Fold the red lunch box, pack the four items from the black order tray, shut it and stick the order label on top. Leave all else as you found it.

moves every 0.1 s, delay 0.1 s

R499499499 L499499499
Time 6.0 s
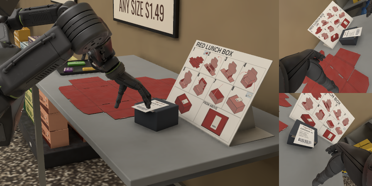C518 R495610563500600500599500515080t513490603i518589604m503590605r489590602l476588586e469538488 L457589641500600500401500485081t513510603i518411604m503411605r489410602l476412586e362559650

R499498499 L499498499
R499494499e500495501 L499494499e501495500
R499488499e500489501 L499488499e501489500
R499481499e501482501 L499481498e501481500
R499476499e501477500 L499475498e501477501
R499470499e500473500 L499470499e501474501
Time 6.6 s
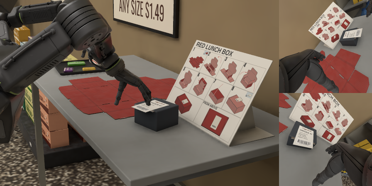C518 R495607563500600500599500515080t513490603i518589604m503590605r489590602l476588586e469535488 L457585641500600500401500485081t513510603i518411604m503411605r489410602l476412586e362556650

R499467499e499472499 L499466499e502473501
R499469499e499473499 L499468499e502474501
R499472498e500474500 L499472499e501475501
R500473498e500474501 L499474499e501474500
R500473499e500474501 L499473499e501474500
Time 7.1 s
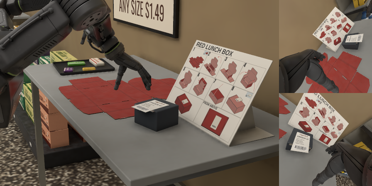C518 R495594563500600500599500515080t513490603i518589604m503590605r489590602l476588586e469523487 L457572641500600500401500485081t513510603i518411604m503411605r489410602l476412586e362544651

R499474499e500475501 L499474499e501474500
R499474499e500475501 L499473499e501475500
R499475499e500476501 L499475498e501475500
R499476499e501476501 L499475498e501476500
R499476499e501476501 L499475498e501475501
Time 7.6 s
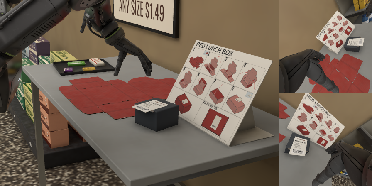C518 R495583563500600500599500515080t513490603i518589604m503590605r489590602l476588586e469512487 L457561641500600500401500485081t513510603i518411604m503411605r489410602l476412586e362533650

R499475498e501475501 L499474499e501475501
R499473498e500474500 L499473499e501474500
R499473499e500475500 L499474499e501475500
R499474499e500476501 L499474499e501475500
R499475499e500476501 L499475499e501476500
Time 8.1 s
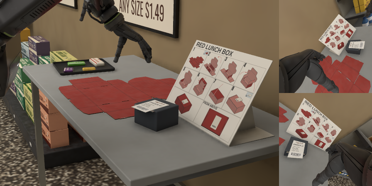C518 R495572563500600500599500515080t513490603i518589604m503590605r489590602l476588586e469501487 L457550641500600500401500485081t513510603i518411604m503411605r489410602l476412586e362522650

R499476499e501476501 L499475499e501476501
R499476499e501475501 L499476498e500475500
R499478499e502476502 L499478498e500474500
R499483498e502480502 L499483498e499477500
R499489498e501487502 L499489499e500486500
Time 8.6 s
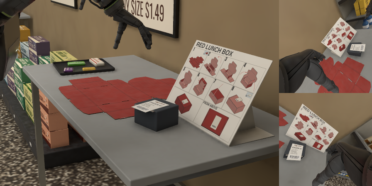C518 R495561563500600500599500515080t513490603i518589604m503590605r489590602l476588586e469490487 L457540641500600500401500485081t513510603i518411604m503411605r489410602l476412586e362511650

L499494499
hold
hold
hold
hold
Li499500500m500506500r500501500
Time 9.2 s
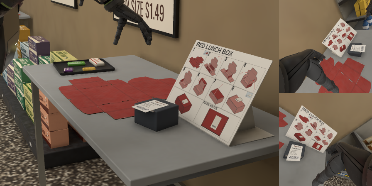C518 R495559563500600500599500515080t513490603i518589604m503590605r489590602l476588586e469487488 L457537641500600500401500485081t513510603i518411604m503411605r489410602l476412586e362507650

Li498500500m500528495r500517501l501507503
Li496500500m501547477r501544490l503531505
Li496500500m502543464r502553464l506551488
Lm502524467r502537457l505546464
Lm502507481r501513467l505522461
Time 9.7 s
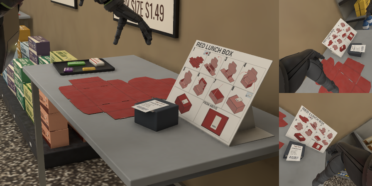C518 R495559563500600500599500515080t513490603i518589604m503590605r489590602l476588586e469487488 L457537641500600500401500485062t513510603i514411604m505460577r491462580l479456584e362507650

Lm500502493r501501487
Lm500500495l500500494
Lr500500498l500500498
Ri499500500m500494500r500499500 Lr500500497l500500498
Ri497500500m500472495r500483501l501493503 Lr500500498l500500499
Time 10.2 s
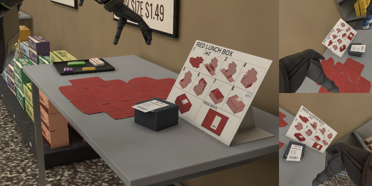C518 R495559563500600500599500515080t513490603i518589604m503589605r489590602l476588586e469487488 L457537641500600500401500485060t513511603i513412604m505463563r492467558l482468551e362507650

Ri496500500m501453477r501456489l503469505 Ll500500499
Ri496500500m502457464r502447464l506449488
Rm502476467r502464455l505454464
Rm501493481r501487469l505478461
Rm500498493
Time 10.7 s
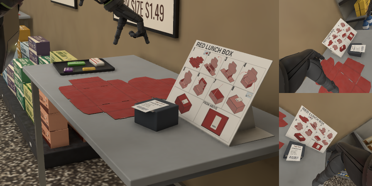C518 R495559563500600500599500515061t513490603i513589604m505537569r491533564l483532565e469487488 L457537641500600500401500485060t513511603i513412604m505463562r492467556l482467550e362507650

Rm500500495r500500498l500500494
Rr500500498l500500498
R497501500501500502500
R491505502504502506500r500500498
R483511505509504514500r500500498l500500499e506508496
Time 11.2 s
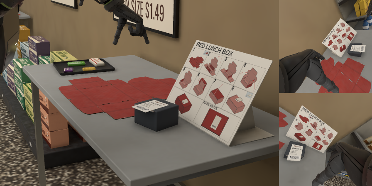C518 R495559563498600500599501515061t513489603i513589604m505537562r491533558l482533551e469487488 L457537641500600500401500485060t513511603i513412604m505463562r492467556l482467550e362507650

R473516510514506522500e509512493
R464518515519509531500e511516491
R456516520524514539500r500501499e514522488
R450508526528519547500e516527484
R449496531532525555500e518533481
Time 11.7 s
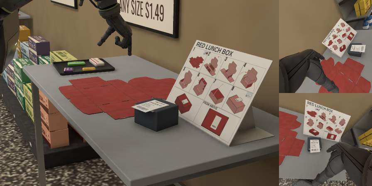C518 R480566570461588527592539507061t513489603i513589604m505537562r491533556l482533550e473492485 L457537641500600500401500485060t513511603i513412604m505463562r492467556l482467550e362507650

R455482534534532562500e518538478
R470468535535539568500e517543476
R491458532534546573500e515547473
R518455525532552578500e513552471
R547462512528557582500e509554468
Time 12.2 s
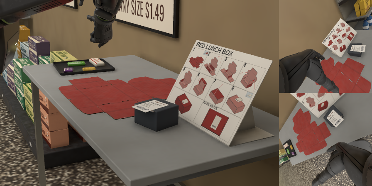C518 R465553587445505583522597509061t513489603i513589604m505537562r492534556l482533550e480507476 L457537641500600500401500485060t513511603i513412604m505463562r492467556l482467550e362507650

R572479496523562585500
R589506478518565586500
R592537459512566587500e496558466
R583567443506565587500e492555468
R564590430500562585500e488550469
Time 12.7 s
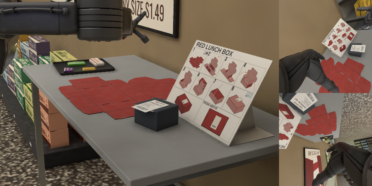C518 R502551582558479579441555558061t513489603i513589604m505537562r492534556l482533550e482529463 L457537641500600500401500485060t513511603i513412604m505463562r492467556l482467550e362508650

R540600425496558582500e486545473
R516596427494552577500e485538476
R499583435494545570500e486532482
R489564446495538562500e488525487
R487544459498531555500e491519492
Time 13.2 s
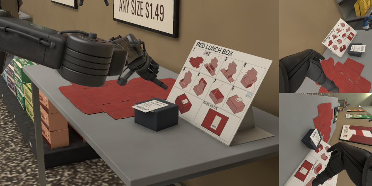C518 R516593551568571516474504596061t513489603i513589604m505537562r492534556l482533550e477548451 L457537641500600500401500485060t513511603i513412604m505463562r492467556l482467550e361507650

R489526471501526547500e493515495
R492513481504521539500e495512497
R495503488506516532500e496509498
R497498493506512525500e498506500
R499496496506509518500
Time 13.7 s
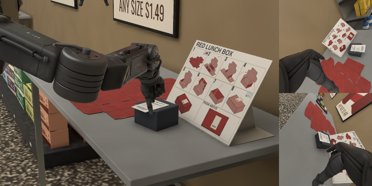C518 R511603540514599503509496600061t513489603i513589604m505537562r492534556l482533550e474555448 L457537641500600500401500485060t513511603i513412604m505463562r492467556l482467550e362508650

R499496498504506511500
R499497498502503506500
hold
hold
hold
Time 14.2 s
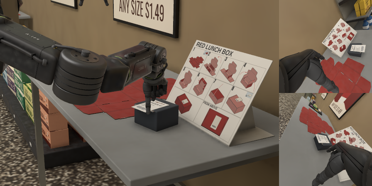C518 R510602539501600506516494599061t513489603i513589604m505537562r492534556l482533550e473556448 L457537641500600500401500485060t513511603i513412604m505463562r492467556l482467550e362507650

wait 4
R499518498t500503501i500492501 L499513481t500496501i500504501
R498535497t500505501i500491499 L499524467t500492501i500509498
R498534497i500492498 L499523468t500489497i500512492
R499518497501500499500t500505500i500494494 Lt500488491i500510489
Rt500506497i500495494 Lt500488487i500509488
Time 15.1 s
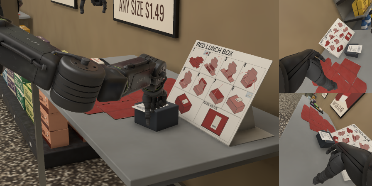C518 R510611539501600506516494599051t513494604i513579603m505537562r492534556l482533550e472560449 L458544633500600500401500485043t513500603i513426601m505463562r492467556l482467550e362507651

Rt500506496i500496494 Lt500491489i500503494
Rt500505494i500496494 Lt500496494i500503496
R499500500t500504494i500496494 Lt500498499i500501499r500499499
Rt500505494i500496496 Lt500494500i501508498m500500498r500500498l500500499
Rt499505494i500496498 L499499498t500499500i500501500m500501500r500500499l501500500
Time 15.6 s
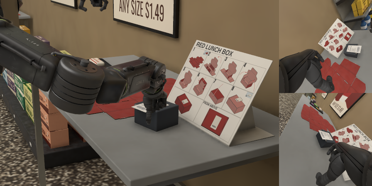C518 R510612539501600507516493598037t513503598i513570593m505537562r492534556l482533550e471561448 L458544632500600500401500485029t513490591i513432591m505463562r492466556l482467550e363507651

Rt499504494i500496499 Lt500500499l500500501
Rt500504496i500496500 L498499498m500500501r500500501l500500501
Rt501505498i501495500
Rt501505499i501495500
Ri501495500
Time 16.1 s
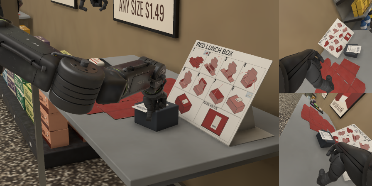C518 R510612539501600507516493598027t513511591i513564592m505537562r492534556l482533550e471561449 L458544632500600500401500485028t513489590i513433591m505463562r492467556l482467550e363507651

Rt500505500i500495500
Ri500495500
Rt500504500i500495500
Rt501503500i501495500
Rt501503500i501495500
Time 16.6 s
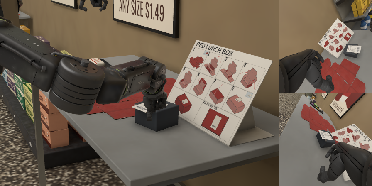C518 R510612539501600507516493598017t513517591i514556592m505537562r492534556l482533550e471561449 L458544632500600500401500485028t513489590i513433591m505463562r492467556l482467550e363507651

Rt501504500i501495500
Rt500504500i500495500 L499500499
Rt500504500i500495500 L502504499501501500500
Rt500504500i500495500 L506512499502502501500
Rt501504500i501495500 L513522499503504502500e520513512
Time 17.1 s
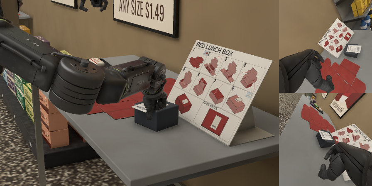C518 R510612539501600507516493598008t514523591i515549592m505537562r492534556l482533550e471561449 L458545632500600500401500485028t513489590i513433591m505463562r492467556l482467550e363507651

Rt501504500i501495500 L519535498503506502500e529523516
Rt500504499i500495499 L524548495504508503500e536532519
Rt500504499i500497499 L527560490505510502500e542541518
Rt500504500 L528572483505512502500
Rt500504500i500499500 L527582472504514501500
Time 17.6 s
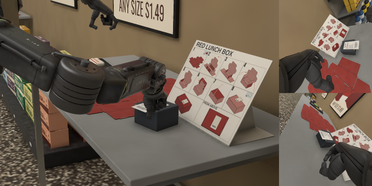C518 R510612539501600507516493598000t515528590i516543592m505537562r492534556l482533550e471561449 L468564631496600506400496496028t513489590i513433591m505463562r492467556l482467550e375517657

Rt500505500 L523591460504515500500
Rt500505500 L517596446503515498500
Rt500505500 L509596433501514496500e533594481
Rt500501499i500498499 L499592419499513494500e522600468
Rt500502498i501496498m500500498r500500498l500500499 L489583408497512493500e510600455
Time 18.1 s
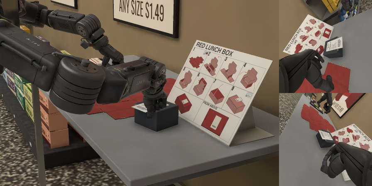C518 R510612539501600507516493598000t514534591i516543592m505537562r492534556l482533550e471561448 L477604611498599510402496518028t513489590i513433591m505463562r492467556l482467550e394549658

Rm500500497l501500498 L481571400495510491500e498595444
Rr500500497 L475555396493507490500e487587435
Rm500500497l501500498 L471539396492504489500e478576428
R499499499r500500498 L470522400492502489500e472563424
Rr500501498l500501499 L471507408492499489500e468550424
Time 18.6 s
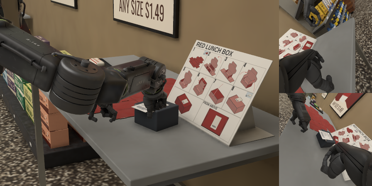C518 R510612539501600507516493598000t514533590i516542592m505537558r492534553l483533548e471561448 L470631568512599502405511529028t513489590i513433591m505463562r492467556l482467550e394589635

Rl500501499 L474496419492497489500e467537427
L478488431492496490500e469526434
L483484444493495492500e473516443
Ri500498499 L487483458495495494500e478510453
L491485470496496496500e484505465
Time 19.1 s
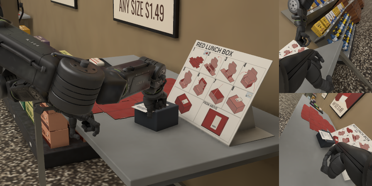C518 R510612538501600507516493598000t514533590i516542592m505537558r492535551l482534546e471561448 L461628536526596492406527522028t513489590i513433591m505463562r492467556l482467550e381605604

L494490482498497497500e490503478
Le495501489
Ri501498498
L499499500
Rt500502499
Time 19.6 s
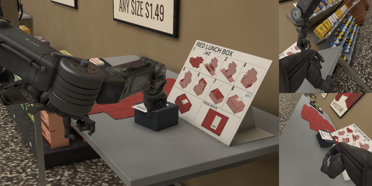C518 R510612538501600507516493598000t514533590i517542591m505537558r492535551l482534546e471561449 L460625529529595491406530518028t513489590i513433591m505463562r492467556l482467550e377607594

hold
hold
Ri500499499
L499500501
L499500502
Ri500498499
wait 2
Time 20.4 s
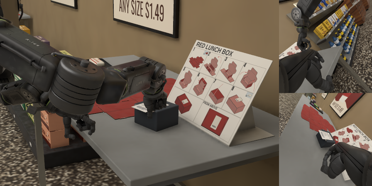C518 R510612538501600507516493598000t514533590i517543591m505537558r492535551l482534546e471561448 L460625530529595491407530518028t513489590i513433591m505463562r492467556l482467550e377607594

hold
B500504502
B501512505
B502522509
B502532514
B502541518
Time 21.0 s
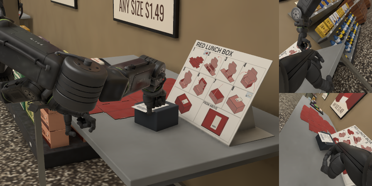C518 R510612547501600508514492599000t514533590i517543591m505537558r492535551l482534546e472561455 L459625537529595492406530517028t513489590i513433591m505463562r492467556l482467550e376607599

B503548521
B503554523
B503560526
B503564528
B503567529
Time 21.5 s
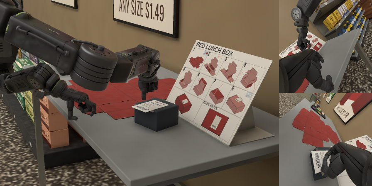C518 R504612587500600508505492600000t514533590i517543591m505537558r492535551l482534546e475561489 L455625573530595494405530508028t513489590i513433591m505463562r492467556l482467550e367607625

B503569529
B503569529
B503567529
B504565528
B504561527
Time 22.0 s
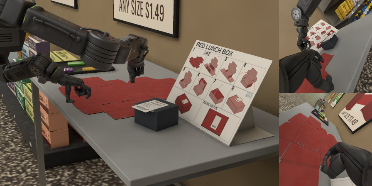C518 R491612637500600507494493600000t514533590i517543591m505537558r492535551l482534546e473561536 L444625618530595497405530498028t513489590i513433591m505463562r492467556l482467550e351607659

B503555524
B502549521
B502542518
B502533515
B502524511
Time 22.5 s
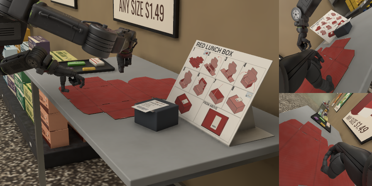C518 R479612673499600507486493599000t514533590i517543591m505537558r492535551l482534546e469561573 L433625650531595500405531490028t513489590i513433591m505463562r492467556l482467550e336607685

L501500497500500500500 B501515506
hold
hold
R499502497 L500501498 B500500500
R499518499 L500511499500500502500
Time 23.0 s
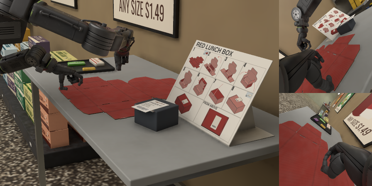C518 R476612679499600507485493599000t514533590i517543591m505537558r492535551l482534546e467561582 L431625655531595500405531488028t513489590i513433591m505463562r492467556l482467550e332607691

R499536501 L499523500500500505500
R499549501 L499531498499500506500
R499553499 L500532497499500506500
R498548498 L500522497500500504500
R498540499
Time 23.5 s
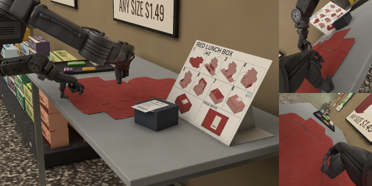C518 R476629679499600507484493599000t514533590i517543591m505537558r492535551l482534546e464567584 L431636654524597499404524488028t513489590i513433591m505463562r492467556l482467550e333607690

R498530500t501502499 L499502500500500501500
R499522500
R499518500
R499516500
R499511500
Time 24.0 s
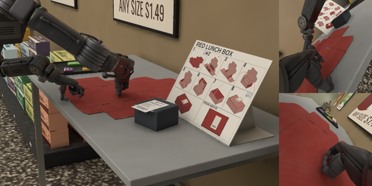C518 R476641679499600507485492599000t515533589i517542591m505537558r492535551l482534546e461574587 L431637654523597500403522488028t513489590i513433591m505463562r492467556l482467550e333607690

Rt501508497i501492496 L499500500
R499509499499499500500t502515492i502486491m500500499r500500499l500500499
Rt503518490i503483489m500500498r500501498l500500498
Rm500500497
Rr500500498l500501498
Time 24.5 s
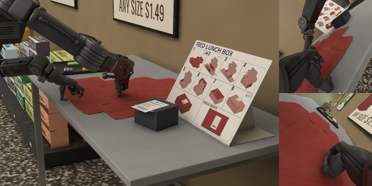C518 R476641679499600508484492598000t514534588i517542590m505537556r492535550l482534545e460575588 L431637654523597500403523488028t513489590i513433591m505463562r492467556l482467550e334607690

Rm500500498r500501498
Rm500501498
Rl500501499 L502500501
Rr500500499
L502501501
hold
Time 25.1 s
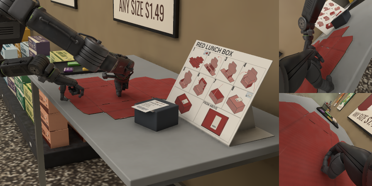C518 R476641679499600507484493598000t514534589i517541590m505538553r492536547l482535543e461574588 L431637654523597500403523488028t513489590i513433591m505463562r492467556l482467550e334607690

hold
hold
R500510499 L501504501
L501508501
L501510501
L502508501
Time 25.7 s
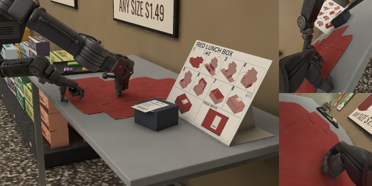C518 R476641679499600507484493598000t514534589i517541590m505538553r492536547l482535543e461575588 L431639654523597500403523488028t513489590i513433591m505463562r492467556l482467550e334607690

L505505503
L510503505
L513503507
L514503507
L512503506
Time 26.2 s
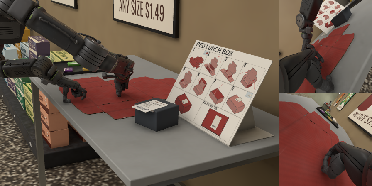C518 R476641679499600508484492598000t514534589i517541590m505538553r492536547l482535543e460575588 L434640656522597500403522488028t513489590i513433591m505463562r492467556l482467550e336607690

L510503506t499500500
L508501505
R500511500 L506499504t498497500
L505496503t497495499e503500504
L505493503t496494499
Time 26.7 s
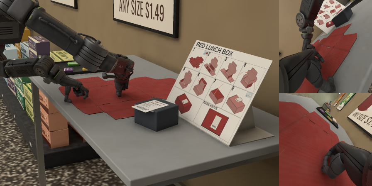C518 R476641679499600508484492598000t514534589i517541590m505538553r492536547l482535543e460575588 L436639656522598499403522488032t516493592i513433591m505463562r492467556l482467550e338608691

R499511499 L505488503500500496500
L505484503501500493500t495493497
L506480504501500489500t495492497
L507479504502500487500t494491496
L501486501501500491500
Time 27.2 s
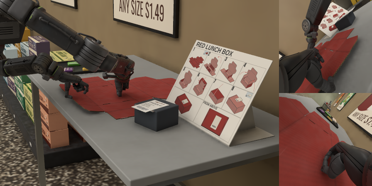C518 R477641679500600508484492598000t514534589i517541590m505538553r492536547l482535543e460575588 L436633657530595500405530488032t516492592i513433591m505463562r492467556l482467550e337607692

L494497498500500497500t493491495
L487516494499500504500t501502500
L488529495499500508500t503505502
L493526497500500507500
hold
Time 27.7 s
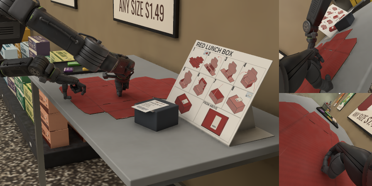C518 R477641679499600508484492598000t514534589i517541590m505538553r492536547l482535543e461575588 L434637655530595501405530488027t512487590i513433591m505463562r492467556l482467550e333607691

hold
hold
hold
R498512498 L504503502499500503500
R498513498 L508506504499500506500
L511506505e517503505
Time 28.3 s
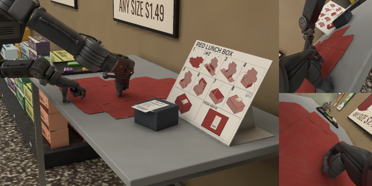C518 R477641679499600508484492598000t514534589i517541590m505538553r492536547l482535543e460575588 L433639655526596500404526488028t513489591i513433591m505463562r492467556l482467550e334607690

L512504506e515502506
L511504506e511502505
Re499502502 L510503506e507501503
L508502504
L507499503
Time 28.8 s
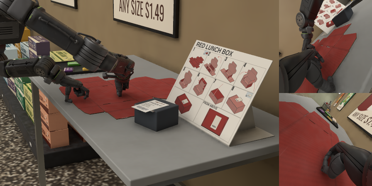C518 R477641679500600508484492598000t514534589i517542590m505538553r492536547l482535543e461574588 L436639657522598500403522488032t515492591i513433591m505463562r492467556l482467550e339608692

L506497503t497495499
L506494503t496494498
Lt496492497
L505496502t495491497
Lt495491496
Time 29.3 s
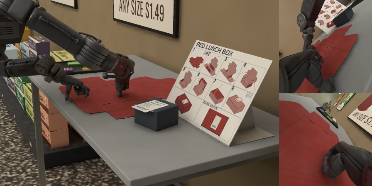C518 R477641679500600508484492598000t514534589i517542590m505538553r492536547l482535543e461574589 L436638657522597500403522488033t515493592i513433591m505463562r492467556l482467550e339608692

R497514498 Lt494490496
Lt494490495
hold
L505497503503500493500t494490494
L505494503506500488500
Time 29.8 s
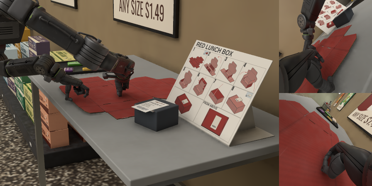C518 R477641679500600508484492598000t514534589i517542590m505538553r492536547l482535543e461574589 L436637656523597500403522488031t515491592i513433591m505463562r492467556l482467550e339608691

R497514498 L504491503507500487500t494491494
L505488503506501489500
L507486504503501493500t494492494
L510485505
L512484506501500498500t494495495
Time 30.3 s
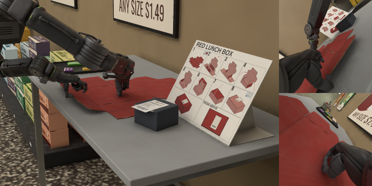C518 R477641679500600508484492598000t514534589i517542590m505538553r492536547l482535543e461574589 L436632656536593507407537490025t513486589i513433591m505463562r492467556l482467550e334607690

L514485507t495497496
L512491506t495498497
L509497505t496500498
Lt497502499
Lt498503499
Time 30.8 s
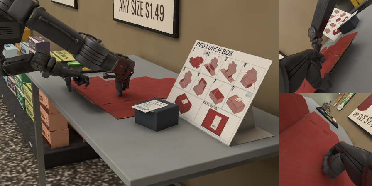C518 R477641679500600508484492598000t514534589i517542590m505538553r492536547l482535543e461574589 L438627657537593507408537490023t511483588i513433591m505463562r492467556l482467550e337608690

Lt498503499
Lt498503499
Lt498503499
Lt498502499
hold
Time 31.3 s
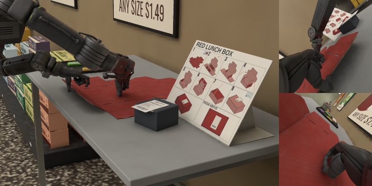C518 R477641679500600508484492598000t514534589i517542590m505538553r492536547l482535543e461574589 L439627657537593507408537490028t512489590i513433591m505463562r492467556l482467550e337608690

Lt498500498
hold
L505499505
L507495505t498499498
L504496504498500500500
L497502501495501501500
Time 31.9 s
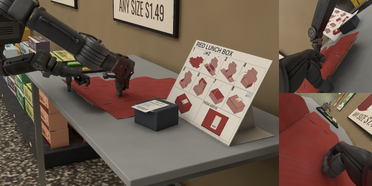C518 R477641679500600508484492598000t514534589i517542590m505538553r492536547l482535543e461574589 L439626658537593507408537490029t513490591i513433591m505463562r492467556l482467550e338608690

L489515497493501503500t500500499
L483528493495500505500t502501500
L486533494497500507500e492499500
L493531496499500507500e499500501
L499521500499500505500
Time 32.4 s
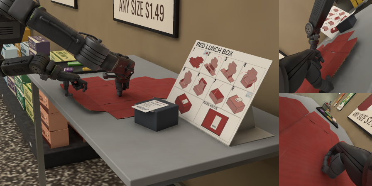C518 R477641680500600508484492598000t514534589i517542590m505538553r492536547l482535543e461574589 L435634656532595501406532488027t512488590i513433591m505463562r492467556l482467550e334607691

Lt500501500
hold
L500501501500500501500
hold
L501500500
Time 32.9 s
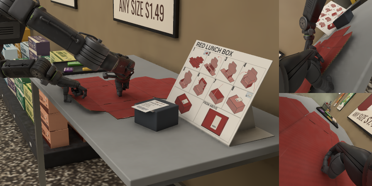C518 R477641680500600508484492598000t514534589i517542590m505538553r492536547l482535543e461574588 L434639656528596500405528488028t513489590i513433591m505463562r492467556l482467550e335607691

hold
R497513498 L504500501500500499500
R497512498 L507501503500500498500
L513501506500500496500
L517500509501500495500
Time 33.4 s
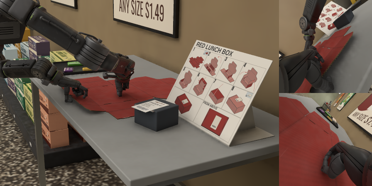C518 R477641680499600508484492598000t514534589i517541590m505538553r492536547l482535543e461574588 L436639656529596500405529488028t513489590i513433591m505463562r492467556l482467550e335607691

L517492509501500491500
L514482508501500487500
L511474507502500484500
L514470509502500483500
L518472511502500486500t499498500
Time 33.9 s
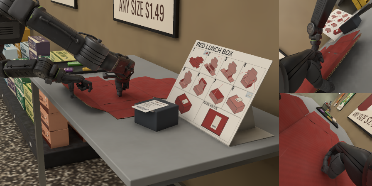C518 R477641679500600508484492598000t514534589i517542590m505538553r492536547l482535543e461574589 L442632659544590503411544489030t514491591i513433591m505463562r492467556l482467550e336607692

L522475512501500490500
L524479518501500493500t498497499e517501513
L523485525500500494500t497497499e517500520
L521492533500500497500t497497499
L518498538500500502500t495497499
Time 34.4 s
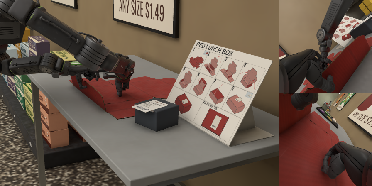C518 R477641679499600508484492598000t514534589i517542590m505538553r492536547l482535543e461574589 L451623666556583504418556489030t516490591i513433591m505463562r492467556l482467550e340608695

L516503541499500507500t495497499
L515508541499500511500t495497499
L513512539499500513500
L511514536499500513500
L508514530499500511500
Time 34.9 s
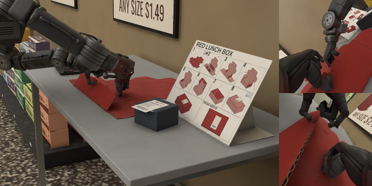C518 R477641680499600508484492598000t514534589i517541590m505538553r492536547l482535543e461574588 L456625682546589503412546488027t512487590i513433591m505463562r492467556l482467550e347605709

L504512523t498500500
L502509517500500504500
Lt494501500
L494503512501505498500
R497512498 L481495516501512493500t492502500
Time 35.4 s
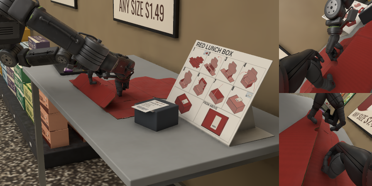C518 R477641679500600508484492598000t514534589i517542590m505538553r492536547l482535543e461574589 L457627688538592501408538488027t516487590i513433591m505463562r492467556l482467550e350602716

L465489519501520489500t492502500
L453487518500526486500
L457489513499523488500
L473494507t499501500
Lt501500500
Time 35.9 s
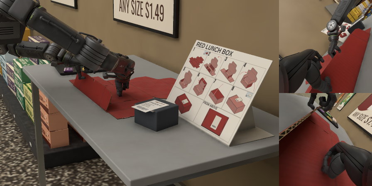C518 R477641680500600507484493598000t514534589i517541590m505538553r492536547l482535543e461574588 L442623695551585489416552513029t508489590i513433591m505463562r492467556l482467550e334591733

hold
Lt502500500
Lt502501500i500501500
R496497497500501501500t503514492i503488491m500500501r500500501l500499501 L497501500500497503500t503501500i501505500
R496474495500502500500t501502499i500501498m500498503r500499503 L493502499500491506500
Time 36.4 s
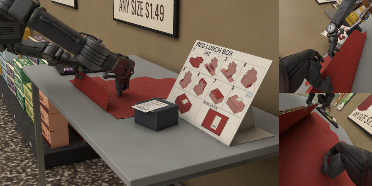C518 R477641679499600507484493598000t514534589i517542590m505538553r492536547l482535543e461574588 L440622695551585488416553515029t511490591i513433591m505463562r492467556l482467550e332588735

R492456488502510499500t500488502i498516501m500500505r500498507l501497504 L488503497501486509500i500505500e492511484
R487447478504520498500t500485501i498517501m500499507l501499504 L485503496502483511500t500499500i500501500e492513479
R480455470506528498500t500484502i498517502 L484503495502482511500t500494500i500504499m500500499r500500499l500500499e494514477
R478464467507533498500m500500504r500500502l500500502 L484503497502482511500t501493499i501505498m500500498r500500498l500500498e496515475
R478470466508535498500i499504500r500500502 L485504498501482512500t501493499i501506498m500500497
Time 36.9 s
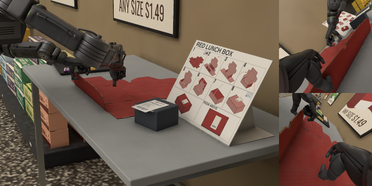C518 R472625672504599511508489599016t514519591i514560591m505536560r492534554l482533547e462568574 L435624694540592498408540497023t513487591i514440591m505463562r492467555l482467550e329592729

R479472466508536498500t499498500l500500501 L485505498501482512500t501494499i501505499m500500497r500500498l501500498
R479473466508536497500m500500501l500500501 L488504498501485510500t500501501i499498502m500500502r500500501l500500501
R479474466508536497500l500500501 Lt500498501i499497502
R473483466507533497500l500500501 Lt500497499i500501500m500500502
R465496467506528497500 Lt501490497i502509496m500500498r500499498l500499498
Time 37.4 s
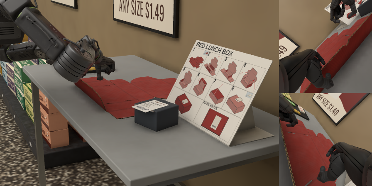C518 R464613657514597518556477580020t513516591i514562591m505537562r492534556l482533549e450574556 L430626694527596506407528477017t514482591i514442591m505463562r492467555l482467549e328598719

R464513475504520498500 L499500500t501499500i500499500m500500501r500500501l501500500
R470528485 Lt500502501m500500501
R483535495501505500500 Ll500500501
R494534501 Ll500500501
R500524502
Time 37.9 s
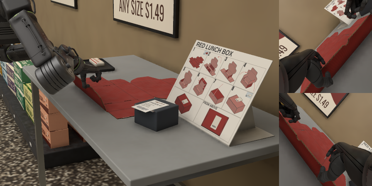C518 R453621649520596519572472564020t513516591i514562591m505537562r492534556l482533549e437583550 L430626694527596506407527477015t514480590i514442591m505463562r492467556l482467549e328598718

R500513501
hold
R499501500
hold
hold
hold
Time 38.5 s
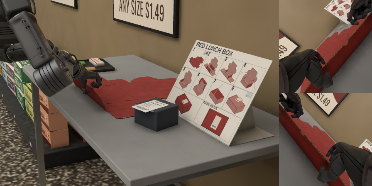C518 R453626650520596519572473564020t513516591i514562591m505537562r492534556l482533549e435585551 L430626694527596506407527477015t514480590i514441591m505463562r492467556l482467550e328598718

hold
R499499500 L498499499
hold
hold
R499500500 L499500499
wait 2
Rt501504499i501497500 Lt500497500i500503500
Rt501505499i501495500 Lt500495500i500504500
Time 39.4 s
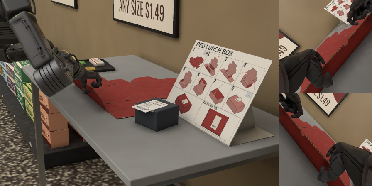C518 R453626650520596519572473564020t513516591i514562591m505537562r492534556l482533549e435585551 L430626694527596506407527477015t514480590i514441591m505463562r492467556l482467550e328598718

Rt501505500 Lt501495500i501504500
Ri500495500 Li501504500
Ri500495500 Li500504500
Rt500501500i500495500 Lt500499500i500504500
Rt500502500i500495500 Lt500498500i500504500
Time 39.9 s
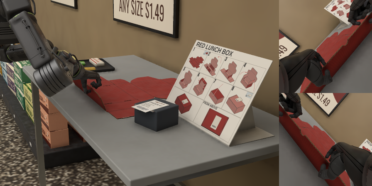C518 R453626650520596519572473564011t514522591i515554591m505537562r492534556l482533549e435585551 L430626694527596506407527477006t515475590i515447591m505463562r492467556l482467550e328598718

Rt500503500i500495500 Lt500497500i501505500
Rt500504500i500495500 Lt500497500i501505500
R499499500t500504500i500495500 Lt500497500i501505500
Rt500500499i501495500 Lt500497500i500505500
Rt500498500i501495500 Lt500496500i500504500
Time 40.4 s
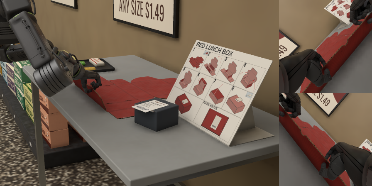C518 R453626650520596519572473564003t514526591i515547592m505537562r492534556l482533549e435585551 L430626694527596506407527477000t515471591i516454592m505463562r492467556l482467550e328598718

Rt500500499i500499499 Lt500496500i500501500
Rt501507498i501496497m500500499r500500499 Lt500497498i501503498
Rt502514494i502490493m500500497r500500497l501500498 Lt501490493i502510493m500500498r500500498l500500498
Rt502519490i503485489 Lt502484489i503516488m500500497
Rm500500497 Lt502483489i503517487r500500497l501500498
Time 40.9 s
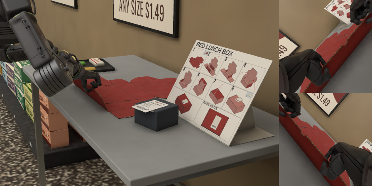C518 R453626650520596519572473564000t515529590i516542590m505537560r492534554l482533548e435585551 L430626694527596506407527477000t515469590i516456592m505463561r492467555l482467549e328598718

Rt502518490i503485490m500500497r500500498l500500498 Lt502482488i504518486m500500497l501500498
Rt502518489i503485489r500500498 Lr500500498
Rm500500497r500500498l500500498 Lm500500497r500500498l500500498
Ri504484488r500500498l500501498 Lr500500498l500500498
hold
Rm500500498r500500498l500501498 Lm500500498r500500498l500500498
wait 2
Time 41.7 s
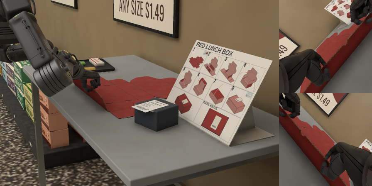C518 R453626650520596519572472564000t515529591i516542591m505537554r492534549l482534544e435585551 L430626693527596506407527477000t515469591i516456592m505463555r492467550l482467544e328598718

Rm500501498r500501499l500501499 Lm500499498r499499498l500499499
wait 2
Rr499501499
R498500499 L498500500
R497500499 L497500500
R496500498500501499500 L497500499500501500500
R495500498 L496500499
R495500498 L496500499500502500500
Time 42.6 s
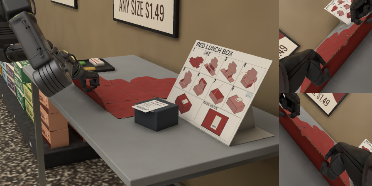C518 R452626650521596519572472563000t515529591i516542591m505538552r491535547l482535543e435585551 L429626693527596506407528477000t515469591i516456592m505462553r491466548l482466543e328598718

R495500498
hold
hold
hold
hold
B495501500
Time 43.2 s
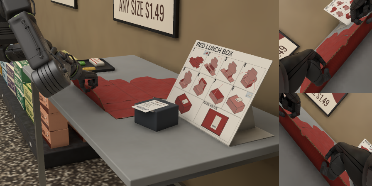C518 R451626649521596519573472563000t515529591i516542591m505538552r491535547l482535543e434586551 L429626693527596506406528478000t515469591i516456592m505462553r491466548l482466543e327598719

B483504501
L497499499 B468508501
B456511502
B449512502
R497500500499500500500 B450512502
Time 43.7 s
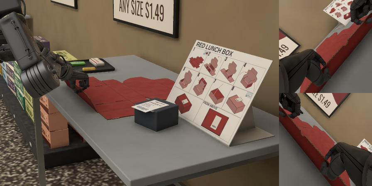C518 R439626647521596519572472563000t515529591i516542591m505538552r491535547l482535543e422585548 L416626690527596506406527478000t515469591i516456592m505462553r491466548l482466543e314597715

B457511501
R504501501 B469508501
B485504501
hold
hold
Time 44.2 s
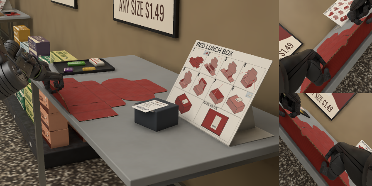C518 R418625642521596518572472563000t515529591i516542591m505538552r491535547l482535543e403586544 L395625686527596506407528477000t515469591i516456592m505462553r491466548l482466543e294598711

hold
hold
hold
hold
hold
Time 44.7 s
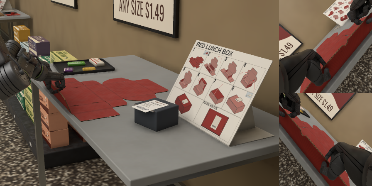C518 R419626643521596518572472563000t515529591i516542591m505538552r491535547l482535543e403586544 L396626686527596506407528477000t515469591i516456592m505462553r491466548l482466543e295598711

R500500500500500500500t501512494i502490493 L500500500500500500500t501488493i502511492r500499500l500499500
Rt500502499i500498499 Lt500498499i500502499r500499500l500499500
Rt500499500i500501500 Lt500501500i500499500r500501500l500501500
Rt500498500 Lt500502500i500498500r500501500l500501500
Rt500498500i500502501 Lt500503500i500498500
Rt500497500i499503501 Lt500503500i500497500
Rt500493500i499511500m500499503r500500501l500499502 Lt500507500i499491500m500501503r500500501l501500501
Rt499490500i498515500m500499506r500498503 Lt499511500i498487500m500501506r500500503l500500503
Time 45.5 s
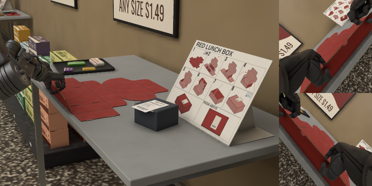C518 R419626643521596518572472563001t515527591i516544592m505538552r491535547l482535543e403586544 L396626686527596506407528477001t515472591i516454592m505462553r492466548l482466543e295598711

Rt499491501i499513500m500498506r500499505l501498505 Lt498514501i497484500m500501506r500501503
Rt499497500i499508500m500500506r500499503l500499503 Lt497512501i498486500m500500505r500499504l500501505
Rm500500504r500500502l500500503 Lt498507499i499491499m500500504r500499503
Rr500500502l500500501 Lt499503499r500499503
Rm500500502l500500501
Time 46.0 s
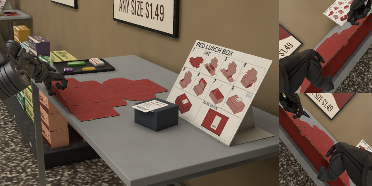C518 R419626643521596518572472563017t514518591i514560591m505536561r491534552l482534547e403586544 L396626686527596506407528477026t513488591i513434592m505463561r492466553l482467549e295598711

Rr500500502l500500501 Li500499500r500500502
Rr500500502
Rl501500501 Ll501500501
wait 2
Rl500499501
hold
R500490499
R502469497
R509454501499497500500
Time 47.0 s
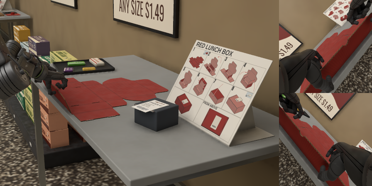C518 R419624643521596518572472563017t514518591i514560591m505536562r491534555l482533550e403585544 L396626686527596506407528477028t512488591i513432591m505463562r492466556l483468550e295598711

R522459512497488501500
R532477524495479502500
R534496533494471502500
R531510537494467503500e537478523
R527517539494465503500e537478530
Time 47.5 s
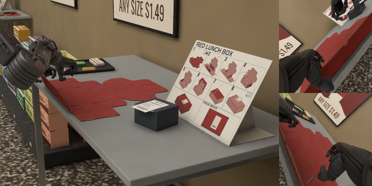C518 R430613651514598516554479581017t514518591i514560591m505536562r491534555l482533550e415578548 L396626686527596506407528477028t512488591i513432591m505463562r492466556l483468550e295598711

R527519539494464503500
R527519539494464503500
R527521538494465503500
R526528536495467503500
R522535531496473502500
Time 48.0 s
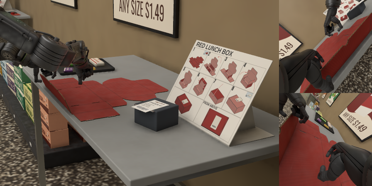C518 R440623668502600510505490599017t514518591i514560591m505536562r491534555l482533550e430569565 L396626686527596506407528477028t512488591i513432591m505463562r492466556l483468550e295598711

R514543520498483501500
R506543510499492500500
R501537502
R499528499
R499519499500500499500
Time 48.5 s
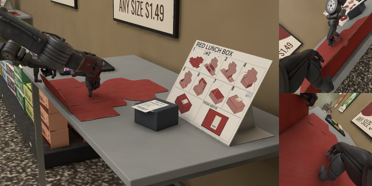C518 R445640675498600507484493599017t514518591i514560591m505536562r491534555l482533550e431572582 L396626686527596506407528477028t512488591i513432591m505463562r492466556l483468550e294598711

R500513499
R499513500
hold
hold
Rt500501502i500497500m500500499r500500499l500500499
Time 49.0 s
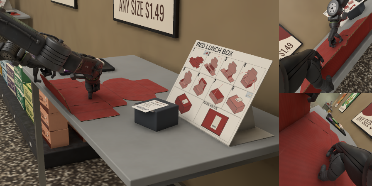C518 R445641674500600507485493599016t514519588i514561591m505536562r491534555l482533550e430573584 L396626686527596506407528478028t512488591i513432591m505463562r492466556l483468550e295598711

Rt500504501i500494499m500500497r500500498l501500498
Rt500507501i501492498
Rt501505502i501494499m500500497r500500497l501501498 L502500502
R499510501i500498500m500500497l501500498 L502500503
Rt501502503i500502501r500500498
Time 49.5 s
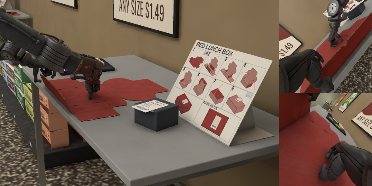C518 R445641674500600506485494599010t514522586i515553589m505536559r492534553l482533548e430573583 L396626686527596506407528477028t512488591i513432591m505463562r492466556l483468550e295598711

Rt500499504i499503502m500500497r500500498l500500498
Ri499504502 L501501501
Rt500496504i499504502m500501499r500501499l500501499
Ri499505502m500500501r500501500l500501501 L500500502500503499500
Rt500496504m500500503r500501501 L497499507499512495500
Rt500496504r500500502l500500502 L493497513499521490500
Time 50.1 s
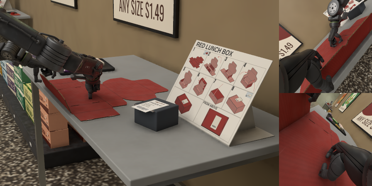C518 R445641674500600507485493599009t514524586i515555589m505537556r492534550l482534546e430574584 L396626686527596506407528478028t512488591i513432591m505463562r492466556l483468550e295597711

Rm500500503r500500502 L490496517498527487500
Rr500500502l500499502 L489496518498529486500
Rm500500502 L490497519498529486500
Ri499503502r500500501 L491498522498529487500
L493502530497527488500
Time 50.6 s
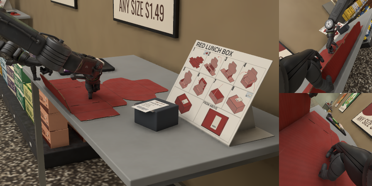C518 R445641675500600507485493599011t514523587i515556589m505537560r492534553l482533548e430574584 L393624692543590492411544512028t512489591i513432591m505463562r492466556l483468550e287580730

Rm500500501r500500501 L498504535497523489500
L509501532498518493500
L519497525499513497500
Rl501500501 L524496519500510499500
L525498514499509499500
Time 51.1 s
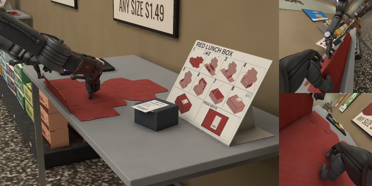C518 R445641675500600507485493599011t514523587i515556589m505536561r492534554l482533549e430574584 L394624704550583474426556537028t513489591i513432591m505463562r492466556l483468550e294566743

L525500509499510499500
L526501504500511500500
L526501499501513501500t499500500
L526500493502515502500
L524499487503518503500
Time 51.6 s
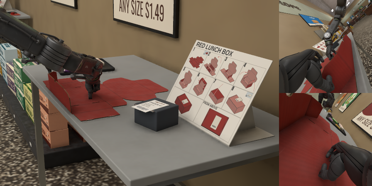C518 R445641675500600507485493599011t514523587i515556589m505536561r492534554l483533549e430573584 L404624707546582466434557548028t513489591i513432591m505463562r492466556l483468550e308565747

L522499481504519504500
L519498476504518504500
L515497472504515504500
L509497470503511503500
L503497468502507501500t500500499
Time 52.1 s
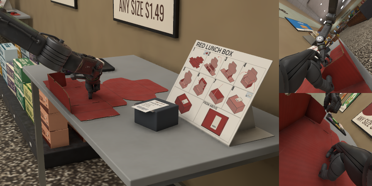C518 R445641675499600507485493599011t514523587i515556589m505537561r492534554l483533549e430573584 L413624699532586460446552567029t513489591i513432591m505463562r492466556l483468550e325563748

L497498468501504500500
L493499468
L488500470
L489501480
L501500507499498500500
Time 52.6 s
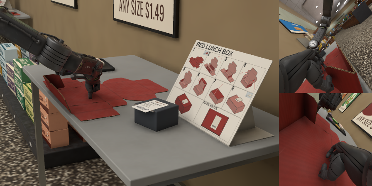C518 R445641675499600507485493599011t514523587i515556589m505537561r492534554l483533549e430573584 L412623685529587459450550571028t513489590i513432591m505463562r492466556l483468550e330563747

L512492531500496501500
L513471542501496502500e492479510
L509455545504497503500
L509459554509496507500
L514475565513495510500t500501500
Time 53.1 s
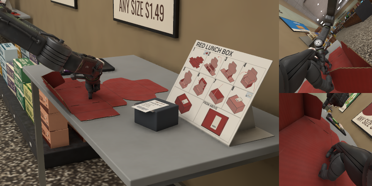C518 R445641675499600507485493599011t514523587i515556589m505537561r492534554l483533549e430573584 L414615695529588462447548570028t513489590i513432591m505463562r492466556l483468550e327557750

L521492572515494512500
L528507570514495512500
L535526560511496509500
L541542548
L543552536504499502500
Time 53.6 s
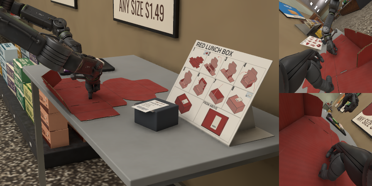C518 R445641675500600507485493599011t514523587i515556589m505537561r492534554l483533549e430573584 L422612725517597480436526572029t513489591i513432591m505463562r492466556l483468550e334547751

L540553528
L528539517
L514522507
hold
hold
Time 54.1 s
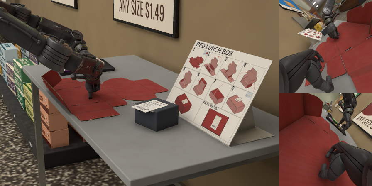C518 R445641675499600507485493599011t514523587i515556589m505537561r492534554l483533549e430573583 L436630736515597482435523573029t513489591i513432591m505463562r492466556l483468550e355560738

hold
hold
hold
L500501499
L500501498
hold
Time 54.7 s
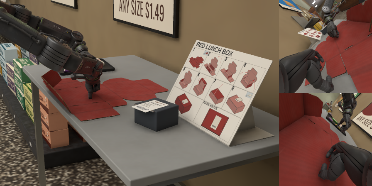C518 R445641675499600507485493599011t514523587i515556589m505537561r492534554l483533549e430573584 L436631736515597484435522573029t513489591i513432591m505463562r492466556l483468550e356560738

hold
hold
R499511499 L501512499
R499513499 L501524498
L501529497
L502525497
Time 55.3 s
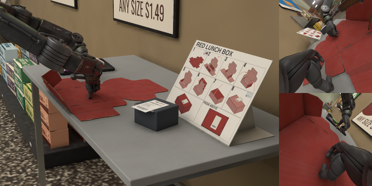C518 R445641675500600507485493599011t514523587i515556589m505537561r492534554l483533549e430574584 L436634736515597483435522573029t513489591i513432591m505463562r492466556l483468550e357563736

L504516494
L505508491
L506504489
L507504487t501500500
L506504489
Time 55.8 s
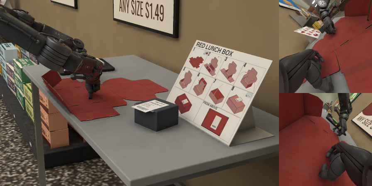C518 R445641675500600507485493599011t514523586i515556589m505537561r492534554l483533549e430574584 L437640733515598484435522573029t512489590i513432591m505463562r492466556l483468550e361567730

L505504490
L504502492t502497500
L503500493
L503497494497500498500t503495499
L503495494495500497500t504494499
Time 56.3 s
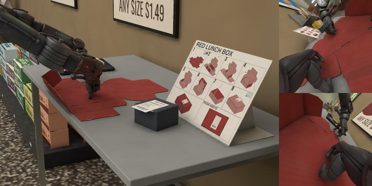C518 R445641675500600506485494599011t514522587i515556589m505537561r492534554l483533549e430574584 L438639732515598485435521573032t511493591i513432591m505463562r492466556l483468550e361566731

L503492495493500494500t504493498
L502491495491500493500
L502489495491500493500t505492496
L503488494492500494500t505491496
L504487493494500496500
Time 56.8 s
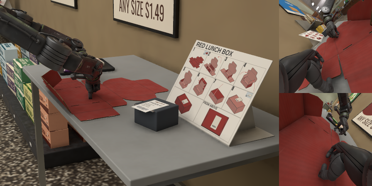C518 R445641675500600506485494599011t514522587i515556589m505537561r492534554l483533549e430573584 L438636732522595476437532570031t511492592i513432591m505463562r492466556l483468550e358567732

L505486490
L506486487t504494497
L507486485
L508487484
L507489485t504498499
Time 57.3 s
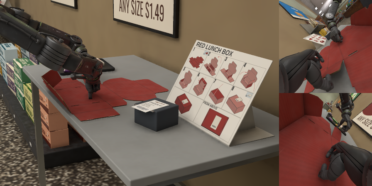C518 R445641675500600506485494599011t514522587i515556589m505537561r492534554l483533549e430574584 L438629731525593473438537569025t513486589i513432591m505463562r492466556l483468550e355564736

L503497494500500501500t503501499
L498507505501500502500t503503500
L493523514503500503500t503504501
L492534516505499504500t502505501
L495535511506500504500t501505501
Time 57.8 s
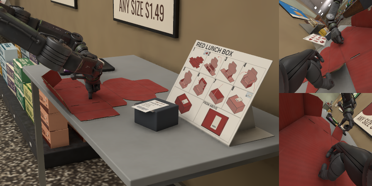C518 R445641675500600506485494599011t514522586i515556589m505537561r492534554l483533549e430574584 L439628731523594474438535570024t515485589i513432591m505463562r492466556l483468550e355563737

L498529504505500504500t499504500
L501517501503500503500t497502500
L501508500t497501500
hold
Lt499500500
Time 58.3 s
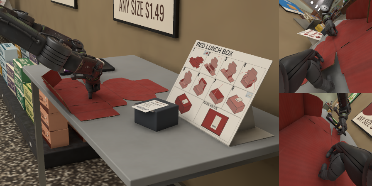C518 R445641675500600506485494599011t514522586i515556589m505537561r492534554l483533549e430573584 L437639733519596479436528571028t514489590i513432591m505463562r492466556l483468550e361568730

hold
L501501500
hold
L502501498
L504501494499500499500
L506501488498500498500
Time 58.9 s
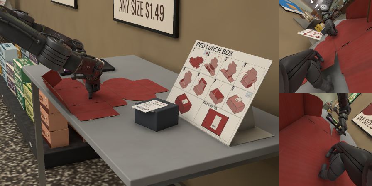C518 R445641675500600506485494599011t514522586i515556589m505537561r492534554l483533549e430573584 L437639733519596479436528571028t513489590i513432591m505463562r492466556l483468550e361568730

L509501483496500496500
L509495483493500494500
L507485486490500492500
L505476490488500490500
L505472488487500489500
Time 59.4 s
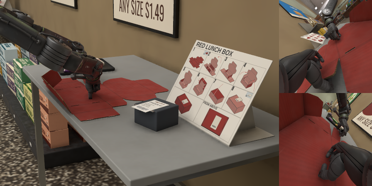C518 R445641675500600506485494599011t514522586i515556589m505537561r492534554l483533549e430573584 L440636727526592471438539568029t513489590i513432591m505463562r492466556l483468550e360569729

L507473485489500490500
L510476481492500493500
L512480478
L513485474
L514492472500500501500
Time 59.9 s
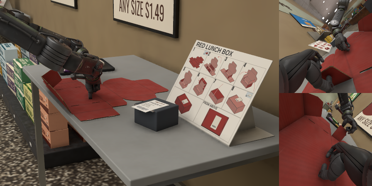C518 R445641675500600506485494599011t514522586i515556589m505537561r492534554l483533549e430573584 L444625719536584460444554563029t513489591i513432591m505463562r492466556l483468550e355569733

L515498471502500503500
L515505472505500505500
L514510473508500507500
L512513476509500507500
L510515481508500506500
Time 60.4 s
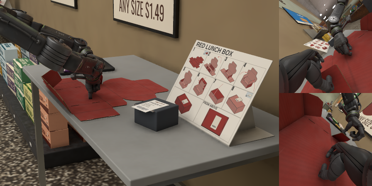C518 R445641675500600506485494599011t514522586i515556589m505537561r492534554l483533549e430573584 L450626707531589465441546566029t513489590i513432591m505463562r492466556l483468550e359567732

L508513486506500505500
L506510492
L501502501502499502500t501500500
L494491513
L489485526500500500500
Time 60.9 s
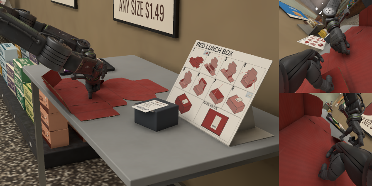C518 R445641675500600506485494599011t514522586i515556589m505537561r492534554l483533549e430573584 L452629703525593472438538569028t513489590i513432591m505463562r492466556l483468550e364566728

L485485537498500498500
L483494541497500498500
L483504541
L476506540498500499500t499500500
L462500540498500499500
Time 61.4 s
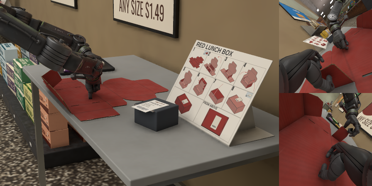C518 R445641675500600506485494599011t514522586i515556589m505537561r492534554l483533549e430573584 L445626718527591470439541568028t514489590i513432591m505463562r492466555l483468550e357564735

L448496540497498497500
L439495540494497495500e439495530
L436499538492495493500e437498523
L435501537490495491500
L436505536490494490500
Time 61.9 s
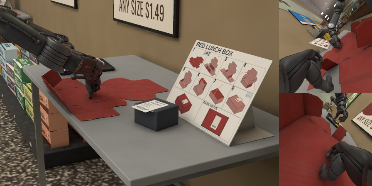C518 R445641675500600506485494599011t514522586i515556589m505537561r492534554l483533549e430573584 L422625735535587465439549562028t513489590i513432591m505463562r492466556l483468550e336563745

L438509534490494490500
L448517528492495492500
L464527519494497495500
L481529511
L493520504498499499500
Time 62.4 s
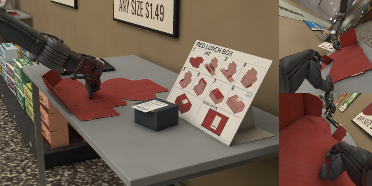C518 R445641675500600506485494599011t514522586i515556589m505537561r492534554l483533549e430573584 L399630747548577459442564551028t513489590i513432591m505463562r492466556l483468550e318567746

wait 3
L501501500
hold
hold
L502501501
hold
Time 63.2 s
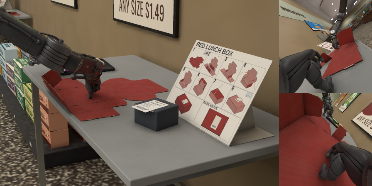C518 R445641675500600506485494599011t514522586i515556589m505537561r492534554l483533549e430573584 L398634747549576458442564550028t513489590i513432591m505463562r492466556l483468550e320570744

hold
hold
R497489499501501501500t500497503i499503502
R494466498502504500500t500496503i499504502
R484453497506513498500t500495503i499504501m500500501r500500501
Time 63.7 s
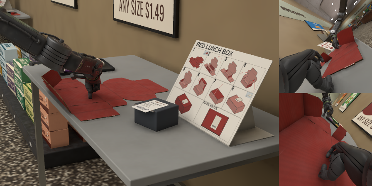C518 R445640675499600506485494599014t514521589i514558591m505537561r492534554l483533549e430573583 L398634748549576458442564550028t513489590i513432591m505463562r492466556l483468550e320570744

R471452494509523496500i500503500l500500501
R461462494513529495500t500498501
R459469496514532494500
R461474497515533494500
R463476498515534494500
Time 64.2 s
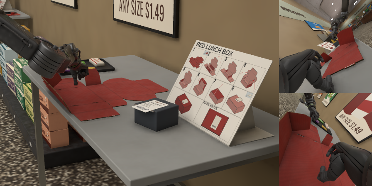C518 R432623673510598518519480596019t514517591i514562591m505536562r492534555l482533550e427575569 L398634748549576458442564550028t513489590i513432591m505463562r492466556l483468550e320570744

R464477497515535493500
R463477496514535493500
R461478496514535493500
R458482495514534494500e423546523
R452497492512529495500e407540515
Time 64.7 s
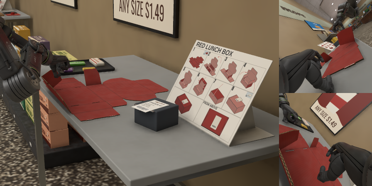C518 R417613673531591528559459569019t514517591i514562591m505537562r492534555l482533550e405596569 L398634748549576458442564550028t513489590i513432591m505463562r492466556l483468550e320570744

R449513488508522496500e399529504
R459529490504513497500e413515495
R474537494e442505493
R491537500
R502530503
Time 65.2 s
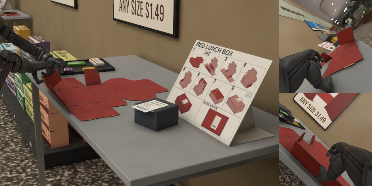C518 R401621670541587528572450549020t514517591i514562591m505537562r492534555l482533550e369607571 L398634748549576458442565550028t513489590i513432591m505463562r492466556l483468550e320570744

R505518503
R503508501
hold
hold
hold
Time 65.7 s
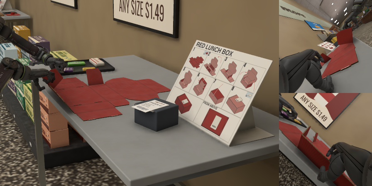C518 R402627671541587528572450549020t514517591i514562591m505536561r492534555l482533550e367607571 L398634748549576458442564550028t513489590i513432591m505463562r492466556l483468550e320570744

Rt500503500i500498501
Rt500505500i500495501
Ri500495500
Ri501495500
Ri501495500
Rt501502500i501495500
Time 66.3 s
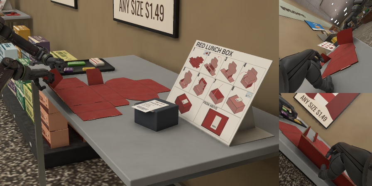C518 R402627671541587528572450549012t514522591i515556592m506536561r492534555l482533550e367607571 L398634748549576458442564550028t513489590i513432591m505463562r492466556l483468550e320570744

Rt501502500i501495500
Rt500503500i500495500
Rt500503500i500495500
Rt500504500i500495500
Ri500495500
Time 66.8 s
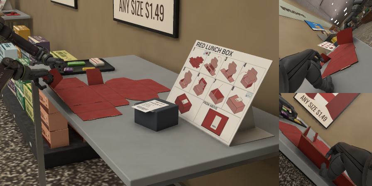C518 R402627671541587528572450549004t514525591i515549592m506536561r492534555l482533550e367607571 L398634748549576458442564550028t513489590i513432591m505463562r492466556l483468550e320570744

Rt500503500i500500499
Rt500504500
Rt500504500i500502500
Rt500505499
Rt500505499
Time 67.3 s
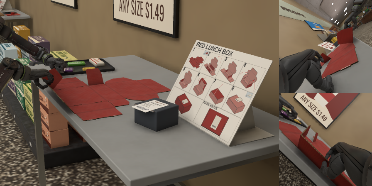C518 R402627671541587528572450549000t515531591i515548592m506537562r492534555l482533550e367608571 L398634748549576458442564550028t513489590i513432591m505463562r492466556l483468550e320570744

Rt500502500
Rt501503498i501495498r500500499l500500499
Rt501510494i502489494m500500497r500500498l500500498
Rt502516489i503485489r500500497
Rt502517488i503485489l501500498
Rt503518488i504484489m500500497r500500498l501500498
Rr500500498
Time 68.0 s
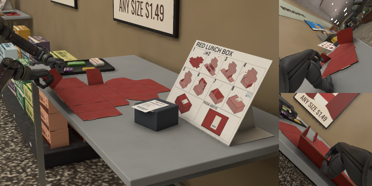C518 R402627671541587528572450549000t515533590i516546591m506537560r492534553l482533548e367607571 L398634748549576458442564550028t513489590i513432591m505463562r492466556l483468550e320570744

Rm500500497r500500498l500500498
Ri504484488m500500497r500500498l500500498
hold
Rm500500498r500500498l500500498
R500495499
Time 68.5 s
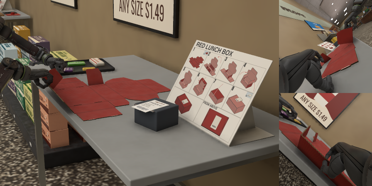C518 R402627671541587528572450549000t515534590i516546591m506537555r492534550l482533545e367607571 L398634748549576458442564550028t513489590i513432591m505463562r492466556l483468550e320570744

R500490499m500501498r500501498l500501499
R499482499
R499476499
R499472499
R500472499t503517488r499501499l500501499
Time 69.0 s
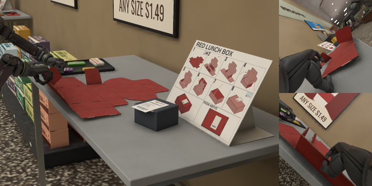C518 R402622671541587528572450549000t515534590i516546591m506538553r492535548l482534544e367608572 L398634748549576458442564550028t513489590i513432591m505463562r492466556l483468550e320570744

R500480499
hold
hold
hold
hold
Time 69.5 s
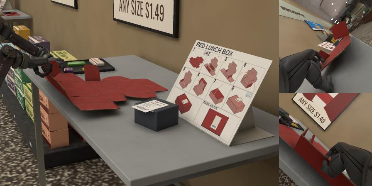C518 R402615671541587528572450549000t515534590i516546591m506538553r491536547l482535543e366608573 L398634748549576458442564550028t513489590i513432591m505463562r492466556l483468550e320570744

hold
hold
R499499498
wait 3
L503499490
L508499482
L511499476
L511499474
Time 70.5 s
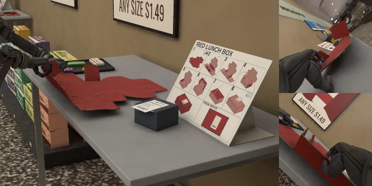C518 R402615671541587528572450549000t515534590i516546591m506538553r491536547l482535543e366608573 L400634744549577458442564550028t513489590i513432591m505463562r492466556l483468550e319570744

L511499474
R500501499 L511499475
R500509499 L508499482
R500518498e503500495
R499525499e503499494
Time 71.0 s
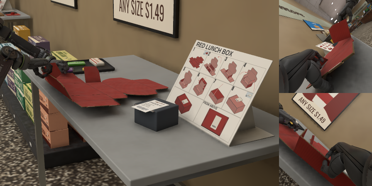C518 R402617671541587528572450549000t514534590i516546591m506538553r491536547l482535543e366608573 L405634735549577458442564550028t512489590i513432591m505463562r492466556l483468550e319571744

R499527499e503499495 Lt501500500
R500523499
R500518499
R500510499
Lt502500500
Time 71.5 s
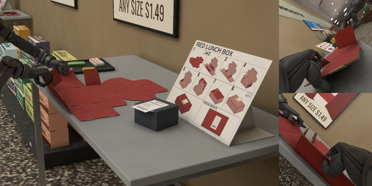C518 R402626670542587528572450548000t514534590i516546591m506538553r491536547l482535543e367607571 L405634735549576458442564550028t512489590i513432591m505463562r492466556l483468550e319571744

R501505500
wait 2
Rt501509496i502491495
Rt500500501i500499500 Lt502500500
Rt500499500i500501500
Rt500498500i500502500 L501499498500500500500
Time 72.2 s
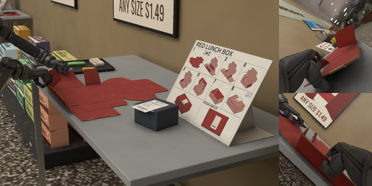C518 R402627670542587528572450549000t514534590i516546591m506538553r491536547l482535543e367607571 L405634735549576458442564550028t513489590i513432591m505463562r492466556l483468550e319571744

Rt500497500i500503500
R499500499t500497500i499503500
Rt500491501i499508500m500500502r500500501l500500502
Rt500489500i499511500m500499507r500498505l500499503 Lt500501500
Rt500490500i499509500r500499504l500498505
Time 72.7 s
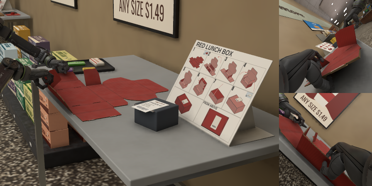C518 R402627671541587528572450549003t514529590i515551591m506538552r491536547l482535543e367607571 L405634735549576458442565550028t514489590i513432591m505463562r492466556l483468550e319571744

Rm499499510
Rm499501508r500500502l500500502
Rm499500507l501500501
Rm500501507r500500502l501500501
Rm500500506r500500502l501500502
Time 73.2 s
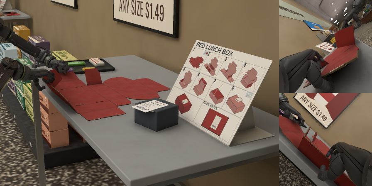C518 R402627671541587528572450549016t514519590i514560591m505537562r491534553l482533548e367607571 L405634735549576458442565550029t514490591i513432591m505463562r492466556l483468550e319571744

Lt500499500
Rm500500504l500500501
R500488498m500501502r500500501
R500466495m500501501
R509453496499496501500m500501498e498501505 Lt499500500
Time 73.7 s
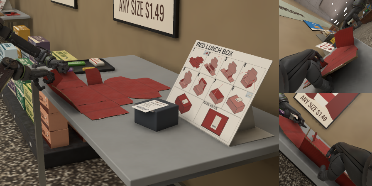C518 R402627670541587528572450549016t514519590i514560591m505537568r491534555l482533550e367607571 L405634735549576458442565550028t513489591i513432591m505463562r492466556l483468550e319571744

R524454501497490502500m500501496 L499499499t499500500
R536470506493482503500
R539489508490474504500m500500498
R536504508489469505500m500499499
R533511506488467505500m500499498
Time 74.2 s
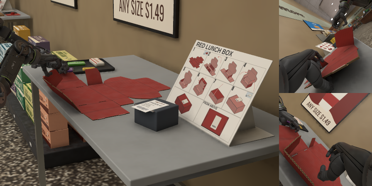C518 R412612672533590528563457565017t514519590i514560591m505538564r491534555l482533550e378607573 L405634735549576458442565550028t513489591i513432591m505463562r492466556l483468550e319571744

R531514506488466506500
R531515506487466506500
R532516506487467507500
R533516506487467507500
R532520506488468507500
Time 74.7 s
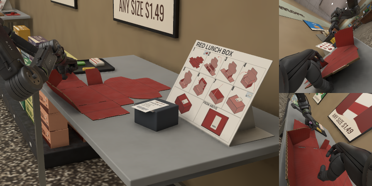C518 R424619676513597521524477594017t514519590i514560591m505537562r491534555l482533550e409594571 L405634735549576458442564550028t513489591i513432591m505463562r492466556l483468550e318571744

R531528506488470507500
R524537504491476505500
R515544502495485503500
R506541500
R502532498
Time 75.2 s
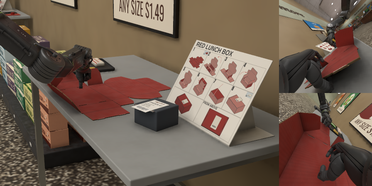C518 R436632679499600507486493599017t514519590i514560591m505537562r491534555l482533550e423583581 L405634735549576458442564550028t513489591i513432591m505463562r492466556l483468550e318571744

R500520498
R500512499500500500500
R499507499 L499497500501501501500
L497494502502502502500
Rt500499502 L498484501503504504500t501500500
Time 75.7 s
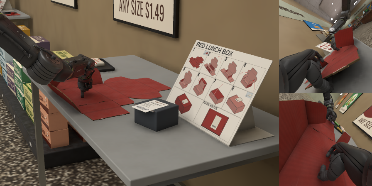C518 R436641679499600507484493598016t514519589i514560591m505537562r491534555l482533550e421585584 L405634735549577458442564550028t512489591i513432591m505463562r492466556l483468550e318570744

Rt500499502 L501469495504505504500
Rt500499503 L506456486504506504500
L510449477503507503500
L513450469502508502500
Rt499498503 L516454463502508502500
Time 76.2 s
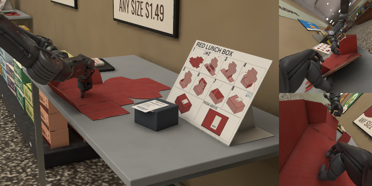C518 R436641679499600507484493598016t514519589i514560591m505537562r491534555l482533550e421585584 L406621731541581459443558558029t513489591i513432591m505463562r492466556l483468550e316561749

Rt499498504 L519460458502507502500
L522466453502505502500t500500499
L524474449501503501500e523490502
R500506499 L526482446e527496499
L514492471500501500500
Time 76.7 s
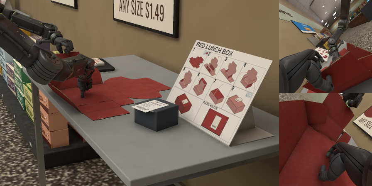C518 R436641679499600506484494598017t514519590i514560591m505537562r491534555l482533550e421585584 L414604713535584458446554565028t513489590i513432591m505463562r492466556l483468550e320554751

Rt500498504 L490504518501500501500
Rt499498504 L472516557502499502500
L466526571503496503500
L468531568504494504500
L471531563505494505500t500501500
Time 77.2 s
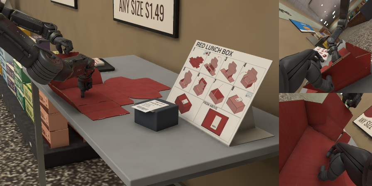C518 R436640679499600506484494598017t514519590i514560591m505537562r491534555l482533550e421585584 L411607720534585460445552565028t513489590i513432591m505463562r492466556l483468550e318553752

L476524550505495504500
L486514530504497503500
L494506513
Rt499498503
hold
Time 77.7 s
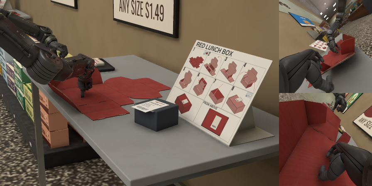C518 R436640679499600506484494598017t514519591i514560591m505537562r491534555l482533550e421585584 L401616739532589467438546564029t513489591i513432591m505463562r492466556l483468550e314553752

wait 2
L500499499
hold
L500498499
L500499499
hold
Rt498498503
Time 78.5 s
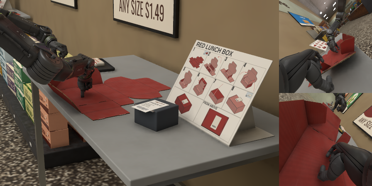C518 R436640679499600506484494598017t514519591i514560591m505537562r491534555l482533550e421585584 L401616739531589467438545564029t513489591i513432591m505463562r492466556l483468550e313553752

hold
R499505496 L500499499t500498500i500503500
R497499485501498500500 L500494499t501495500i501505500
R495493472501497500500 L500489499
R492493458501496500500 L500484498t501496500i501505500
R488495450501495500500t501497501 L499482497i500505500
R481499453t502500498 L499482498t500498500i500505500
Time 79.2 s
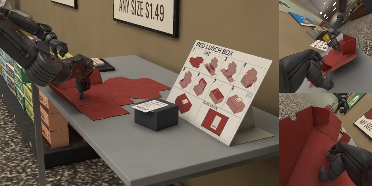C518 R435639669499600507481493598018t512517593i514560591m505537562r491534555l482533550e421584576 L402612739531589467438545564021t514484591i514438591m505463562r492466556l483468550e312551752

R475502461500497501500t502502497 L499483499i500505500
R473503472 L499484499t500497500i501505500
R474502480t500501499 L500484500t500496500i500505500
R475500485 L500484499t500496500i500505500
R476500487 L500484499t501496500i501505500
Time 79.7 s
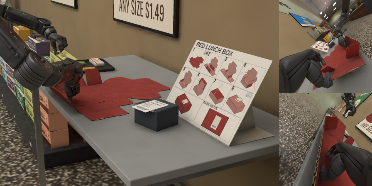C518 R425639655499600507477493597017t514519591i514560591m505537562r491534555l482533550e418582560 L401605739531589467438545564013t514480591i515446591m505463562r492466556l483468550e310548753

R483500490 L499488499t501496500i501505500
Lt501496500i501505500
Lt500496500i500505500
Lt500496500i500505500
Lt500496500i501505500
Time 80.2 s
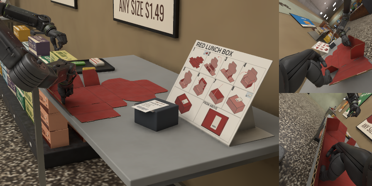C518 R420639653498600507477493597017t513519591i514560591m505537562r491534555l482533550e416582556 L401602739531589467438545564003t515474591i516453592m505463562r492466556l483468550e309546753

Lt500496500
Rt501500500 Lt500496500i500502500
L499499498t500495500
L499499498t500495500
Lt500495500
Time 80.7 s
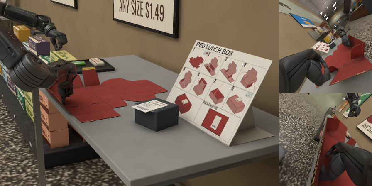C518 R420639652498600507477493597017t514519591i514560591m505537562r491534555l482533550e416582556 L401602739531589467438545564000t515468591i516457592m505464562r492466556l483468550e309546753

Lt500499499i500501499
Rt501499499 Lt500498498i501504498m500500499r500500499l500499499
Lt500498498m500500498r500500497l500500498
Lm500500497l500500498
Rt500499500 Lm500500497l500500498
R500492499t499493501i499506501 L505499485502500502500r500500498
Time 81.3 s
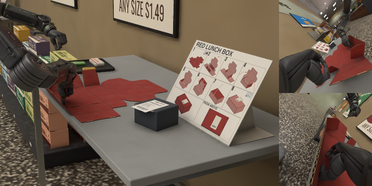C518 R420639653498600507477493597017t514519590i514560591m505537562r491534555l482533550e416582556 L401602739531589467438545564000t514467591i516458592m505463560r492466553l482467548e308546753

R501477499t498490501i499508500 L516499462507499506500m500500498l500499498
R502463498t498492500 L526498442511499510500
R501457496t500498500 L531497431513498512500r500499499e537486503
R499456493500501500500 L533497428513498512500i500502498
R497457491501503500500t500501500 L533497427513498512500
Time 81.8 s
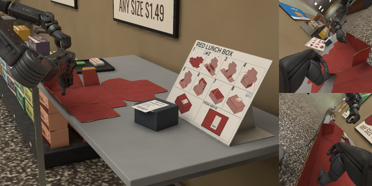C518 R420627652498600507478493597029t513510591i513568591m505537562r491534555l482533550e418579554 L410602720520596479432529568000t514467591i516458592m505463557r492465551l482466546e316545754

R493464490503507500500 L532503429512498511500
R489476490506512500500 L530514433511498509500
R486489491509517500500 L527529440508498506500i501502499
R486497492510519499500 L523542449505499503500
R486502493510520499500 L519553458t500498499e538544474
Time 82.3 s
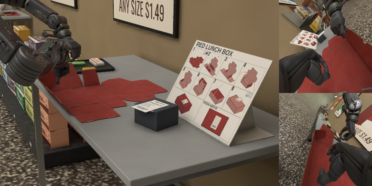C518 R417616648501599514493486599029t513511591i513568591m505537562r491534555l482533550e417575546 L424608692506600494428508569000t514467591i517458591m505463557r492465551l482466546e345536749

R485504494510520499500 L515559467e523560474
R485506495511520499500 L511561476
R485509495511520499500 L506560485
R487513497509518499500 L503553492i500501499
R491519500507513499500 L500541497
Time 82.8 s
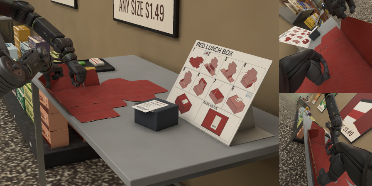C518 R412618646508595529522470593029t513511591i513568591m505537562r491534555l482533550e402581538 L430633680505600495428507569000t514467591i517458591m505463557r492465551l482466546e358556738

R496522504504508499500e476518504 L499528500
R499524507502504499500e487514508 L499519502500499500500i500502499
R504517508 L499513501t501499499
R511503509 L498513501t502493497i501507496
R519491511 Lt503486493i502513492m500500499r500500499
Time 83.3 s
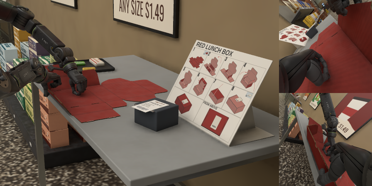C518 R411626648512594532531466589029t513511591i513568591m505537562r491534555l482533550e392588539 L431641679506600495428508569000t514467588i517458589m505463557r492465551l482466546e359562734

R524486512 L498512502t504482491i503515490m500500498r500500498l500499498
R524489512 Li503516490m500500498
R522492511 Lm500500498r500500498
R513496507 Lm500500498r500499498l500500498
R498500499 Lm500499498
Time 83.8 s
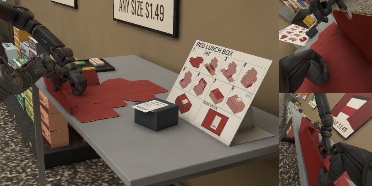C518 R420622653512594532531466589030t514510591i513568591m505537562r491534555l482533550e399588544 L431641679506600495428508569000t514467588i517459589m506463555r492465549l482465544e360563734

R486505493
R479509489t499501499 Lm500499499
R486507493 Ll500499500
R502499501
R516493509
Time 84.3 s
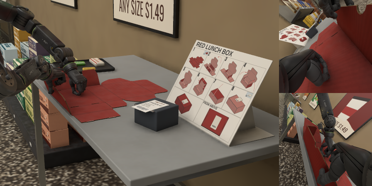C518 R415624650512594533531465589028t513511590i513568591m505537562r491534555l482533550e395588541 L431641679506600495428508569000t514467588i517459589m506462553r492464547l482465543e360563734

R523492512
R521486504499499501500
R515472485499495501500
R518465473498489500500
R534471474496481500500
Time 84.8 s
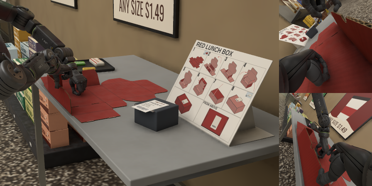C518 R422617650510594532528466590029t514511591i513568591m505537562r491534555l482533550e402585542 L431641679506600495428508569000t514467588i517459589m506462553r492464547l481465543e360563734

R552483482494476501500
R566490487493475501500e542457509
R570491490494475501500e530482520
R570496493496475501500
R571504497497477501500 L498512502
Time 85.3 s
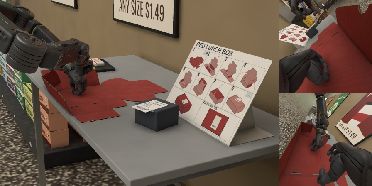C518 R445611643500597524496476597028t513511590i513568591m505537562r491534555l482533550e420564541 L431641679506600495428507569000t514467588i517459589m506462553r492464547l481465543e359563734

R571517502499483501500
R568530507
R560543509
R550554508499499499500
R534548506
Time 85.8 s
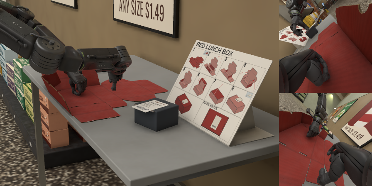C518 R474622644493597523478476594028t513511590i513568591m505537562r491534555l482533550e429570564 L431641679506600495428507569000t514467588i517459589m506462553r492464547l481465543e359563734

R517530504
R506513501
hold
hold
R501503500
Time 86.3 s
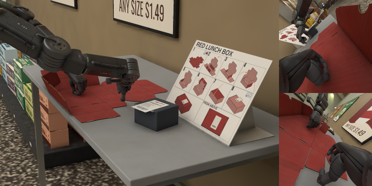C518 R480631646494597523477477594028t513511590i513568591m505537562r491534555l482533550e430573580 L431641679506600495428507569000t514467588i517459589m506462553r492464547l481465543e360563734

R501512498 L498513502
R501521496
R500524496
R500522498
R498514504
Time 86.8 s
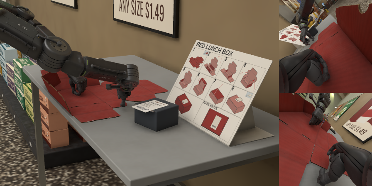C518 R480638644495597522477477595028t513511590i513568591m505537562r491534555l482533550e430574583 L431641679506600495428507569000t514467588i517459589m506462553r492464547l481465543e360563734

R496507510
R495503512
R494503512
R495503511t501499500
R496502508
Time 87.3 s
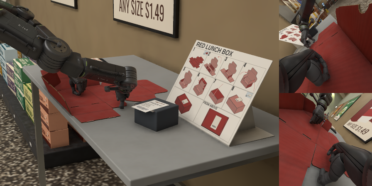C518 R479640648495597522477478595028t512511590i513568591m505537562r491534555l482533550e429575586 L431641679506600495428507569000t514467588i517459589m506462553r492464547l481465543e360563734

R497501506
R498499504
R498496503502500501500t502502500 Li503515490
R499493503505500501500
R499491502508500502500t503504499
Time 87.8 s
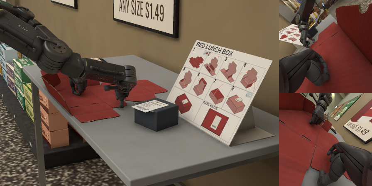C518 R478639648495597523477477595031t511508591i513568591m505537562r491534555l482533550e429575585 L431641679506600495428507569000t514467588i517459589m506462553r492464547l481465543e359563734

R499490501511500503500
R499490502511500503500t503505498
R499489503509500502500
R498487505506500502500t504504498e500499492
R497486506t503504498e501498489
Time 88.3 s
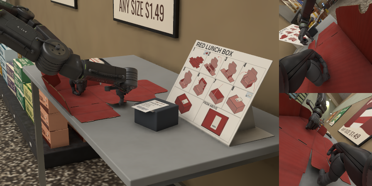C518 R478634648492593535478464591029t512510591i513568591m505537562r491534555l482533550e428576583 L431641679506600495428507569000t514467588i517459589m506462553r492464547l481465543e359563734

R496485508t503504498e500498488
R495485510e499499489
R494485512t503502499e498498490
R494488511
R499495502499501500500t503499500
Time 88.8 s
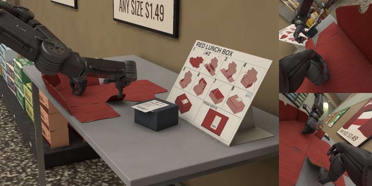C518 R477627651491593537478462590025t513514590i513568591m505537562r491534555l482533550e429575579 L431641679506600495428507569000t514467588i517459589m506462553r492464547l481465543e359563734

R504504492498501500500t502498500
R509520484495500499500
R511532482494500499500t498498500
R507535488493500499500t498498500
R503528496493500499500
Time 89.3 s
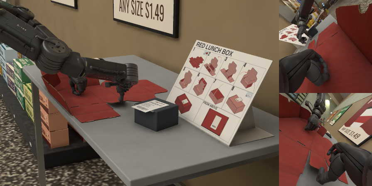C518 R479633646492594532478467592027t515513590i513568591m505537562r491534555l482533550e429574580 L431641679506600495428507569000t514467588i517459589m506462553r492464547l481465543e360563734

R500517500t499499500
hold
R501503500499500499500
R501501501
hold
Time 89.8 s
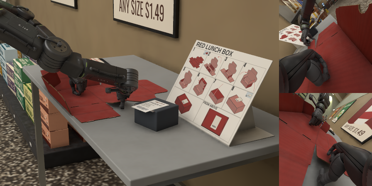C518 R479639646493596527477472593028t513512590i513568591m505537562r491534555l482533550e429575586 L431641679506600495428507569000t514467588i517459589m506462553r492464547l481465543e360563734

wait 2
R501501501
R502501501
hold
R501501501
hold
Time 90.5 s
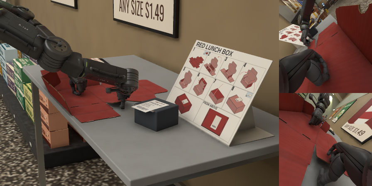C518 R480639646494596527477472593028t513512590i513568591m505537562r491534555l482533550e429574587 L431641679506600495428507569000t514467588i517459589m506462553r492464547l481465543e360563734

hold
R499501505501500500500
R497501510502500501500
R494501516504500501500
R492499518507500502500
R493490516511500502500
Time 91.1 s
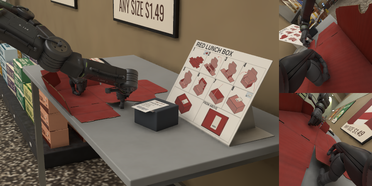C518 R479639649493595529478470593028t513512590i513568591m505537562r491534555l482533550e429575588 L431641679506600495428507569000t514467588i517459589m506462553r492464547l481465543e360563734

R494480512514500503500
R495473510516500504500
R494471512516500504500
R491474516512500503500
R489478520508500502500e497504489
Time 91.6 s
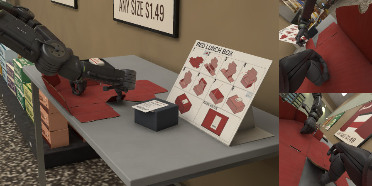C518 R475631655489587547479452585028t513511590i513568591m505537562r491534555l482533550e427578585 L431641679506600495428507569000t514467588i517459589m506462553r492464547l481465543e360563734

R487484524
R486489527
R486496529498500500500
R486501530494500499500t500499500
R487507528491500498500
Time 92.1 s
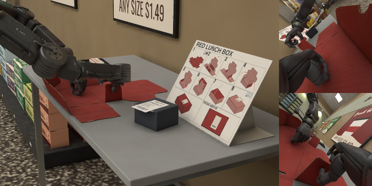C518 R470624665487584552480446582028t513511590i513568591m505537562r491534555l482533550e426579583 L431641679506600495428507569000t514467588i517459589m506462553r492464547l481465543e360563734

R488511526489500497500
R490514522490500498500
R492515517492500498500t500501500
R495512512494500499500
R498507505496500499500
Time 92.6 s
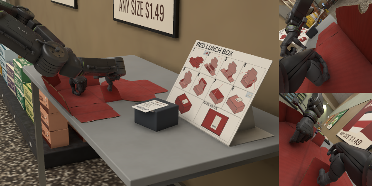C518 R464628675490591540478459589029t513510591i513568591m505537562r491534555l482533550e426579589 L431641679506600495428507569000t514467588i517459589m506462553r492464547l481465543e360563734

R504496494
R510488483498500499500
R519487478495498499500
R524493479491495497500
R526499481488492493500
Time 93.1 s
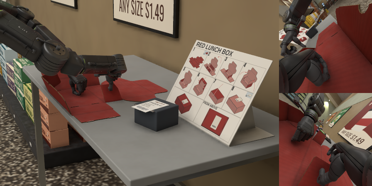C518 R467627672492593535477464590028t513511591i513568591m505537562r491534555l482533550e428577587 L431641679506600495428507569000t514467588i517459589m506462553r492464547l481465543e360563734

R525503482487492488500
R521506482487492480500
R517508484489493476500e506491485
R511507490493495481500
R505504495
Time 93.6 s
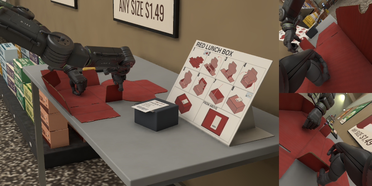C518 R477628664509598518462487592028t513511591i513568591m505537562r491534555l482533550e432571588 L431641679506600495428508569000t514467588i517459589m506462553r492464547l481465543e360563734

hold
hold
hold
Rt501505500i501495500
hold
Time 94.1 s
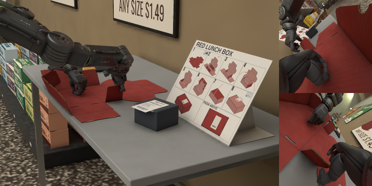C518 R479629662518597516459492591028t513511591i513568591m505537562r491534555l482533550e432570586 L431641679506600495428507569000t514467588i517459589m506462553r492464547l481465543e360562734

hold
Rt500502500i500495500
Ri500495500
Rt500501500i500495500
Rt500502500i500495501
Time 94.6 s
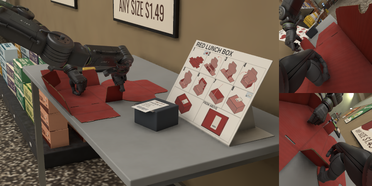C518 R479629662518597516459492591019t513517591i514559591m505537562r491534555l482533550e432570586 L431641679506600495428507569000t514467588i517459589m506462553r492464547l481465543e360562734

Rt501504500i501495501
Rt501504500i501495500
Rt501504500i501494500
Rt500504500i500494500
Rt500504500i500495500
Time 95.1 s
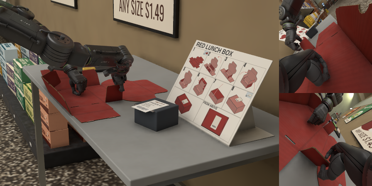C518 R479629662518597516459492591010t514521591i515552592m505537562r491534555l482533550e432570586 L431641679506600495428507569000t514467588i517459589m506462553r492464547l481465543e360562734

Rt500504500i500494500
Rt500504500i501494500
Rt500504499i501494499
Rt500504500
Rt500504500
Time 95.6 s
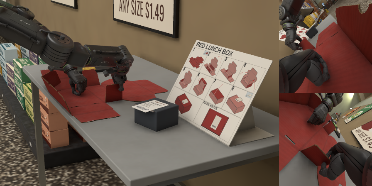C518 R479629662518597516459492591001t514527591i516543592m505537562r491534555l482533550e432570586 L431641679506600495428507569000t514467588i517459589m506462553r492464547l481465543e360562734

Rt500501499i500498499
Rt501506496i501493496m500500499r500500499l500500499
Rt502513492i503488491m500500497r500500498l501500498
Rt502515491i503487489
Rt501510494i501491493m500500497r500500498l501500498
Rt501509497i501492495m500500497r500500498l501500498
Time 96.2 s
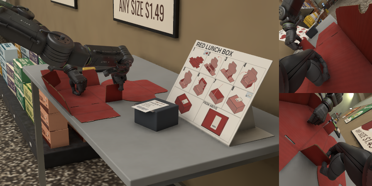C518 R478629663517597516459492591000t514529590i517541591m505537560r491534553l482533548e432570586 L431641679506600495428507569000t514467588i517459589m506462553r492464547l481465543e360562734

Rr500500498
Rt502511495i502490493m500500497r500500498l500500498
Rt502513493i502489491r500500498l500500498
Rt502514493i502488491r500500498
Rm500500498r500500498l500500498
Rt502515492i503487490r500501498
Rt502514493i502488491m500500498l500501499
R499499499m500500498r500501499l500501499
R496495498t502515492i503487490r500501499
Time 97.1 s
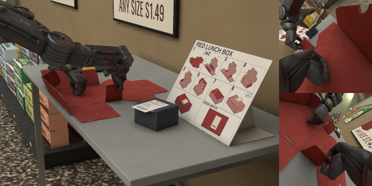C518 R479629662517597516459492591000t514529590i517541591m505538555r492535548l482534544e432570586 L431641679506600495428507569000t514467588i517459589m506462553r492464547l481465543e360562734

R492492495t502514492i502488490m500500498l500501499
R488490493
R484489491499500500500t502515492
R481489489t502516491i503485488
R478491488t504518489i504484486
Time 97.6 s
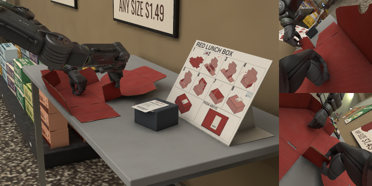C518 R474624660518597516459493591000t514530591i517541591m505538553r492536547l482535543e432570579 L431641679506600495428508569000t514467588i517459589m506462553r492464547l481465543e360562734

R475493486t504519488i504483485
R474496485
R473500485
R474504486
R475508486
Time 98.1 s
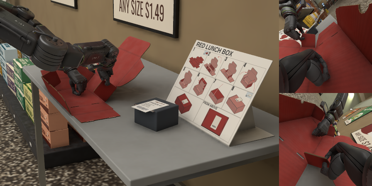C518 R464621655519597516459493591000t513530591i516541591m505538553r492536547l482535543e430569567 L431641679506600495428508569000t514467588i517459589m506462553r492464547l481465543e360562734

R480509488
R488508492
hold
hold
hold
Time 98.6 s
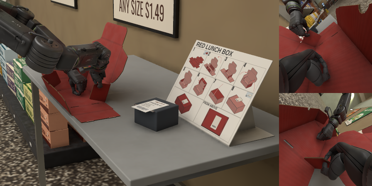C518 R458623651518597516459493591000t513530591i516541591m505538553r492536547l482535543e428569560 L431641679506600495428508569000t514467588i517459589m506462553r492464547l481465543e360562734

L498487502e498490507
L498461502t502491497i501506496m500501502r500500501l500500501e495479515
L499436501t500508501i498488501m500500505r500503503l501502504e486482519
R498504499 L497424501t499520502i497479501m500501508r500501504e478492518
L494423506t498522502i497476501m500501507r500501504l501502506e478492517
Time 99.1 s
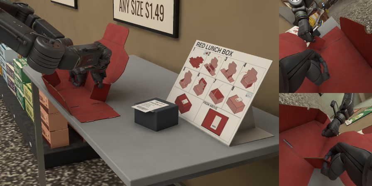C518 R458623651518597516459493591000t513529591i516541591m505538553r492536547l482535543e428569560 L431628680505600495428507569000t514468589i516454590m506463556r492466549l482466545e358558738

L489428515499501500500t499515501i498483500l500501504
L479446531498502499500t500507499i499492500
L468467547497503499500t500503499r500500502
L459485559497504498500
L456494564497505498500t500501500
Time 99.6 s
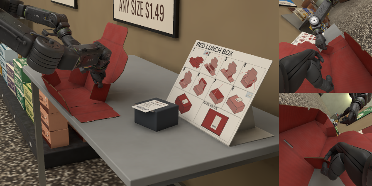C518 R458623651518597516459493591000t513529591i516541591m505538553r492536547l482535543e428569560 L423603691507600493429510570028t513488591i513432591m506464562r492466553l482467550e344552747

Rt506519488i504484487 L455498566496505498500r500500502
L455500565496504498500
L455500565496504498500
L455501565497504498500
L455503566497504498500
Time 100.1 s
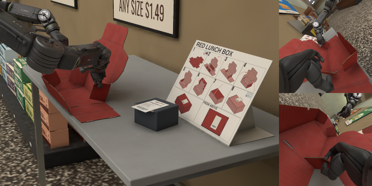C518 R458623652518597516459493591000t513529591i516541591m505538553r492536547l482535543e428569560 L403603718511599488435516574028t513489591i513432592m506464562r492466556l482467550e317548753

L456507565497504498500
L460520560498504498500
L465535554
L472548546
L478556537500500500500
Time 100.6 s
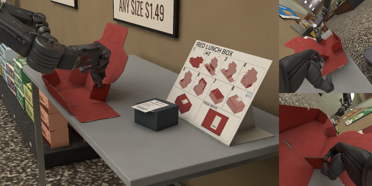C518 R458623652518597516459493591000t513529591i516541591m505538553r492536547l482535543e428569560 L386611744513598484439521577028t513489591i513432592m506464562r492466556l482467550e303546752

L485558526
L490555516
L494538507
L497520502
hold
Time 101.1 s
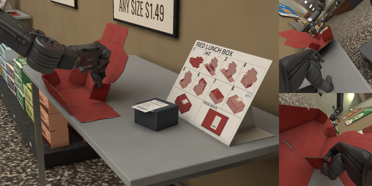C518 R458623652518597516459493591000t513529591i516541591m505538553r492536547l482535543e428569560 L381633753513598483439521576028t513489591i513432592m506464562r492466556l482467550e308556750

hold
Rt507519487
hold
hold
L500499500
L501499500
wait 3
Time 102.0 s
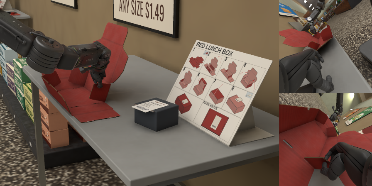C518 R458623652518597516459493591000t513529590i516541591m505538553r492536547l482535543e428569560 L381634753513598484439521577028t513489591i513432592m506464562r492466556l482467550e309556750

hold
Lt501501503i500498504m500500504
Lt502507510i501491511m499498518r500502510l501502505
Lt501514512i502483512m498480535r498490534l501499522
Lt499518509i503485508m498453537r496461545l497480539
Lt500514504i504489502m499455524r496446534l493450532
Lt499508500m500467508r499454513l492449515
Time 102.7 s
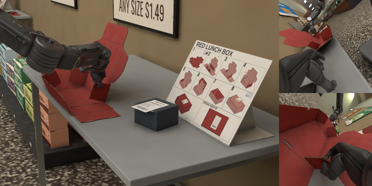C518 R458623652518597516459493591000t513529590i516541591m505538553r492536547l482535543e428569560 L381634753513598484439521577059t514502603i515415604m503446598r490457590l483467573e309556750

Lm500485500r501480500l497465497
Lr501491498l500487495
L501499497l501494497
L506499486498500499500
L512498475496500497500m500499500e504501500
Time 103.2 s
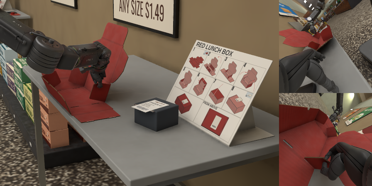C518 R458623652518597516459493591000t513529590i516541591m505538553r492536547l482535543e428569560 L381634753513598484439521577081t513510603i517411604m503411605r489411602l476414587e309556750

L516493468491500493500
L517486467487500490500
L515481468485500489500
L514480470486500489500
L514480472487500489500
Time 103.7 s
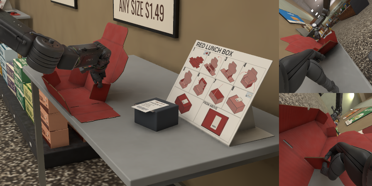C518 R458623652518597516459493591000t513529590i516541591m505538553r492536547l482535543e428569560 L388630741523593471442537573081t513510603i517411604m503410605r489410602l476413586e309558750

R499504497 L514481472487500490500
R496506495 L514483471489500492500
R492508494 L515484470491500493500
R489511493t507520487i504485488 L515485469493500494500
R489512492 L515486468493500495500
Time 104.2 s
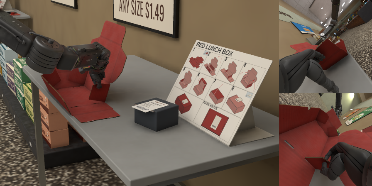C518 R457623651518597516459493591000t514529590i516541591m505538553r492536547l482535543e428569559 L395622729535583456449557564081t513510603i517411604m503411605r489410602l476413586e309560749

R490513493 L515489471495501496500
R493513494 L513492475496502497500
R496512496 L512495478
R499512497 L512496479498502499500
Re500501501 L512496479499502499500
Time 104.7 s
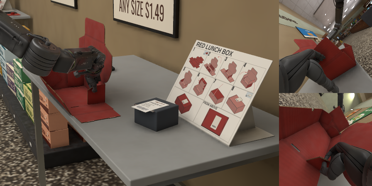C518 R453627649518597515459493591000t515529591i516541590m505538553r492536547l482535543e426570557 L401617717539577449453564561081t513510603i517412604m503410605r489410602l476413586e311563748

Ri503485490 L511496479499502499500
L512498478499502499500
L513501477500502500500i501498499
L513502476501503501500
L513503476502503501500i501497499
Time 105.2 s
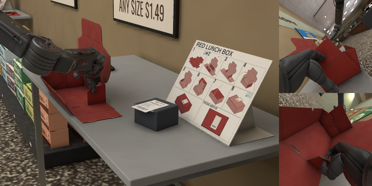C518 R453627649518597515459493591000t515529590i517541590m505538553r492536547l482535543e426570557 L406616708538575447456566561081t513510603i517412605m503411605r489410602l476413586e316566747

L514506475504502502500
L514510473506501504500i500498499m500496500
L514515473510500507500m500494500
Rt505519489i504484488 L512518476512500508500m500494500
L508515484510500506500
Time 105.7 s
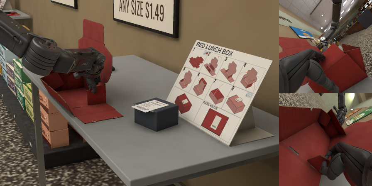C518 R453627649518597515459493591000t516530590i516541591m505538553r492536547l482535543e426570557 L412619698534580450455560566081t513510603i518411604m503410605r489410602l476413586e323568746

Lm500501501
R500507498 L502506495i500502501m500502501
Lm500503501
Li500503501
L499503497502499502500m500504502r501500501
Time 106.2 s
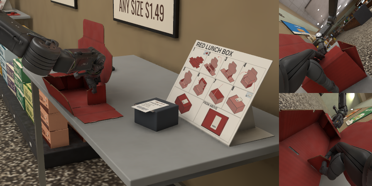C518 R453627649518597515459493591000t516530590i516541591m505538553r492536547l482535543e426570557 L414622695530585456452553570081t513510603i518409603m503407604r489410602l476413586e326567746

L491500494503491502500i500504501m500504502
L481497490503482503500m500505502
L471496483504473504500r500501500
L466496478504467504500i501503501m502506501
L464497474503462504500i501505502
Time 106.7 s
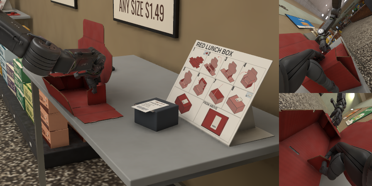C518 R453627649518597516459493591000t515530590i516541591m505538553r492536547l482535543e426570557 L408621691536587467436549559081t513510603i517411604m502408606r490410603l476413586e319564748

L465498474502460503500i501506502
L475499476501464503500m501504500
L488501478501471503500i501506501
L502501480501479502500
L510502483501485501500i501505501
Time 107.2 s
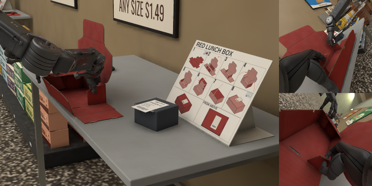C518 R453627649518597516459493591000t515530590i516541591m505538553r492536547l482535543e426570557 L398620682545589489413546519081t513511603i517415605m504413605r490410602l476413586e318562748

L517502492501491501500i501504501m501500500
L521503501i501505501m500499500
L521503507501500501500i501505501m500498500
L519503508m499497500
Rt504519490i504484487 L516503508501501502500i500505502
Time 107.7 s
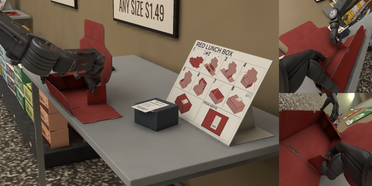C518 R453628649518597516459493591000t516530590i516541591m505538553r492536547l482535543e426570557 L405620680546589494412547510081t513511603i518418605m504412606r490410602l476413586e325568745

L512504506501501503500i500505501
L508504504i500505501
Li499506501
Li499504501
Lt498497501
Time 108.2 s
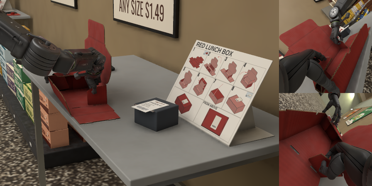C518 R453628648518597515459493591000t517530590i516541591m505538553r492536547l482535543e426570557 L409619682545589494412546512081t514513602i518421606m503410606r490410602l476413586e327567746

hold
L500504501500499502500t499497501i499501500
Rt501518490i504483486 Lt500495502i499507502
Lt501489502
L501503502
Lt501494500
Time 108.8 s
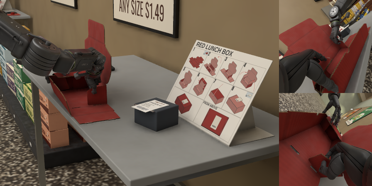C518 R453628648518597515459493591000t517530590i516541591m505538553r492536547l482535543e426570557 L409620682545589494411545512077t513506604i518423607m503410606r490410602l476413586e327567746

Lt499499500i499506501
Lt498500499i499503500
Lt498498499i499502500
hold
hold
hold
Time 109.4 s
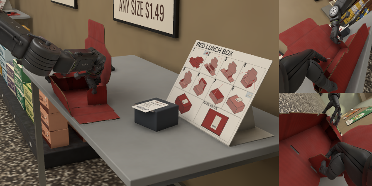C518 R453628648518597515459493591000t517530590i516541591m505538553r492536547l482535543e426570557 L409620682544589494411545511073t513503603i518426608m503410606r490410602l476413586e327567746

L492505504501503500500t499499500i499503500
L485507508500508499500i500501500
L482508516500516499500t500501500i500499500
L485507523500524500500t501502500
Ri504483485m500499500 L499505526500532500500t501503500i500503501
L515505525499537500500t500504500
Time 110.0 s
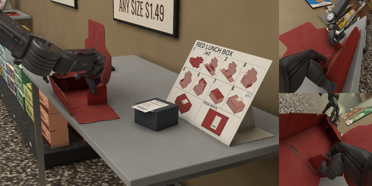C518 R453628648518597515459493591000t517530590i516541591m505538553r492536547l482535543e426570557 L405621685545588487415547526077t512504603i519418606m503410606r490410602l476413586e320563748

L527505522499538499500t500506500i499505501
L532506520498537498500t500506499i497500500
L534506515498535498500t500504500i497497499
L533506510498531499500t500501500i496496499
L524504504499521500500i496497499
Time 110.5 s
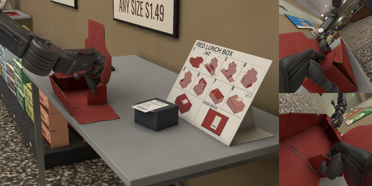C518 R453628648518597515459493591000t517530590i516541591m505538553r492536547l482535543e426570557 L414622693534586462444551565081t513511603i520414605m503410606r490410602l476413586e325566746

Rt500518490 Li496498499
hold
L500501501
hold
Li501500500m499502500
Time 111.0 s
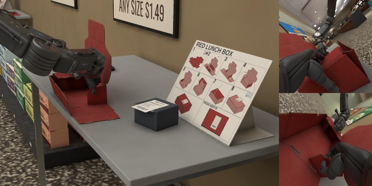C518 R453628648518597515459493591000t517530590i516541591m505538553r492536547l482535543e426570557 L420623694526585455457552574081t513511603i515410604m504409605r490410602l476413586e335568743

L500504499502500501500
Rt499518491i504482484 L500506498504500503500i501500500
L499508498506500504500i501500500
L499509499507500504500i502501500
L499509500506500503500m500504501
L500509499m500506502r500501500
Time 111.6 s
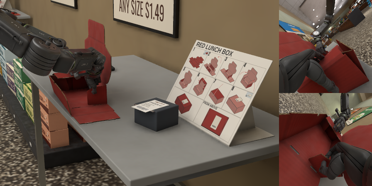C518 R453628649518597515459493591000t517530590i516541591m505538553r492536547l482535543e426570557 L420623694524588459456548576081t513511603i516409603m503407604r490409602l476413586e336566744

Li503504502m500507503
Lm499508503r500502500
Li503505502r500503501
Li502506502m499510503
Li502507502
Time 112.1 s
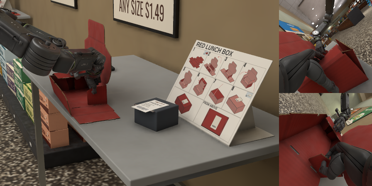C518 R453628649518597515459493591000t517530590i516541591m505538553r492536547l482535543e426570557 L420624694525588460456547576081t513511603i517407603m504406604r490408601l476413586e336566744

Li502508503m499511504
Lm499512504r499503501
Li502508503m499512504r499504501
Li502509503m499513504
L499508499m499514503
L499504499502500502500i502509503
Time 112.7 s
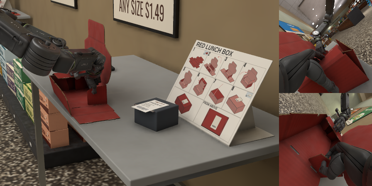C518 R453628648518597515459493591000t517530590i516541591m505538553r492536547l482535543e426570557 L420623694525588459456548576081t513511603i517409604m504407605r489410602l476413586e336566744

L498498500500500501500m499514503
Rt498517491i504482483 L497493501499499501500m499514503r500502501
L495490503499497501500r501499500
L488490502500490501500r501498500
L480492499501482500500i499497499m500505500r500498499
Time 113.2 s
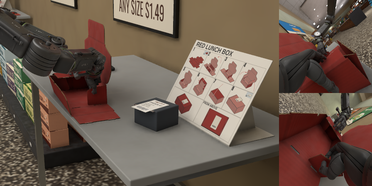C518 R453628648518597515459493591000t517529590i516541591m505538553r492536547l482535543e426570557 L419620694526587458454549574081t513511603i519417606m503417608r489412603l476413586e334565745

L470496492501474500500i499494498m500502499
L464498486500467500500t500499500i499494498m500499499
L463499482499463500500m501497499
L468498480499461500500m501497499
L480499480499461500500m501497499
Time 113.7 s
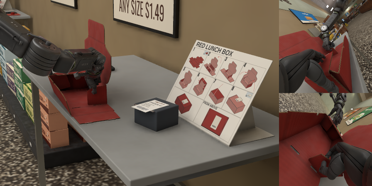C518 R453628648518597515460493591000t517529590i516541591m505538553r492536547l482535543e426570557 L407619689541587473427549548081t513510603i518411604m502416606r489410602l476413586e319559750

L493501480500462501500m501497499
L504502481501466501500m501497499e529528485
L511502483501469501500e535532480
L514501487501474501500m500498500e533530479
L514501491501478500500e528527480
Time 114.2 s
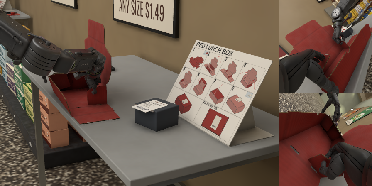C518 R453628648518597515459493591000t517529590i516541591m505538553r492536547l482535543e426570557 L407619682549587497413549504081t513510603i518411604m504411605r489410602l476413586e326565746

L509501495500486500500i499500500
L505501498
hold
Rt497517491i505482482 Li500501500
hold
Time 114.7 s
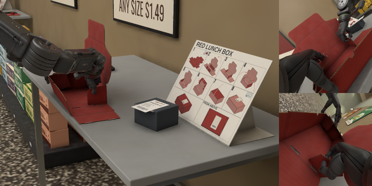C518 R453628648518597515459493591000t517529590i516541591m505538553r492536547l482535543e426570557 L410619681549587505413549490081t513510603i517410604m504410605r489410602l476413586e333572741

Li500502500
hold
Li501502501
hold
Li501504501
Li500505501
Li500506501
Li500509503
Li500510503
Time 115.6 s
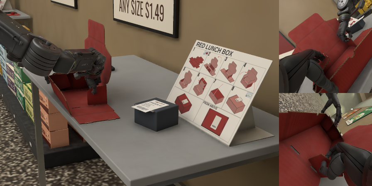C518 R453628648518597515459493591000t516529590i516541591m505538553r492536547l482535543e426570557 L410619681549587505413549490081t513510603i518412604m504410605r489410602l476413586e333572741

Li500512503
Li500510502
Li500510502
Rt496517491i505481481 Li500510502
Li500511502
hold
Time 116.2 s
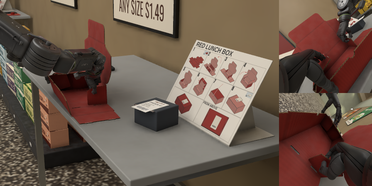C518 R453628648518597515459493591000t516529590i516541591m505538553r492536547l482535543e426570557 L410618681549587505413549490081t513510603i518415605m504410605r489410602l476413586e333572741

hold
Li500510502
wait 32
Li499509502
hold
hold
hold
hold
hold
Li500509501
hold
Li501509502
Li501510502
Lt503485501i500515503
Lt504475502
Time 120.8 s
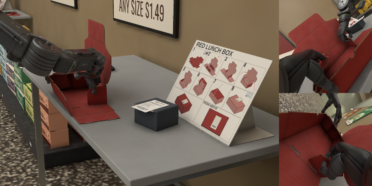C518 R453628648518597515459493591000t516529590i516541591m505538552r492536547l482535543e426570557 L410618681549587505414549490081t513510603i518416606m504410605r489410602l476413586e333572741

Lt504470501
Lt503469499
Lt503470495
Lt503471492
Lt503474491
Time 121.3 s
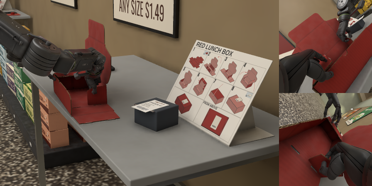C518 R453628648518597515459493591000t516529590i516541591m505538552r492536547l482535543e426570557 L410619681549587505413549490043t517475604i517427608m504410605r489410602l476413586e333572741

Lt502481493
Lt500497500
hold
hold
Lt495525505
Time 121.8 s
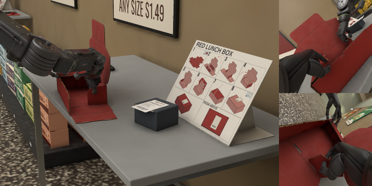C518 R453628648518597515460493591000t515529590i516541591m505538552r492536547l482535543e426570557 L410619681549587505413549490028t519460601i517429608m504410605r489410602l476413586e333572741

hold
Lt495523503
Lt498508500
L499502501t501497500
L499506504t502492499
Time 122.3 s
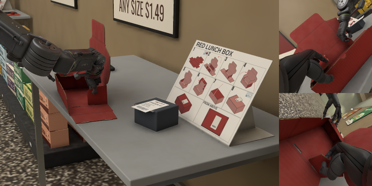C518 R453628648518597515460493591000t515529590i516541591m505538552r492536547l482535543e426570557 L410619681549587505413549490053t514485605i517429608m504410605r489410602l476413586e333572741

L498511507
L498514510
L497516512t500498500
L497517512
L498515511
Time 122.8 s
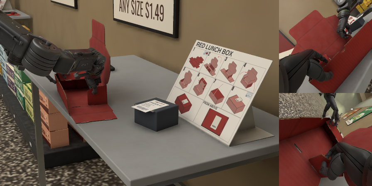C518 R453628648518597515459493591000t515529590i516541591m505538552r492536547l482535543e426570557 L409624684549587505413549490045t515477604i518429608m504410605r489410602l476413586e331573742

L499509507
Lt500499500
Lt500497499
Lt500495498
Lt500496498
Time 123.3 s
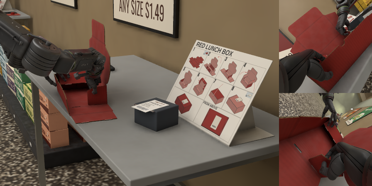C518 R453628648518597515459493591000t515529590i516541591m505538552r492536547l482535543e426570557 L408627686549587505413549491044t516476604i518429608m504410605r489410602l476413586e329573742

L501499503500501501500t500498500i499501500
L504496508500504502500t500501501i500501500
L505495512500510503500t500502501i500499500r500499500
L502497514500519504500t500502500i500499500e492471517
L497499513500527504500t500503500i500498500e488467518
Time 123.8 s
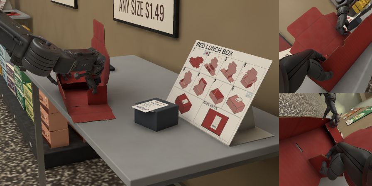C518 R453628648518597515459493591000t515529590i516541591m505538552r492536547l482535543e426570557 L410626688547588501412547497045t516477605i518428608m504410605r489409602l476413586e328570744

L494500513501532504500t500503500i500498500
L495501513501535504500t499512500i499494499
L501502514501537503500t498523500i499490497r500501500
L509503515501538503500t498527499i499489497
L520505515502539504500t498521498i499489496
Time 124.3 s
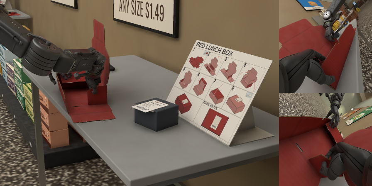C518 R453628648518597515459493591000t515529590i516541591m505538552r492536547l482535543e426570557 L409626693538591482419542541067t515494605i518418606m504410605r489409602l476413586e323558750

L529506514503540505500t499512498i499490496
L537505513504539505500t499505499i500496498r500501501
L535503510504534504500i500499500
L524501506503521503500r500502501
Lm499502501
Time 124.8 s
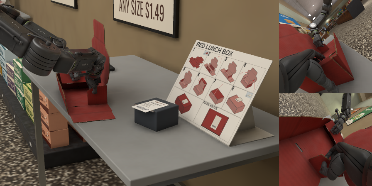C518 R453628648518597515460493591000t515529590i516541591m505538552r492536547l482535543e426570557 L421629699519593470452536580081t513511603i517411604m504409605r490409602l476413586e338561746

hold
hold
Lm499502500
L501503501503501501500
L504508503509505504500
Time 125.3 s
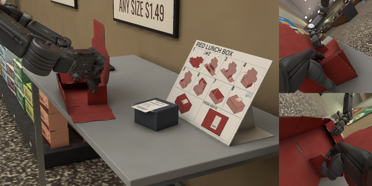C518 R453628648518597515459493591000t515529590i516541591m505538552r492536547l482535543e426570557 L422628699516594470455534582081t513510603i517411604m504410605r490410602l476413586e343561744

L506513504516508507500m499502500
L508516505520509509500m499502501
L507516506519508508500
L505515504514505506500m500503501
L502513503509503503500
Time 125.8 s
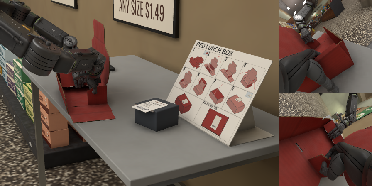C518 R453628648518597515460493591000t515529590i516541591m505538552r492536547l482535543e426570557 L425634701504599490462511592081t513510603i517408603m503411606r490409602l476413586e353556741

L500511501505501502500i500504502m501500500
L499511500503500502500i500505502m501498500
L499511500i500506503r500502501
Li500507503
Li500507503
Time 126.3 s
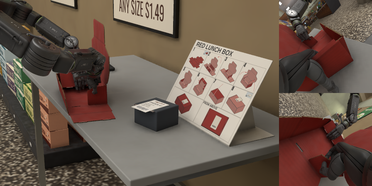C518 R453628648518597515459493591000t515529590i516541591m505538552r492536547l482535543e426570557 L425636702503600496463505593081t513510603i518407603m504411606r490410602l476413586e357555739

L499510500i499508503
Li499509503r499501500
L499508501
L499501501498501502500i499509503
L499497502497502501500i499509503
L499497502
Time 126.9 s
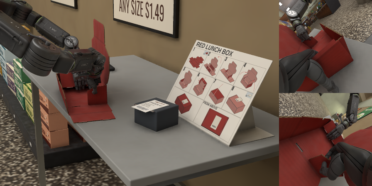C518 R453628648518597515459493591000t515529590i516541591m505538552r492536547l482535543e426570557 L425635702504600495464506593081t513511603i518409604m504410606r489411603l476413586e356555740

Rt497518490i505482482 Li499509503r500500499
Lr501499500
hold
hold
Lt499490501i501499499m500508500r500506501l500507504
Lt495487501i501500500m499515501r499515503l498509505
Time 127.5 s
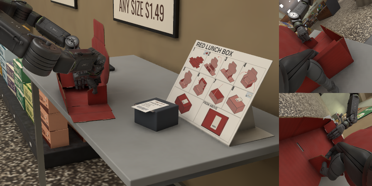C518 R453628648518597515459493591000t514529590i516540590m505538552r492536547l482535543e426570557 L425635702503600493465507593081t513511603i517412605m504410606r490410602l476413586e356555740

Lt490489500m499515501r498515502l497513505
Lt489494498i500504501m499514499r495515501l497513504
Lt489495498i501499500m500514499r496515501l498513504
Lt492495498m500514498r496515500l498513503
Lt496497500m500514498r498515500l498514502
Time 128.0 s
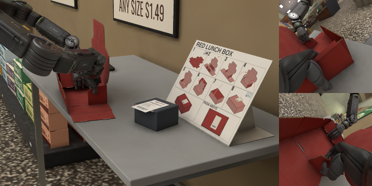C518 R453628648518597515459493591000t513529590i516540590m505538552r492536547l482535543e426570557 L425635702503600493466508594064t501498603i518416606m502426606r485422604l473425592e356556740

Lt503499501m501514497r499514499l499513502
Lt511500502l500511502
Lt516499502
hold
Ri504483483
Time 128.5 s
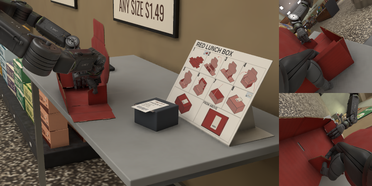C518 R453628648518597515459493591000t513529590i516540590m505538552r492536547l482535543e426570557 L425635702503600492467508594064t507498604i519412605m502430607r483427605l471429593e356556740

hold
hold
L501498502500497500500
L501497502498496500500
L501497502
L500498502500497500500
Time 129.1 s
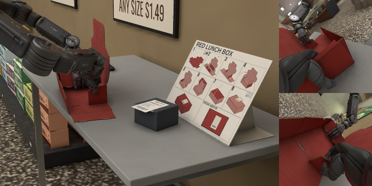C518 R453628648518597515459493591000t512529590i517540590m505538552r492536547l482535543e426570557 L425634702503599490467510594064t513498604i519412605m502431607r482428605l472430593e356556740

L500499501
hold
Rt501518489i504483484
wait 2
Lt498483501m501511499r507508499l502497499
Lt494481500i500509503r507509499l502498499
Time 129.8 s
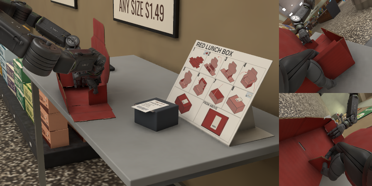C518 R453628648518597515459493591000t512529590i517540590m505538552r492536547l482535543e426570557 L425634702503599489467511594063t513498604i519412605m502431607r482428605l472431594e355556740

Lt491484499i501514503m501512498l501500500
Lt492491499i502515503m500513497r502512499l500503500
Li501515502l500502500
Lt497492499i501515501l501501500
Rt502519489i504484485 Lt502492499i502515500m501511497r500511499l501499500
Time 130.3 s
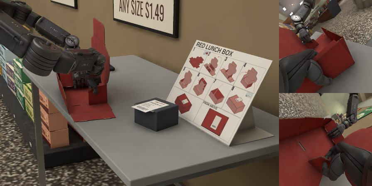C518 R453628648518597515459493591000t512529590i517540590m505538552r492536547l482535543e426570557 L425634702504599490466511593047t507489605i520427608m502432608r487428605l474429593e355556740

Lt505492500i502515500r500510499l502498499
L500500500501499500500t507492500i501515500l502498499
L500500500t507492501m500509498
hold
hold
L500504500
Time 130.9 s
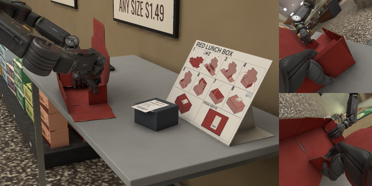C518 R453628648518597515459493591000t512529590i517540590m505538552r492536547l482535543e426570557 L425634702504599489466512593047t512490605i523429608m503432608r486428605l476428592e355556740

L500506500
L500503499
L500498499
L500496499
Rt503519489i504484486
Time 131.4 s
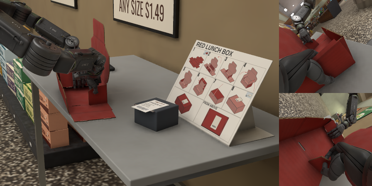C518 R453628649518597515459493591000t512529590i517540590m505538552r492536547l482535543e426570557 L425634702505599489466512593047t512490605i523429608m503432608r486429605l476427592e355557740

hold
hold
Lt500499499i497499500m500504498r503502498l500503500
Lt498491499i496494499m500512497r503510499l499513502
Lt496490499l499513501
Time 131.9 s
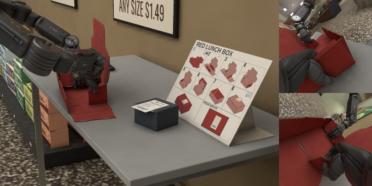C518 R453628648518597515459493591000t512529591i517540590m505538552r492536547l482535543e426570557 L425634702504599489466511593049t512490605i521426608m503431608r488427604l476429592e355556740

Lt495491499i498498500r501511499l499513501
Rt504519488 Lt495491498i498497499r501508499l499513500
Ll499513500
Lm501510498l499513500
Lt498491499l500513500
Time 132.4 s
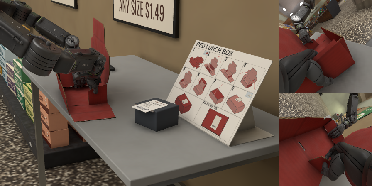C518 R453628648518597515459493591000t512529590i517540590m505538552r492536547l482535543e426570557 L425634702504599489466511593049t509490604i517423607m503434608r488430604l473435593e355556740

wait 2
Lt501496500m500505499r500503500l500505500
Lt500499500m499500500r500499500l500499500
Lt500501500i500499500m500499500r500499500
Lt499502500i500498500m500499499r500499500l499500500
Lt499502500i500497500m501499499r500499500l498500500
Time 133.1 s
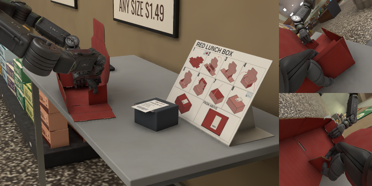C518 R453628649518597515459493591000t512529590i517540590m505538552r492536547l482535543e426570557 L425634702504599489466511593051t509491604i517422607m503432609r488428604l474433593e355556740

Lt499503500i500497500m500499499r500498500l498498500
Rt505520488i504485487 Lt501510500i500495499m500491498r500492499l499493499
L500500499t503517499i500494498m500485497r501485497l500489497
Lt505521496i500494498m500476495r501481496l501484493
L500499499t505516495m500485497r501490498l503483491
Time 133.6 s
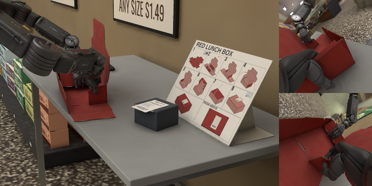C518 R453628649518597515459493591000t512529591i517540590m505538552r492536547l482535543e426570557 L425634702504599490465511593071t510502604i517416606m503422607r489419603l473425592e355556740

L499497501t504509496i500495498m500495499r500497500l503490494
L499495504t503504498i501495498m500502501r500502501l502496498
L499493504500499501500t501499500i501495498m500503501
L499491502t500495503i501495498
L499490500500499500500t497493503i500495498l500501501
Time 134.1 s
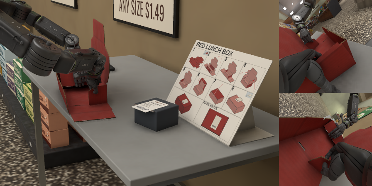C518 R453628648518597515459493591000t512529591i517540590m505538552r492536547l482535543e426570557 L425633703504599490465511593081t516518599i518413605m503409605r489409602l477411585e354555741

L499491499t497494503
L500494500
Li500499500
hold
Rt506520487i504485488 L499499499i500501500m500501501
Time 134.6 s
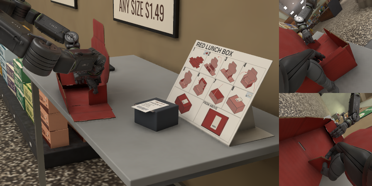C518 R453628648518597515459493591000t512529591i517540590m505538552r492536547l482535543e426570557 L425630703504599490464511593081t513511603i518410604m503410605r489410602l477412586e354553742

Li500501500
hold
L499500500t500495501i500505501m500499500r500504500l500505503
Lt499486502i500511503r500511502l499510505
Lt499476503i501511503m500503500r499514502l496513506
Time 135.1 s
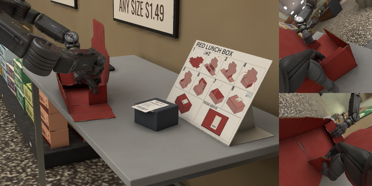C518 R453628649518597515459493591000t512529591i516540590m505538552r492536547l482535543e426570557 L425629703504599490464511593081t513508604i518413604m503409605r489412602l477415587e354553742

Lt499469501i500501501m500513501r497515502l497513505
Lt500473500i500501500m500515502r496515501l498513504
Lt501479498i500502499m499512501r496515500l499510502
Lt502472495i500504500m499514499r497515499
Lt501473494m500514498r499515499l499504500
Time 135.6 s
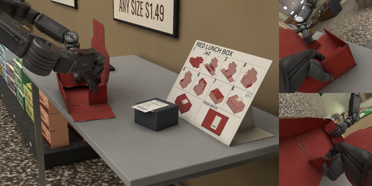C518 R453628649518597515459493591000t512529591i516540591m505538552r492536547l482535543e426570557 L425629704504599490464511593048t511483607i518421606m503425607r484428605l473434594e353553742

Lt500473494m501514497r501513499l500507500
Lt500474494m501514497l502509500
Lt500473494m501514497r502510499l504512500
Rt507521487i503486489 Lt499473494m500513497r502508499l505511499
Lm500513496r501506499l505511499
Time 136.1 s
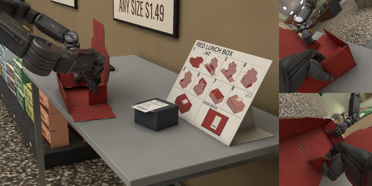C518 R453628649518597515459493591000t512529591i516540591m505538552r492536547l482535543e426570557 L425629704504599490464510593044t511484607i518422606m503433606r483433605l473440594e354553742

hold
Lt506499501i500502500m501506500r505502498l502498499
Lt512515499i500514501m500508501r506511498l502510499
Lt512519497i501512501
Lt512521495i501514500r502508499
Lt505511497i501514499m500505500r502504499
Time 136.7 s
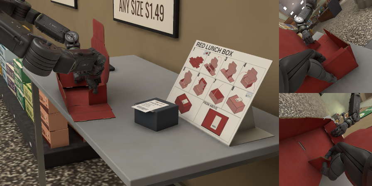C518 R453628648518597515459493591000t513529591i517540591m505538552r492536547l482535543e426570557 L425629703504599490464511593048t520496607i518432607m503438607r488440603l475445594e354553742

Lt496497501i500514498m501505500l501505499
Lt491488504i499514497m501506500r502503499l501506499
Lt492488503i498514496m500506499r502507498l502506499
Lt494487502i498513496
Lt494480502i499513496m500506499r501506498l502506498
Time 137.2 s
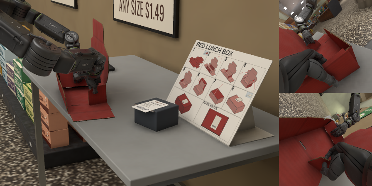C518 R453628649518597515459493591000t513529591i517540591m505538552r492536547l482535543e426570557 L425629703504599490464511593045t518501606i519445606m504443607r491444602l475449593e354553742

Lt494475500m501507499r501506497
Rt507520486 Lt495473499i499514495
Lt497474498m500508498
Lt499477498
L500501500501500501500
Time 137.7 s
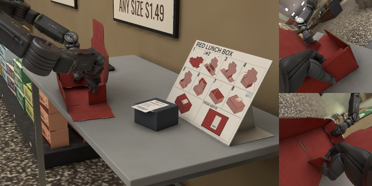C518 R453628649518597515459493591000t513529590i517540591m505538552r492536547l482535543e426570557 L425629703505599489464512593034t513491607i519446606m504443608r492446601l474449593e353554742

L501502499496500499500
L502505499491499497500
L502507498487499495500
L502509497485498495500
L503511496483498494500t503499500
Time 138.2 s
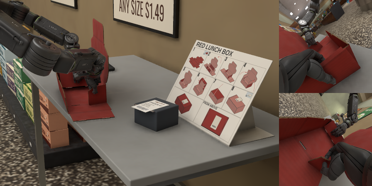C518 R453628649518597515459493591000t513529591i517540591m505538552r492536547l482535543e426570557 L425629703508598481465521591034t513493607i519448605m503445608r492448600l475450593e352557742

L503512496483498494500t505496501m500506499l502506498
L503514495488499496500t507491501m500506499r500503499l502506498
L502514496t507488501r501504498l501505498
L501515495t506481502m500505499r501504498
L501516494t503479503m500505499r500505497
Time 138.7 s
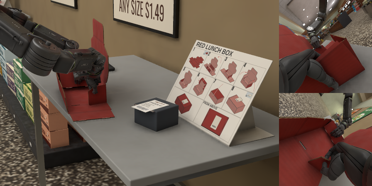C518 R453628649518597515459493591000t513529591i517540591m505538552r492536547l482535543e426570557 L426631702515592464466539585039t516504605i518454603m504451606r493452598l477453591e350566738

L500515495
hold
Lt501476503m500505499
Lt501475503m500506499
Lm500507498
Rt508520486
L500513496501499502500m500507498
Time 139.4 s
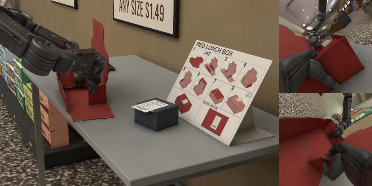C518 R453628649518597515459493591000t513529591i517540591m505538552r492536547l482535543e426570557 L427633701516592464467540586039t517505605i518454603m504453607r493454596l477454591e351566737

L500513497504499502500m500508498
L499514498506499503500
L499514499507499504500
L499514499508499504500
L499514500508498504500
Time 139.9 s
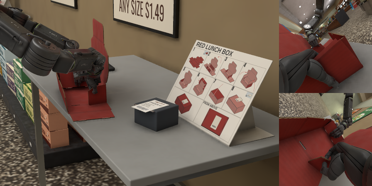C518 R453628649518597515459493591000t513529591i517540591m505538552r492536547l482535543e426570557 L427633702514594470466533588037t517503606i518453603m504452608r493453596l477454591e351565738

L499514499507498504500
L499513499
hold
hold
Lt508501499i500495499m500496500r501494499l497494500
Lt514515494i499494500m500493500l497492501
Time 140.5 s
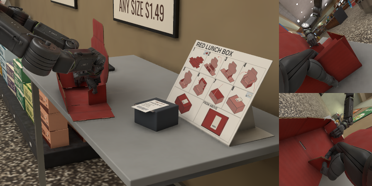C518 R453628649518597515459493591000t513529591i517540591m505538552r492536547l482535543e426570557 L426633702514595473467530589037t518501606i518452603m504450609r493452596l477453591e351563739

Lt513523490i498494499m501493499r501494498l498491501
Lt510525488i498494499m500493499r501494498l499490500
Lt505515491i498494498m500492499r501494498l501491499
Lt503504496i500494498m498492499r502490501l500493499
Lt508496498i502493499m499498500r502489502l500498500
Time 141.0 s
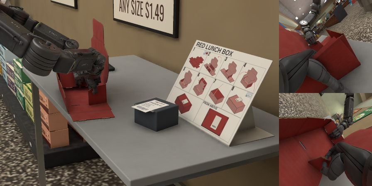C518 R453628649518597515459493591000t513529591i517540591m505538552r492536547l482535543e426570557 L426635702512596477465526590075t534526595i516440602m505437608r494441594l475438591e352563739

Lt518488499i505491500m499503500r501497503l500501500
Lt527481498i505494502m499505501
Lt526479497i503500502m499508500r500503501l500501500
L499506498t524485491i499505501m498509500
Lt521493484i497506500m498510499
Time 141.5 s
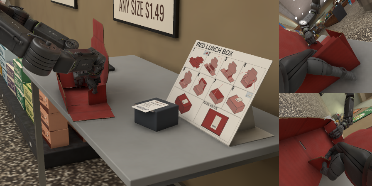C518 R453628649518597515459493591000t513529591i517540591m505538552r492536547l482535543e426570557 L426635702513597477465526590061t562508591i521432603m504437609r494438597l475438591e352563739

Lt516497486m498510499
Lt509492493m499509498
Rt508521485i503486489 Lt503491501m499507497
hold
hold
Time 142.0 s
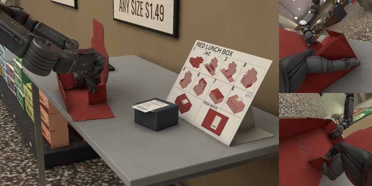C518 R453628649518597515459493591000t513529591i517540591m505538552r492536547l482535543e426570557 L426635702513597477465526590046t581499579i518437603m503443608r493439597l474438591e352563739

Lt507514483m502492500
Lt507518480m503489501
L500508496498499503500t505517481m504489501
L500509494496499502500t500509491m502492501
L500511493495499501500t501500496i500501500m499502500
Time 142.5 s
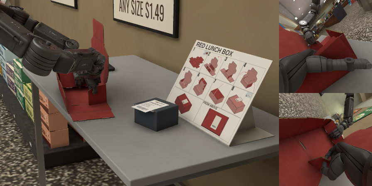C518 R453628649518597515459493591000t513529591i517540591m505538552r492536547l482535543e426570557 L427635702513596477465526590070t586517561i518437603m507433609r494437597l474438591e352563739

L500513491t503493500m497506500
L501515490496499502500t501494502i499502500m497508499
L501516489495500502500t500496504
Lt498499504
L500517491t497500505m499504500
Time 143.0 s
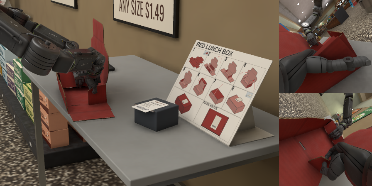C518 R453628649518597515459493591000t514529591i517541591m505538552r492536547l482535543e426570557 L427635701515595472466532588063t588513560i517438603m504437609r494438597l474438591e352565738

Li501499500m499506500
L500517492m499507500
Lt498501503m499507499
Lt498501503
Lm498503498
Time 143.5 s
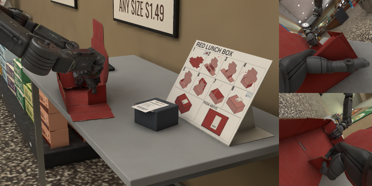C518 R453628649518597515459493591000t514529590i516541591m505538552r492536547l482535543e426570557 L427635701515595471466532588061t586513564i518437603m504441609r493438597l474438591e352565737

Li500506502m499502498r497505502l503506500
Li501506501m500514495r497507502l502512499
Li500513497m500513495r497512496l502512498
Li500513496m501513494r499512495l503511497
Li499513495m501513493r500511495l504510496
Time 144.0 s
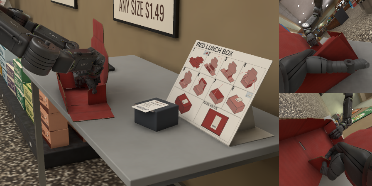C518 R453628649518597515459493591000t514529590i516541591m505538552r492536547l482535543e426570557 L427635701515594471466533588051t585513565i519448602m503451605r490448596l476450590e352565737

Li499512494m501512493r501509496l504509496
Li499511494m501512493r501509496l504509496
Li499511493m500511492r501509496l504508495
hold
hold
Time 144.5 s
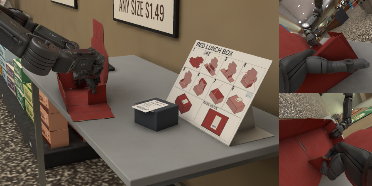C518 R453628649518597515459493591000t514529590i516541591m505538552r492536547l482535543e426570557 L427635700515594470467533588037t586513564i517464595m504463598r491462590l481462585e352565737

hold
hold
L500517495503498504500t508494488l500499501
L499517497507498505500l500499502
L499517499509498506500t508494488
L498517499510498506500t506494489l501500502
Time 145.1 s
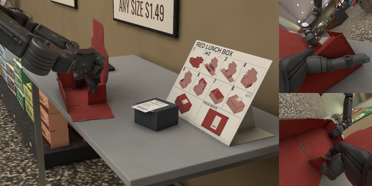C518 R453628649518597515459493591000t514529590i516541591m505538552r492536547l482535543e426570557 L427635701514595473466530589032t591510556i517465594m504464597r492463590l481462585e352565738

L498516500510498507500t506494488l502501500
L497515501510498507500t504495491l502502499
L498515500508498507500
L498514499
hold
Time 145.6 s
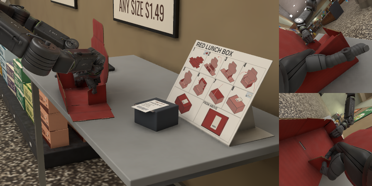C518 R453628649518597515459493591000t514529590i516541591m505538552r492536547l482535543e426570557 L427636703512598484467519592029t597505545i517463595m504463598r492462591l480461587e353561739

hold
hold
L498514499506497506500
L498514500510497507500
L497514501512497508500
L497514501513496508500l498502498
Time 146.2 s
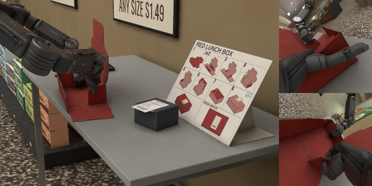C518 R453628649518597515459493591000t514529590i516541591m505538552r492536547l482535543e426570557 L426636703511599488466515593030t597505545i517463595m505462598r492461591l479461587e354560739

L498515501
L498516500508496507500
Rt508520486 L498517499l498505497
L498518499l499506496
Ll499508495
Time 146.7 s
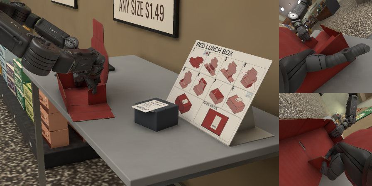C518 R453628649518597515459493591000t515529590i516541591m505538552r492536547l482535543e426570557 L426636704509599494466509594033t596506545i517462595m505460598r492460591l478460586e355557740

hold
hold
L499518498504496506500l499505498
L499518498502496505500l501507496
L499518497500495504500l501508495
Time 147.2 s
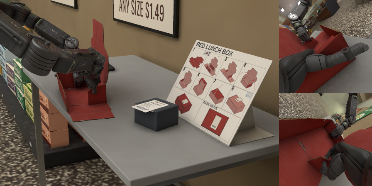C518 R453628649518597515459493591000t515529591i516541591m505538552r492536547l482535543e426570557 L426636704509599492467510594030t597505545i517462595m505461598r492461591l477461586e355558739

L499518497499496504500l501509494
L499518497l500509494
hold
hold
hold
Lt489508521i499489506m501488507r502489506l497490504
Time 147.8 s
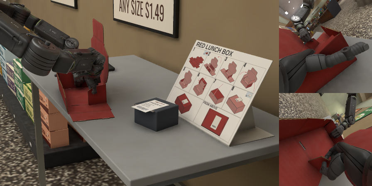C518 R453628649518597515459493591000t515529591i516541591m505538552r492536547l482535543e426570557 L426636703510599489467514593028t597504544i517464594m504463597r492462590l478463585e354559739

Lt488501527l498490504
L499518498502496505500t490497523i498488505m502488506r502489506l498489504
Lt494493514i497487504m502489505r502488505l501489503
Lt493495511i497488503m501497502r501492504l501488502
Lt491497512i498492503m500502500r501496502l500490501
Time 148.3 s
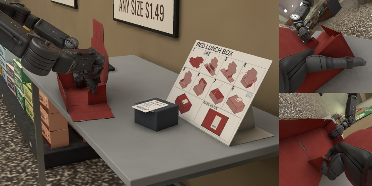C518 R453628649518597515459493591000t515529591i516541591m505538552r492536547l482535543e426570557 L426636704510599491465512593048t585508570i515448602m506446607r494447599l476448591e354559739

Lt490497512i500499502l499496500
Lt490497511i500502501r500501499l499501500
Lt489496510i500502500m500506498
Lt489496510i500502500
Lt489496509l500501500
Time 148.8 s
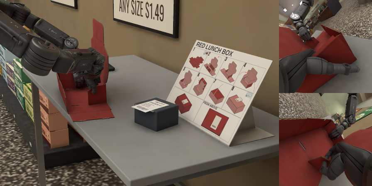C518 R453628649518597515459493591000t515529591i516541591m505538552r492536547l482535543e426570557 L426636704510599491465511593045t571506585i515449603m506447606r494446599l473444591e354558739

Lt489496508
Lt488495508
L499516497t488495507l500500501
L498509497t488495506i500498499
L498502498500499505500t488494506
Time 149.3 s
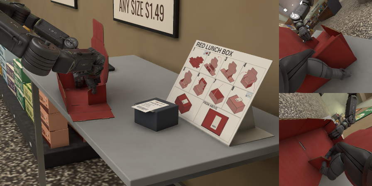C518 R453628649518597515459493591000t515529590i516541591m505538552r492536547l482535543e426570557 L426636704510599492464511593040t554502597i516450603m506449606r494446599l471445592e354558740

L496500500501500506500t488494505i500497499l500500499
L495498502
L495498503501500505500
L496498504501500504500t497498501i500502501m500505498l505499501
L497499503t495499501i500506500m500507497
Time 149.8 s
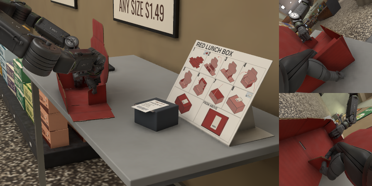C518 R453628648518597515459493591000t515529590i516541591m505538552r492536547l482535543e426570557 L425636705504600493465508593035t541496602i516449602m506448606r494446599l471445591e354556740

Lt494499501m500509496
Li499505500m499509496l504499500
Li499501501l504499499
Li498497501m499503499l504499499
hold
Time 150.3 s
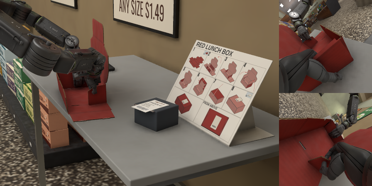C518 R453628649518597515459493591000t515529590i516541591m505538552r492536547l482535543e426570557 L424635705502600493464507593028t534495603i515454603m505454604r494446599l478443591e355556740

Lt490491501i502510495m499508494r497506501l499503501
Lt484478501i502512494m499512492l498505501
Lt484480502i501512494r497506501
Lt487482500i499511493m500507496r498508500
L499500501500500500500t486482498i499511492m500506496
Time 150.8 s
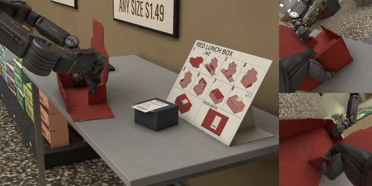C518 R453628649518597515459493591000t515529590i516541591m505538552r492536547l482535543e426570557 L424635705502600493464507593007t520481606i517462599m505461599r491452600l477447592e355556740

Lt485477495m500506496
Lt486472491
Lt488467488
L500500500
hold
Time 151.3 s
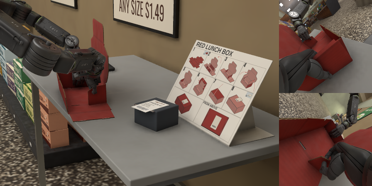C518 R453628649518597515459493591000t515529590i516541591m505538552r492536547l482535543e426570557 L424635706502600494464506593004t509478607i517462599m503461599r490458600l477448592e355555740

hold
Lt507482495
Rt507520487i504485488 Lt510478493
L500501499t511474491
Lt509468488
Lt507468488
Lt506467487
hold
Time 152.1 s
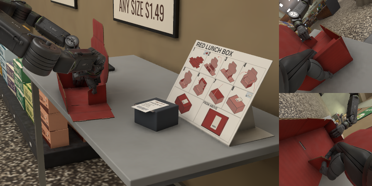C518 R453628649518597515459493591000t515529590i516541591m505538552r492536547l482535543e426570557 L424635706503600494465506593004t512478606i517462599m503461599r490458600l477448592e355555740

hold
L499504499500500501500
L499507499501500501500
L499511499502500501500
L499515499
L499518500501500502500
L499521500
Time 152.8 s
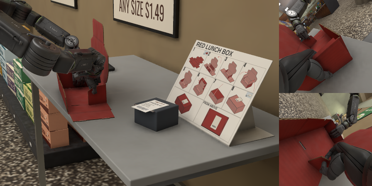C518 R453628649518597516459493591000t515529590i516541591m505538552r492536547l482535543e426570557 L424636706503600497465504594004t513478606i517462598m503461599r490458600l477448592e356555740

hold
hold
R502501501 L502501501500500500500
hold
hold
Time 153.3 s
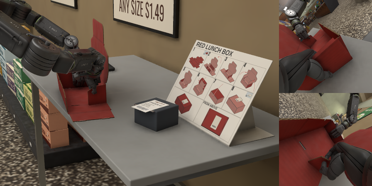C518 R453628649518597515459493591000t515529590i516541591m505538552r492536547l482535543e426570557 L424636706504600499465503594004t513477606i518462598m503460599r490458600l477448592e356555740

L501503500499500501500
hold
L499505500
Rt505520488i504485487 L499509500
L499513500
L499517500
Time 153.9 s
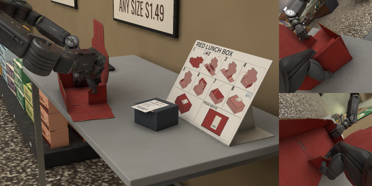C518 R453628649518597515459493591000t516529591i516541592m505538552r492536547l482535543e426570557 L425636706504600498465503594004t513478606i518462598m503460599r490458600l477448592e356555740

L499519500
L499519500
hold
hold
Lt501482495
R502501501 L502501501500500500500t498519499
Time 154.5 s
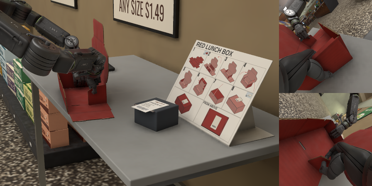C518 R453628649518597515459493591000t516530591i516541592m505538552r492536547l482535543e426570558 L425636706505600499465503594004t513478606i517462597m503461599r490458600l477448592e356555740

Lt501528498
Lt504533496
R500501500t504519487i504484485 Lt507525495
L498502501t505519494
Lt507516493
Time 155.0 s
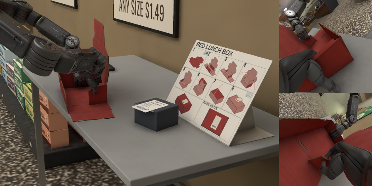C518 R454628649518597515459493591000t516530591i516541592m505538552r492536547l482535543e426570557 L426636706505600498466503594036t518513602i517465596m504464598r490458600l477448592e356555740

Lt512512493
Lt517508492
Lt524506489
Lt525502488
Lt523498489
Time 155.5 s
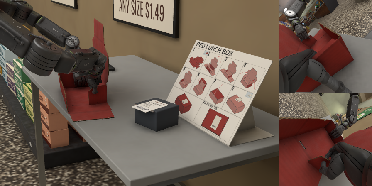C518 R454628649518597515459493591000t516530591i516541592m505538552r492536547l482535543e426570557 L426636706505600498466503594052t541529590i517465596m504464598r490458600l477448592e356555740

Lt521494490
Lt516493493
Lt509494497
Lt504497499i499508494m501504497
Lt500499501m501505496
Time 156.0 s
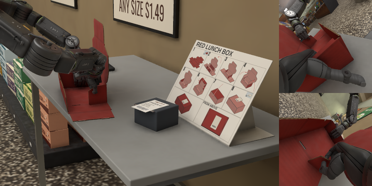C518 R454628649518597515459493591000t516530591i516541592m505538552r492536547l482535543e426570557 L426636706505600498466504594046t567523578i517465596m504464598r490458600l477448592e356555740

Lt498500503
hold
hold
L498506501500499500500
L497509501499499500500
L497513501499499500500
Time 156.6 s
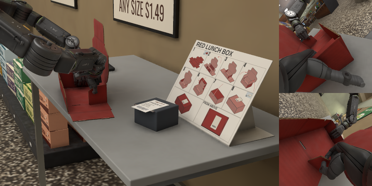C518 R454628649518597515459493591000t516530591i516541592m505538552r492536547l482535543e426570557 L426636705506600497466505594045t564523581i517466596m504464597r490458600l477448592e356555740

L496515501499500500500
Rt503519488 L496517501
L496518501499499501500t512497491
hold
Lt512496490
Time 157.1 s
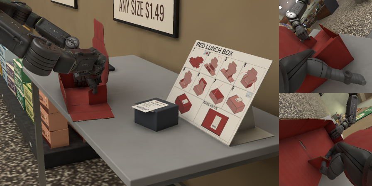C518 R454628649518597516459493591000t516530591i516541592m505538552r492536547l482535543e426570558 L426637705507600496466506594043t571522577i517467595m504466596r490458600l476448592e355557739

Lt511495489
Lt511495488
Lt510495489
Ri505483484
hold
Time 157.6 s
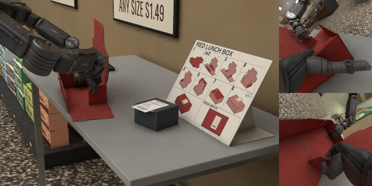C518 R454628649518597515459493591000t516530591i516541592m505538552r492536547l482535543e426570558 L426637705508600496467507594037t585516562i517467595m504466596r490458600l476448592e355557739

hold
hold
hold
hold
hold
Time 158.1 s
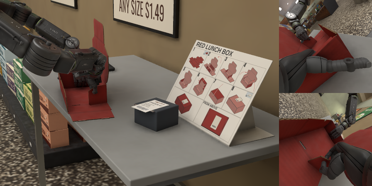C518 R454628649518597515459493591000t516530591i516541592m505538552r492536547l482535543e426570558 L426637705508600495468507594036t587515561i517467595m504466596r490458600l476448592e355558739

Rt502513493i503488490 L496514501t494495513i501483510m499488509r500487502l501495500
Rt501503499i501497498 L496512501t471484535i500487508m499491507r500493502l501501500
Rt500499500i500501500 L496510501t445467543i500495504m500495504r500500502l501506500
Rt500498500 L496507501t447463530i499507496m501503498
Rt501498500i499502501 L497503501t462466511i500511496m501507498r500506500l501506500
R499498500t501498500i499503501 L497500500t478476501m500506499r500505499l501505500
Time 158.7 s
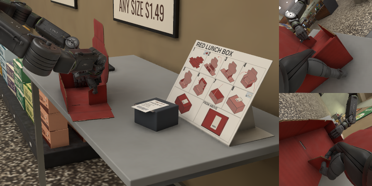C518 R454628649518597515459493591000t515528591i516542592m505538552r492536547l482535543e426570557 L426637705507600496467506594020t540492604i517459601m504459602r489454603l476452592e355557740

R499483500t500494500i498509500m500500502r500500501l500500501 L498500501500498502500t486483499i500504499r500504500l501504500
R496467498502502501500t498490500i498515499m500499507r500499504l500498504 L498500501501499503500t492479491i498511498m500507500r500505500l501506500
R486461492507510503500t498486500i498517499m500500504r500499503l500499503 L498500503502499504500t497487494i498508499m500505500
R474467486513518505500t497485501i498517499m500500505r500499505l501498503 L498500503502500505500t498493496i499507499m500504500
R464478481518524508500t499491500m500500504r500499504l501500503 Lt497496498l501501499
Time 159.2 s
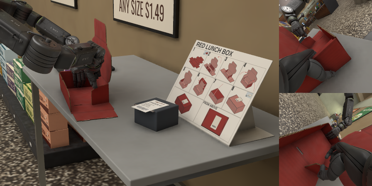C518 R452619648517597517463490592016t514518591i514556592m505537557r492535550l482533546e426567553 L425636706503600497466504594005t521480605i518463603m503463604r489461602l476459592e356555740

R459486478521527509500t498497499m500499504r500499504l501500503 Lt496498499i498504498m501502499
R457490478522527509500t500502499 Lt495500500i498503499m501501500
R457492480522526509500t500502499 Lt495501500i498501499
R457495483522524509500m500500501l500500501 Lt496502500i499501500
R459499484521523509500e429532474 L499501501m500501500
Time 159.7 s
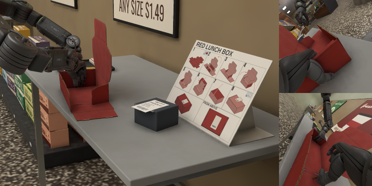C518 R437612639517591537503462592028t513511591i513567591m505536562r492533555l482533549e412563532 L425636707501600498466502594007t517483604i518463604m504462605r489461602l477461591e356555740

R468508484516520507500e428534483 L499503501t498502500i500501500
R480520487510514504500e443528493 L499507501
R490529492505508502500e463523502 L499510501i500501500m500501499
R496533497e481518506 L499512501t499501500
R506528501501499500500e506508507 L499513501
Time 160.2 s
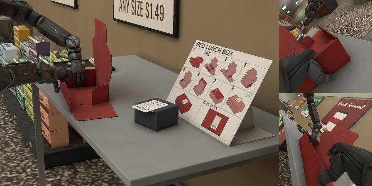C518 R424616634520583552529444578028t513511590i513567591m505536562r492533555l482533550e387575525 L425637707501600498466502594010t514485604i518463604m503462606r489461602l477461591e357555739

R520518505501493499500 L499514501t499501500i500499500
R530508509501489499500 L498514501
R533502512501487500500 L498514501
R529499515499486501500
R524498519498484501500
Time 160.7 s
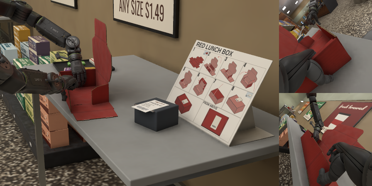C518 R431624637515582556521442579028t513511590i513567591m505536562r492533555l482533550e401573529 L425637706503600499466502594010t513486604i518464603m503463605r489461602l476461591e357556739

R518498523496483501500
R513499527495481500500
R507500529494481500500
R502500531493482500500
R496500531494486500500t499501500
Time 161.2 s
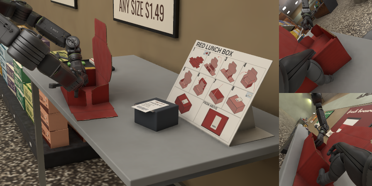C518 R438623647500584555500445584028t513511591i513567591m505536562r492533555l482533550e424561543 L425637706503600499466502594010t513486604i518464603m504463604r489461602l476461591e357556739

R490500530496490500500
R486500527498494500500
R483501523
R481501519
R480501515500499500500
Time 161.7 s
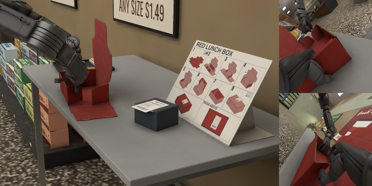C518 R433623658493587550487450586028t512511591i513567591m505536562r492533555l482533550e432557556 L425637706503600499466502594010t513486604i518464603m504463604r489461602l476461591e357556739

R491500506500500500500t501500500
R510500494500503500500
R522487484500504500500
R521466479
R519456472502504500500
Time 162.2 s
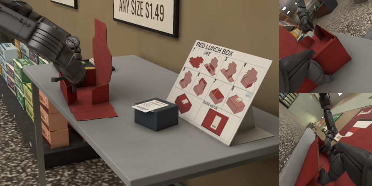C518 R432623659494587550489450586028t512511591i513567591m505536562r492533555l482533550e432558555 L425637706503600499466502594010t513486604i518464603m504463604r489461602l476461591e357556739

R522463460504506501500t501500500
R527478448507508501500
R531490440509509500500
R533500437509510500500 L498512501
R534506436508510500500 L498511501
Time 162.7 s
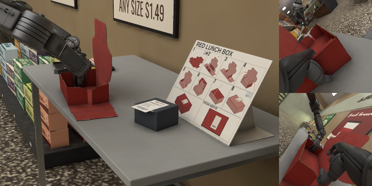C518 R442609641498583556497444583028t513511591i513567591m505536562r492533555l482533550e425548538 L425637706503600499466502594010t513486604i518463603m504463604r489461602l476461591e357556739

R532515439507509500500 L498508501
R530526443505507500500 L498506501
R525538450503504500500 L498505501
R521546457e506517512
R515548468
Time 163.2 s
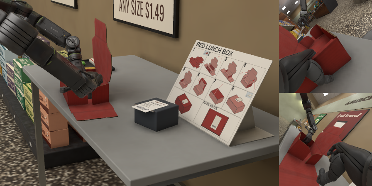C518 R457616615505577564506436577028t513511591i513567591m505536562r492533555l482533550e417549530 L425637707502600499466502594011t513486604i518463604m503463605r489461602l476461591e357556739

R509547479
R504537489
R501522496
hold
hold
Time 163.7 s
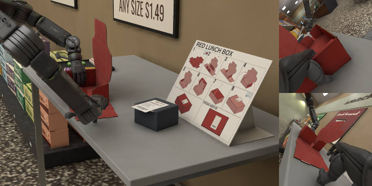C518 R461633606505576564507435576028t513511591i513567591m505536562r492533555l482533550e420558537 L425637707502600499466502594011t513486604i518463604m503462605r489461602l476461591e356555739

R499501501
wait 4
R499499501
hold
hold
hold
R505500504500499500500 L498505502497500501500
R509500507500497500500 L498505502494500500500
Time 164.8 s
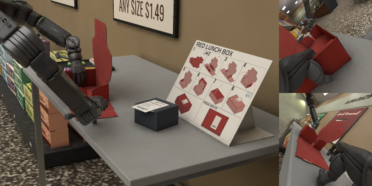C518 R461634606505577564507436577028t513511591i513567591m505536562r492533555l482533550e420558537 L425637707502600499466502594011t513486604i518463604m503462605r489461602l476461591e357555739

R508500507 L497505503491500500500
L497504503491499500500
L497505503493499500500
R499499503 L498505502
R497499509
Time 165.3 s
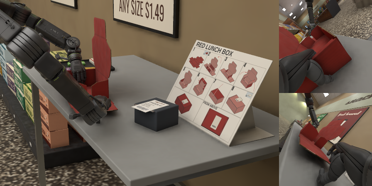C518 R463634608504577564505436577028t513511591i513567591m505536562r492533555l482533550e422560540 L425637707505599490466511594011t513486604i518463604m503463605r489461602l477461591e354558740

R494500517
R492500523
R491499526
R492499526
R492499525
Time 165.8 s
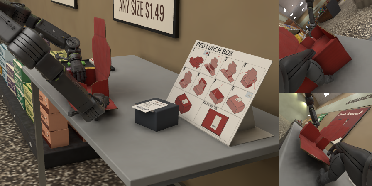C518 R461634615504577564505436577028t513511591i513567591m505536562r492533555l482533550e422560541 L425637707505599489466512593011t513486604i518463604m503463605r489461602l477461591e354559739

R494500517 L498506501501500503500
R497500509 L498506500504500504500
L499506499507499504500
L499506499507499504500
Rt499500500 L498506500505500504500
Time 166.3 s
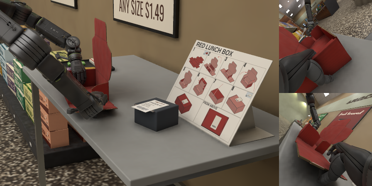C518 R459634620504577564505436577028t513511591i513567591m505536562r492533555l482533550e422561542 L425637706503600496466505594011t513486604i518463604m503462605r489461602l477461591e355557739

hold
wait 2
L498503501
L498501501m500501500
L498500501t500501500m500499500r500499500
R499499501 L498499500t500502500i500499501m500499500r500498500l500498500
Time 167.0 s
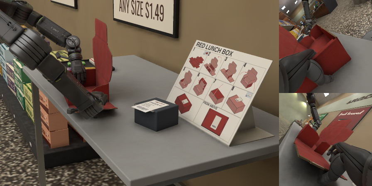C518 R459634621504577564505436577028t512511591i513567591m505536562r492533555l482533550e422561542 L425637707501600499466501594012t513486604i518462604m503462606r489461602l477461591e357555739

L498498500t500503500i500498501m500498500r500498500l500497500
Rt501499499 L499492500499499501500t500503500i500497501m500497500r500497500l500497500
L499469500496498499500t500505500i500493501m500492500r500493500l499494500
L500445497492498498500t500508500i500483501m500484500r500485501l499484501
L503434486489497497500t500512500i500474501m500477501r500478500l499478501
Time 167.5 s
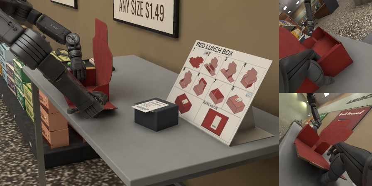C518 R459634621504577564505436577028t513511590i513567591m505536562r492533555l482533550e422561542 L425631707501600496465504594022t512491604i518458605m503456605r489455602l476455591e355553741

L508440472486497497500t500513500i500474499m500478500r500478500l500477501
L515460454484498498500t500514499i500477499m500480500r500477499l500479499
L520481439483499498500t500510498i500480499m500480499r500482500l500483496
L524495428483499499500t501502499i500484499m500479499r500479499l502488496
L525502421483499499500t501491504l502489495
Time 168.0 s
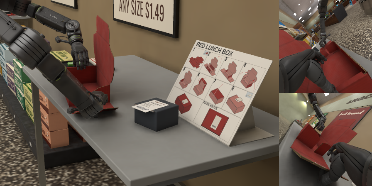C518 R460634620504577563505436577028t511511590i513567591m505536562r492533555l482533550e422561542 L431611691506597477462523590081t513526596i518420606m503422606r489422603l475422591e355548743

L526506414481499499500t500479511i500494499l501492496
R502502499500500500500t506499500 L503501500500500500500t499473513i500496499
Rt502500500 Lt499491503
Rt500499500 Lt499500500
R497496498t499500500
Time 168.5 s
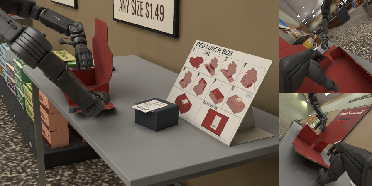C518 R461633618504578563504437578028t514511590i513567591m505536562r492533555l482533550e422559540 L435611684505596473461527588081t513507604i518411604m503411605r489410602l477413586e360550739

hold
hold
R503504500501499501500 L507501477494499499500
R505507501502499501500 L514502455489499499500
L518503438484499498500
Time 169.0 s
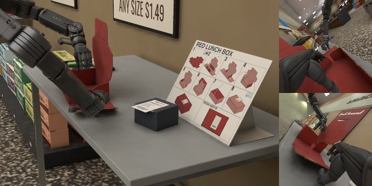C518 R461633618504577563504436577028t513511590i513567591m505536562r492533555l482533550e422559541 L436611680506595469461531587081t513510603i518411604m503411605r489410602l477413586e360550739

R501503500501499500500 L519506436484499498500
L516516444485499498500
L513529457488498498500
L507541474
R499499501 L502546488
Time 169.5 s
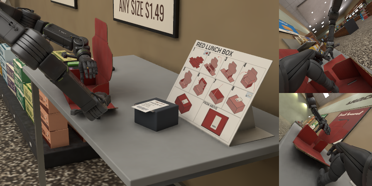C518 R462634618503576565504435576028t513511590i513567591m505536562r492533555l482533550e423561543 L444617656509586450461549578081t513510603i518411604m503411605r489410602l477413586e368564725

L499542496
L498534499500500499500
L498522500
R498499501 L498515501
R497500508
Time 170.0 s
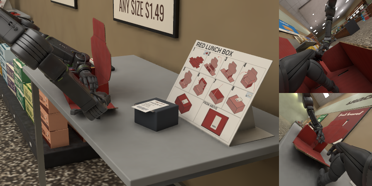C518 R462634618503576565503435576028t513511590i513567591m505536562r492533555l482533550e423561543 L444631654510585448462551577081t513510603i518411604m503411605r490410602l479408583e369575714

R496500516 Ll497505504
R494500521 Lt500502499l497506504
R494500521 L500509501l496507505
R495500515 Lt499503499r500501501l496508505
Ll495509506
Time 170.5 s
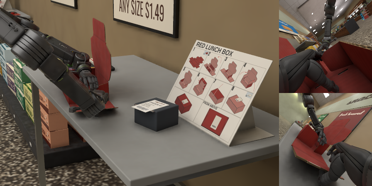C518 R459634625503576564503435576028t513511590i513567591m505536562r492533555l482533550e424562545 L444631654511586450462550578081t514509604i518411604m503411605r490409601l478407582e370575714

Lt498503499l495510506
Lr499501501l495510506
Ll495511506
Lt497503499l495512507
Lr500501500l495513507
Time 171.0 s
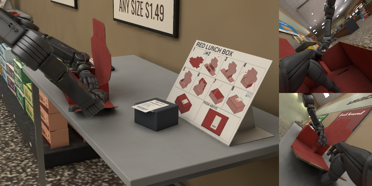C518 R459634625503576565503435576028t513511590i513567591m505536562r492533555l482533550e424562545 L444631654511586450463550578081t514510603i518411604m503411605r489409602l478409584e370575713

hold
Lr500501500l495511506
Ll494511506
Li500505501m500506500r500504500l496506503
Li500510503m500514501r500511502l495507504
Rt501500500 Li501514503m500514501r499515502
Li502515502m499511501r496515502
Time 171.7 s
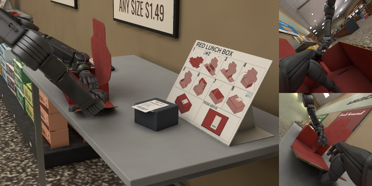C518 R459634625503576565503435576028t513511590i513567591m505536562r492533555l482533550e424562545 L444631654511586450463551578081t514510603i518415605m503417605r490414603l477410584e370575713

Li504515501m499510501r495515501
Li503515500m499510501r496515501
Li502515499m500510500r499514499
R500500502 Lt496504498i499514498m501510500r502511500l498503502
Li497514497m501510499r503510500l498504502
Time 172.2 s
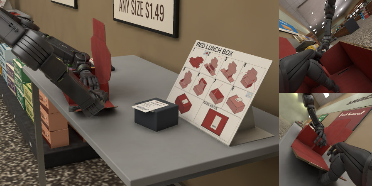C518 R459634626503576565503435576028t513511591i513567591m505536562r492533555l482533550e424562545 L445631654510586450462549578059t514509604i522439607m502435607r485433604l473415587e370574714

Li495513496m501510499r503509500
hold
hold
Li500509496m500510497r501510498l499503501
Li500507497m500510497r501510498l499503502
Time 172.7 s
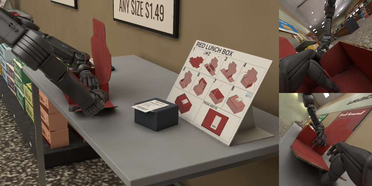C518 R459634626503576565503435576028t513511591i513567591m505536562r492533555l482533550e424562545 L445631654510586451461549578045t514509603i517456603m503447606r489445604l473417588e370574714

Lm500509497l500503502
Rt499500500 Lr501505498l500503502
Lr500504499
Lr500503499l500504502
hold
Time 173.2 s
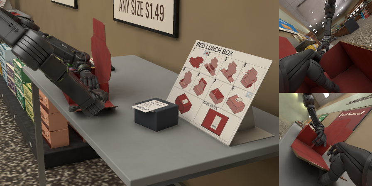C518 R459634626503576565503435576028t513511591i513567591m505536562r492533555l482533550e424562545 L445631654510587451461549578036t514509603i517462600m503458602r490456601l473420590e370574714

hold
Rt501500500
hold
Lt500501500i500502499m501503497r501502497l500498499
Lt501500500m501505495r501506496l499492496
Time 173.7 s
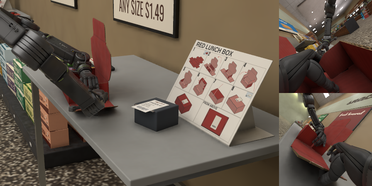C518 R459634626503576565503435576028t513511591i513567591m505536562r492533555l482533550e424562545 L445631654510587451461549578036t515509603i517462600m503458602r490458601l473422591e370574714

Lt500501500r501506496l499495498
Lt499501499m500503496r501505495l499495498
Ll498496498
Lr500502496l497496498
Lr500503496l497495497
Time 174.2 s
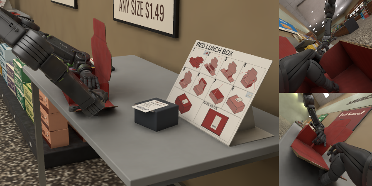C518 R459634626503576565503435576028t513511591i513567591m505536562r492533555l482533550e424562545 L445632655509587451461548578031t515507603i517463599m504464596r491465594l472415588e370574714

Lr501504495l498494496
Rt500501500 Lr501504495l498494496
Lr501503495
Lt499501500r500502495l499497498
Lr500501497
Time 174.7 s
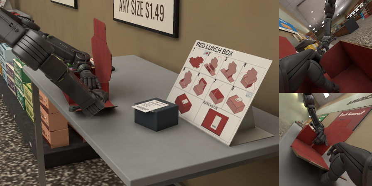C518 R459634626503576565503435576028t513511591i513567591m505536562r492533555l482533550e424562545 L445632655509587451461548578031t515507603i517464599m504464595r492469587l468408583e370574714

Lr499499501
Lr499497505
Rt501499500
hold
hold
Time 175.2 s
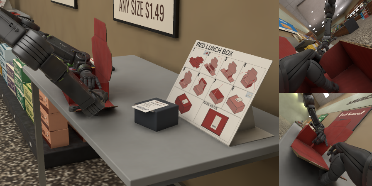C518 R459634626503576565503435576028t513511591i513567591m505536562r492533555l482533550e424562545 L445632655509587451461548578031t515507603i517464599m504464595r491467590l468408583e370574714

Lr500501499l503500500
Ll508506504
Ll506509506
Lr500501499l500511506
Rt499500500 Ll497513506
Lr500502498l497513505
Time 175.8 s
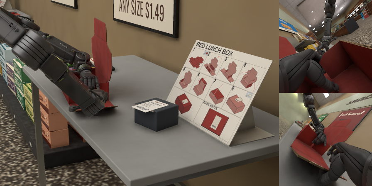C518 R459634626503576565503435576028t513511591i513567591m505536562r492533555l482533550e424562545 L445632655509587451461548578031t515507603i517464599m504464595r491467589l474416588e370574714

Ll498513504
Lr500501499l499513503
Lr500499501l500513502
Ll501513501
Ll502513500
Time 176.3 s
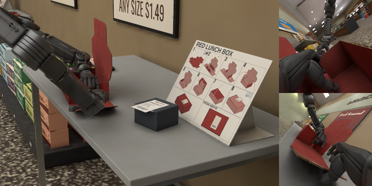C518 R459634626503576565503435576028t513511591i513567591m505536562r492533555l482533550e424562545 L445632655509587451461548578031t515507603i517464599m504464595r491469588l470436594e370574714

Ll503512499
Rt501500500 Ll505511498
hold
hold
R499494505499499500500
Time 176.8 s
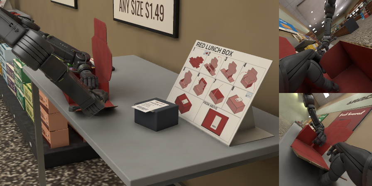C518 R459634626503576565503435576028t513511591i513567591m505536562r492533555l482533550e424562545 L445632655509587451461548578031t515507603i517464599m504464595r491468589l476454593e370574714

R497486510498498500500
R495472516495497500500
R494461520493495500500
R491455525491493500500t500501500
R489454530490493500500
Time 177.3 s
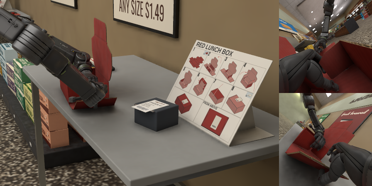C518 R458626630501579561501439579029t513510591i513567591m505536562r492533555l482533550e425557543 L445632655509587451461548578031t515507603i517464599m504464595r491468589l476455593e370574714

R487458536489492500500
R486463540489492500500t500501500
R485471542490493500500
R486478543491495499500
R486485542492497499500t500502499l499499501
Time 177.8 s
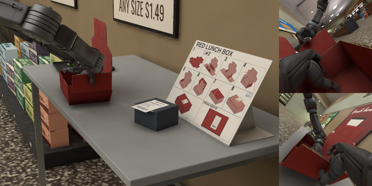C518 R452609644495588547491453588030t512509591i513567591m505536562r492533555l483534550e432542548 L445632655509587451461548578031t515507603i517464599m504464595r491468589l476455593e370574713

R488491538493499500500t500503499
R492496526
Rt501504498
Rt502506497l499498500 Lm500499502
Rt502507497l500498499 Lm500498502
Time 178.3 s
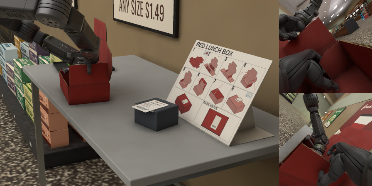C518 R447604657496592538488462591032t512507592i513567591m505536562r492534556l482533551e438534559 L445632655510586450461549578029t515506604i517464599m504465595r491468589l476455593e370574714

Rt502508496 Lm500497503
Rl500499499 Ll501500500
Rt502508496 Lm499496501
R501502499t502508495 Lt500502500m500497500
R507504481503501502500t502509495r499498499l500501500 Lt500501500m500499500
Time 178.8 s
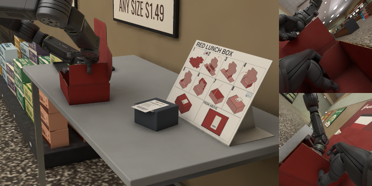C518 R447604657496592538487462591031t512508592i513567591m505536562r492535556l482531550e438534559 L444632655510586450461549578029t514506604i517464599m504464596r491468589l477455593e370574714

R514507459505502502500t502509494e485511467 Li500499500l499500500
R520513443506504502500r500498499 Lt498502499i500498500m500499501r500498500l499498500
R522518438505506502500t501503496r500498499 Lt499503500i500497501m500498501r500497501l500498500
R522514440502506501500t500500498 Lt500504499i500497501m500497501r500497501l500497500
R520508442499506501500t500497499 Lt499505499i500487503m500488504r500487507l501492499
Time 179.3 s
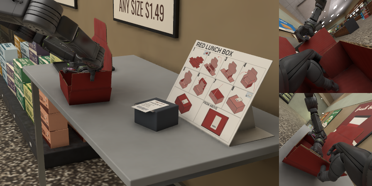C518 R454608639496590543492456590021t514519588i513567591m505536562r491533555l482532550e432538547 L445632655509587451461549578032t515507604i517461600m504463597r491466589l477453593e370574713

R518504446t499493502 Lt498506498i500477505m500477506r500476509l501478498
R516505448t499493502r500501501 Lt500506498i501466505m500467507r500460511l502475499
R511514452498499500500t499494502 Lt498506498i501465502m500465505r499465508l503466492
R506524456498496500500t499497501 Lt499507498m500478503r499471503l501478493
R502532461497494500500 Lm499482500r499484500l499489495
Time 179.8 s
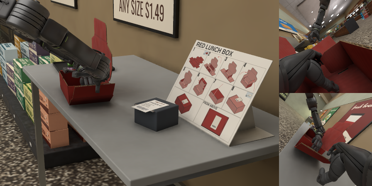C518 R462612616498591542495458591027t514512590i513567591m505536562r491533556l482533550e425538536 L445632654509587451461548578073t515508603i518421606m504423606r491423603l479418589e370574713

R499537463497494500500 Lt500507497i500494499r499491499l498497499
R497539465497494500500 Lt497507497i500496499r499496499
R497538467497494500500 Ll499500500
R498526478497495500500 Lt498506498i500499500l499500500
R499514489 Lt497505499
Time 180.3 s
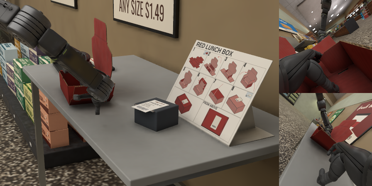C518 R461628599494592539486461591028t513511591i513567591m505536562r491534556l482533550e425544537 L445632654509587451461548578081t515509603i518412604m503411606r490410602l477413586e370574713

Lt497503499l498499499
Lt496502499
hold
Ll499498499
Lt496502499
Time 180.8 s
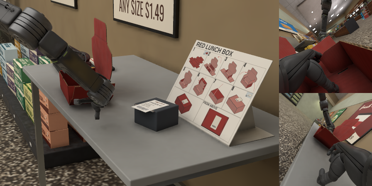C518 R461630598493593537485462591028t513511591i513567591m505536562r491534556l482533550e425546538 L445632655509587451461549578081t514508603i518411604m503411606r490410602l476413586e370574713

Lt496501499l500498499
Lt495500500l500499499
hold
Ri500501501 Lt495499501
Rt501498504i500504506m500500505r500500502 Lt495498500
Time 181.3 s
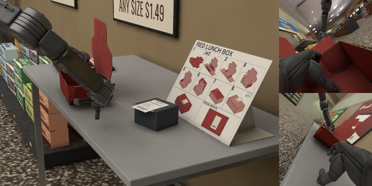C518 R461630598493593537485462591028t513511591i513567591m505536562r491534556l482533550e425546538 L444632655509587451461548578081t514508603i518411604m503411606r490410602l476412586e370574714

Rt503492511i501511512m499507523r500497512l501498507 Lt495497500
Rt499485512i502517511m498529538r499513536l500503526
Rt498483508i504513507m498547535r498539544l497526540
Rt500487502i504509501m499542519r499552532l494552529 Lt494499500
Rt500494501m500527505r499541511l494551510
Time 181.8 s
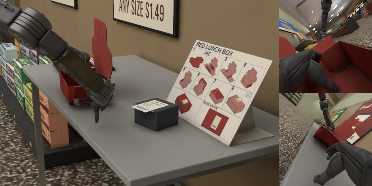C518 R461630598493593537485462591072t513494604i516587605m503570604r490555599l481544586e425546538 L444632655509587451461548578081t514507603i518411604m503411606r490410602l476413586e370574714

Rt500497500m500513500r500521500
Rr500511498l499511495 Ll500498498
Rl500504498 Lt493499500
hold
hold
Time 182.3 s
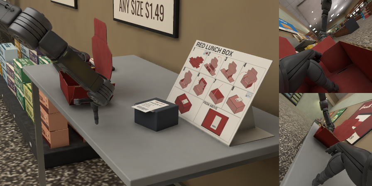C518 R461630598493593537485462591080t513490603i517586605m503590605r490590602l476588586e425546538 L444632655509587451461548578081t514507603i518411604m503411606r490410602l477412586e370574714

Ll499498498
hold
hold
Lt492498499
Ll498498498
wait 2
Ll499498498
L499507498
R500500500
Lt492499500
Lt491499500
R500500500 Ll500498498
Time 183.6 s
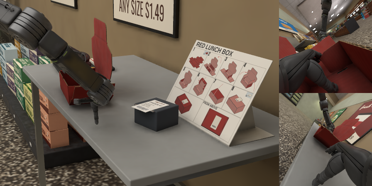C518 R461630598493593537485462591080t513490603i517586605m503590605r490590602l476588586e425546538 L444632655509587451461548578081t514507603i518411604m503411606r490410602l476412585e370574714

Ll500498498
Ll500498498
Ll499497498
hold
hold
hold
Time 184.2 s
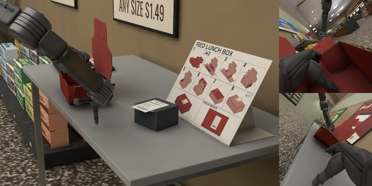C518 R461630598493593537485462591080t513490603i517586605m503590605r490590602l476588586e425546538 L444632655509587451460548578081t513507603i518411604m503411606r490410602l476410584e370574714

hold
Ll500500499
hold
Ll500500499
Ll499499499
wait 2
Ll499498498
hold
Lt491498499l499498498
Ll499498498
Ll499498498
Ll499497498
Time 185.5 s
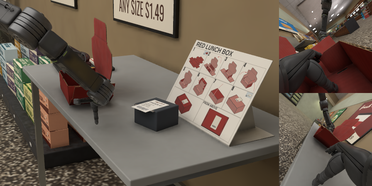C518 R461630598493593537485462591080t513490603i517586605m503590605r490590602l476588586e425546538 L444632655509587451460548578081t513506603i518411604m503411606r490410602l476411585e370574714

hold
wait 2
Ll500499499
Ll500500499
Ll500500499
Ll500500499
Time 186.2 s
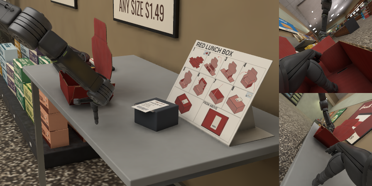C518 R461630598493593537485462591080t513490603i517586605m503590605r490590602l476588586e425546538 L444632655509587451460548578081t513506603i518411604m503411606r490410602l476411585e370574714

hold
hold
Ll499498498
hold
hold
Lt492499500
hold
Ll498498498
Ll498497498
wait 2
Lt493499500
Ll500499498
Lt493499499l500499499
hold
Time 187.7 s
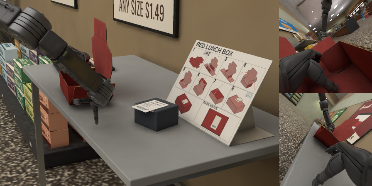C518 R461630598493593537485462591080t513490603i517586605m503590605r490590602l476588586e425546538 L444632655509587451460548578081t513506603i518411604m503411606r490410602l476410585e370574714

hold
Lt494499500
hold
Lt495499500
hold
Lt495499500
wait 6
Lt495500500l500499499
hold
hold
Lt496500500
Ll499498498
hold
hold
hold
hold
Ll498498498
Ll498498498
Ll498497498
hold
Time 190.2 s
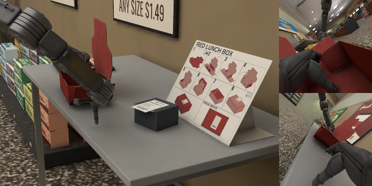C518 R461630598493593537485462591080t513490603i517586605m503590605r490590602l476588586e425546538 L444632655509587451461548578081t514506603i518411604m503411606r490410602l476411585e370574714

hold
hold
Ll500499498
Ll500499499
Ll500500499
Ll500499499
hold
hold
Ll499498498
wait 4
Ll498498498
Ll498498498
Ll499498498
Ll499497498
hold
Ll499498498
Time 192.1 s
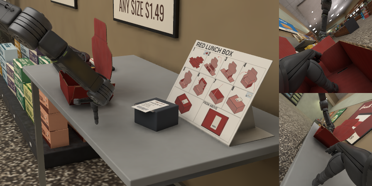C518 R461630598493593537485462591080t513490603i517586605m503590605r490590602l476588586e425546538 L444632655509587451461548578081t514506603i518411604m503411606r490410602l476410585e370574714

hold
L499504498
L498484499l500499499
L498461502498500499500
L492447517502499500500t499501501l500499499
L484450536507499501500t502503501l500499500
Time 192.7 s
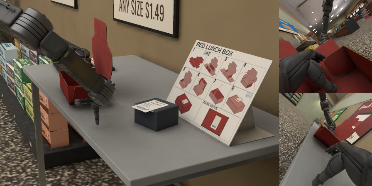C518 R462630598493593537485462591080t513490603i517586605m503590605r490590602l476588586e425546538 L445625655510586451461549578081t510507603i518411604m503411606r490410602l476412585e369572717

L477466553512499502500t502503500l500500501
L475481562514499503500t502502500
L475491567516498504500
L475494569517498504500
L474495569517498504500
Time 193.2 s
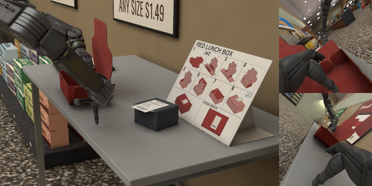C518 R461630598493593537485462591080t513490603i517586605m503590605r490590602l476588586e425546538 L435614679508595468457532585081t513510603i518411604m503411606r490410602l477413586e361554737

L474496569517498504500
L474501567517499504500
L477509562516499504500
L482524546512499503500
L489538529508499502500
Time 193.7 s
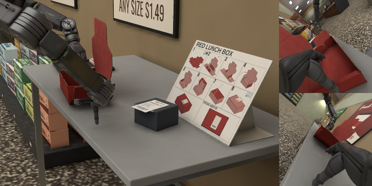C518 R461630598493593537485462591080t513490603i517586605m503590605r490590602l476588586e425546538 L425615708503600492454509588081t513510603i518411604m503411606r490410602l477413586e349543747

L493549514
R499499501 L497551505
R496498509501500500500 L498543501
R493496519502500500500 L498531500
R491495526503500500500 L499520500
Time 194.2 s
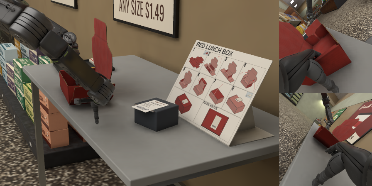C518 R461630600493592538485462591080t513490603i517586605m503590605r490590602l476588586e425545538 L423634713501600496453504588081t513510603i518411604m503411606r490410602l477413586e350552744

R490495529503500500500 L498515501
R491494530506499501500 L497515501
R492492531509499502500e505504508
R492491530512499502500 L497512502
R491490530512499502500
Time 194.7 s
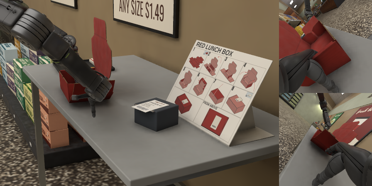C518 R457627612492589545485454587080t513490603i517586605m503590605r490590602l476588586e426547540 L423637712504600498454504588081t513510603i518411604m503411606r490410602l476414587e351555743

R490490531511498502500
R490489533510498502500
R490490534509497502500
R491490535509497501500
R490491539508495501500m501500500
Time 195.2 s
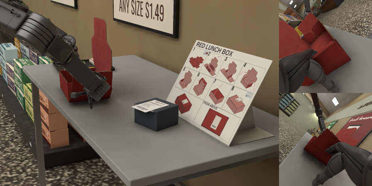C518 R452622626487580558484440578080t513490603i517586605m503590605r490590602l476588586e428550544 L423637713505600499453504588081t513510603i518411604m503411606r490410602l476414587e351555743

R489492544507494501500
R488493543504494501500
R489495539
R491498531500497500500
R492500526e506502515
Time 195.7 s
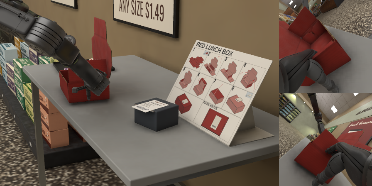C518 R447619642482575563479434572080t513490603i517586605m504589605r490590602l476588586e432554552 L423637713505600499454504588081t513510603i518411604m503411606r490410602l476414587e351555743

R493503522499499500500e505502513
R493506521498500499500e505502513
R495506516m499505499e503502509
hold
Ri501504499
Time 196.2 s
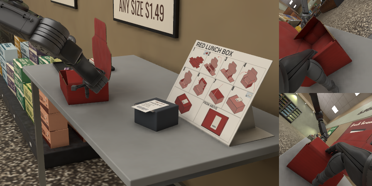C518 R445620650481576563478435572080t513490603i517586605m504590605r490590602l476588586e434555558 L423637712505600499454503589081t513510603i518411604m503411606r490410602l476414587e351555743

Ri501505498m500499500
Ri501505498m500499501
Ri501504499
R499501501i500505498m500499501
R501498490499501500500
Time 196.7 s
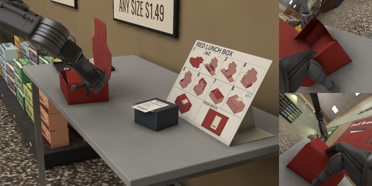C518 R445620650481576563478435572080t513490603i518589604m503591605r490590602l476588586e434555558 L423637712505600499454503589081t513510603i518411604m503411606r490410602l476414587e351555743

R503494477498502500500i500501500m500498500
R507495464497503500500i500498501
R511498456495503499500m501496501
R513504454494503500500i500498501
R513509454492503500500
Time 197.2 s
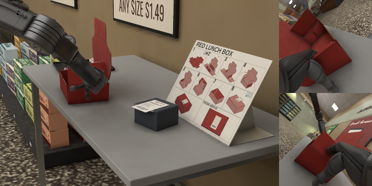C518 R448619637484578561480437575080t513490603i518590604m503589605r490590602l476588586e431552550 L423637712505600499454503589081t513510603i518411604m503411606r490410602l476414587e351554743

R511515463491502501500
R508518475492500501500m500501500
R502513495496498502500
R497504512500497503500
R494496524504497503500
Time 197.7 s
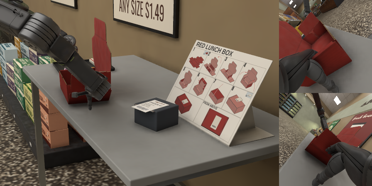C518 R451625625483583554482444581080t513490603i518589604m504589606r490590602l476588586e429550546 L423637712505600499454503589081t513510603i518411604m503411606r490410602l476414587e351555743

R492493529506498503500
R491493531507500502500
R491495530506500502500
R491497529504500501500
R492499526m499501499e505504512
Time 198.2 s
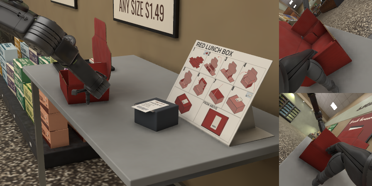C518 R447622637479577560483437575080t513490603i518589604m504589606r490590602l476588586e431553551 L423637712505600499454503589081t513510603i518411604m503411606r490410602l476414587e351555743

R494499519e504501509
hold
R499500505
Rm500502500
hold
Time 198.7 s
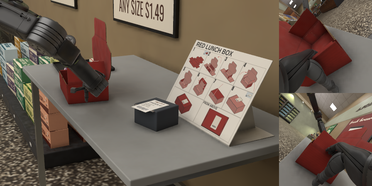C518 R445622643479576561483436575080t513490603i518589604m503588605r490590602l476588586e432554554 L423637712505600499454503589081t513510603i518411604m503411606r490410602l476414587e351555743

Rm500503500
hold
R498501504500501500500m499504500 L496512502
R497503506500503500500 L496513502
R497504509499502500500
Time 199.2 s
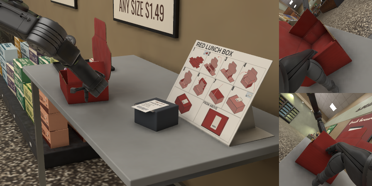C518 R445622643479576562483435574080t513490603i518589604m503588605r490590602l476588586e432554554 L423637712505600499454503589081t513510603i518411604m503411606r490410602l476414587e351555743

R497504511497501500500m500505500 L496513502
R497504512495500499500
R497505510494500499500m500507500
R498506508492500498500
R499505506491499498500 Lt500501500
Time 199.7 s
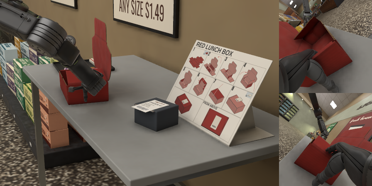C518 R444623645481578559484438577080t513490603i518590604m503594604r490590602l476588586e432555555 L423637712505600499453504588081t513510603i518411604m503411606r490410602l476414587e351555743

R500504504489499498500m500498501
R500504503488499498500m500497501
Ri500498501m500496501
R500504502494500499500m500494501r500499501
Ri500496501m500493501
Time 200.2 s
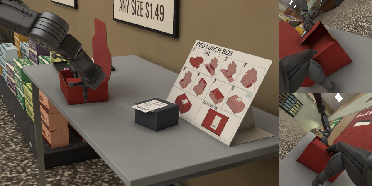C518 R444623646483585550482448583080t513490603i518591603m503595605r490591601l476588586e434550556 L423637713505600499454503588081t513511603i518411604m503411606r490410602l476414587e351555742

Rm500493501r500498501
Rm500492502
R500505502i499496502m500491502r499497501
Ri499495502
Rm500490502
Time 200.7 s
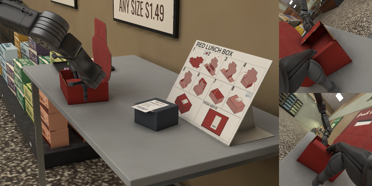C518 R444623646483586549482448584080t513490603i518591604m503594605r489591602l476588586e434550556 L423637713505600499454503589081t513511603i518411604m503411606r490410602l476414587e351555742

Rm500490501
Ri500495502m500489501
hold
Rm500490501r500498501
hold
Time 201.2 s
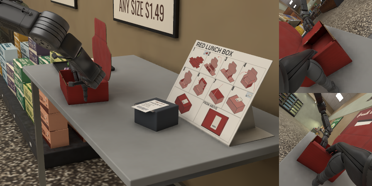C518 R444623646483586549481449584080t513490603i517589604m503591605r489590602l476588586e434550556 L423637713505600499454503589081t513511603i518411604m503411606r490410602l476414587e351555742

Rm501490501
hold
Rm501492502
Ri500498500
Ri500499500r501500500
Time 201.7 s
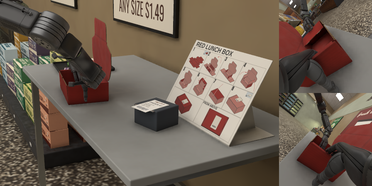C518 R444624646483586549482449584080t513490603i518587605m503588605r489589603l476588586e435550556 L423637713505600499454503589081t513511603i518411604m503411606r490410602l476414587e351555742

Rm500494501
Ri500502499m500495501r500501499
Rm500496501
R499503503i500503499m500497501
R497503511499500499500i500504499r500501500 L496511502
R494504519498500498500m500497501 L496510502
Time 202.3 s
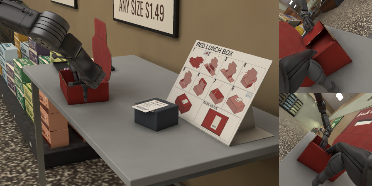C518 R444624646483586549482449584080t513490603i517586605m503587606r489589602l476588586e435550557 L423637713505600499454503588081t513511603i518411604m503411606r490410602l476414587e351555742

R491507526495501496500i500503499m500497501 L496508502
R490511528491501495500i500501500m501498501 L496507502
R491514524487501494500m501498500
R494515518483500494500m500499500
R498515509481499494500
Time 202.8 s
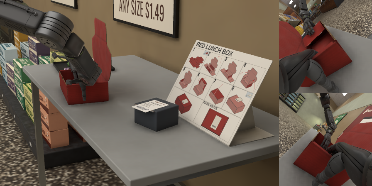C518 R441627655488590542480457588080t513490603i518590604m504588606r490590602l476588586e437550563 L423637713504600499454503589081t513511603i518411604m503411606r490410602l476414587e351554743

R502514502479498494500
R504514497478498494500m500499500
R505513496479498495500m500500499
R504509497486498496500m500500499
Rm500499500
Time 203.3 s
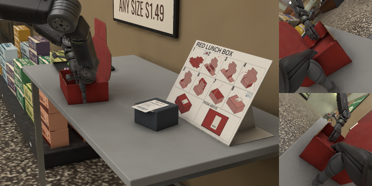C518 R442634655496599514475486596080t513490603i518590604m504589605r490590602l476588586e442539580 L423637713504600499454503589081t513511603i518411604m503411606r490410602l476414587e351554743

Rm500499501
hold
R500501501499500500500
Rm499498501
hold
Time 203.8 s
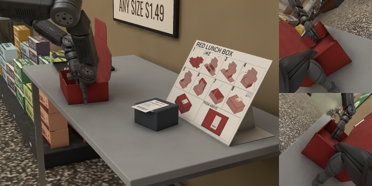C518 R442635654498600508474492596080t513490603i518590604m504590605r490590602l476588586e442536584 L423637713504600499454503589081t513511603i518411604m503411606r490410602l476414587e351554743

Rt500506501i500497501m500501500r500496500l500495503
Rt499514502i501492502m500501500r500488502l499490505
Rt498525502i501486503r499494502l497487506
Rt499531501i500499501m500491501r500499500l497487505
Rt500526499i500497500m500485501r500494500l498487504
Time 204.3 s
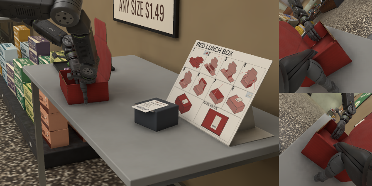C518 R442635655498600507474492596071t512503605i518583606m503591605r489584603l475579590e442536584 L423637713504600499454503589081t513511603i518411604m503411606r490410602l476414587e351554743

Rt501520499i500488502m499485501r500486501l498487503
Rt501511499i501485503m499486500r497485501l499487502
Rt501510498i502485501m500486498r498486500l500487501
Rt502514496i501485500m500486498r499486499l500488501
Ri500485499m501487497r501486498l501488500
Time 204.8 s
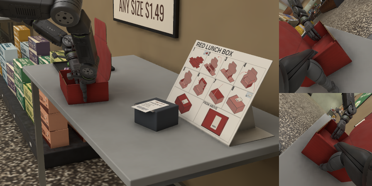C518 R442635654498600507473493596028t512528606i519568609m503569606r487569604l472565594e442536584 L423637713504600499454503589081t513511603i518411604m503411606r490410602l476414587e351554743

Rt502515496i499485499m500487496r501486497l502491500
Rt502517495i499486498m501487495r502487497l502494500
Rt501519494m500487495r502487496
Rt501520494i500492499m501488495r502487496l501495500
hold
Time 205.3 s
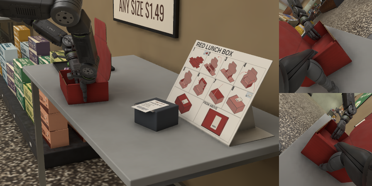C518 R442635655498600507473493596017t512527606i520557608m503557603r488558603l473558595e442536585 L423637713504600499454503589081t513511603i518411604m503411606r490410602l476414587e351554743

Rt501510497i500493499m501488494r501490498l501496500
Rt500511496i499492498m500488494l502495500
Ri499491498l503495499
Rt499515495i499491498r502492498l503495499
Rt500521493i499491498r502492498l502495499
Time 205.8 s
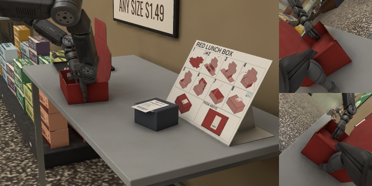C518 R442635655498600507473493596013t512527606i520552608m503552601r488553603l473553595e442536585 L423637713504600499454503589081t513511603i518411604m503411606r490410602l476414587e351554743

Rt500525491i498490497r501492498
hold
hold
Rt501507498l502497499
Rt502511497r501493498l503496499
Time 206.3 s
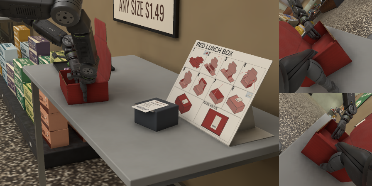C518 R442635655499600506473493596008t512528605i519549607m503550600r488550603l473551594e442535585 L423637713504600499454503589081t513511603i518411604m503411606r490410602l476414587e351554743

R500499500502501501500t502515496r501492498l503495499
R500497499503501502500t502521494i499492498m501493496l503495499
R500496499504501502500t502526491i499491497m501492495r502492497l503495499
R500497499t502529489i499491497m500492495r502492497l503495499
hold
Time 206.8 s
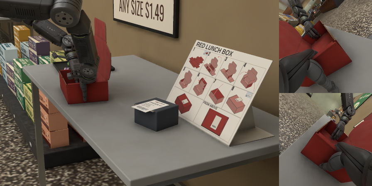C518 R442634655498600509473491596005t513528606i519545606m504546598r489547602l475548594e442536583 L423637713504600499454503589081t513511603i518411604m503411606r490410602l476414587e351554743

hold
R500506500498501500500
R500512501494502499500t500507497
R500515502494502498500t501511495r501493497
R500516502495501499500t501515493
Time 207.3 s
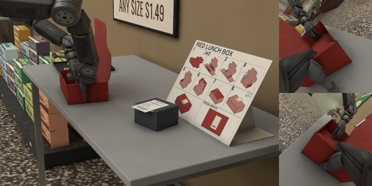C518 R442635655499600505473495596005t512527606i519544606m502546597r489546602l475547594e442536585 L423637713504600499454503589081t513511603i518411604m503411606r490410602l476414587e351554743

R500518500497501500500t502522491r501493498
R500519499t502528489
Rt501525492
hold
hold
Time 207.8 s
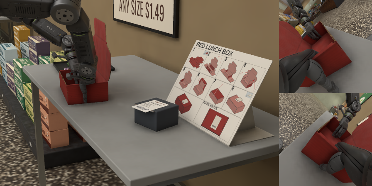C518 R442637655501600503473498596004t512526605i519543605m503545596r490544602l476545593e442535589 L423636713503600498454503589081t513511603i518411604m503411606r490410602l476414587e352555742

hold
Rt502519495i499496499m501496499r501495498
Rt501506499i500499500m500499500r500498499l501500500
Rt500499500i500501500m500501500r500501500l500501500
Ri501504500l500502500
Rt500499499i500503500m500502500r500502500
R500516498t500499499i500503499m499503500r500503500l501503500
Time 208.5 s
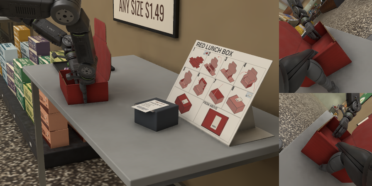C518 R442637656502600503473498596007t512524606i519543606m503545596r490545602l475546593e442536589 L423636713503600498454503589081t513511603i518411604m503411606r490410602l476414587e352555742

Rt500495499i501509499m499508503r500508500l501507500
Rt500494499i500516499m500512506r500509500l503510499
Rt500497500i499513500m500511507l502509499
Rt501500500m501507505r500506500l502505499
Rt501502500i499501500l501505499
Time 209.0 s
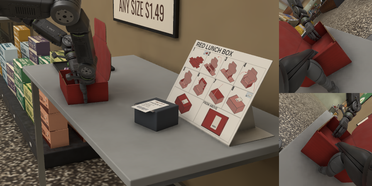C518 R442637656503600503474498596025t512519605i519557605m502557602r489554602l476556592e442536588 L423636713503600498454503589081t513511603i518411604m503411606r490410602l476414587e352555742

Rm501500501
R499515498t500501500m501498501l501502500
R500511497
R500507497
R500506497
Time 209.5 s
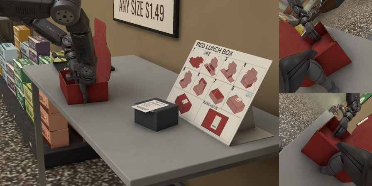C518 R442637655503600503474498596025t513520605i518558605m503558605r489558602l476560592e442536588 L423636713503600498454503589081t513511603i518411604m503411606r490410602l476414587e352555742

hold
hold
hold
R500505498 L498506501
R500498498e500497500 L498499501e501497498
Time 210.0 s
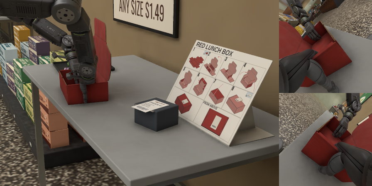C518 R442637655502600502473498596024t513521605i518558605m504558605r489558602l476560592e442535589 L423636713504600499454503589081t513511603i518411604m503411606r490410602l476414587e351554743

R500489498e500488500 L498490501e500488498
R500478499e500479499 L498479501e500479499
R498471499e500473499 L498471500e499474500
R497470499e500473500 L497469498e500473500
R497473498e500476501 L497472498e501475499
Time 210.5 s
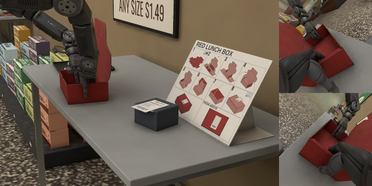C518 R443629655500600502474498596024t513521605i518558605m504558605r489558602l477560592e442528588 L423630713502600497453503588081t513511603i518411604m503411606r490410602l477413586e351548743

R499478499e500480502 L499477499e502478497
R500486500e500487502 L500485500e503485496
hold
hold
R499499499
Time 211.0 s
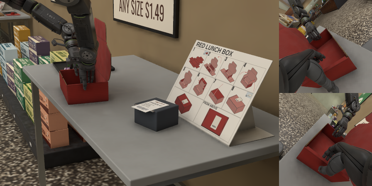C518 R442622655499600502474498597024t513521605i518558605m504558605r489558602l477560592e442519588 L422622713501600497453503588081t513511603i518411604m503411606r490410602l477413586e351539742

hold
hold
R499498499 L499498499t500497501l500501501
R500487499 L499487499t500495502i500501501r500503500
R499476499 L499475499t500490503i500503501m500502500
R499467499 L499466499t500498501i499500500m500500499
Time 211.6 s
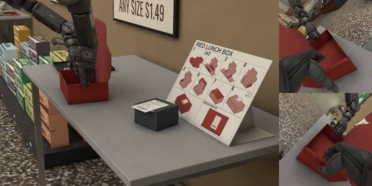C518 R443620655499600502474498597024t513521605i518558605m504558605r489558602l477560592e442518588 L423620713502600497453503588081t513508604i518412605m503411606r490412602l477415587e351538743

R500464496501500500500e499472489 L497465504500498500500t500495501i500502501m500502500
R506464480504500501500e498480468 L487474524498486500500t499504499i500501500m500502500
R512466462507499502500e494487444 L476486548495473501500
R517467448510499503500e489496429 L468494564494464501500
R518468442511498504500e482506423 L465497570493460502500
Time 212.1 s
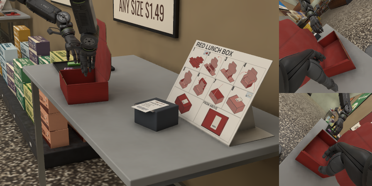C518 R445604647498600507474492596024t513521605i518558605m504558605r489558602l477560592e442507578 L418609723502600494437506577080t512507604i518414605m503413605r490413602l477415587e342530749

R519468441511498504500e476511425 L465498572494459502500
R520468440511499503500e470517429 L465499572494459502500
R521469440510499503500e467518437 L465499572494460501500
R521469440510499503500e466520446 L464498573494460501500
R520469440510499503500 L464498573494459501500
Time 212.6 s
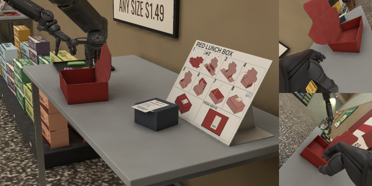C518 R454590623493597524473475593024t513521605i518558605m504558605r489558602l477560592e431511545 L402608754506599486404509526081t512507604i518414605m503414605r490413602l477415587e319527754

R520469439511499503500 L464498572494459502500
R520468440511499504500 L465498572494459502500
R519470444510499504500 L465498572494459502500
R513479461507499503500 L465498572494459502500
R507489479 L467498568495462501500
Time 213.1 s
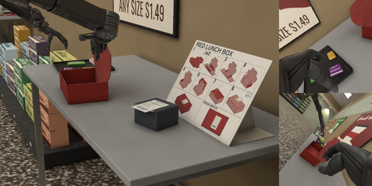C518 R463576599488592539473460587024t513521605i518558605m504558605r489558602l477560592e420516530 L386607786513597482407506464081t512507604i518414605m503414605r490413602l477415587e307525754

L476499547497473501500
L488499525
R499500499 L496500507
hold
hold
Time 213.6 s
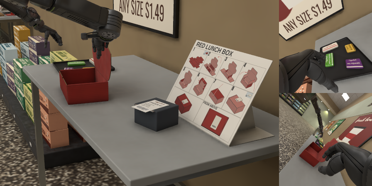C518 R464575596487591540473458587024t513521605i518558605m504558605r489558602l477560592e419516529 L379607801518597483422503438081t512507604i518414605m503414605r490413602l477415587e306524754

hold
hold
L499499500
R499499499 L498499500
hold
hold
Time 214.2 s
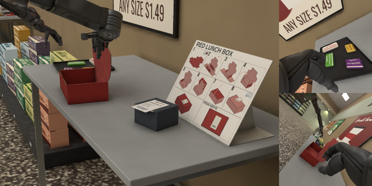C518 R464575596487591540473458587024t513521605i518558605m504558605r489558602l477560592e419516529 L379607801517597483422503438081t512507604i518414605m503414605r490413602l477415587e306524754

hold
B501501500
B505507494
B512517482
B520529469
B527539459
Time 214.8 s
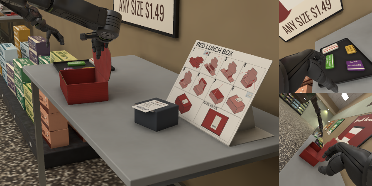C518 R464575595488590541475457587024t513521605i518558605m504558605r489558602l477560592e417516531 L383606802517597483420504440081t512507604i518414605m503414605r490413602l477415587e310524758

B532545452
B534547449
B533546451
B530541457
B524532465
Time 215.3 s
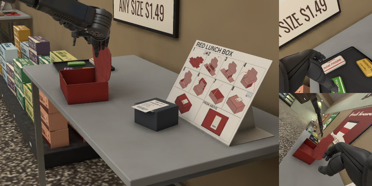C518 R463575602495591542491458590024t513521605i518558605m504558605r489558602l477560592e405516545 L419608820514597480411503455081t512507604i518414605m503414605r490413602l477415587e339524787

B515522476
B506510489
hold
L497496496
hold
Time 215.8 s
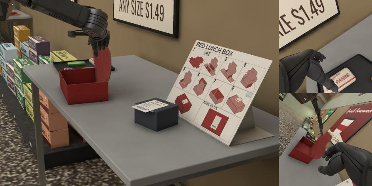C518 R463575603498591542497458591024t513521605i518558605m504558605r489558602l477560592e400516551 L435607824512597479408503461081t512507604i518414605m503414605r490413602l477415587e352524798

hold
hold
hold
hold
hold
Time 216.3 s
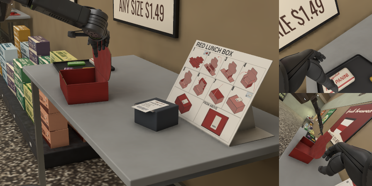C518 R463575603498591542497458591024t513521605i518558605m504558605r489558602l477560592e401516551 L435607824512597479408503461081t512507604i518414605m503414605r490413602l477415587e353524798

hold
hold
hold
hold
L499515500
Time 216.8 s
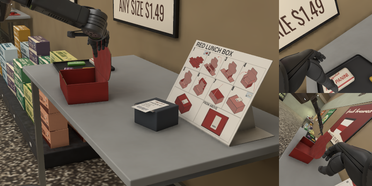C518 R463575603498591542497458591024t513521605i518558605m504558605r489558602l477560592e401516551 L435607824512597479408503461081t512507604i518414605m503414605r490413602l477415587e353524798

L500531500
L501544500
L501547501500499500500
L500544501
L499539500
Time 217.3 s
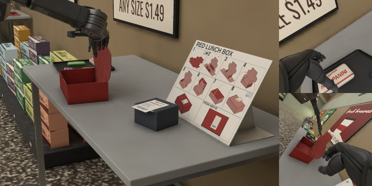C518 R463575603498591542497458591024t513521605i518558605m504558605r489558602l477560592e400516551 L436620824512597478408503461081t512507604i518414605m503414605r490413602l477415587e358534795

L498534499
L498529499
L498519499
hold
L499502500
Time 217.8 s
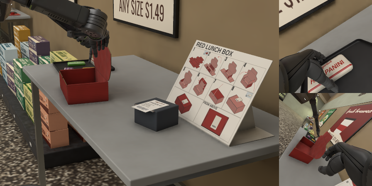C518 R463575603498591542497458591024t513521605i518558605m504558605r489558602l477560592e400516551 L436634824512597478408503461081t512507604i518414605m503414605r490413602l477415587e364547789

hold
hold
Lt500497500i500504500m500503500r500503500l500501500
Lt500495500i500507500m500505500r500505500l500502501
Lt500495500m500505500l500501501
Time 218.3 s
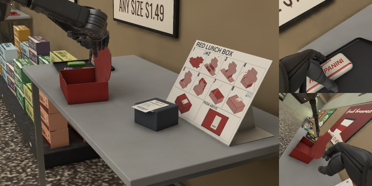C518 R463575603498591542497458591024t513521605i518558605m504558605r489558602l477560592e400516551 L436635824512597479408503461077t512506605i518417605m503415605r490415602l477416587e364548788

Lt500495500i500506500m500505500r500505500l500499500
Lt500495500i500506500m500505500r500505500l500501501
Lt500495500i500506500m500505500r500505500l500504502
Lt500495500i500506500m500505500r500505500
Lt500495500i500506500m500505500r500505500
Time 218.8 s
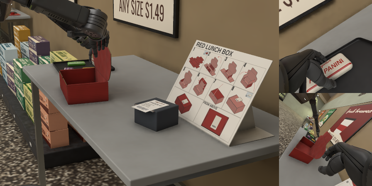C518 R463575603498591542497458591024t513521605i518558605m504558605r489558602l477560592e400516551 L436635824512597479408503461061t513498604i518427605m503423605r490423602l476418589e364548788

Lt500501500i500506500m500505500r500505500l500504502
Lt500501500i500501500m500505500r500505500l500504502
Lm500505500r500505500l500504502
Lm500505500r500505500l501505501
Lt500498500i500501500m500500499r500506500l500506501
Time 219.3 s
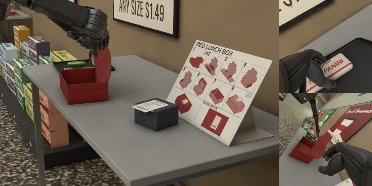C518 R463575603498591542497458591024t513521605i518558605m504558605r489558602l477560592e400516551 L436635824512597479408503461057t512499604i518429605m503430605r490430602l476424591e364548788

Lt500489500i500505500m500501499r500502500l500509500
Lt501479500i500509500m500503500
Lt501476499i500511499m500505500r500503499
Ll500501500
Lt500477498i499513499m500507499l500502500
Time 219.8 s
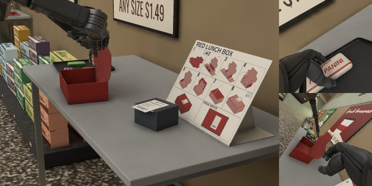C518 R463575603498591542497458591024t513521605i518558605m504558605r489558602l477560592e400516551 L436635824512597479408503461053t513497605i518431605m503431605r489431602l477432592e364548788

Lr500504500
L499496499
L499492500l501502500
L500480500
L500467500
L499454500
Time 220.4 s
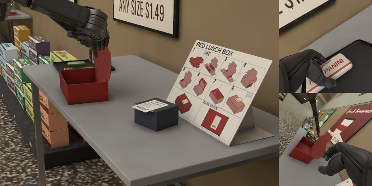C518 R463575603498591542497458591024t513521605i518558605m504558605r489558602l477560592e400516551 L436631824512597479408503461053t513497605i517431606m503432605r489432602l477433591e363545790

L498450499
L497462499t498477498
hold
L499493500
hold
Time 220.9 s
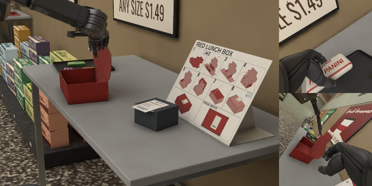C518 R462575603498591542497458591024t513521605i518558605m504558605r489558602l477560592e400516551 L436616824512597479408503461053t513497605i517431606m503432605r489432602l477433591e357531796

hold
L495497480500501494500
L492495461500502488500
L488493447499503485500l499502500
L487492450499504487500
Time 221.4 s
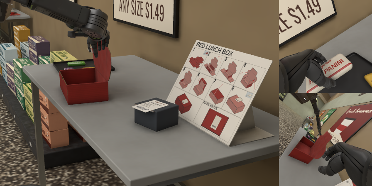C518 R463575603498591542497458591024t513521605i518558605m504558605r489558602l477560592e400516551 L435616816520596479408511462053t513497605i517432606m503432605r489432602l477433591e352530797

L487492455499504490500
L488493460500503492500
L488493461500503493500l501503501
L484493454499504493500
L481491444499505492500
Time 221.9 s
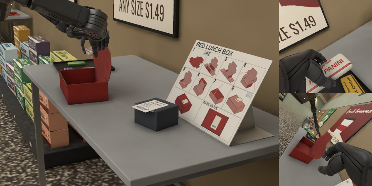C518 R463575603498591542497458591024t513521605i518558605m504558605r489558602l477560592e401516551 L431613797532592478409523467053t513497605i517432606m503432605r489432602l476433592e337534796

L477489435499505493500t498476498l500501500
L476488428499506494500e471514490
L477488422500507495500e478513491
L479490419500507497500e488515492
L484490417500508498500e500516494
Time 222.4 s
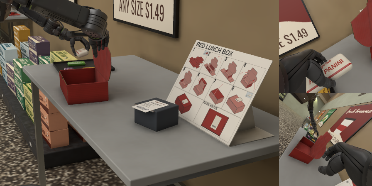C518 R462575603498591542497458591024t513521605i518558605m504558605r489558602l477560592e401516551 L422609766538589475409532474053t512497605i517432606m503432605r489432602l476433592e324539793

L488491416501508500500
L494493415502509502500
L500495414502509504500
L507496414503509505500
L513497414503510507500
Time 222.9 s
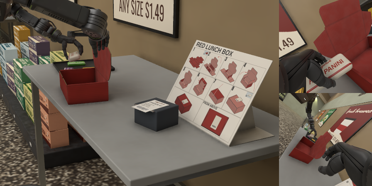C518 R463575603498591542497458591024t513521605i518558605m504558605r489558602l477560592e401516551 L420606730534590474406531485053t512497605i517432606m503432605r489432602l476432592e327552787

L520499416504510508500e554560453
L527501417505510509500e564554445
L527508431504505509500e558543444
L520520456502496510500e536531452
L510532481499487511500e514522462
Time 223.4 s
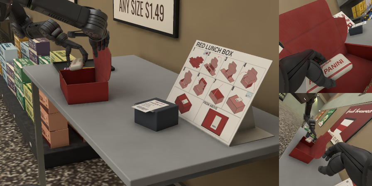C518 R463575603498591542497458591024t513521605i518558605m504558605r489558602l477560592e401516551 L430608696519595476402519497053t512497605i517432606m503432605r489432602l476432592e349578767

L504540496498482511500e502517468
L502542502498482510500e498514473
L503542502499487507500e498510478
L503539502500492504500e498507484
L501532501e498504490
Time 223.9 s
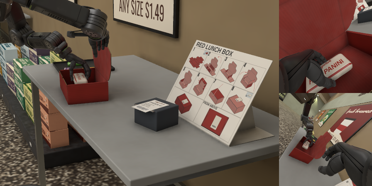C518 R463575603498591542497458591024t513521605i518558605m504558605r489558602l477560592e400516551 L433626694510597477403504475053t512497605i517432606m503432605r489432602l476432592e352585753

L499522501
L499514501
L499508501
L499504501
Li501511498m501506498
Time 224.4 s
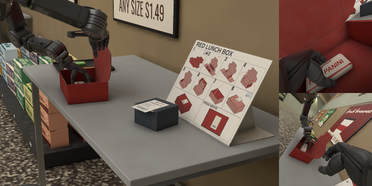C518 R463575603498591542497458591024t513521605i518558605m504558605r489558602l477560592e401516551 L433635694510597478404504473053t512497605i517432606m503432605r489432602l476432592e351587750

hold
hold
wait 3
L499499502
hold
hold
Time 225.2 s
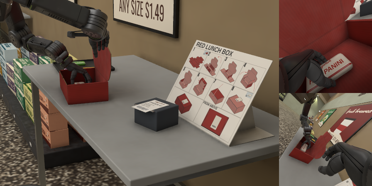C518 R463575603498591542497458591024t513521605i518558605m504558605r489558602l477560592e401516551 L433635694510597478404504473053t512497605i518432605m504432605r489432602l476432592e351587750

hold
Lt500481499i500509499m500505499r501503500
Lt500493500i500503500m500502500r500501500l500501500
Lt500501500i500499500m500499500r500499500l500499500
Lt500501500l500498500
Lt500501500i500498500m500498500r500498500
Lt500501500i500498500m500497500r500497500l500497500
Lt500504500i500494500m500494500r500493500l500495500
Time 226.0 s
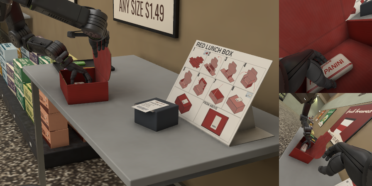C518 R463575603498591542497458591024t513521605i518558605m504558605r489558602l477560592e401516551 L433635694510597478404504473057t512500604i518430605m503430605r489431602l476431592e351586750

Lt500507500i500489500m500489500r500488500l500488497
Lt500505500
Lt500501500
Lt500497500
L499496500
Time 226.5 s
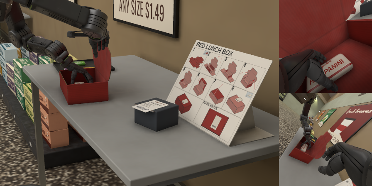C518 R463575603498591542497458591024t513521605i518558605m504558605r489558602l477560592e401516551 L433635694510597478404504473074t512506604i518419605m503419605r489418602l476419589e351586750

L498491500
L497478500500504498500
L496464500501510495500
L495455500501514492500
L495451500501515491500e506486527
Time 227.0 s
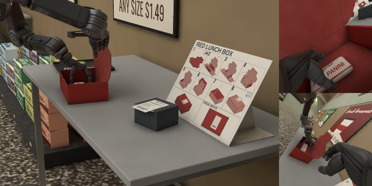C518 R463575603498591542497458591024t513521605i518558605m504558605r489558602l477560592e401516551 L433628694511597478403506477072t512503604i518419605m503419605r489418602l476418589e351585753

L495451500501515491500
L494452503501514492500
L488466525499505493500
L480483550496494494500
L474496570493484494500
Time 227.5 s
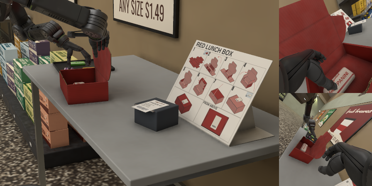C518 R463575603498591542497458591024t513521605i518558605m504558605r489558602l477560592e401516551 L430608696519595477402519496072t512503604i518419605m503419605r489418602l476418589e351579764

L473502578492479494500e442462540
L475506579492474494500e445462531
L479508579492471494500e451465521
L483511579492466494500e456474510
L486513580493463494500e463484500
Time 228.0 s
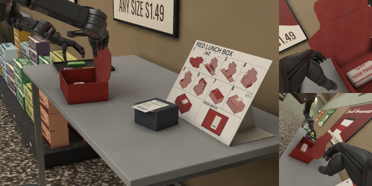C518 R462575603498591542497458591024t513521605i518558605m504558605r489558602l477560592e401516551 L420608727535590475410525464072t512503604i518419605m503419605r489418602l476418589e327564780

L489514580493459495500e471496493
L491514580493457497500e479505488
L493513581493456498500e488510487
L493512581493456500500e495511488
L492510581493459501500e501509493
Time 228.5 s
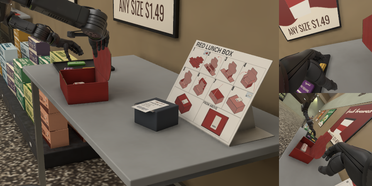C518 R462575603498591542497458591024t513521605i518558605m504558605r489558602l477560592e401516551 L416613762551585490447522418072t512503604i518419605m503419605r489418602l476418589e316560778

L490508581493461502500e505506497
L488505582493464502500e507502502
L487503582493467502500e510499505
L485500582492470502500e511496508
L484499578492473502500e512495509
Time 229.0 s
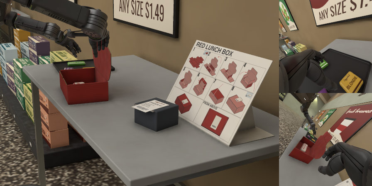C518 R463575603498591542497458591024t513521605i518558605m504558605r489558602l477560592e401516551 L412617797550586508499511401072t512503604i518419605m503419605r489418602l476418589e317562778

L487498556494480502500e510496507
L492499531
hold
hold
hold
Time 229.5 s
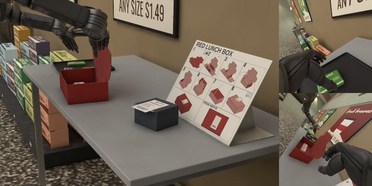C518 R463575603498591542497458591024t513521605i518558605m504558605r489558602l477560592e401516551 L407617819545588513524503403072t512503604i518419605m503419605r489418602l476418589e320560781

hold
hold
hold
L499500499
hold
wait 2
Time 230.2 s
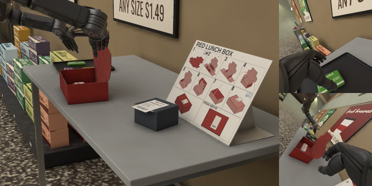C518 R463575603498591542497458591024t513521605i518558605m504558605r489558602l477560592e401516551 L407617819545588514524503403072t512503604i518419605m503419605r489418602l476418589e320560780

L498515500t500502500i500498500m500498500r500498500l500498499
L496530501t500503500i500496500m500496500r500496500l500497499
L496538501r500497500
L497536500e507516489
L498532499e508514490
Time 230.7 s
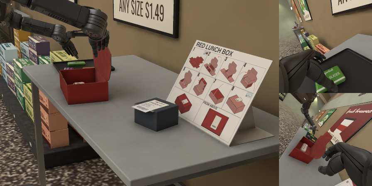C518 R463575603498591542497458591024t513521605i518558605m504558605r489558602l477560592e401516551 L407626819545588514524503403079t512506604i518415605m503415605r489415602l477416588e321564778

L499527499e508512491
L498519499
hold
hold
L499501500
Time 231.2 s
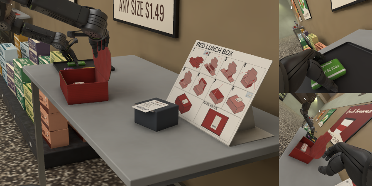C518 R463575603498591542497458591024t513521605i518558605m504558605r489558602l477560592e401516551 L406635819545588514524503403079t512506604i518415605m503415605r490414602l477416588e324569774

hold
Lt501497500i499504500m500504500r499502500l500503501
Lt501495500i499506500m500506500r499505500l500504502
Lt500495500i500505500m500506500l500505502
Lt500495500i500505500m500506500r499506500l500505502
Lt500495500i500505500m500506500r499506500
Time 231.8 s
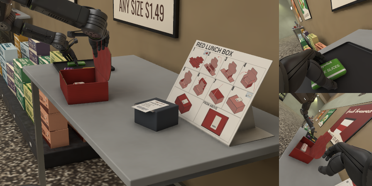C518 R463575603498591542497458591024t513521605i518558605m504558605r489558602l477560592e401516551 L406635819545588514524504403068t513501605i518421605m503421605r490416602l477422590e324569774

Lt500495500i500505500m500506500r499506501l500506501
Lt500495500i500505500m500505500r499507501l500505500
Lt500495500i500505500m500505500l500504500
Lt500495500i500505500m500505500l500504500
Lt500501500i500505500m500505500r499506500l500505500
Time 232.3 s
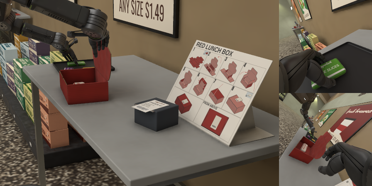C518 R463575603498591542497458591024t513521605i518558605m504558605r489558602l477560592e401516551 L406635819544588514524504403054t513495605i517428605m503429605r490421602l477429592e324569774

Lt500495500i500502500m500501500r499510500l500502500
Lt500485499i500505500m500501500r499512500l500499500
Lt501475498i500508500m500502500r499509501l500499500
Lt501476497i500510499m500505499r499505501l500501500
Li500514499m500508499r499504501
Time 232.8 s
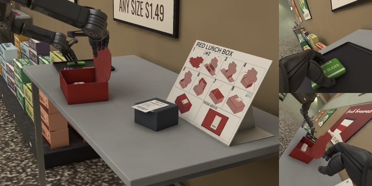C518 R463575603498591542497458591024t513521605i518558605m504558605r489558602l477560592e401516551 L406635819544588515524504403051t513492605i517429606m503429605r490428602l477430592e324569774

hold
L499501500t500478497l500503500
L499499500
L499494500
L499482500
L499468500r500499499l500503500
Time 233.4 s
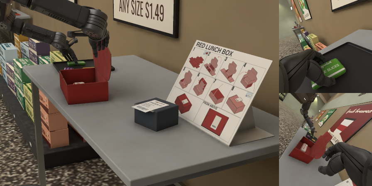C518 R463575603498591542497458591024t513521605i518558605m504558605r489558602l477560592e401516551 L406635819544588514524504403051t513493605i517429606m503430605r489430603l477431591e324569774

L500455500e490477516
L500451500e490474518
L500463500t499478497i500512499r500503500
hold
hold
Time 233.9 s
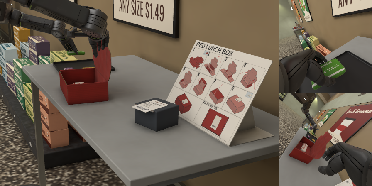C518 R462575603498591542497458591024t513521605i518558605m504558605r489558602l477560592e401516551 L406618819545588514524503403051t513493605i517429606m503430605r489429602l477432591e320560780

hold
hold
L503498473502508496500
L507497446503515493500e485505490
L509496426503521491500t498478497l501503501e481506488
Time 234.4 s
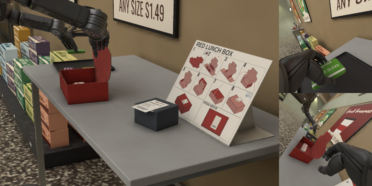C518 R463575603498591542497458591024t513521605i518558605m504558605r489558602l477560592e401516551 L407617814547587513520504402051t513493605i517429606m503430605r489430602l477432591e319560780

L510495421502524491500e483505488
L509494421501526491500e484505488
L509492421501527491500l501501500e487503490
L509491421500529492500e490502493
L508490421500531493500e495500496
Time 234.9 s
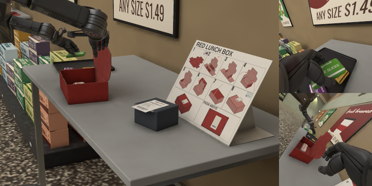C518 R463575603498591542497458591024t513521605i518558605m504558605r489558602l477560592e401516551 L413614780559580497484507402051t513493605i517430606m503430605r489430602l477431592e312562775

L508489422500533494500e500499500
L508488422501534495500e506499504
L508488422502536496500e514500508
L510488422503538498500e523502511
L511489422504539499500e533504512
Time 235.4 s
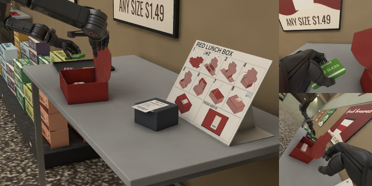C518 R463575603498591542497458591024t513521605i518558605m504558605r489558602l477560592e401516551 L418609745556577469440512421051t512493605i517430606m503430605r489430602l478431592e313563774

L513490422505540500500
L516493422508541501500
L519495422510541501500
L522499422512541500500
L524504427513537501500l499502500e575515485
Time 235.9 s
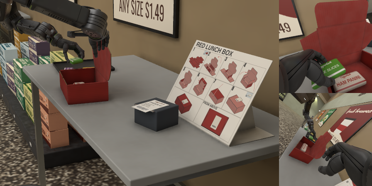C518 R463575603498591542497458591024t513521605i518558605m504558605r489558602l477560592e401516551 L425607710531582452407517469051t512493605i517430606m503430605r489430602l478431592e331569776

L519517449508517506500e554518477
L512530475503496511500
L506541493499484512500
L503542500498483510500m501507499l501503500
L501536501499488506500
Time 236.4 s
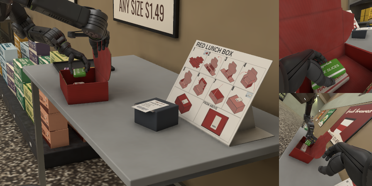C518 R463575603498591542497458591024t513521605i518558605m504558605r489558602l477560592e401516551 L432618694516588455402508480051t512493605i517430606m503430605r489430602l477431591e350578767

L501528501
L500519501500498501500
L499512501
L498506501
hold
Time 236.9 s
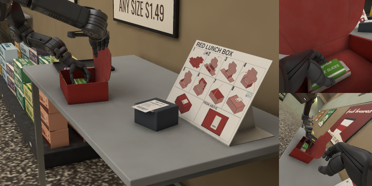C518 R463575603498591542497458591024t513521605i518558605m504558605r489558602l477560592e401516551 L432628694516588456404504473051t512493605i517430606m504430605r489430602l477431591e348582760

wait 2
Lt499483498i500509499m500505499
Lt500494500i500503500m500502500r500501500l500501500
Lt500501500i500499500m500499500r500499500l500499500
Li500498500m500498500r500498500l500498500
Lt500501500i500498500m500498500r500497500
Lt500502500i500497500m500497500r500497500l500497500
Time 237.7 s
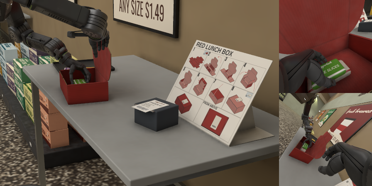C518 R463575603498591542497458591024t513521605i518558605m504558605r489558602l477560592e401516551 L432629694516588456404504473055t513496605i517428605m504428605r489429602l477430591e348582760

Lt500505500i500495500m500494500r500493500l500494500
Lt500506500i500493500m500492500r500491500l500489498
Li500494500r500493500
hold
hold
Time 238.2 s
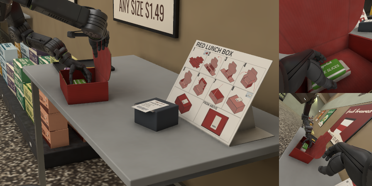C518 R463575603498591542497458591024t513521605i518558605m504558605r489558602l477560592e401516551 L432629694516588456404504473070t512502605i518420606m503420605r489419602l477419589e348582760

L499496501l499499500
L499491501500501500500
L498480500500505497500
L497472500501510494500e507488519
L496466501501514492500
L496464501501515492500
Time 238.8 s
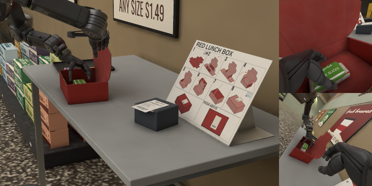C518 R463575603498591542497458591024t513521605i518558605m504558605r489558602l477560592e401516551 L432623694516588455403507478070t512502605i518420606m503420605r489419602l477418589e348580763

L496463500501515492500
L493465504502514492500
L485475524502509495500
L477487548502503499500
L472496566503499502500
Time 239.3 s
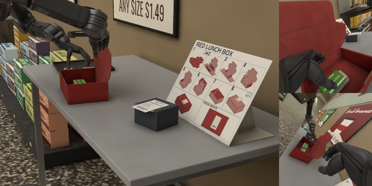C518 R463575603498591542497458591024t513521605i518558605m504558605r489558602l477560592e401516551 L429608696517588455402518498070t513502605i518420606m503420605r489419602l477418589e350571774

L473500573504497504500e469441544
L478502576504496504500e475437538
L485503577504495505500
L494505578505494505500
L501506578506494505500
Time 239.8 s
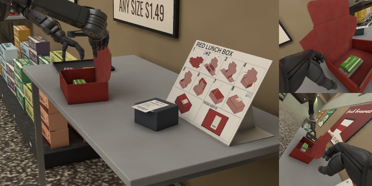C518 R462575603498591542497458591024t513521605i518558605m504558605r489558602l477560592e401516551 L419608727515590460401514495070t513502605i518420606m503420605r489419602l477418589e337547792

L509507577506493505500
L516508576506493505500
L521511574506492504500
L524512573507491504500
L521514573507491504500
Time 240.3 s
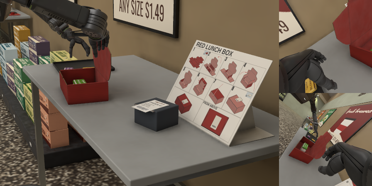C518 R463575603498591542497458591024t513521605i518558605m504558605r489558602l477560592e401516551 L422612761511594469401507486070t513502605i518420606m503420605r489419602l477418589e336533796

L517514570507491504500
L510510549
L504505525
hold
hold
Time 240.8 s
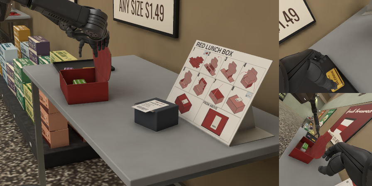C518 R463575603498591542497458591024t513521605i518558605m504558605r489558602l477560592e400516551 L429617786509597476403503477070t513502605i518420606m503420605r489419602l477418589e340533797

hold
hold
hold
L501510498t500506500i500495500m500494500r500494500l500496498
L502519497500501500500t500508499i500494500m500491500l500494497
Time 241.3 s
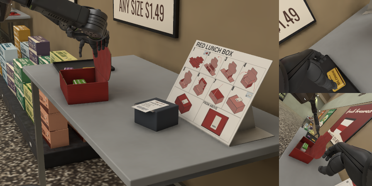C518 R463575603498591542497458591024t513521605i518558605m504558605r489558602l477560592e401516551 L429617786509597477403503476070t513502605i518420606m503420605r489419602l477418589e340534797

L502526497i500493499m500492500r500494500l500494497
L501527499r500496500
L500527500
L499527500
L499525500
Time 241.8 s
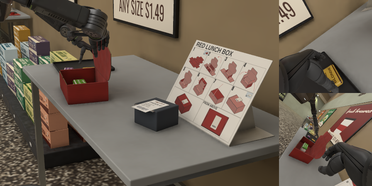C518 R463575603498591542497458591024t513521605i518558605m504558605r489558602l477560592e401516551 L430627786509597477403503477081t512510603i518411604m503411605r489410602l476412586e344540795

L499523500
L499515500
L500507500
hold
L499500500
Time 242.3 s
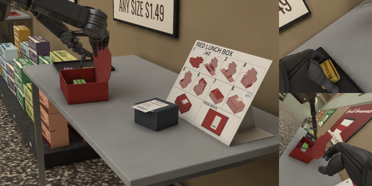C518 R463575603498591542497458591024t513521605i518558605m504558605r489558602l477560592e400516551 L430636786509597477403503477081t512510603i518411604m503411605r489410602l476412586e347546792

hold
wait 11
Lt500492501i500508501m500505500r501505500l500503502
hold
Lt500493501i500507501m500505500r500504500l500503502
Lt500495500i500505500m500505500r500504500l500504502
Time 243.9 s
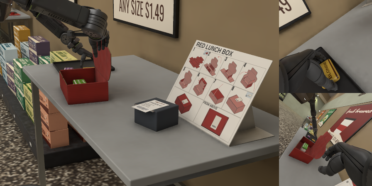C518 R463575603498591542497458591024t513521605i518558605m504558605r489558602l477560592e400516551 L430636786509597477403503477074t513503604i518419605m503415605r490415602l477414587e347546792

Lt500495500i500505500m500505500r500505500l500504502
Lt500501500i500501500m500505500
Lt500501500i500499500m500505500r500505500l500502501
Lm500505500r500505500l500503501
Lm500501500l500503501
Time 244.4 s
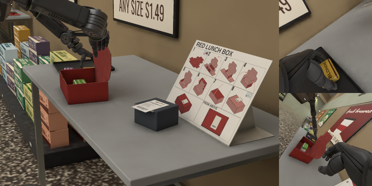C518 R463575603498591542497458591024t513521605i518558605m504558605r489558602l477560592e400516551 L430636786509597477403503477069t513503604i518420605m503422605r490421602l477419589e347546792

Lt500491501i500504500m500501500r500504500l500505502
Lt500482501i500509501m500502500r500501500
Lt501475500i500512501m500505500r500502500
Lt500477500m500506500r500503500
Li500512500m500507499l500501500
L499498500r500504500
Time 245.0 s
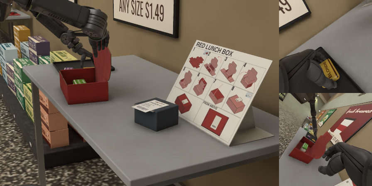C518 R463575603498591542497458591024t513521605i518558605m504558605r489558602l477560592e400516551 L430636786509597477403503477065t513500605i518422606m503422605r490422602l477425592e347546792

L499495500
L499487500
L499476499
L499463499
L499452499
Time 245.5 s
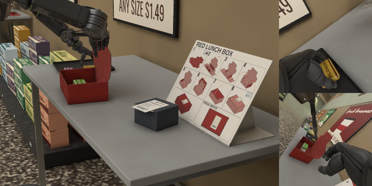C518 R463575603498591542497458591024t513521605i518558605m504558605r489558602l477560592e400516551 L430632786509597477403503477065t513500605i518422605m503423605r489423602l477425591e345544793

L499454499
L499470499
hold
L499496499t499478499
hold
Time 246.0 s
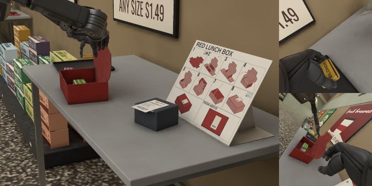C518 R462575603498591542497458591024t513521605i518558605m504558605r489558602l477560592e401516551 L430617786509597477403503477065t513500605i518423605m503423605r489423602l477425591e341535796

hold
L497494479498500492500
L495488458497500485500
L491483441495500480500
L486480436494500478500e456537482
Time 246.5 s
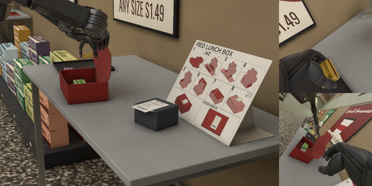C518 R463575603498591542497458591024t513521605i518558605m504558605r489558602l477560592e400516551 L430616780516596476403510477065t512500605i518423605m503423605r489423602l477425591e338535796

L480480436494501478500
L475481436495501481500
L474483433496502484500
L477486429498504489500
L482489425499506494500
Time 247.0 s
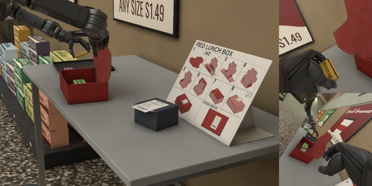C518 R462575603498591542497458591024t513521605i518558605m504558605r489558602l477560592e401516551 L423608751542585469409536477065t512500605i518423605m503423605r489423602l477425591e318553785

L491492422501507499500
L499495421503507502500
L507498421504508505500e538542475
L513500421505508507500e548545468
L519502422505508508500e556545459
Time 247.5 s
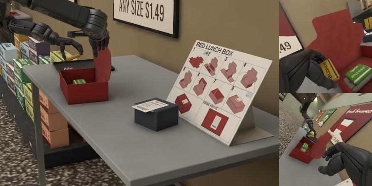C518 R463575603498591542497458591024t513521605i518558605m504558605r489558602l477560592e401516551 L421605717541585468409539486065t512500605i518423605m503423605r489423602l477425591e320570772

L523503423506508509500e560542449
L527504424506507509500e563536442
L530504425507507510500e565527437
L532504426507506510500e565518433
L530508433506504510500e560508439
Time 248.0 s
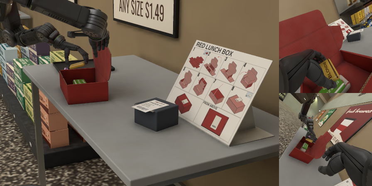C518 R463575603498591542497458591024t513521605i518558605m504558605r489558602l477560592e401516551 L432607684527592472404527498065t512500605i518423605m503423605r489423602l477425591e346587750

L521519456503496511500e538503452
L512531480500487511500e516503464
L505540496498482512500
L503543501498481510500
L502543502499486508500
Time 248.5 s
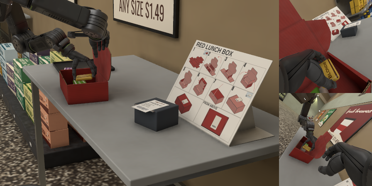C518 R463575603498591542497458591024t513521605i518558605m504558605r489558602l477560592e400516551 L441617667513596477401511489065t512500605i518423605m503423605r489423602l477425591e360590730

L502541501500491505500
L501534501
L499525501
L498516501
L498510501
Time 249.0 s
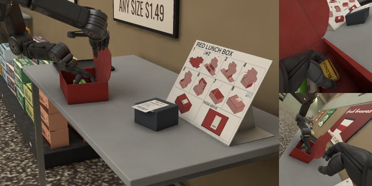C518 R463575603498591542497458591024t513521605i518558605m504558605r489558602l477560592e400516551 L442633667509597478403503476065t512500605i518423605m503423605r489423602l477425591e359591723

hold
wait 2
Li499511500m501506500r501504500
hold
L499499502
hold
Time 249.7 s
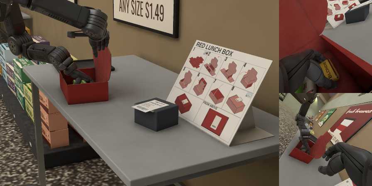C518 R463575603498591542497458591024t513521605i518558605m504558605r489558602l477560592e400516551 L442636667509597478403503476065t512500605i517423605m504422605r490423602l477425591e359591723

hold
L499498501
hold
hold
hold
Lt500486500i499507500m500504500r500503500
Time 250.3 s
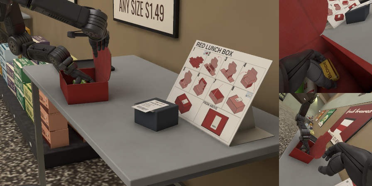C518 R463575603498591542497458591024t513521605i518558605m504558605r489558602l477560592e400516551 L442636668509597478403503476065t512500605i517423605m504422605r490423602l477425591e359591723

Lt500497500i500502500m500501500r500501500
Lt500501500i500499500m500499500r500499500l500499500
Lt500501500i500498500m500498500r500498500l501500500
Lt500501500i500498500m500497500r500497500l500498500
Lt500502500i500497500m500497500r500497500l500497499
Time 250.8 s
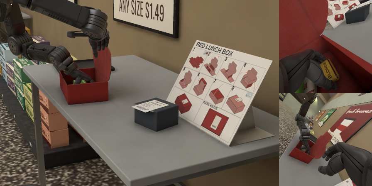C518 R463575603498591542497458591024t513521605i518558605m504558605r489558602l477560592e400516551 L442636668509597478403503476069t512503604i517421605m504421605r490421602l477425592e359591723

Lt500506500i500496501m500493500r500493500l499492497
Li500493500m500493500r500493500l500491496
Lr500494500
Ll500496498
hold
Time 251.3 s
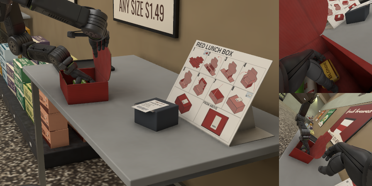C518 R463575603498591542497458591024t513521605i518558605m504558605r489558602l477560592e400516551 L442636668509597478403503476081t512508604i517413605m504413605r490412602l477414587e359591723

L499495501
L499487501500502499500
L497473500500506496500e503498512
L496461500501511494500
L495454500501514492500
L495451500501515492500
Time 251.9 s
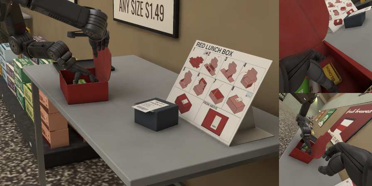C518 R463575603498591542497458591024t513521605i518558605m504558605r489558602l477560592e401516551 L442628667511597478402507482081t512509604i517413605m504413605r490412602l477414587e359591727

L495451500501515491500
L492455507500514493500
L483468529497509499500e495493541
L474481552494504504500e481490556
L469492568492500507500e469484566
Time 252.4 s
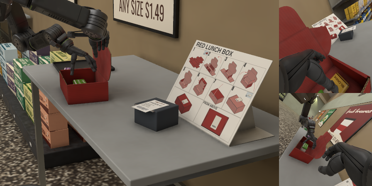C518 R463575603498591542497458591024t513521605i518558605m504558605r489558602l477560592e401516551 L439609670516596475402517502081t512509604i517413605m504413605r490412602l477414587e360589738

L468497573492499508500e463476569
L471501575493498508500e462467568
L473503575494498508500e463459567
L476506576496497507500e464451564
L477507577497497506500
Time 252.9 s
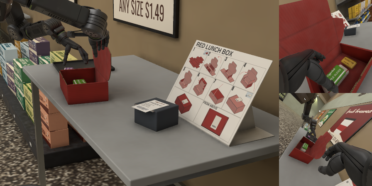C518 R462575603498591542497458591024t513521605i518558605m504558605r489558602l477560592e401516551 L425607700507593465400507500081t512509604i517413605m504413605r490412602l477414587e344578767

L479509577498497504500
L481510577499497503500
L482510577500496502500
L482510576502496502500
L482510576503496501500
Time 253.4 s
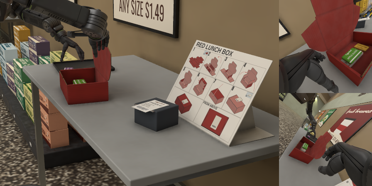C518 R462575603498591542497458591024t513521605i518558605m504558605r489558602l477560592e401516551 L416611733503592462400501495081t512509604i517413605m504413605r490412602l477414587e331551789

L482510575505496501500
L482510576506496500500
L482508571507496499500
L484506555506497499500
Re501500500 L487503539505499499500e512473505
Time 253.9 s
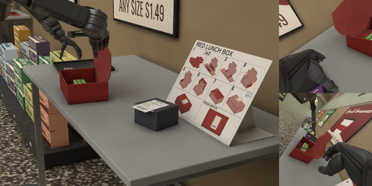C518 R463575603498591542497458591024t513521605i518558605m504558605r489558602l477560592e401516551 L408616766505595468401501489081t512509604i517413605m504413605r490412602l477414587e330526797

L489501530505499499500
L488501529505499499500
L488499528504499499500
L491500520
hold
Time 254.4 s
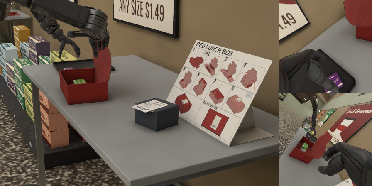C518 R463575603498591542497458591024t513521605i518558605m504558605r489558602l477560592e401516551 L403617781506597476401503487081t512509604i517413605m504413605r490412602l477414587e332518798

L496500504
L497499501500500500500
hold
hold
L499500500
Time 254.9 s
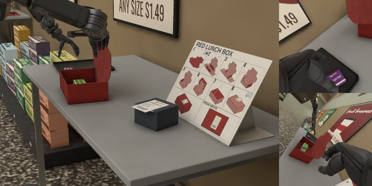C518 R463575603498591542497458591024t513521605i518558605m504558605r489558602l477560592e401516551 L402617783506597476401503487081t512509604i517413605m504413605r490412602l477414587e331517798

L499502500t500495501i500502501m500503500r500503500l500502501
L499515500i500505501m500505500r500505500l500504502
L499529500500499500500i500504500
L499537500t500498500i500499500m500501500
L499536500t500491501i500502501m500502500
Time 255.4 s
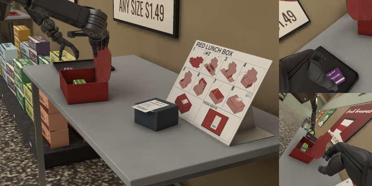C518 R463575603498591542497458591024t513521605i518558605m504558605r489558602l477560592e401516551 L402623783506597476401503486074t512504605i517418606m504417605r490417602l477417588e331522798

L499532500t500499500i500501500m500501500
L498528501t500495501i500506500m500503500
L497519501t501490501i500507500m500504500
Lt500504499i500499499m500499500
Lm500498500
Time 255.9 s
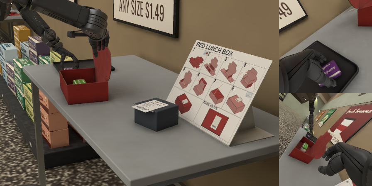C518 R463575603498591542497458591024t513521605i518558605m504558605r489558602l477560592e401516551 L402636783506597476401503486060t513495606i517423606m504420605r490417602l477417589e329537794

L499500501
hold
hold
Lt500497500i500503500m500503500r500503500l500499500
Lt500495500i500506500m500505500r500505500l500501501
Lt500495500m500505500r500505500l500502501
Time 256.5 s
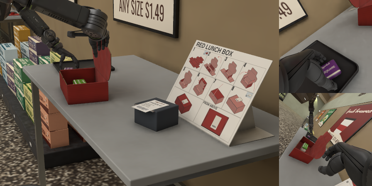C518 R463575603498591542497458591024t513521605i518558605m504558605r489558602l477560592e401516551 L402636783507597476401503486069t512502604i517420605m504419605r490418602l477417588e328538794

Lt500495500i500506500m500505500r500505500l500504502
Lt500495500i500506500m500505500r500505500
Lt500495500i500506500m500505500r500505500l500504501
Lt500495500i500506500m500505500r500505500l500504502
Lt500495500i500505500m500505500r500505500l500504501
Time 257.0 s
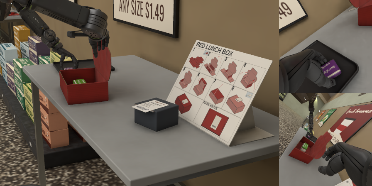C518 R463575603498591542497458591024t513521605i518558605m504558605r489558602l477560592e401516551 L402636784507597476401503486053t512494604i517430605m504427605r490426602l477423591e328538794

Lt500496500i500505500m500505500r500505500l500508501
Lt500501500i501500500m500505500r500505500
Lt500501500m500505500r500505500l500505500
Lt500496500i500502500m499500500r500506500l500506500
Lt501485499i500506500m500501500
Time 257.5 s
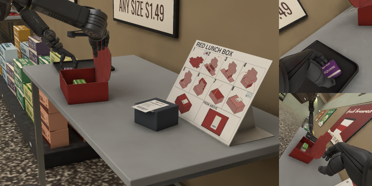C518 R463575603498591542497458591024t513521605i518558605m504558605r489558602l477560592e401516551 L402636784507597476401503486049t513494604i518432605m504434605r490434602l477432592e328538794

Lt501477497i499510499m500502499r500502500
Lt501477497i500511499m500505499r500503499
Lt500477497i500513498m500507499r500504499
L499499500t500478496
L499497500
L499492500t499477496
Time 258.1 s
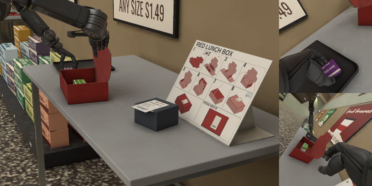C518 R463575603498591542497458591024t513521605i518558605m504558605r489558602l477560592e401516551 L402636783507597476401503486045t514491605i518434605m503434605r489435602l477435592e328538794

L499480500
L499468500
L499456500
L499452499
L500463499
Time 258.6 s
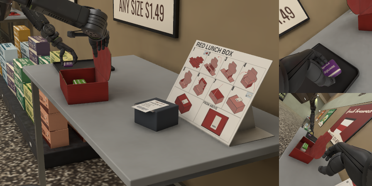C518 R463575603498591542497458591024t513521605i518558605m504558605r489558602l477560592e401516551 L402626784507597477401504486045t513491605i518434605m503434605r489435602l477435592e330527797

hold
hold
hold
L499499499
hold
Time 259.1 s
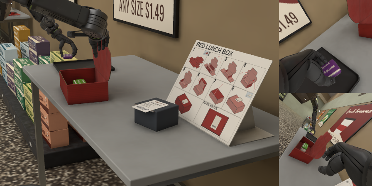C518 R463575603498591542497458591024t513521605i518558605m504558605r489558602l477560592e401516551 L402617784506597477401503486045t513491605i518434605m503434605r489435602l477435592e332517798

L499498495499500499500t498477496
L500493475496501498500
L502487451493503497500
L504483433491504497500
L506482426490505496500
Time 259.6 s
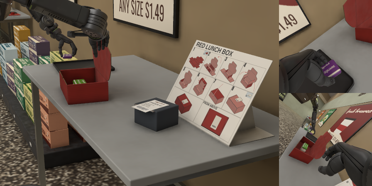C518 R463575603498591542497458591024t513521605i518558605m504558605r489558602l477560592e401516551 L403615776508596473401505487045t513491605i518434605m503434605r489434602l477435592e332516798

L509483424491505496500
L512484425492505496500
L514486425494505497500
L516487424495505497500
L519489423496505497500
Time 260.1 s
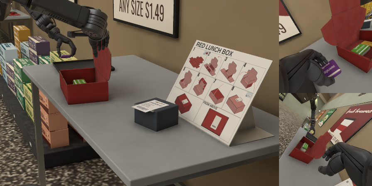C518 R463575603498591542497458591024t513521605i518558605m504558605r489558602l477560592e401516551 L408608744511591461401509492045t513491605i518434605m503434605r489434602l477435592e329529796

L522491424498505497500
L524493425500504497500
L526494425502504497500
L528496426504503497500
L530498427505503496500e546559439
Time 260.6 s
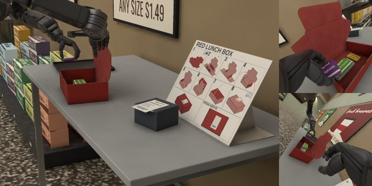C518 R463575603498591542497458591024t513521605i518558605m504558605r489558602l477560592e401516551 L418605711512590459401513498045t513491605i518434605m503434605r489434602l477435592e338561783

L531501428507502496500e549550434
L532503428509502496500e550540430
L534506429511501496500e549530426
L533510434511499497500e544520426
L525523455508490503500
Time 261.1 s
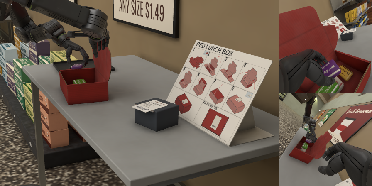C518 R463575603498591542497458591024t513521605i518558605m504558605r489558602l477560592e401516551 L433606680515594469402517504045t513491605i518434605m503434605r489434602l477435592e359583755

L515537478503481509500
L507548496499478512500
L504551503498480510500
L501543504499487506500
L500532503e498502492
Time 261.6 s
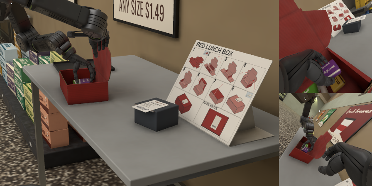C518 R463575603498591542497458591024t513521605i518558605m504558605r489558602l477560592e400516551 L441622668510597477402506483045t513491605i518434605m503434605r489434602l477435592e364588732

L499521503
L499513502
L499507502
hold
hold
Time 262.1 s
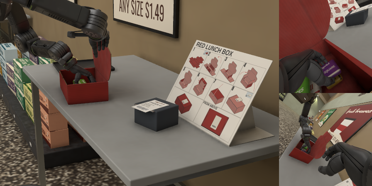C518 R463575603498591542497458591024t513521605i518558605m504558605r489558602l477560592e400516551 L442631668509597477403504478045t513491605i518434605m503434605r489434602l477435592e364589730

hold
Lt498483498i499510499m500504499r501503500l501501500
Lt499494500i500503500m500502500r500501500
Lt500501500i500499500m500499500r500499500l500499500
Li500498500r500499500
Lt500501500i500498500m500498500r500498500l499498500
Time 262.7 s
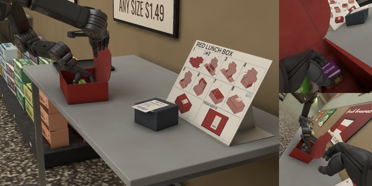C518 R463575603498591542497458591024t513521605i518558605m504558605r489558602l477560592e401516551 L442632669509597477403504478048t513493605i518433605m503433606r489434602l477434592e364589730

Lt500502500i500498500m500497500r500497500l500497500
Lt500505500i500494500m500493500r500493500l500493500
Lt500507500i500491500m500491500r500490500l500490499
Lt500504500
hold
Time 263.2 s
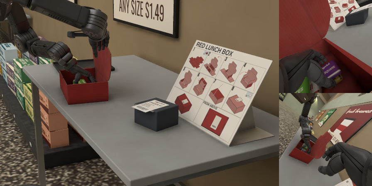C518 R463575603498591542497458591024t513521605i518558605m504558605r489558602l477560592e401516551 L442632669509597477403504478062t512499605i518425606m503425606r489425602l477425591e364589730

L499499501l500498499
L499496501l500498499
L499490501500501500500
L497477501500505497500l500501500
L496465500501510494500
L495457500501514492500l500501501
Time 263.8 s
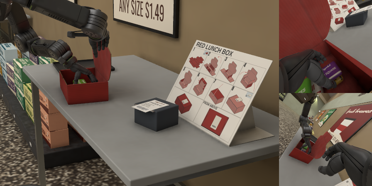C518 R463575603498591542497458591024t513521605i518558605m504558605r489558602l477560592e401516551 L442628669509597477402504479064t512500605i518423606m503423605r489422602l477421590e364589731

L495455500501515492500
L495454500501516492500e512492522
L493455503501516492500l500499500e512490525
L483460517501520491500e503485543
L472465533501524491500e491478564
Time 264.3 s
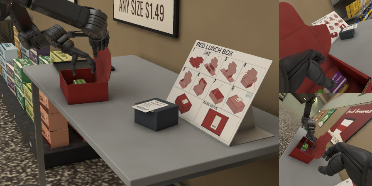C518 R463575603498591542497458591024t513521605i518558605m504558605r489558602l477560592e401516551 L440609668516596477401517501064t512499605i518422606m503423605r489422602l477422591e366586740

L463469545501528491500e483467579
L459470549500529491500e479456583
L458470549500529491500e476444582
L459470549500529491500
L459471548501530492500
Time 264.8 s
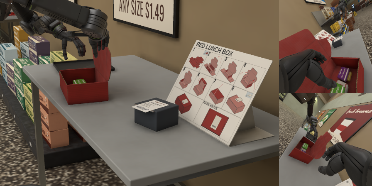C518 R462575603498591542497458591024t513521605i518558605m504558605r489558602l477560592e401516551 L426595685520594471413530539064t512499605i518422606m503423605r489422602l477422591e359571772

L460472548501529492500
L466475542500525493500
L472479535499520495500
L477482530499517496500
L479484528500515496500
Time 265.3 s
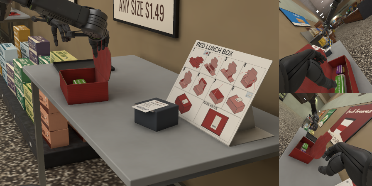C518 R462575603498591542497458591024t513521605i518558605m504558605r489558602l477560592e401516551 L409584703518592466440538570064t512499605i518422606m503423605r489422602l477422591e347538795

L480484528500514495500
L480484527500514495500
L480484526500515495500
L484486520499513496500
L490491512
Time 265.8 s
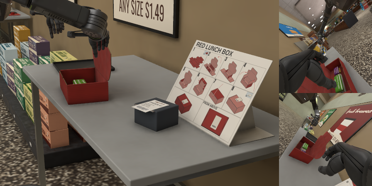C518 R463575603498591542497458591024t513521605i518558605m504558605r489558602l477560592e401516551 L400577715516591463460540582064t512499605i518422606m503423605r489422602l477422591e334520798

hold
L499499502
hold
hold
B497499501
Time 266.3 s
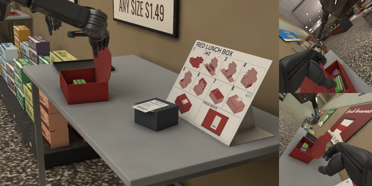C518 R463575603498591542497458591024t513521605i518558605m504558605r489558602l477560592e401516551 L398574718515591461466542584064t512499605i518422606m503423605r489422602l477422591e331517798

B487495506
B473489512
L495498498500500499500 B461483518
B452479522
B447477524
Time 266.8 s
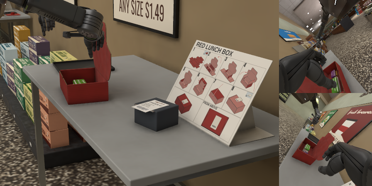C518 R456575602497591542494458591024t513521605i518558605m504558605r489558602l477560592e394516546 L387575714516591461463542583064t512499605i518422606m503423605r489422602l477422591e317517791

B447477523
B452479522
B460483518
L502501502 B471488513
B485494507
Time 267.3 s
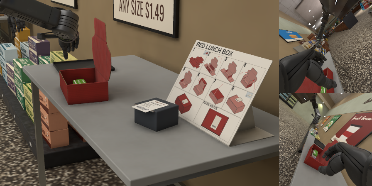C518 R437575593493591542487458590024t513521605i518558605m504558605r489558602l477560592e382516535 L359574700520591463457542580064t512499605i518422606m503423605r489422602l477422591e285518772

hold
hold
hold
hold
hold
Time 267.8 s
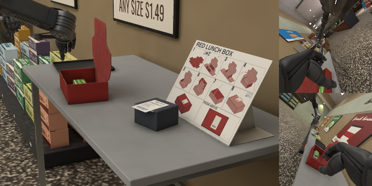C518 R435575593493591541486458590024t513521605i518558605m504558605r489558602l477560592e380516533 L356575699520591463456542579064t512499605i518422606m503423605r489422602l477422591e280517769

hold
hold
hold
hold
hold
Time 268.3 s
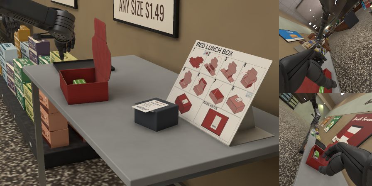C518 R435575593493591542486458590024t513521605i518558605m504558605r489558602l477560592e380516533 L356574698520591463456542579064t512499605i518422606m503423605r489422602l477422591e280517769

hold
hold
L501500500
L508501503499499500500
L522501507499497501500
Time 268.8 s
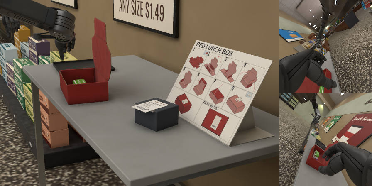C518 R435575593493591542486458590024t513521605i518558605m504558605r489558602l477560592e380516533 L356574698520591463456542579064t512499605i518422606m503423605r489422602l477422591e280517769

L539500511497495502500
L557497513494492503500e534531503
L574493515489488503500e540542500
L587486518483482504500e545553493
L595480523476477506500e545561485
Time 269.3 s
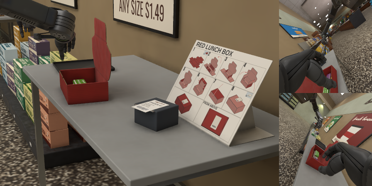C518 R435575593493591542486458590024t513521605i518558605m504558605r489558602l477560592e380516533 L374574703520589459448546572064t512499605i518422606m503423605r489422602l477422591e291527771

L595477531468472509500e543567476
L589480543460468512500e537571466
L575492556453465516500e529572457
L558510567447465519500e521569449
L537532571444466522500e513563445
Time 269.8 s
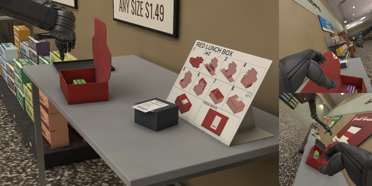C518 R435575593493591542486458590024t513521605i518558605m504558605r489558602l477560592e380516533 L414565718531565430421558519064t512499605i518422606m503423605r489422602l477422591e309555761

L518552567444469522500e506555444
L502564556448474521500e501545447
L492565542455479517500e499535454
L488556527465484513500e498525464
L489539515477489509500e497515476
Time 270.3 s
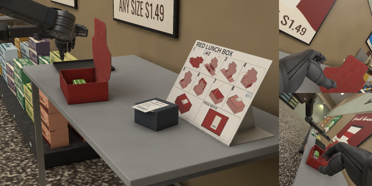C518 R435575593493591542486458590024t513521605i518558605m504558605r489558602l477560592e380516533 L423583744553513416415518450064t512499605i518422606m503423605r489422602l477422591e313578739

L493520507
hold
hold
hold
hold
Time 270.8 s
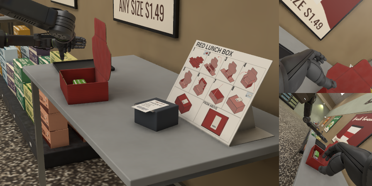C518 R435575593493591542486458590024t513521605i518558605m504558605r489558602l477560592e380516533 L421593748560500420420500440064t512499605i518422606m503423605r489422602l477422591e313581733

R515488518507504494500 Lt500495500i500505500m500505500r500506500l500506501
R532476536513508489500 Lt500490500i500510500m500511500r500511500l500511501
R544467549518512486500 Lt500489500i500511500m500512500r500512500l500512501
R548464552520514486500 Lt500489500i500511500m500512500r500512500l500508499
R548462551522517487500 Lt500490500i500511500r500507500l500507499
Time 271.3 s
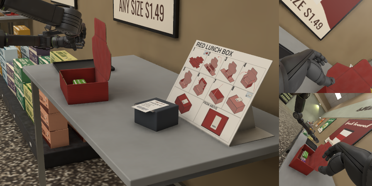C518 R446567605507583555488446583024t513521605i518558605m504558605r489558602l477560592e384516536 L421593748560500420420500440044t513490605i518433606m503434606r489433602l477434592e312581733

R549461550523519489500 Lt500491500i500506500m500506500r500505500l500503500
R550460547524522492500 Lt500497500i500505500m500504500r500504500l500503500
R552461545525525495500 Lt500499500i500501500m500501500
R555466540526530501500e519520524 Lt500495499i500505499m500502499
R557474534526533508500 L500500500t500498500i500501500m500501500
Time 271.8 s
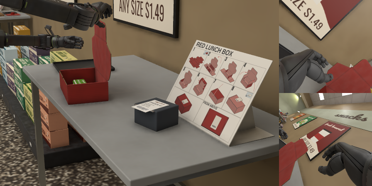C518 R469550627536558573503421562024t513521605i518558605m504558605r489558602l477560592e393520545 L421593748560500420420500440027t513482605i518442606m503441606r489441602l477440592e312581733

R553490524525534517500 L509500500
R546508515524532525500 L519500500
R535528507521527532500 L526499499i500499500
R525542502520522537500 L528499498
R512549500517514537500 L526499499500499500500
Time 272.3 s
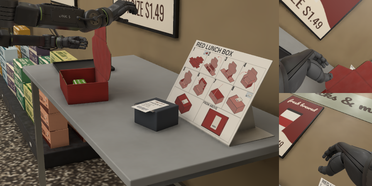C518 R491550636552549570551417521024t513521605i518558605m504558605r489558602l477560592e398534556 L428593748560500420420500440025t513480605i518443606m503442606r489442602l477440592e318580732

R501550501516508535500e485558524 L523499500
R492551499516504534500e483552522 L518499500
R483557498519501536500e482544517 L511499499
R475559498523497537500e481535512
R466556498527493535500e477536512
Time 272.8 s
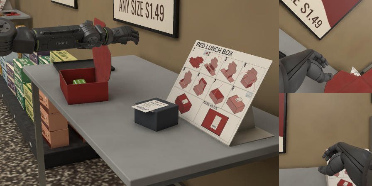C518 R489573636529554579589455499024t513521605i518558605m504558605r489558602l477560592e392556564 L437593748560500420420500440025t513480605i518442605m503442606r489442602l477440592e329577732

R460549495532490531500 L499499500
R456541489537490526500
R465531489538492519500
R488520499532495511500
R506510510523497505500
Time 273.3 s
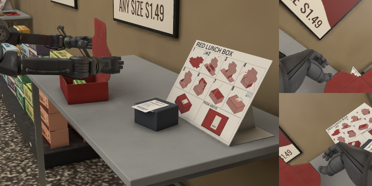C518 R473591633500515599600497501024t513521605i518558605m504558605r489558602l477560592e379573570 L437593748561500420420500439025t513480605i518442605m503442606r489442602l477440592e330577732

R510504513512499502500
hold
R501499502
R499498500500500500500
hold
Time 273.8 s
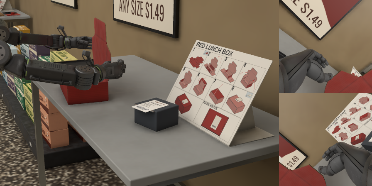C518 R475593637498500600600500502024t513521605i518558605m504558605r489558602l477560592e382574581 L437593748561500420420500439025t513480605i518442605m503442606r489442602l477440592e330577732

R499499500
hold
hold
hold
L498499498
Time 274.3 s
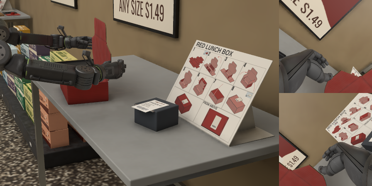C518 R475593637498500600600500502024t513521605i518558605m504558605r489558602l477560592e382574581 L437593748561500420420500439025t513480605i518442605m503442606r489442602l477440592e330576732

hold
L499499499
hold
hold
R496499509 L504499488
R493499517 L509499476500501500500
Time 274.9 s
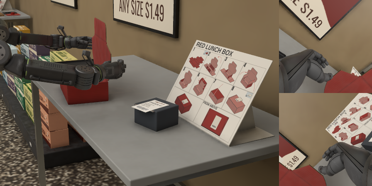C518 R475593637498500600600500502024t513521605i518558605m504558605r489558602l477560592e382574581 L437593748561500421421500439025t513480605i518442605m503442606r489442602l477440592e330577732

R491499524500501500500 L512499467
R490499525 L512499467
R490499525 L508499476
R490499524
R493499517
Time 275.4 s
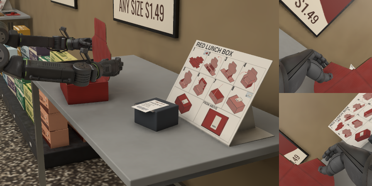C518 R472593647499500600600500501024t513521605i518558605m504558605r489558602l477560592e379577584 L442593736560500420420500440025t513480605i518442605m503442606r489442602l477440592e331579726

hold
L499499500
hold
hold
hold
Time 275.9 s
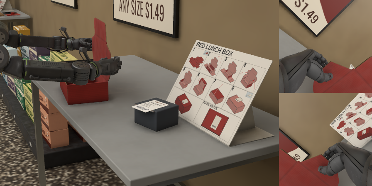C518 R471593650499500600600500501024t513521605i518558605m504558605r489558602l477560592e378578585 L442593736560500420420500440025t513480605i518442605m503442606r489442602l477440592e331579726

R498499500
hold
R498499499
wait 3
Rt500504500i500498500m500497500r500498500l500498500 Lt500496500i500503500m500503500r500503500l500502500
Rt500506500i500496500m500495500r500495500l500495500 Lt500494500i500506500m500506500r500505500l500505500
Ri500496500m500495500 Lt500494500r500505500
Rt500505500i500496500m500495500r500495500l500495500 Lt500494500i500506500m500506500r500505500l500505500
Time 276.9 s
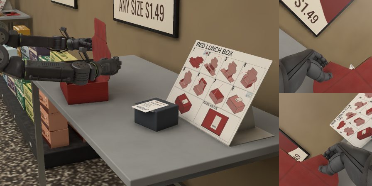C518 R471593650499500600600500501019t513524605i518556605m504555605r489556602l477558592e378578585 L442593736560500420420500440019t513477605i518445606m503445606r489444602l477442592e331579726

Rt500505500i500496500m500495500r500495500l500495500 Lt500495500i500506500m500506500r500505500l500505500
Rt500505500i500496500m500495500r500495500l500495500 Lt500495500i500506500m500506500r500505500l500505500
Rt500505500i500495500m500495500r500495500l500495500 Lt500494500i500506500m500506500r500505500l500505500
Rt500505500i500495500m500495500r500495500l500494500 Lt500494500i500506500m500506500r500506500l500505500
Rt500505500i500495500m500495500r500495500l500494500 Lr500506500l500505500
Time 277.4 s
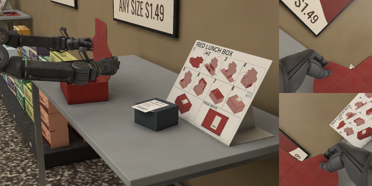C518 R471593650499500600600500501005t513531605i518550605m504548605r489548602l477550592e378578585 L442593736560500420420500440003t513469605i518454606m503454606r489452602l477450592e331579726

Rt500501500i500495500m500495500r500495500l500500499 Lt501487495i499507497m501503498r500507500l500508500
Rt500502499i500496500m500499499r500499500l500500499 Lt503474487i499513493m501505496
Rt501516494i499495498m500497498r500498499l500499499 Lt505465479i499517490m501508494r501506497l501504499
Rt503528487i498489494m500494496r501496498l500499500 Lt505467480i499516491r502507497l502504499
Rt505535480i498484491m501490495r501495498 Lt504467481i498517492m500508496
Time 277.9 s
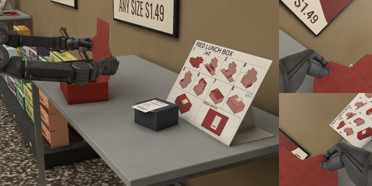C518 R471593650499500600600500501000t513532605i518545606m503545606r489544602l477547591e378578585 L442593736560500420420500440000t513467605i518457605m504457605r489458603l476456593e331579726

Rt504532481i499483491m501490494l501499500 Lr501506497l501503499
Rt504531482i499482491m501489494
Rl500499500 Li499518491r501506497
hold
Rr501495498
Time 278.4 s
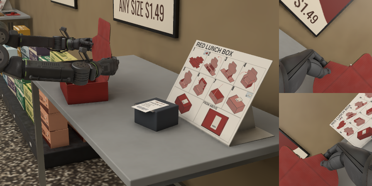C518 R471593650499500600600500501000t514535604i519545605m507544605r490544602l477546591e378578585 L442593736560500420420500440000t513467604i517457605m503457605r489458603l476457592e331579726

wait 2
Ri497483491l501499500
Re498503511
Re496505517
R496499500500507500500m497489494l501499499e485512518 L496499498500494500500
R490499499500519500500 L491500495500481500500
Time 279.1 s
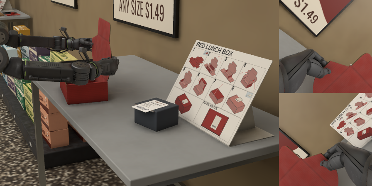C518 R471593650499500600600500501000t514535604i519545605m507544605r490544602l478545592e377579588 L442593736560500420420500440000t513467604i518457605m503457605r489458603l476457592e331579726

R483499498500529500500 L485499492500471500500l502502499
R477498499501533500500m497488493l501500500 L481499489499468500500
R477498500501531500500 L481499487499469500500
R478498503501528500500m498489494r501494497 L483500486499472500500
R478499506501525500500m502492496e484504488 L485500483499475500500t503468482i498517491m501507497r502507497
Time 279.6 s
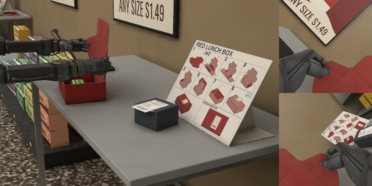C518 R465592649539501592592499461000t513535604i518545605m501544605r490544603l478547592e360588589 L437593733586501450450501414000t513467604i518457605m503457605r489458603l477456592e318587716

R476500509501523500500e483505501 L486500480499477500500e485506486
R476500512501521501500e483506512 L487501477499479500500e491505482
R477501515501519501500t503530483m502491495l499498499e487505517 L490501475499481500500e497504479
R480501518501517501500e492504519 L493501475499483500500e503503480
R482501519501516500500e496502520 L496501474499484500500e506502481
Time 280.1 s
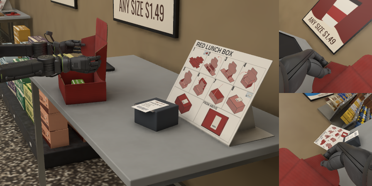C518 R456592652566500575575499434000t513535604i518545605m503545606r490544602l478546591e353590589 L432592726598501480480501402000t513467604i519457605m503457605r490458603l478457592e311590709

R483502520500514501500e499501520 L497502475499485500500e509501484
R483503520500513501500e501500518 L498503475499487500500e510500486
R485504516500510502500e502500514 L498504479499490501500i498515492m501507496r501507496l499500500e509499490
R491503511i498485493m501490495r500495497 L499503486e506499494
Le504500498
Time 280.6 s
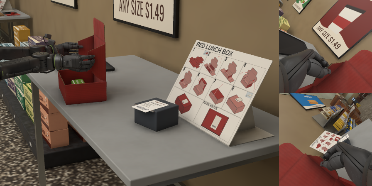C518 R450593658580501560560500420000t513535604i518545605m503545606r490544602l477545591e352590596 L431593717600501500500500400000t513467604i517457605m503456605r490457603l478459591e314591703

L501501496499500500500
hold
hold
R487508500500498502500t504529484r501495498e498500488 L489507492499501502500t503469483i500515493l500501500e491501507
R476514497499498504500t503527486i498486493l500501501e497500478 L478513487498501504500t502472485i500514494m500507496e484501514
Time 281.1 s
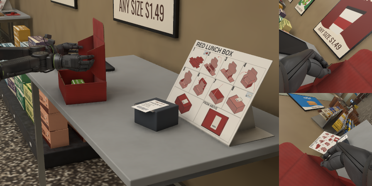C518 R450593658581501558558500419000t512535604i518545605m501546606r489545602l477545591e352590597 L430593716600501502502500400000t513467604i517457605m504456605r490457603l477459591e315591702

R471520495499498506500t503525487i498487494e497499474 L473519486498501505500t502474487i500513495m500507497r501508496e481500518
R474522496498499507500t502524489i497488495e495500480 L476522488497501506500t502475489i501513495e484500518
R479523496498499507500t501523489i496489495r501495498l500499500 L480524491497502506500t503477489e488499516
R481524496498499507500t502522490 L483524493497502506500t503477490i499513494e489499511
R484525496499498506500 L486523495498502506500i494511495m501507497r501507496e491500506
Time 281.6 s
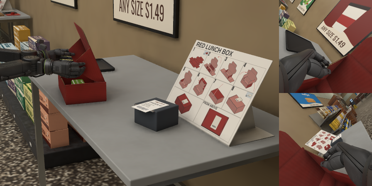C518 R440601656581508558558502419000t513535604i518545605m501546606r490545602l477546592e350590589 L421602712600508503503497400000t513467605i523457606m503456606r489457603l477459591e309591708

R487524496499498506500t501521491 L488521495499501506500
R491518498i499489496l500499500 L492516496t503477490m501507496
R495510500i499490496 L496508497499501503500
Lt504478490
hold
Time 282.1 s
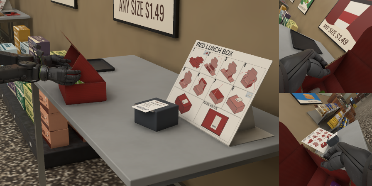C518 R436608654580512559559504419000t512534605i517545605m501546606r490545602l477545592e347591587 L417608711599513502503496400000t511467604i516456606m504455606r489457602l477460591e306591709

hold
Rt504529485i500486494m503487493l500499500 Lt502489496i501506498m500504498r501503499
Rt505531483i500485493m503486492r500494497 Lt499500500i500501500m500501500r500500501
Lt500501500i500499500m500499500r500499500l500499500
Rl500499500 Lt500501500i499499500m500498500r500498500l500498500
Lt500501499i499498499m500498499r500497500l500497500
R498502501 Lt500502499i499498499m500497499r500497500l500496500
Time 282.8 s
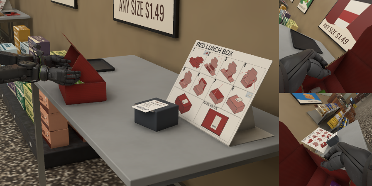C518 R436608654580512559559504419000t512534604i515544605m505546606r489545602l477543592e347591587 L417608711599514502502496400003t511469605i516454606m504453607r489456603l477459591e305591709

Lt500508500i500489500m500492499r500488500l499490500
L499500500t501513500i501485499m500489499r500483500l499486501
Lt501517500i501482498m500486499r500483499l499482501
Lt501518500i502483499m500483500r501486499l500482501
Lt500518500i501484500m500482500r501486500l500482499
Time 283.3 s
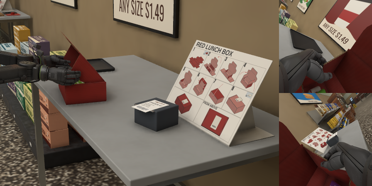C518 R436608654580512559559504419000t512534604i515544605m506546606r489545602l477543592e347591587 L417609711599514501502496400029t512481604i516438605m504441605r489439603l476443592e305591709

Lt500516500i501488501m500483500r501485500l500482497
Li501492501r500488500l501489497
hold
Ll501497499
hold
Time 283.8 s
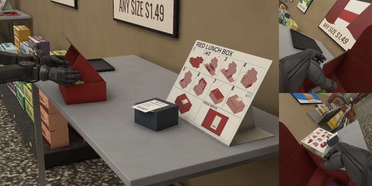C518 R436608654580512559559504419000t512534604i515544605m506546606r489545602l477543592e347591587 L417609711599514501502496400070t512502604i518420605m504419605r489420603l477421590e305591709

L496499500
L491498500
L482497501
L472496501
L465490509
Rm499486491l500499500 L461480525
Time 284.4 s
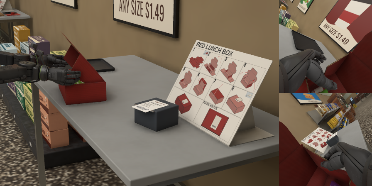C518 R436608654580512559559504419000t512534604i515544605m506546606r489545602l477543592e347591587 L412608711599514501502496400071t512503604i518420606m504419605r489419602l477418589e300591710

L470465536e467487534
L485450536e482487534
Ri501485493m501487493l500499500 L501439530e499489529
R498503501500499502500 L510434525e511492524
L514432522e519493522
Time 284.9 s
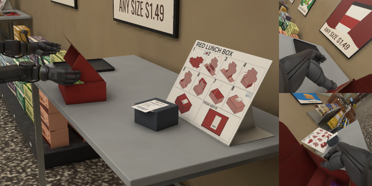C518 R436608654580512559559503419000t512534604i516544605m504545606r489545602l477542592e347591588 L402592723599514501502495400071t512503604i518420606m504419605r489419602l477418589e289586722

Ri498489495m497485491l500499499 L515431521e525493522
L512443517
L506466510
Ri499487494m500486492 L502486503
hold
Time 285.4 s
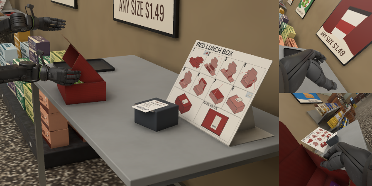C518 R436608654580513559559504419000t513534605i517544605m504545606r489545602l478540591e347591587 L407567732599514501502495400071t512503604i518420606m504419605r489419602l477418589e297584730

Ri500486493m501487492
Ri502485492m503488493
Ri500487494
Ri497491496m501487493
Ri499488494 L501495498501501498500
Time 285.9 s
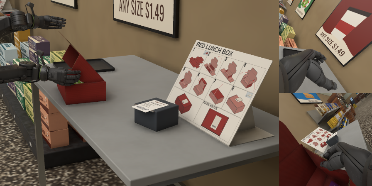C518 R436608654580513559559504419000t513534605i517544604m504545605r489544602l478540591e347591587 L407566732599514501502496400071t512503604i518420606m504419605r489419602l477418589e298583731

Ri501486494m500486492 L506485492502504492500
Rm498484490 L512470482505508485500
Ri502485492m499490495 L517453469509513477500e517499502
L520437454513520470500
L517426435517528465500
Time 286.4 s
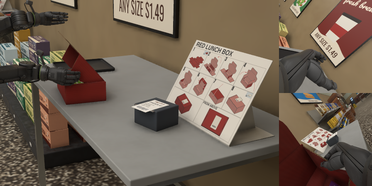C518 R436608654580513559559504419000t512534605i514544604m503545605r489544602l478540591e347591588 L411557727600499494494502400071t512503604i518420606m504419605r489419602l477418589e301584731

Ri500485493 L510422415521536463500
L499428394527543464500
L488443378534549469500
L479468369542551477500e547483506
L475498371551549488500e549479506
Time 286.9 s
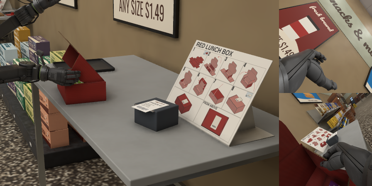C518 R436608654580514559559504419000t514534605i518544605m506545606r489544602l478540591e347591587 L415525687571465439457546423071t512503604i518420606m504419605r489419602l477418589e317581731

Ri498484492m498489494 L478530383558542498500e550476505
L487555406563530506500e550470506
L502571437566514512500e549465507
L520575471564497514500e547462507
L534566501559482513500e543462504
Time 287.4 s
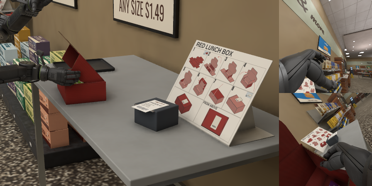C518 R436608654580514559559504419000t514534605i517544604m506545605r489544602l478540591e347591587 L408539638522533408434575511071t512503604i518420606m504419605r489419602l477418589e337572732

L544549525551470508500e539462502
L548527541542462502500e534463500
L546508549533460496500e529466499
L539492549524462492500e524470498
L530484543517467489500e519475498
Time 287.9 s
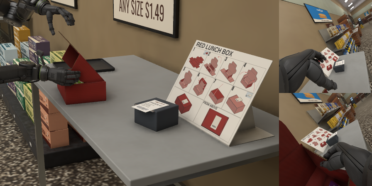C518 R436608654580514559559504419000t514534605i517544604m506545605r489544602l478540591e347591587 L426561649539585466416548525071t512503604i518420606m504419605r489419602l477418589e353557733

L521482534511473489500e514481498
L512485523507481491500e510487498
L506490513
hold
hold
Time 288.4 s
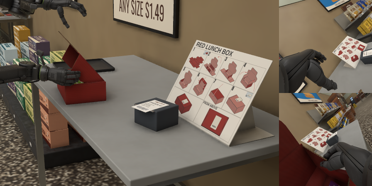C518 R436608654580514559559504419000t514534605i517544604m506545605r489544602l478540591e347591587 L435555664557582498418557503071t512503604i518420606m504419605r489419602l477418589e359549733

hold
L499501500
L499506500500499499500
L498512500
L498516500500498500500
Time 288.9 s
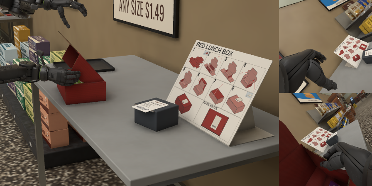C518 R436608654580514559559504419000t514534605i517544604m506545605r489544602l478540591e347591587 L436556665557582499418557502071t512503604i518420606m504419605r489419602l477418589e359549733

Rt502530484i499483491m498488494r502494497 L498518500
L498518500500499500500
L498518500500499500500
Rm503486492r501496498 L499518501e496506499
L498518500500498500500e496506499
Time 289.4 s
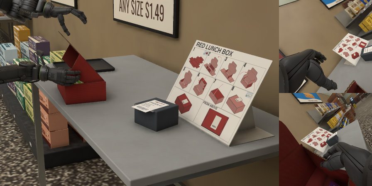C518 R436608654580514559559504419000t513534605i517543604m501545606r490544601l478540591e347591587 L435564665557582500418557500071t512503604i518420606m504419605r489419602l477418589e357554732

L494517499500499501500
R499499500m500488493 L489516496500499503500
L487519495500500506500
L487523494500500508500
L489527495500500510500t501503500
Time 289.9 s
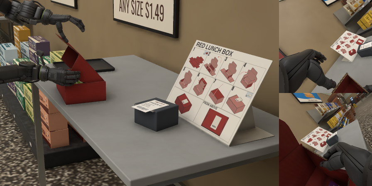C518 R436609654579514559559504419000t514534605i518543604m505544605r491544601l478540591e347591587 L432572664554584501416554499066t512498605i518420606m504419605r489419602l477418589e355557731

Ri499483491m499489494r500497498 L493530496500500511500t502507499
L497532498500500513500t502509499e501503495
L502533499500500515500t502511499
L507532501500500517500t502511499
Rt504531484i500484492m501488493 L510531502500500517500t502512498
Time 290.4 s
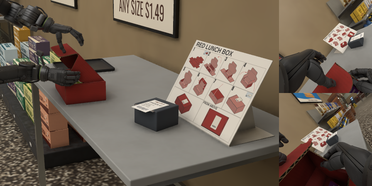C518 R436609654579514559559504420000t512534605i517543604m504544605r490545601l478540591e347591587 L430584663537593500407537499067t512499605i518420606m504419605r489419602l477418589e355559729

L513527504500500516500
Rm502487492r500498499 L515523504500500515500
Ri500485492m503485490 L515519505500500513500t500499500
L513515504500500511500t499497501
Rm502486492 L511510504t498495501
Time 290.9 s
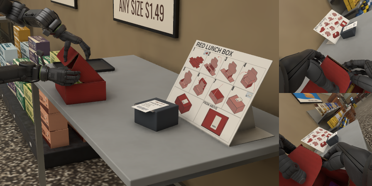C518 R436608654580513559559504419000t513533605i517543604m503544605r490544601l478540591e347591587 L436595664513599500401513498078t515510603i518420606m504419605r489419602l477418589e359557724

Ri499483491m500489494 L509506503t498493501
Lt498491502
L502501501t498492501
Rm498490495r500499500 Lt498492501
Lt498491501
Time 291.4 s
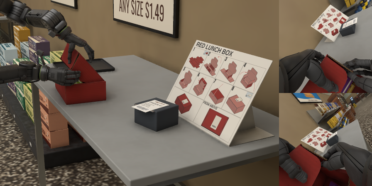C518 R436608654579514559559504420000t514534605i517543604m506544605r490544601l478540591e347591587 L438598665509600500400509498075t513507604i518420606m504419605r489419602l477418589e360556722

Rm499489494 Lt498491501
Rm503484490r500498499
Rm504483489 Lt498491501
hold
Rm502486491r500499500 Lt499491502
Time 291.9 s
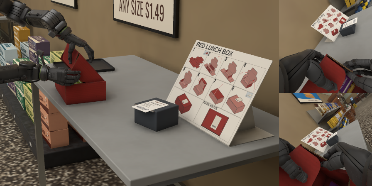C518 R436608654580514559559504419000t514533605i517543604m503544605r490544601l478540591e347591587 L438598665509600500400509498072t512504604i518420606m504419605r489419602l477418589e360556722

Rm501487492
hold
hold
Rt502531483m501488493
Rt501527487i499485493m500490495 Lt500497501m500502500r500501500l500501501
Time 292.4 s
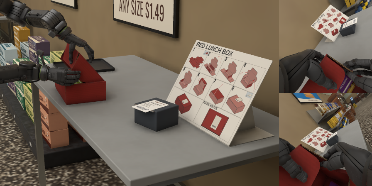C518 R436608654579514559559504419000t514534605i517543604m504544605r489544601l478540591e347591587 L438598665509600500400509498070t512502605i518420606m504419605r489419602l477418589e360556722

Rt500512496i500494497m501495498r500499500 Lt501498500m500501500r500506500l500505502
Rt501500500i500501500m502500500r500501500 Lt501488501i499506501m500504500
Rt501499500m502501500l500501500 Lt501474500i499513501m500506500r500504500
Rt500499500i500501500m500502500r500502500l500502500 Lt502462497i499518500m500509500
Rt500498499i500502499m500502499r500503500l500503500 Lt502470498i500512500m500506500
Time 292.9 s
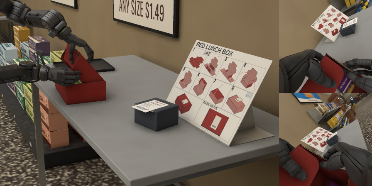C518 R436608654579514559559504420002t514532605i517546605m503546606r489545601l478541591e347591587 L438598665509600500400509498056t512494606i517426606m504424605r489424602l477423591e360556722

Rt499495499i500504499m500504499r500505500l500505500 Lt501488498i500510499m500505500r500504500l500503501
Rt499493499i500509500m501507500r500507500l499510501 Lt500496498i500514498m500510499r500510500l500509501
Rt499495500i500507501m501505500r500505501l499508501 Lt500500498i500512498r500514500l500514501
Ri500503501r500503501l499508501 Lt500500499i500509499m500505500r500511500
Rm500501500l500505500 Lt500501500i500505500m500500501
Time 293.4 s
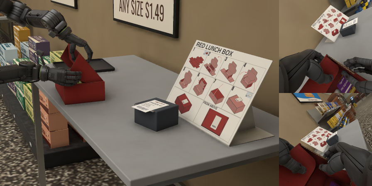C518 R436608654579514559560504420015t513525604i518554605m504553605r489553602l477551592e347591587 L439598665510600500400510498038t512484604i517432605m504435605r489436603l477435592e360556722

Rr500501500 L498501500
L497501500501500499500t499499500i500504500m500499500
R495499497 L497502500501500498500t499499500
R489498493 L497503499501500497500i500504500
R481496487 L496504499501500497500i501504500m500501500
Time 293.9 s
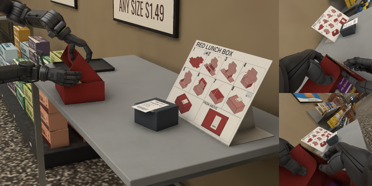C518 R435608654579514560560505420015t513525605i518553605m504553605r489554602l477555591e347591587 L438598665511599501401511498043t513488605i517431606m504434605r489439602l477438592e360557722

R476495481 L496504499501501497500t499498500
R482492466 L496504499502501497500e499500502
R493488448 L495505499502500496500t499498500
R506480436t501504499 L493508498503500493500i500504500
R513473434e503477444 L491512497504500490500
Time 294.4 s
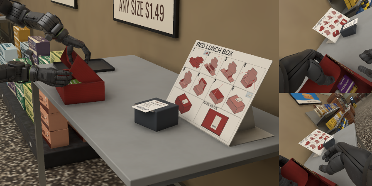C518 R429605640579514560560505420016t513524605i518553605m504553605r489554602l477555591e340589575 L437599665517599503401517499044t513489605i518431606m504434605r489439602l477438592e359558722

R517467437t500501500e507473445 L489516497506500486500
R518465440e509470448 L488519496507500484500
R514473457e507476463 L489520496507500484500
R508485477 L490519497506501485500
L492518498505501486500
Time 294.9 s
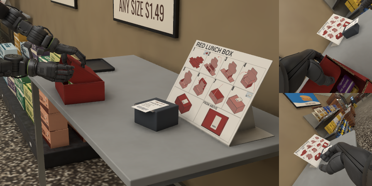C518 R436593615579514560560505420015t513526605i518553605m504553605r489554602l477555591e342578552 L434605663536592512407537501045t513491605i517431606m504435605r489439602l477438592e354564722

L493518499505501487500
L494518499505500487500
L494518499505500488500
L494512500495500499500
L494505501483500513500e497497512
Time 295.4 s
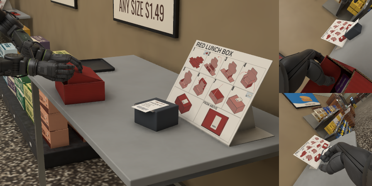C518 R437592614579514560560505420015t513526605i518553605m504553605r489554602l477555591e343577550 L431612662553583518416554504046t513491605i517432606m504434605r489439602l477438592e349570719

L494501501481499526500e506488514
L494501500487499533500e515482507
L495504499495499534500e520482498
L496508499498500532500e520484492
L497512499499501526500t498491500r500501499e516488490
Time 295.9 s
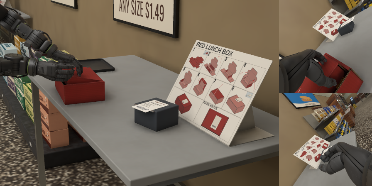C518 R437592614579514560560504420015t513526605i518553605m504553605r489554602l477555591e343577550 L428613661520598501402520495058t514497605i518428606m503427605r489437603l477438592e352566722

L498513500499501520500r500501499
L499511500499501514500
hold
Lt500506500i500490500m500489500r500483500l500483498
Lt500505500i500494500m500493500r500489500l500489500
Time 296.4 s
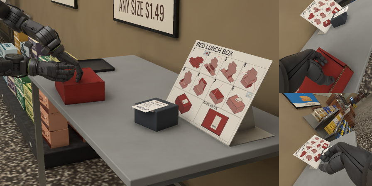C518 R437592614579514560560505420015t513526605i518553605m504553605r489554602l477555591e343577550 L428617661498600499400498495042t512489605i517433606m504434605r489438602l477437592e357563719

L498502501t500509500i500488500m500487500r500487500l500490498
Li500488499m500489500r500494500l500495498
Li501488499m500489500
Li501491498
L499500501500500500500i500501500m500492500l500499500
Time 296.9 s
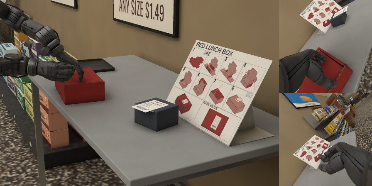C518 R437592614579514560560504420015t513526605i518553605m504553605r489554602l477555591e343577550 L427617661497600499400497496065t512498605i518418605m504424605r489422602l477421590e357563719

Li500504500m500492500
hold
hold
Li500501501m499498501
hold
R498499501 L499502502500500501500m499500501
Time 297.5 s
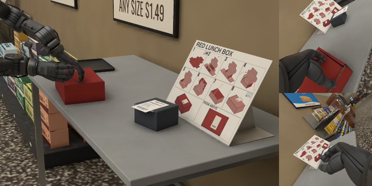C518 R437592614579514560560505420015t513526605i518553605m504553605r489554602l477555591e343577550 L427617661497600499400497496067t512499605i518421605m503418605r489422602l477420590e357563719

Lm500501501
R498499501 L499503502501500501500
Lm500502501
R499499501 L499503502m500503501
Lm499504501
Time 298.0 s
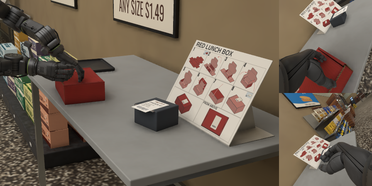C518 R437592614579514560560504420015t513526605i518553605m504553605r489554602l477555591e343577550 L427617661497600500400497496066t512499605i518422606m504418605r489422602l477420590e357562718

Lm499504501
Lm499505501
hold
R499499502 Lm499506501
hold
Lm499507501
hold
Lm499508501
hold
R501500499497500498500t500497500i500503500m500503500r500503500l500503500 L498500502i500501499m500506500r500503500l500502501
R508502492488496491500t500491500i500509500m500508500r500508500l500509500 L498488502t500497500i500503500r500505500l500504502
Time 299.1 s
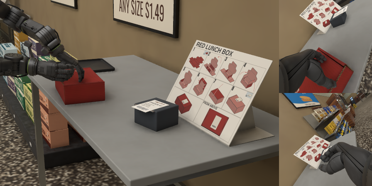C518 R437592614579514559560504420015t513526605i518553605m504554605r489554602l477555591e343577550 L428617661498600500400498496065t512499605i518422606m503420605r489422602l477420590e357562719

R517504484477492484500m500508500r500508500 L498475506500501501500i500504500m500505500l500504502
R522507478469488480500 L498471524499511500500i500505500m500505500r500505500l500504501
R522509475465486480500 L496476546499521500500t500498500i500504500m500505500r500505500l500506500
R520511472463484483500 L495482563499529499500t500497500i500504500m500505500r500505500e480474564
R518513469462483485500 L494484571499532499500i500505500m500505500r500505500e476468564
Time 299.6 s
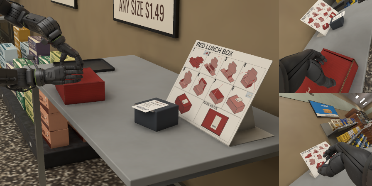C518 R445595607574518565566461436032t513517605i518562605m504562605r489562602l477564591e348572546 L427608670497600500401497511054t512496605i518428605m503429605r489429602l477429593e355559728

R517516462461483488500 L494484572499533499500t500498500m500505500r500505500l500503500
R516518455460484491500 L494484572499533499500t500497500i500505500m500505500r500505500l500506500
R515518446459486494500 L495484571499532499500i500505500m500505500r500505500
R514517439459487497500 L496484568499530498500t500497500i500505500m500505500r500505500l500504500
R513515433460489500500 L497488548499521498500t500497500i500505500m500505500r500505500l500505500
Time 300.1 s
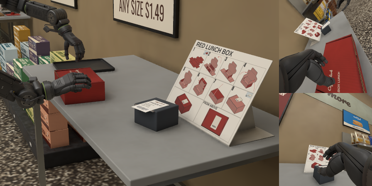C518 R452604588563546563566426488032t513517605i518562605m504562605r489562602l477564591e359558536 L424602701498600501418498557043t512492605i518435605m503437605r489437602l477436592e344545751

R511512430462492502500 Lt500496500i500505500m500505500r500505500l500505500
R509508427464495503500 L499498508499504500500t500496500i500505500m500505500r500505500l500505500
R507504430468497503500 Lt500495500i500506500m500505500r500505500l500505500
R504500451478498502500 Lt500494500i500506500m500505500r500505500l500505500
R501499475 Lt500494500i500506500m500505500r500505500l500505500
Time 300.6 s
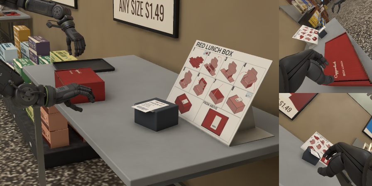C518 R458609557556574537566433535032t513517605i518562605m504562605r489562602l477564591e365543531 L423600710499600500427500568029t512486605i518444606m503444605r489445602l477443592e341542756

Lt500493500i500506500m500505500r500505500l500505500
Lt500493500i500506500m500505500r500505500l500505500
Lt500493500i500506500m500506500r500506500l500505500
Lt500493500i500506500m500506500r500506500l500505500
Lt500493500i500506500m500506500r500506500l500505500
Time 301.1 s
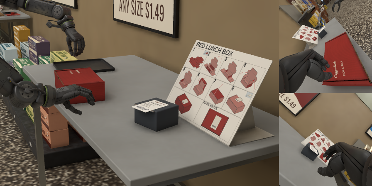C518 R458609553555577533566436539032t513517605i518562605m504562605r489562602l477564591e365541530 L423600710499600500427500568011t513476605i518452606m503452606r489453602l477451592e341542755

Lt500493499i500505499m500505499l500505500
Lt500493499 B500499501
Lt500494500 B504494511
Lt500495500 B512484528
Lt500497500 B519475545
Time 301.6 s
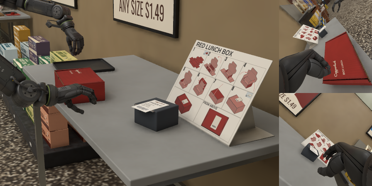C518 R461608556555576534565435540032t513517605i518562605m504562605r489562602l477564591e368541530 L423599712500600500425500566000t513467605i518458605m503458605r489458602l477456592e340542755

Lt501491496i499506498m500502499 B522470554
Lt502480491i498512496m501505498 B521470553
Lt503478489i498514494m501506497 B517476543
Lt502488495i500509497m500503499 B510486525
L493497503500500499500t501498500i501504499m500501500
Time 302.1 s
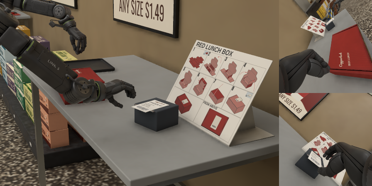C518 R490610575547577543557436551032t513517605i518562605m504562605r489562602l477564591e401541534 L425600722499600500415499552000t512462603i518458606m504459605r489458602l477456592e334542751

Lt501500500i499502499m499500500
hold
hold
Lt501496498m501500500
hold
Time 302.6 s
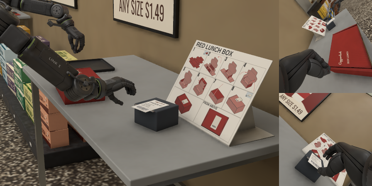C518 R489609577548576543557436551032t513517605i518562605m504562605r489562602l477564591e403541535 L423600723500600500414500552000t512466604i518459605m503459605r489458602l477456592e333542751

hold
hold
Lt501496499
Li501500500
hold
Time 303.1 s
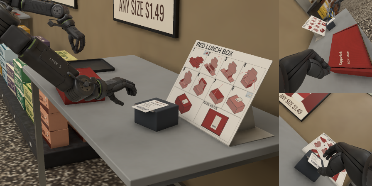C518 R489609576548576543557436551032t513517605i518562605m504562605r489562602l477564591e403541535 L424599723500600500414500552000t512466604i518460605m504459605r489458602l477456592e333542751

Li500499500
R499501500
R499514501
R500528502
R507533508 Lt500497498
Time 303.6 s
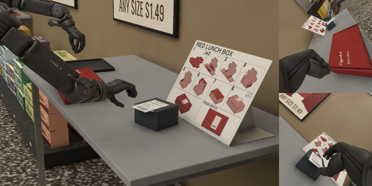C518 R489612576548576543557436551032t513517605i518562605m504562605r489562602l477564591e403542535 L424600722500600500414500552000t512466604i518459605m504459605r489458602l477456592e333542751

R513528513
R512517513
hold
Li501499500
hold
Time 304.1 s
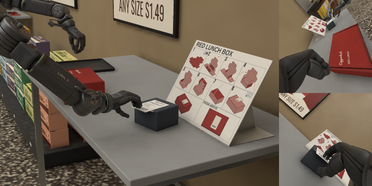C518 R493621580548576544557436551032t513517605i518562605m504562605r489562602l477564591e406553545 L424600723500600500414500552000t512467603i518460605m504459605r489458602l477456592e333542751

hold
Li500499500
hold
R501499503
R506499507
R511499511
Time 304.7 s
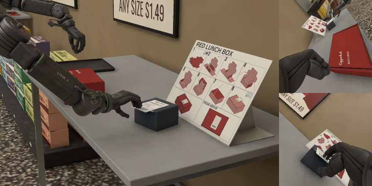C518 R494621580548577543557436551032t513517605i518562605m504562605r489562602l477564591e406554545 L424600722500600500414500552000t512467603i518460605m504459605r489458602l477456592e333542751

R514498513
R514498514
R514498514
R511499511
hold
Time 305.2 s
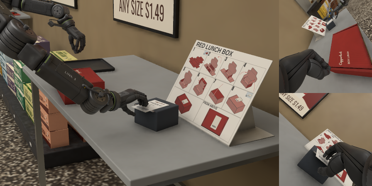C518 R499621586548577543557436551032t513517605i518562605m504562605r489562602l477564591e410556551 L424600723500600500414500552000t512467603i518460605m504459605r489458602l477456592e333542751

R501499503
R499498501
hold
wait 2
Rt500504500i500498500m500498500r500497500l500497500
Rt500506500i500496500m500496500r500495500l500495500
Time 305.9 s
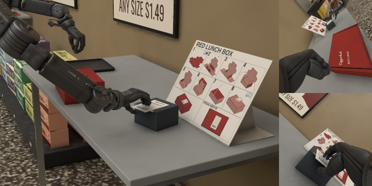C518 R501621587548577543557436551032t513517605i518562605m504562605r489562602l477564591e411557553 L424600723500600500414500552000t512467603i518460605m504459605r489458602l477456592e333542751

Ri500496500m500496500r500495500l500495500
Rt500505500i500496500m500496500r500495500l500495500
Rt500504500i500496500m500496500r500495500l500495500
Rt500504500i500496500m500496500r500495500l500495500
Rt500504500i500496500m500496500r500495500l500496500
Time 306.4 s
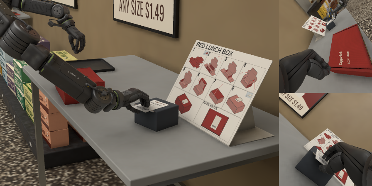C518 R501621587548577543557436551018t513525605i518556605m504556605r489554602l477556592e411557553 L424600722500600500414500552000t512467603i518460605m504459605r489458602l477456592e333542751

Rt500505500i500496500m500496500r500495500l500495500
Rt500505500i500496500m500496500r500495500l500496500
Rt500505500i500496500m499500500r500495500l500496500
Ri500495500r500495500l500496500
Rt500507498i500497499m500498499r500498499l500498500
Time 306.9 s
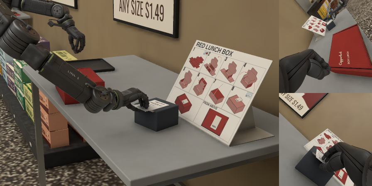C518 R501621587548576543557435551010t513528605i518551606m503552605r489549603l477550592e411556553 L424599722500600500414500552000t512466603i518460605m504459605r489458602l477456592e333542751

Rt501509496i500497498r501497499
Rt501510497i500496498m501496499r501496499l500498500
Rt500507498i500495498r501497499
hold
Rt500505498i500496499m500497499r500496498
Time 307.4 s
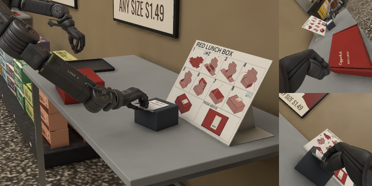C518 R501621587548576543557435551004t513534604i518550605m504551605r490549603l477546592e411556553 L424600722500600500414500552000t512466603i518460605m504459605r489458602l477456592e334542751

Rt500507498i499495499m500496499
Rt501508498r500497499
Rt501508497i499494498
R499501501t501509497i500493498m500495499r501496499
R499498501i500492497m500495498r501496498
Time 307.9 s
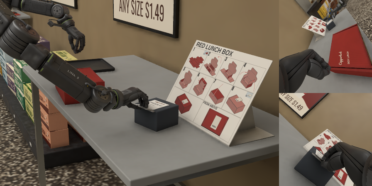C518 R501620587548576543556435551001t513536603i517549605m504551605r489548603l477546592e411556553 L424600723500600500414500552000t512466603i518459605m504459605r489458602l477456592e334542751

R499494501t501509497m500494498r501495498
R498489500t501510496i500492497
R498483500t501511495i500491497r500497499 Lt501496500
R497475499
R497468499i499492497 Lt501496499
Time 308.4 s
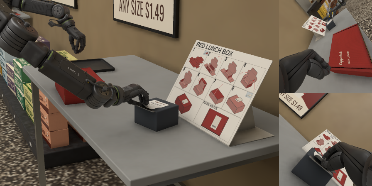C518 R502617587548577543557436551000t513538602i518547604m504547604r490546602l477546592e411554550 L424600723500600500414500552000t512466604i518459605m504459605r489458602l477456592e333542751

R497461500t501509496r500498499
R498454501i499492497
R499448501
R499447501
R498462501
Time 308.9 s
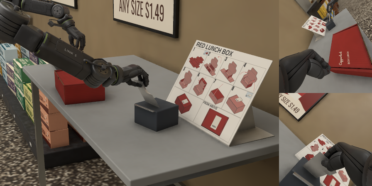C518 R501598587548577543557436551000t513538602i518547605m504547604r489545601l477546592e408542539 L424600722500600500414500552000t512466603i518459605m504459605r489458602l477456592e333542751

R497480501
hold
hold
hold
R480496522501502499500 Li499501499
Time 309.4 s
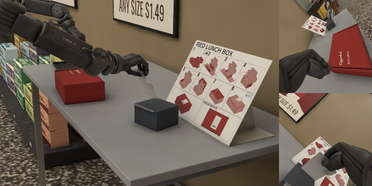C518 R501591587548577543557436551000t513538602i518547605m504547604r489545601l477546592e408535536 L424600722500600500414500552000t512466603i519459605m504459605r489458602l477456592e333542751

R461493544501504498500e482501487
R451494556501504498500e475513487
R452494555501503499500e477522493
R455494554501503499500e487518499
R455495559501504499500 Li501500500
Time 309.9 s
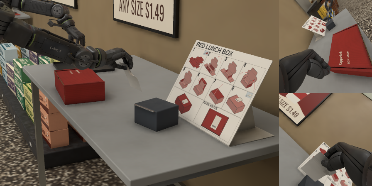C518 R486589605552574542558433547000t513539602i518547605m504547604r489545601l477546592e401538532 L424599723500600500414500552000t512466604i518460605m504459605r489458602l477456592e333542751

R454497566501505499500t501508497i499491496m500496498
R453499571500506499500
R453499573500506499500
R453499574500505499500m500497499r500500501 Li500499500
R454499575501505498500
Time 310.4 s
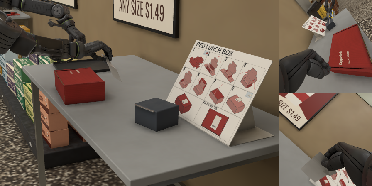C518 R466588634557573538560431540000t513538602i517546604m503546604r490545601l477546592e402549538 L424600723500600500414500552000t512466604i519460605m504459605r489458602l477456592e334542751

R455500576501505498500e495565562 Lt500497499
R455500576501506498500t501509496r500498499l500499500e490563571
R455500576501506498500e485556578
R454500576501507498500
R453500575501507498500
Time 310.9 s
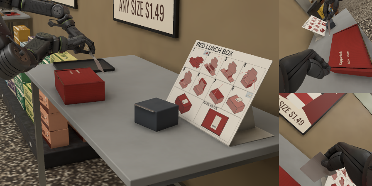C518 R447589667562571534562429534000t513538602i517546604m503546604r489544602l477545592e399575564 L424600723500600500414500552000t512466604i518460605m504459605r489458602l477456592e333542751

R456502567501507499500e461531579
R470513543e461522552
R484523519e471512523 L502500493
R495527503500500500500 L510504474
R497525497 L519508454
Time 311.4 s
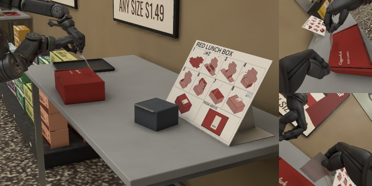C518 R433594688566569529563428528000t513538602i517546604m503546604r489544602l477545592e385588592 L424600722500600500414500552000t512466604i518460605m504459605r489458602l477456592e334542751

R492522494501499499500 L525511442
R485521493501500498500 L525512441
R481522492501500498500t500507497i500493497m500498498r500500501 L521516445500499499500
R480523492501500497500t500505498i500494498r500501501 L515521451
R481527493501500497500m500499499 L511526457e522515473
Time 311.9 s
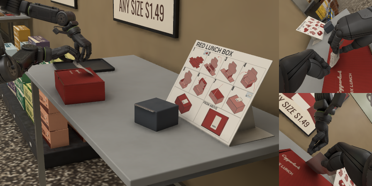C518 R428604686567568530562426528000t513537603i517546604m503546604r489544602l477545592e380589590 L434606699499600500414500551000t512466604i518460605m504459605r489458602l477456592e347547741

R484526494i500495498r501498499 L507528465
R490518496501500499500t500506498 L504525478
L501520490
L499515497
R499500500r500499500 L498511500
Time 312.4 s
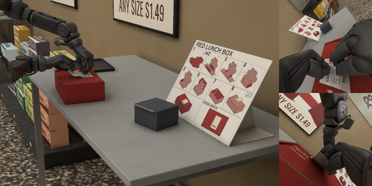C518 R423612684569566531560425527000t513537603i517546604m503546603r490544602l477545592e377590588 L438616688500600500414500551000t512466604i518460605m504459605r489458602l477456592e353553732

L498508500t501495499i500501500m500501500
Lt503483493i499507496m500504498
Lt505472486i498514493m500507497
Rr500498499 Lt505469483i497516492m500508496
hold
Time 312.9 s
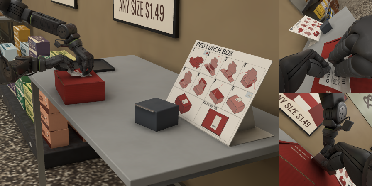C518 R423612684569566531560425527000t513537603i517546604m503546603r490544602l477545592e377590588 L438617688501600499414501551000t511461602i518461604m503460604r489458602l477456592e354553731

hold
Rt499506498 Lt506476485i498515492m502506497
R501500499 Lt505482490i499511494m502504498
Lt505482491i499511495
R502500499 Lt505476485i499514493m501507497
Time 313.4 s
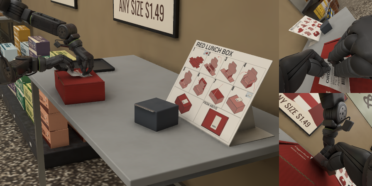C518 R423612684569566531560425527000t513537603i517546604m503546603r490544602l477545592e377590588 L438617688501600499414501551000t511459602i517461604m503460604r489458602l477456592e354554731

Rt499507497 Lt504484491i500509496m500505499
Rt500509497i500494498 Lt502492495i502504498m500502500
Rt500511495i500493497m501498499 Lt501501499i503499500m500499501
Rt500510496 Lt501503500i504497501m500498502
Rt500504499i500497499m500499500r500499500
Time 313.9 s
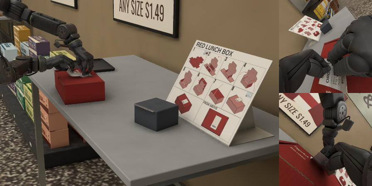C518 R424612684569566531560425527000t513537603i518546604m504547604r490544602l477545592e377590588 L438617688501600499414501551000t511460601i519462604m503460603r489458602l477456592e354554731

Rt500499500i499500500m499500500r500501500 Lt499503500i502496502
R501499500t500498500i499501500m499501500l500501500 Lm499497502
Rt500498500i500502500m500502500r500502500l500502500 Li502495502
R502498501t500497500i500503500m500503500r500503500l500503500 Lt498502500
R501497501t499496500i500504500m500504500r500504500l500505500 Lm499496503
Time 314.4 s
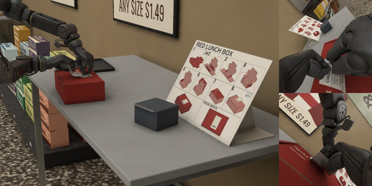C518 R424612684569566531560425527000t514535603i517548604m503548604r489545602l477546592e377590588 L438617688501600500414501551000t511462601i519463604m503461603r489458602l477456592e354553731

R502497501t499485501i500511501m500510501r500512500l500510500 Lt498502500i503494502
R502497501t499476500i500516501m500516501r500516500l500516500
Rt499475500m500513501l499512501 Lt498502500
R501498500t499480498r500510500l500511500 Lm498496503
R499498499t499487499l500506500 Li503493502
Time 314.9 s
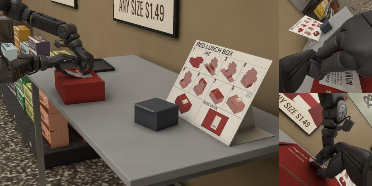C518 R425611684569566531560425527040t513511604i517564605m503564605r489562602l477563592e377590589 L438617688501600500414501551000t511462600i519463604m503461603r489458602l477456592e354553731

R495498498t499492499 Lt497502500
R490498496t499496500 Lt497502500m498495504
R489498495t500506501
R487499495t500510501 Lm498495504
R485500495t500509501 Lt497503500
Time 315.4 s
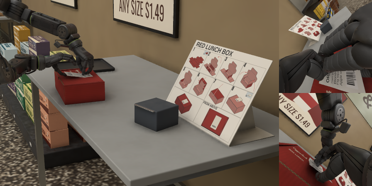C518 R422610683569566531560425527047t512506604i517565605m503565605r489566602l477568592e376590588 L438617688501600500414501551000t511463600i519463604m502461603r489458602l477456592e354553731

R487500496 Lm498494504
R492500497
Lt498502500
Rt500501500
R500500500
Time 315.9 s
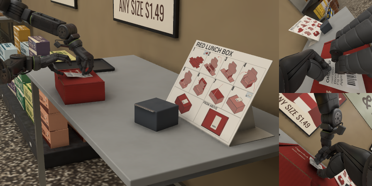C518 R418610681569566531560425527040t513513604i517565605m503565605r489566602l477568592e374591586 L438617688501600500414501551000t511463600i520463604m502461603r489458602l477456592e354553731

Rt500499500i500502500m500502500r500502500l500502500 Li503493502
R493499497t500493500i500507500m500507500r500507500l500507500 Lt498503500
R483498493t500492500i500509500m500509500r500509500l500508499
R473492480t500493500e477500479
R467485463r500503500e469496463
R472480447e466490447 L497501500
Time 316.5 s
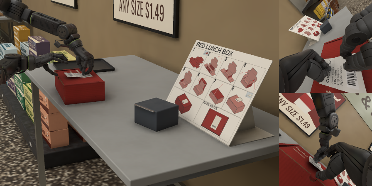C518 R412608677569566531560425527056t513505604i517574605m503574605r489574602l478574592e371591583 L438617688501600500414501551000t511464599i520463604m502461603r489458602l477456592e354553731

R483479437l499503499e478483438 L496494500
R494479432 L487492496
R501480431 L477494492t498499500i501497501
R502484447 L475501491t501486495i499505498m500503498
R501491470 L482509494t504475488i497512494m501508495
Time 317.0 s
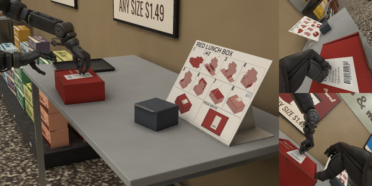C518 R407600650568566531560425527057t513504604i517574605m503574605r489575602l478574592e363583557 L433615686500600500414500551000t508465599i521459605m501456607r489458602l477456592e351553734

R500496489 L490506497t505475488i497513494m502509495
L493497499t504485493i500507496m502508496
L486494496t503494499i504500500m502506498
L477495492t502503503i504495501m502504498
L476501491t501509505i505493502m502503498
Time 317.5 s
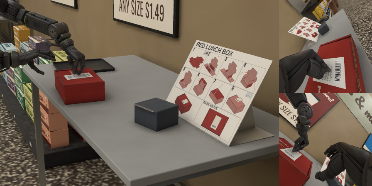C518 R408598645569566531560425527057t513504604i517574605m503574605r489575602l477574592e365579550 L428615684500600500414500551000t509455598i517465603m500455607r489458602l477456592e347555736

L483509494
L492511497i502495502
Lt499505502
L498499500i500499500m500501500e502496501
L498491500t499502501i499500500
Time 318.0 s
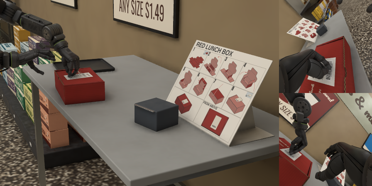C518 R408598645569566531560425527057t513504604i517574605m503574605r489575602l477574592e365578550 L423617682501600500414501551000t510462602i521459605m502457605r489458602l477456592e344557737

L498488500
Li499501500
hold
Lt499501501
Li499501500m501502500
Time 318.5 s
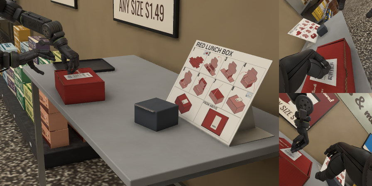C518 R408598645569566531560425527057t513504604i517574605m503574605r489575602l477574592e365578550 L422614682500600500414500551000t510463602i520459605m502457606r489458602l477456592e344555738

hold
Lm501502499
Li499501499
R498500499 Lt499500500
Li499501499
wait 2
L492478508m500502499
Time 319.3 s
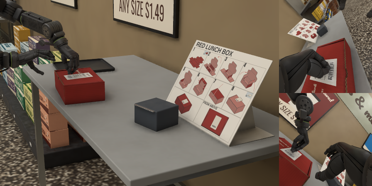C518 R408598645569566531560425527057t513504604i517574605m503574605r489575602l477574592e365578549 L422614682500600500414500551000t509463603i518459604m502457606r489458602l477456592e344554738

L484460518t500505501i501497501m500497500r500495501l499496501
L471458534t499519503i502483503m499483502r500484502l497486503
L460470547t499531502i501472501m500475500r499476501l499474501
L454481555t500529500m500473499r500476499l501474499
L451486558t502519499i498482498m501483498r501485498
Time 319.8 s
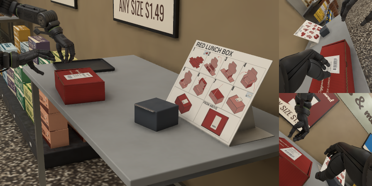C518 R408598645569566531560425527057t513504604i517574605m503574605r489575602l477574592e365578549 L414602692501600500414501551023t508479605i520444607m502442607r489444604l474442595e334548747

L451487558t502508499r501491499l502491498e439470526
L453487554r501495499
L467491538t501500500
L483495519t501500500
hold
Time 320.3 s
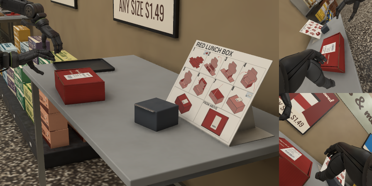C518 R407598645569566531560425527057t513504604i517574605m503574605r489575602l477574592e365578549 L394597715501600500414501551058t510496604i518426605m503426606r490426602l477424591e309536758

Lt501500500m501500500
hold
Lt502499500
L498499499t501499500
hold
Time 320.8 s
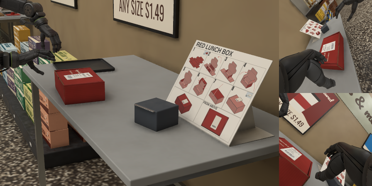C518 R408598645569566531560425527057t513504604i517574605m503574605r489575602l477574592e365578550 L393596717500600500414500551058t512496604i518426605m504426606r490426602l477424591e308536758

hold
hold
hold
hold
hold
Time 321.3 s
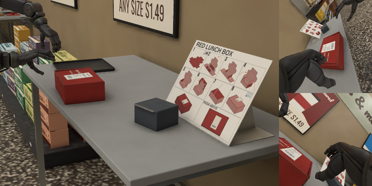C518 R408598645569566531560425527057t513504604i517574605m503574605r489575602l477574592e365578550 L393596717500600500414500551057t512496604i518426605m504426606r490426602l477424591e307536758

hold
hold
hold
hold
hold
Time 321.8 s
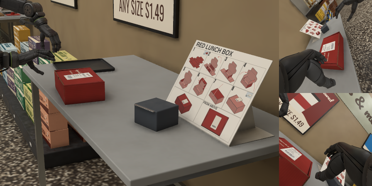C518 R407598645569566531560425527057t513504604i517574605m503574605r489575602l477574592e365578550 L393596717500600500414500551057t512496604i518426605m504426606r490426602l477424591e307536758

done
